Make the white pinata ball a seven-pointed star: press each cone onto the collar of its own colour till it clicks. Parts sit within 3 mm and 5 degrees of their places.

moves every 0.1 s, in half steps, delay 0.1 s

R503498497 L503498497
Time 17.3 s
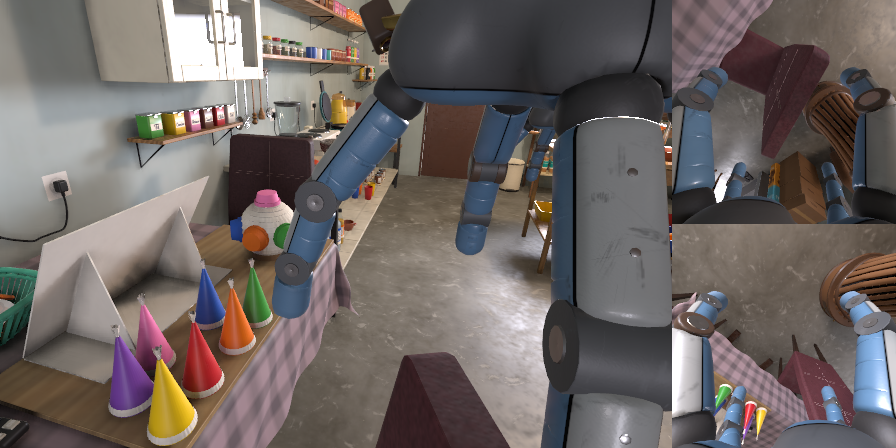C523 R596548409500600500478500403196t500390679i609500679m500609679r391500679e689519434 L520530288500600500522500597196t500610679i610500679m500390679r390500679e551442190

R503492497 L503492497
R501478499e493480501 L503480497e497486506
R500462497e493464501 L501464496e497470506
R501450496e493454501 L501450496e499460504
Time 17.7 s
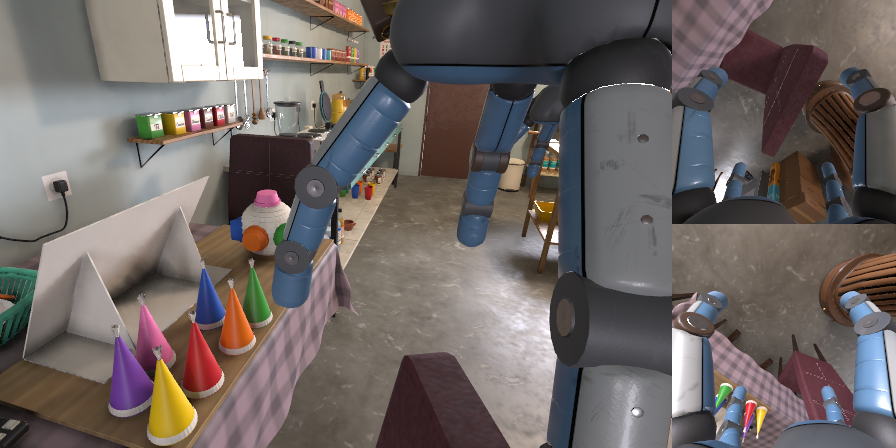C523 R596545409500600500478500403196t500390679i609500679m500609679r391500679e689518434 L520527288500600500522500597196t500610679i610500679m500390679r390500679e551440190

R504450496e493454501 L503450497e499462504
R503454497e494458500 L503454497e497464506
R501462499e496462499 L503464497e496466507
R500476497e497472497 L501478499e496474507
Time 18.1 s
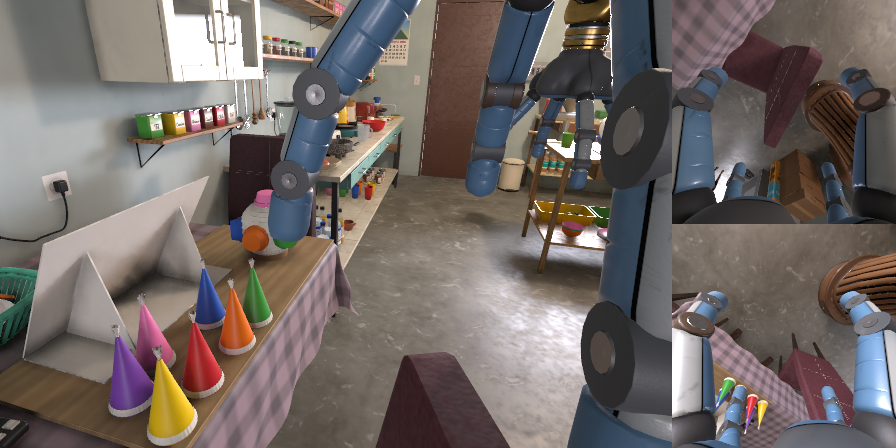C523 R597535409500600500478500403196t500390679i609500679m500609679r391500679e689508434 L520517288500600500522500597196t500610679i610500679m500390679r390500679e551431189

L501492499
hold
hold
hold
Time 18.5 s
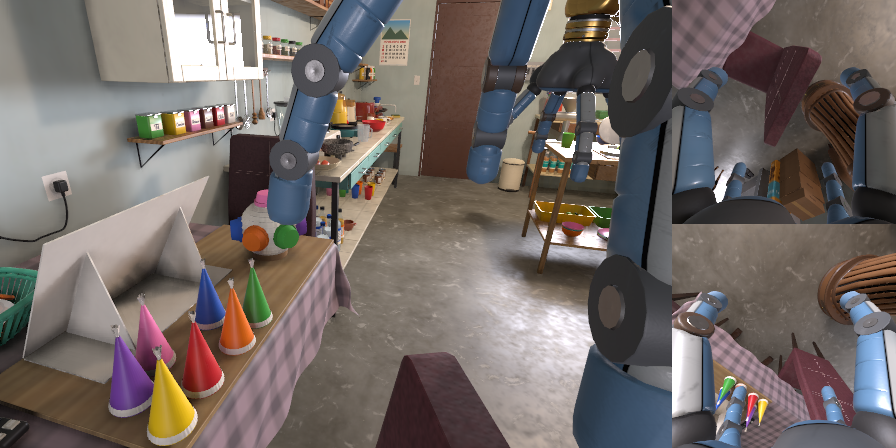C523 R596534409500600500478500403196t500390679i609500679m500609679r391500679e689504434 L520516288500600500522500597196t500610679i610500679m500390679r390500679e551427190

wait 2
R503498497
R501500499501502501500
R500504497501504501500
R501506496501504501500
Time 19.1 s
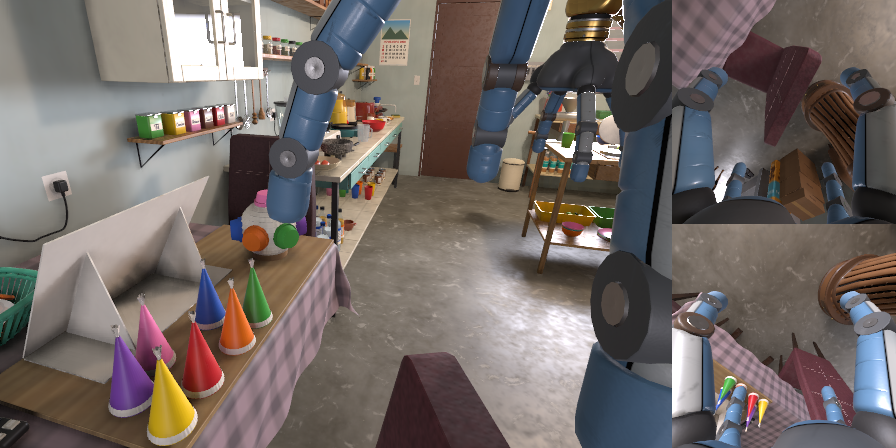C523 R596534409500600500477500403196t500390679i609500679m500609679r391500679e689504434 L520515288500600500522500597196t500610679i610500679m500390679r390500679e551427190

R501508496501506504500
R500512497501508504500
R499514499501510504500
R499514499503510506500e510508496
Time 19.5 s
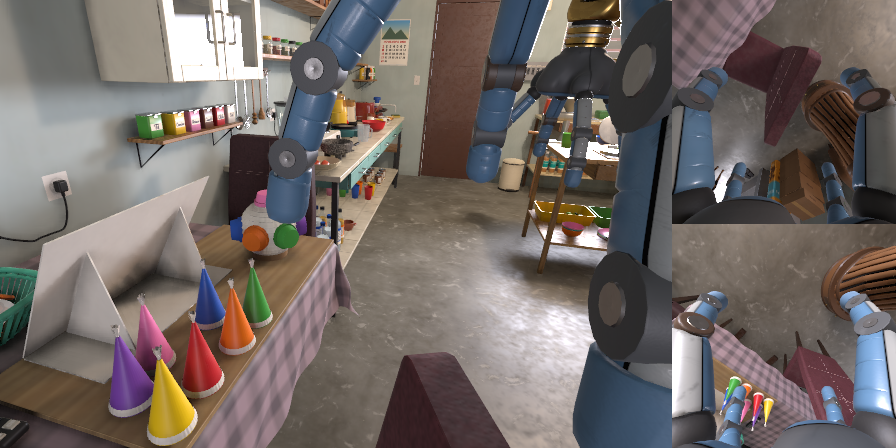C523 R596536409498600501473500404196t500390679i609500679m500609679r391500679e690507433 L520515288500600500522500597196t500610679i610500679m500390679r390500679e551427190

R499516499504512507500e513508496
R500518497503514509500e513512493
R499520496503514509500e511518492
R497522497503514509500e513518490
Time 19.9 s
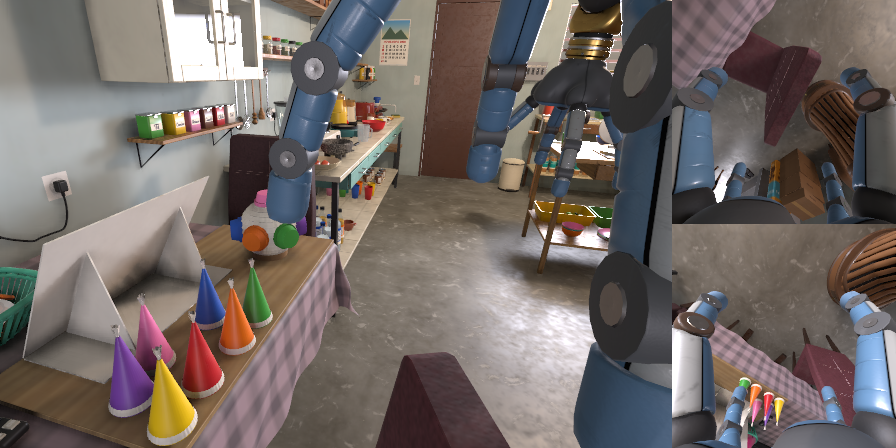C523 R595540410494600503465501406196t500390679i609500679m500609679r391500679e694509431 L520515288500600500522500597196t500610679i610500679m500390679r390500679e551427190

R496522496503516511500e514520489
R496522496503518511500e516522487
R494524494503518514500e517522486
R493522493503520514500e519524485
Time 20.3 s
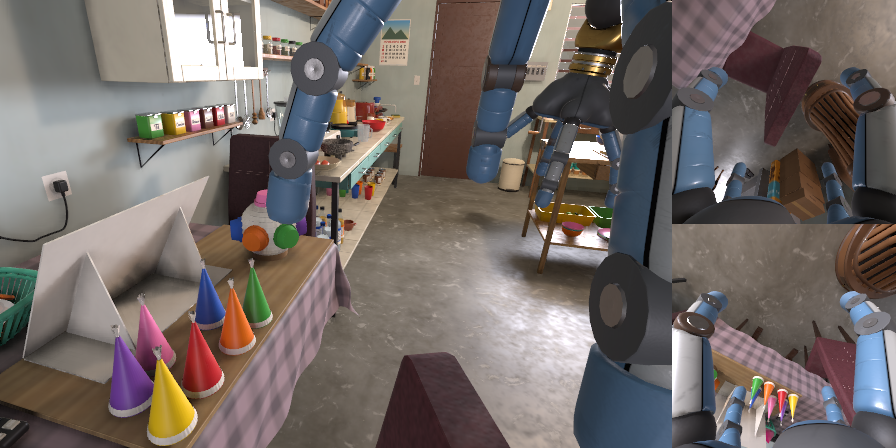C523 R594546409486599507452499412196t500390679i609500679m500609679r391500679e698513429 L520515288500600500522500597196t500610679i610500679m500390679r390500679e551427190

R494522491501520516500e519526482
R493522490503520517500e520526480
R492520489501522518500e521528479
R490518487500522520500e521530476
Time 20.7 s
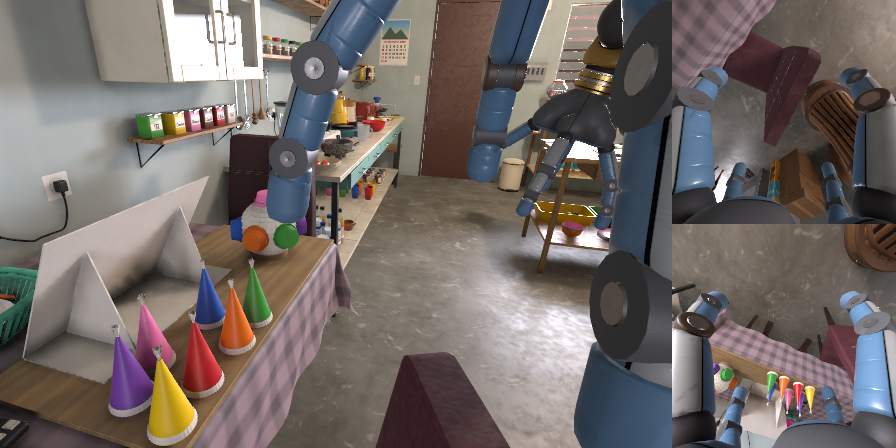C523 R591551408477597511440495420196t500390679i609500679m500609679r391500679e703519425 L520515288500600500522500597196t500610679i610500679m500390679r390500679e551427190

R490518487498522521500e524532473
R490514484498524524500e526534469
R489512480497526525500e526536466
R489510477494524525500e526536463
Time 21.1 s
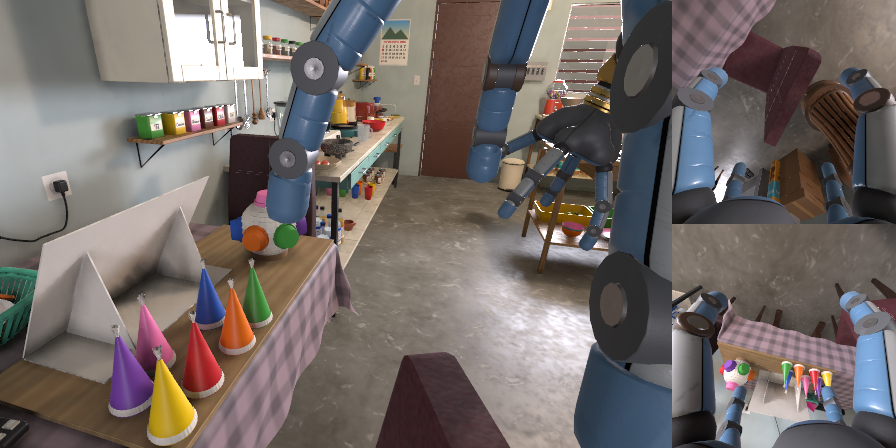C523 R588555406464592516428483432196t500390679i609500679m500609679r391500679e709526418 L520515288500600500522500597196t500610679i610500679m500390679r390500679e551427190

R490508476493524524500e524538462
R495506474493524524500e524536459
R497506475491522523500e527536456
R500506475487520521500e526536455
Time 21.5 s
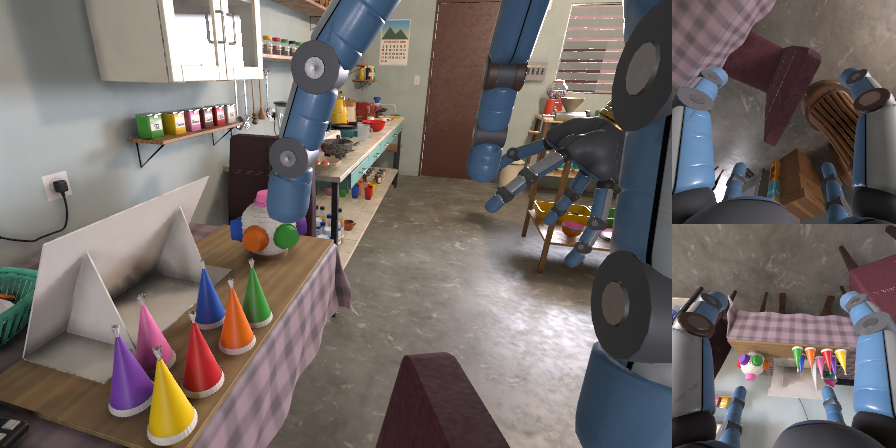C523 R585557402451585520421467448196t500390679i609500679m500609679r391500679e715534410 L520515288500600500522500597196t500610679i610500679m500390679r390500679e551427190

R503508475486520517500e523534458
R506512475486520514500e520532455
R509516475483518511500e520532452
R513520473482516510500
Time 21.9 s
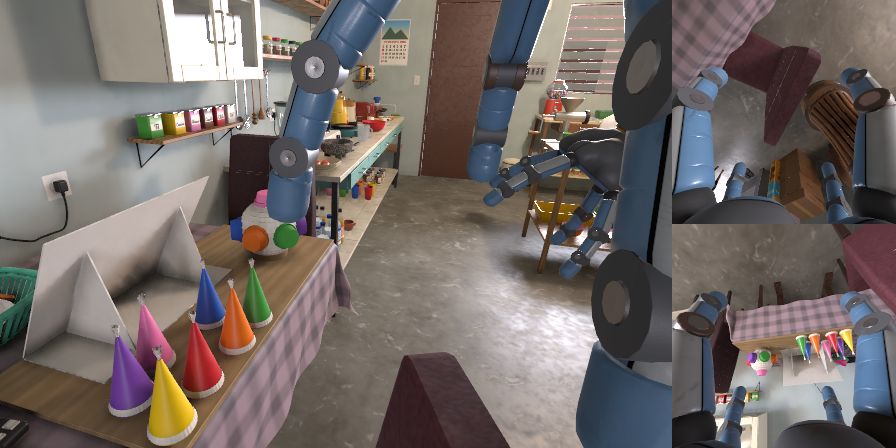C523 R585559397443580520420453463196t500390679i609500679m500609679r391500679e721541399 L520515288500600500522500597196t500610679i610500679m500390679r390500679e551427190

R514524472480516505500
R516526470479514504500
R516528470477514503500e510530451
R516528470477514500500e505532448
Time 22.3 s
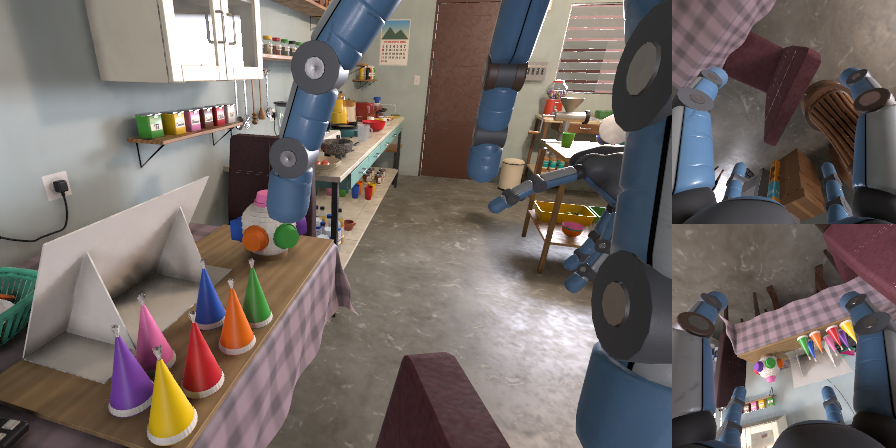C523 R587565391440579515420443483196t500390679i609500679m500609679r391500679e726547388 L520515288500600500522500597196t500610679i610500679m500390679r390500679e551427190

R513528468477512500500e502530448
R512526466477512500500e502526448
R510524465475512500500e498528446
R506520463475512500500e495528446
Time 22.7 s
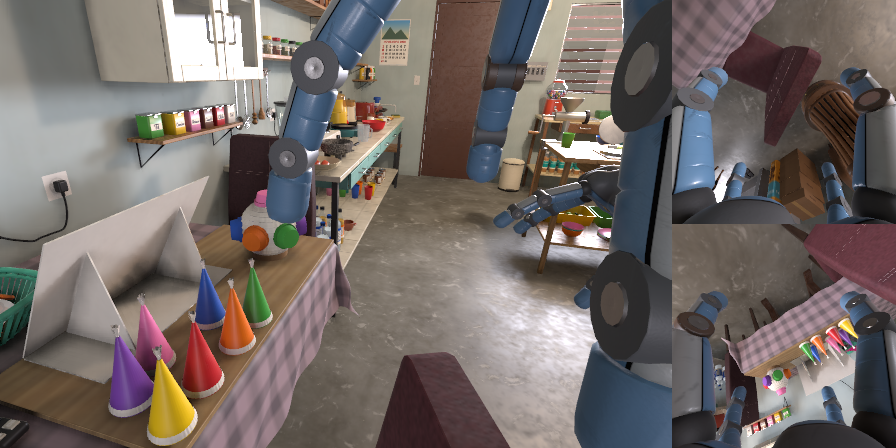C523 R589571385441580508420440499196t500390679i609500679m500609679r391500679e728553376 L520515288500600500522500597196t500610679i610500679m500390679r390500679e551427190

R502516465476512501500e491528448
R499514465476512501500e488528448
R496510465476512504500e485528445
R492504463476512504500e482526445
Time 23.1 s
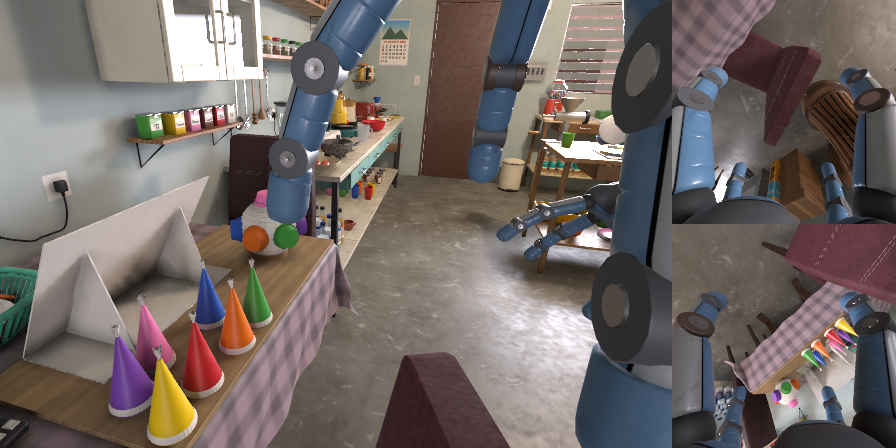C523 R590575376440580498422441521196t500390679i609500679m500609679r391500679e728559364 L520515288500600500522500597196t500610679i610500679m500390679r390500679e551427190

R488500465476512504500e476524447
R483496466474510505500e472524449
R480492469476510507500e471524450
R479488473479510507500e468522453
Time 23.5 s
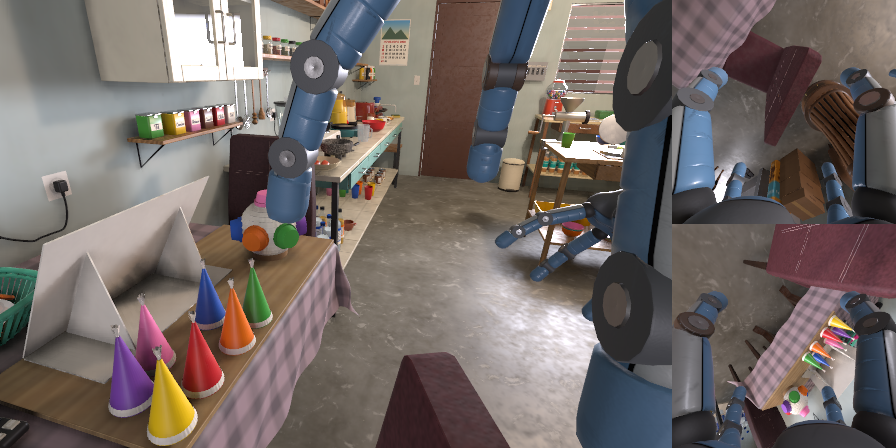C523 R587576370436577490426443537196t500390679i609500679m500609679r391500679e725563352 L520515288500600500522500597196t500610679i610500679m500390679r390500679e551427190

R475484474479510507500e464520454
R473480476477510508500e461520457
R470476479477510508500e459520459
R469472483479510510500e455518463
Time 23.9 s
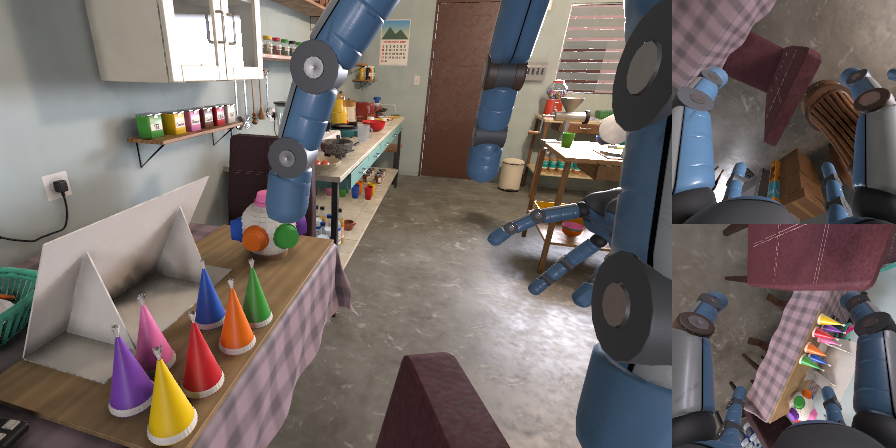C523 R581573364431570483433447552196t500390679i609500679m500609679r391500679e718567342 L520515288500600500522500597196t500610679i610500679m500390679r390500679e551427190

R468468487479510510500e455516466
R468466493480510511500e452514471
R466462494482508510500e451512476
R466460497483508511500e448512478
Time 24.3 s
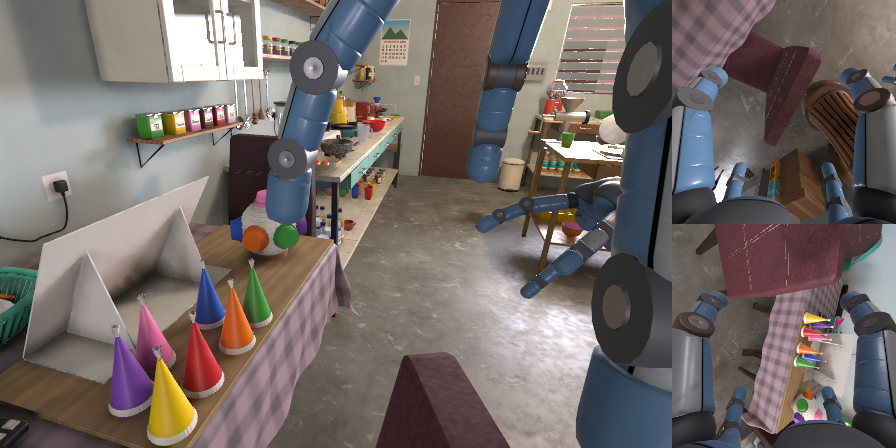C523 R573566360424561477443453567196t500390679i609500679m500609679r391500679e709571335 L520515288500600500522500597196t500610679i610500679m500390679r390500679e551427190

R467456501483508511500e449510483
R466454505483508511500e448510487
R467450510484506513500e448508492
R470448512486506514500e449506497
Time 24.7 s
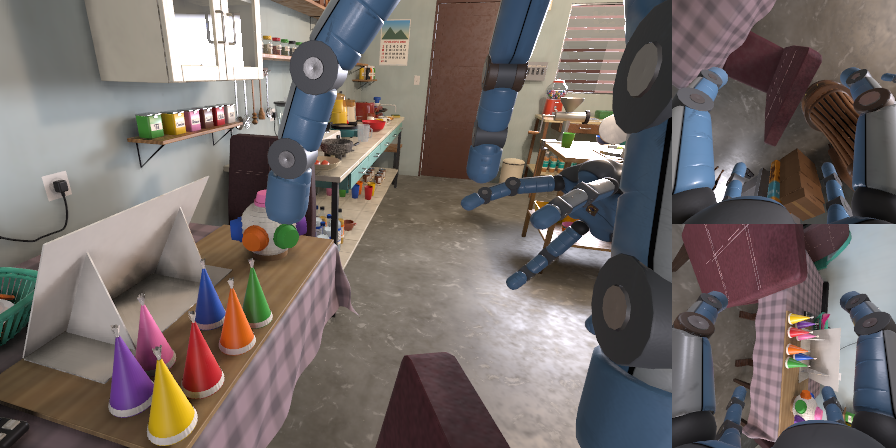C523 R564556361418551475451458576196t500390679i609500679m500609679r391500679e699573331 L520515288500600500522500597196t500610679i610500679m500390679r390500679e551427190

R470446515487506513500e449504500
R473446518487506513500e449504505
R474446520489506511500e450502509
R476448521490506510500e450500512
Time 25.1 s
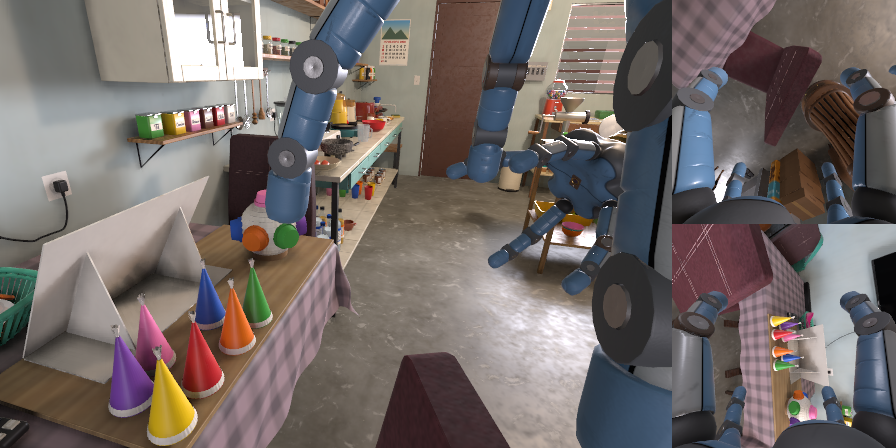C523 R557544364412541474458462582196t500390679i609500679m500609679r391500679e688574331 L520515288500600500522500597196t500610679i610500679m500390679r390500679e551427190

R477452522489504508500e452498517
R477460522491502506500
R473470518492500500500
R466492511493498490500
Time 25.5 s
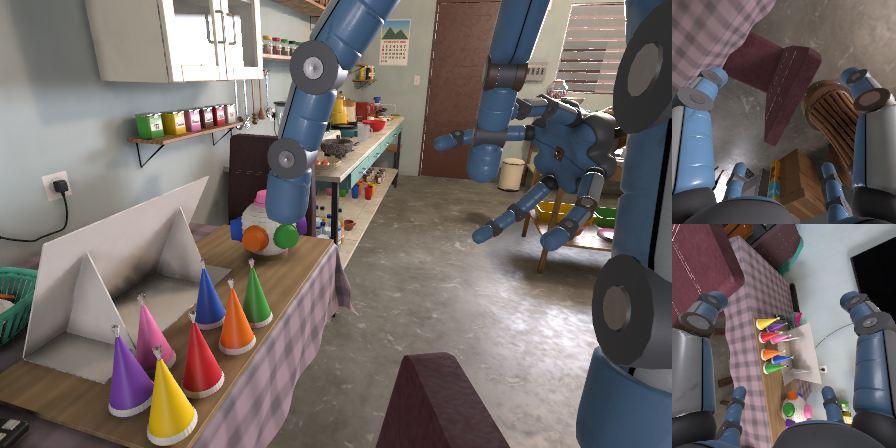C523 R551534369410534473462467586196t500390679i609500679m500609679r391500679e678574334 L520515288500600500522500597196t500610679i610500679m500390679r390500679e551427190

R462520504496494479500e439492546
R460548494497492466500e439488555
R462568490500490455500e436482563
R470566487505490453500e440478562
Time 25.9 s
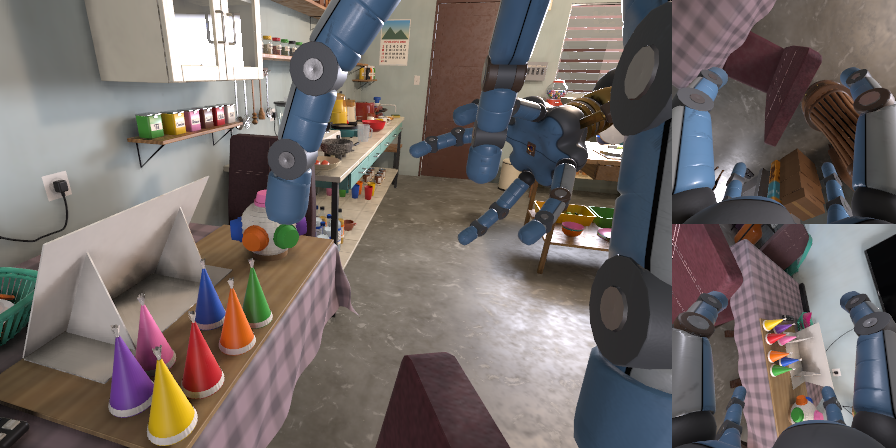C523 R545536370414541469457474587196t500390679i610500679m500609679r391500679e666573343 L520515288500600500522500597196t500610679i610500679m500390679r390500679e551427190

R480552486503492458500e446478559
R486530489503496463500e451476562
R486506489503498472500e458474563
R486486489500500480500e465472565
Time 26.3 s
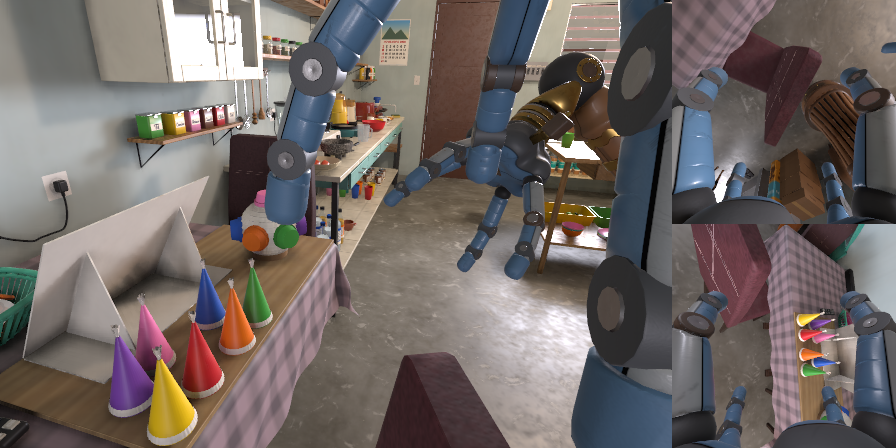C523 R538551367437569465445492583196t500390679i610500679m500609679r391500679e656568356 L520515288500600500522500597196t500610679i610500679m500390679r390500679e551427190

R487472487496500487500e474470568
R490462487494500491500e481470569
R496462484492500494500e488468568
R500464483490502496500e497470568
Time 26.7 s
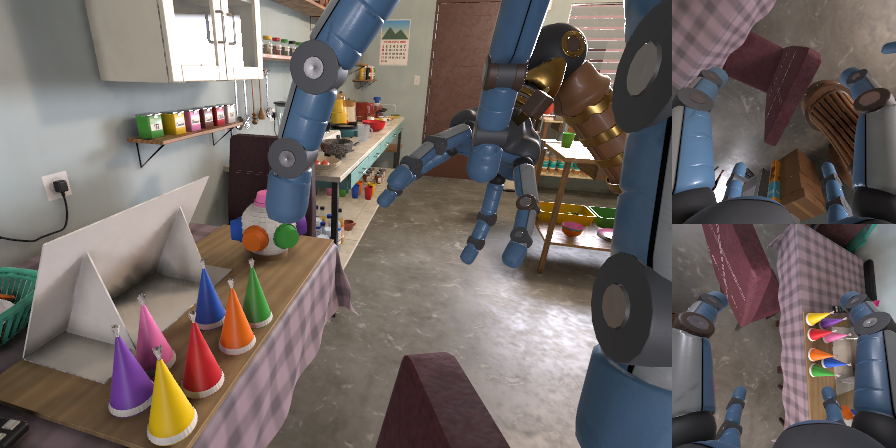C523 R535546365445575464445499583196t500390679i610500679m500609679r391500679e651562370 L520515288500600500522500597196t500610679i610500679m500390679r390500679e551427190

R506470483490502493500e501468566
R511478483492500491500e504466567
R517486486490500490500e511466565
R521494487490502487500e514464565
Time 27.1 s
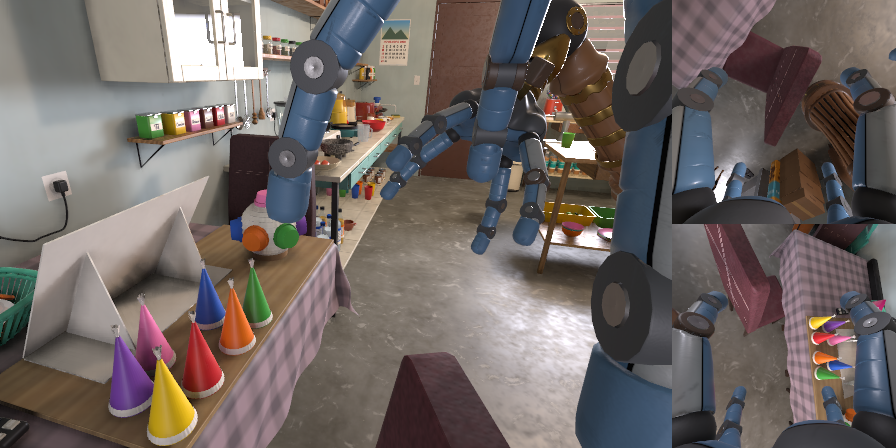C523 R536541361448576460446508584196t500390679i610500679m500609679r391500679e651555384 L520515288500600500522500597196t500610679i610500679m500390679r390500679e551427190

R524500490494502486500e515462564
R527506493497500486500e514460560
R528510495500498486500e514460557 L503498497
R527514499503496486500e511458554
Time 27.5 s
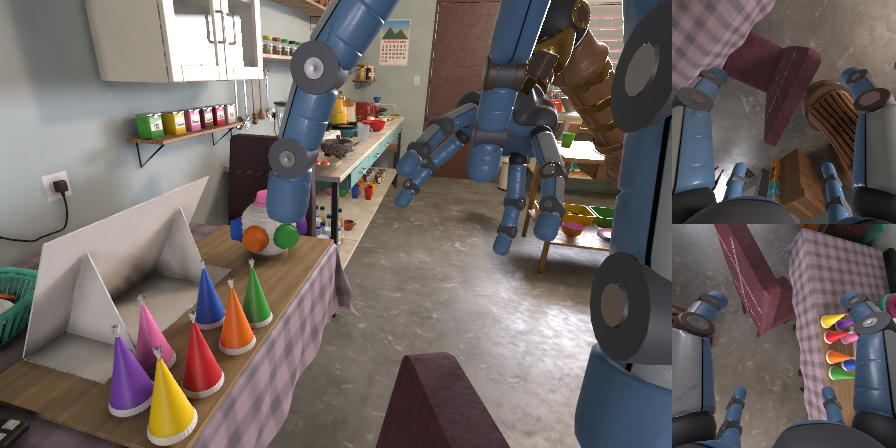C523 R541541360456579458450517585196t500390679i610500679m500609679r391500679e656548397 L520515288500600500522500597196t500610679i610500679m500390679r390500679e551427190

R525516503506496486500e507458550
R524518504509496489500e505458545
R524518507510494490500e504458544
R523518509511494489500e500458540
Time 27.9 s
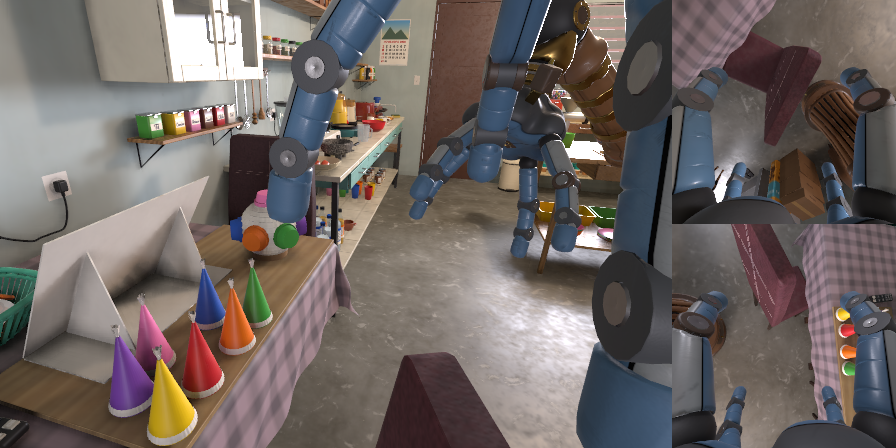C523 R547546360465585461450518584196t500390679i610500679m500609679r391500679e659540408 L520515288500600500522500597196t500610679i610500679m500390679r390500679e551427190

R523518512513494490500e497458537
R521518513513492490500e497458534
R521518513513492490500e497460531
R521516516514494492500e495460530
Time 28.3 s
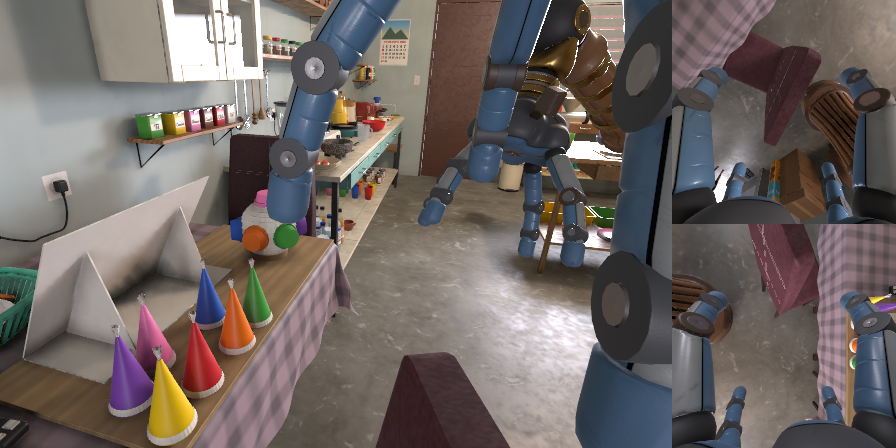C523 R551550363472590467447514584196t500390679i610500679m500609679r391500679e660531416 L520515288500600500522500597196t500610679i610500679m500390679r390500679e551427190

R520516517513494493500e497460528
R520516517513494493500e497460525
R521516519511494492500e494462523
R521514519511494492500e496466521
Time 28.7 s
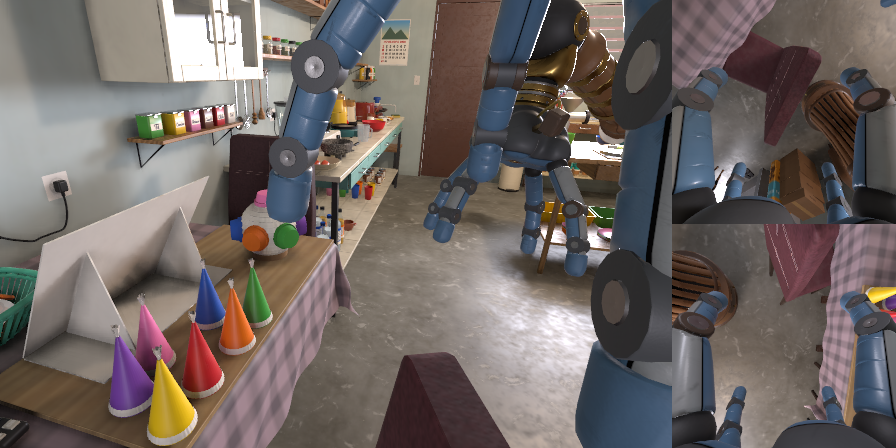C523 R556555368480595476443509582196t500390679i610500679m500609679r391500679e662523422 L520515288500600500522500597196t500610679i610500679m500390679r390500679e551427190

R521512519511496492500e494466520
R520512517511496492500e496466518
R518512519510496493500e496468516
R520510520510496493500e496470516
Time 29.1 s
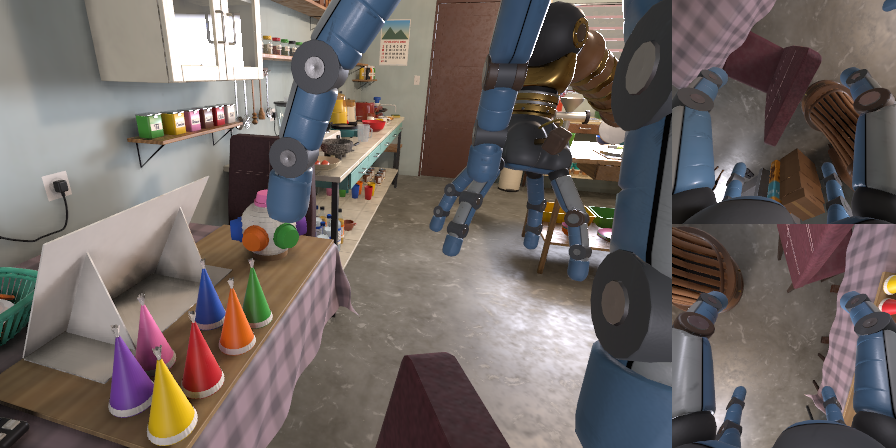C523 R560559373486598483441506580196t500390679i610500679m500609679r391500679e662516427 L520515288500600500522500597196t500610679i610500679m500390679r390500679e551427190

R521510519510496493500e496470516
R520508517509496494500e496472513
R518508516509496494500e496476510
R517506514509498494500e494478508
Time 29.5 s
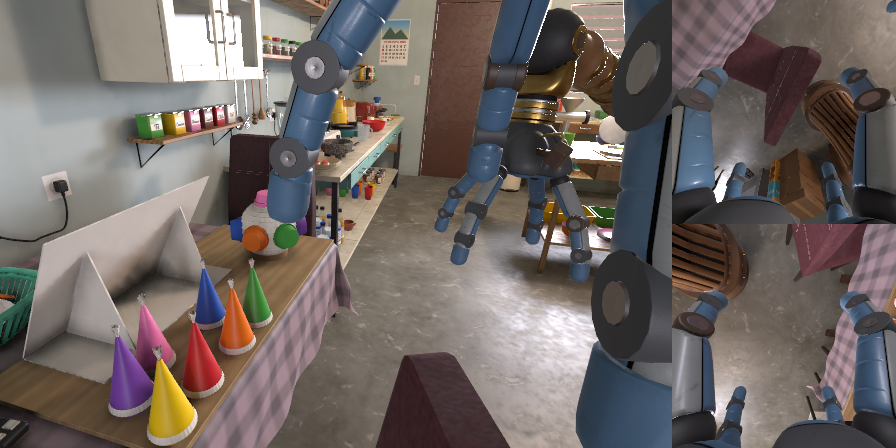C523 R564561377491599489439503579196t500390679i610500679m500609679r391500679e663509430 L520515288500600500522500597196t500610679i610500679m500390679r390500679e551427190

R515506516507498496500e494478508
R514506514506498494500e494480508
R514504511506498494500e496484507
R514504511506498497500e494480506
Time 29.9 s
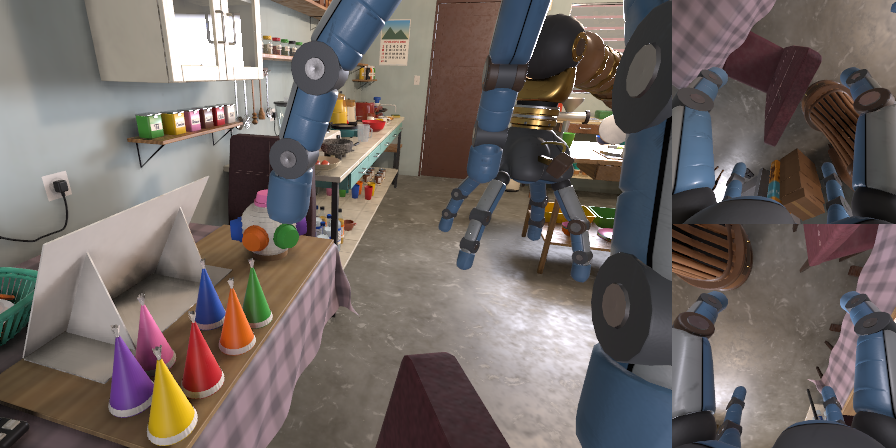C523 R568563382496600494437502578196t500390679i610500679m500609679r391500679e664505432 L520515288500600500522500597196t500610679i610500679m500390679r390500679e551427190

R513504510506498497500
R511502509504500496500
R510500507503500497500
R508500506503498497500e494490503
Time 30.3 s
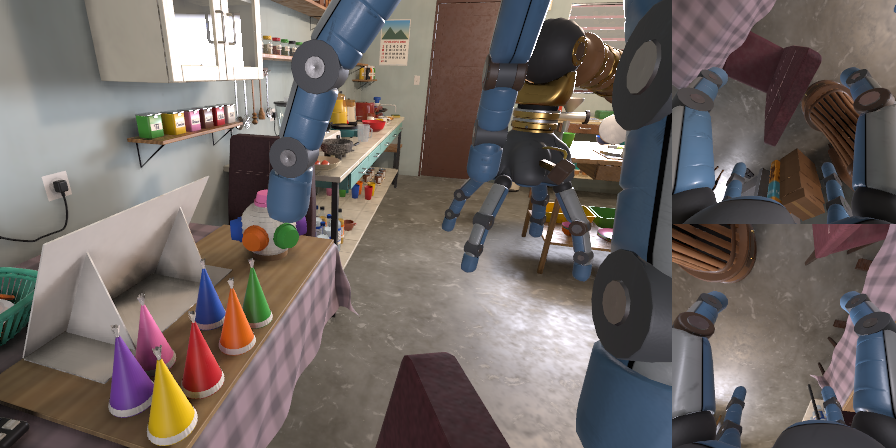C523 R570564385498600498437501577196t500390679i610500679m500609679r391500679e664502434 L520515288500600500522500597196t500610679i610500679m500390679r390500679e551427190

R507500504e496488504
R504500501501500499500
hold
R504498499
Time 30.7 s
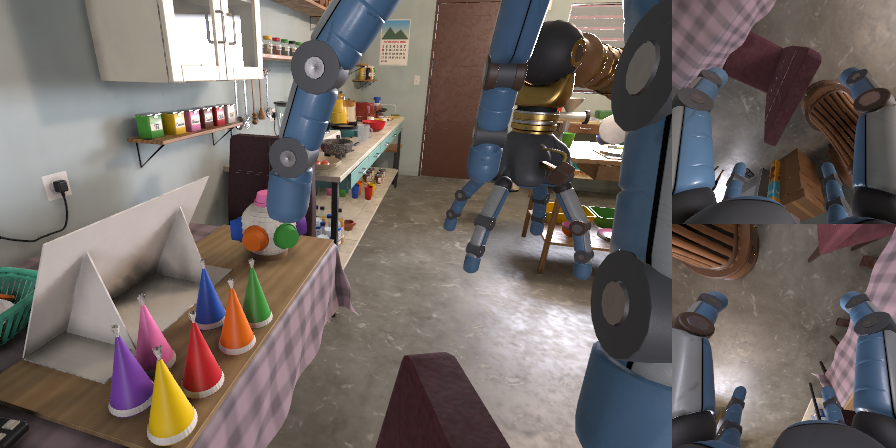C523 R571565386500600499436500577196t500390679i610500679m500609679r391500679e664500434 L520515288500600500522500597196t500610679i610500679m500390679r390500679e551427190

hold
R501498499
hold
hold
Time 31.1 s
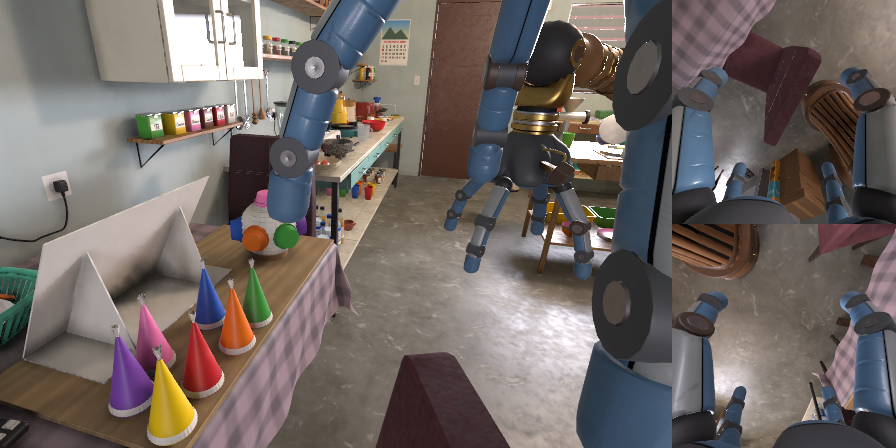C523 R572565386500600500436500577196t500390679i610500679m500609679r391500679e665500434 L520515288500600500522500597196t500610679i610500679m500390679r390500679e551427190

hold
hold
R503496494
hold
hold
R503498497
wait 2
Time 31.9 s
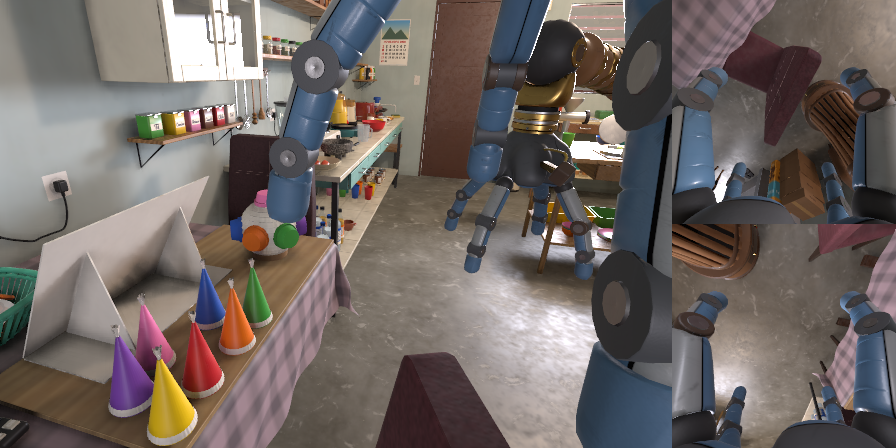C523 R572565386500600500436500577196t500390679i610500679m500609679r391500679e664500434 L520515288500600500522500597196t500610679i610500679m500390679r390500679e551427190

B501498500
B503494501
R501498499 B505490502
B506486503
B508482504
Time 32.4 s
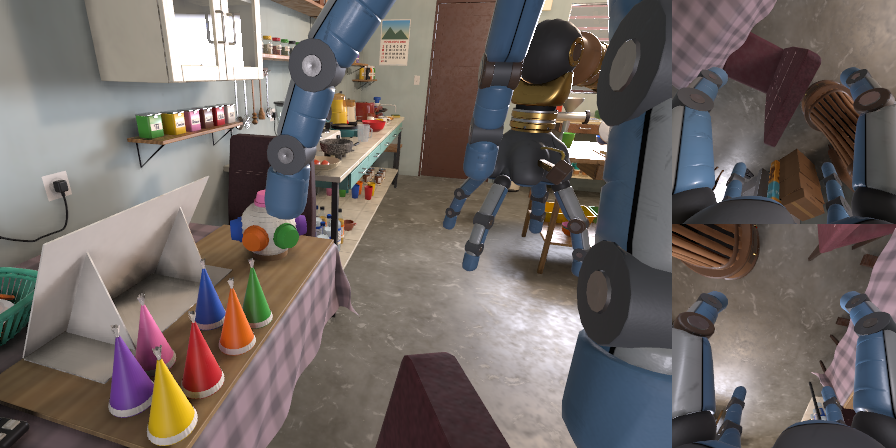C523 R571565388500600500436500577196t500390679i610500679m500609679r391500679e663500437 L519515290500600500522500598196t500610679i610500679m500390679r390500679e551427192

B510477505
B512474505
B514470506
B516467507
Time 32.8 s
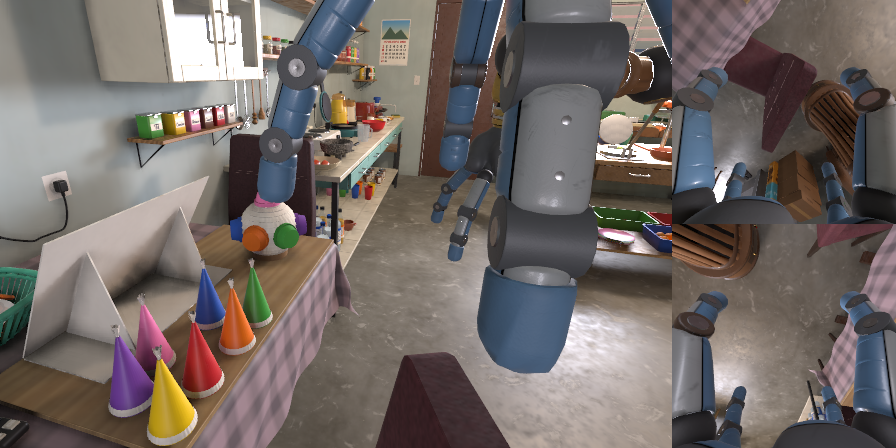C523 R568565395500600500435500576196t500390679i610500679m500609679r391500679e659500446 L517515296500600500521500598196t500610679i610500679m500390679r390500679e550427200

B517463507
B518460508
B520457509
B522454509
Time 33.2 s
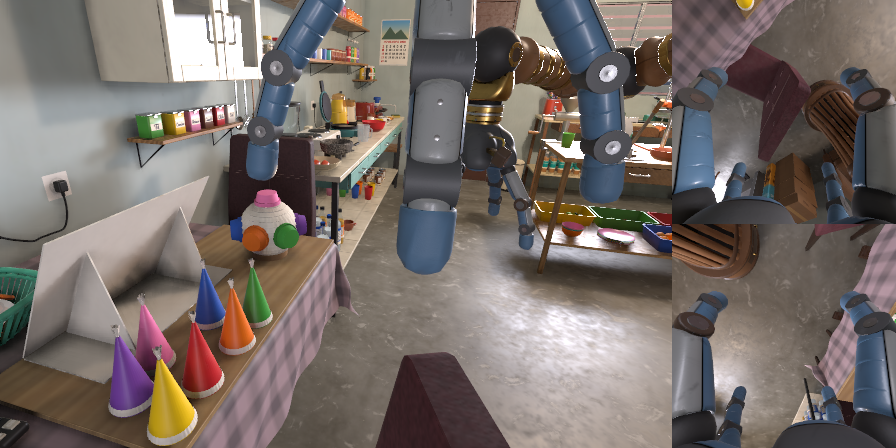C523 R562565409500600500433500575196t500390679i610500679m500609679r391500679e651500463 L513515309500600500519500598196t500610679i610500679m500390679r390500679e548427214

B523451509
B524449511
B525446511
B526444511
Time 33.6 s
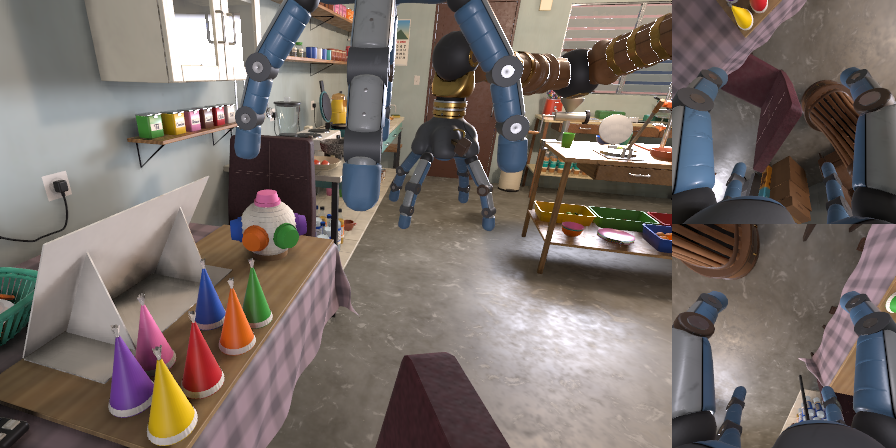C523 R551565430500600500431500572196t500390679i610500679m500609679r391500679e640500485 L506515329500600500516500599196t500610679i610500679m500390679r390500679e544427233

B526442512
B527441512
B528440512
B529439512
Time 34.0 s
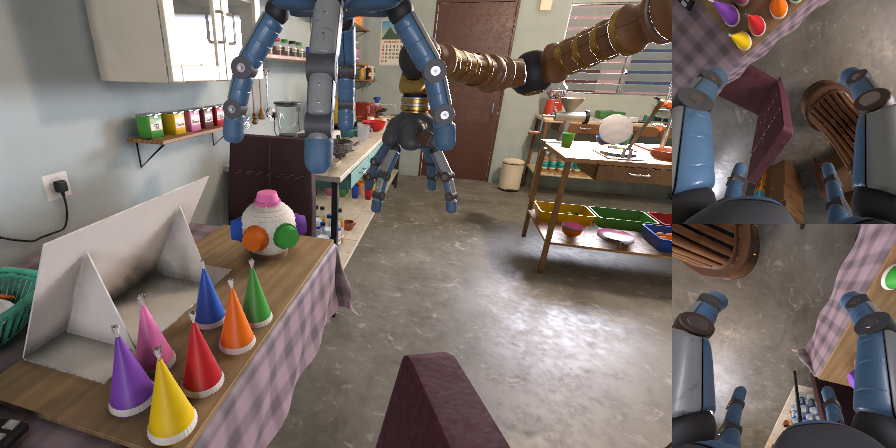C523 R540565452500600500428500570196t500390679i610500679m500609679r391500679e627500510 L498515350500600500512500599196t500610679i610500679m500390679r390500679e540427255

B529438513
B529437513
B529437513
B530437512
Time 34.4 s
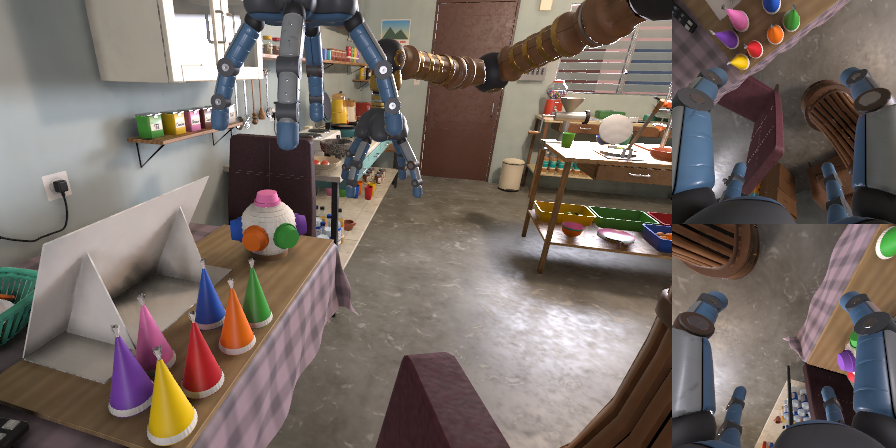C523 R528565473500600500426500567196t500390679i610500679m500609679r391500679e611500537 L490515369500600500509500600196t500610679i610500679m500390679r390500679e534427278

B530438512
B529438513
B528439513
B528440512
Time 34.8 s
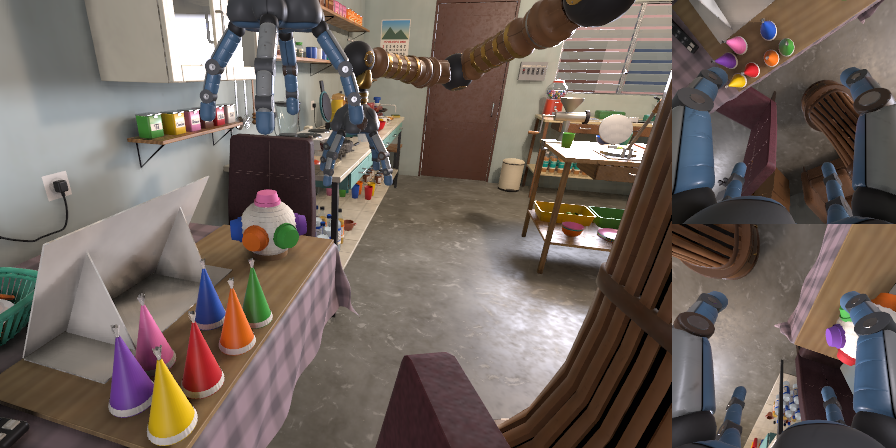C523 R511565499500600499423501564196t500390679i610500679m500609679r391500679e594500563 L478515393500600500504500600196t500610679i610500679m500390679r390500679e527427302

B527442511
B526443511
B526445511
B525447511
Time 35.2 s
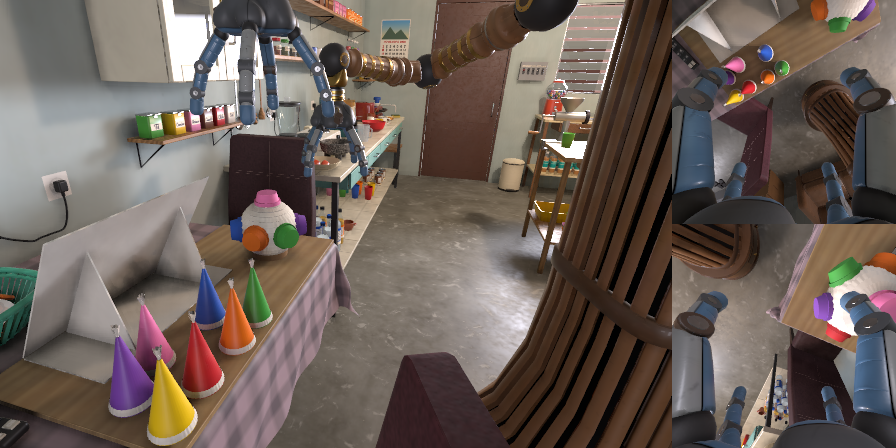C523 R497565520500600500421501561196t500390679i610500679m500609679r391500679e577500587 L468515414500600500501500600196t500610679i610500679m500390679r390500679e519427324

B523450511
B522452510
B521455509
B520458508
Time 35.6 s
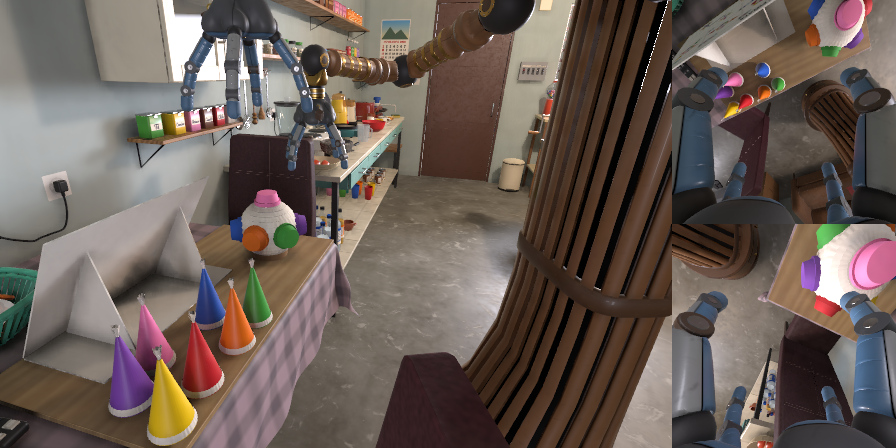C523 R485565536500600499419501559196t500390679i610500679m500609679r391500679e561500608 L459515429500600500498500600196t500610679i610500679m500390679r390500679e512427342

B518461508
B516465507
B514468507
B513472506
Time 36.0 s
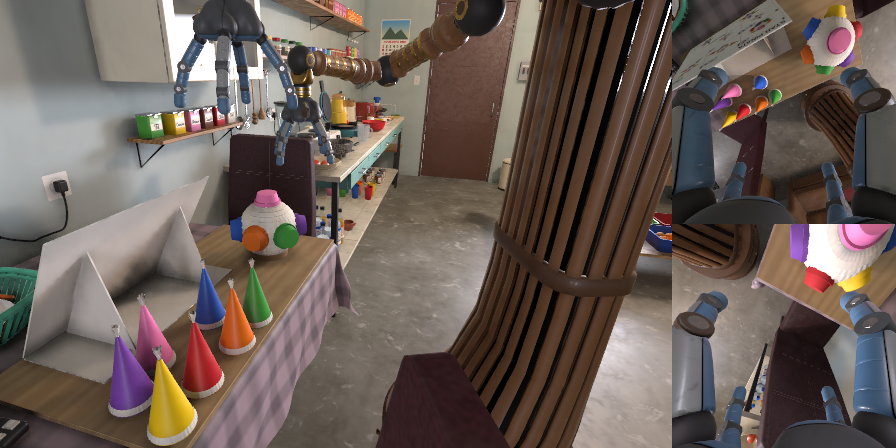C523 R473565552500600499418501557196t500390679i610500679m500609679r391500679e549500623 L450515444500600500495500600196t500610679i610500679m500390679r390500679e507427357

B512476505
B510480504
B507483503
B505487502
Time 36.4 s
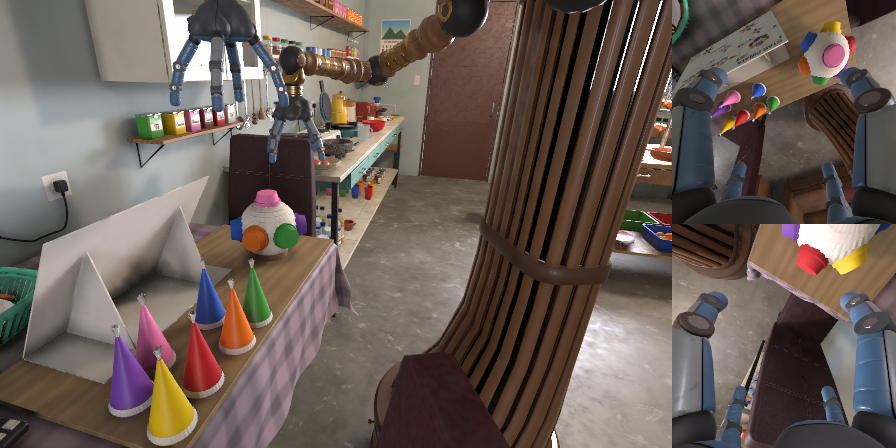C523 R466565560500600499417501555196t500390679i610500679m500609679r391500679e541500633 L445515451500600500494500600196t500610679i610500679m500390679r390500679e503427366

B504492502
B502496501
hold
hold
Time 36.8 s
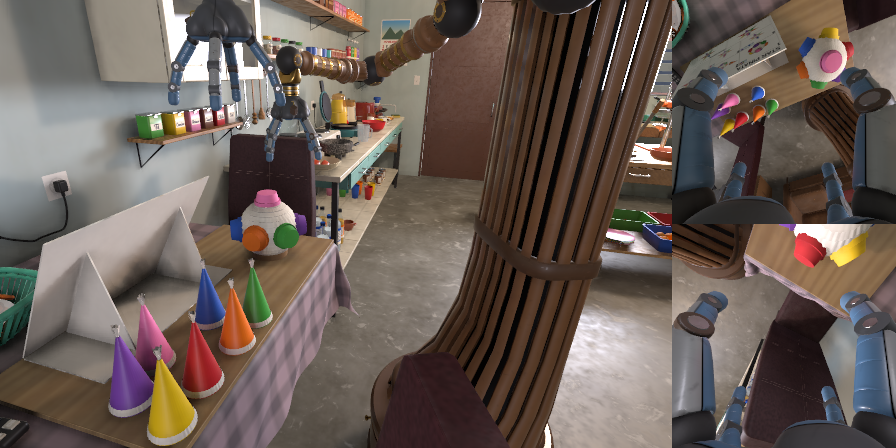C523 R464565563500600499416501555196t500390679i610500679m500609679r391500679e538500636 L443515455500600500493500600196t500610679i610500679m500390679r390500679e501426369

hold
hold
hold
R499498482500502500500t500503500i497500500m500497500r503500500 L503510480500502500500t500497500i497500500m500503500r504500500
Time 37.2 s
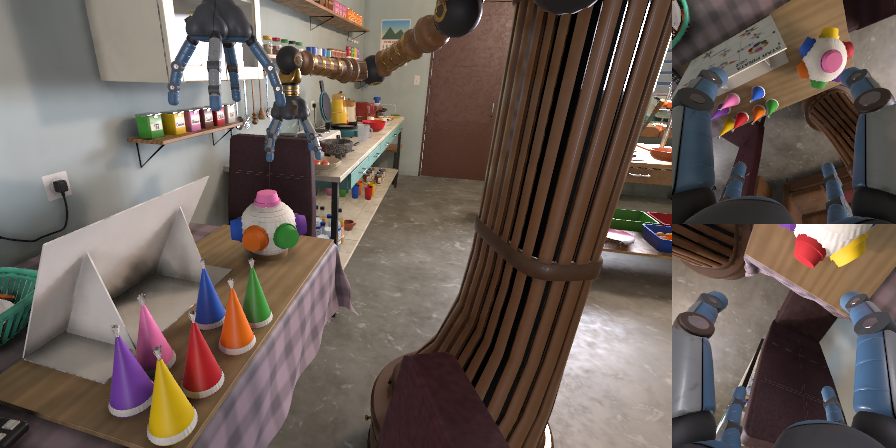C523 R464565563500600500416500555196t500390679i610500679m500609679r391500679e538500636 L443515454500600500493500600196t500610679i610500679m500390679r390500679e501427369

R498498460500506500500t500509500i491500500m500491500r509500500 L503522458500506500500t500491500i491500500m500509500r509500500
R495498443500512500500t500512500i488500500m500488500r512500500 L502532442500514500500t500488500i488500500m500512500r512500500
R495498435500520500500t500510500i489500500m500489500r511500500 L502538434500524500500t500490500i489500500m500511500r511500500e514526463
R494498433501526501500t500507500i489500500m500489500r511500500 L503540435501530501500t500493500i489500500m500511500r511500500e517528461
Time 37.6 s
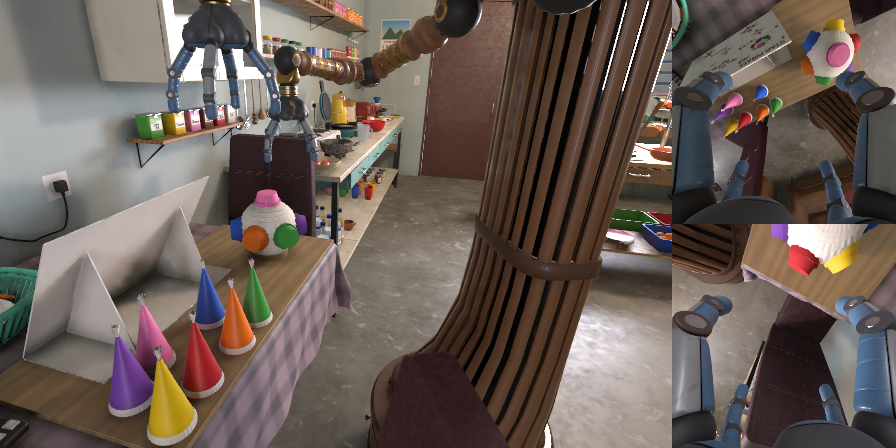C523 R463565556500600499419501559182t500399679i601500679m500600679r399500679e533502633 L443520448500600499499501600182t500601679i601500679m500399679r399500679e503430364

R492498438501528501500t500505500i489500500m500489500r511500500 L505538439501532501500t500495500i489500500m500511500r511500500e517534461
R493498439500528500500t500505500i489500500m500489500r511500500 L506540443500534500500t500495500i489500500m500511500r511500500e514534466
R495498441500528500500t500506500i489500500m500489500r511500500 L506542443500534500500t500494500i489500500m500511500r511500500e514534469
R493498439500528500500t500508500i489500500m500489500r511500500 L508544445500534500500t500492500i489500500m500511500r511500500e514532472
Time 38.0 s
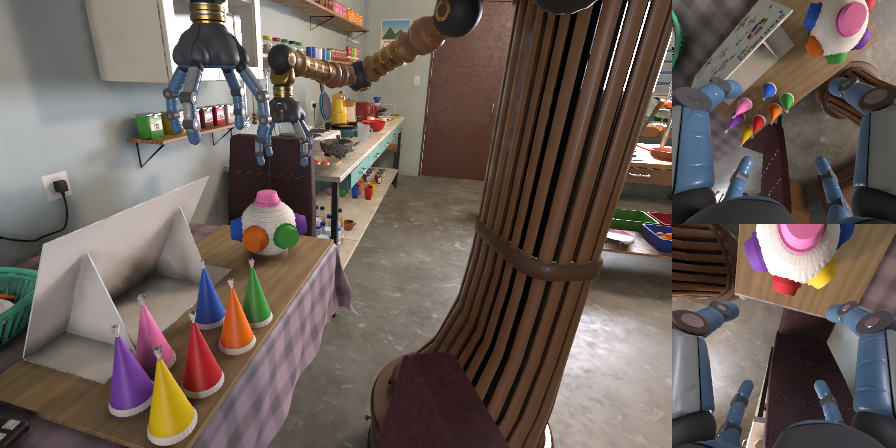C523 R460565542500600500434500575159t500408679i587500679m500587679r413500679e524506625 L443529434500600500523500597160t500592679i587500679m500413679r413500679e508436355

R493500439499528501500t500508500i489500500m500489500r511500500e452492463 L508546445500534500500t500492500i489500500m500511500r511500500
R493498439499528501500t500509500i489500500m500489500r511500500e448472467 L509546446499532501500t500491500i489500500m500511500r512500500
R493498439500528500500t500509500i488500500m500489500r512500500e452486460 L512550449499532501500t500491500i488500500m500512500r512500500
R493498439500530500500t500509500i488500500m500488500r512500500e458506452 L510550451500534500500t500491500i488500500m500512500r512500500
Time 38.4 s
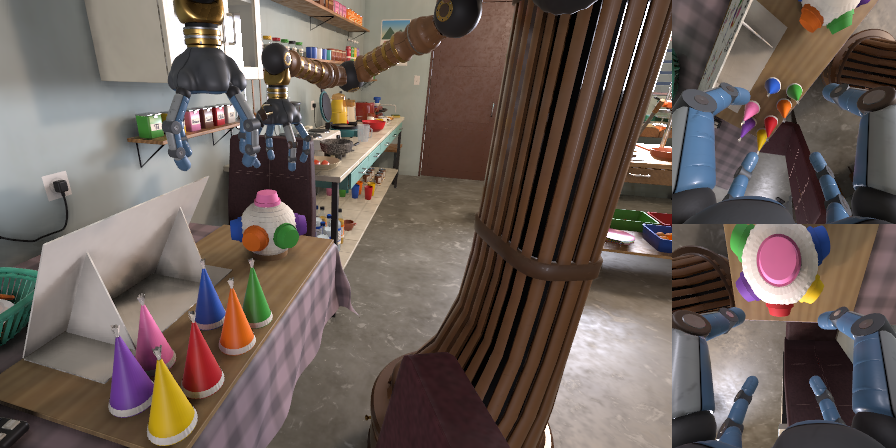C523 R458565531500600500449500586139t500417679i575500679m500575679r425500679e514505617 L443538424500600500545500589139t500583679i575500679m500425679r425500679e512442347

R493498439499530501500t500509500i488500500m500488500r512500500e462514447 L510552453500534500500t500491500i488500500m500512500r512500500
R493498439500528503500t500509500i488500500m500488500r512500500e465514450 L513554456500532500500t500491500i488500500m500512500r512500500
R495500441500526503500t500511500i488500500m500488500r512500500e467514446 L514554461500534500500t500489500i488500500m500512500r512500500
R495500443500526500500t500512500i494500500m500494500r506500500e468512447 L516556462500534503500t500488500i487500500m500513500r513500500
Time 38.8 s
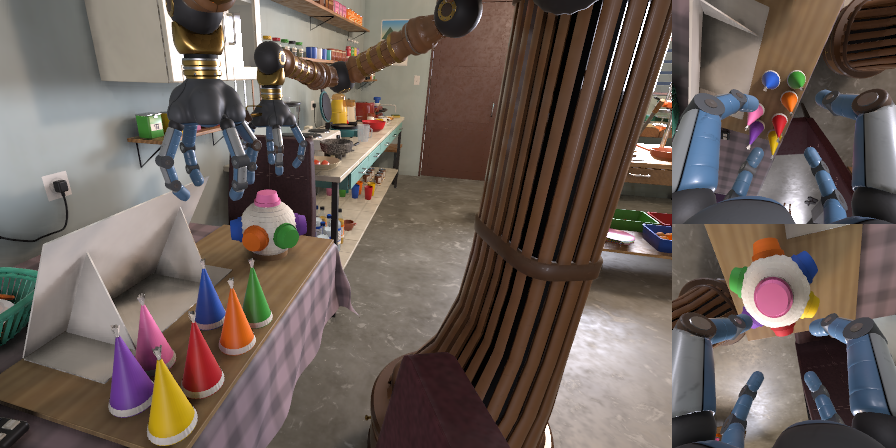C523 R456565516500600500473500596110t500430679i559500679m500559679r441500679e506507607 L446551412501600500569499573110t500570679i559500679m500441679r441500679e516449341

R493498445500524500500t500512500i494500500m500494500r506500500e471510450 L517558466500532503500t500488500i487500500m500513500r513500500
R495498452499516501500t500513500e475506455 L519558468500530500500t500487500i494500500m500506500r506500500
R496498459499510501500t500506498i488500497m500488497r512500497 L517556475500528500500t500487500i494500500m500506500r506500500
R497498472t500502500i499500500m500499500r501500500 L519552479500520500500t500487500
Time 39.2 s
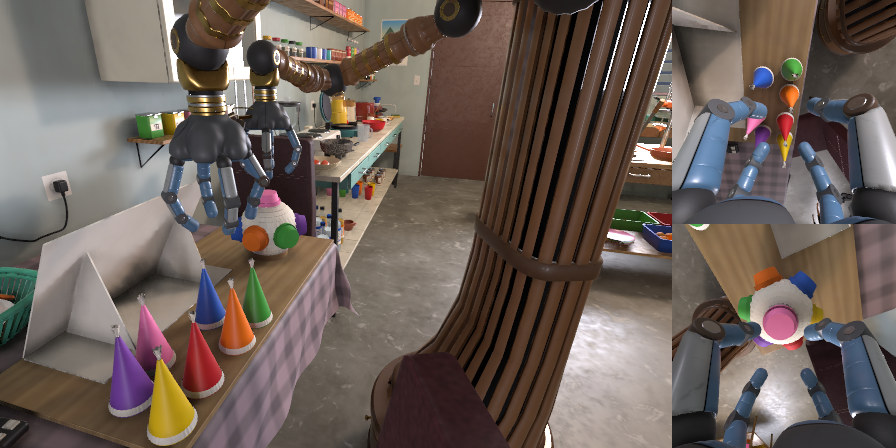C523 R454565503500600500489500599086t500445679i551500679m500551679r449500679e499509596 L448564404500600500585500553081t500555679i545500679m500455679r455500679e520456337

R500500483t500502500 L516542485499510501500t500494498i488500497m500512497r512500497
R501500493 L513530490499504501500t500498500i499500500m500501500r501500500
Ri502500500m500502500r498500500 L509518497t500498500i501500500m500499500
R503498503
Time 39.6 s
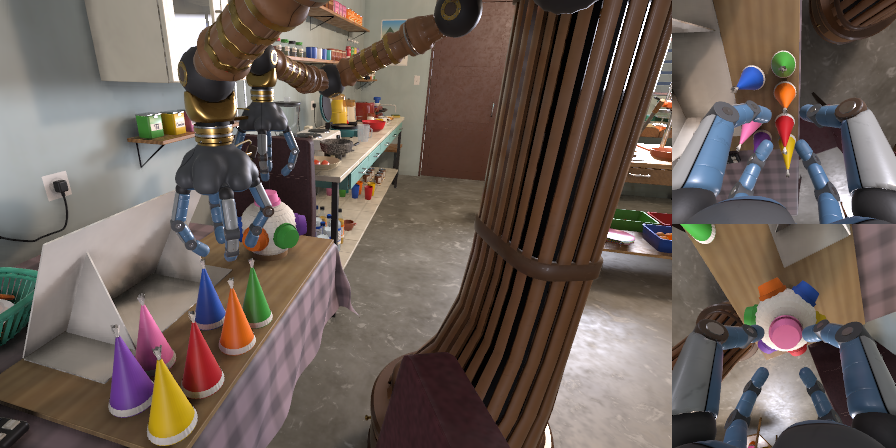C523 R453565499500600500492500600080t500449679i549500679m500549679r451500679e497509592 L451574400500600500590500544062t500544678i538500678m500462678r463500678e523462335

L503500500500500500500
Lr499500500
hold
hold
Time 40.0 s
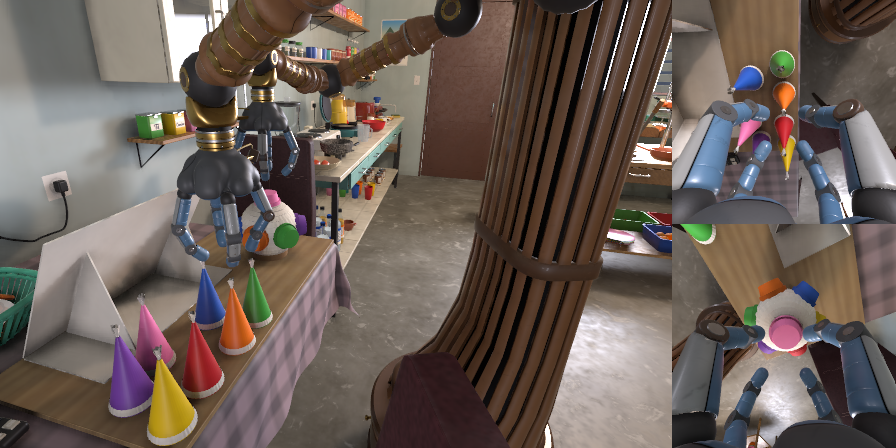C523 R453565499500600500492500600080t500450679i550500679m500550679r451500679e497509592 L452575399500600500590500544064t500542679i541500679m500459679r458500679e523463335

hold
R501498504 L503496503
L504496504
hold
R503500503
hold
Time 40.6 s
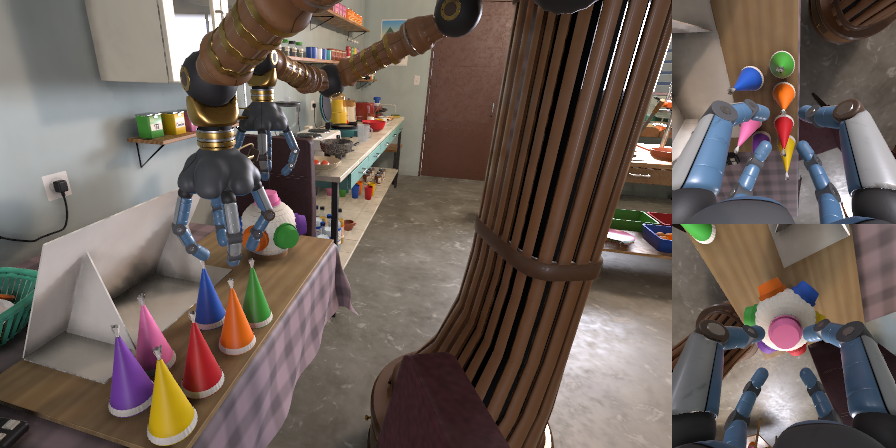C523 R453565499500600500492500600080t500450679i550500679m500550679r451500679e498509593 L452575400500600500590500544064t500542679i541500679m500459679r458500679e523463335

hold
R501514501 L501516501
R499532501 L503538500e487524510
R497548503e506518494 L504560501e486536514
R497556503e510514496 L503572503e487548515
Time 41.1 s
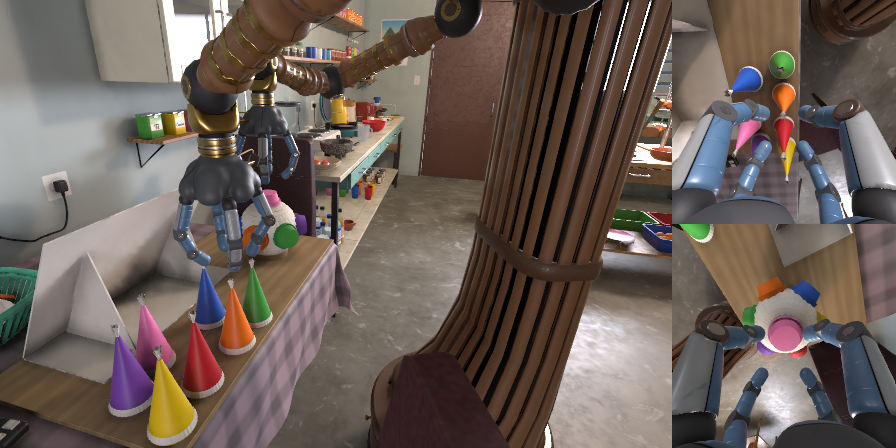C523 R453569499500600500492500600080t500450679i550500679m500550679r451500679e498512593 L452580399500600500590500544064t500542679i541500679m500459679r458500679e522465335

R500552503e511514494 L503580503e486556520
R504548501e510522493 L504588501e486562520
R504528501e506512494 L501586501e487560521
R503514503 L501584501e488560523
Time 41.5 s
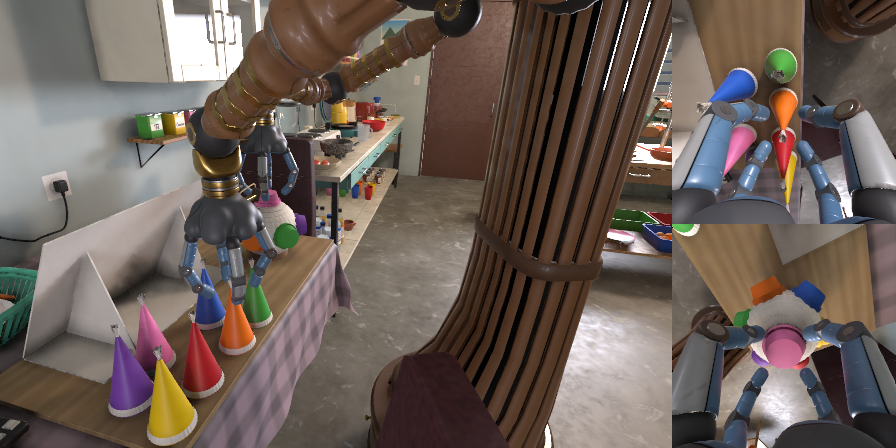C523 R452580499500600500492500600080t500450679i550500679m500550679r450500679e501515592 L452597400501600500590499544064t500542679i541500679m500459679r458500679e520476338

L503572503e490552521
R501500501 L504556501
L501534501
L503518500
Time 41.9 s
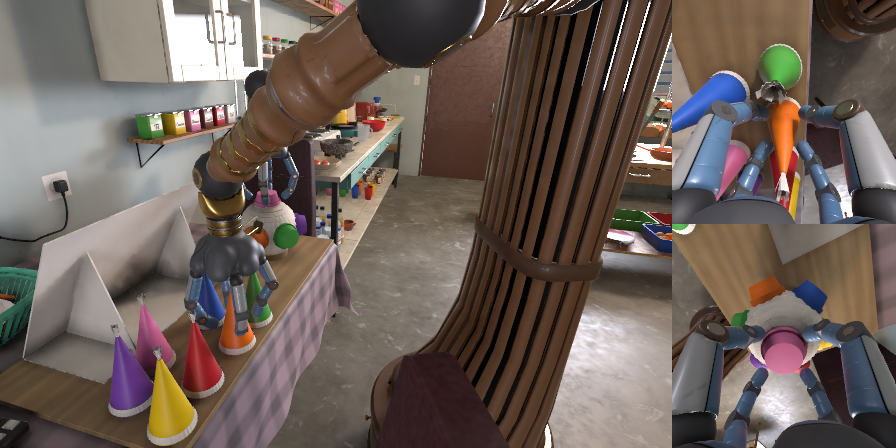C523 R452582499500600500492500600080t500450679i550500679m500550679r450500679e501516592 L452612400501600500590499544064t500542679i541500679m500459679r458500679e519487342

hold
hold
hold
Rt500506500i495500500m500495500r505500500 Lt500495500i495500500m500505500r506500500
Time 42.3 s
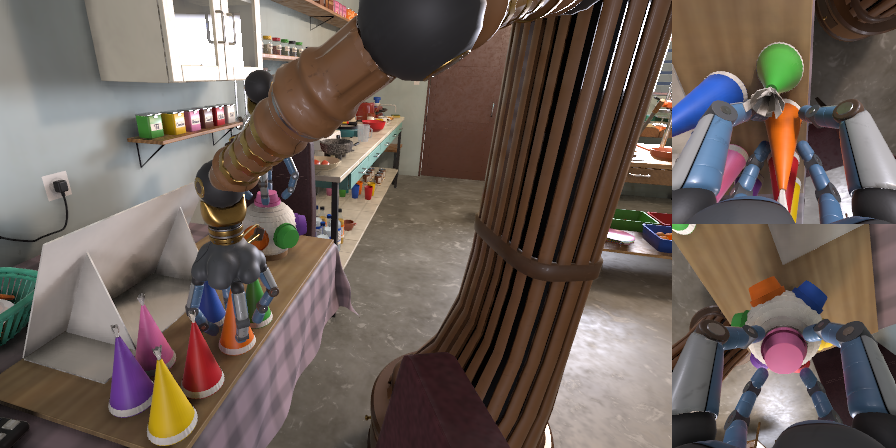C523 R452582499500600500492500600080t500450679i550500679m500550679r450500679e501516592 L452616399500600500590500544064t500542679i541500679m500459679r458500679e519489342

Rt500511500i489500500m500489500r511500500 Lt500489500i489500500m500511500r512500500
Rt500512500i488500500m500488500r512500500 Lt500488500i488500500m500512500r513500500
Rt500512500i488500500m500488500r512500500 Lt500498499i498500499m500502499r502500499
Rt500501499i498500499m500498499r502500499 Lt500497498i494500497m500506497r507500497
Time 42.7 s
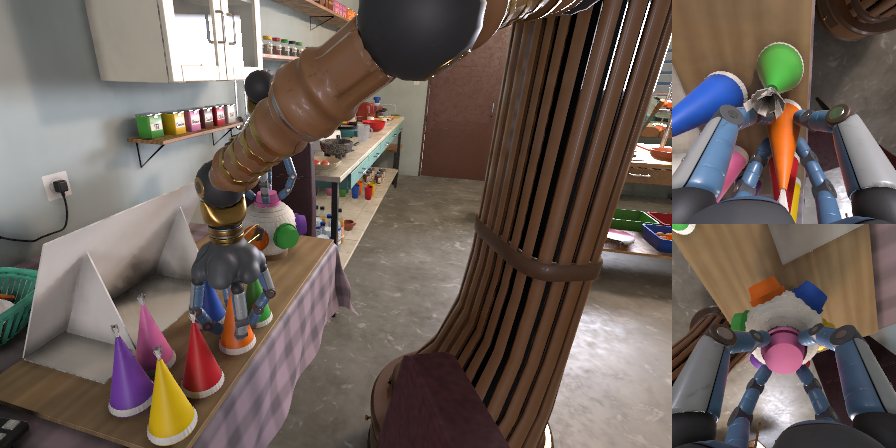C523 R452582499500600500492500600059t500462679i539500679m500540679r461500679e501516592 L452616399500600500590500544045t500532679i533500679m500467680r468500680e519489342

Rt500504498i494500497m500494497r506500497 Lt500492496i487500494m500513494r513500494
R503500503t500509495i487500494m500487494r513500494 Lt500488495i482500492m500518492r518500492
Rt500512495i484500493m500483493r517500493
Rm500485494 L503486503i484500493
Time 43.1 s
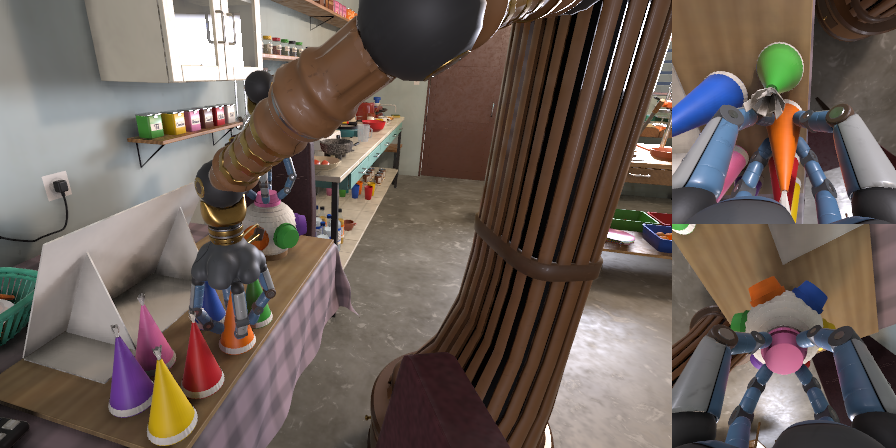C523 R452582499500600500492500600055t500463678i537500678m500537678r463500678e501516592 L452616399500600500590500544042t500531678i531500678m500469678r470501678e519489342

R503492500r515500494 L503464503m501515493
R517490509500496500500 L503438500e503468489
R544492524500488500500m500485494 L501416499504500499500r516499492e507452482
R565496537500480500500 L501406499513498499500e519452473
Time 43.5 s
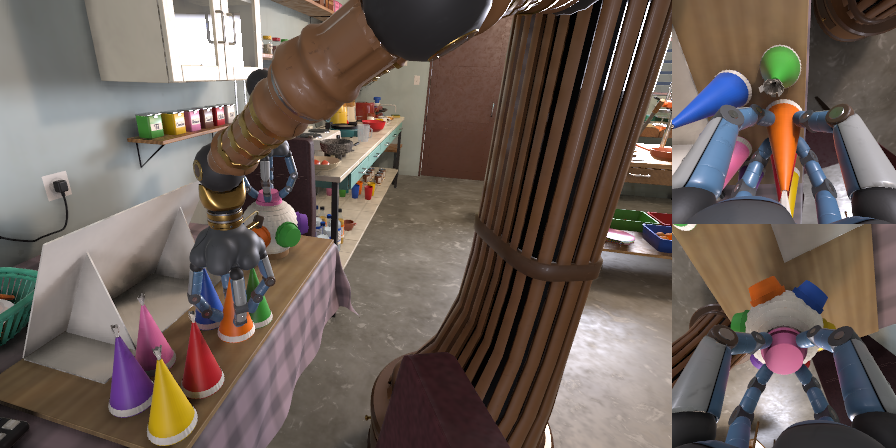C523 R455581501500600500489500599054t500464678i537500678m500537678r463500678e502516593 L452607400500600501590500544042t500531678i531500678m500469678r470501678e520484340

R573496540500472500500 L503404500523494497500e537468464
R576496540500468500500 L503406500530492496500e548488461
R576496540501468499500 L503414500535492496500e553500462
R569496539501470499500 L507422504537494495500
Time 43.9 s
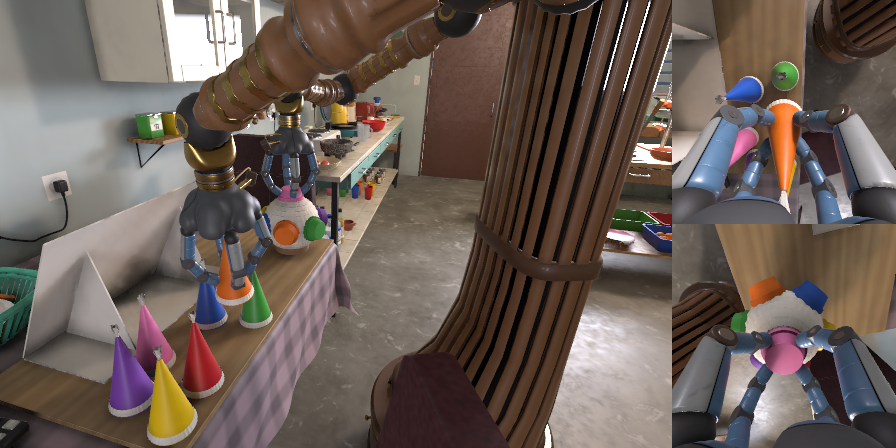C523 R471581509499600500468500595054t500464678i537500678m500537678r463500678e510516604 L452586400501598518588490547042t500531678i531500678m500469678r470500678e528476332

R562498534501476499500e528490540 L513426516537494495500
R545502526500486497500e521492527 L521440533538492496500
R523506514 L531458548538492496500
R506510506 L536482560535492496500
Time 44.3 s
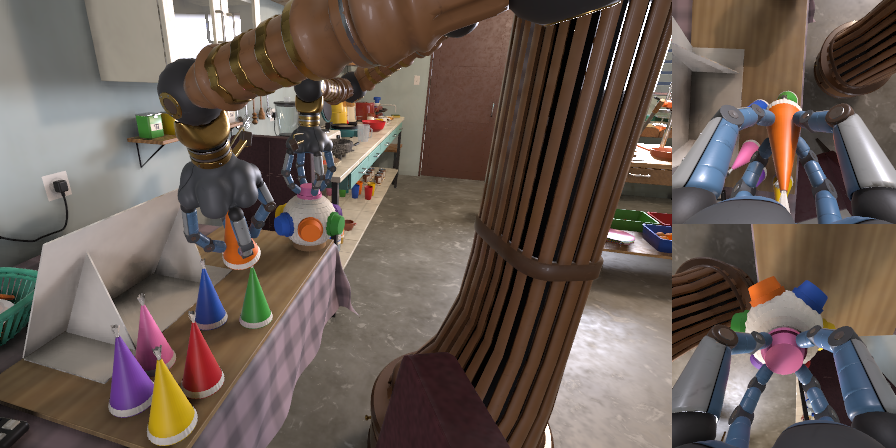C523 R482582515499600500455500589054t500464678i537500678m500537678r463500678e517515613 L456572405502590544585475547042t500531678i531500678m500469678r470500678e540478324

R501514501 L540506564535492496500
R501514501 L542522565538492496500e544588505
L540530564538492496500
L540532564535492496500
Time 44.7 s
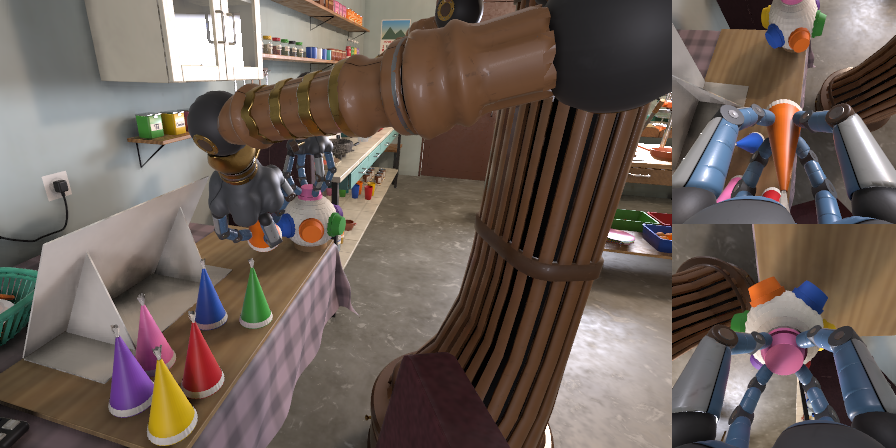C523 R482583515500600500455500589054t500464678i537500677m500537678r463500678e518515613 L463572418502577563582462544042t500531678i531500678m500469678r470500678e550493323

L540534564535492496500
L539536563535494496500
L538536564537492497500
L538536564535492496500e553596546
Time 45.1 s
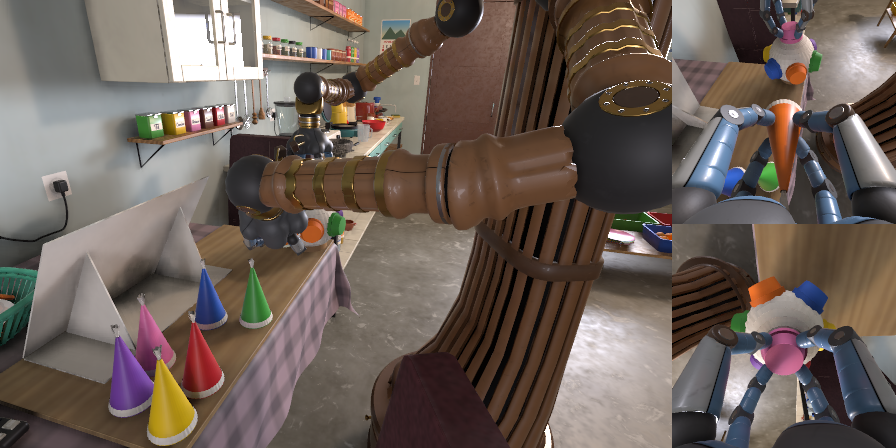C523 R482583515500600500455500589054t500464678i537500677m500537678r463500678e518515613 L473580434500555584577447535042t500531678i531500678m500469678r470500678e562515328

L536536563535492496500e549590553
L535540564534492497500
L532544564534492497500
L531546562535494496500
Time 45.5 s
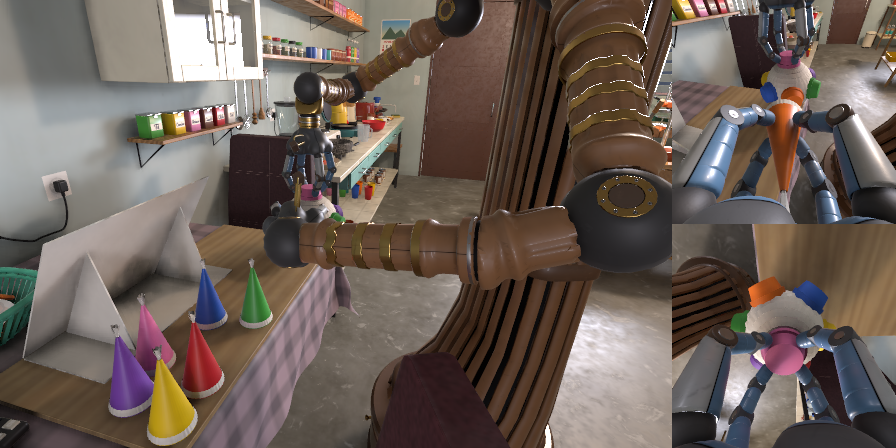C523 R482583515500600500455500589054t500464678i537500677m500537678r463500678e518515613 L481588448495531595574437524042t500531678i531500678m500469678r470500678e575536339

L528548562534494495500
L522552565530494496500
L516558565525494497500
L512554558518496499500e498544569
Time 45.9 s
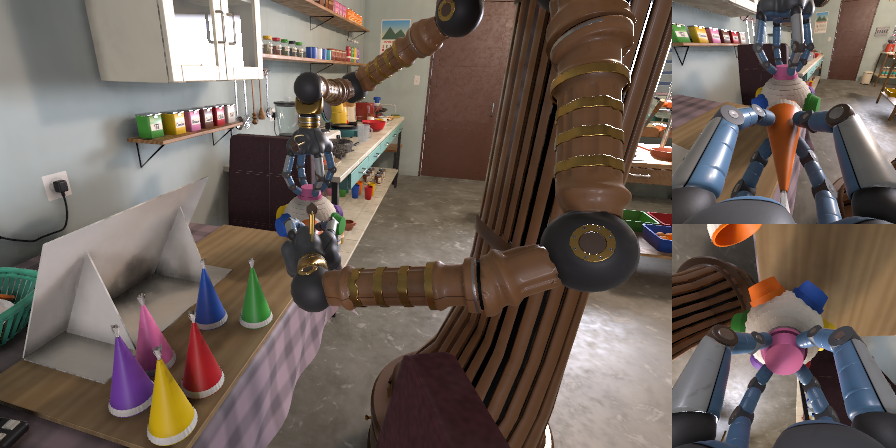C523 R482583515500600500455500589054t500464678i537500677m500537678r463500678e517515613 L486598461491506599571430511042t500531678i531500678m500469678r470500678e584554358

L507546547
L504536533500500500500
L503524520i484501493m502515493r516498493
L501512510
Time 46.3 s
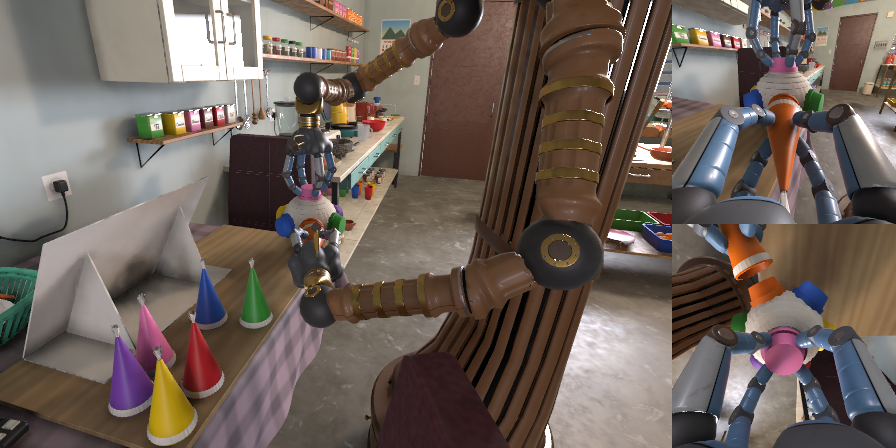C523 R482583515500600500455500589054t500464678i537500677m500537677r463500678e517515613 L487607470490500600571430507042t500531678i531500678m500469678r470500678e583561370

L500504503
hold
hold
hold
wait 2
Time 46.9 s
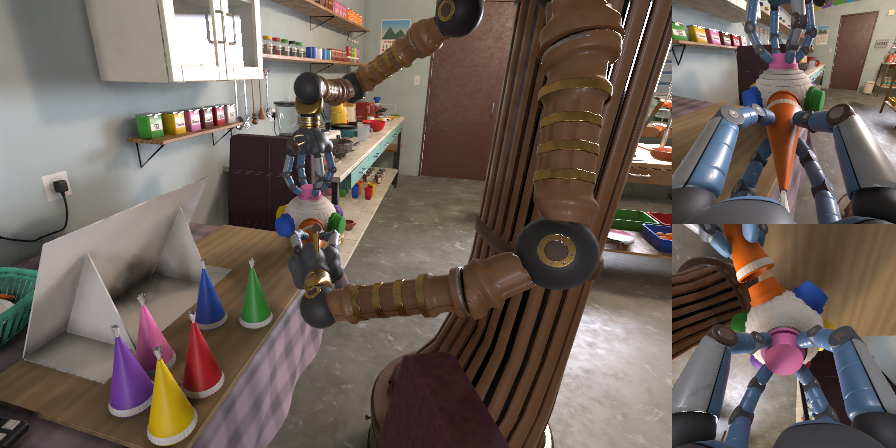C523 R482583515500600500455500589054t500464678i537500677m500537677r463500678e517515613 L487609471490501599571430508042t500531678i531500678m500469678r470500678e582562371

L500500500
hold
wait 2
L498498513503500500500
L497496525
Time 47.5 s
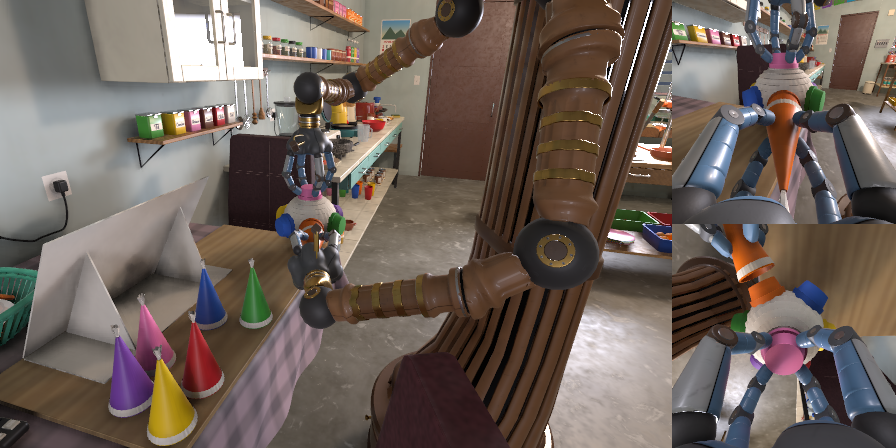C523 R482583515500600500455500589054t500464678i537500677m500537677r463500678e517515613 L487609471490501599571430508042t500531678i531500678m500469678r470500678e582562371

L497496534
L498498535
R503514500 L498498533
L500498528
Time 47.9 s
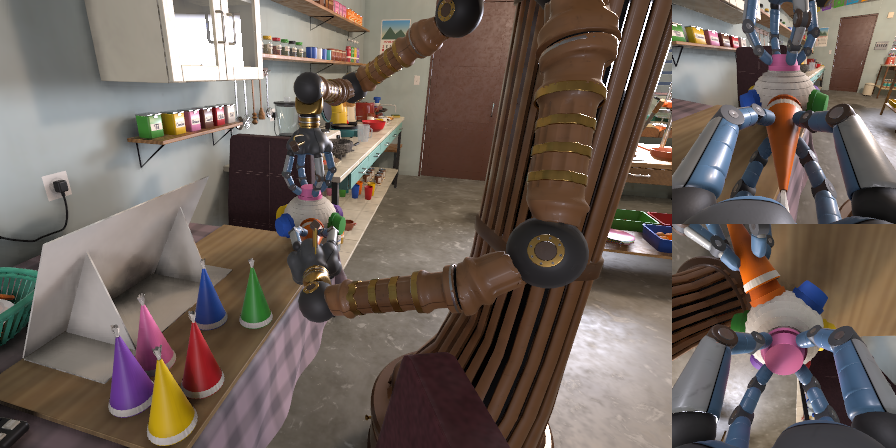C523 R482583515500600500455500589054t500464678i537500677m500537677r463500678e517515613 L486608476490499600571429507042t500531678i531500678m500469678r470500678e581563375

R503512497 L500500523
R503512494 L500498520i484500493m500515494r515500493
L500498523
R503512494 L501498524
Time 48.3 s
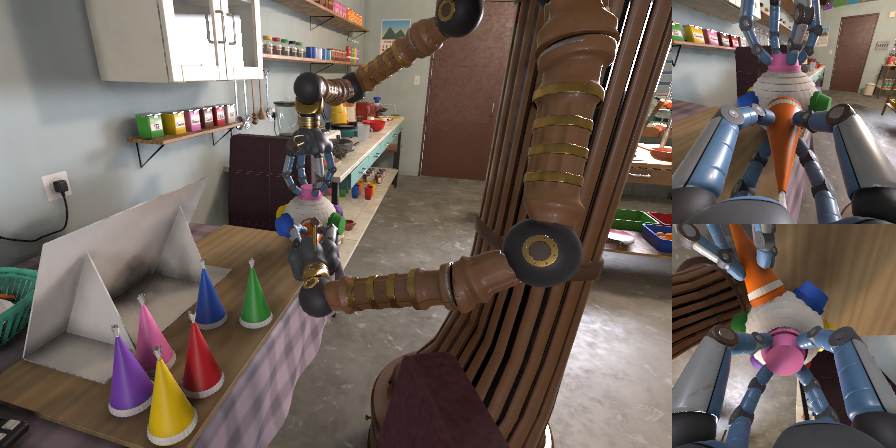C523 R482583515500600500455500589054t500465677i536502677m500538678r463501678e517515613 L485608481490499599570429507042t500531678i532500678m500469678r470500678e580564377

Lm500516493r516500493
hold
R504512496 L504498513
R503512497 L504498504
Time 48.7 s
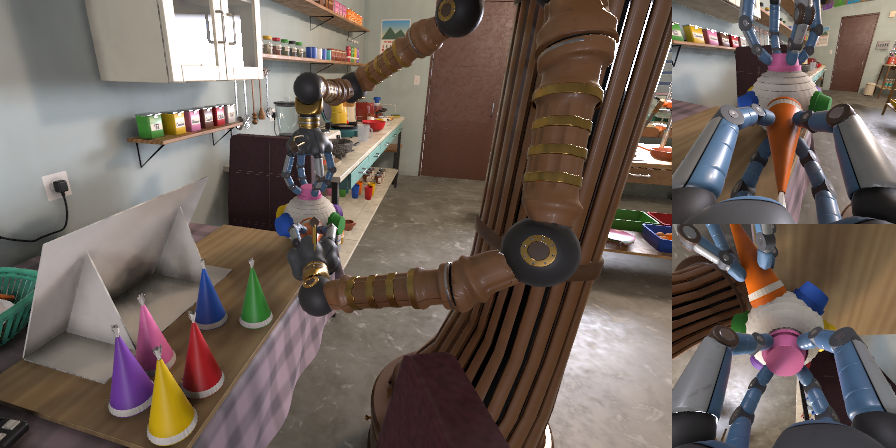C523 R482583515500600501455499589054t500466677i536502677m499539678r463502678e517515612 L485608481490499599571429507042t500530677i531500678m500469678r470500678e580564377

R503512500 L504498499
L506498494
hold
L503498494
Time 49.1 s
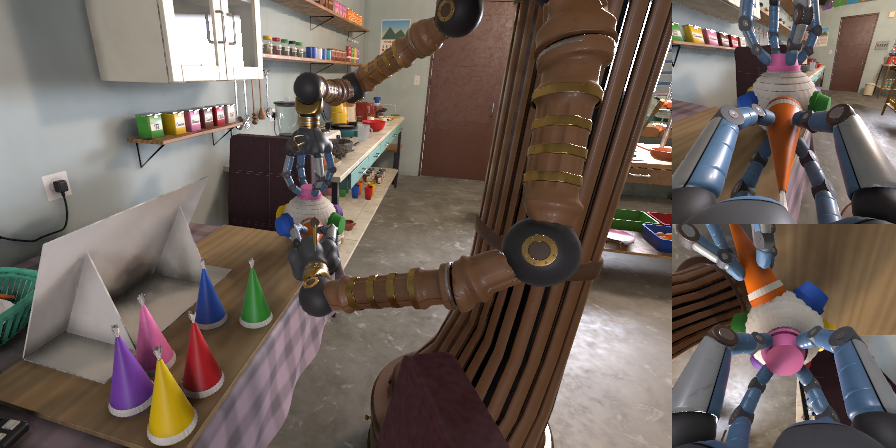C523 R482583515500600500455500589054t500465677i536501677m500538677r463501677e517515613 L485608481490499599571429507042t500530678i531500678m500469678r470500678e580564377

hold
R503512500500500500500
Lt500493497i488500495m500512495r512500495
Lt500498499i496500498m500504498r504500498
L501498493t500501500i501500500m500499500r499500500
L503498492t500501500i501500500m500499500r499500500
Lt500502500i502500500m500499500r499500500
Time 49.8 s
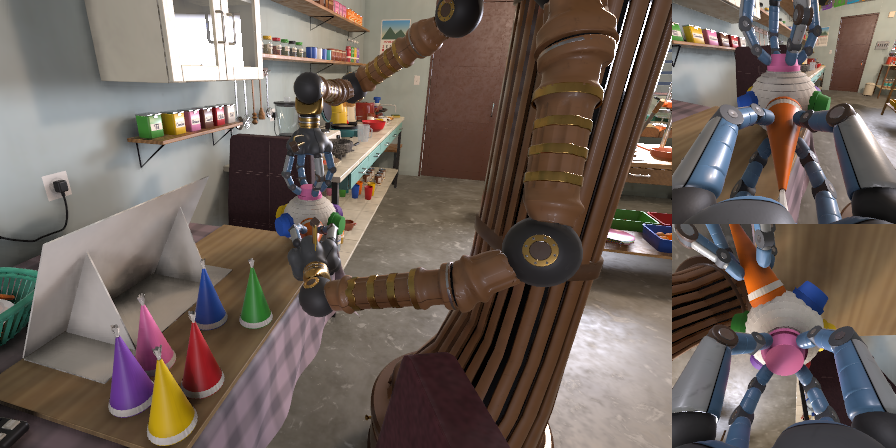C523 R482583515500600500455500589054t500465677i536501677m500538677r463501677e517515613 L485608481490499599571429507045t500531678i532500678m500467678r468499678e581564377

L503500494t500503500i503500500m500498500r498500500
L503500494t500506500i506500500m500495500r493500500
L503500480t500507500i507500500m500493500r492500500e499494490
L506500460t500506500r493500500e502492482
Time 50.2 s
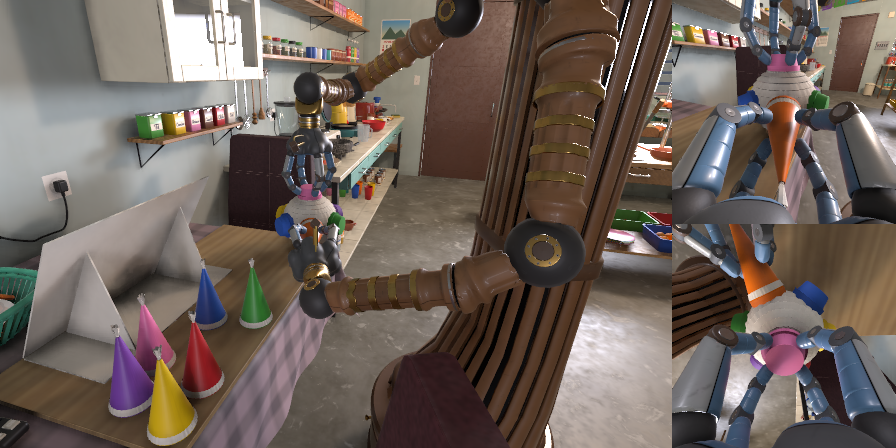C523 R482583515500600500455500589054t500465677i536501677m500538677r463501677e517515613 L486608479490499599571429507053t500536678i537500678m500464679r464500678e581564376

L509500435t500504501m500496500e509488472
R504510499 L511498417e512484466
R504500499 L511498403i501500500e512480458
R504488499500498500500 L512496401494500500500e510474451
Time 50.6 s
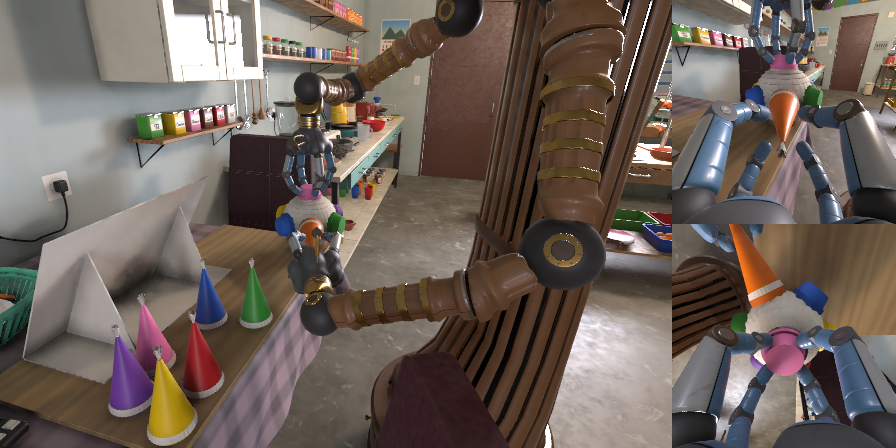C523 R482583515500600500455500589054t500464677i537501677m500538678r463501678e517515613 L487608464490500599570429507063t500542679i541500678m500459679r459500679e583561370

R501488499500484500500 L508482408483502500500
R501492499500470500500 L502466417475504500500
R503496500500454500500e482466507 L498454432470504498500
R501496501499440501500 L491444448467504498500
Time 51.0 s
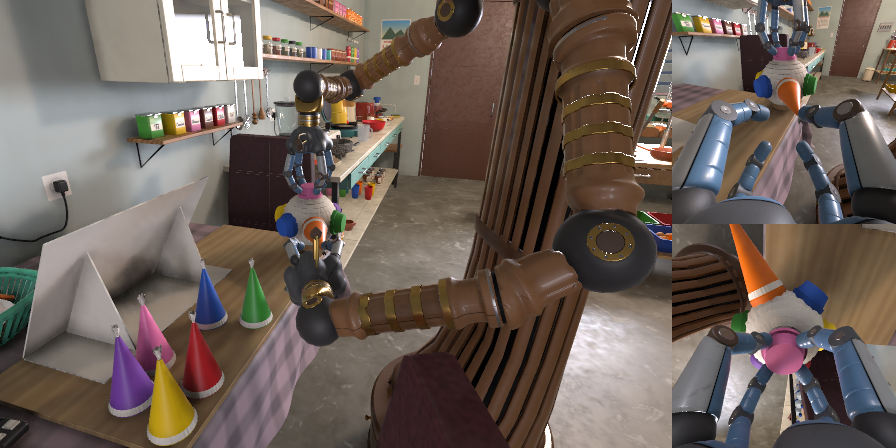C523 R482581515500600500445500583054t500464678i537500677m500537678r463500678e516513613 L488605446490511599570430515064t500542679i541500678m500458679r459499679e587552355

R501496501500430500500 L486436460466504500500
R501498501500424500500e475452503 L482434467466504500500e465412419
R501498501499422499500 L480434469466502500500e455404423
R503496503499424499500 L478436466466502500500e450400432
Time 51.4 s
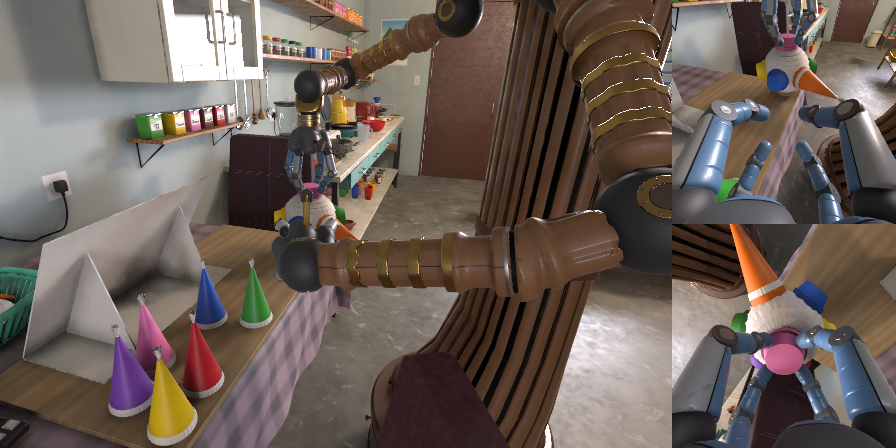C523 R482581515500600501411499545054t500464678i537500677m500537678r463500678e511503615 L485593436493536593570436530064t500542679i541500678m500458679r459500679e583535337

R503496503500424500500 L473440462466504500500e444398443
R504498501500422500500 L472446457466504500500e438398454
R503498500499422499500 L469454454466502500500e440400464
R501498501499424499500 L465462450466502500500e438404474
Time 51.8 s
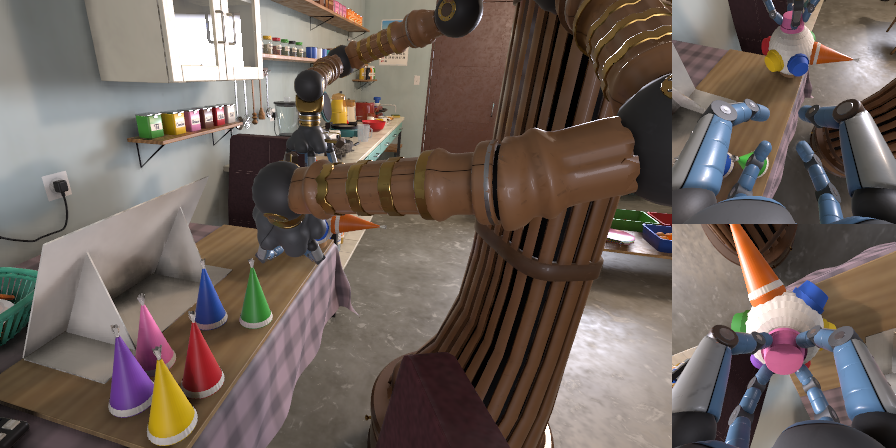C523 R482581515500600500402500480054t500464678i537500677m500537678r463500678e506493615 L478580425496562578571447546064t500542679i541500678m500458679r459500679e571512324

R501496501500424500500 L464470446466504500500e435408482
R501496501500424500500 L462478447466504500500e435412491
R501496501500424500500 L461484446466502500500e435418499
R503496503500422500500 L461492443465502498500e438424505
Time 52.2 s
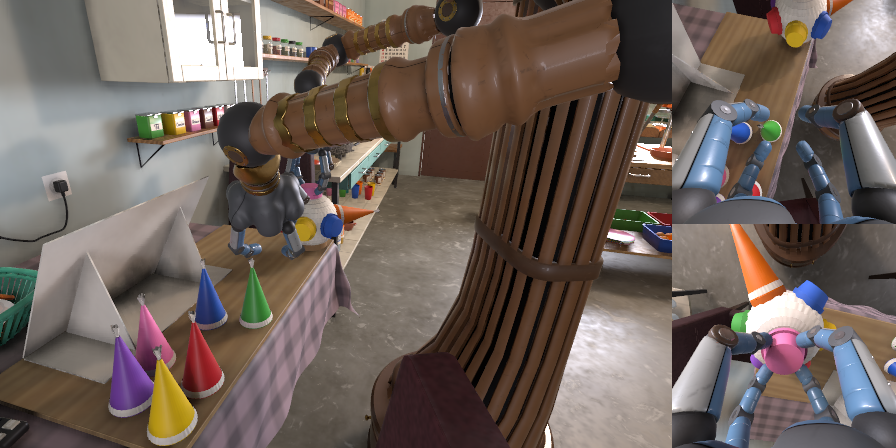C523 R482581515500600500430500429054t500464678i537500677m500537678r463500678e502484614 L469575413497580560572460556064t500542679i541500678m500458679r459500679e558491319

R504498501499422499500 L461498443465502498500e436432512
R503496500499424499500 L462504445466504500500e436440518
R501496501500424500500 L462510445463504500500
R503498503500424500500 L462512445463502500500
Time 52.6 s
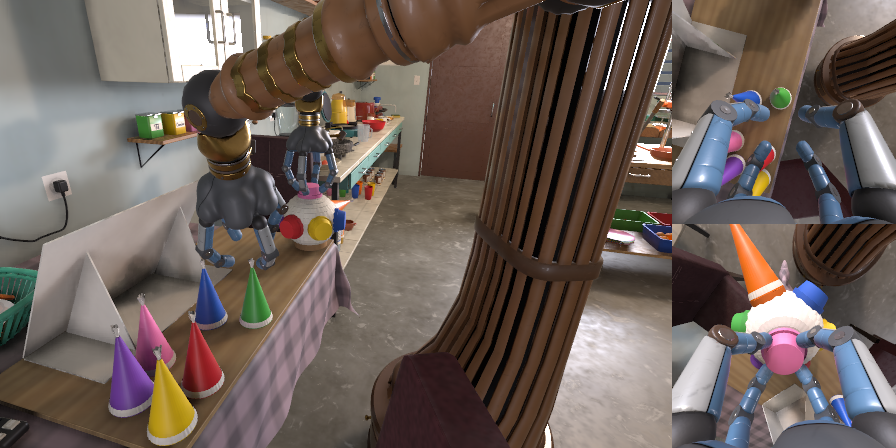C523 R482581515500600500474500403054t500464678i537500677m500537678r463500678e499475612 L461576401499591541573473562064t500542679i541500678m500458679r459499679e546476321

R503498503500428500500e486466486 L462514447463502500500
R501498501500434500500 L464516446463502500500
R501496501500448500500 L462516445469502500500
R501498501500462500500 L464516443475502500500e449484533
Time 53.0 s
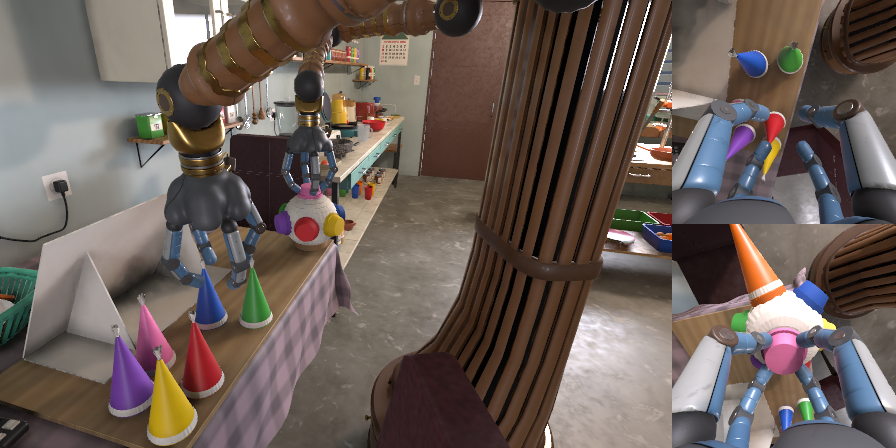C523 R482581515500600500534500406054t500464678i537500677m500537678r463500678e496468609 L451580386500599512575492566064t500542679i541500678m500458679r459499679e533466327

R504502501500480500500 L468516450480502500500e462496527
R504508501e496504493 L473512459487502501500e472506520
R504512501e496508493 L483508472
R501512501e496508493 L490502482
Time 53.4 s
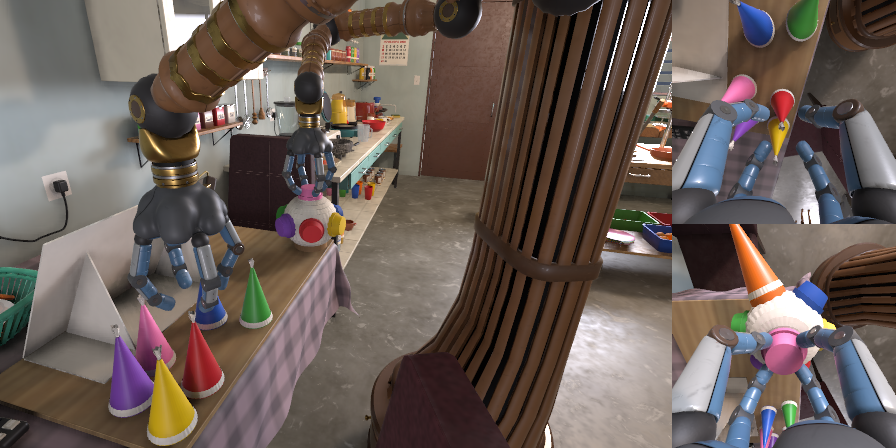C523 R482582515500600500546500411054t500464678i537500677m500537678r463500678e495467608 L443583376500600501576499566064t500542679i541500678m500458679r459499679e527465332

R501514501 L499504493
hold
hold
hold
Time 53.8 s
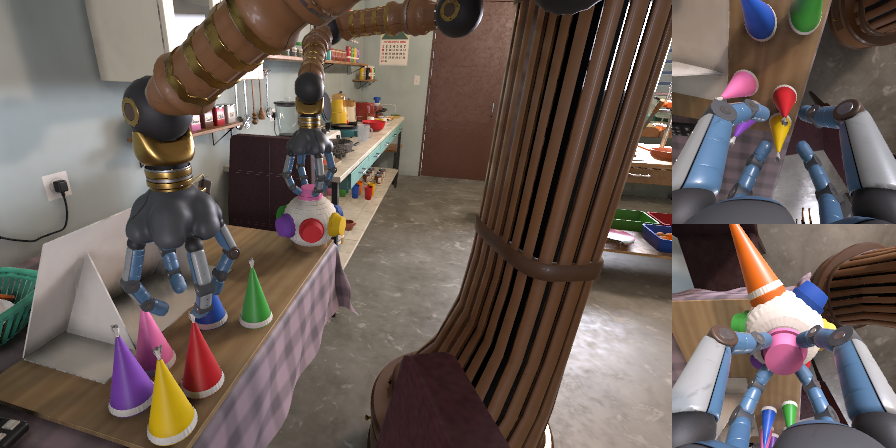C523 R482583515500600500546500411054t500464678i537500677m500537677r463500678e495467608 L443584374500600501576500566064t500542679i541500678m500458679r459499679e526465332

hold
hold
L501496501
hold
hold
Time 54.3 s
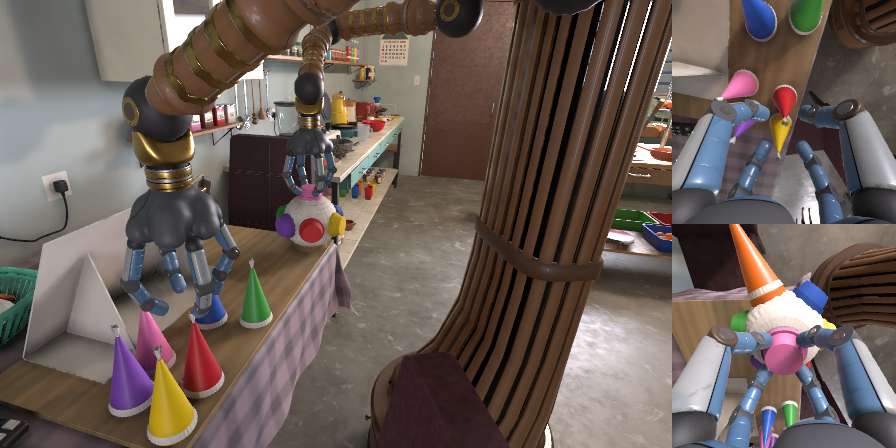C523 R482583515500600500545500411054t500464678i537500677m500537677r464500677e495467608 L442584374500600501576500566064t500542679i541500678m500458679r459499679e526465332

hold
L504518501
L504540501
L504562501499500499500
L503574500e484550518
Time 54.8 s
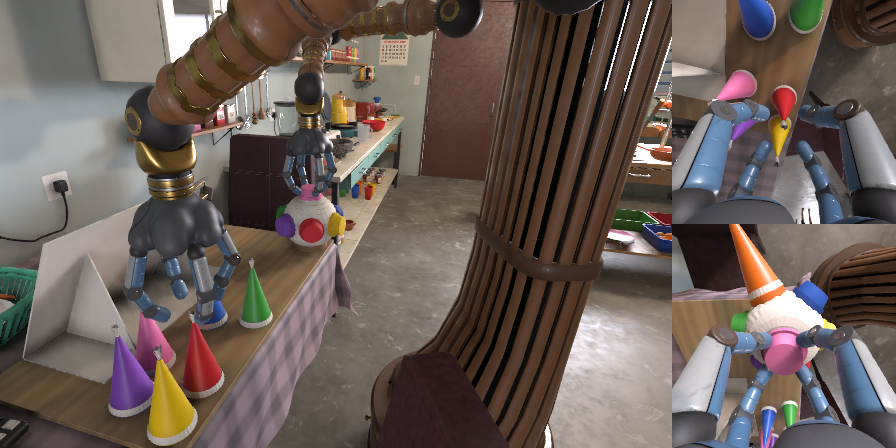C523 R482583515500600500545500411054t500464678i537500677m500537677r463500677e495467608 L443588374500600501575499566064t500542679i541500678m500458679r459499679e526469333

L503586503499500501500e484554521
L501586501e487556521
L503574500e489554520
L501556501e490542518
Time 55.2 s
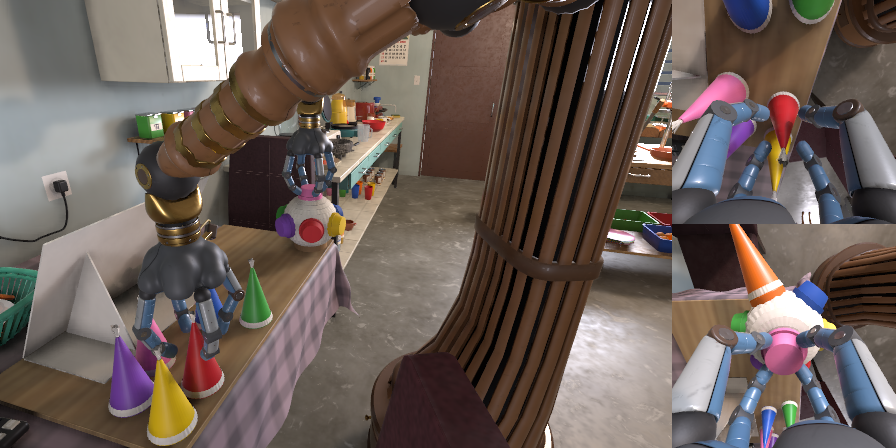C523 R482583515500600500545500411054t500464678i537500677m500537677r464500677e495467608 L443604374501600500575499566064t500542679i541500678m500458679r459499679e523480336

L501536501
L501518501
L501506501
hold
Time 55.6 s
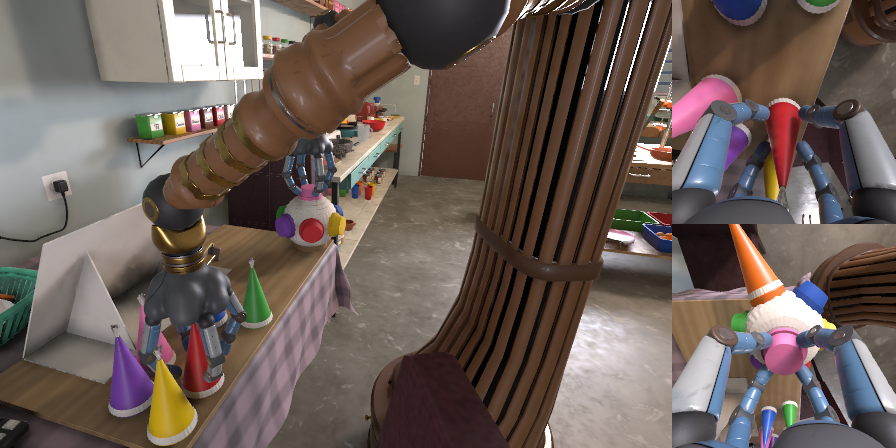C523 R482583515500600500545500411054t500464678i537500677m500537677r464500677e495467608 L443616373500600500575500566064t500542679i541500678m500458679r459500679e522486339

hold
Lt500497500i498500500m500502500r502501500
Lt500492500i493500500m500508500r508501500
Lt500488500i489500500m500511500r511500500
Lt500489500i489500500m500512500r512500500
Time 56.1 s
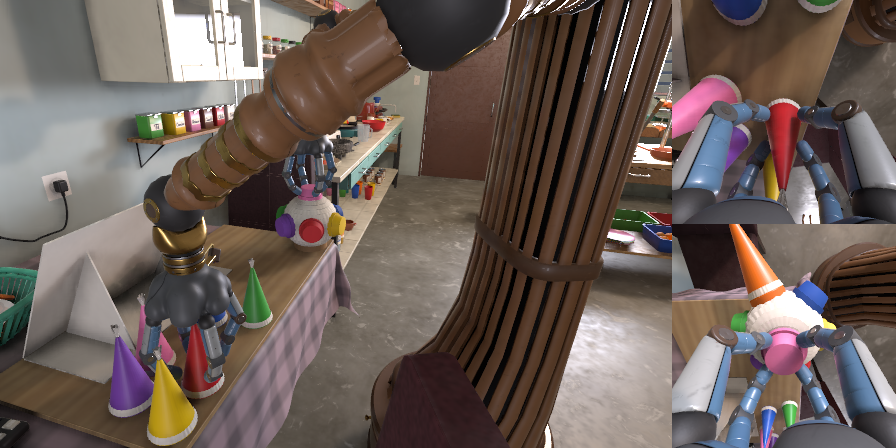C523 R482583515500600500545500411054t500464678i537500677m500537677r464500677e495467608 L443616374500600500575500566058t500538679i539500678m500461679r461500679e522486339

Lt500495500i494500500m500505500r505500500
Lt500499500i499500500m500501500r501500500
Lt500494497i493500497m500508496r507500497
Lt500490495i486500493m500515493r514500493
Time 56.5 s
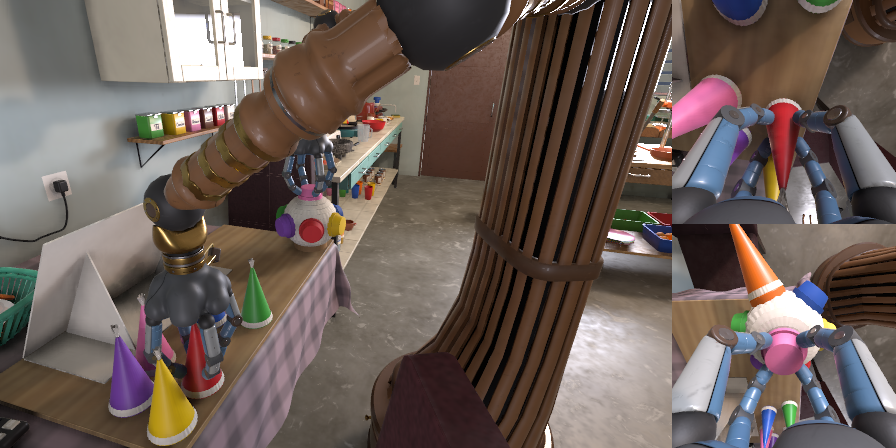C523 R482583515500600500545500411054t500464678i537500677m500537677r464500677e495467608 L443616374500600500575500566044t500531680i533500679m500467680r468500679e522486339

L501496501t500487493i482500491m500519491r518500491
R503514503 L501476501
R503516503 L501450501
L503424500t500489495e503452486
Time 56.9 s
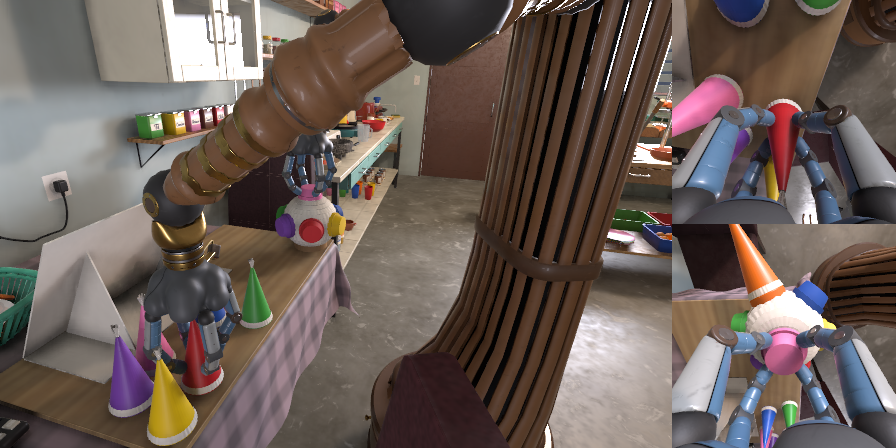C523 R482583515500600500545500411054t500464678i537500677m500537677r464500677e495467608 L443612373500600500575500566041t500529678i531499678m500469679r470500678e523485338

L503408503e504440484
L500396503e507436485
R501516501 L500392503e507434487
L504390510501500499500e509438489
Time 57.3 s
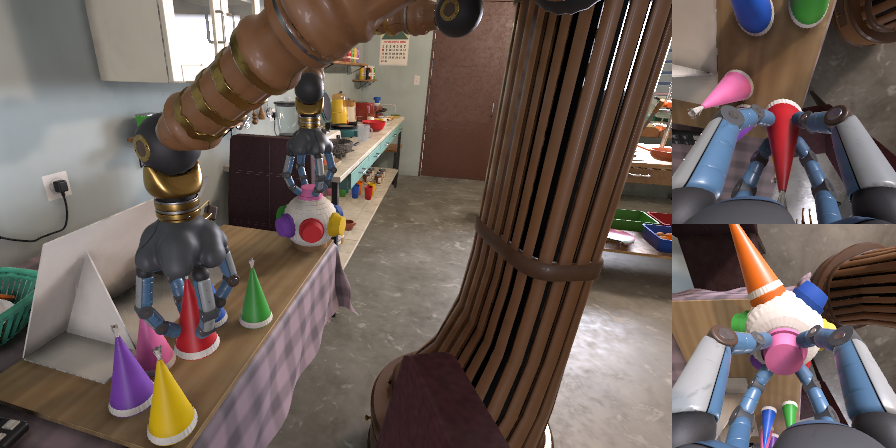C523 R482583515500600500545500411054t500464678i537500677m500537677r464500677e495467608 L443592373499600500575501566041t500529678i531499678m500469679r470500678e525472334

L510394518504500499500e514444486
Re497512494 L519406537513498499500e523460483
Re497512497 L528424557524498499500e530480479
L535454567533498499500e536512476
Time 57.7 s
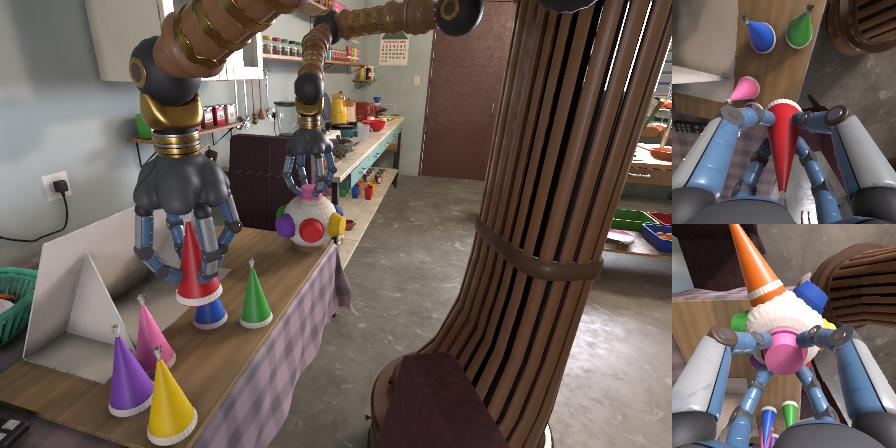C523 R482583515500600500546500411054t500464678i537500677m500537677r464500677e495467608 L446571380499600506575497566041t500529678i531500678m500469679r470500678e530459330

L538478572535498499500e540538475
L539498574537496500500e541554476
L540512575538496502500i484501493m502518492r517499492e540568481
L539514577540496500500
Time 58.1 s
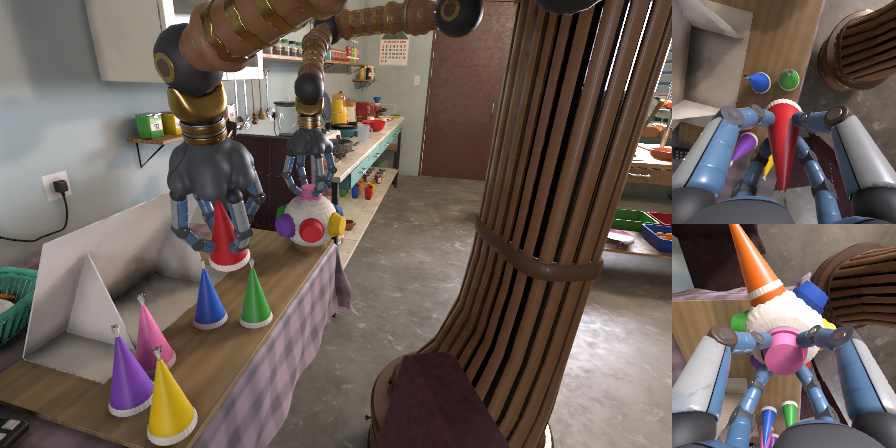C523 R482583515500600500545500411054t500464678i537500677m500537677r464500677e495466608 L455567395499595531574480565041t500529678i531500678m500469679r470500678e539464324

L539516577540498500500
L539518577538498502500
L539518577538496502500
L540518575537496500500e544592505
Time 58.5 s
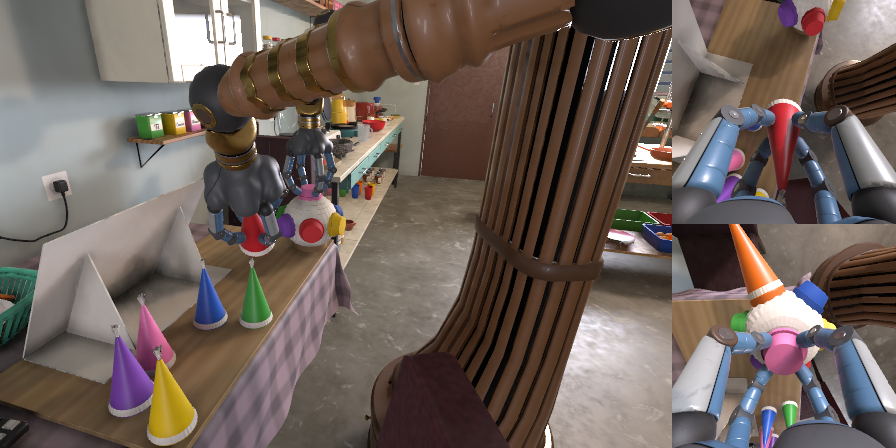C523 R482583515500600500545500411054t500464678i537500677m500537677r464500677e495466608 L463570413497583556572463558041t500529678i531500678m500469679r470500678e549481320

L540518575537498500500e544592510
L540518575537498500500e548598517
L538518575538496502500e551604526
L538518575538496502500
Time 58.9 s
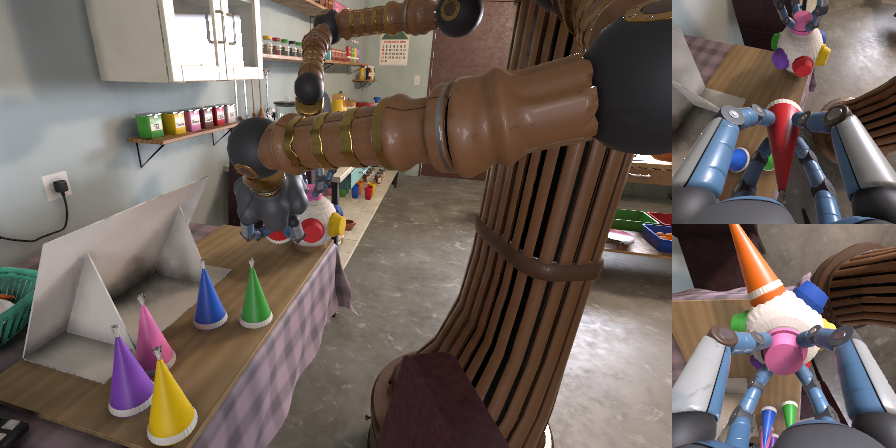C523 R482583515500600500545500411054t500464678i537500677m500537677r464500677e495466608 L472573429496564576571448548041t500529678i531500678m500469679r470500678e560501322

L538522575535496502500
L538528575535498502500
L535536572537498500500
L530544571537496500500
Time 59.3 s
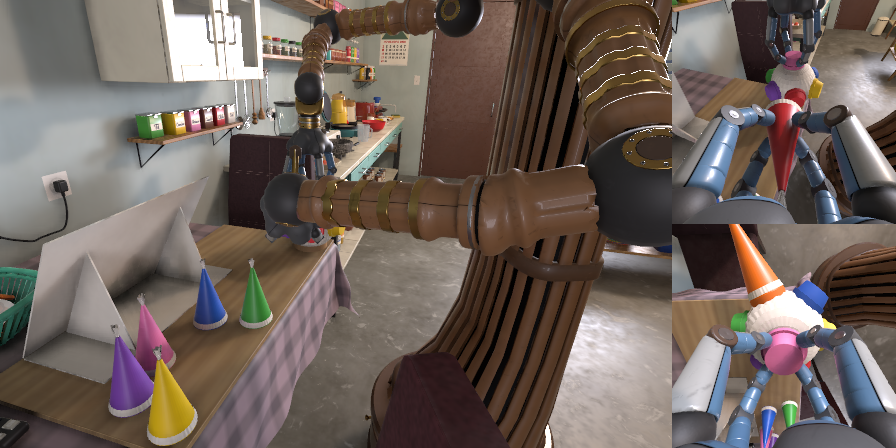C523 R482583515500600500545500411054t500464678i537500677m500537677r464500677e495466607 L480578446493541591571438533041t500529678i531500678m500469679r470500678e572524331

L526550570535496502500e542600582
L523558564535498502500
L518568558534498500500
L514574554528498500500
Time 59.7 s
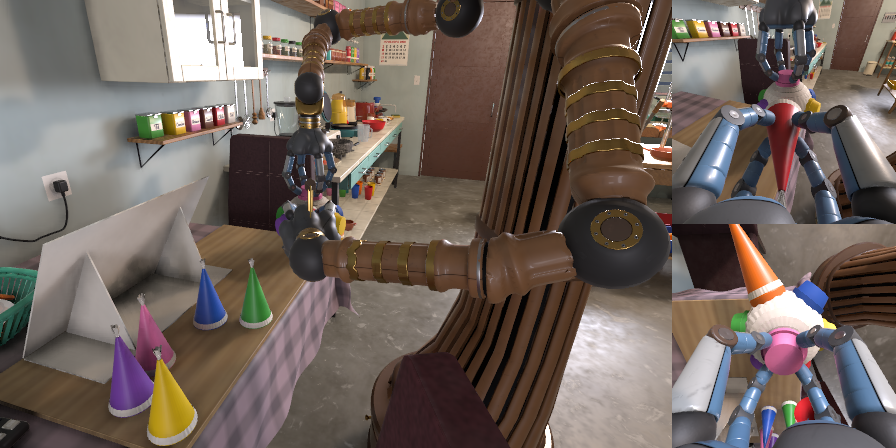C523 R482583515500600500545500411054t500464678i537500677m500537677r464500677e495467607 L484587459491518598570432519041t500529678i531500678m500469679r470500678e582547349

L511576548520498500500
L505566537511498500500
L503554525506500500500
L501536516
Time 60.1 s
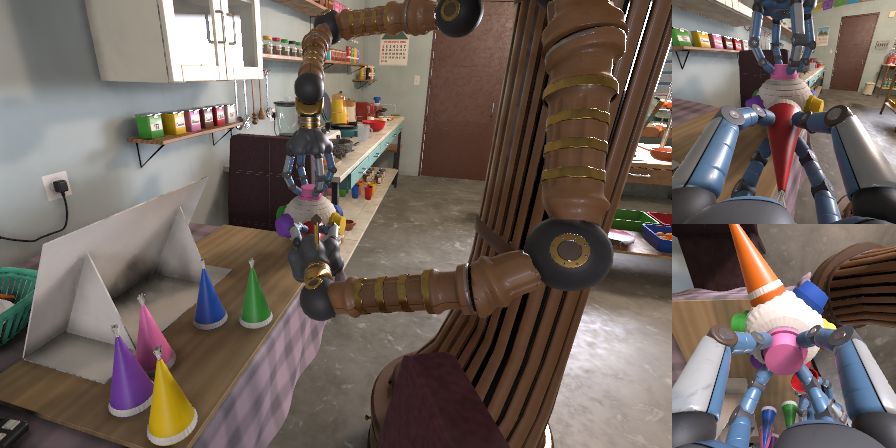C523 R482583515500600500546500411054t500464678i537500677m500537677r464500677e495467607 L487604470489500599571429507041t500529678i531500678m500469679r470500678e584560368

L501522510
L500510503
hold
hold
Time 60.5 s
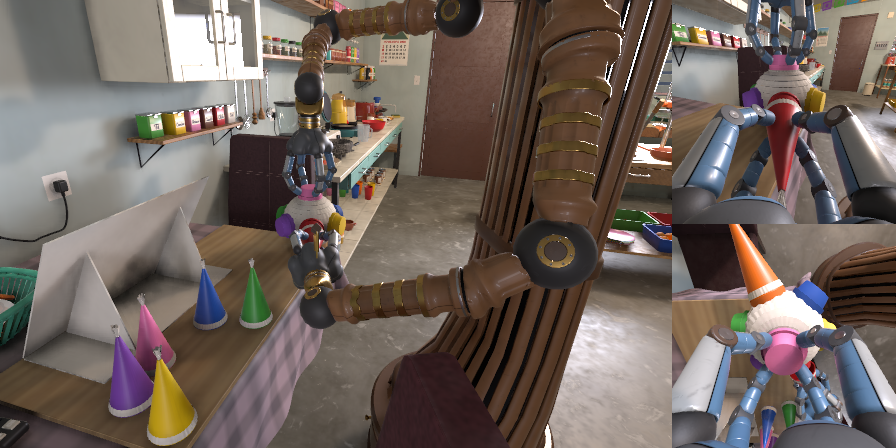C523 R482583515500600500546500411054t500464678i537500677m500537677r464500677e495467607 L487608471490500599570429507041t500529678i531500678m500469679r470500678e583562373

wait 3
L500500500
hold
L500500500
Lm501519491r516501492
hold
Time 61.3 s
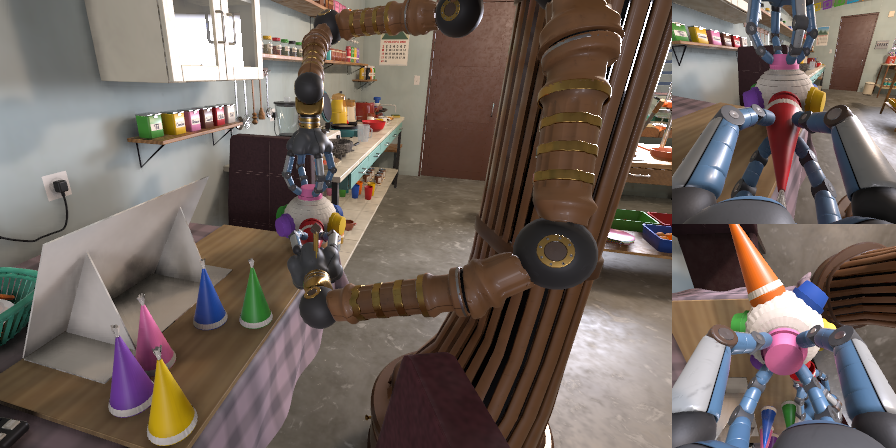C523 R482583515500600500546500411054t500464678i537500677m500537677r464500677e495467607 L486608471490500599570429507041t500529678i531500678m500469679r470500678e583562372

hold
L503498511e497500500
L504498521500498500500e497502506
L501500530e496506513
L498500533e491508517
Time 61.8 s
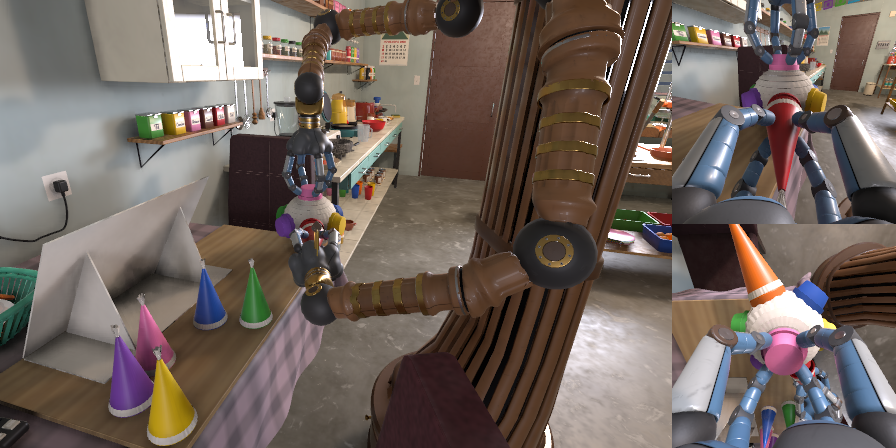C523 R482583515500600500546500411054t500464678i537500677m500537677r464500677e495466607 L487608474489500599570429508041t500529678i531500678m500469679r470500678e582562373

L498500533e490506515
R503516500 L498498527e491504514
R503516497 L498500521e493506513
L498500518e493506510
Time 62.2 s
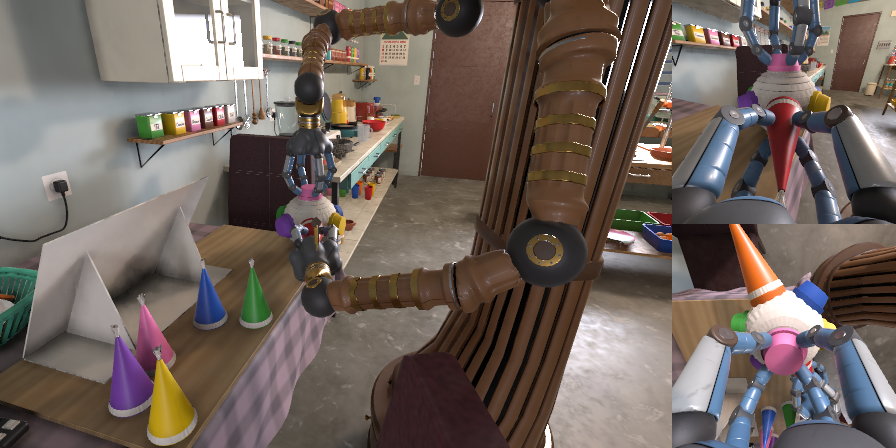C523 R482583515500600500545500411054t500463678i537500677m500537677r464500677e495466607 L486608480489500599570429508041t500530679i531500678m500469679r470500678e581563376

R501516496 L500498523e491506511
R501516496 L500498525e493504513
Li483500492m500517492e493504513
hold
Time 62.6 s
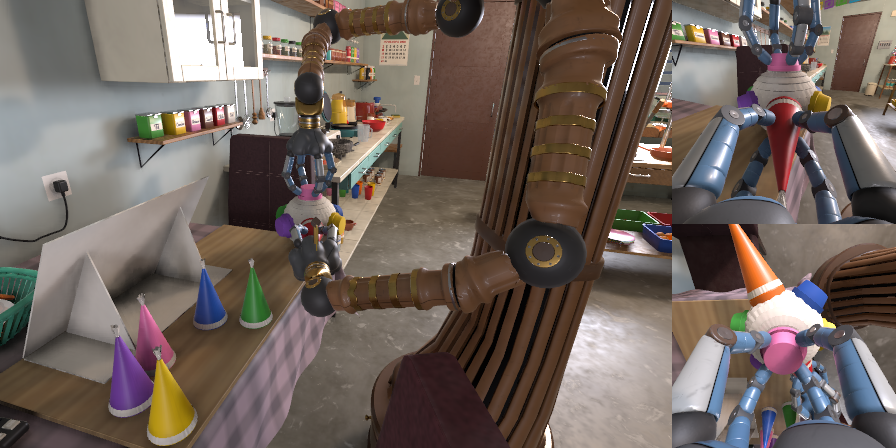C523 R482583515500600501545501411054t500462678i537498677m501535677r464498677e494466607 L486608480489500599570429508041t500530678i531500678m500469678r470501678e581564376

R503516497 L501498513
R504516499 L503498506
R504516501 L503498500
R503516503 L504498496
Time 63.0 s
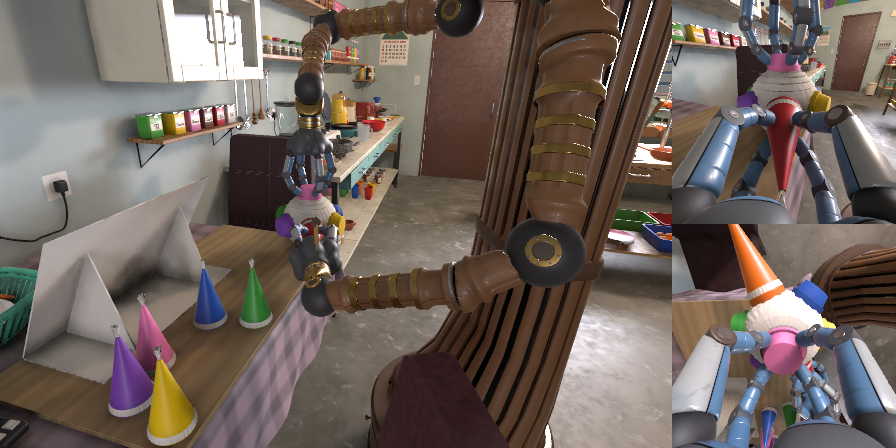C523 R482583515500600501545501411054t500462678i537498677m501535677r464499677e494466607 L486608481489500599570429508041t500530678i531500678m500469678r470500678e581564376

L503498494
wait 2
Lt500494497i491500496m500509496r509500496
L503500494t500501500i499500500m500501500r501500500
L501500493i501500500m500499500r499500500
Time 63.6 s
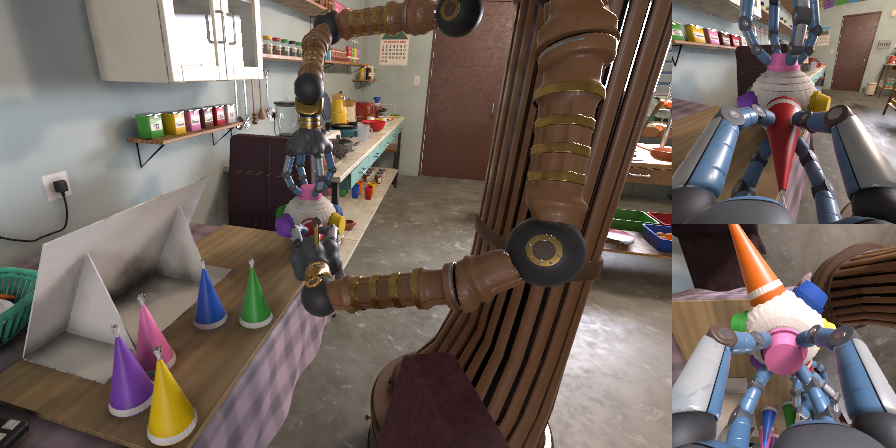C523 R482583515500600500546500411054t500463678i537499677m500536677r464500677e495466607 L486608480489500599570429508042t500530678i531500678m500468679r470500678e581564376

L501500493t500502500i501500500m500499500r498500500
L501500493i502500499m500498499r498500499
L503500492t500503500i503500500m500497500r497500500
L504498479t500509500i509500500m500492500r491500500
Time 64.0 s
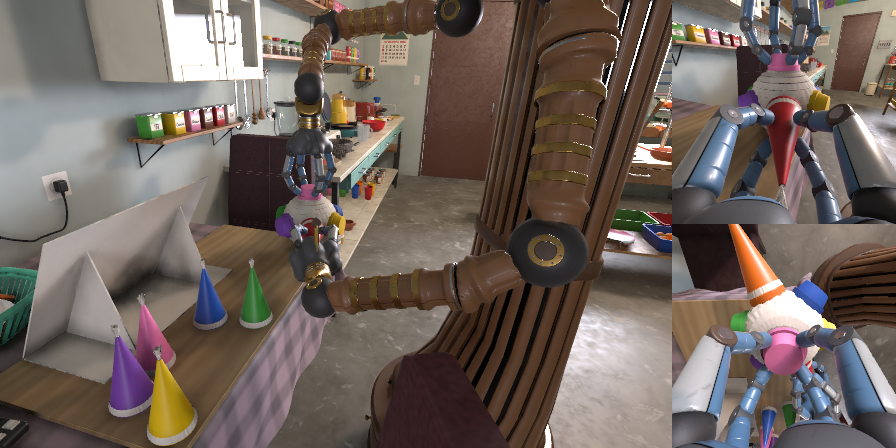C523 R482583515500600500546500411054t500463678i537499677m500536677r464500677e495466607 L486608479489500599570429508046t500532679i533500678m500467679r468500678e582563376

L507498459i507500500
L509500432t500506500i505500500
R503514500 L511500411e509482460
R503500500 L512498398500502500500m500499500e509476452
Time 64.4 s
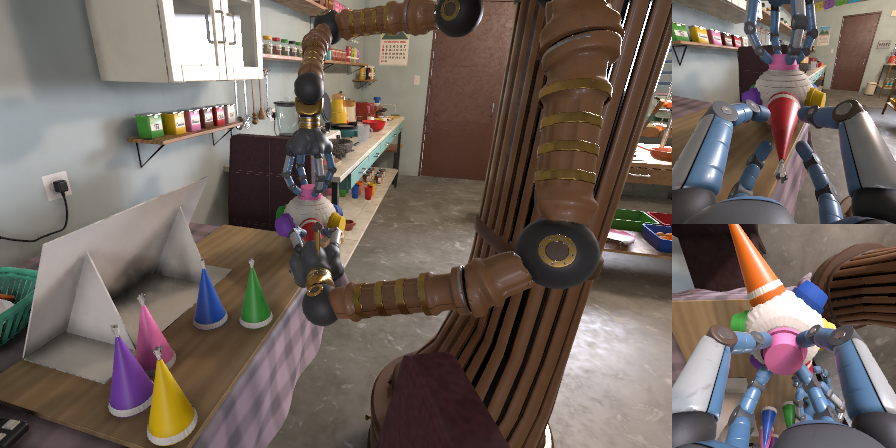C523 R482583515500600500546500411054t500463678i537499677m500536677r464500677e495466607 L487608470489500599570429508062t500541679i540500678m500459679r460500678e584562372

R503488500 L512492395494502500500e508472448
R503488500500510500500 L507476401484504501500e508458434
R504490501500520500500 L501458409476506501500e499442419
R506496500500530500500 L492442426470506501500e489430412
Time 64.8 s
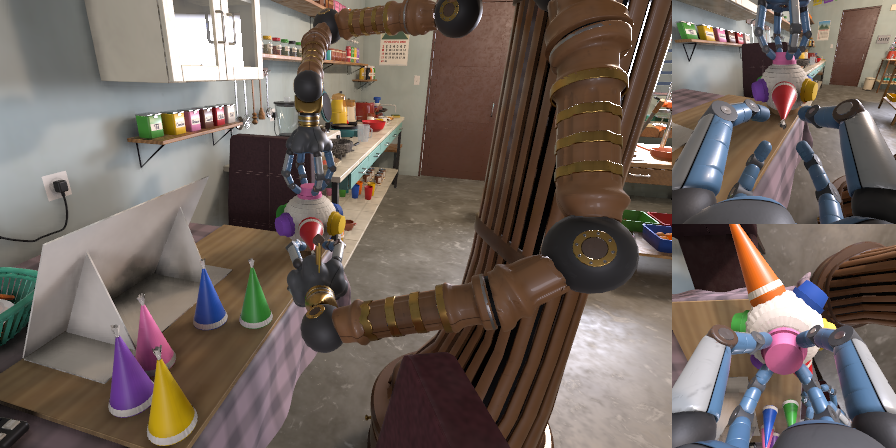C523 R482581515500600500543500410054t500463678i537500677m500537678r463500678e495466608 L488607448490506599570430512063t500541679i541500678m500459679r459500678e587555359

R503498500500538500500 L484432443466508503500
R501498501500544500500 L478428452466508503500
R501498501499548501500 L475428455466506503500i501500500
R501498501499548501500 L474430453466506503500e455404429
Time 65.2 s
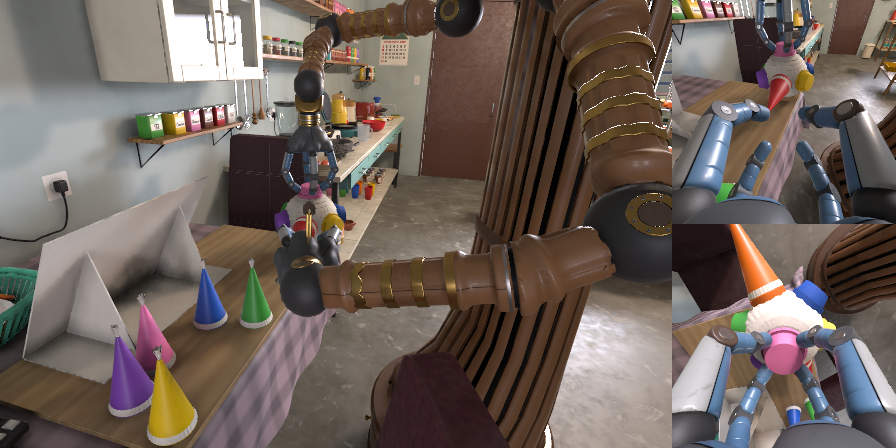C523 R482581515500600500517500401054t500463678i537500677m500537678r463500678e497469609 L485594434495530595572435524063t500541679i541500678m500459679r459500678e584538340

R503498503500548500500 L472434449466506503500e447398434
R501498501500548500500 L467442443466506503500
R503498500500546500500 L464450440466506503500
R503498500500544500500 L461460435466506503500
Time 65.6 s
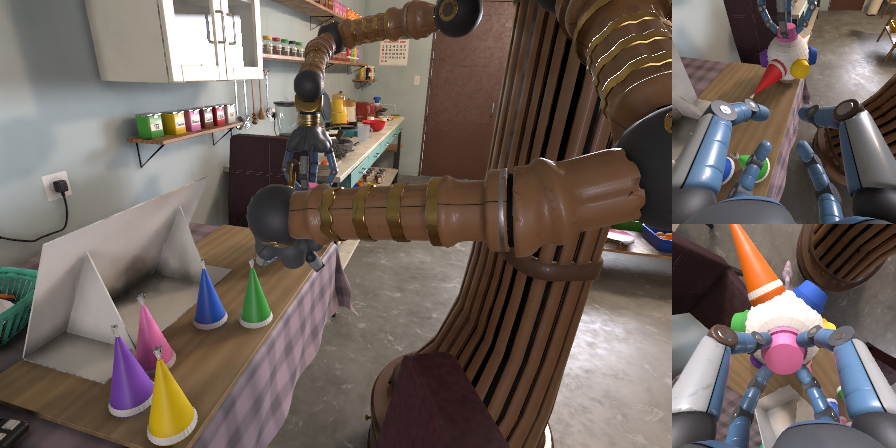C523 R482581515500600500484500401054t500463678i537500677m500537678r463500678e499475612 L479582424497551586575444536063t500541679i542500678m500459679r459500678e574516325

R503498503500542500500t500510496m500484493r516500493 L461468432466506503500
R503498503501532501500e503512500 L461478432466506503500e439412484
R501498501501522501500 L458486432463506503500
R503504500500512500500 L458494429463506503500
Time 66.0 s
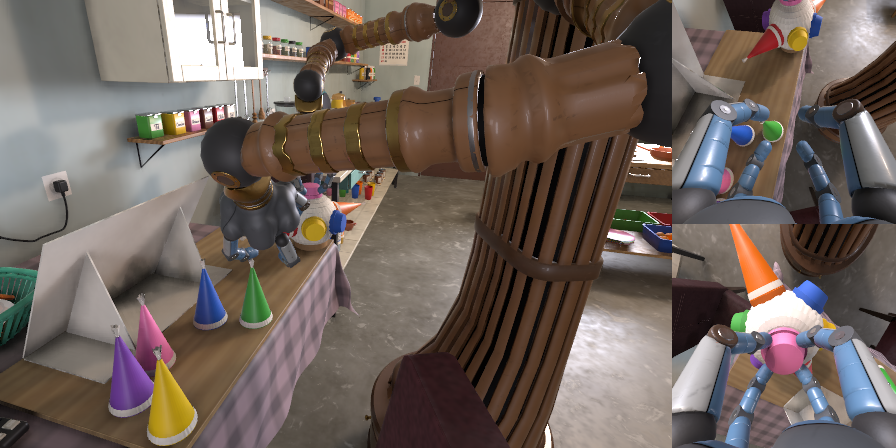C523 R482581515500600500453500412054t500463678i537500677m500537678r463500678e501479613 L470575408500572570577456545063t500541679i542500678m500459679r459500678e562496319

R501510501 L458500429465506501500
R503514503 L460506430465506501500
R503514503499500501500 L460512430463506503500e439448515
R503516503 L460516430463506503500e443446516
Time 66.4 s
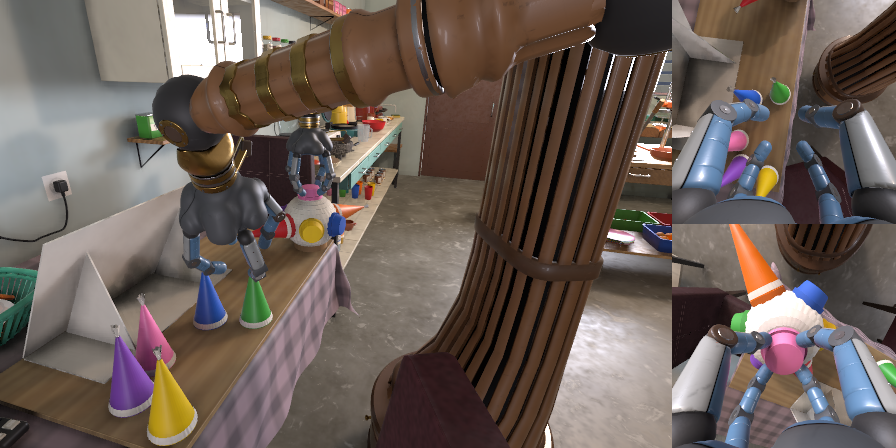C523 R482583515500600500446500416054t500463678i537500677m500537677r464500677e501481613 L459575390502589546581472552063t500541679i542500678m500459679r459500678e551482320

R503516503500500500500 L458516432463506503500
L458516432463506503500
Rm500485494r515500494 L458516432463506503500
L458516432467506504500e450478526
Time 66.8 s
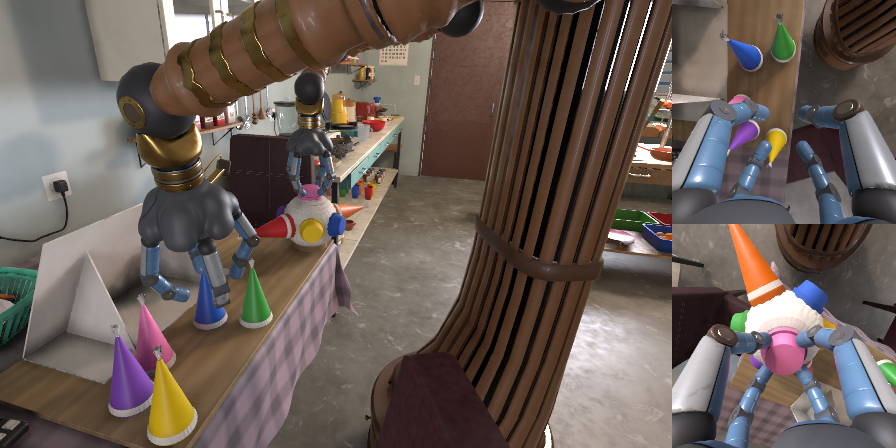C523 R482583515500600500446500416054t500463678i537500677m500537677r464500677e501481613 L450579373502598521584487553063t500541679i542500678m500459679r459500678e540473324

L460516433475504503500e457486525
L467514440482502501500
L476512453489502500500
L486508469
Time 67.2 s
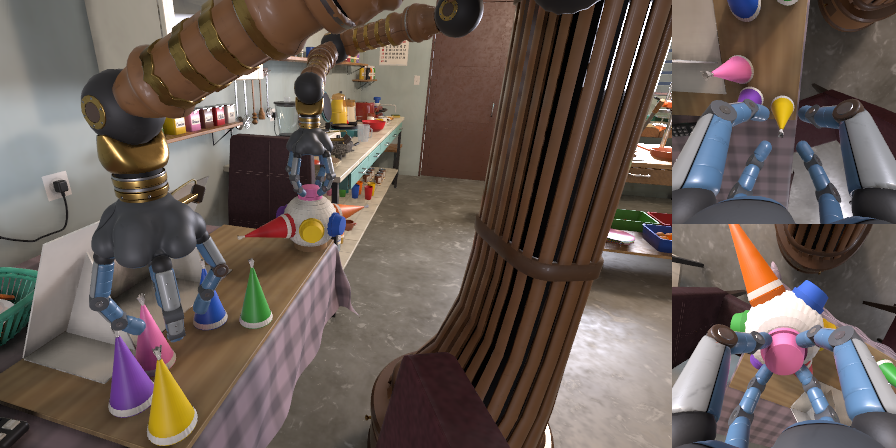C523 R482583515500600500446500416054t500463678i537500677m500537677r464500677e501481613 L441582359501600504585498552063t500541679i542500678m500459679r459500678e532470329

L492504483
L496500493
hold
hold
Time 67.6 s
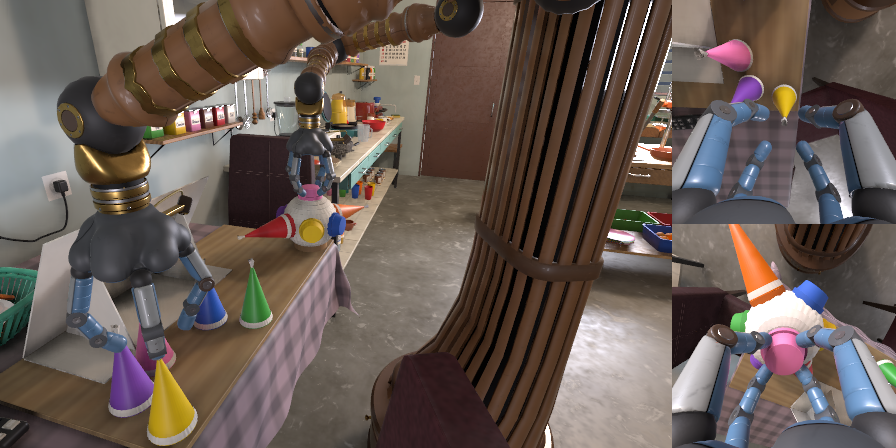C523 R482583515500600500446500416054t500463678i537500677m500537677r463500677e501481613 L438584353501600501586499551063t500541679i542500678m500459679r459500678e530471330

hold
hold
hold
L501498504
hold
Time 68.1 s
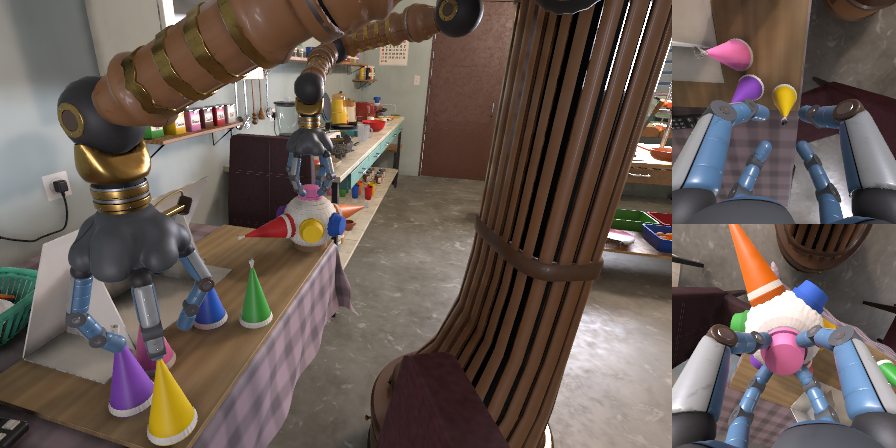C523 R482583515500600500446500416054t500463678i537500677m500537677r463500677e501481613 L437584353501600500586499551063t500541679i542500678m500459679r459500678e530471330

L501496504
hold
hold
hold
L503518500
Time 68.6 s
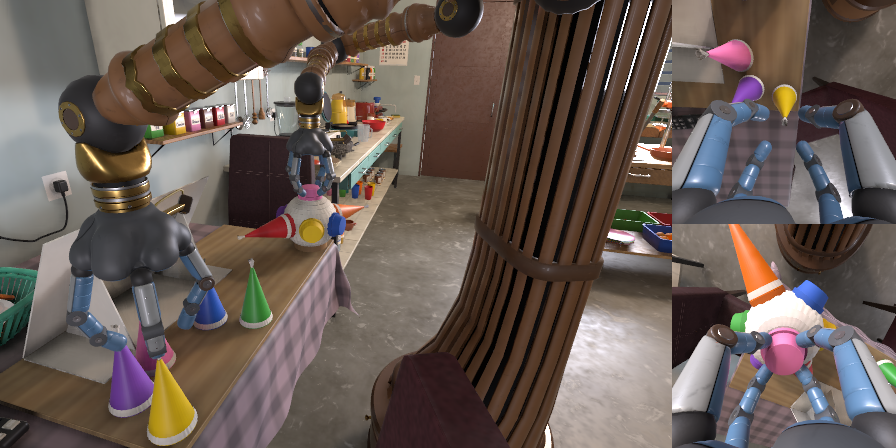C523 R482583515500600500446500416054t500463678i537500677m500537677r463500677e501481613 L438584353501600500586499551063t500541679i542500678m500459679r459500678e530471330

L504540499e490526510
L506562500499500501500e486538514
L504576501e490548515
L504586501e489558520
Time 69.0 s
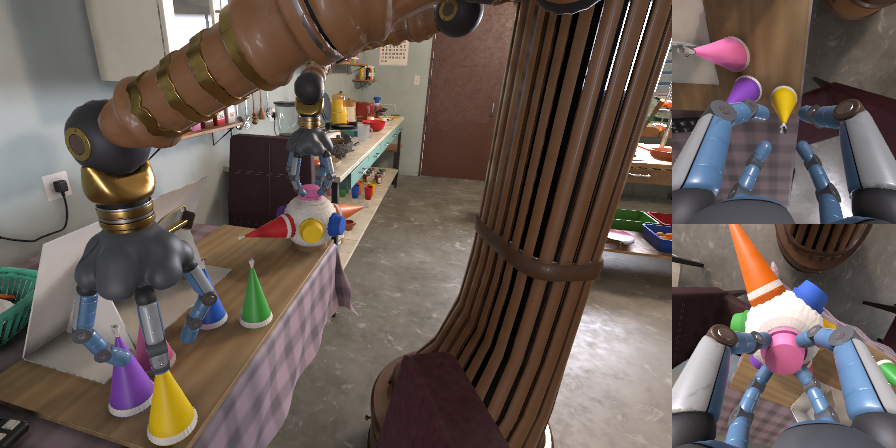C523 R482583515500600500446500416054t500463678i537500677m500537677r463500677e501481613 L438592352501600500586500551063t500541679i542500678m500459679r459500678e529476331

L501586501e483562525
L501574501e486552525
L503558503e490542521
L503536503e490528515
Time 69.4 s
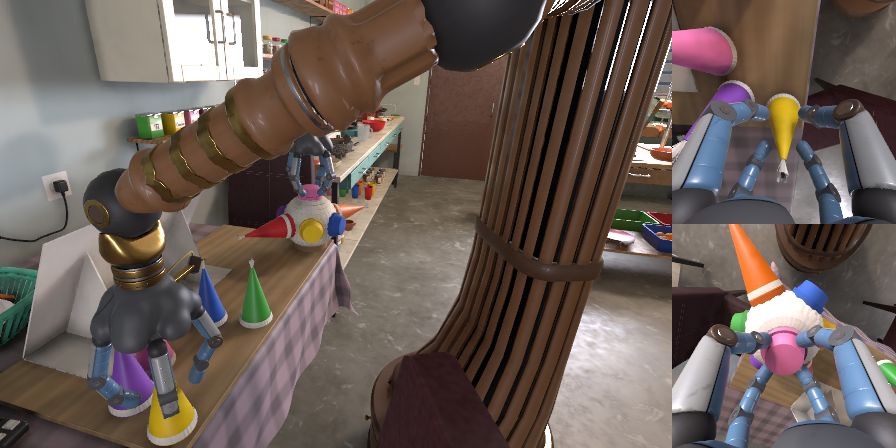C523 R482583515500600500446500416054t500463678i537500677m500537677r464500677e501481613 L438610352501600500586499551063t500541679i542500678m500459679r459500678e527488335

L500518503
hold
hold
L503498503
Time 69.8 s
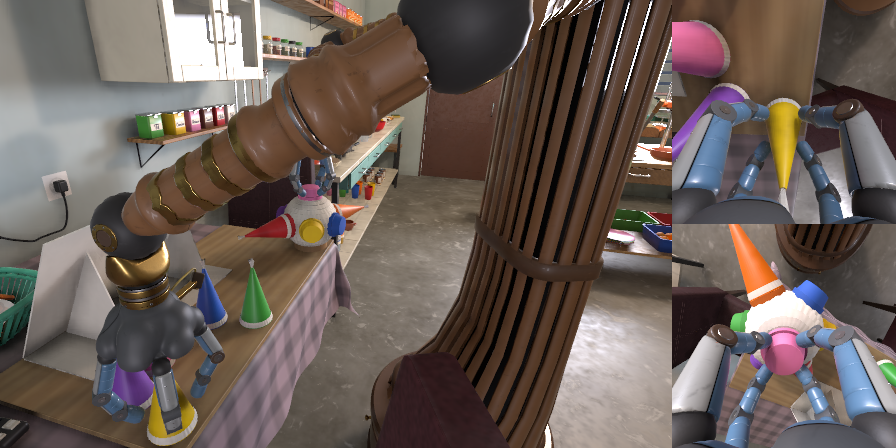C523 R482583515500600500446500416054t500463678i537500677m500537677r464500677e501481613 L438616352500600500586500551063t500541679i542500678m500459679r459500678e526491337

hold
Lt500498500i498500500m500502500r501500500
Lt500492500i493500500m500508500r507500500
Lt500489500i489500500m500512500r510500500
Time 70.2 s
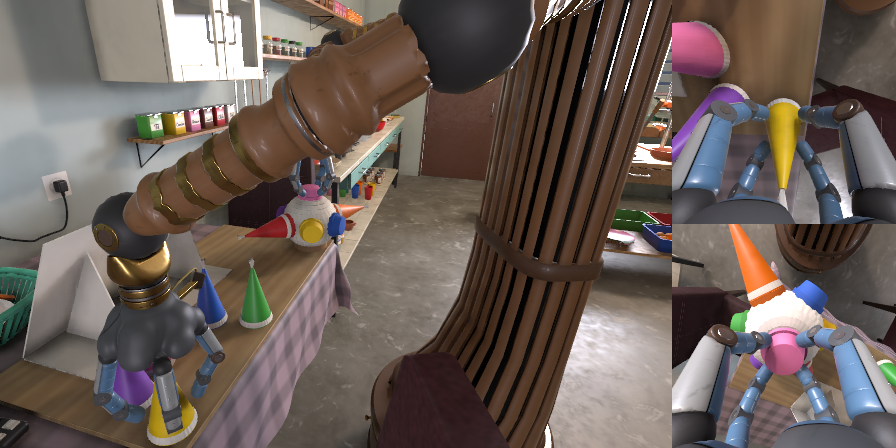C523 R482583515500600500446500416054t500463678i537500677m500537677r464500677e501481613 L438616352500600500586500551063t500541679i541500678m500459679r459500678e526491337

Lt500488500i489500500m500512500r511500500
Lt500495500i494500500m500505500r509500500
Lt500501500i501500500m500500499r504500501
Lt500496498i495500498m500507497r503500498
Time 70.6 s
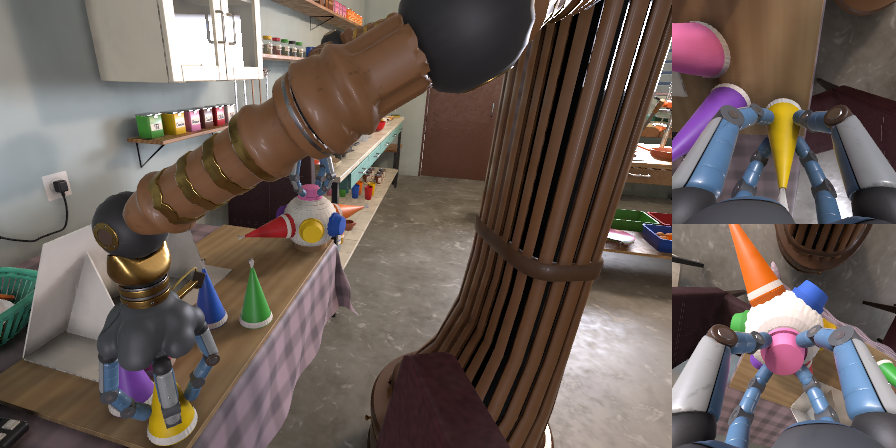C523 R482583515500600500446500416054t500463678i537500677m500537677r463500677e501481613 L438616352500600500586500551045t500532680i533500680m500467680r469500680e526491337

Lt500490496i487500495m500514494r509500495
Lt500486494i480500492m500520492r515500492
Lt500486494i481500491m500519491r516500492
L501496501t500487494m501519491
L501476501
L501452501
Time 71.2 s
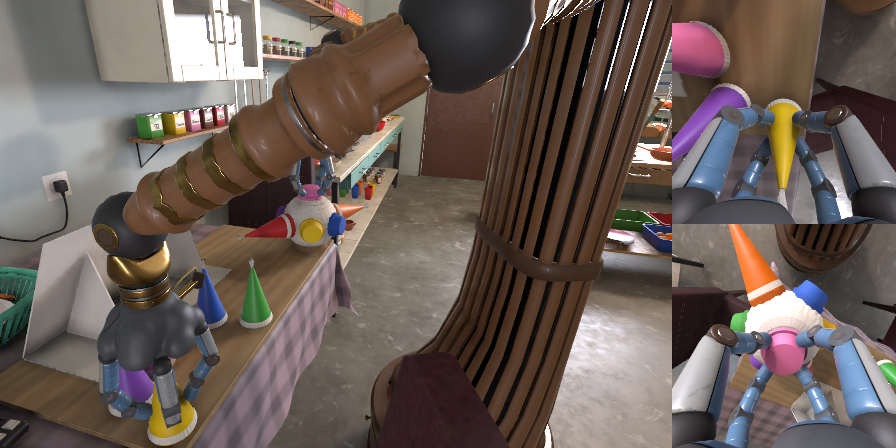C523 R482583515500600500446500416054t500463678i537500677m500537677r464500677e501481613 L438616352500600500586500551041t500530679i532500679m500469679r470500678e526491337

L501426501e504456484
L500408503e503442483
L500396503501500499500e506442483
L501392504504498499500e513444482
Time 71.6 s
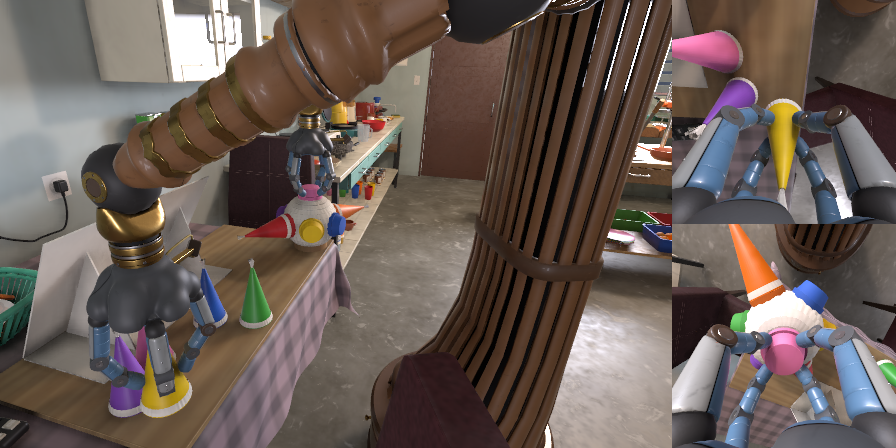C523 R482583515500600500446500416054t500463678i537500677m500537677r463500677e501481613 L438601352499600499586501552041t500530679i532500679m500469679r470500678e529481332

L503392506513498499500e520450480
L507396513520498497500e521462482
L515406530525496497500e528478480
L524422550530494496500e530494482
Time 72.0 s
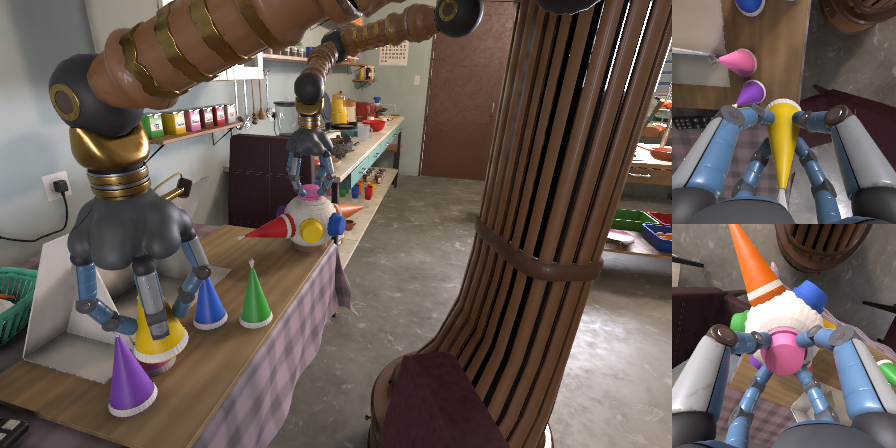C523 R482583515500600500446500416054t500463678i537500677m500537677r463500677e501481613 L439576355500600509585495553041t500530679i532500679m500469679r470500678e534469327

L531446568533494496500e530512485
L535470581534496497500e531528486
L539492588534496497500e528540489
L542506588534494497500e530552490
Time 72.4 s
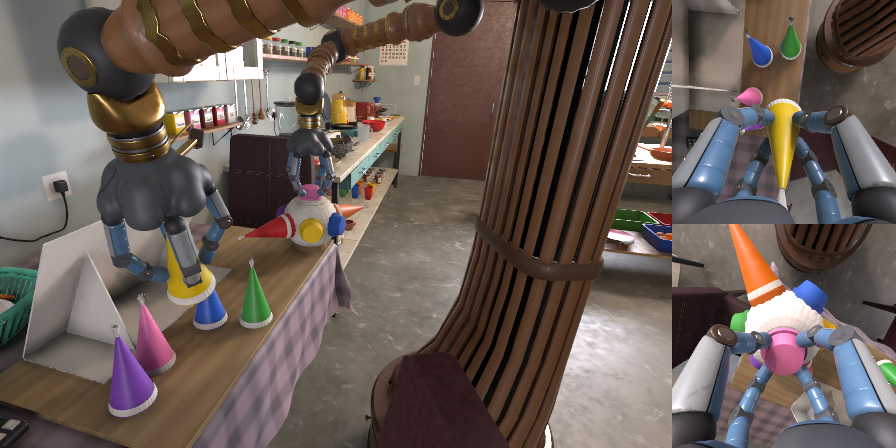C523 R482583515500600500446500416054t500463678i537500677m500537677r463500677e501481613 L446566370501595532583481553041t500530679i532500679m500469679r470500678e542470322

L540510589534494497500e533562493
L540514589534494497500e531570497
L540516589534494497500e534572500
L540516589535494499500e532576505
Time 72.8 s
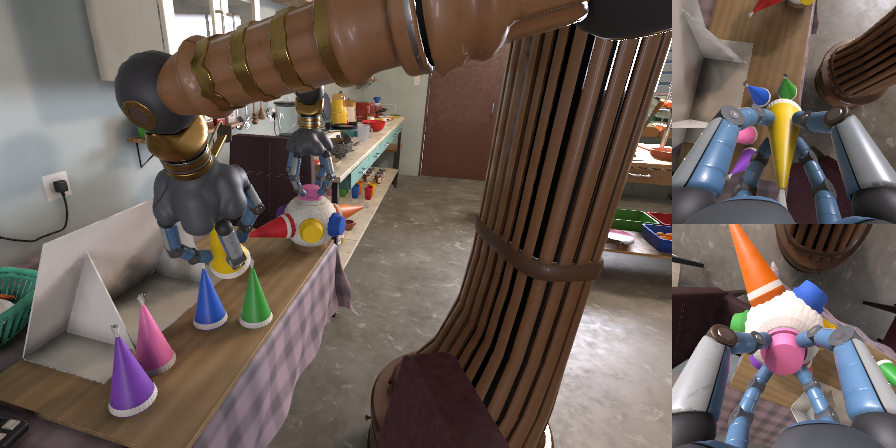C523 R482583515500600500446500416054t500463678i537500677m500537677r463500677e501481613 L454568387501586551580469551041t500530679i532500679m500469679r470500678e550481320

L542516588534496497500m502518492
L542516588533496499500
L539516588533494499500e537584517
L539516588534494497500e535582522
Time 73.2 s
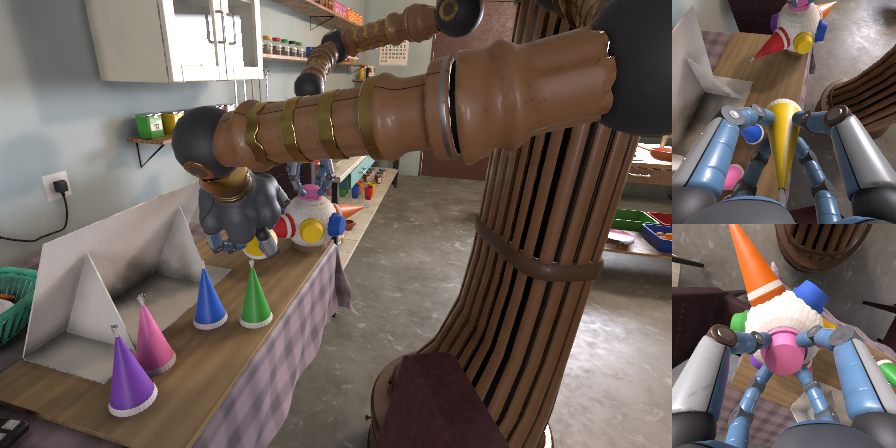C523 R482583515500600500446500416054t500463678i537500677m500537677r463500677e501481613 L463571407500571570578456545041t500530679i532500679m500469679r470500678e558497321

L540516589534494497500e535584527
L540516589533494499500e541588533
L542518588533496499500e542590540
L540518587533494499500e542588546
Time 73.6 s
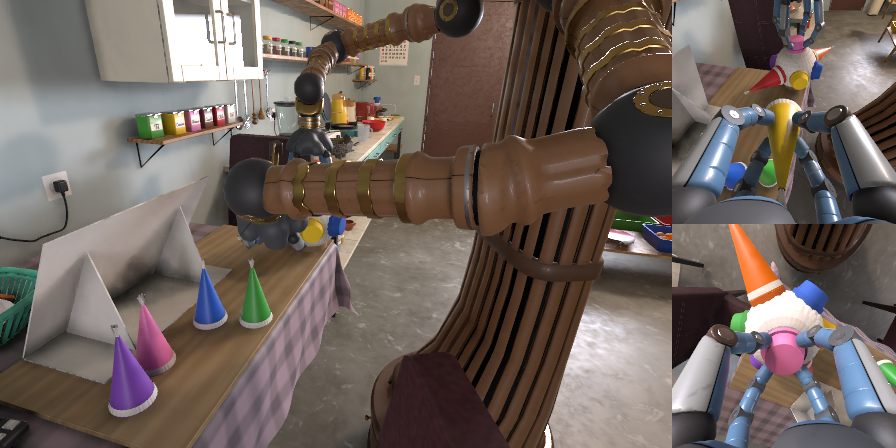C523 R482583515500600500446500416054t500463678i537500677m500537677r463500677e501481613 L473575429497549587574443535041t500530679i532500679m500469679r470500678e567515326

L537524587533494499500e542590554
L537530587533494499500e539592563
L535540584531496497500
L530550579531496497500
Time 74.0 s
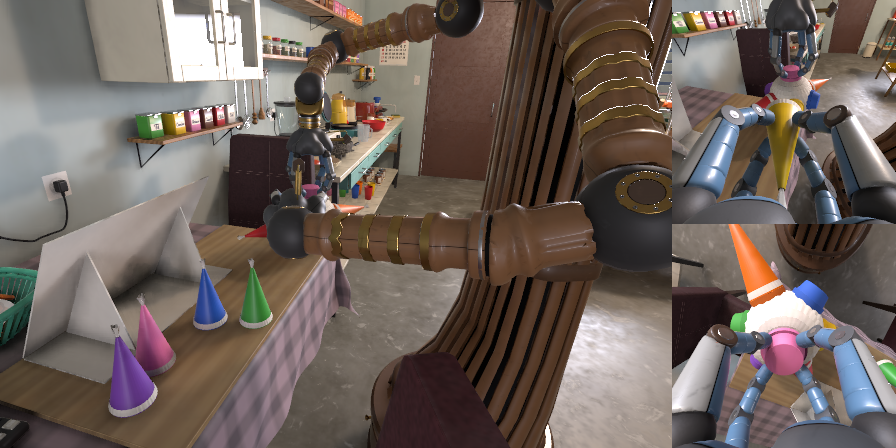C523 R482583515500600500446500416054t500463678i537500677m500537677r463500677e501481613 L481580447494526596572435523041t500530679i532500679m500469679r470500678e577534337

L525562577530494499500
L519570571527494499500
L515576561520496497500
L509576550513498499500
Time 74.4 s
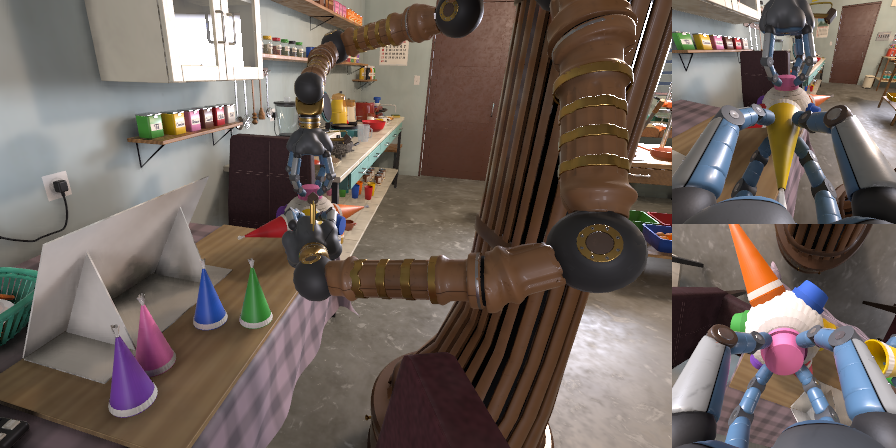C523 R482583515500600500446500416054t500463678i537500677m500537677r463500677e501481613 L486593463490505599571430510041t500530679i532500679m500469679r470500678e585553357

L505566537e484528552
L503552525503500500500i481500491m501518492r515502493e481516535
L500536514500500500500
L501522510
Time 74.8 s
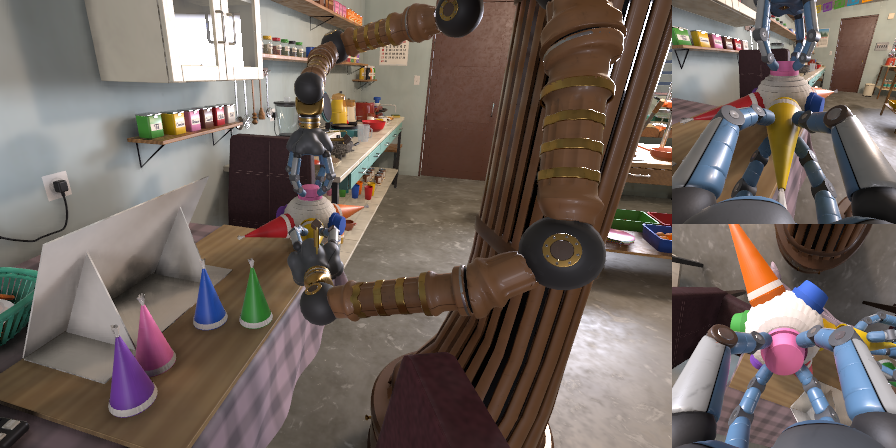C523 R482583515500600500446500416054t500463678i537500677m500537677r464500677e501481613 L487605470489499599570429507041t500530679i532500679m500469679r470500678e583561370

L501510504
hold
hold
hold
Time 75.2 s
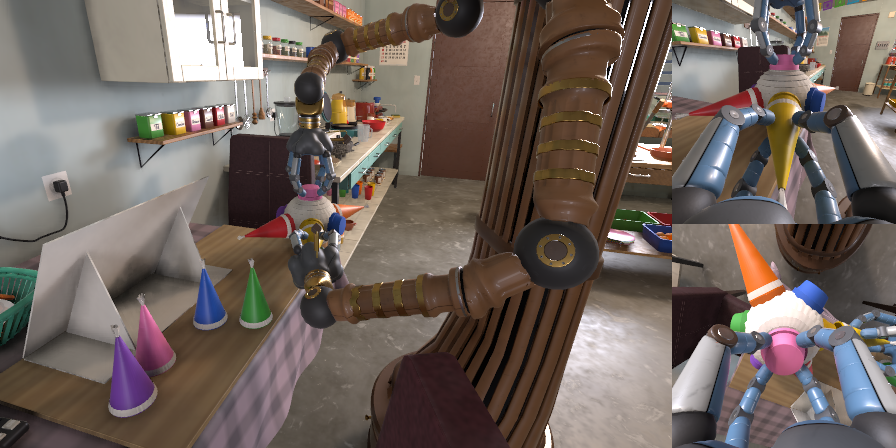C523 R482583515500600500446500416054t500463678i537500677m500537677r464500677e501481613 L487608471490500599570429507041t500530679i532500679m500469679r470500678e582562372

hold
hold
L501500499
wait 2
L500500500
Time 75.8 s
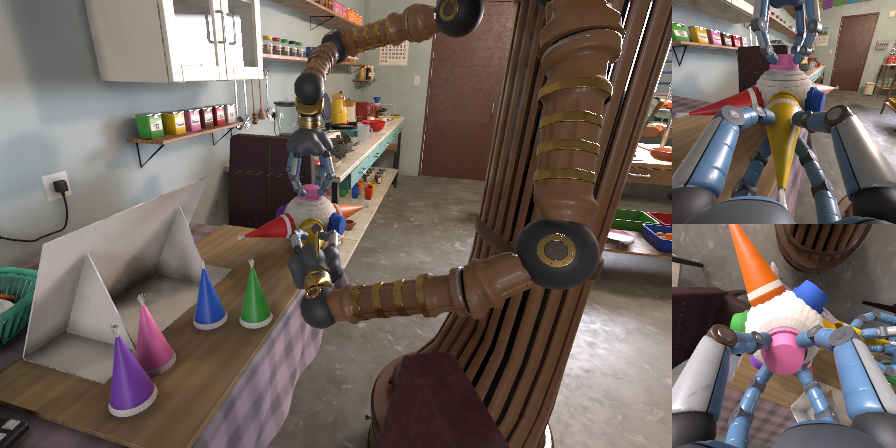C523 R482583515500600500446500416054t500463678i537500677m500537677r464500677e501481613 L487608471490500599570429507042t500530679i532500679m500469679r470500678e582562371

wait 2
L504498510
L504498521501498501500
L501500530
L498500533
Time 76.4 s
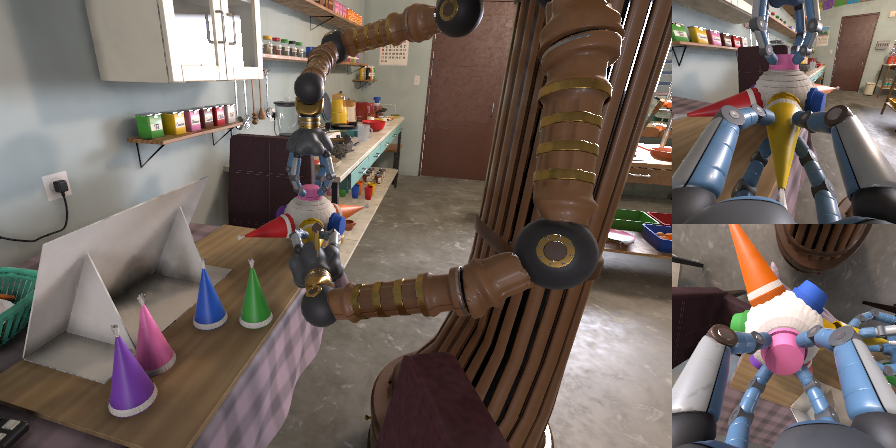C523 R482583515500600500446500416054t500463678i537500677m500537677r464500677e501481613 L487608473489499599571430507042t500530679i532500679m500469679r470500678e583562372

R501514501 L497500531
R503514500 L498500527
R503514497 L498498521
L498498518
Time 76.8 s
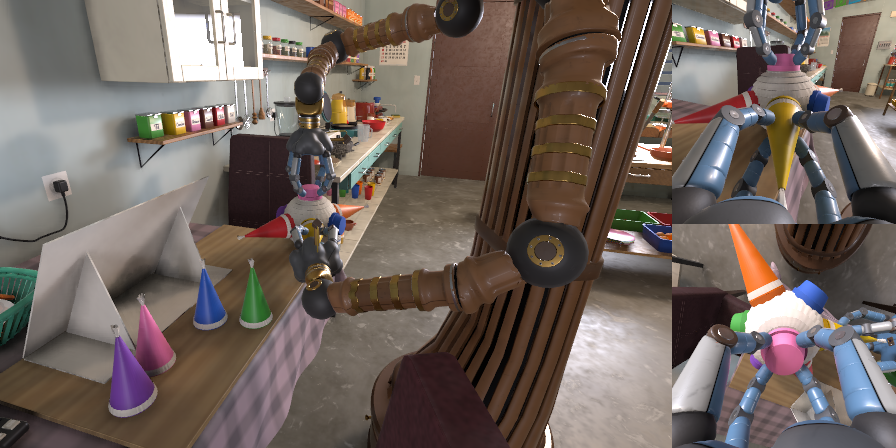C523 R482583515500600500446500416054t500463678i537500677m500537677r463500677e501481612 L486609480489499599571430507042t500530679i532500679m500469679r470500678e582564376

R504514496 L500498523
R503514494 L501498524t501487494i481499490r514501493
L501498524i482500492m500519491r515500493
R504514496
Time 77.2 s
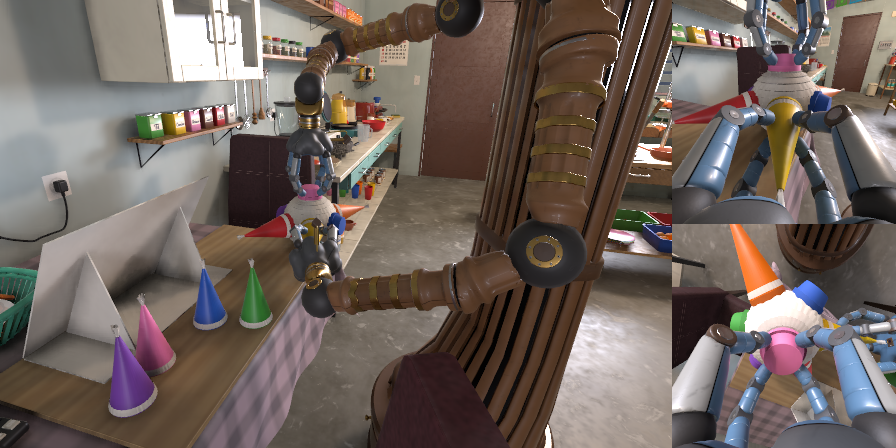C523 R482583515500600501446501416054t500462678i536499677m499536677r463499677e500481612 L486608480488499599571430508042t500530679i532500679m500469679r471500678e581564376

R504514499 L503498514
R503514500 L504498507
R504514501 L504498501
R503514503 L504500496
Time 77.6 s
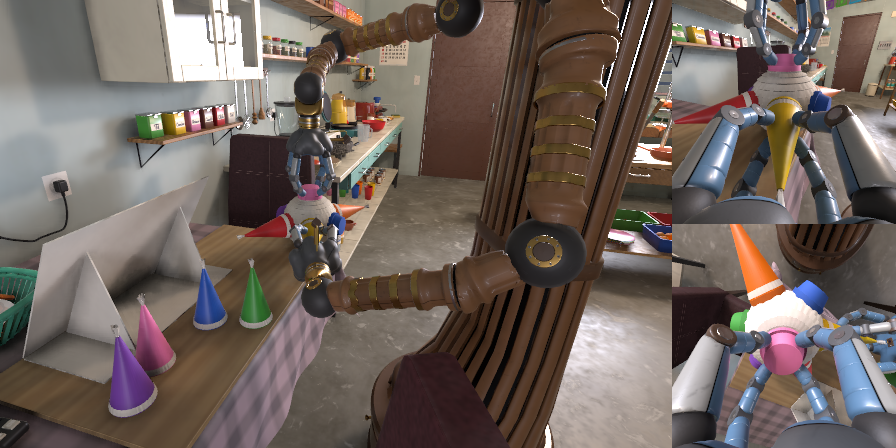C523 R482583515500600501446501416054t500462678i536499677m500535677r463499677e500481612 L486608480489499599571430508042t500530679i532500679m500469679r471500677e581564376

L504500496
hold
hold
Lt500493497i491500496m500510496r508500497
L503500494t500501500i499500500m500501500r501500500
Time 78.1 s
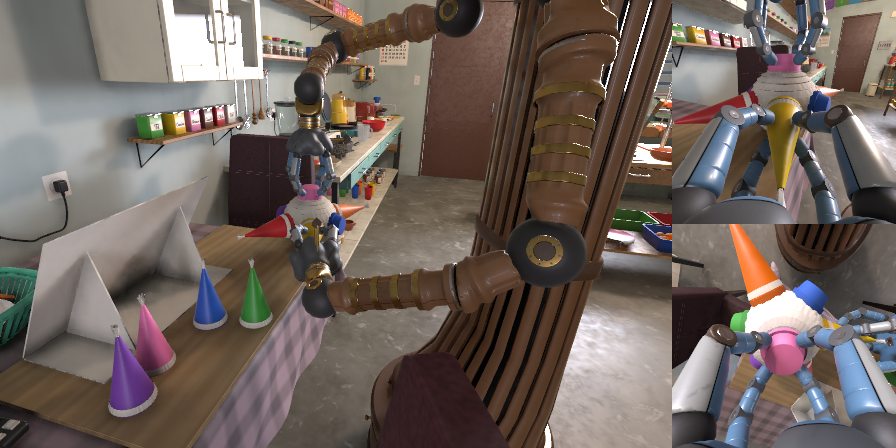C523 R482583515500600500446500416054t500463678i537500677m500536677r463500677e501482613 L486608480489499599571430508042t500530679i532500679m500469679r471500678e582564376

Li501500500m500499500r499500500
L504500493t500502500i501500500m500499500r498500500
Li501500499m500499499r498500499
L503498492t500503500i502500499m500498499r497500500
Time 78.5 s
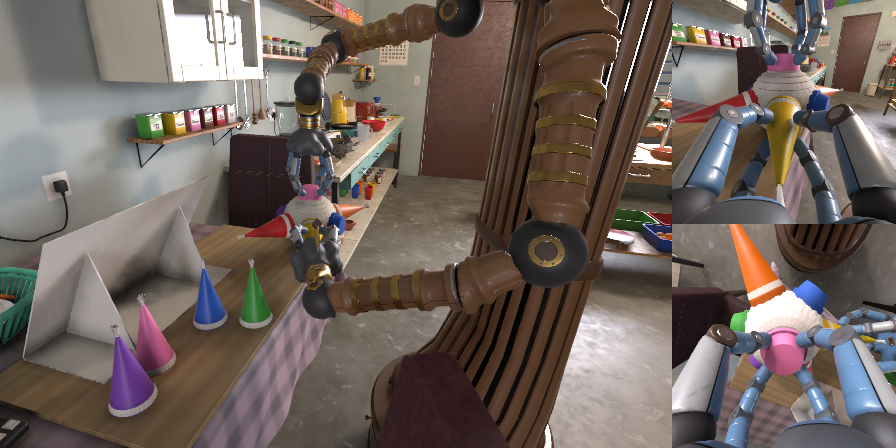C523 R482583515500600500446500416054t500463678i537500677m500536677r463500677e501482613 L486609479489499599571430508045t500532679i534500680m500467680r469500678e582564376

L504498479t500509500i508500500m500492500r491500501
L505500459i507500500m500492500r491500501e502490479
L508500434t500506500e506486469
R503512500 L511500411e512482463
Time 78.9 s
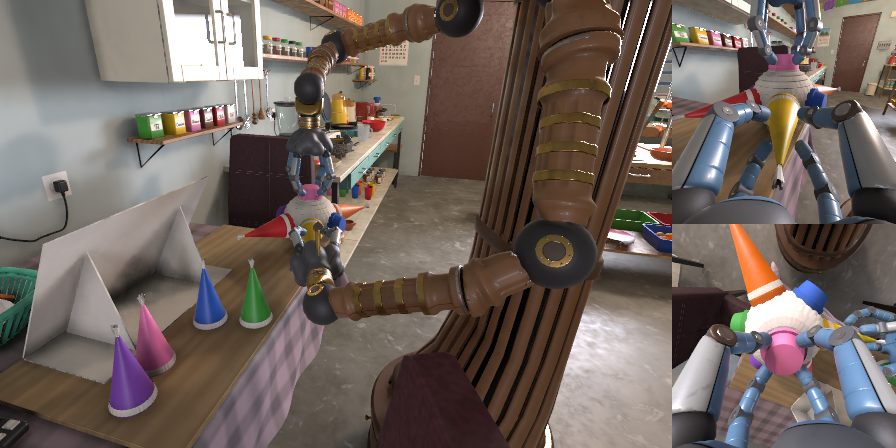C523 R482583515500600500446500416054t500463678i537500677m500536677r463500677e501482612 L487608473489499599571430508061t500540679i541500679m500460679r461500679e583563373

R503500500 L514498400e514480461
R503488500500498500500 L514492397499500499500r499500500e513476456
R503488500500484500500 L511476408490502498500e513464442
R503490500499466501500e492474494 L505460425480502497500e513452428
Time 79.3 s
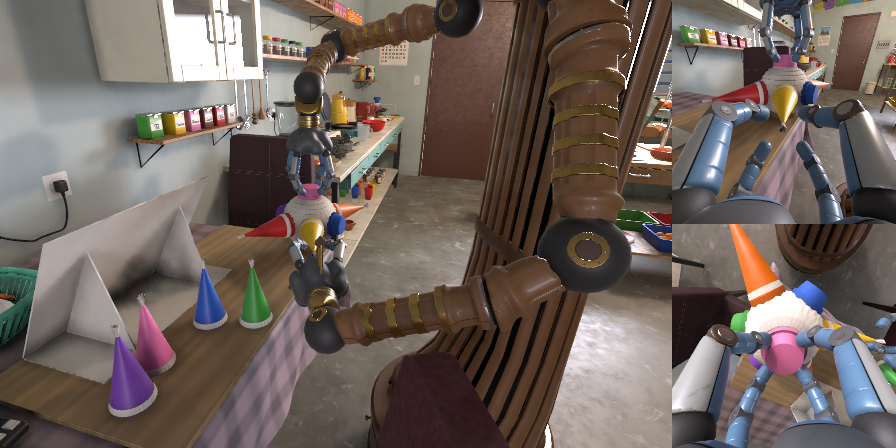C523 R482582515500600500447500415054t500463678i537500677m500537677r463500677e501481613 L489608451488501599570429510064t500541679i542500679m500458679r459500679e587558364

R504494501499448501500e487468493 L500454452472502497500e508440419
R504496501500432500500 L497452472466500497500
R501498501500422500500 L494454486463500497500
R501498501500418500500e483460483 L492454491462500495500
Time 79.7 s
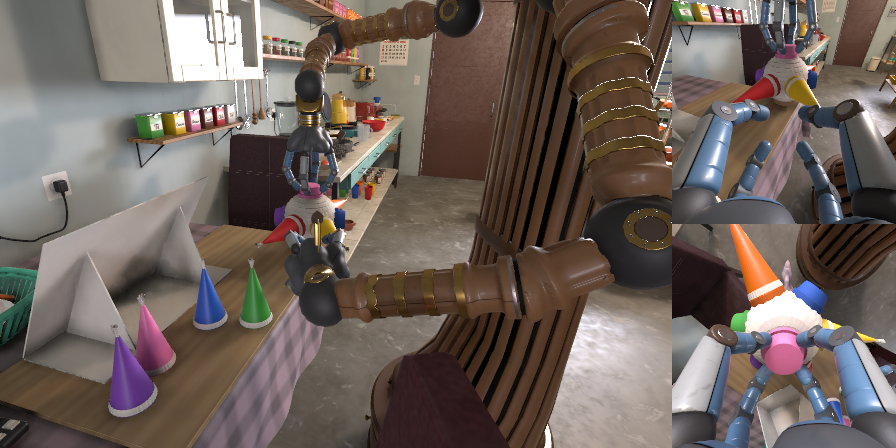C523 R482581515500600500489500401054t500463678i537500677m500537677r463500677e499475611 L488599441489524596568432525064t500542679i542500679m500458679r458500679e589545346

R501496501500416500500 L492452494463500494500
R501496501500416500500 L490452493465500495500
R501496501500416500500 L487454493463500497500
R504498501500414500500e485464481 L486456491463500497500
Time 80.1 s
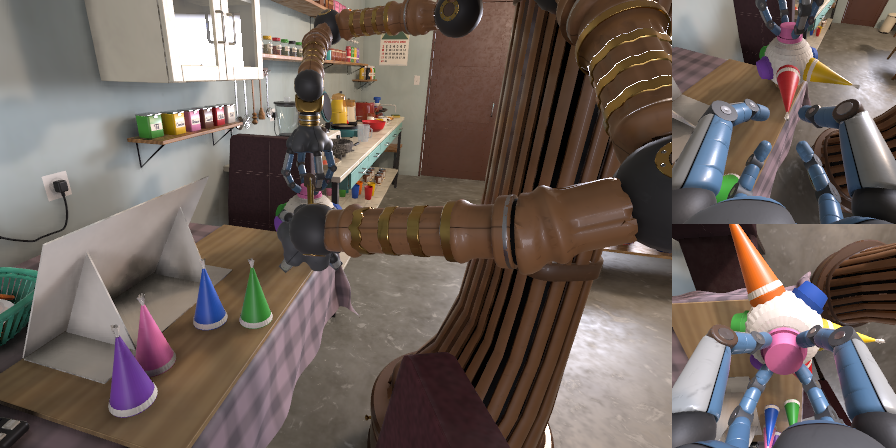C523 R482581515500600500550500414054t500463678i537500677m500537677r463500677e495466608 L486590439491551586566439544064t500542679i542500679m500458679r458500679e580525330

R503498503500414500500 L482458490463500497500
R503496503500416500500 L477462488463500497500e400378475
R501496501500416500500 L476466487465500495500e397380489
R501496501500414500500 L472470486465500495500e401392505
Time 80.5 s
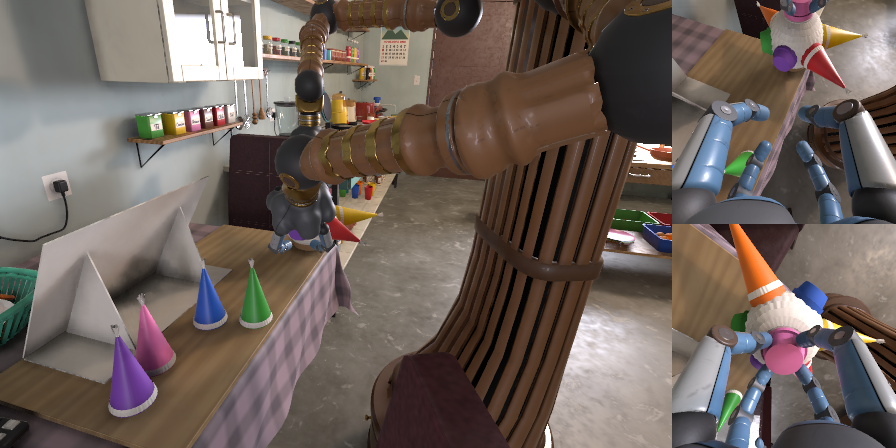C523 R482581515500600500593500462054t500463678i537500677m500537677r463500677e493459605 L481582436492573568565452559064t500542679i542500679m500458679r458500679e561499321

R504498501500414500500 L469476483462500495500
R504496501500416500500e489468474 L468482481462500495500
R503498503500416500500 L466492480462500495500
R501496501500416500500 L465498478462500495500
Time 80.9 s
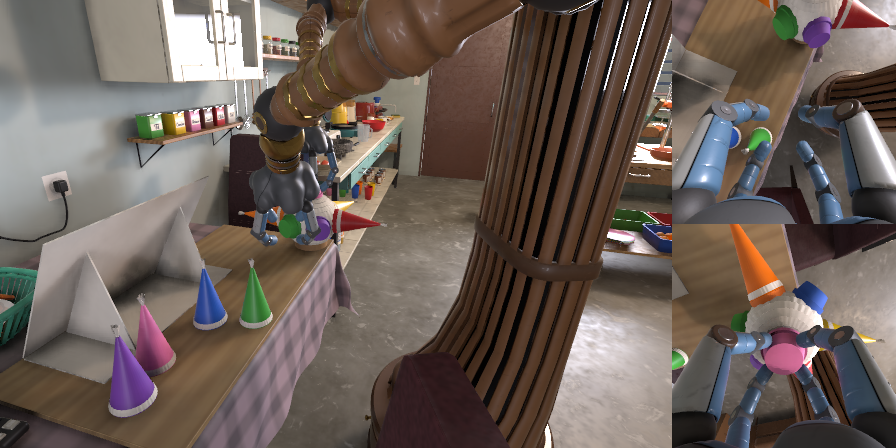C523 R482581515500600500596500526054t500463678i537500677m500537677r463500677e490451600 L474578431495589545563468570064t500542679i542500679m500458679r458500679e541476324

R503496500500420500500 L465502481462502495500
R501496501500428500500e492474477 L465504481463502497500e415450561
R503498500500442500500 L469508483463500497500
R503498503500458500500 L470512481466500497500
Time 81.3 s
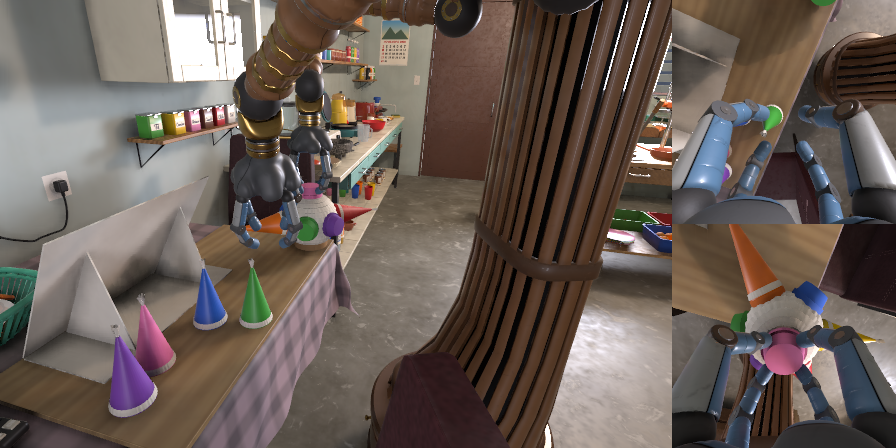C523 R482581515500600500566500575054t500463678i537500677m500537677r463500677e489445596 L465579425498598519563486576064t500542679i542500679m500458679r458500679e523464335

R504502501500478500500 L470514481475500497500
R503508500 L470514481482500498500
R503514500i484501494m499485494r515499495 L479512484489500500500
R503514500500502500500 L487508490494500500500
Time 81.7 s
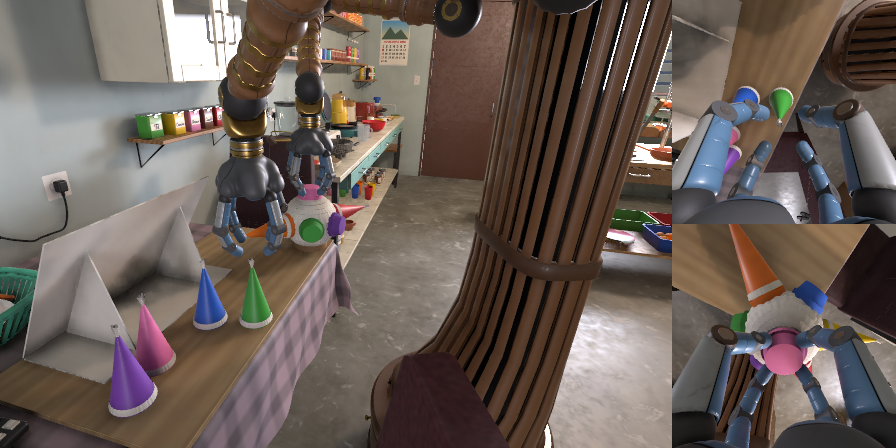C523 R482583515500600500554500584054t500463678i537500677m500537677r463500677e488445595 L458583421500600502563498578064t500542679i542500679m500458679r458500679e512460345

R501516501 L494504494497500500500
L499502499
hold
hold
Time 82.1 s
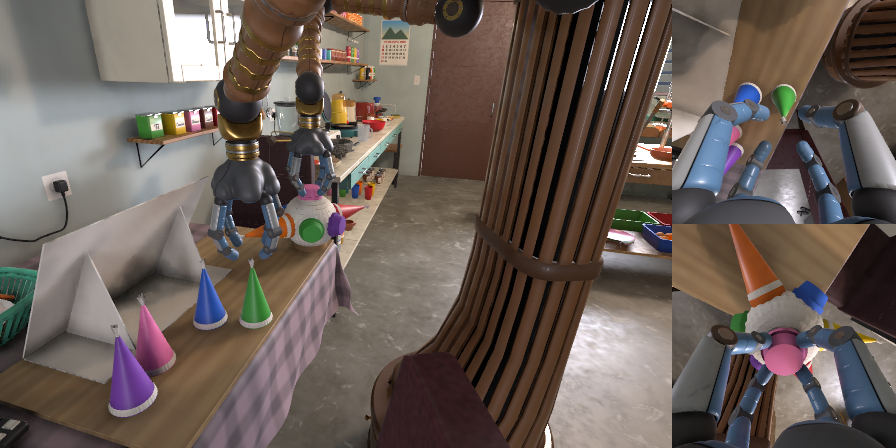C523 R482583515500600500554500584054t500464678i537500677m500537677r463500677e488445595 L457584420500600500563500578064t500542679i542500679m500458679r458500679e511461346

L501518501e491508508
L503540500
L503562500
L501576501
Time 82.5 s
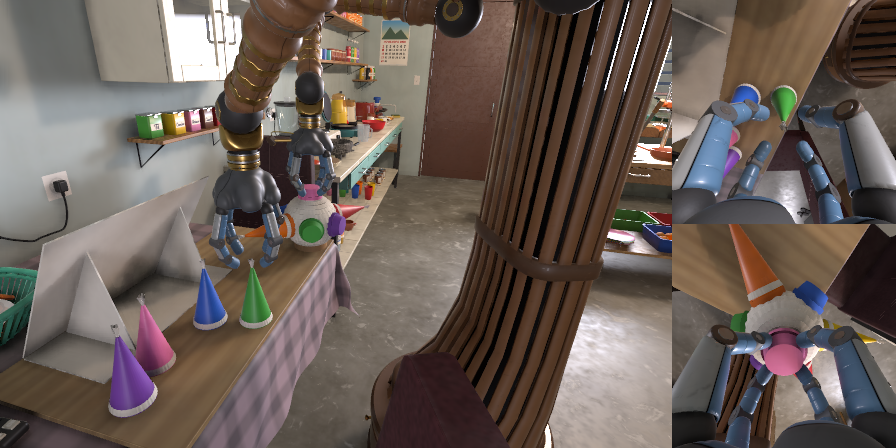C523 R482583515500600500554500584054t500464678i537500677m500537677r463500677e488445595 L457588420500600500563500578064t500542679i542500679m500458679r458500679e510463348

L501584501e489560520
L503586500e488556523
L501574501
L501558501
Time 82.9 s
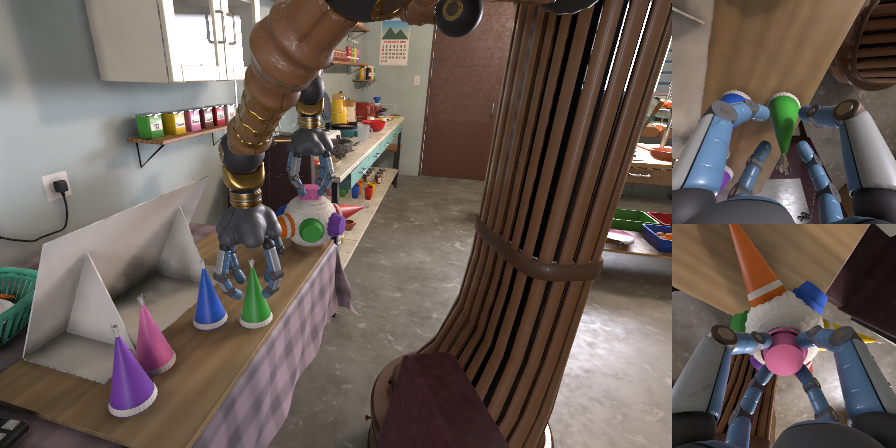C523 R482583515500600500554500584054t500464678i537500677m500537677r463500677e488445595 L458609419501600500563499578064t500542679i542500679m500458679r458500679e508476351

L501536499
L501518499
L501506501
hold
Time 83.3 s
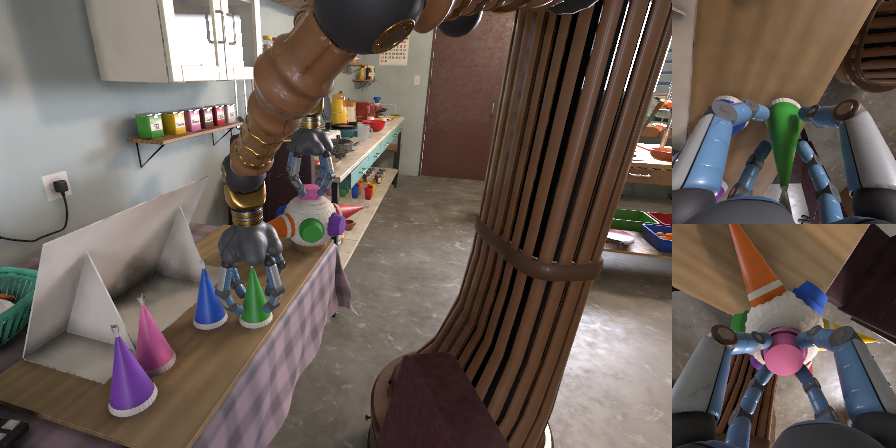C523 R482583515500600500554500584054t500464678i537500677m500537677r463500677e488445595 L457616419500600500563500578064t500542679i542500679m500458679r458500679e508483353

hold
hold
Lt500497500i497500500m500503500r502500500
Lt500491500i492500500m500508500r508500500
Lt500488500i488500500m500512500r511500500
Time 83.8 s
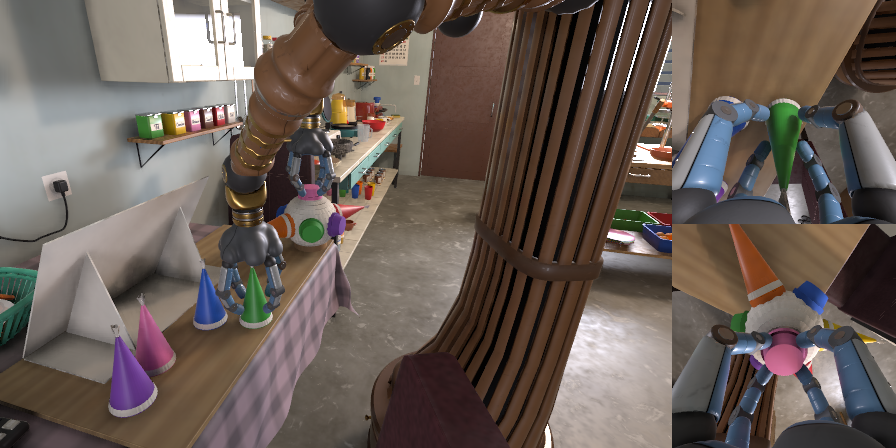C523 R482583515500600500554500584054t500464678i537500677m500537677r463500677e488445595 L457616420500600500563500578061t500540679i540500679m500460679r459500679e508483353

Lt500489500i488500500m500512500r512500500
Lt500495500i494500500m500506500r505500500
Lt500498499i498500499m500502499r501500500
Lt500494497i492500496m500509496r507500497
Lt500489495i485500493m500515493r514500494
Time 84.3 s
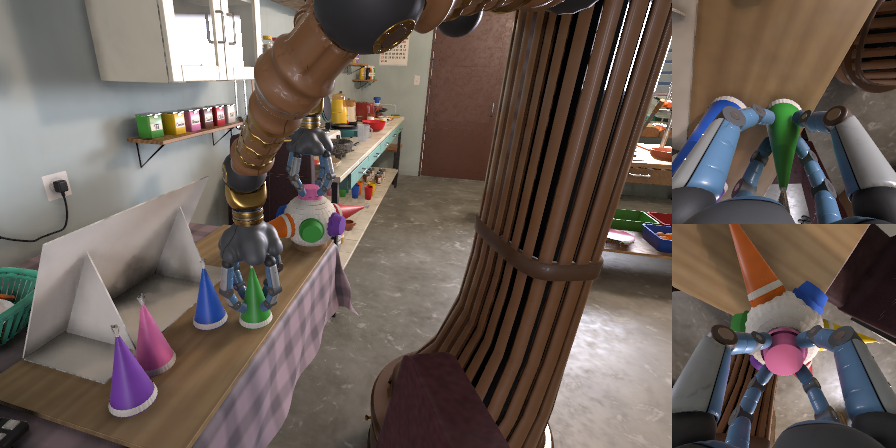C523 R482583515500600500554500584054t500464678i537500677m500537677r463500677e488445595 L457616420500600500563500578043t500531680i532500680m500468680r468500679e508483353

L501496501t500486494i481500491m500520491r518500491
L503478503t500487494m500519491e494486503
L507458507e499468493
L518446519507500501500e512468477
L528446529517500503500e526482466
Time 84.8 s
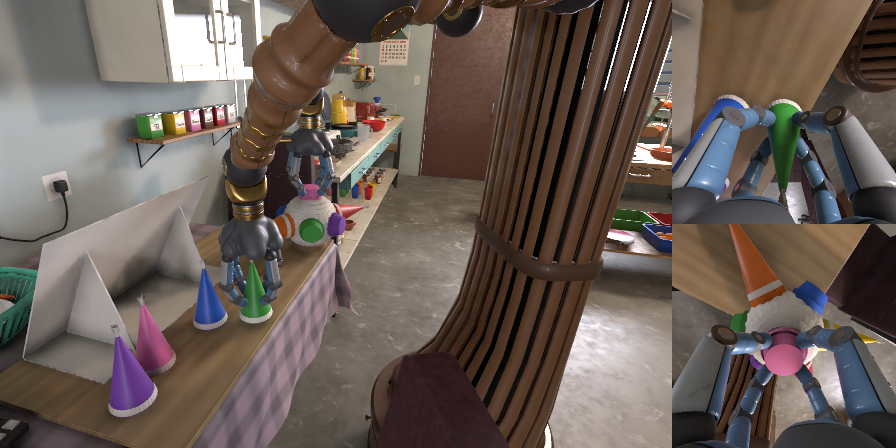C523 R482583515500600500554500584054t500464678i537500677m500537677r463500677e488445595 L458611420500600500563500578040t500529679i530500679m500469679r470499678e508479352

L529460530525500503500e540502458
L527478527533500502500e553520451
L527492527537500503500e560534450
L527496527537500503500
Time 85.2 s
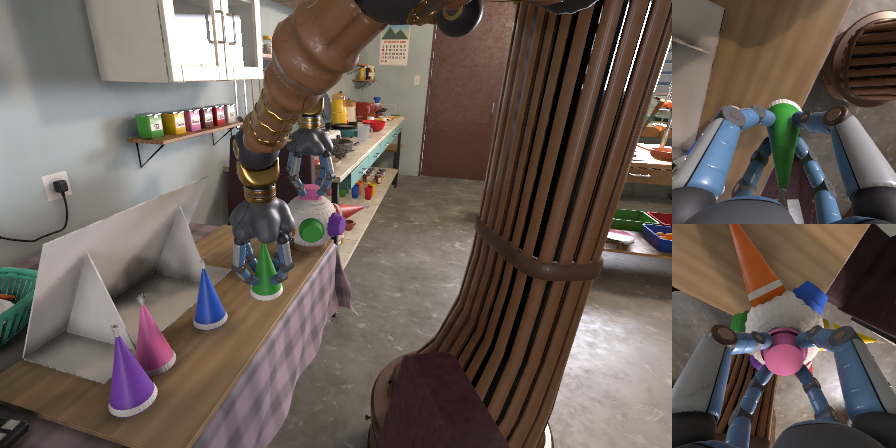C523 R482583515500600500554500584054t500464678i537500677m500537677r463500677e488445595 L463603426498599514563490577040t500529679i530500679m500469679r470499678e516478342

L527498527537500503500
L525500529537500506500
L527504527535500505500
L527506527537500503500
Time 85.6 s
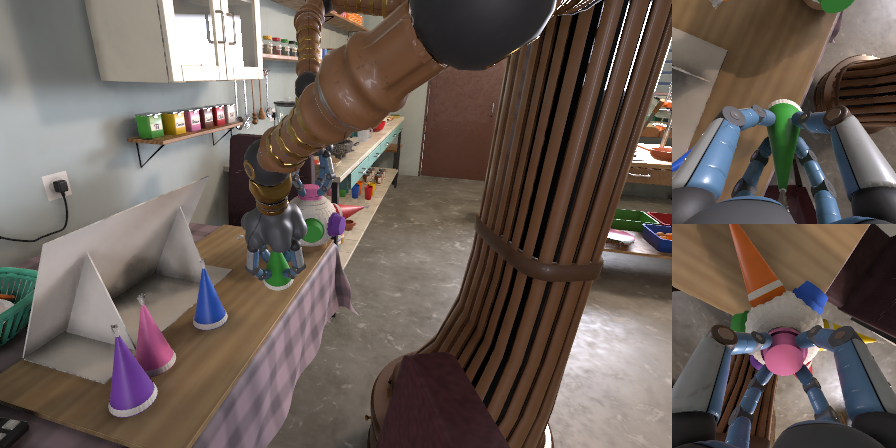C523 R482583515500600500554500584054t500464678i537500677m500537677r463500677e488445595 L469602433496592540563471572040t500529679i530500679m500469679r470499678e531488332

L525506529537500503500e575582488
L525508529535500505500e578586496
L524508530535500505500e581594505
L524508530535500505500e583600516
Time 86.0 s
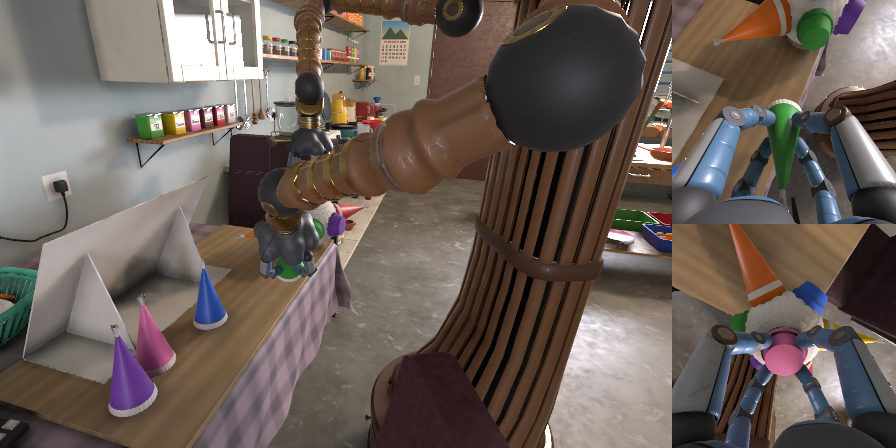C523 R482583515500600500554500584054t500464678i537500677m500537677r463500677e488445595 L475603440493575565565453560040t500529679i530500679m500469679r470499678e547504329

L522508531535500505500e580602528
L524508533535500505500e576600540
L522508534535500505500e570598549
L520510534535500505500e562592557
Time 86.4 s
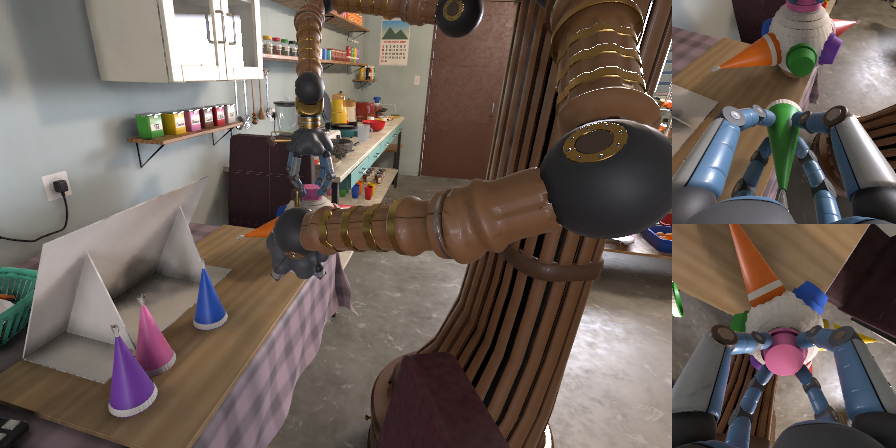C523 R482583515500600500554500584054t500464678i537500677m500537677r463500677e488445595 L480604447491555583566441546040t500529679i530500679m500469679r470499678e565526334

L518510536535500505500
L515510535535500505500
L515510535534500503500
L515510538534500503500
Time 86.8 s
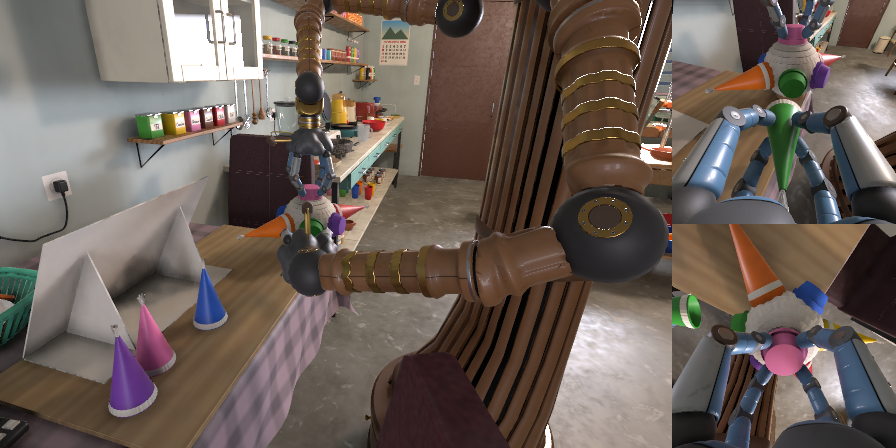C523 R482583515500600500554500584054t500464678i537500677m500537677r463500677e488445595 L483605454490534594568434531040t500529679i530500679m500469679r470499678e578545347

L512512541532500505500
L510512541528502503500
L507512544521502502500
L504512544513500502500
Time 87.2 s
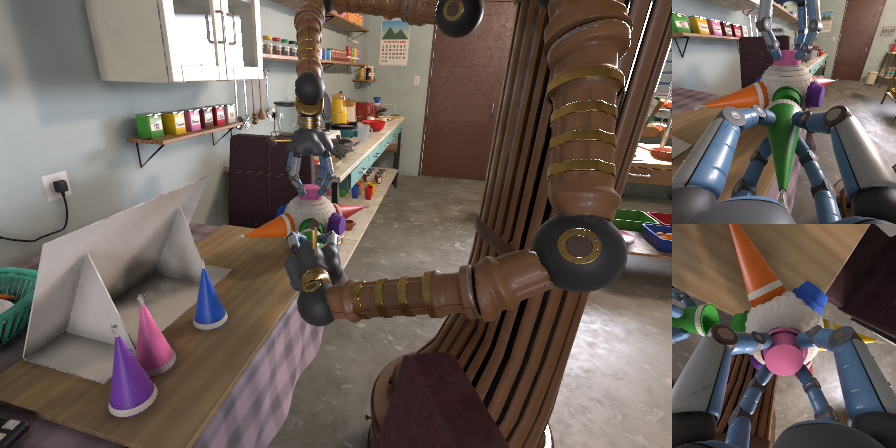C523 R482583515500600500554500584054t500464678i537500677m500537677r463500677e488445595 L486606463489506599570430512040t500529679i530500679m500469679r470499678e583557363

L504508535506500500500e490512524
L503504523
L501502510
hold
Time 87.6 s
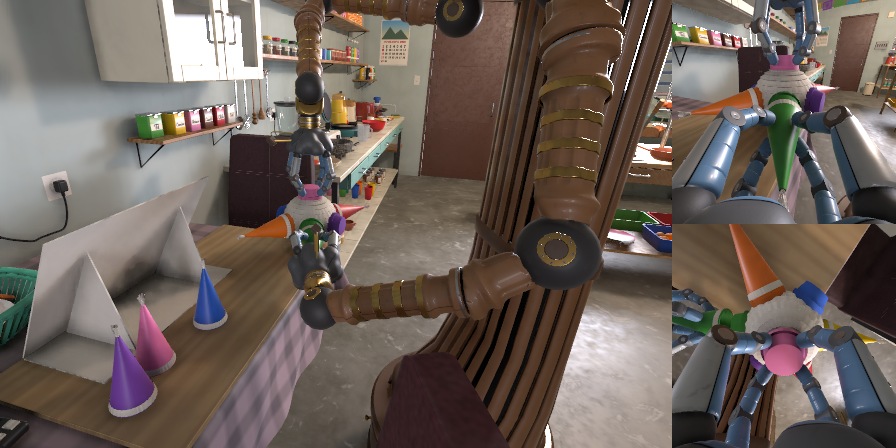C523 R482583515500600500554500584054t500464678i537500677m500537677r463500677e488445595 L487608471490500599570429507041t500529679i530500679m500469679r470499678e581561370

hold
L500500511
L500500523501500501500
L498500533
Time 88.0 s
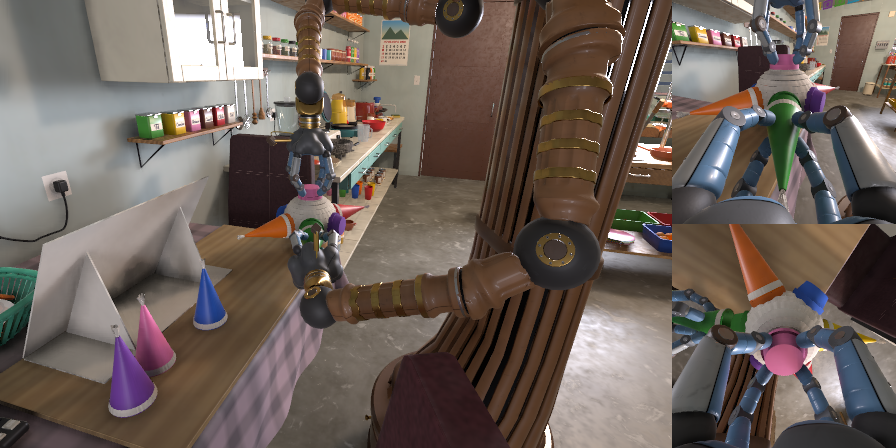C523 R482583515500600500554500584054t500464678i537500677m500537677r463500677e488445595 L486608472490500599570429507041t500529679i530500679m500469679r470499678e581561370

L498500535
R503514500 L498498533
L498498527
R503514497 L498498521
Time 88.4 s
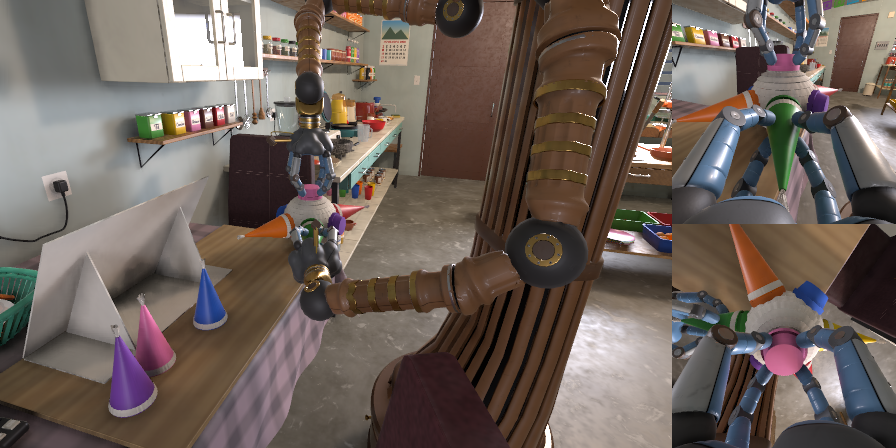C523 R482583515500600500554500584054t500464678i537500677m500537677r463500677e488445595 L486608479490499599571430507041t500529679i530500679m500469679r470499678e580563374

L498498518
R503514494 L500498523
L500498525
hold
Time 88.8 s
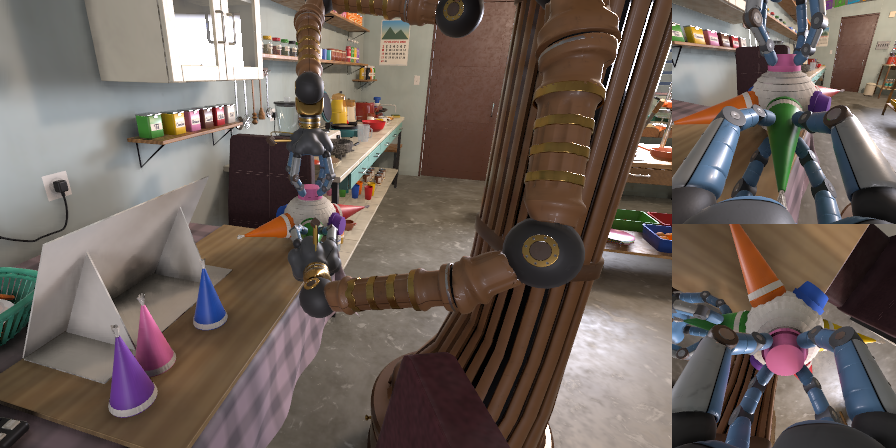C523 R482583515500600501555500584054t500465677i537502677m501538677r464501677e488445594 L485608480490499599571430507041t500529679i530500679m500469679r470500678e580563375

hold
R503514497 L503500514
R503514500 L504500507
R504514501 L504500501
R503514503 L504500496
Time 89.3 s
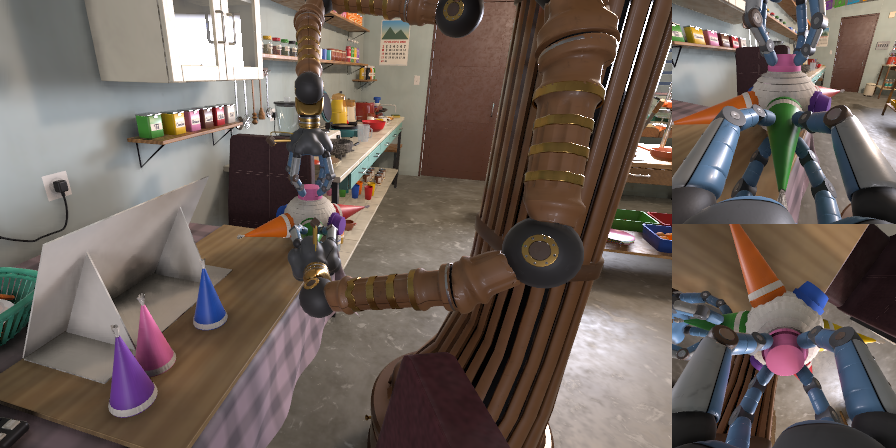C523 R482583515500600501555500584054t500465677i537502677m500538677r464501677e488445594 L485608480490499599571430507041t500529679i530500679m500469679r470500678e580563375

hold
L503500497
hold
hold
L501500496t500494497i490500496m500510496r508500496
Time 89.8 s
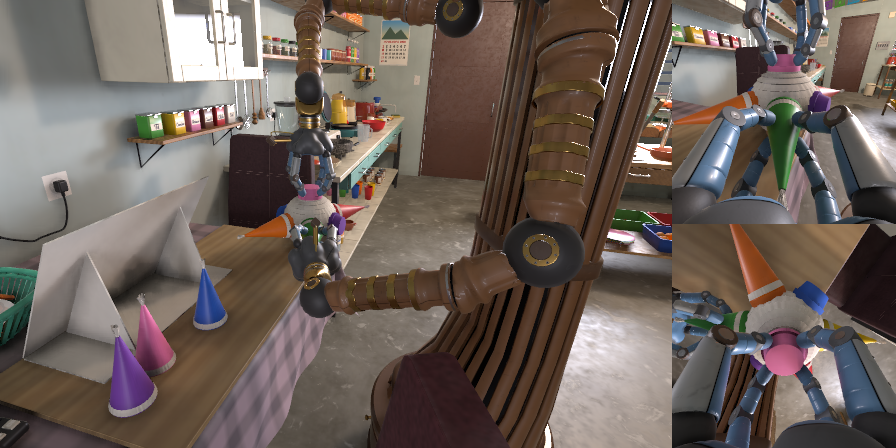C523 R482583515500600500555500584054t500464677i537501677m500538677r464500677e488445595 L486608480490499599571430507041t500529679i530500679m500469679r470499678e580563375

L503500494t500499500i499500500m500501500r501500500
Lt500501500i501500500m500499500r499500500
L501500493t500502500i501500500m500499500r499500500
L501500493t500502499i501500499m500499499r498500499e496496493
L503500492t500503499i502500499m500498499r497500499e496496493
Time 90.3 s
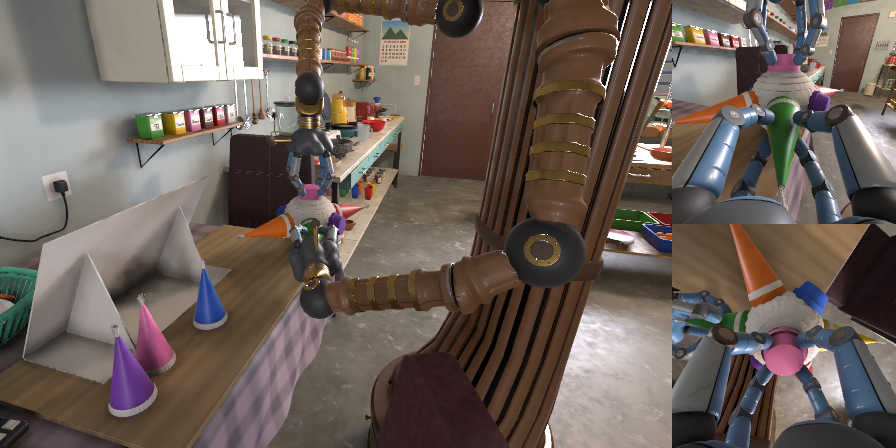C523 R482583515500600500555500584054t500464677i537501677m500538677r464500677e488445595 L486608479490499599571430507045t500531679i532500680m501467680r469499678e580563375

L504498479t500508500i508500499m500492499r491500500e502494490
L506498460t500509500i509500500m500491500r491500501e506492483
L509500435e510488473
R503512500 L512500415t500503500e512484466
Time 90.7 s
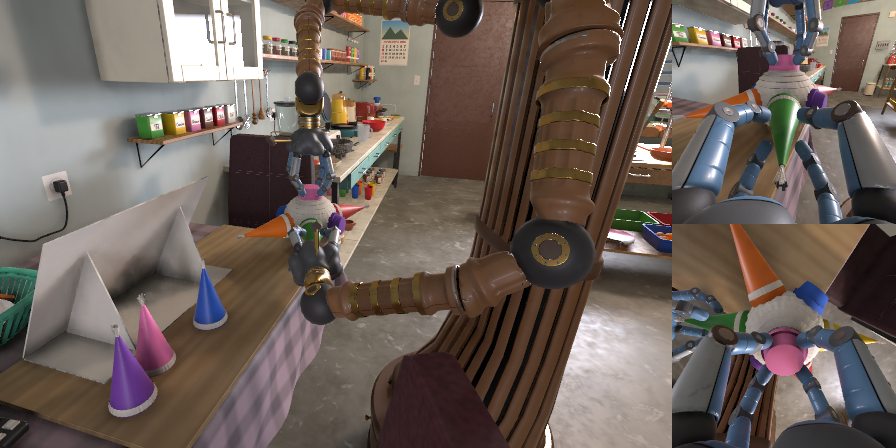C523 R482583515500600500555500584054t500464677i537501677m500538677r464500677e488445595 L487608473489499599571430507061t500540679i540500679m501460679r461499678e581562371

R503500500 L511498400499500499500e512478458
R501488501500502500500 L509496398494500500500e509472452
R503488500500510500500t500510496i485499494m500485494r515500494 L499486400484502498500
R504490501500520500500 L490472407476502498500
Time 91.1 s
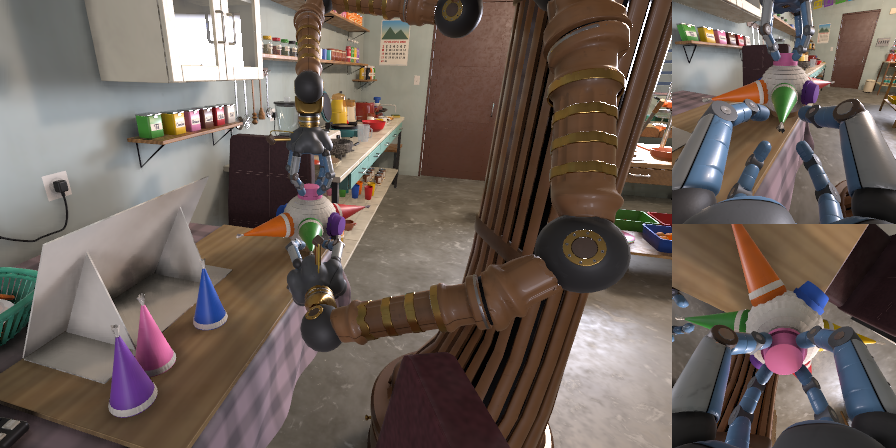C523 R482582515500600500556500583054t500463678i536501677m499537677r463500678e488445595 L488608451489503599570430510064t500541679i542500679m501458679r459499679e585557362

R504496501500530500500e500506500 L478464421470502498500
R503498503500538500500 L468458433466502497500
R501498501500544500500 L459452442465502498500
R501498501500548500500 L455448449465502498500e445412427
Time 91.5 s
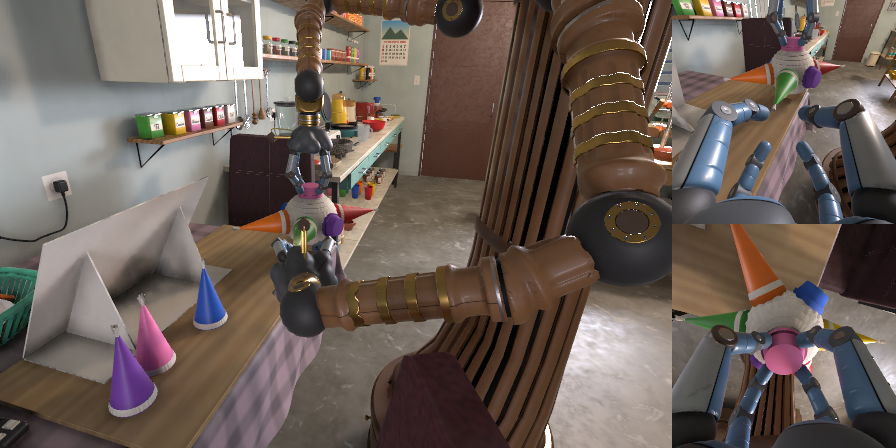C523 R482581515500600500575500567054t500464678i536500677m500537677r463500678e489445596 L482601434491527596569432525064t500541679i542500679m501458679r459499679e583543345

R501498501500548500500 L454446453466502497500e440406433
R501498501500548500500 L454448453466502497500e438404443
R504498501500548500500 L454452450465502498500e435402451
R503496503501548501500 L452452449466500500500e432400460
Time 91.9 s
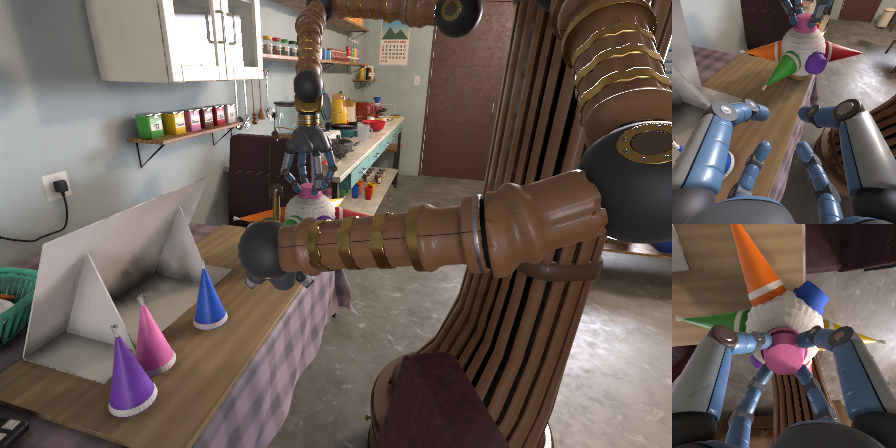C523 R482581515501600500594499535054t500464678i536500677m500537677r463500678e490449599 L471591422493551586569440541064t500541679i542500679m501458679r459499679e571523330

R503496503500544503500 L451456450466500500500
R503498500499540501500 L450460449465502498500
R504498501500532500500 L447466446465502498500
R503500503500524500500 L447472446465502498500
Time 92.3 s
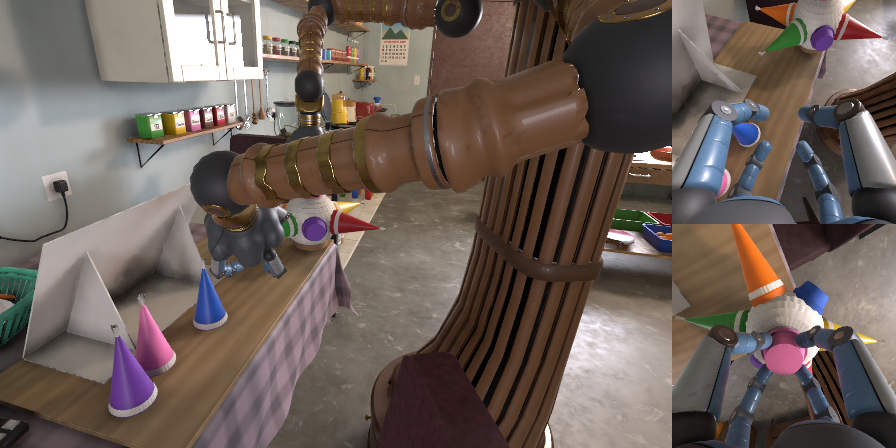C523 R482581515500600500600500503054t500464678i536500677m500537677r463500678e491453601 L459582410495572569569452555064t500541679i542500679m501458679r459499679e557501323

R501504501500512500500 L445476444465500498500e421412511
R501508501500504500500 L445480444463500497500
R503514503 L445486444463502497500
R503516503 L445492444465502498500
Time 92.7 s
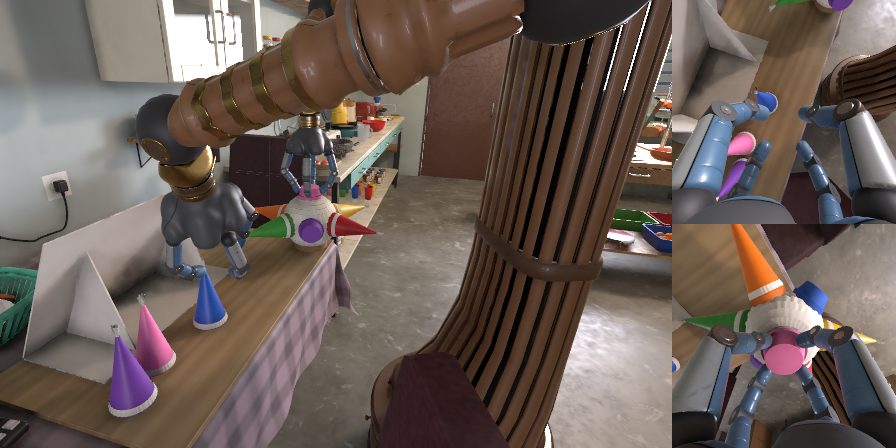C523 R482582515500600500600500494054t500464678i536500677m500537677r463500678e491455602 L448579399496586551568465564064t500541679i542500679m501458679r459499679e541482324

R503516503 L443496444465502498500
L443500444462500498500e425452546
L443506444462500498500e425456552
L443510444465502498500e430472555
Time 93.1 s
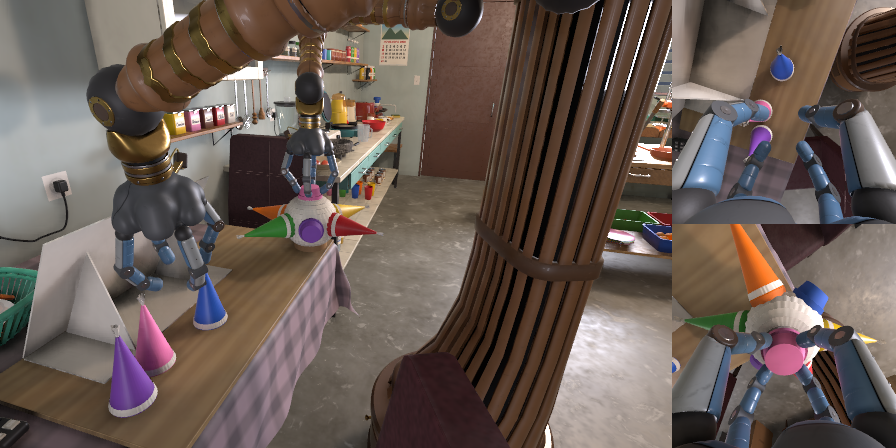C523 R482583515500600500600500494054t500464678i537500677m500537677r464500677e491456602 L434579383498597523569484571064t500541679i542500679m501458679r459499679e527470332

L445514444467502498500
L447514443473500498500
L457514450482500498500
L465512462490500501500
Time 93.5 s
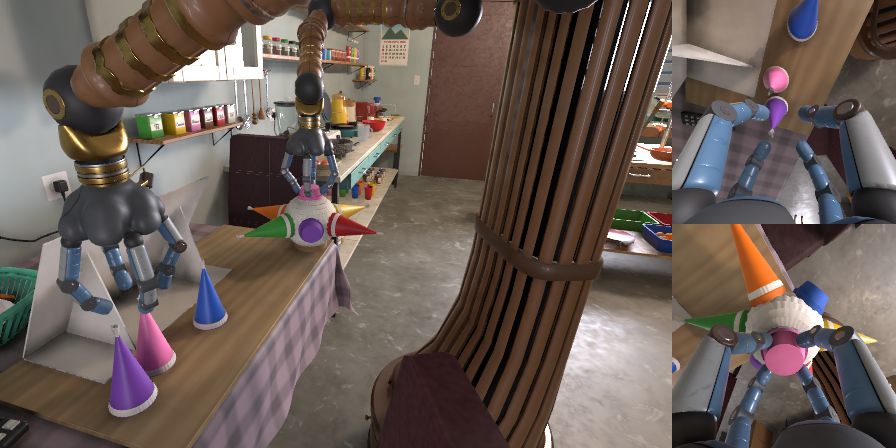C523 R482583515500600500600500494054t500464678i537500677m500537677r464500677e491456602 L421582370500600503569497572064t500541679i542500679m501458679r459499679e514467343

L478508474
L487506484497500500500
hold
hold
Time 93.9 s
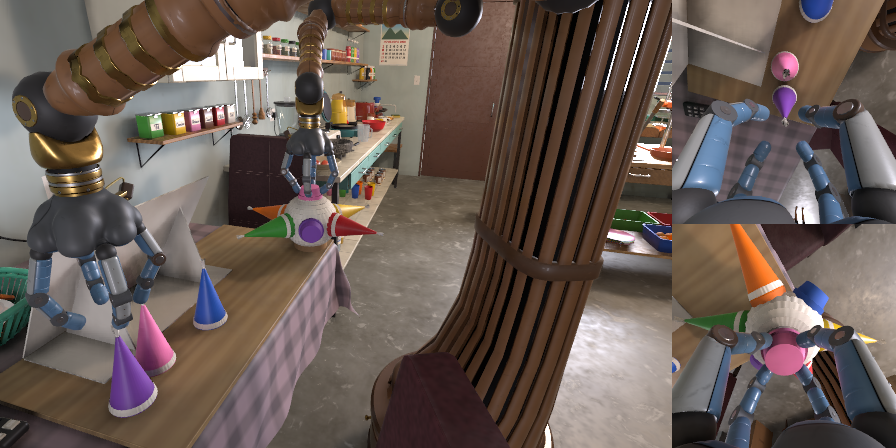C523 R482583515500600500600500494054t500464678i537500677m500537677r464500677e491456602 L416583365500600500569499572064t500541679i542500679m501458679r459499679e511470347

hold
L501498501
hold
L501510501
L503528500e493520513
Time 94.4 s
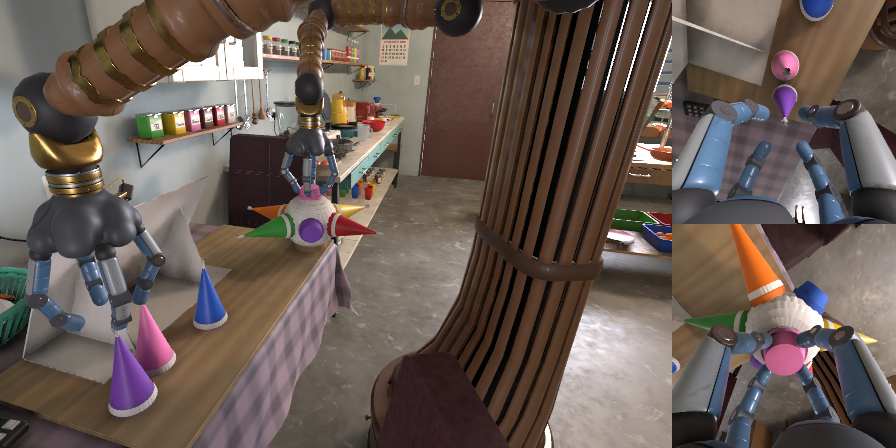C523 R482583515500600500600500494054t500464678i537500677m500537677r464500677e491456602 L416584365500600500569500572064t500541679i542500679m501458679r459499679e510471347

L506550500e493532515
L504568499e493548521
L506582500e488560528
L503588500e487566535
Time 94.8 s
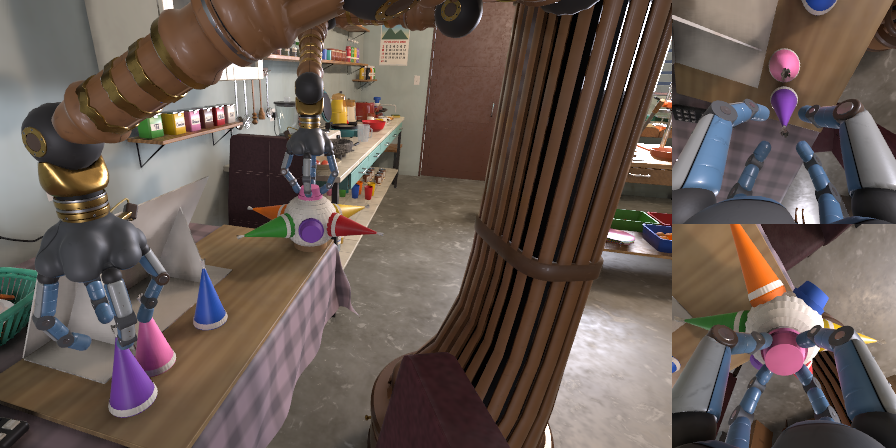C523 R482583515500600500600500494054t500464678i537500677m500537677r464500677e491456602 L417594364500600500569500572064t500541679i542500679m501458679r459499679e509477349

L503582500e490564535
L501568501e490554535
L501546501
L503526503
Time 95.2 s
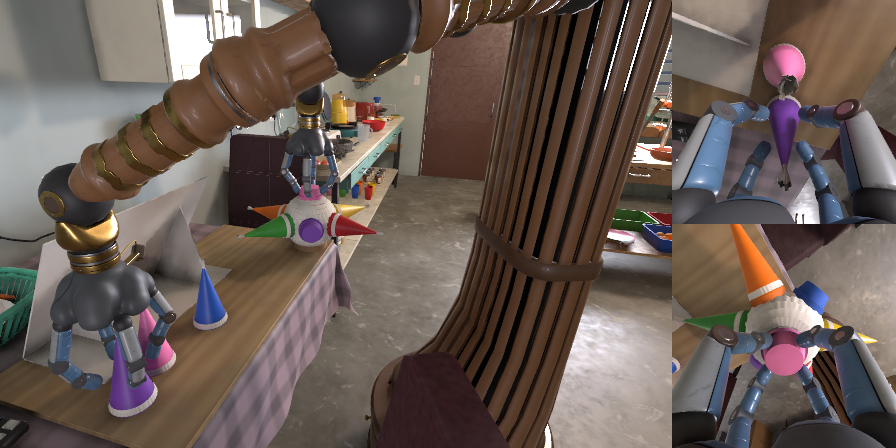C523 R482583515500600500600500494054t500464678i537500677m500537677r464500677e491456602 L417612364501600500569499572064t500541679i542500679m501458679r459499679e507490356

L501512501
hold
L501498501
hold
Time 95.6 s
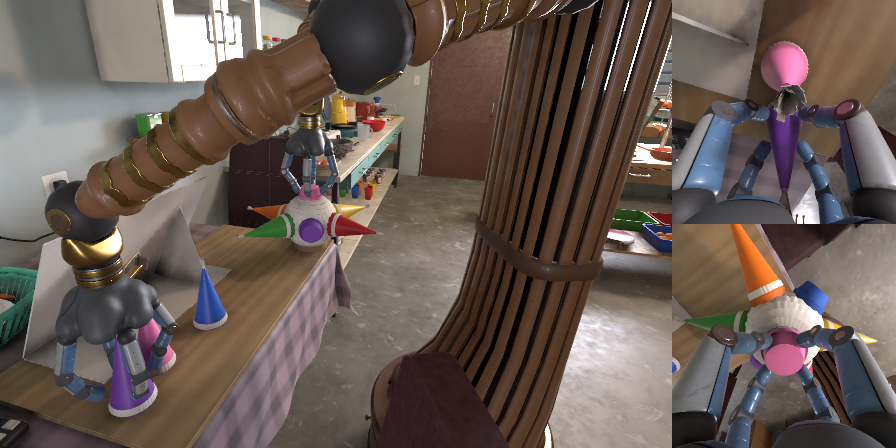C523 R482583515500600500600500494054t500464678i537500677m500537677r464500677e491456602 L417616364500600500569500572064t500541679i542500679m501458679r459499679e507493357

hold
hold
hold
L503496503
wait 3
Lt500495500i494500500m499506500r505501500
Lt500489500i489500500m499511500r510501500
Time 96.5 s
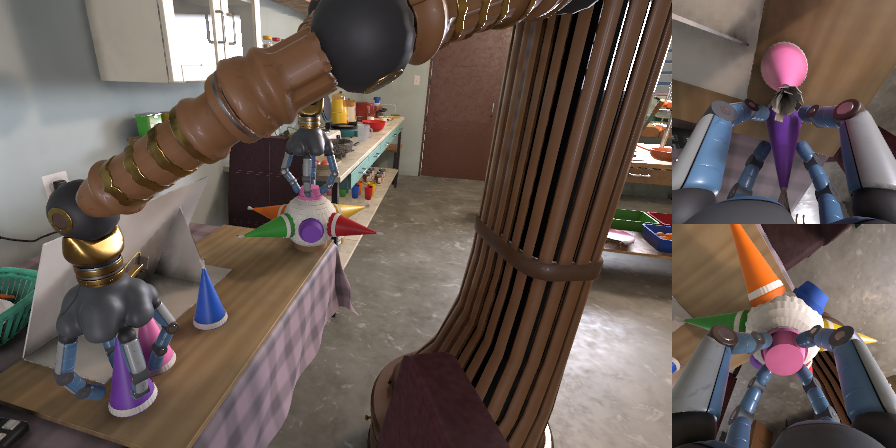C523 R482583515500600500600500494054t500464678i537500677m500537677r464500677e491456602 L417616364500600500569500572064t500541679i542500679m501458679r459499679e507492357

Lt500489500i488500500m500512500r511500500
Lt500495500i496500499m500505499r504500500
Lt500497499i493500498m500507498r506500498
Lt500493496i488500494m500512494r511500494
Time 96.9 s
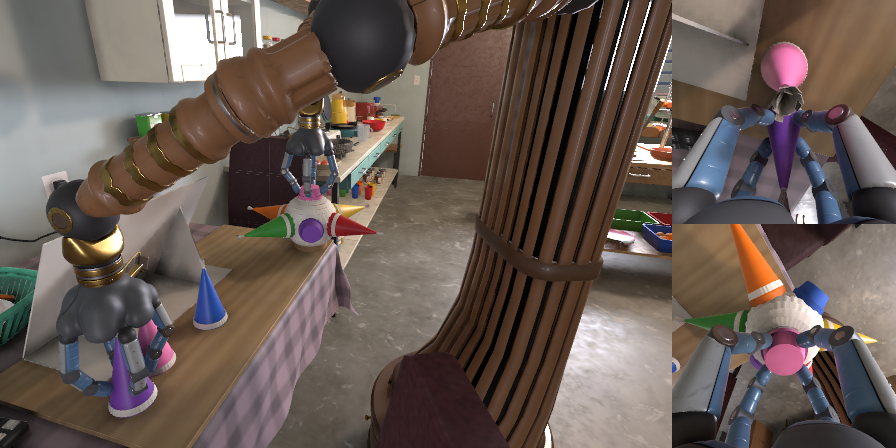C523 R482583515500600500600500494054t500464678i537500677m500537677r464500677e491456602 L417616364500600500569500572044t500531679i532500679m500467679r468500679e507492357

Lt500488495i482500492m500518492r517500492
Lt500489495
L501486501
L501464501
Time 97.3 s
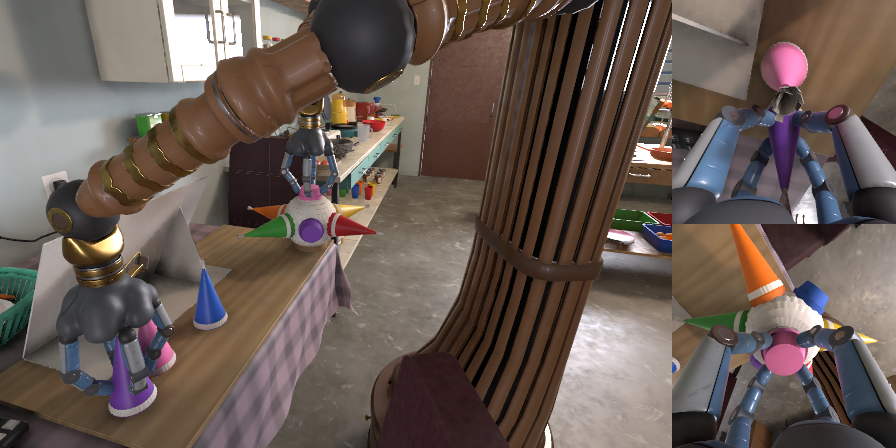C523 R482583515500600500600500494054t500464678i537500677m500537677r464500677e491456602 L417616364500600500569500572040t500530678i530500678m499470678r470500678e507492357

L501436501m501515493
L503414503e504444476
L501400501501500501500e503432475
L503394503503500500500
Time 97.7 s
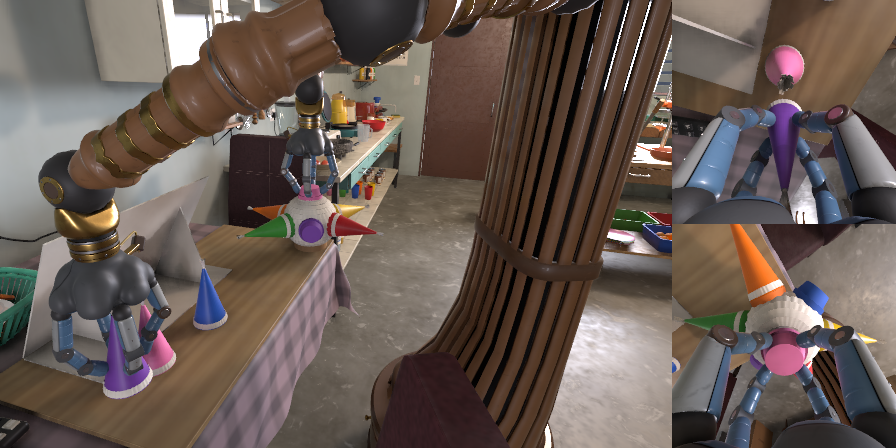C523 R482583515500600500600500494054t500464678i537500677m500537677r464500677e491456602 L417606364500600500569500572040t500530678i530500678m499470678r470500677e509483351

L504392504510500499500
L510392510518500499500e526454469
L521404521525500500500e536468462
L534422540530500502500e541482459
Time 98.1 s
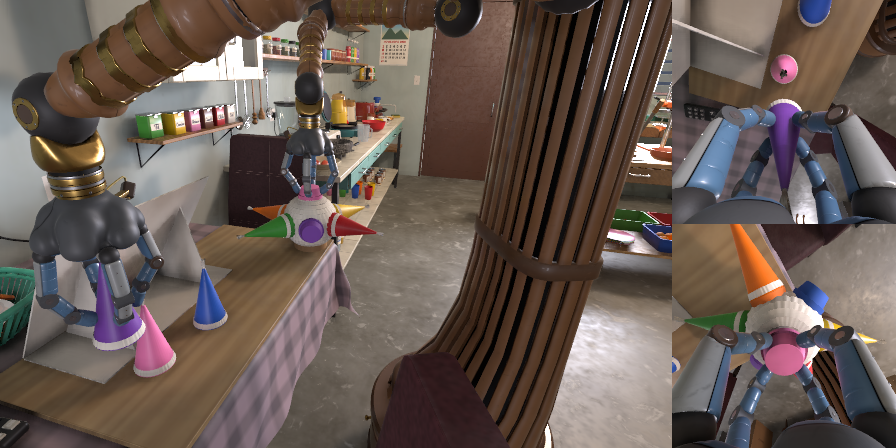C523 R482583515500600500600500494054t500464678i537500677m500537677r464500677e491456602 L417583365499600504569498572040t500530678i530500678m500470678r470500677e514469343

L546452558535498502500
L553484568537498500500
L559512574537500500500
L559526574535500502500e547564474
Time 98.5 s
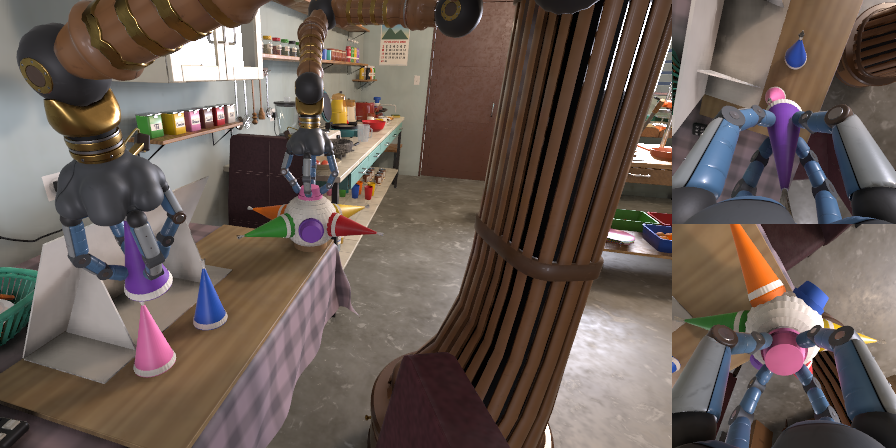C523 R482583515500600500600500494054t500464678i537500677m500537677r464500677e491456602 L427569377497596529569481570040t500530678i530500678m500470678r470500677e525468333

L557534573535498502500i485501493e551572478
L556536574537498503500e551582483
L557536575537498503500e554590489
L557536573537500503500e552592496
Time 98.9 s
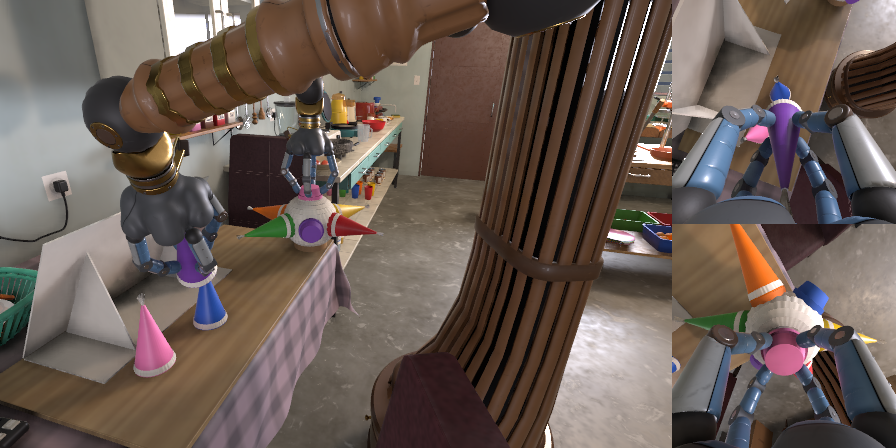C523 R482583515500600500600500494054t500464678i537500677m500537677r464500677e491456602 L438575391496587549569467565040t500530678i530500678m500470678r470500677e537482327

L557536573535500502500
L557536573535498502500
L556536574535498502500
L556536571535500502500
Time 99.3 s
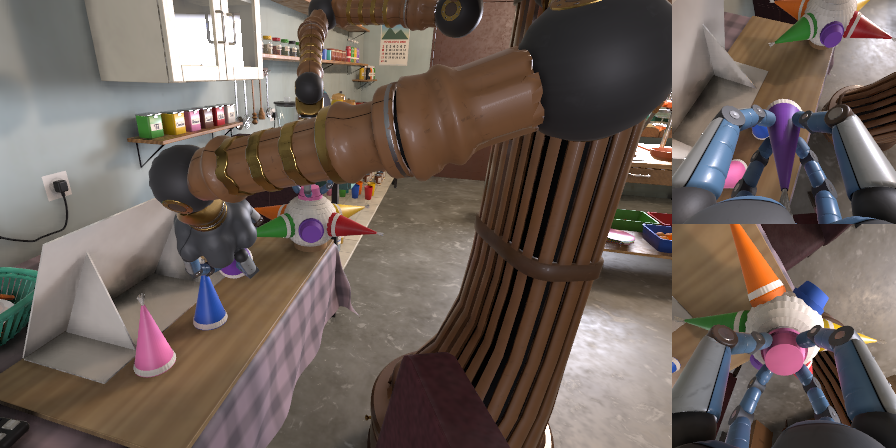C523 R482583515500600500600500494054t500464678i537500677m500537677r464500677e491456602 L452583409494569572569450553040t500530678i530500678m500470678r470500677e550502326

L557536573535500502500e555596533
L557538573534498503500e555592539
L557538573534498503500
L556536574533500502500
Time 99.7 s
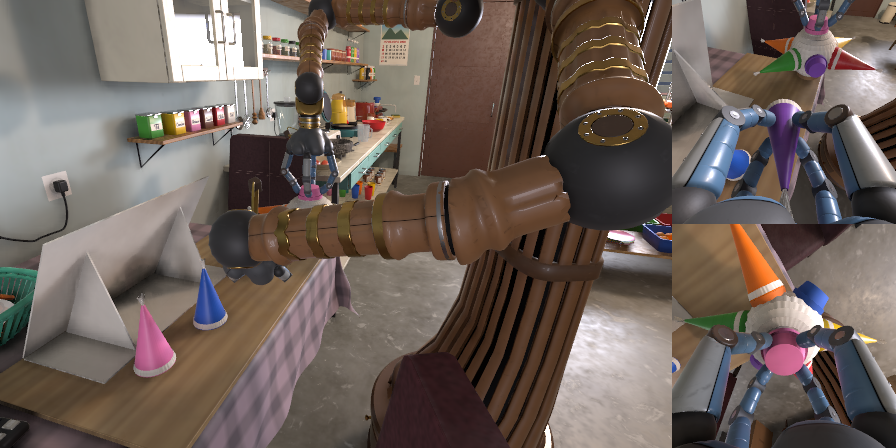C523 R482583515500600500600500494054t500464678i537500677m500537677r464500677e491456602 L464591425492548588569439539040t500530678i530500678m500470678r470500677e564523332

L554536575533500502500
L554538575533500502500e543584570
L552538578533498502500e538578575
L547538582533498502500e530572579
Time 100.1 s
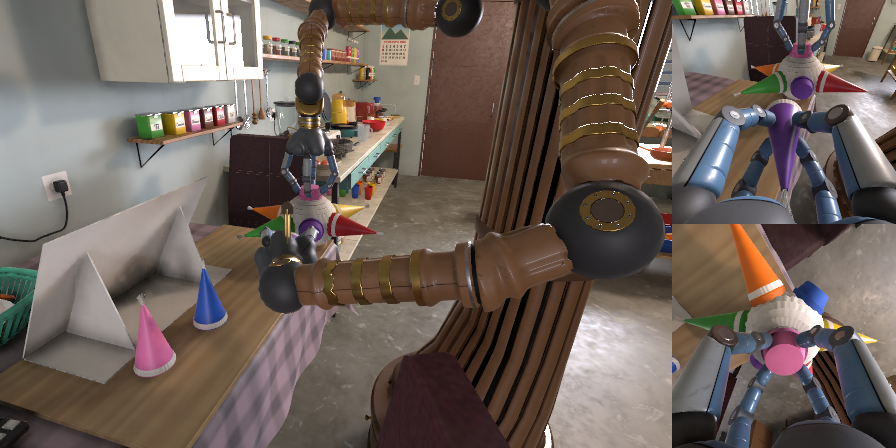C523 R482583515500600500600500494054t500464678i537500677m500537677r464500677e491456602 L476598441491524597570432523040t500530678i530500678m500470678r470500677e576543346

L542536585527500502500
L532532587521500502500
L523526578513500502500
L512520564506500500500
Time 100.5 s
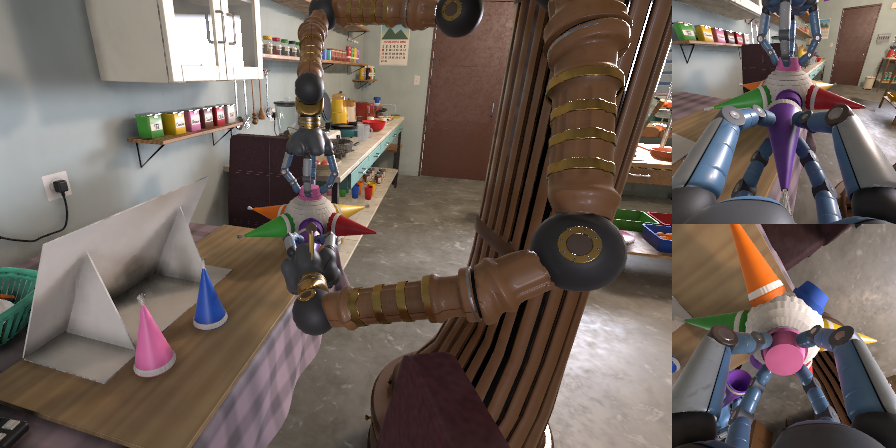C523 R482583515500600500600500494054t500464678i537500677m500537677r464500677e491456602 L485605459490503599571430509040t500530678i530500678m500470678r470500677e582557363

L505514545
L501510530
L500504517e489500503
L501500507
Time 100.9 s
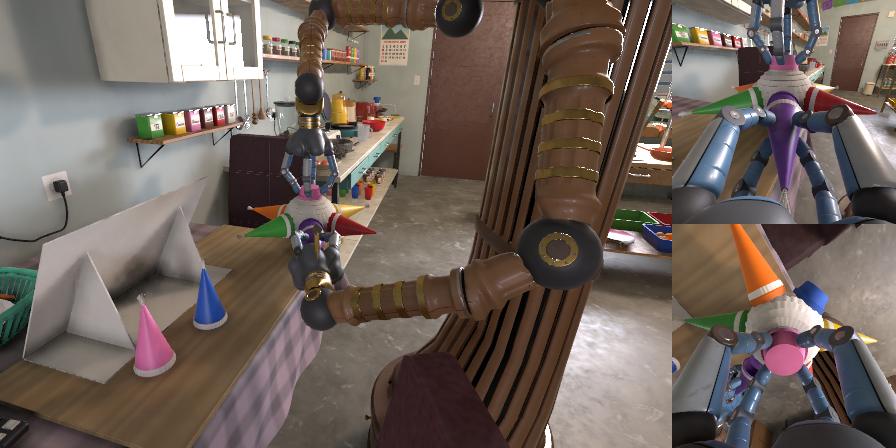C523 R482583515500600500600500494054t500464678i537500677m500537677r464500677e491456602 L487608470490500599571430507041t500530678i530500678m500470678r470500677e582561370

hold
hold
hold
Lt500489494i485502493m502515493r514499494
hold
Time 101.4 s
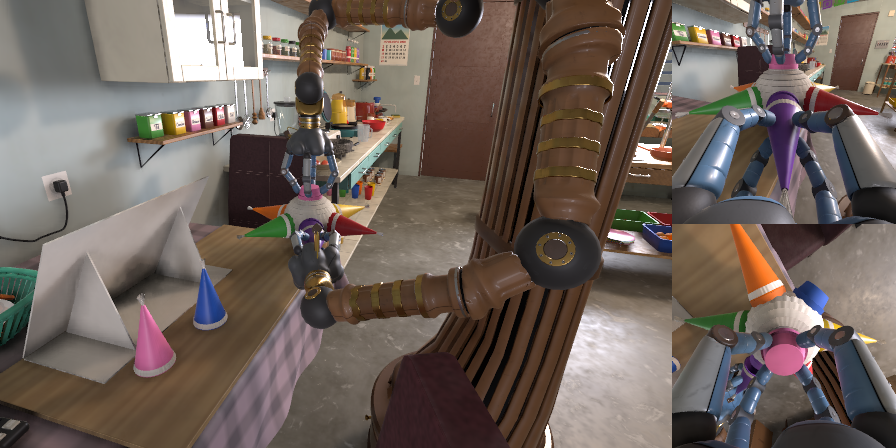C523 R482583515500600500600500494054t500464678i537500677m500537677r464500677e491456602 L487609471490500599571430507041t500530678i530500678m500470678r470500678e581560369

L500500500
hold
hold
hold
L498500513503502500500
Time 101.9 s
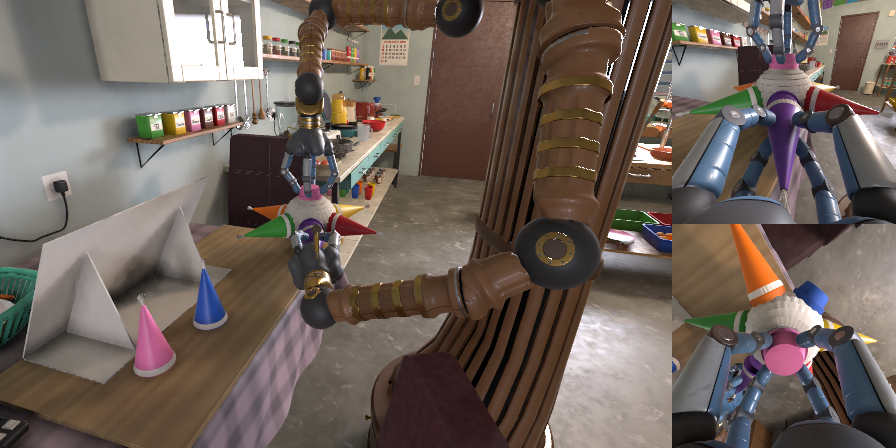C523 R482583515500600500600500494054t500464678i537500677m500537677r464500677e491456602 L487609471490500599571430507041t500530678i530500678m500470678r470500678e581560369

L494500525503504500500
L494500534
L495500532
R503514500 L500498531
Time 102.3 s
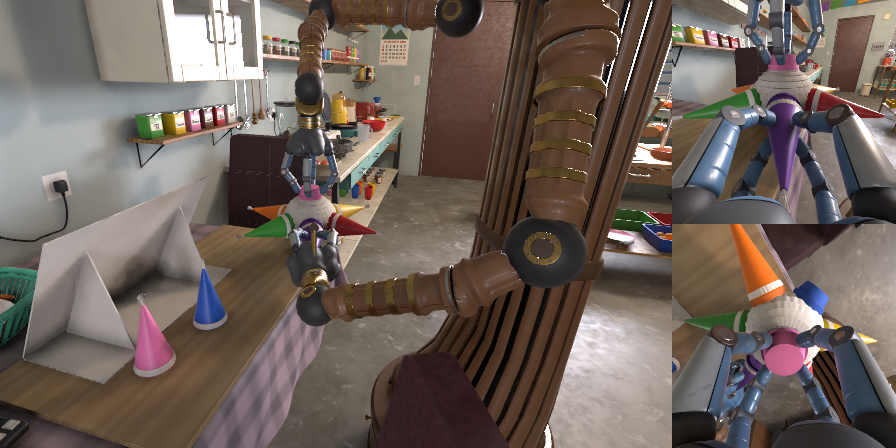C523 R482583515500600500600500494054t500464678i537500677m500537677r464500677e491456602 L486609475492499600571429505041t500530678i530500678m500470678r470500678e578562372

L500498528
R504514499 L498498521
R504514496 L500500520
L500500525i484500493m500514494r514500494
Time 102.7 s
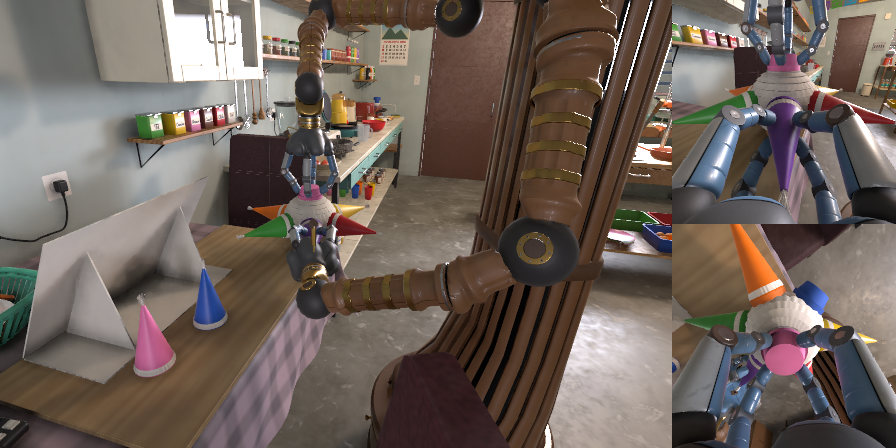C523 R482583515500600500600500494054t500464678i537500677m500537677r464500677e491456602 L485609480491499600571429505041t500530677i530501678m500470678r470500677e578563375

R503514494 L500498525t500490496i483499493m500516493r515500494
L501500524
hold
R504514496 L501500516
R504514499 L503498509
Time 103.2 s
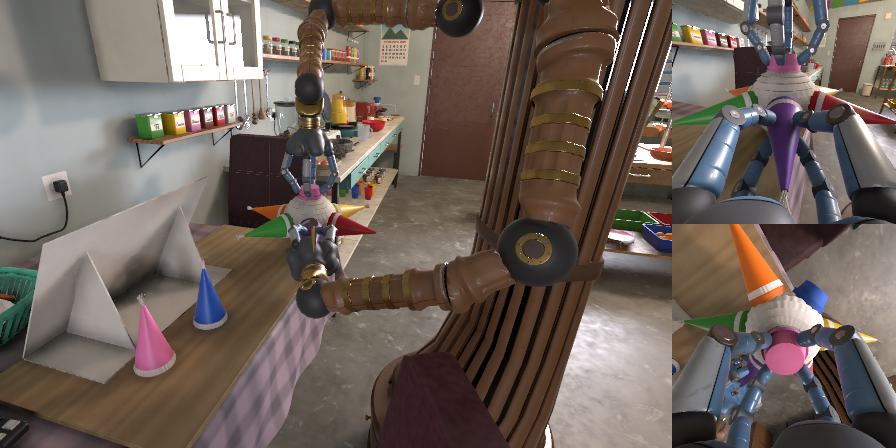C523 R482583515499600501600501493054t500463678i538500677m502537677r465500677e491456601 L485609481491499600571430505041t500531678i530501678m500471677r470501677e577563375

R504514501 L503500503
L503500497
L503500497
R503514503
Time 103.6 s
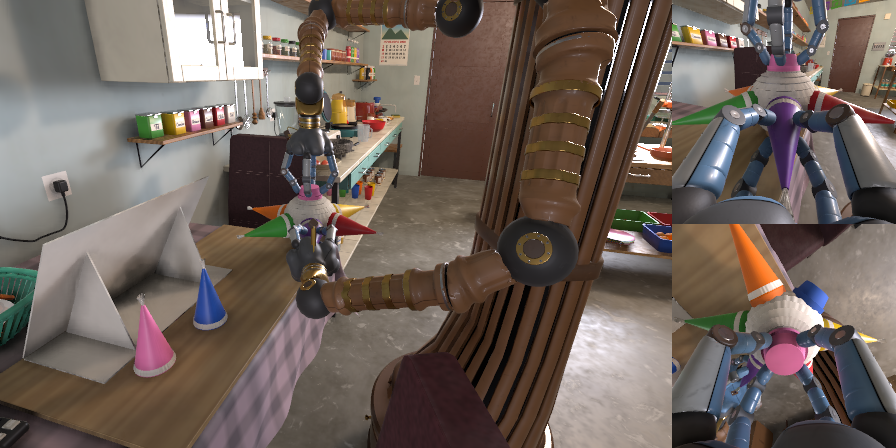C523 R482583515499600500600501494054t500463678i538500677m501537677r464500677e491456602 L485609480492499600571429505041t500531678i530501678m500470678r470501678e578563375

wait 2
L503500497t500495498i491500497m500508497r508500497
L501500496t500501500i499500500m500501500r501500500
L501500496i501500500m500499500r499500500
L501500496t500501500i501500500m500499500r498500500
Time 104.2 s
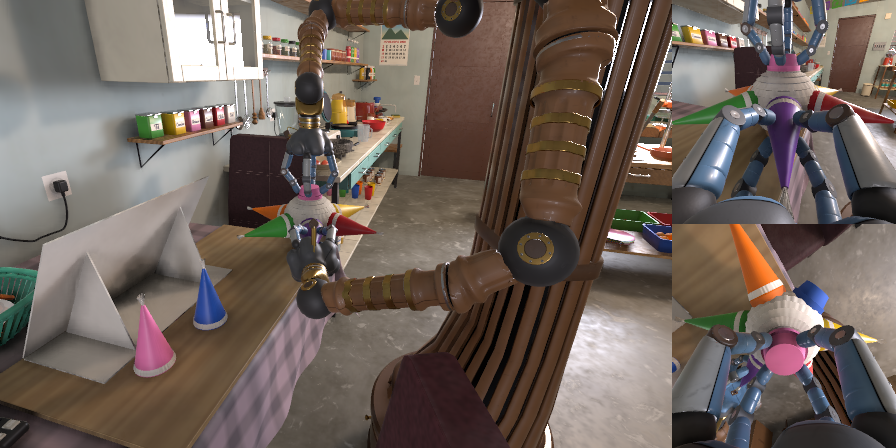C523 R482583515500600500600500494054t500463678i537500677m501537677r464500677e491456602 L485609480491499600571429505043t500532678i531501679m500470678r470501678e578563375

L501500496t500502499i502500499m500498499r498500499
L501498493t500503499i502500499m500497499r497500499
L504498479t500508500i508499499m500491500r491500500e497494489
L506500460t500507501i508499500m500491501e500490480
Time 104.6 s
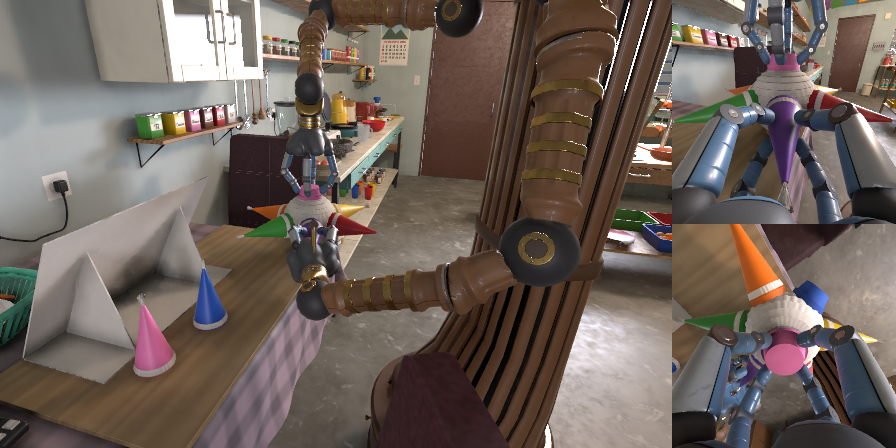C523 R482583515500600500600500494054t500463678i537500677m501537677r464500677e491456602 L485609479491499600571429505047t500534678i533501678m500468678r467501678e578563374

L508502434r493499501e507488473
R504512501 L511500414e512486466
R504500501e499496496 L511498403497500500500e512478455
R503488500500502500500e500488497 L509494401492502500500t500501500e510468445
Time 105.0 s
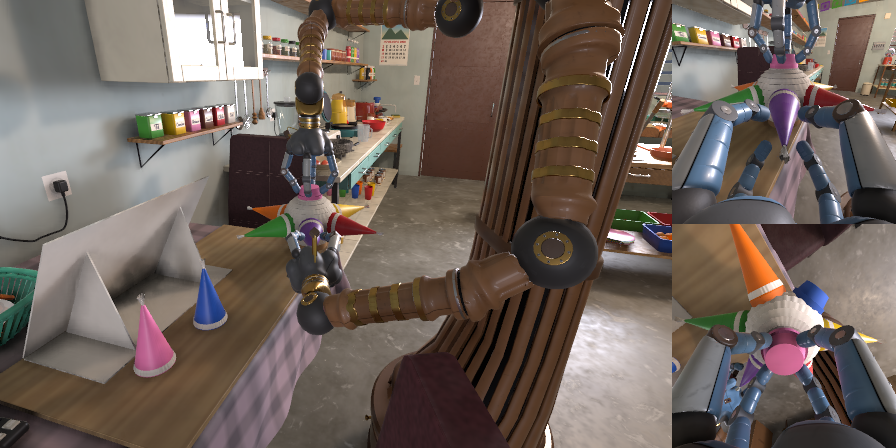C523 R482583515500600500600500494054t500463678i537500677m501537677r464500677e491456602 L486609465491499600571429506062t500541679i541500678m501459679r459500678e581560368

R503488500500516500500e501496501 L505480414480502500500e508454431
R504490501500532500500e504510507 L501468429469502500500
R504494501500552500500e506518511 L495456449465502498500
R503496500500566500500 L489448466463502497500
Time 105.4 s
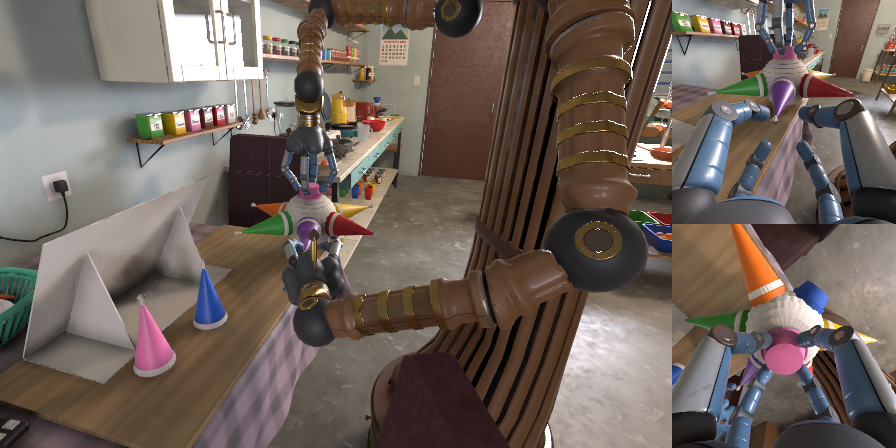C523 R482581515500600501598500482054t500463678i537500677m500537677r464500678e492455603 L487606446491514599570431516063t500542679i541500678m501459679r459500678e584550352

R501498501500576500500 L485442479463502497500
R501498501499582501500e511534520 L480438486465502498500
R501498501499584501500 L477438491465502498500
R503498500500584500500e508534511 L475440491465500498500
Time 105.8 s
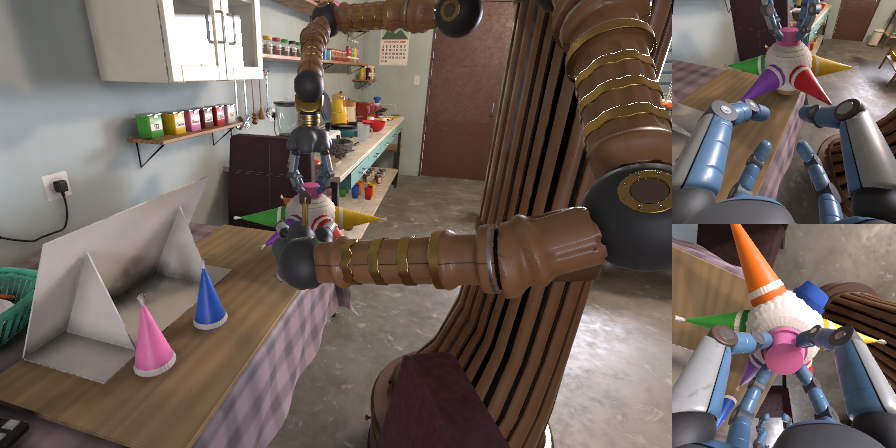C523 R482581515500600500573500432054t500463678i537500677m500537677r464500678e494462606 L483595440494541591569436533063t500542679i541500678m500459679r459500678e577531334

R501498501500584500500 L470444490465500498500
R503498503500584500500 L465448487465502498500e404378468
R504498501499586501500 L459454484465502498500e400376484
R501498501499586501500 L455460483465500498500
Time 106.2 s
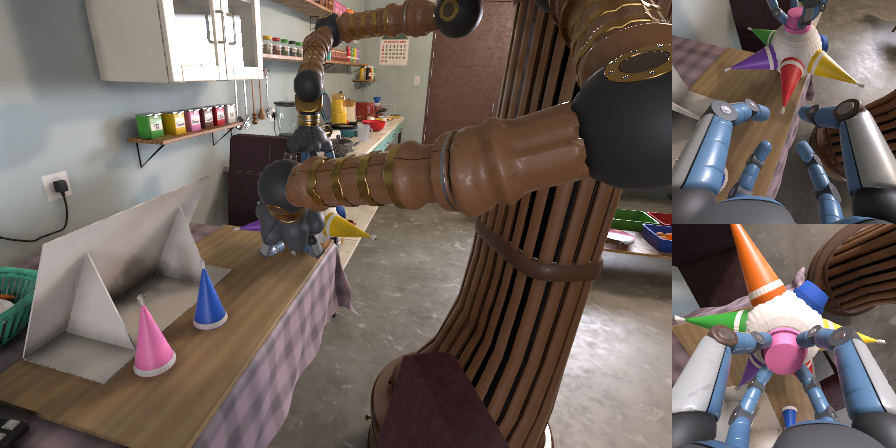C523 R482581515500600500517500402054t500463678i537500677m500537677r464500678e497470610 L476584437495564577569447549063t500542679i541500678m500459679r459500678e559505324

R501498501500584500500e511540506 L452468483465500498500
R503498500500584500500 L449476483465502498500
R504498501501584501500 L445484481462502498500
R504498501501584501500e514542506 L444490480462502498500e405418549
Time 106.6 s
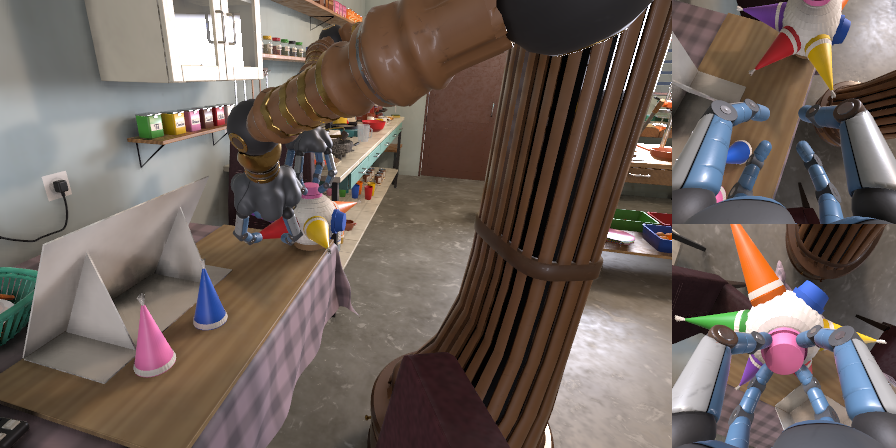C523 R482581515500600500461500408054t500463678i537500677m500537677r464500678e500479613 L467578433496580559569459560063t500542679i541500678m501459679r459500678e539481326

R503498500499584501500 L444496480463502500500e412430556
R503498500499584501500 L446502480463500500500e413442563
R503496500500580500500e514542503 L448508481462500498500e416452571
R503496500500572500500 L448512481463500497500e422468574
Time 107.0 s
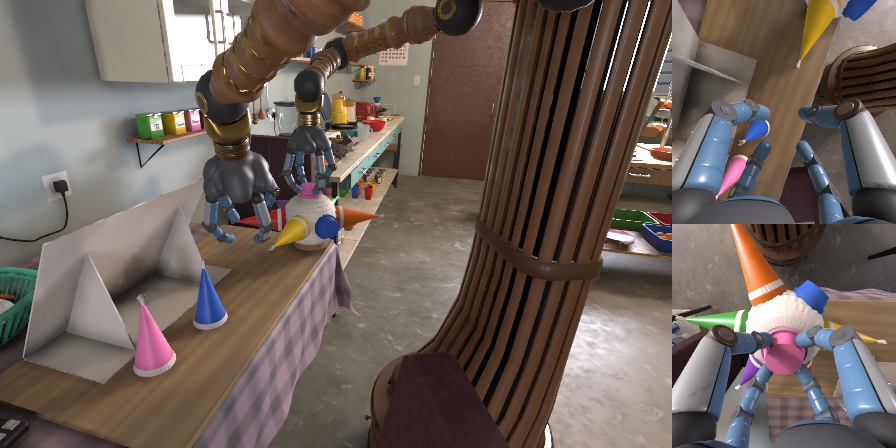C523 R482581515500600500410500457054t500463678i537500677m500537677r464500678e504488615 L452577427498595532569478569063t500542679i541500678m501459679r459500678e520465337

R500496500501558501500 L445512478465502498500e429478576
R504502501500542500500m501485494r516501493 L449520477469502500500e436492574
R503504500499522501500 L452518480477500500500e451504559
R503506500 L459516481486500500500e467514544
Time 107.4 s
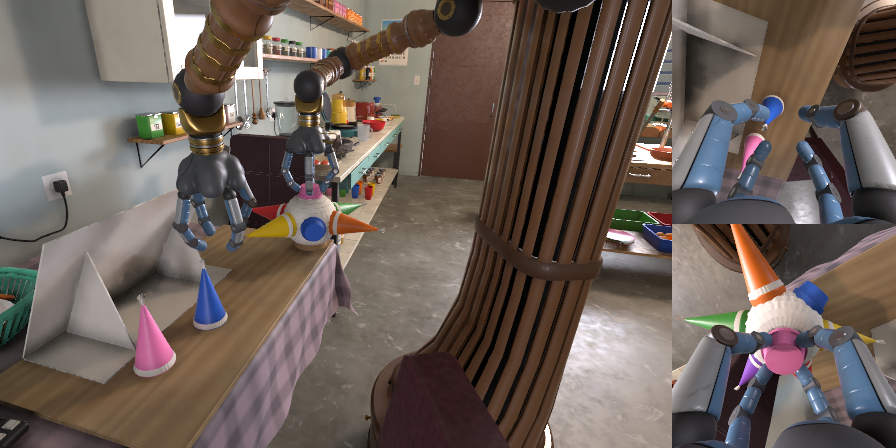C523 R482581515500600500400500498054t500463678i537500677m500537677r463500678e507495615 L442580422500600510569493572063t500542679i541500678m501459679r458500678e506459352

R504512499 L472512486492500500500
R504514499 L485508490
R504514499 L493502493
R506514500501500499500m499484494r514499494
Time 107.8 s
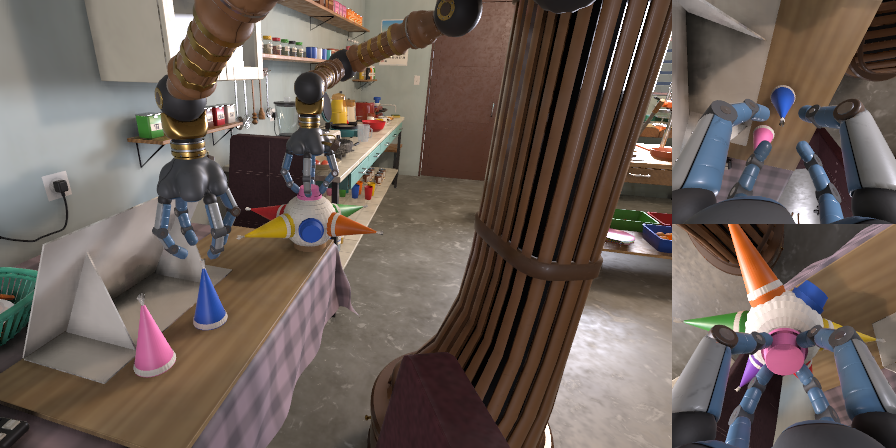C523 R482583515499600499400499504054t500464678i537500677m501537677r464501677e508496615 L433583418500600500569499572063t500542679i541500678m501459679r458500678e501461358

L501500501
hold
hold
hold
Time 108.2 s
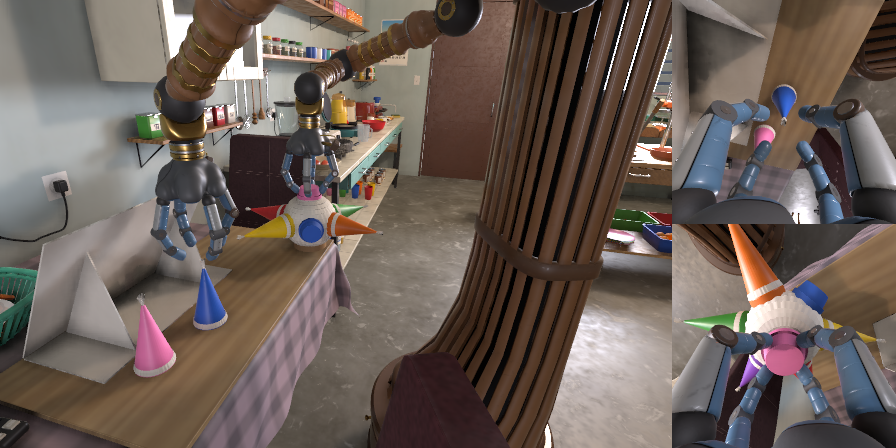C523 R482583515500600500400500504054t500464677i537500677m501537677r464501677e508496615 L432584418500600500569500572063t500542679i541500678m501459679r458500678e501461358

hold
L503496500
hold
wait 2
L503518500
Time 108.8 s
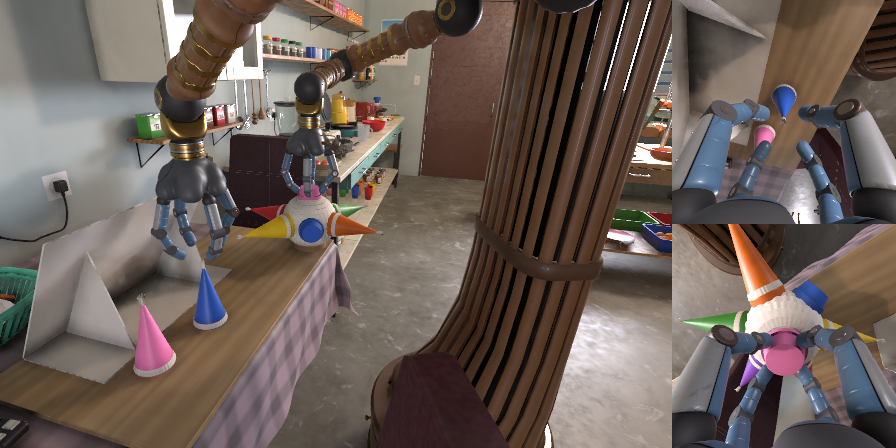C523 R482583515499600500400499504054t500464677i537500677m501537677r464501677e508496615 L433584418500600500569500572063t500542679i541500678m501459679r458500678e501461358

L503542500
L503564500e489542520
L501576499
L501584499
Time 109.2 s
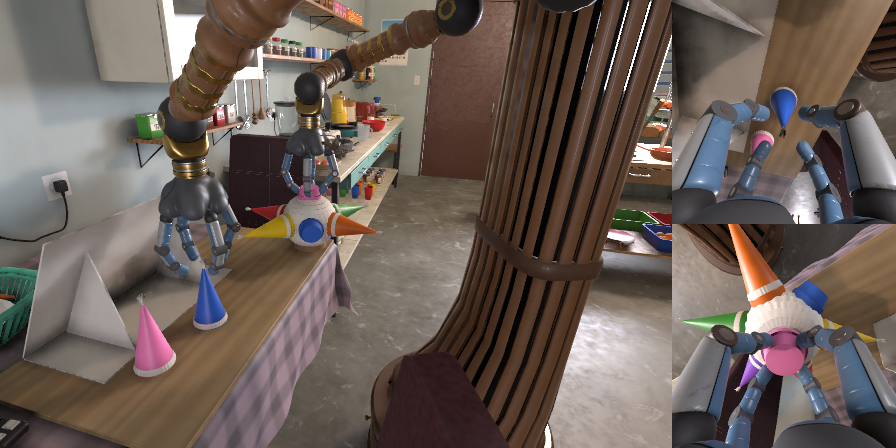C523 R482583515499600500400500504054t500464677i537500677m501537677r464501677e508496615 L433594418500600500569499572063t500542679i541500678m501459679r458500678e500467360

L504586499
L503574500e493554524
L501558501
L501536499
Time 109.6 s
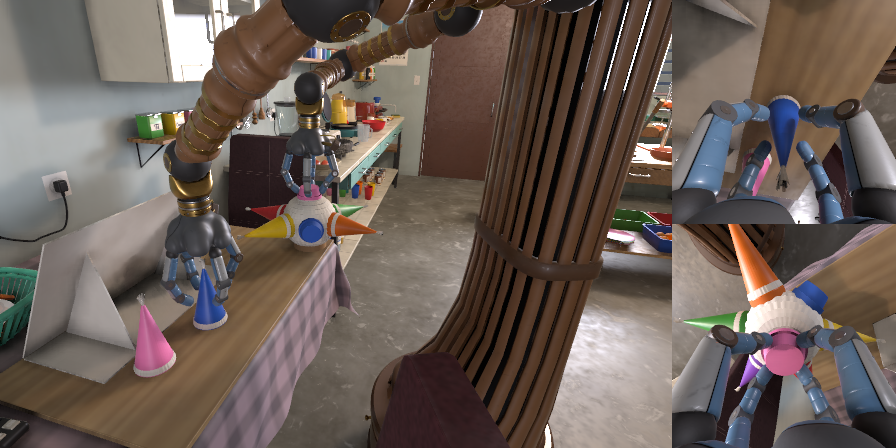C523 R482583515499600500400499504054t500464677i537500677m500537677r464501677e508496615 L433612418501600500569499572063t500542679i541500678m501459679r458500678e499479364

L501518501
L501506501
hold
hold
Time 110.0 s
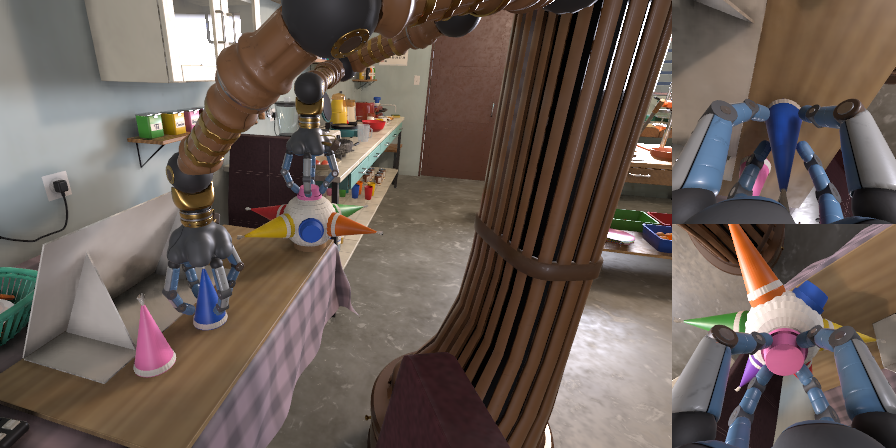C523 R482583515499600500400499504054t500464677i537500677m500537677r464501677e508496615 L433616418500600500569500572063t500542679i541500678m501459679r458500678e499484366

Lt500498500i498500500m499502500r502500500
Lt500492500i492500500m499508500r507500500
Lt500489500i489500500m500512500r511500500
Lt500489500i489500500m500512500r511500500
Lt500499499i498500499m500502499r502500499
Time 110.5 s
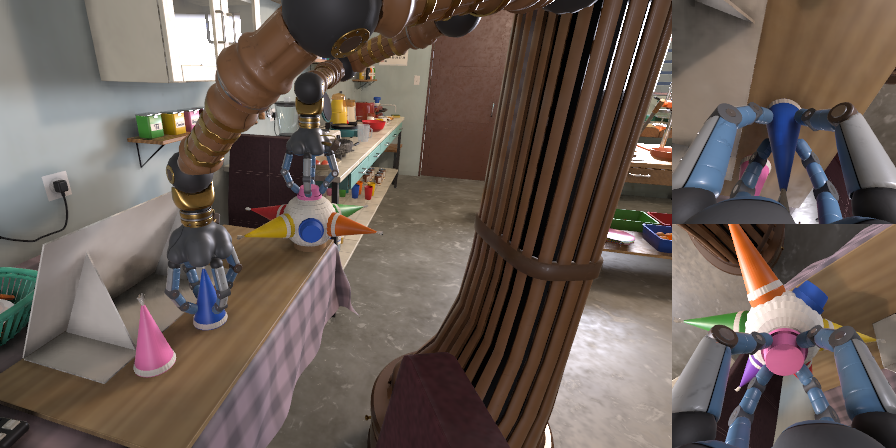C523 R482583515499600500400500504054t500464677i537500677m500537677r464501677e508496615 L433616418500600500569500572046t500533679i533500679m500467679r466500679e499483366

Lt500496498i493500497m500507496r506500497
Lt500491496i487500494m500514493r512500494
Lt500488495i484500492m500517492r516500493
L503494500i485500493
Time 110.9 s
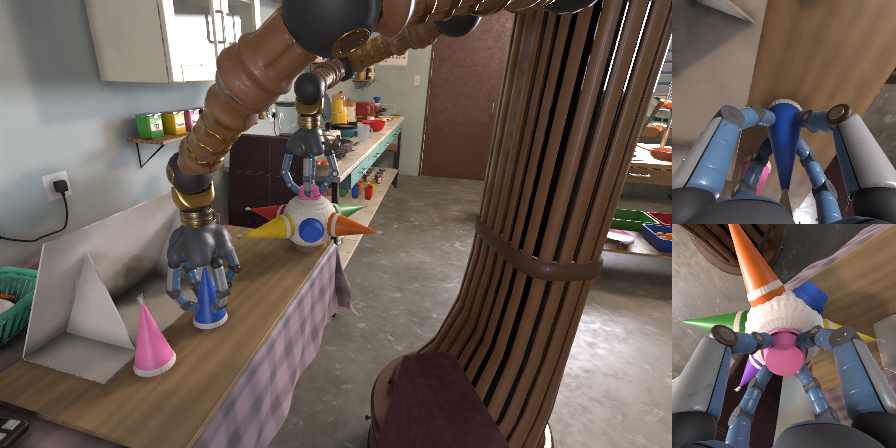C523 R482583515499600500400500504054t500464677i537500677m500537677r464501677e508496615 L433616418500600500569500572042t500531678i531500678m500470678r469500678e499483366

R504516501 L506476503r514500494
L511456506m501515493
L527444516507500501500e509462475
L542444526516500502500
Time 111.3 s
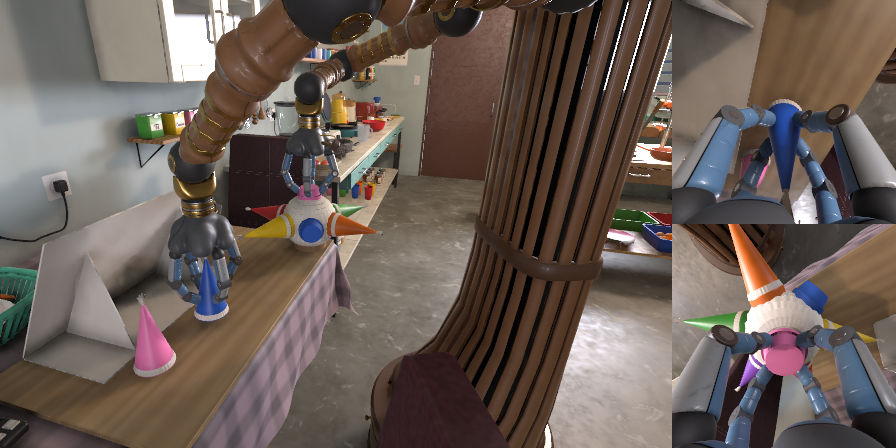C523 R482583515500600500400500504054t500464677i537500677m500537677r464501677e508496615 L434610419500600501569500572041t500530678i530500678m500470678r470500677e500480364

L548460529524500502500
L548478529531498500500
L546490527537498500500
L544496524538500502500e564548440
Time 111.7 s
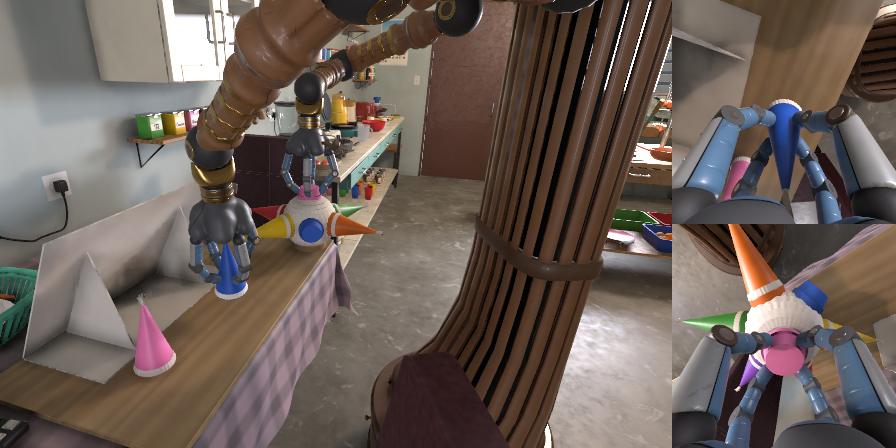C523 R482583515500600500400500504054t500464677i537500677m500537677r464501677e508496615 L443602425498599516569489572041t500530678i530500678m500470678r470500677e507476352

L545500526538498502500e566556447
L544502527538498502500e571568453
L544504527538498502500e578580460
L545506526537498503500e581586468
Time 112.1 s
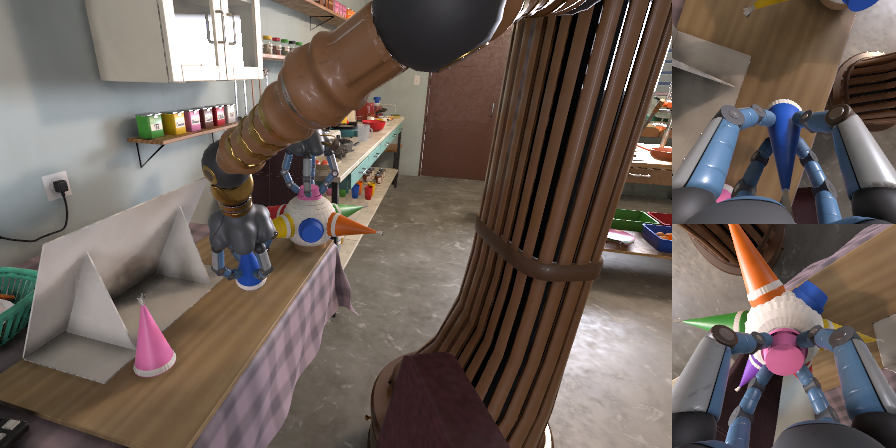C523 R482583515500600500400500504054t500464677i537500677m500537677r464501677e508497615 L454602432497589546569469566041t500530678i530500678m500470678r470500677e522487339

L545508526537498503500e584590477
L545508529538500502500e585596487
L542506529538500502500
L542506529537498503500
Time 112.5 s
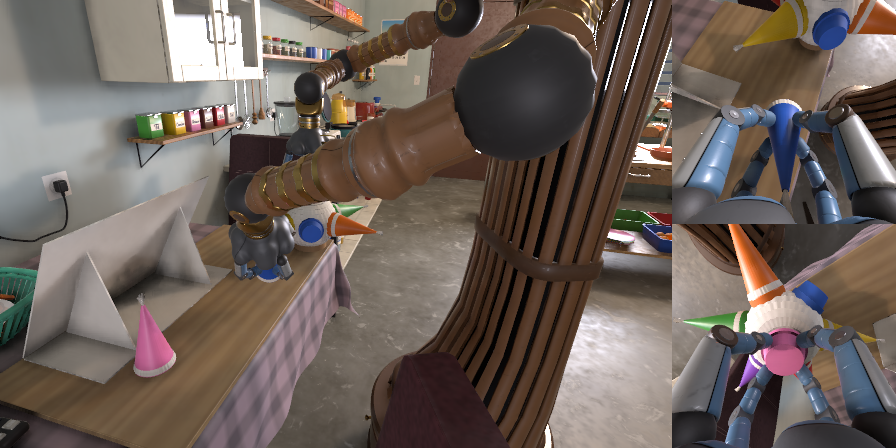C523 R482583515500600500400500504054t500464677i537500677m500537677r464501677e508497615 L463603439495573568569453555041t500530678i530500678m500470678r470500677e540505333

L544508530537498503500
L542508531537498503500
L541510533535498502500
L539510534535500502500e565582546
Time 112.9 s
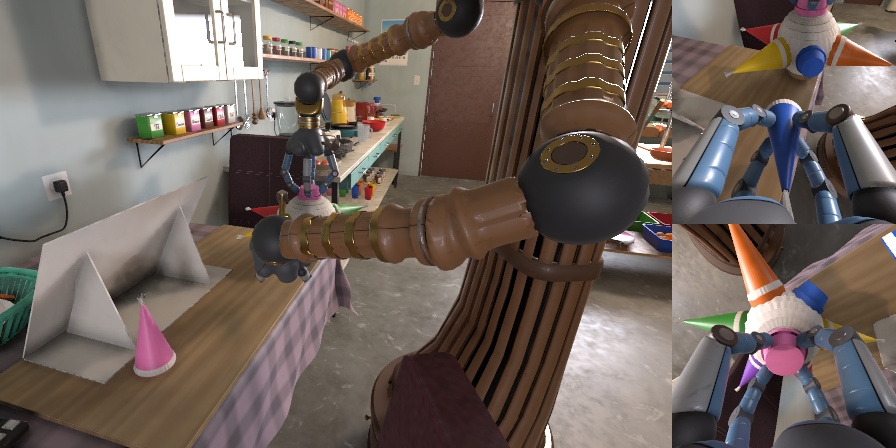C523 R482583515500600500400500504054t500464677i537500677m500537677r464501677e508497615 L471603444493554584569442544041t500530678i530500678m500470678r470500677e560526336

L538510536535500502500e556578554
L536510537535500502500e553574563
L534510540535498502500e545570568
L531512543535498502500e536566571
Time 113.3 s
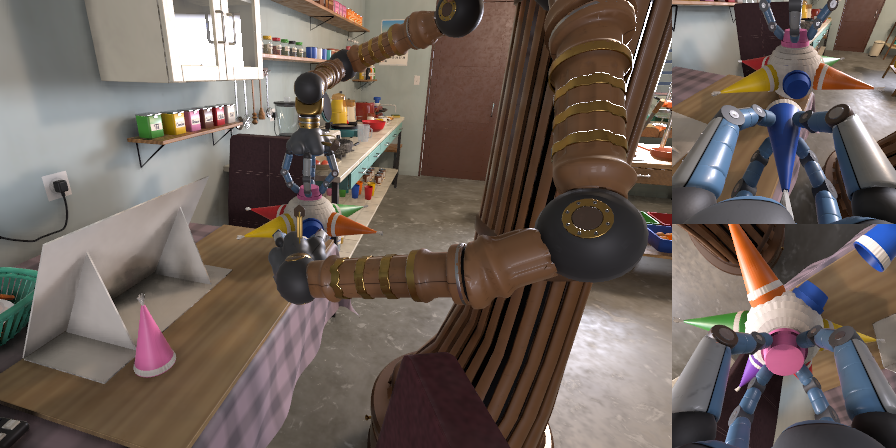C523 R482583515500600500400500504054t500464677i537500677m500537677r464501677e508496615 L480605453491527596570433525041t500530678i530500678m500470678r470500677e574544347

L528514548534500503500e525560574
L526514553530500502500e514550571
L519512554520500500500
L512512550510500502500
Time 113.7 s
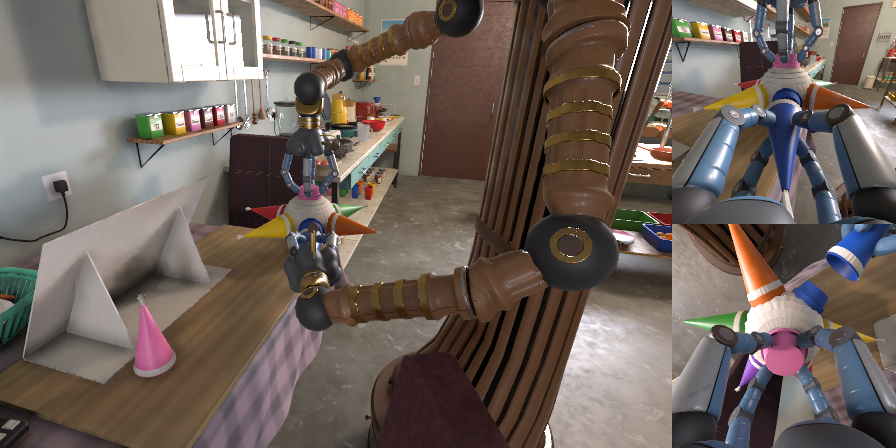C523 R482583515500600500400500504054t500464677i537500677m500537677r464501677e508497615 L485607462490505599570430511041t500530678i530500678m500470678r470500677e581557362

L507508535
L503506523
hold
L500500503
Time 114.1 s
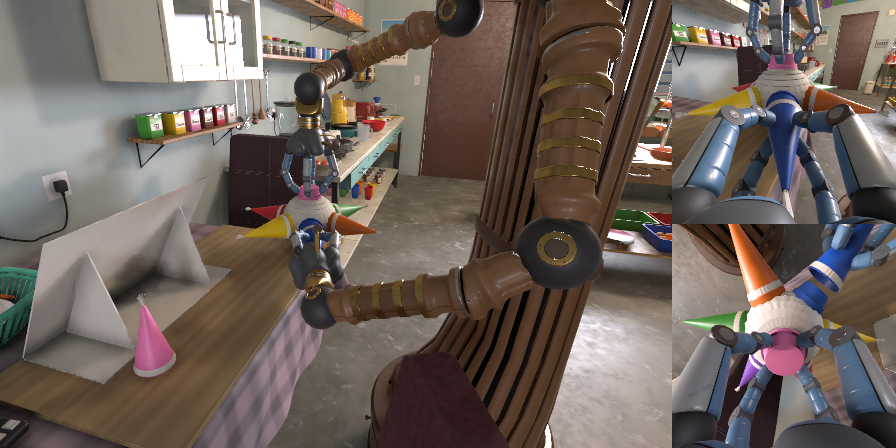C523 R482583515500600500400500504054t500464677i537500677m500537677r464501677e508496615 L487609471490500599571430507041t500530678i530500678m500470678r470500677e581560369

hold
hold
L498500516503500500500
L495500530
L495498538503500500500
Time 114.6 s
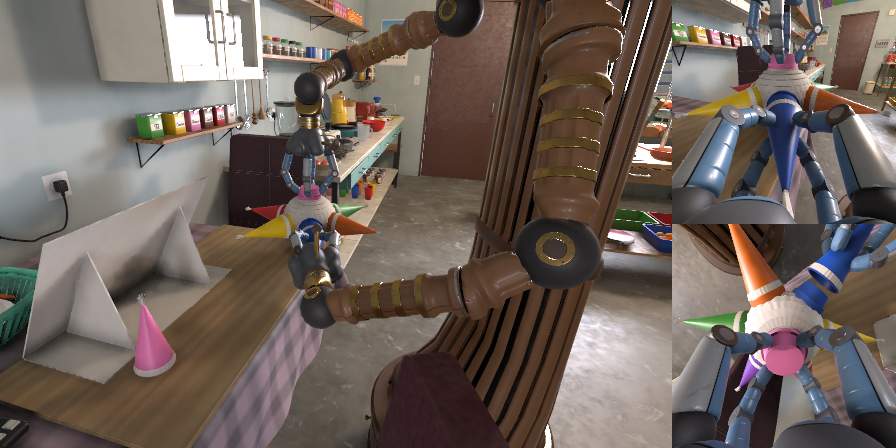C523 R482583515500600500400500504054t500464677i537500677m500537677r464501677e508496615 L487609471490500599571430508041t500530678i530500678m500470678r470500677e581561370

L495498535t500489495i486501494m501514494
R504516499 L497500531
L498500527
R506516497 L498498521e490502507
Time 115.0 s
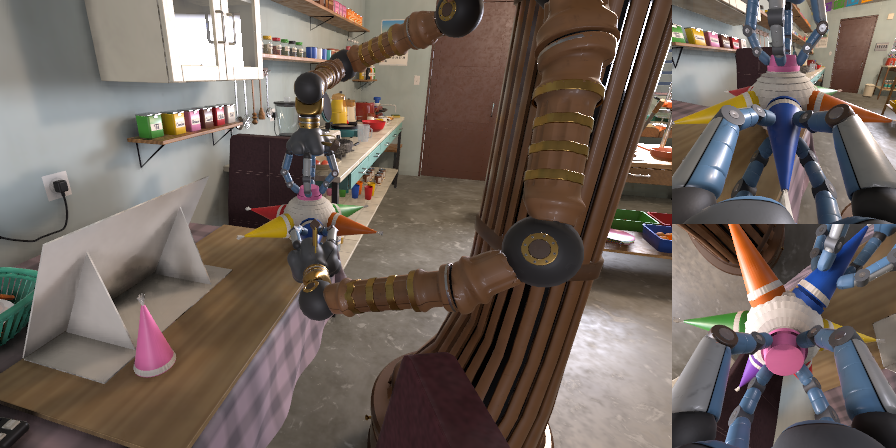C523 R482583515500600500400500504054t500464677i537500677m500537677r464501677e508497615 L485608479490498599571430506041t500530678i530500678m500470678r470500677e579563375

R506516494 L500498523e490502507
L500498525e493504510
R504516493 L501498527t500490496i485500493m500516493r514500494e493506513
L501498527e494504511
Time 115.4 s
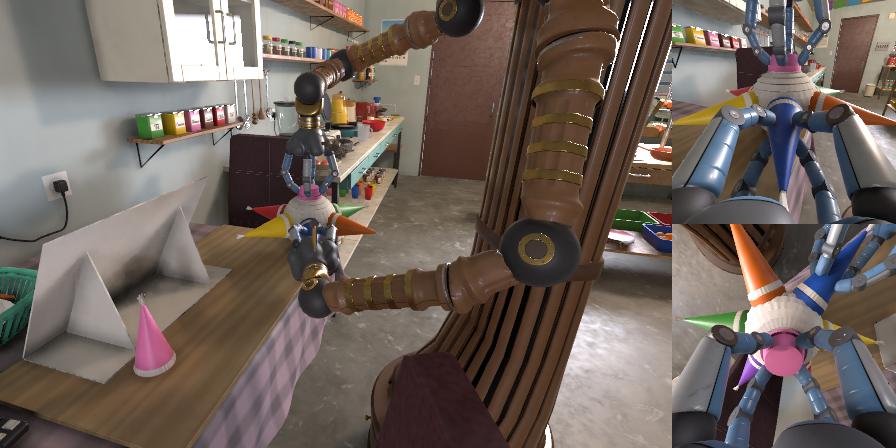C523 R482583515500600501400500504054t500464677i535501676m498537677r462500677e507496614 L485609481490499599571430506041t500530678i530500678m500470678r470500677e578563375

L503498525
R506516494 L504498518
R506516497 L507498510
R506516500 L506498503
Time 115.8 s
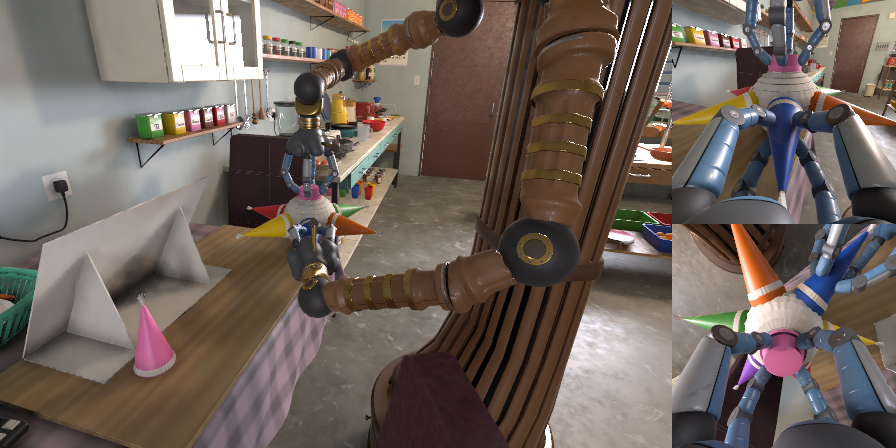C523 R482583515500600501400500504054t500464677i535501676m498537677r461500677e507496614 L485608481490499599571430506041t500530678i530500678m500470678r470500677e578563375

L506498497
R506516500
L504500499
hold
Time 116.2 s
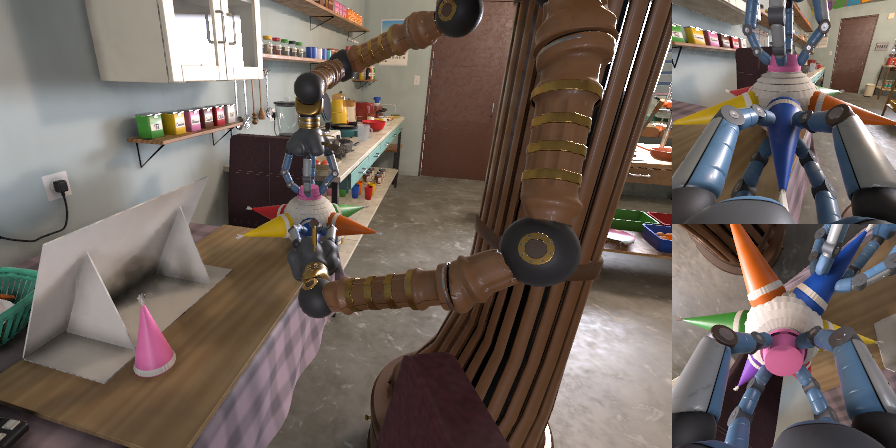C523 R482583515500600500400500504054t500464678i536501677m499537677r462500677e508497615 L485608481490499599571430506041t500530678i530500678m500470678r470499677e578563375

hold
R504514501t500507497i489499496m501488496r512500496 Lt500493497i488500495m500512495r511501496
R504508501t500503499i496500499m500496499r504500499 L504500496t500498499i496500499m500504499r504500499
R506506500t500499500i501500500m500501500r499500500 Lt500501500i501500500m500499500r499500500
R506504500t500499500m500501500 L503498494t500501500m500499500
R504502499t500498500i501500500m500501500r498500500 L503498494t500502499i501500499m500498499r498500499
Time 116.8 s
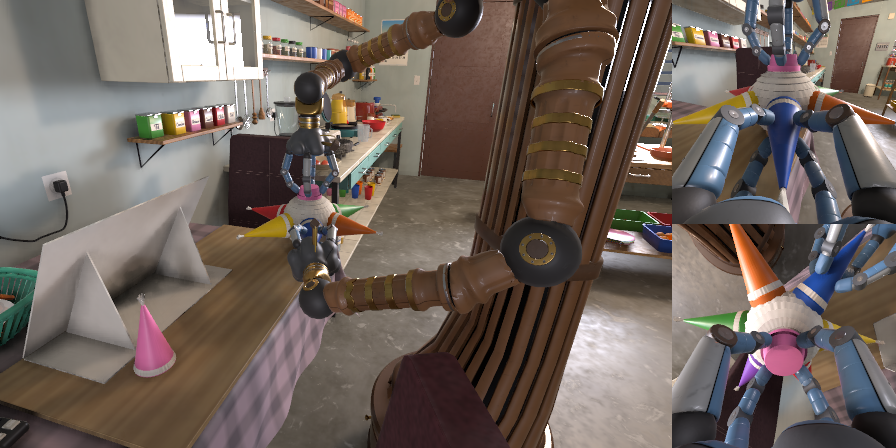C523 R482583515500600500400500504057t500463678i537501677m499539677r461500677e508497615 L485609480490498599571430506044t500532678i532500679m501468679r469499678e579563374

R504498499t500498500i502500500m500502500r498500500 L503498492i502500499m500498499r497500499
R504488499t500496500i504500500m500503500r496500500 L504500479t500506500i506500500m500494500r494500500
R503472500t500497500m500503500 L507500459t500508501i508500501m500492501r492500501
R503446500t500497500r498500500e490468504 L512500432t500507501r493500502
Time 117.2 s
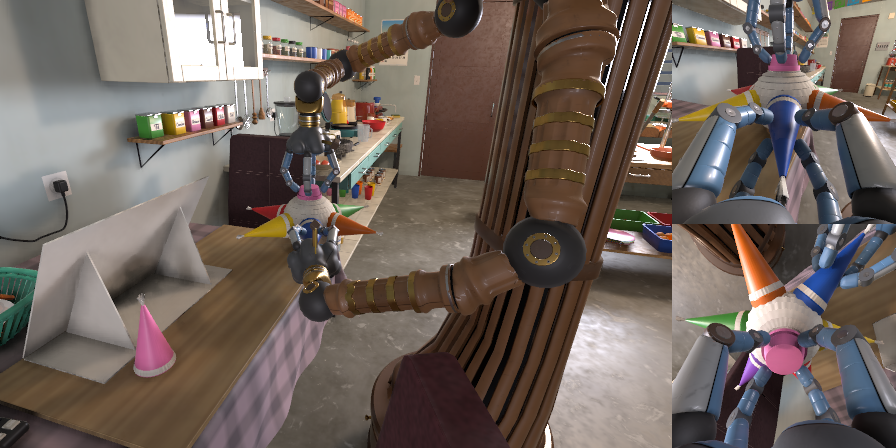C523 R482582515500600500400500504062t500460678i539501677m499541677r459500677e508496615 L485609478490499599571430506049t500534678i534500678m501466678r466499677e579562373

R504422501t500497501i503499501m501502501r499500501e490456507 L514500411m499496500e509482463
R507414513t500497501i503499501m501502501r498500501e498452516 L512498398i502500500e506478460
R511420531i503499501m501502501r498500501e512454530 L508496394r498501500e503478460
R519448560i503500501m500502501e542464551 L495484398494502500500i501500500e495470452
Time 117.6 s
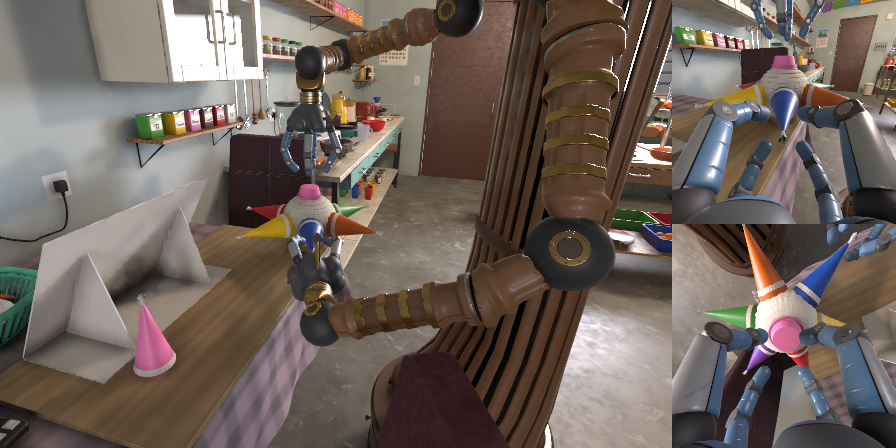C523 R483565517500600500400500504069t500456679i543500678m500544678r456500678e507488617 L487608457489499599571430507063t500541679i541500679m500459678r459499679e583559365

R526478586t500499500r499500501e567476568 L484470407486504503500e484458440
R529492598e584480574 L472458426476506504500
R529496598e589484567 L467454446469508503500
R530498596e593482563 L462450459465508504500
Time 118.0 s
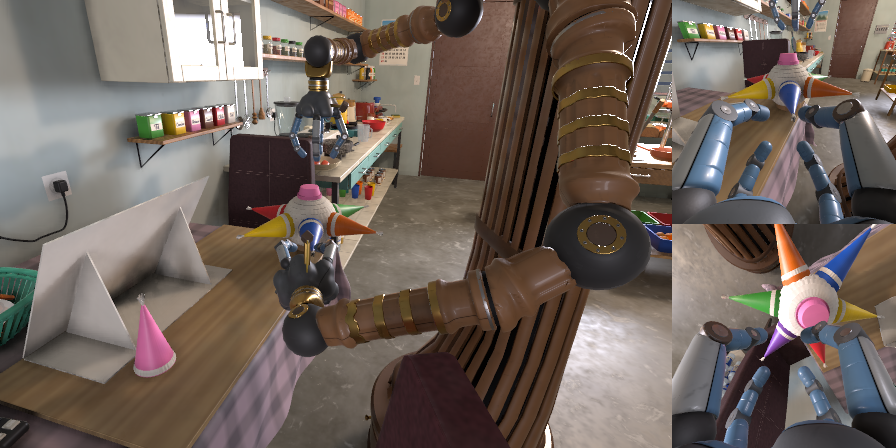C523 R488559535500600500400500504071t500455679i545500678m500545679r454500679e521481631 L483602438492512599572432514063t500541679i541500679m500459678r458500679e581549352

R530498596e597478559 L461452463465508504500
R529494595e599476552 L461452463465508504500
R529494595e601474546 L461454463465508504500
R530496594e601470540 L458456463465506504500
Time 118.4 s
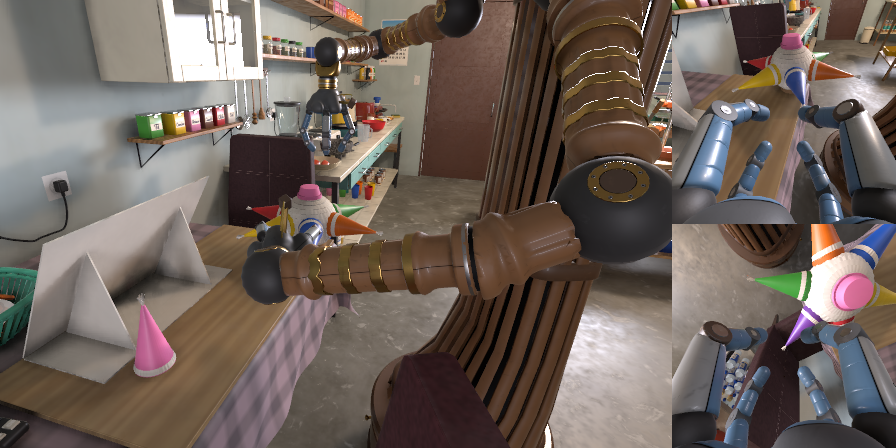C523 R494559556500600500400500504071t500455679i545500678m500545679r454500679e544477645 L474593430498538592575440527063t500541679i541500679m500459678r458500679e571532337

R530498594 L458458463465506504500
R529496589 L458462463463508505500
R526496581 L455466463463508505500
R521498567 L452470460465506504500
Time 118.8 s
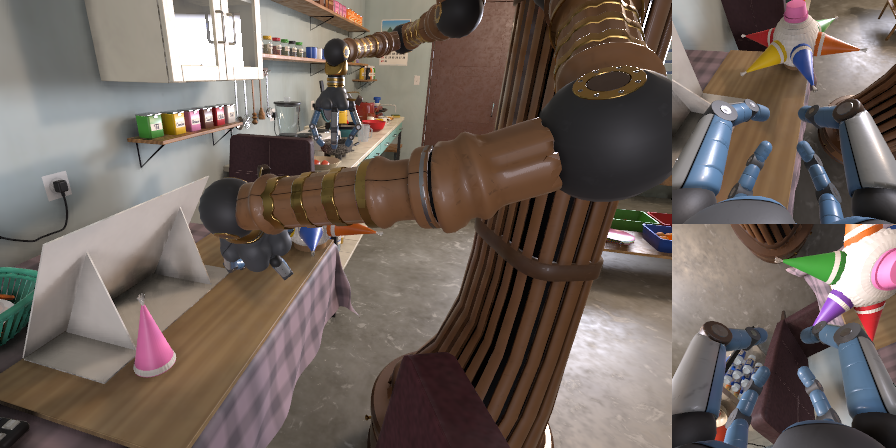C523 R500558574500600500400500504071t500455679i545500678m500545679r454500679e568471652 L465586422501559581579450536063t500541679i541500679m500459678r458500679e557513328

R515498552 L452472460465506504500e428408495
R511496534 L452476457463508503500
R508498520 L452482457462508504500
R506500509 L451486459463508505500
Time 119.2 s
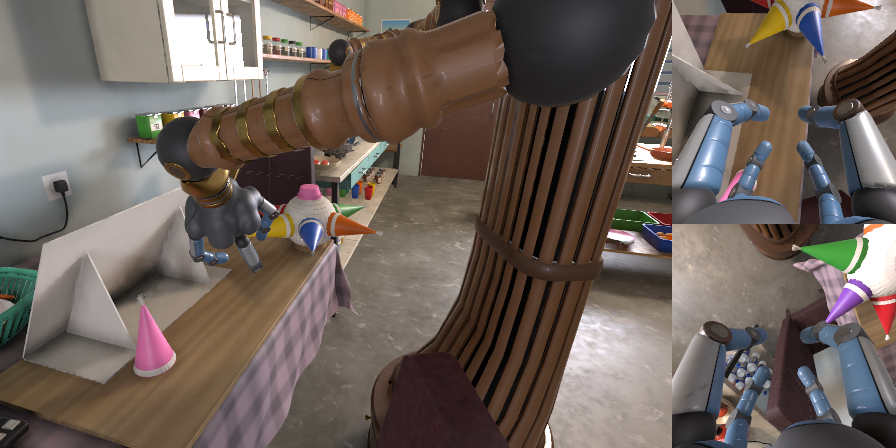C523 R504558586500600500400500504071t500455679i545500678m500545679r454500679e581468654 L455581413503579562582463544063t500541679i541500679m500459678r458500679e542493327

R504498501 L451488459463508505500e430428526
L452494457463508505500e429434533
L452496457462506504500
L454500459463506503500
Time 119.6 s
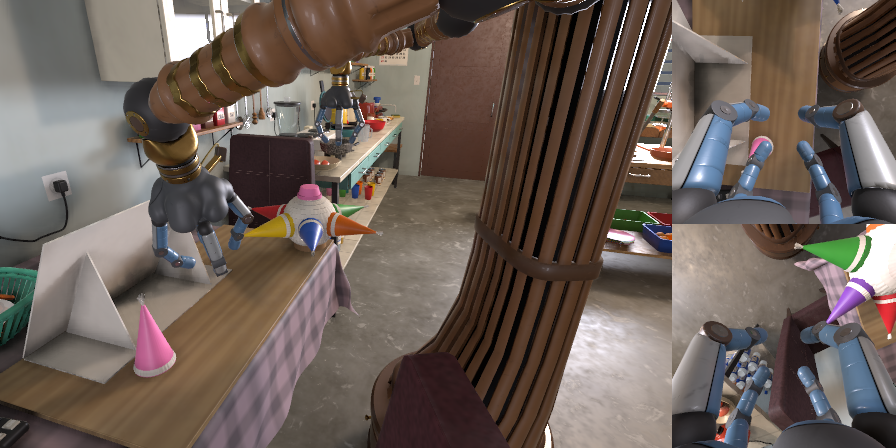C523 R504558587500600500400500504071t500455679i545500678m500545679r454500679e582468654 L443579403503593538586479546063t500541679i541500679m500459678r458500679e528477332

L451504459465508504500
L449510457466508505500e442470549
L451512456469506505500
L458512460477504503500
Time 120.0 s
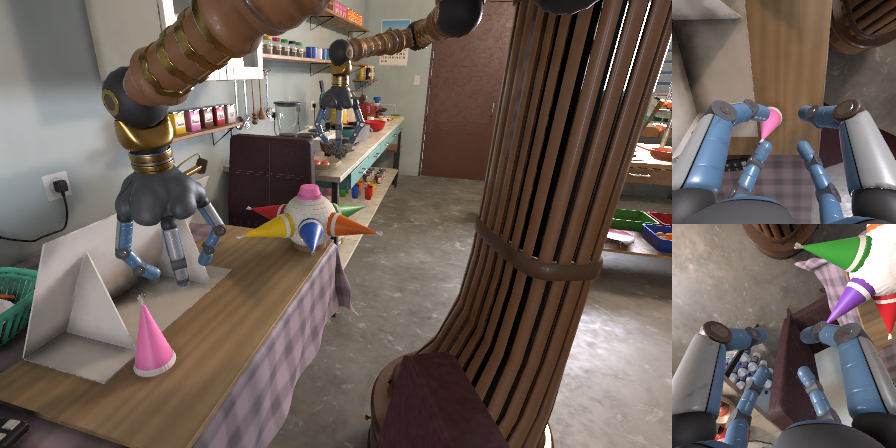C523 R504558587500600500400500504071t500455679i545500678m500545679r454500679e582468654 L430581392501600510589495545063t500541679i541500679m500459678r458500679e516469341

L465512464486502503500
L476510473
L486506483496500501500
L496502490
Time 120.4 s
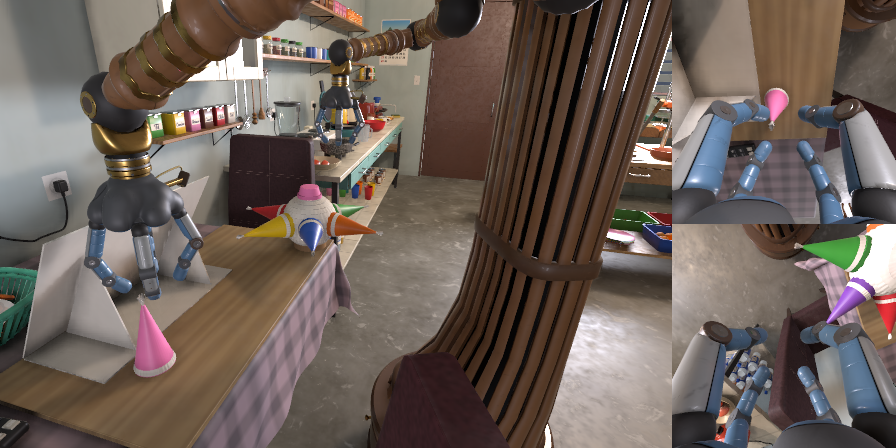C523 R504558587500600500400500504071t500455679i545500678m500545679r454500679e582468654 L423583386500600501590499544063t500541679i541500679m500459678r458500679e511469347

hold
L503500500
hold
hold
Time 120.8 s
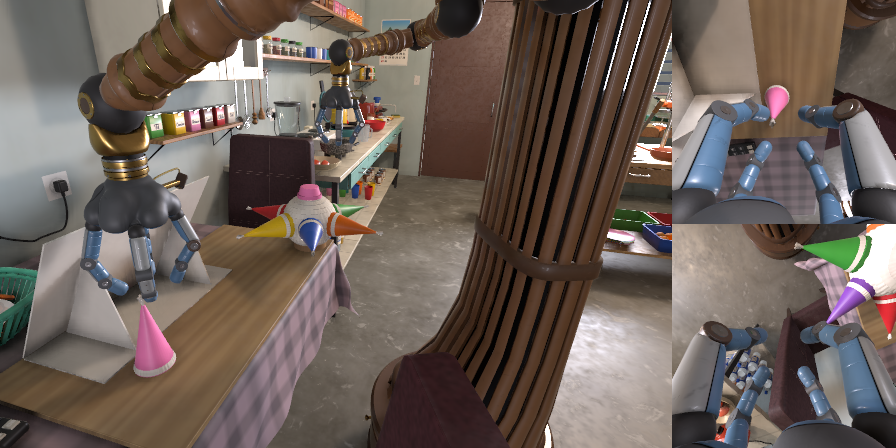C523 R504558587500600500400500504071t500455679i545500678m500545679r454500679e582468654 L422584385500600500590500544063t500541679i541500679m500459678r458500679e510470347

hold
hold
R501498496 L503500497
hold
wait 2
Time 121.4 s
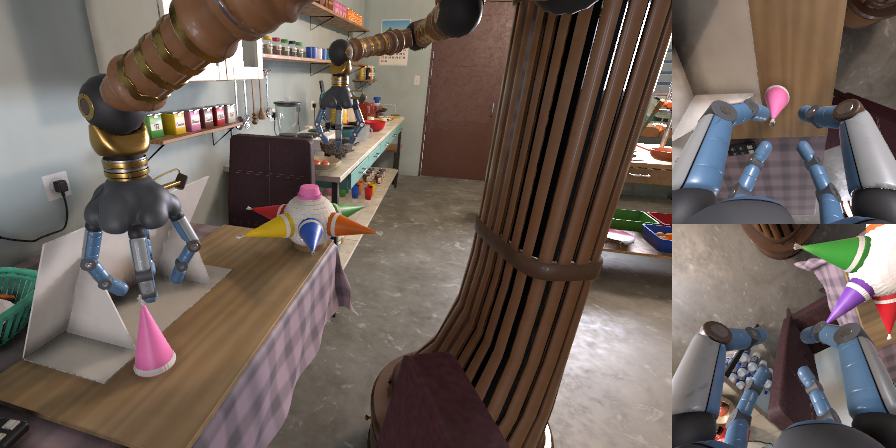C523 R504558587500600500400500504071t500455679i545500678m500545679r454500679e582468654 L422584384500600500590500544063t500541679i541500679m500459678r458500679e510470347

L500518500e490514513
L497540500e486530520
L493562501e484546527
L489576500e480560534
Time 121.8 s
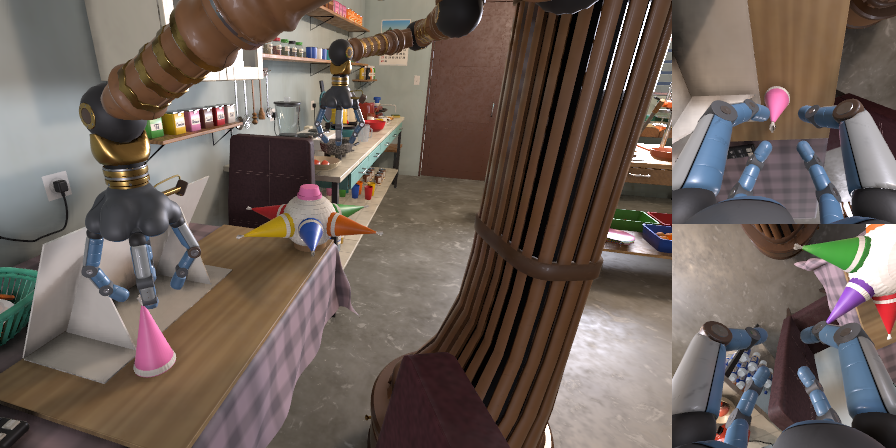C523 R504558587500600500400500504071t500455679i545500678m500545679r454500679e582468654 L421588385500600500590500544063t500541679i541500679m500459678r458500679e509472349

L489586503e480566539
L490586501e483566542
L492574500e488558539
L494558500e486548537
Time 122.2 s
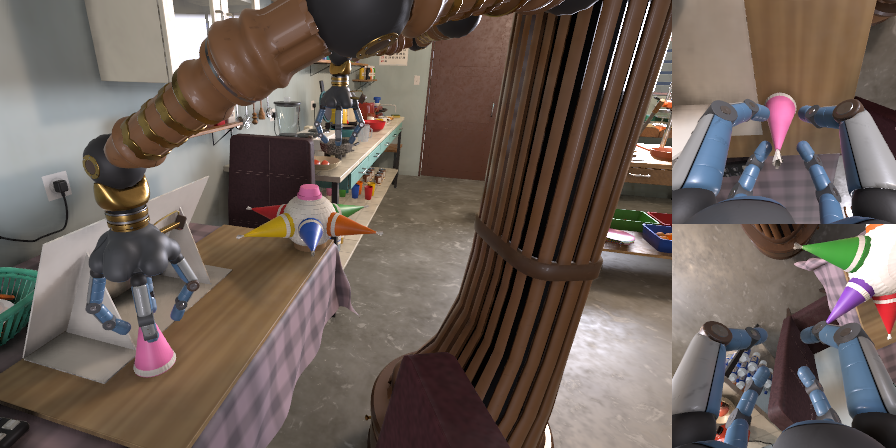C523 R504558587500600500400500504071t500455679i545500678m500545679r454500679e582468654 L418606385501600500590499544063t500541679i541500679m500459678r458500679e505485357

L497536500
L499518499
L501506499501500501500
hold
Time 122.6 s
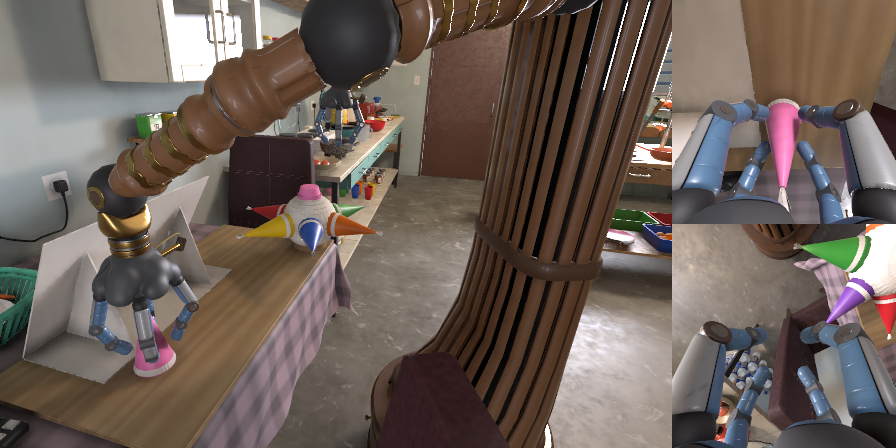C523 R504558587500600500400500504071t500455679i545500678m500545679r454500679e582468654 L417615385500600500590500544063t500541679i541500679m500459678r458500679e504492361

hold
hold
Lt500495500i495500500m500505500r505500500
Lt500489500i490500500m500510500r511500500
Lt500489500i489500500m500511500r512500500
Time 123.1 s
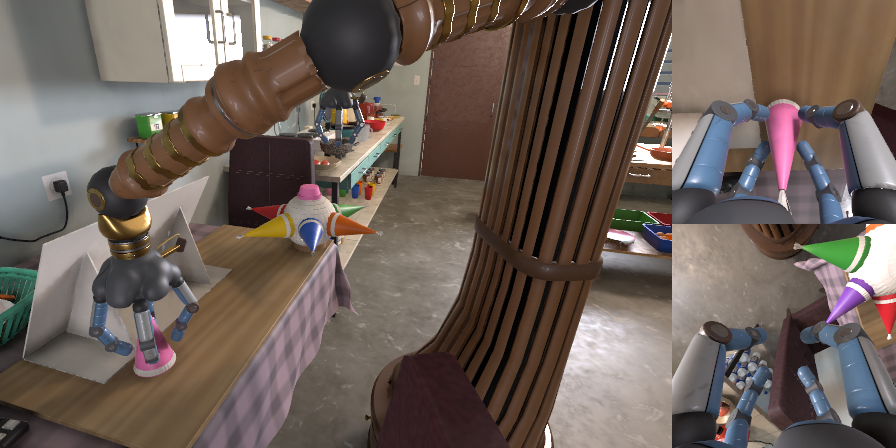C523 R504558587500600500400500504071t500455679i545500678m500545679r454500679e582468654 L417616385500600501590500544061t500540679i541500679m500460678r459500679e504492361

Lr508500500
Lt500497499i495500498m500505498r505500498
Lt500493496i489500494m500511494r511500494
Lt500489494i484500491m500517491r516500491
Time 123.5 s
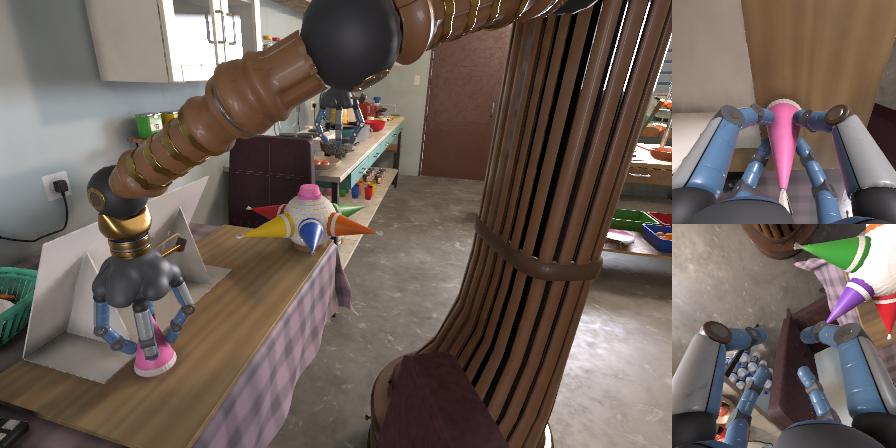C523 R504558587500600500400500504071t500455679i545500678m500545679r454500679e582468654 L417616385500600501590500544045t500531679i532500679m500467679r468500680e504492361

hold
L506486500i485500493r515499493
L510464502m501515493
L517442509
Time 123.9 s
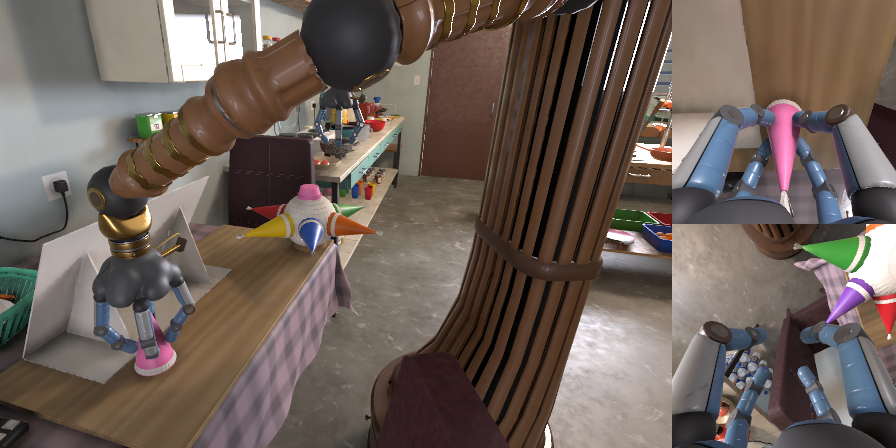C523 R504558587500600500400500504071t500455679i545500678m500545679r454500679e582468654 L417615386500600501590500544042t500530678i531500677m499469678r469501678e505492360

L525426523e504444473
L532420541e504436476
L539426560e502442484
L543440575e496454496
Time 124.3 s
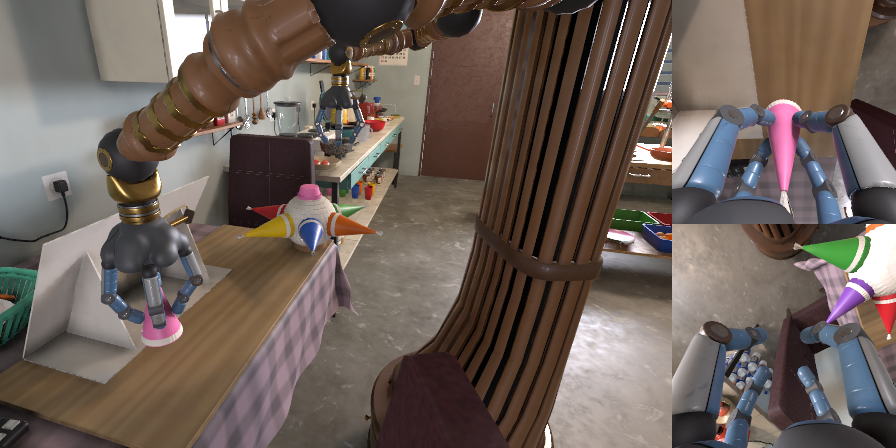C523 R504558587500600500400500504071t500455679i545500678m500545679r454500679e582468654 L422600391499600500590501544042t500530678i531500677m500469678r469500678e507479353

L546450584e487464507
Re493498501 L546460590e487472513
L544464594e483474520
L544466594e477476528
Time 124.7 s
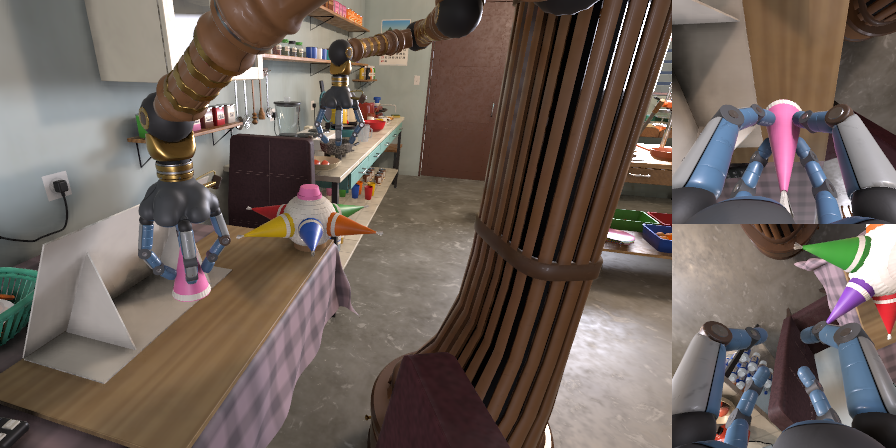C523 R504558587500600500400500504071t500455679i545500678m500545679r454500679e582468654 L431589408499600500590501544042t500530678i531500677m500469678r469500678e506469352

L544466594
L544466594
L546468592e473486535
L544468591e471484539
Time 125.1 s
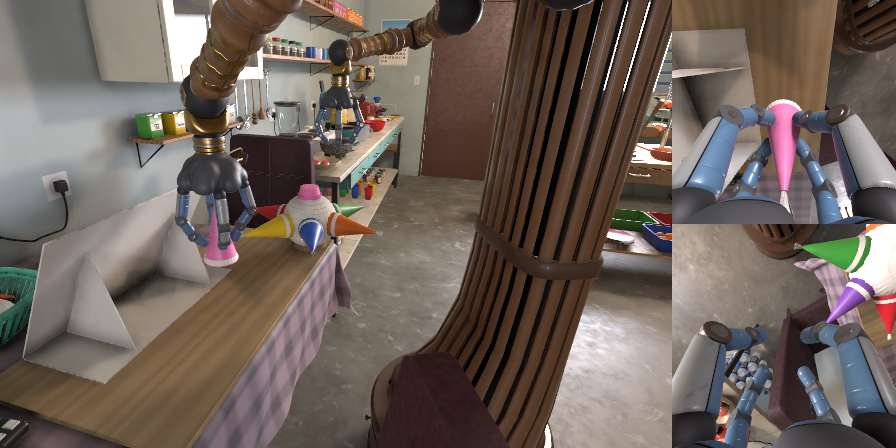C523 R504558587500600500400500504071t500455679i545500678m500545679r454500679e582467654 L441582429499600500590500544042t500530678i531500677m500469678r469500678e502464358

L543466592e471488545
L543464592i486499494m500515493r514500493e471486548
L546468590e471490551
L544468591e473486552
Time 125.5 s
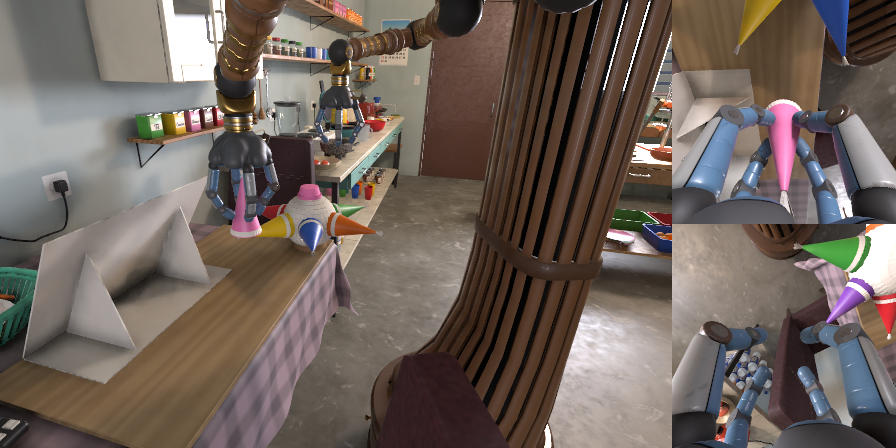C523 R504558587500600500400500504071t500455679i545500678m500545679r454500679e582467654 L449576447500600500590500544042t500530678i531500677m500469678r469500678e496459367

L546466592
L546466592
L543466592e473490566
L546468592e472488575
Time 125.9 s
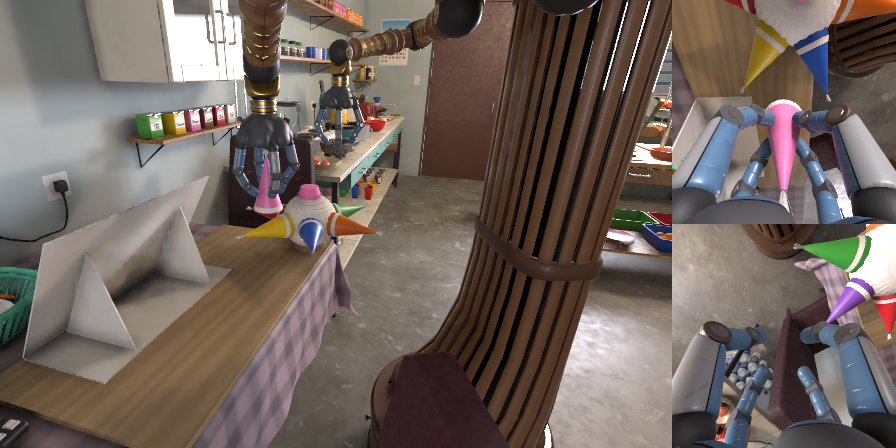C523 R504558587500600500400500504071t500455679i545500678m500545679r454500679e582467654 L460568470500600500590500544042t500530678i531500678m500469678r469501678e491457378

L546468592e475492575
L546472592e478496575
L546478592
L546486590
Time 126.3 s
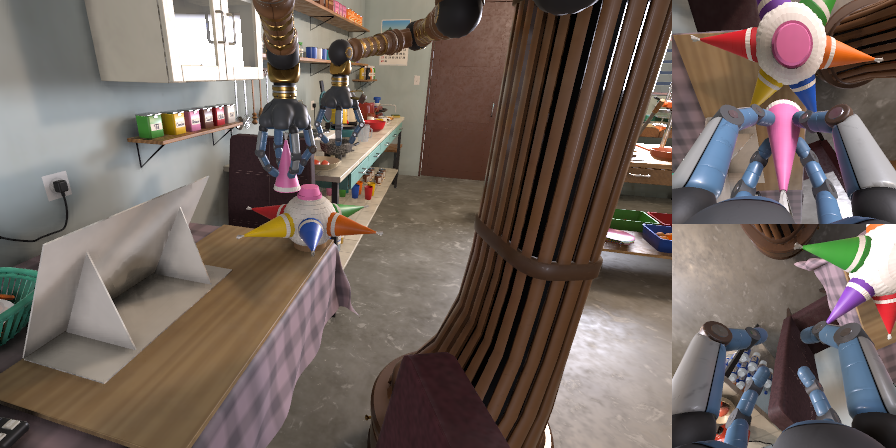C523 R504558587500600500400500504071t500455679i545500678m500545679r454500679e581467654 L470561491500600500590500544042t500530678i531500678m500469678r469501678e485454394

L542496585e485508582
L538504572
L532512555
L521516536
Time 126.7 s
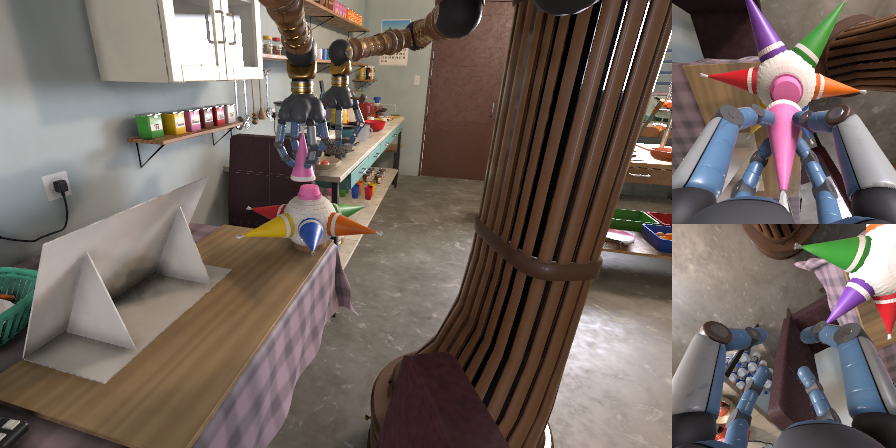C523 R504558587500600500400500504071t500455679i545500678m500545679r454500679e581467654 L479560510500600500590500544042t500530678i531500678m500469678r469501678e482455411

L511516514
L504512501
hold
L504500499
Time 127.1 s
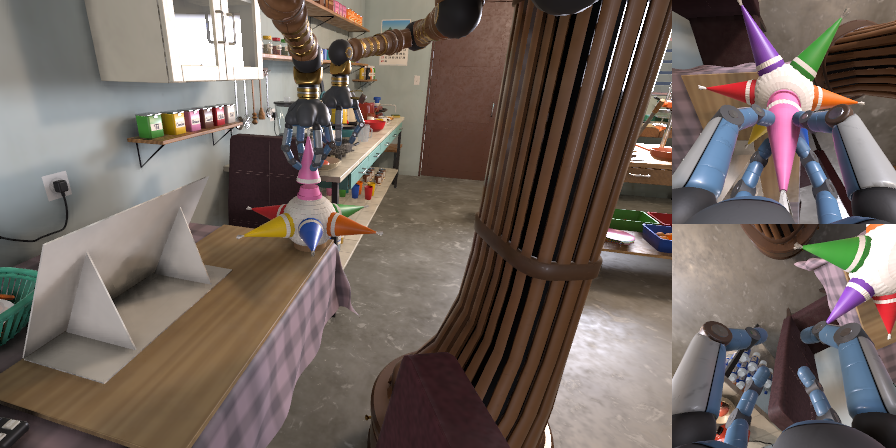C523 R504558587500600500400500504071t500455679i545500678m500545679r454500679e581467654 L481564515500600500590500544042t500530678i531500678m500469678r469501678e482458416

hold
hold
L504510501
L504524504499500499500
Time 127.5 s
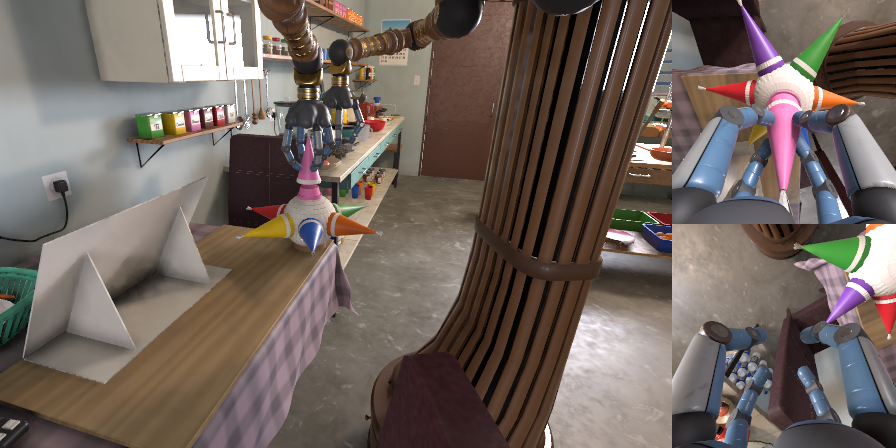C523 R504558587500600500400500504071t500455679i545500678m500545679r454500679e581467654 L481564515500600500590500544042t500530678i531500678m500468678r469501678e482459416

L504532501e498520518
L501534499e500516511
L503530497
L504524499
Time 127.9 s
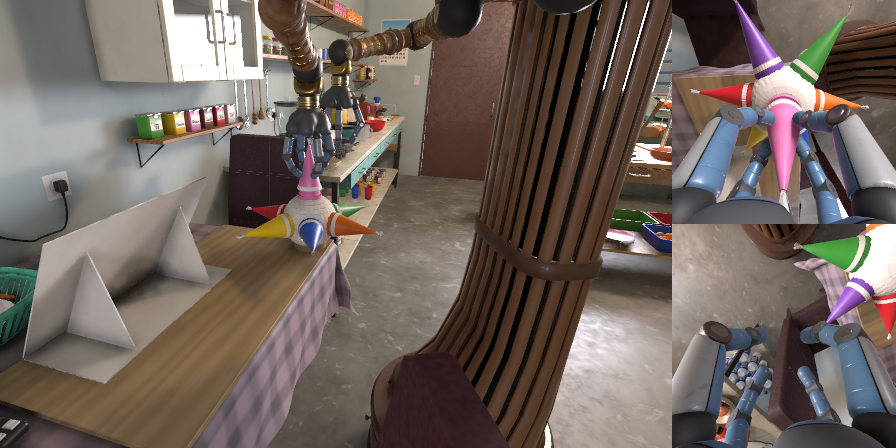C523 R504558587500600500400500504071t500455679i545500678m500545679r454500679e581467654 L482571516501600500590499544042t500530678i531500678m500468678r469501678e482462419

L503518497r513499494
L503518497
L503520497
L503522497t500491496i485500494r515500494
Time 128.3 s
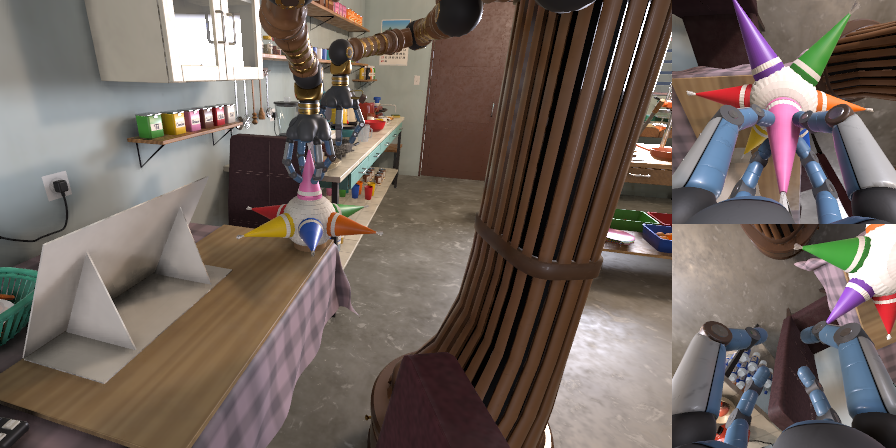C523 R504558587500600500400500504071t500455679i545500678m500545679r454500679e581467654 L482574516500600500590500544043t500530677i531500677m499468677r469500677e482465419

hold
hold
L503514497
L503508497
L503500497
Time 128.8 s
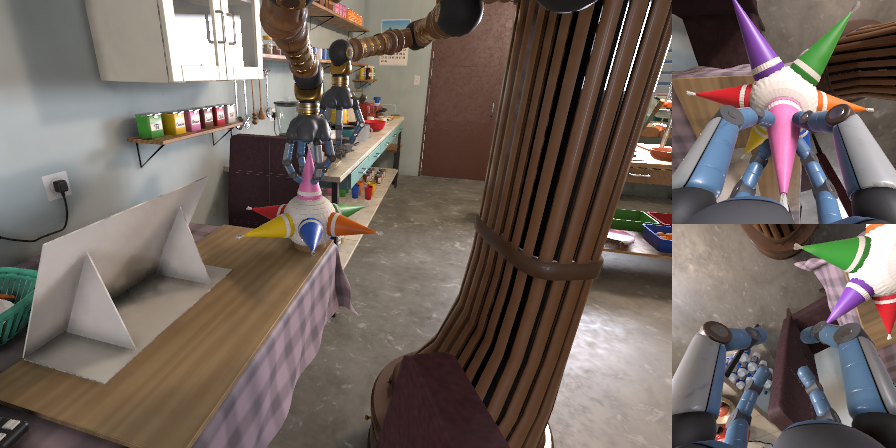C523 R504558587500600500400500504071t500455679i545500678m500545679r454500679e581467654 L482574516500600500590500544043t500530677i530500677m499468677r469500677e482465419

L503496497
L503496497
hold
L504496499
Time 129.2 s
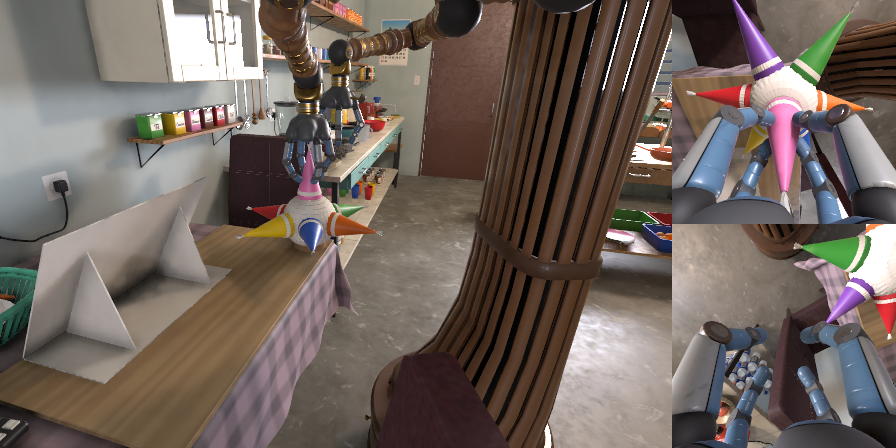C523 R504558587500600500400500504071t500455679i545500678m500545679r454500679e581467654 L482573516501600500590499544043t500530678i531500678m499468677r469501678e482465418

hold
Lt500492496i487500494m501514494r513499494
L501496499t500497499i495500498m500506498r506500498
L501494499t500501500i501500500m500499500r499500500
Lt500501500i501500500m500499500r499500500
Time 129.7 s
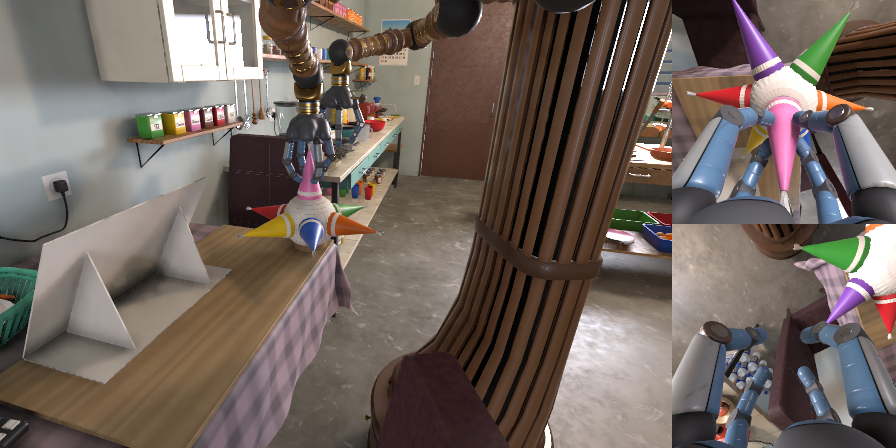C523 R504558587500600500400500504071t500455679i545500678m500545679r454500679e581467654 L482573516501600500590499544044t500531678i531500678m499467678r468501678e482465419

L503494497t500501500i501500500m500498500r498500500
L503494497t500502500i502500500m500498500r498500500
L503494497t500505500i505500500m500496500r496500500
L501484499t500508500i508500500m500494500r493500500e499486504
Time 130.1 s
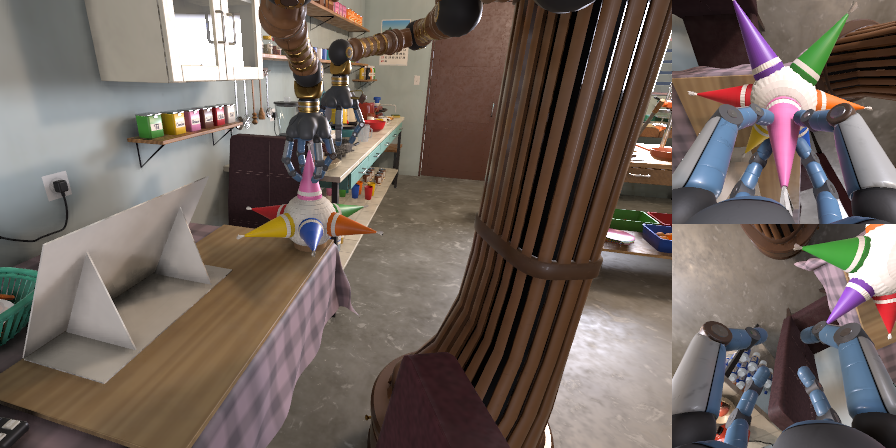C523 R504558587500600500400500504071t500455679i545500678m500545679r454500679e581467654 L482572516501600500590499544049t500533678i533500678m499465678r466501679e482464418

L501468499m501495500r494499500
L504444499t500505501i505500501m501496501
L503422497e501458496
L503410497e503448492
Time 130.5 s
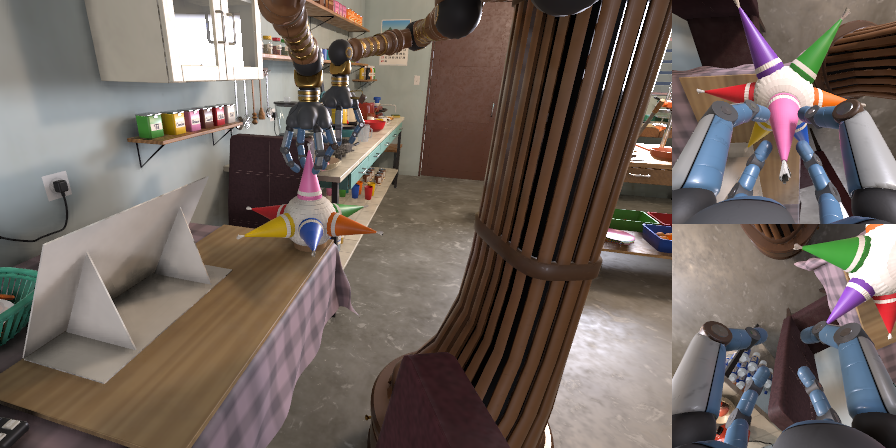C523 R504558587500600500400500504071t500455679i545500678m500545679r454500679e581467654 L482563516500600500590500544062t500541679i540500678m500459678r459500679e482460418

L503406497r499500500e504448493
L503406497e506452492
L504404496e507450490
L521420476e509456477
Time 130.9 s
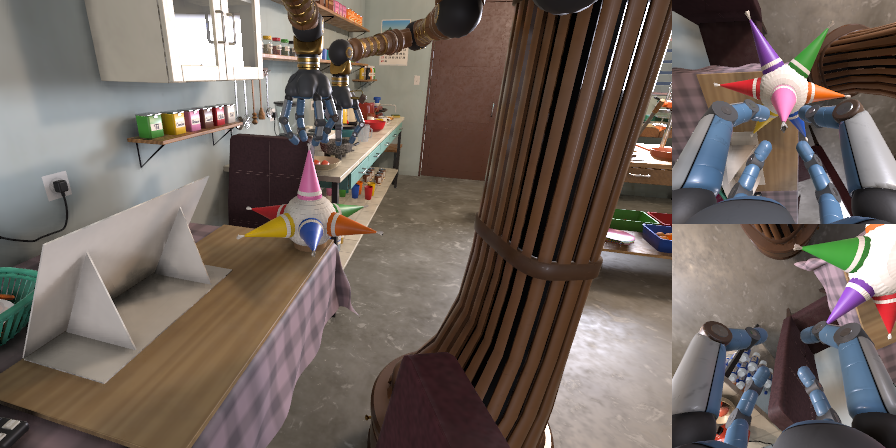C523 R504558587500600500400500504071t500455679i545500678m500545679r454500679e581467654 L482543516500600500590500544063t500542679i541500679m500459679r459500679e483447415

L541442454e512460458
L553468440e512474449
L556482437e512482446
L549492444e510488456
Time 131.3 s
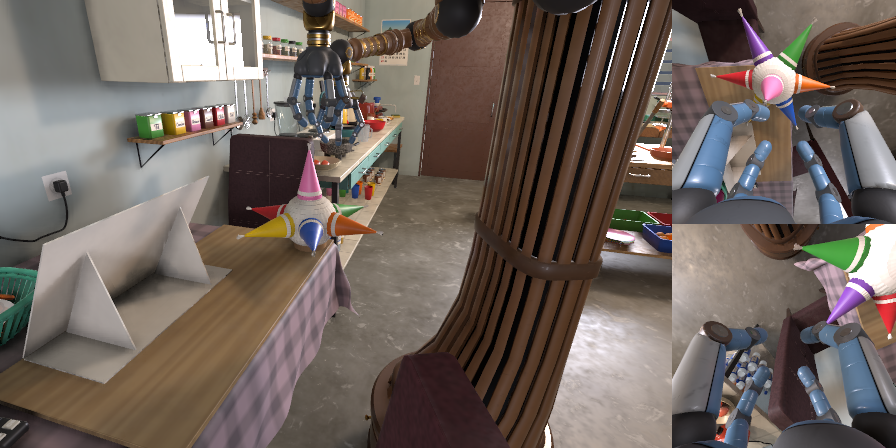C523 R504558587500600500400500504071t500455679i545500678m500545679r454500679e581467654 L490532506500600500590500544063t500542679i541500679m500459679r458500679e486438406

L539496456e509492466
L527498471
L519498482
L510498490
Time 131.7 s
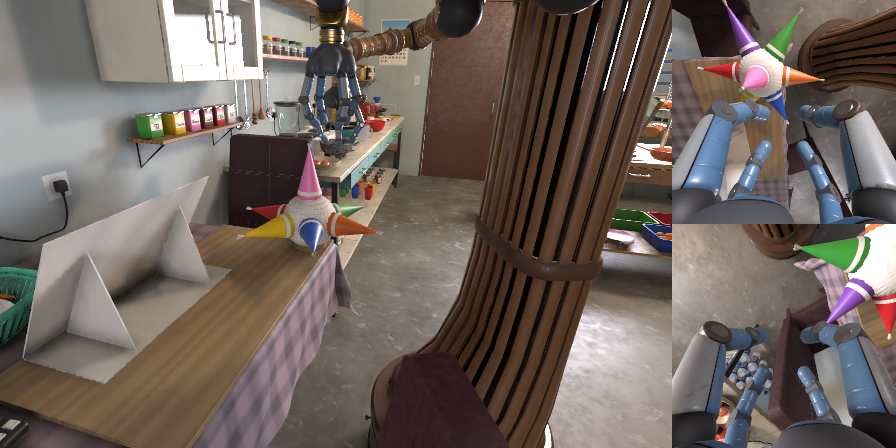C523 R504558587500600500400500504071t500455679i545500678m500545679r454500679e581467654 L497531498500600500590500544063t500542679i541500679m500459679r458500679e488435397

hold
hold
hold
hold
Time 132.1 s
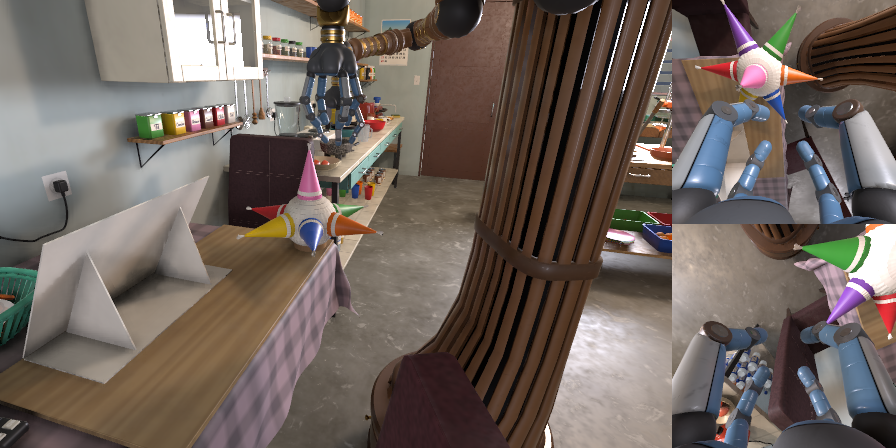C523 R504558587500600500400500504071t500455679i545500678m500545679r454500679e581467654 L498531497501600500590500544063t500542679i541500679m500459679r458500679e488435396

hold
hold
hold
hold
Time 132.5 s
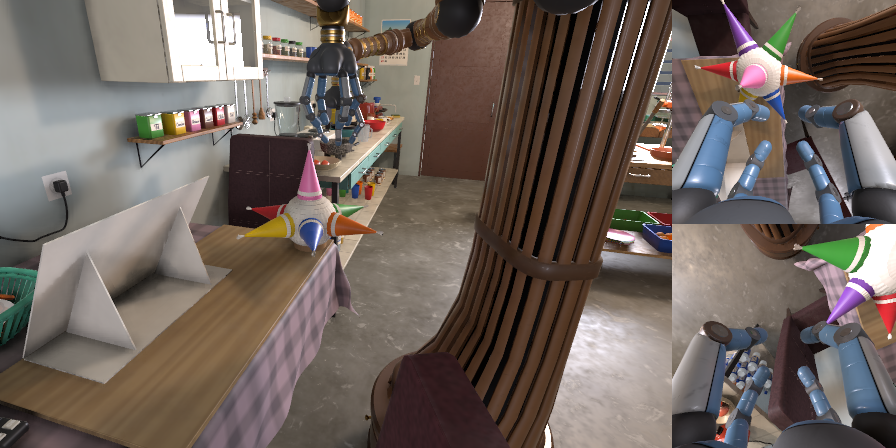C523 R504558587500600500400500504071t500455679i545500678m500545679r454500679e581467654 L498531497501600500590500544063t500542679i541500679m500459679r458500679e488435396

done
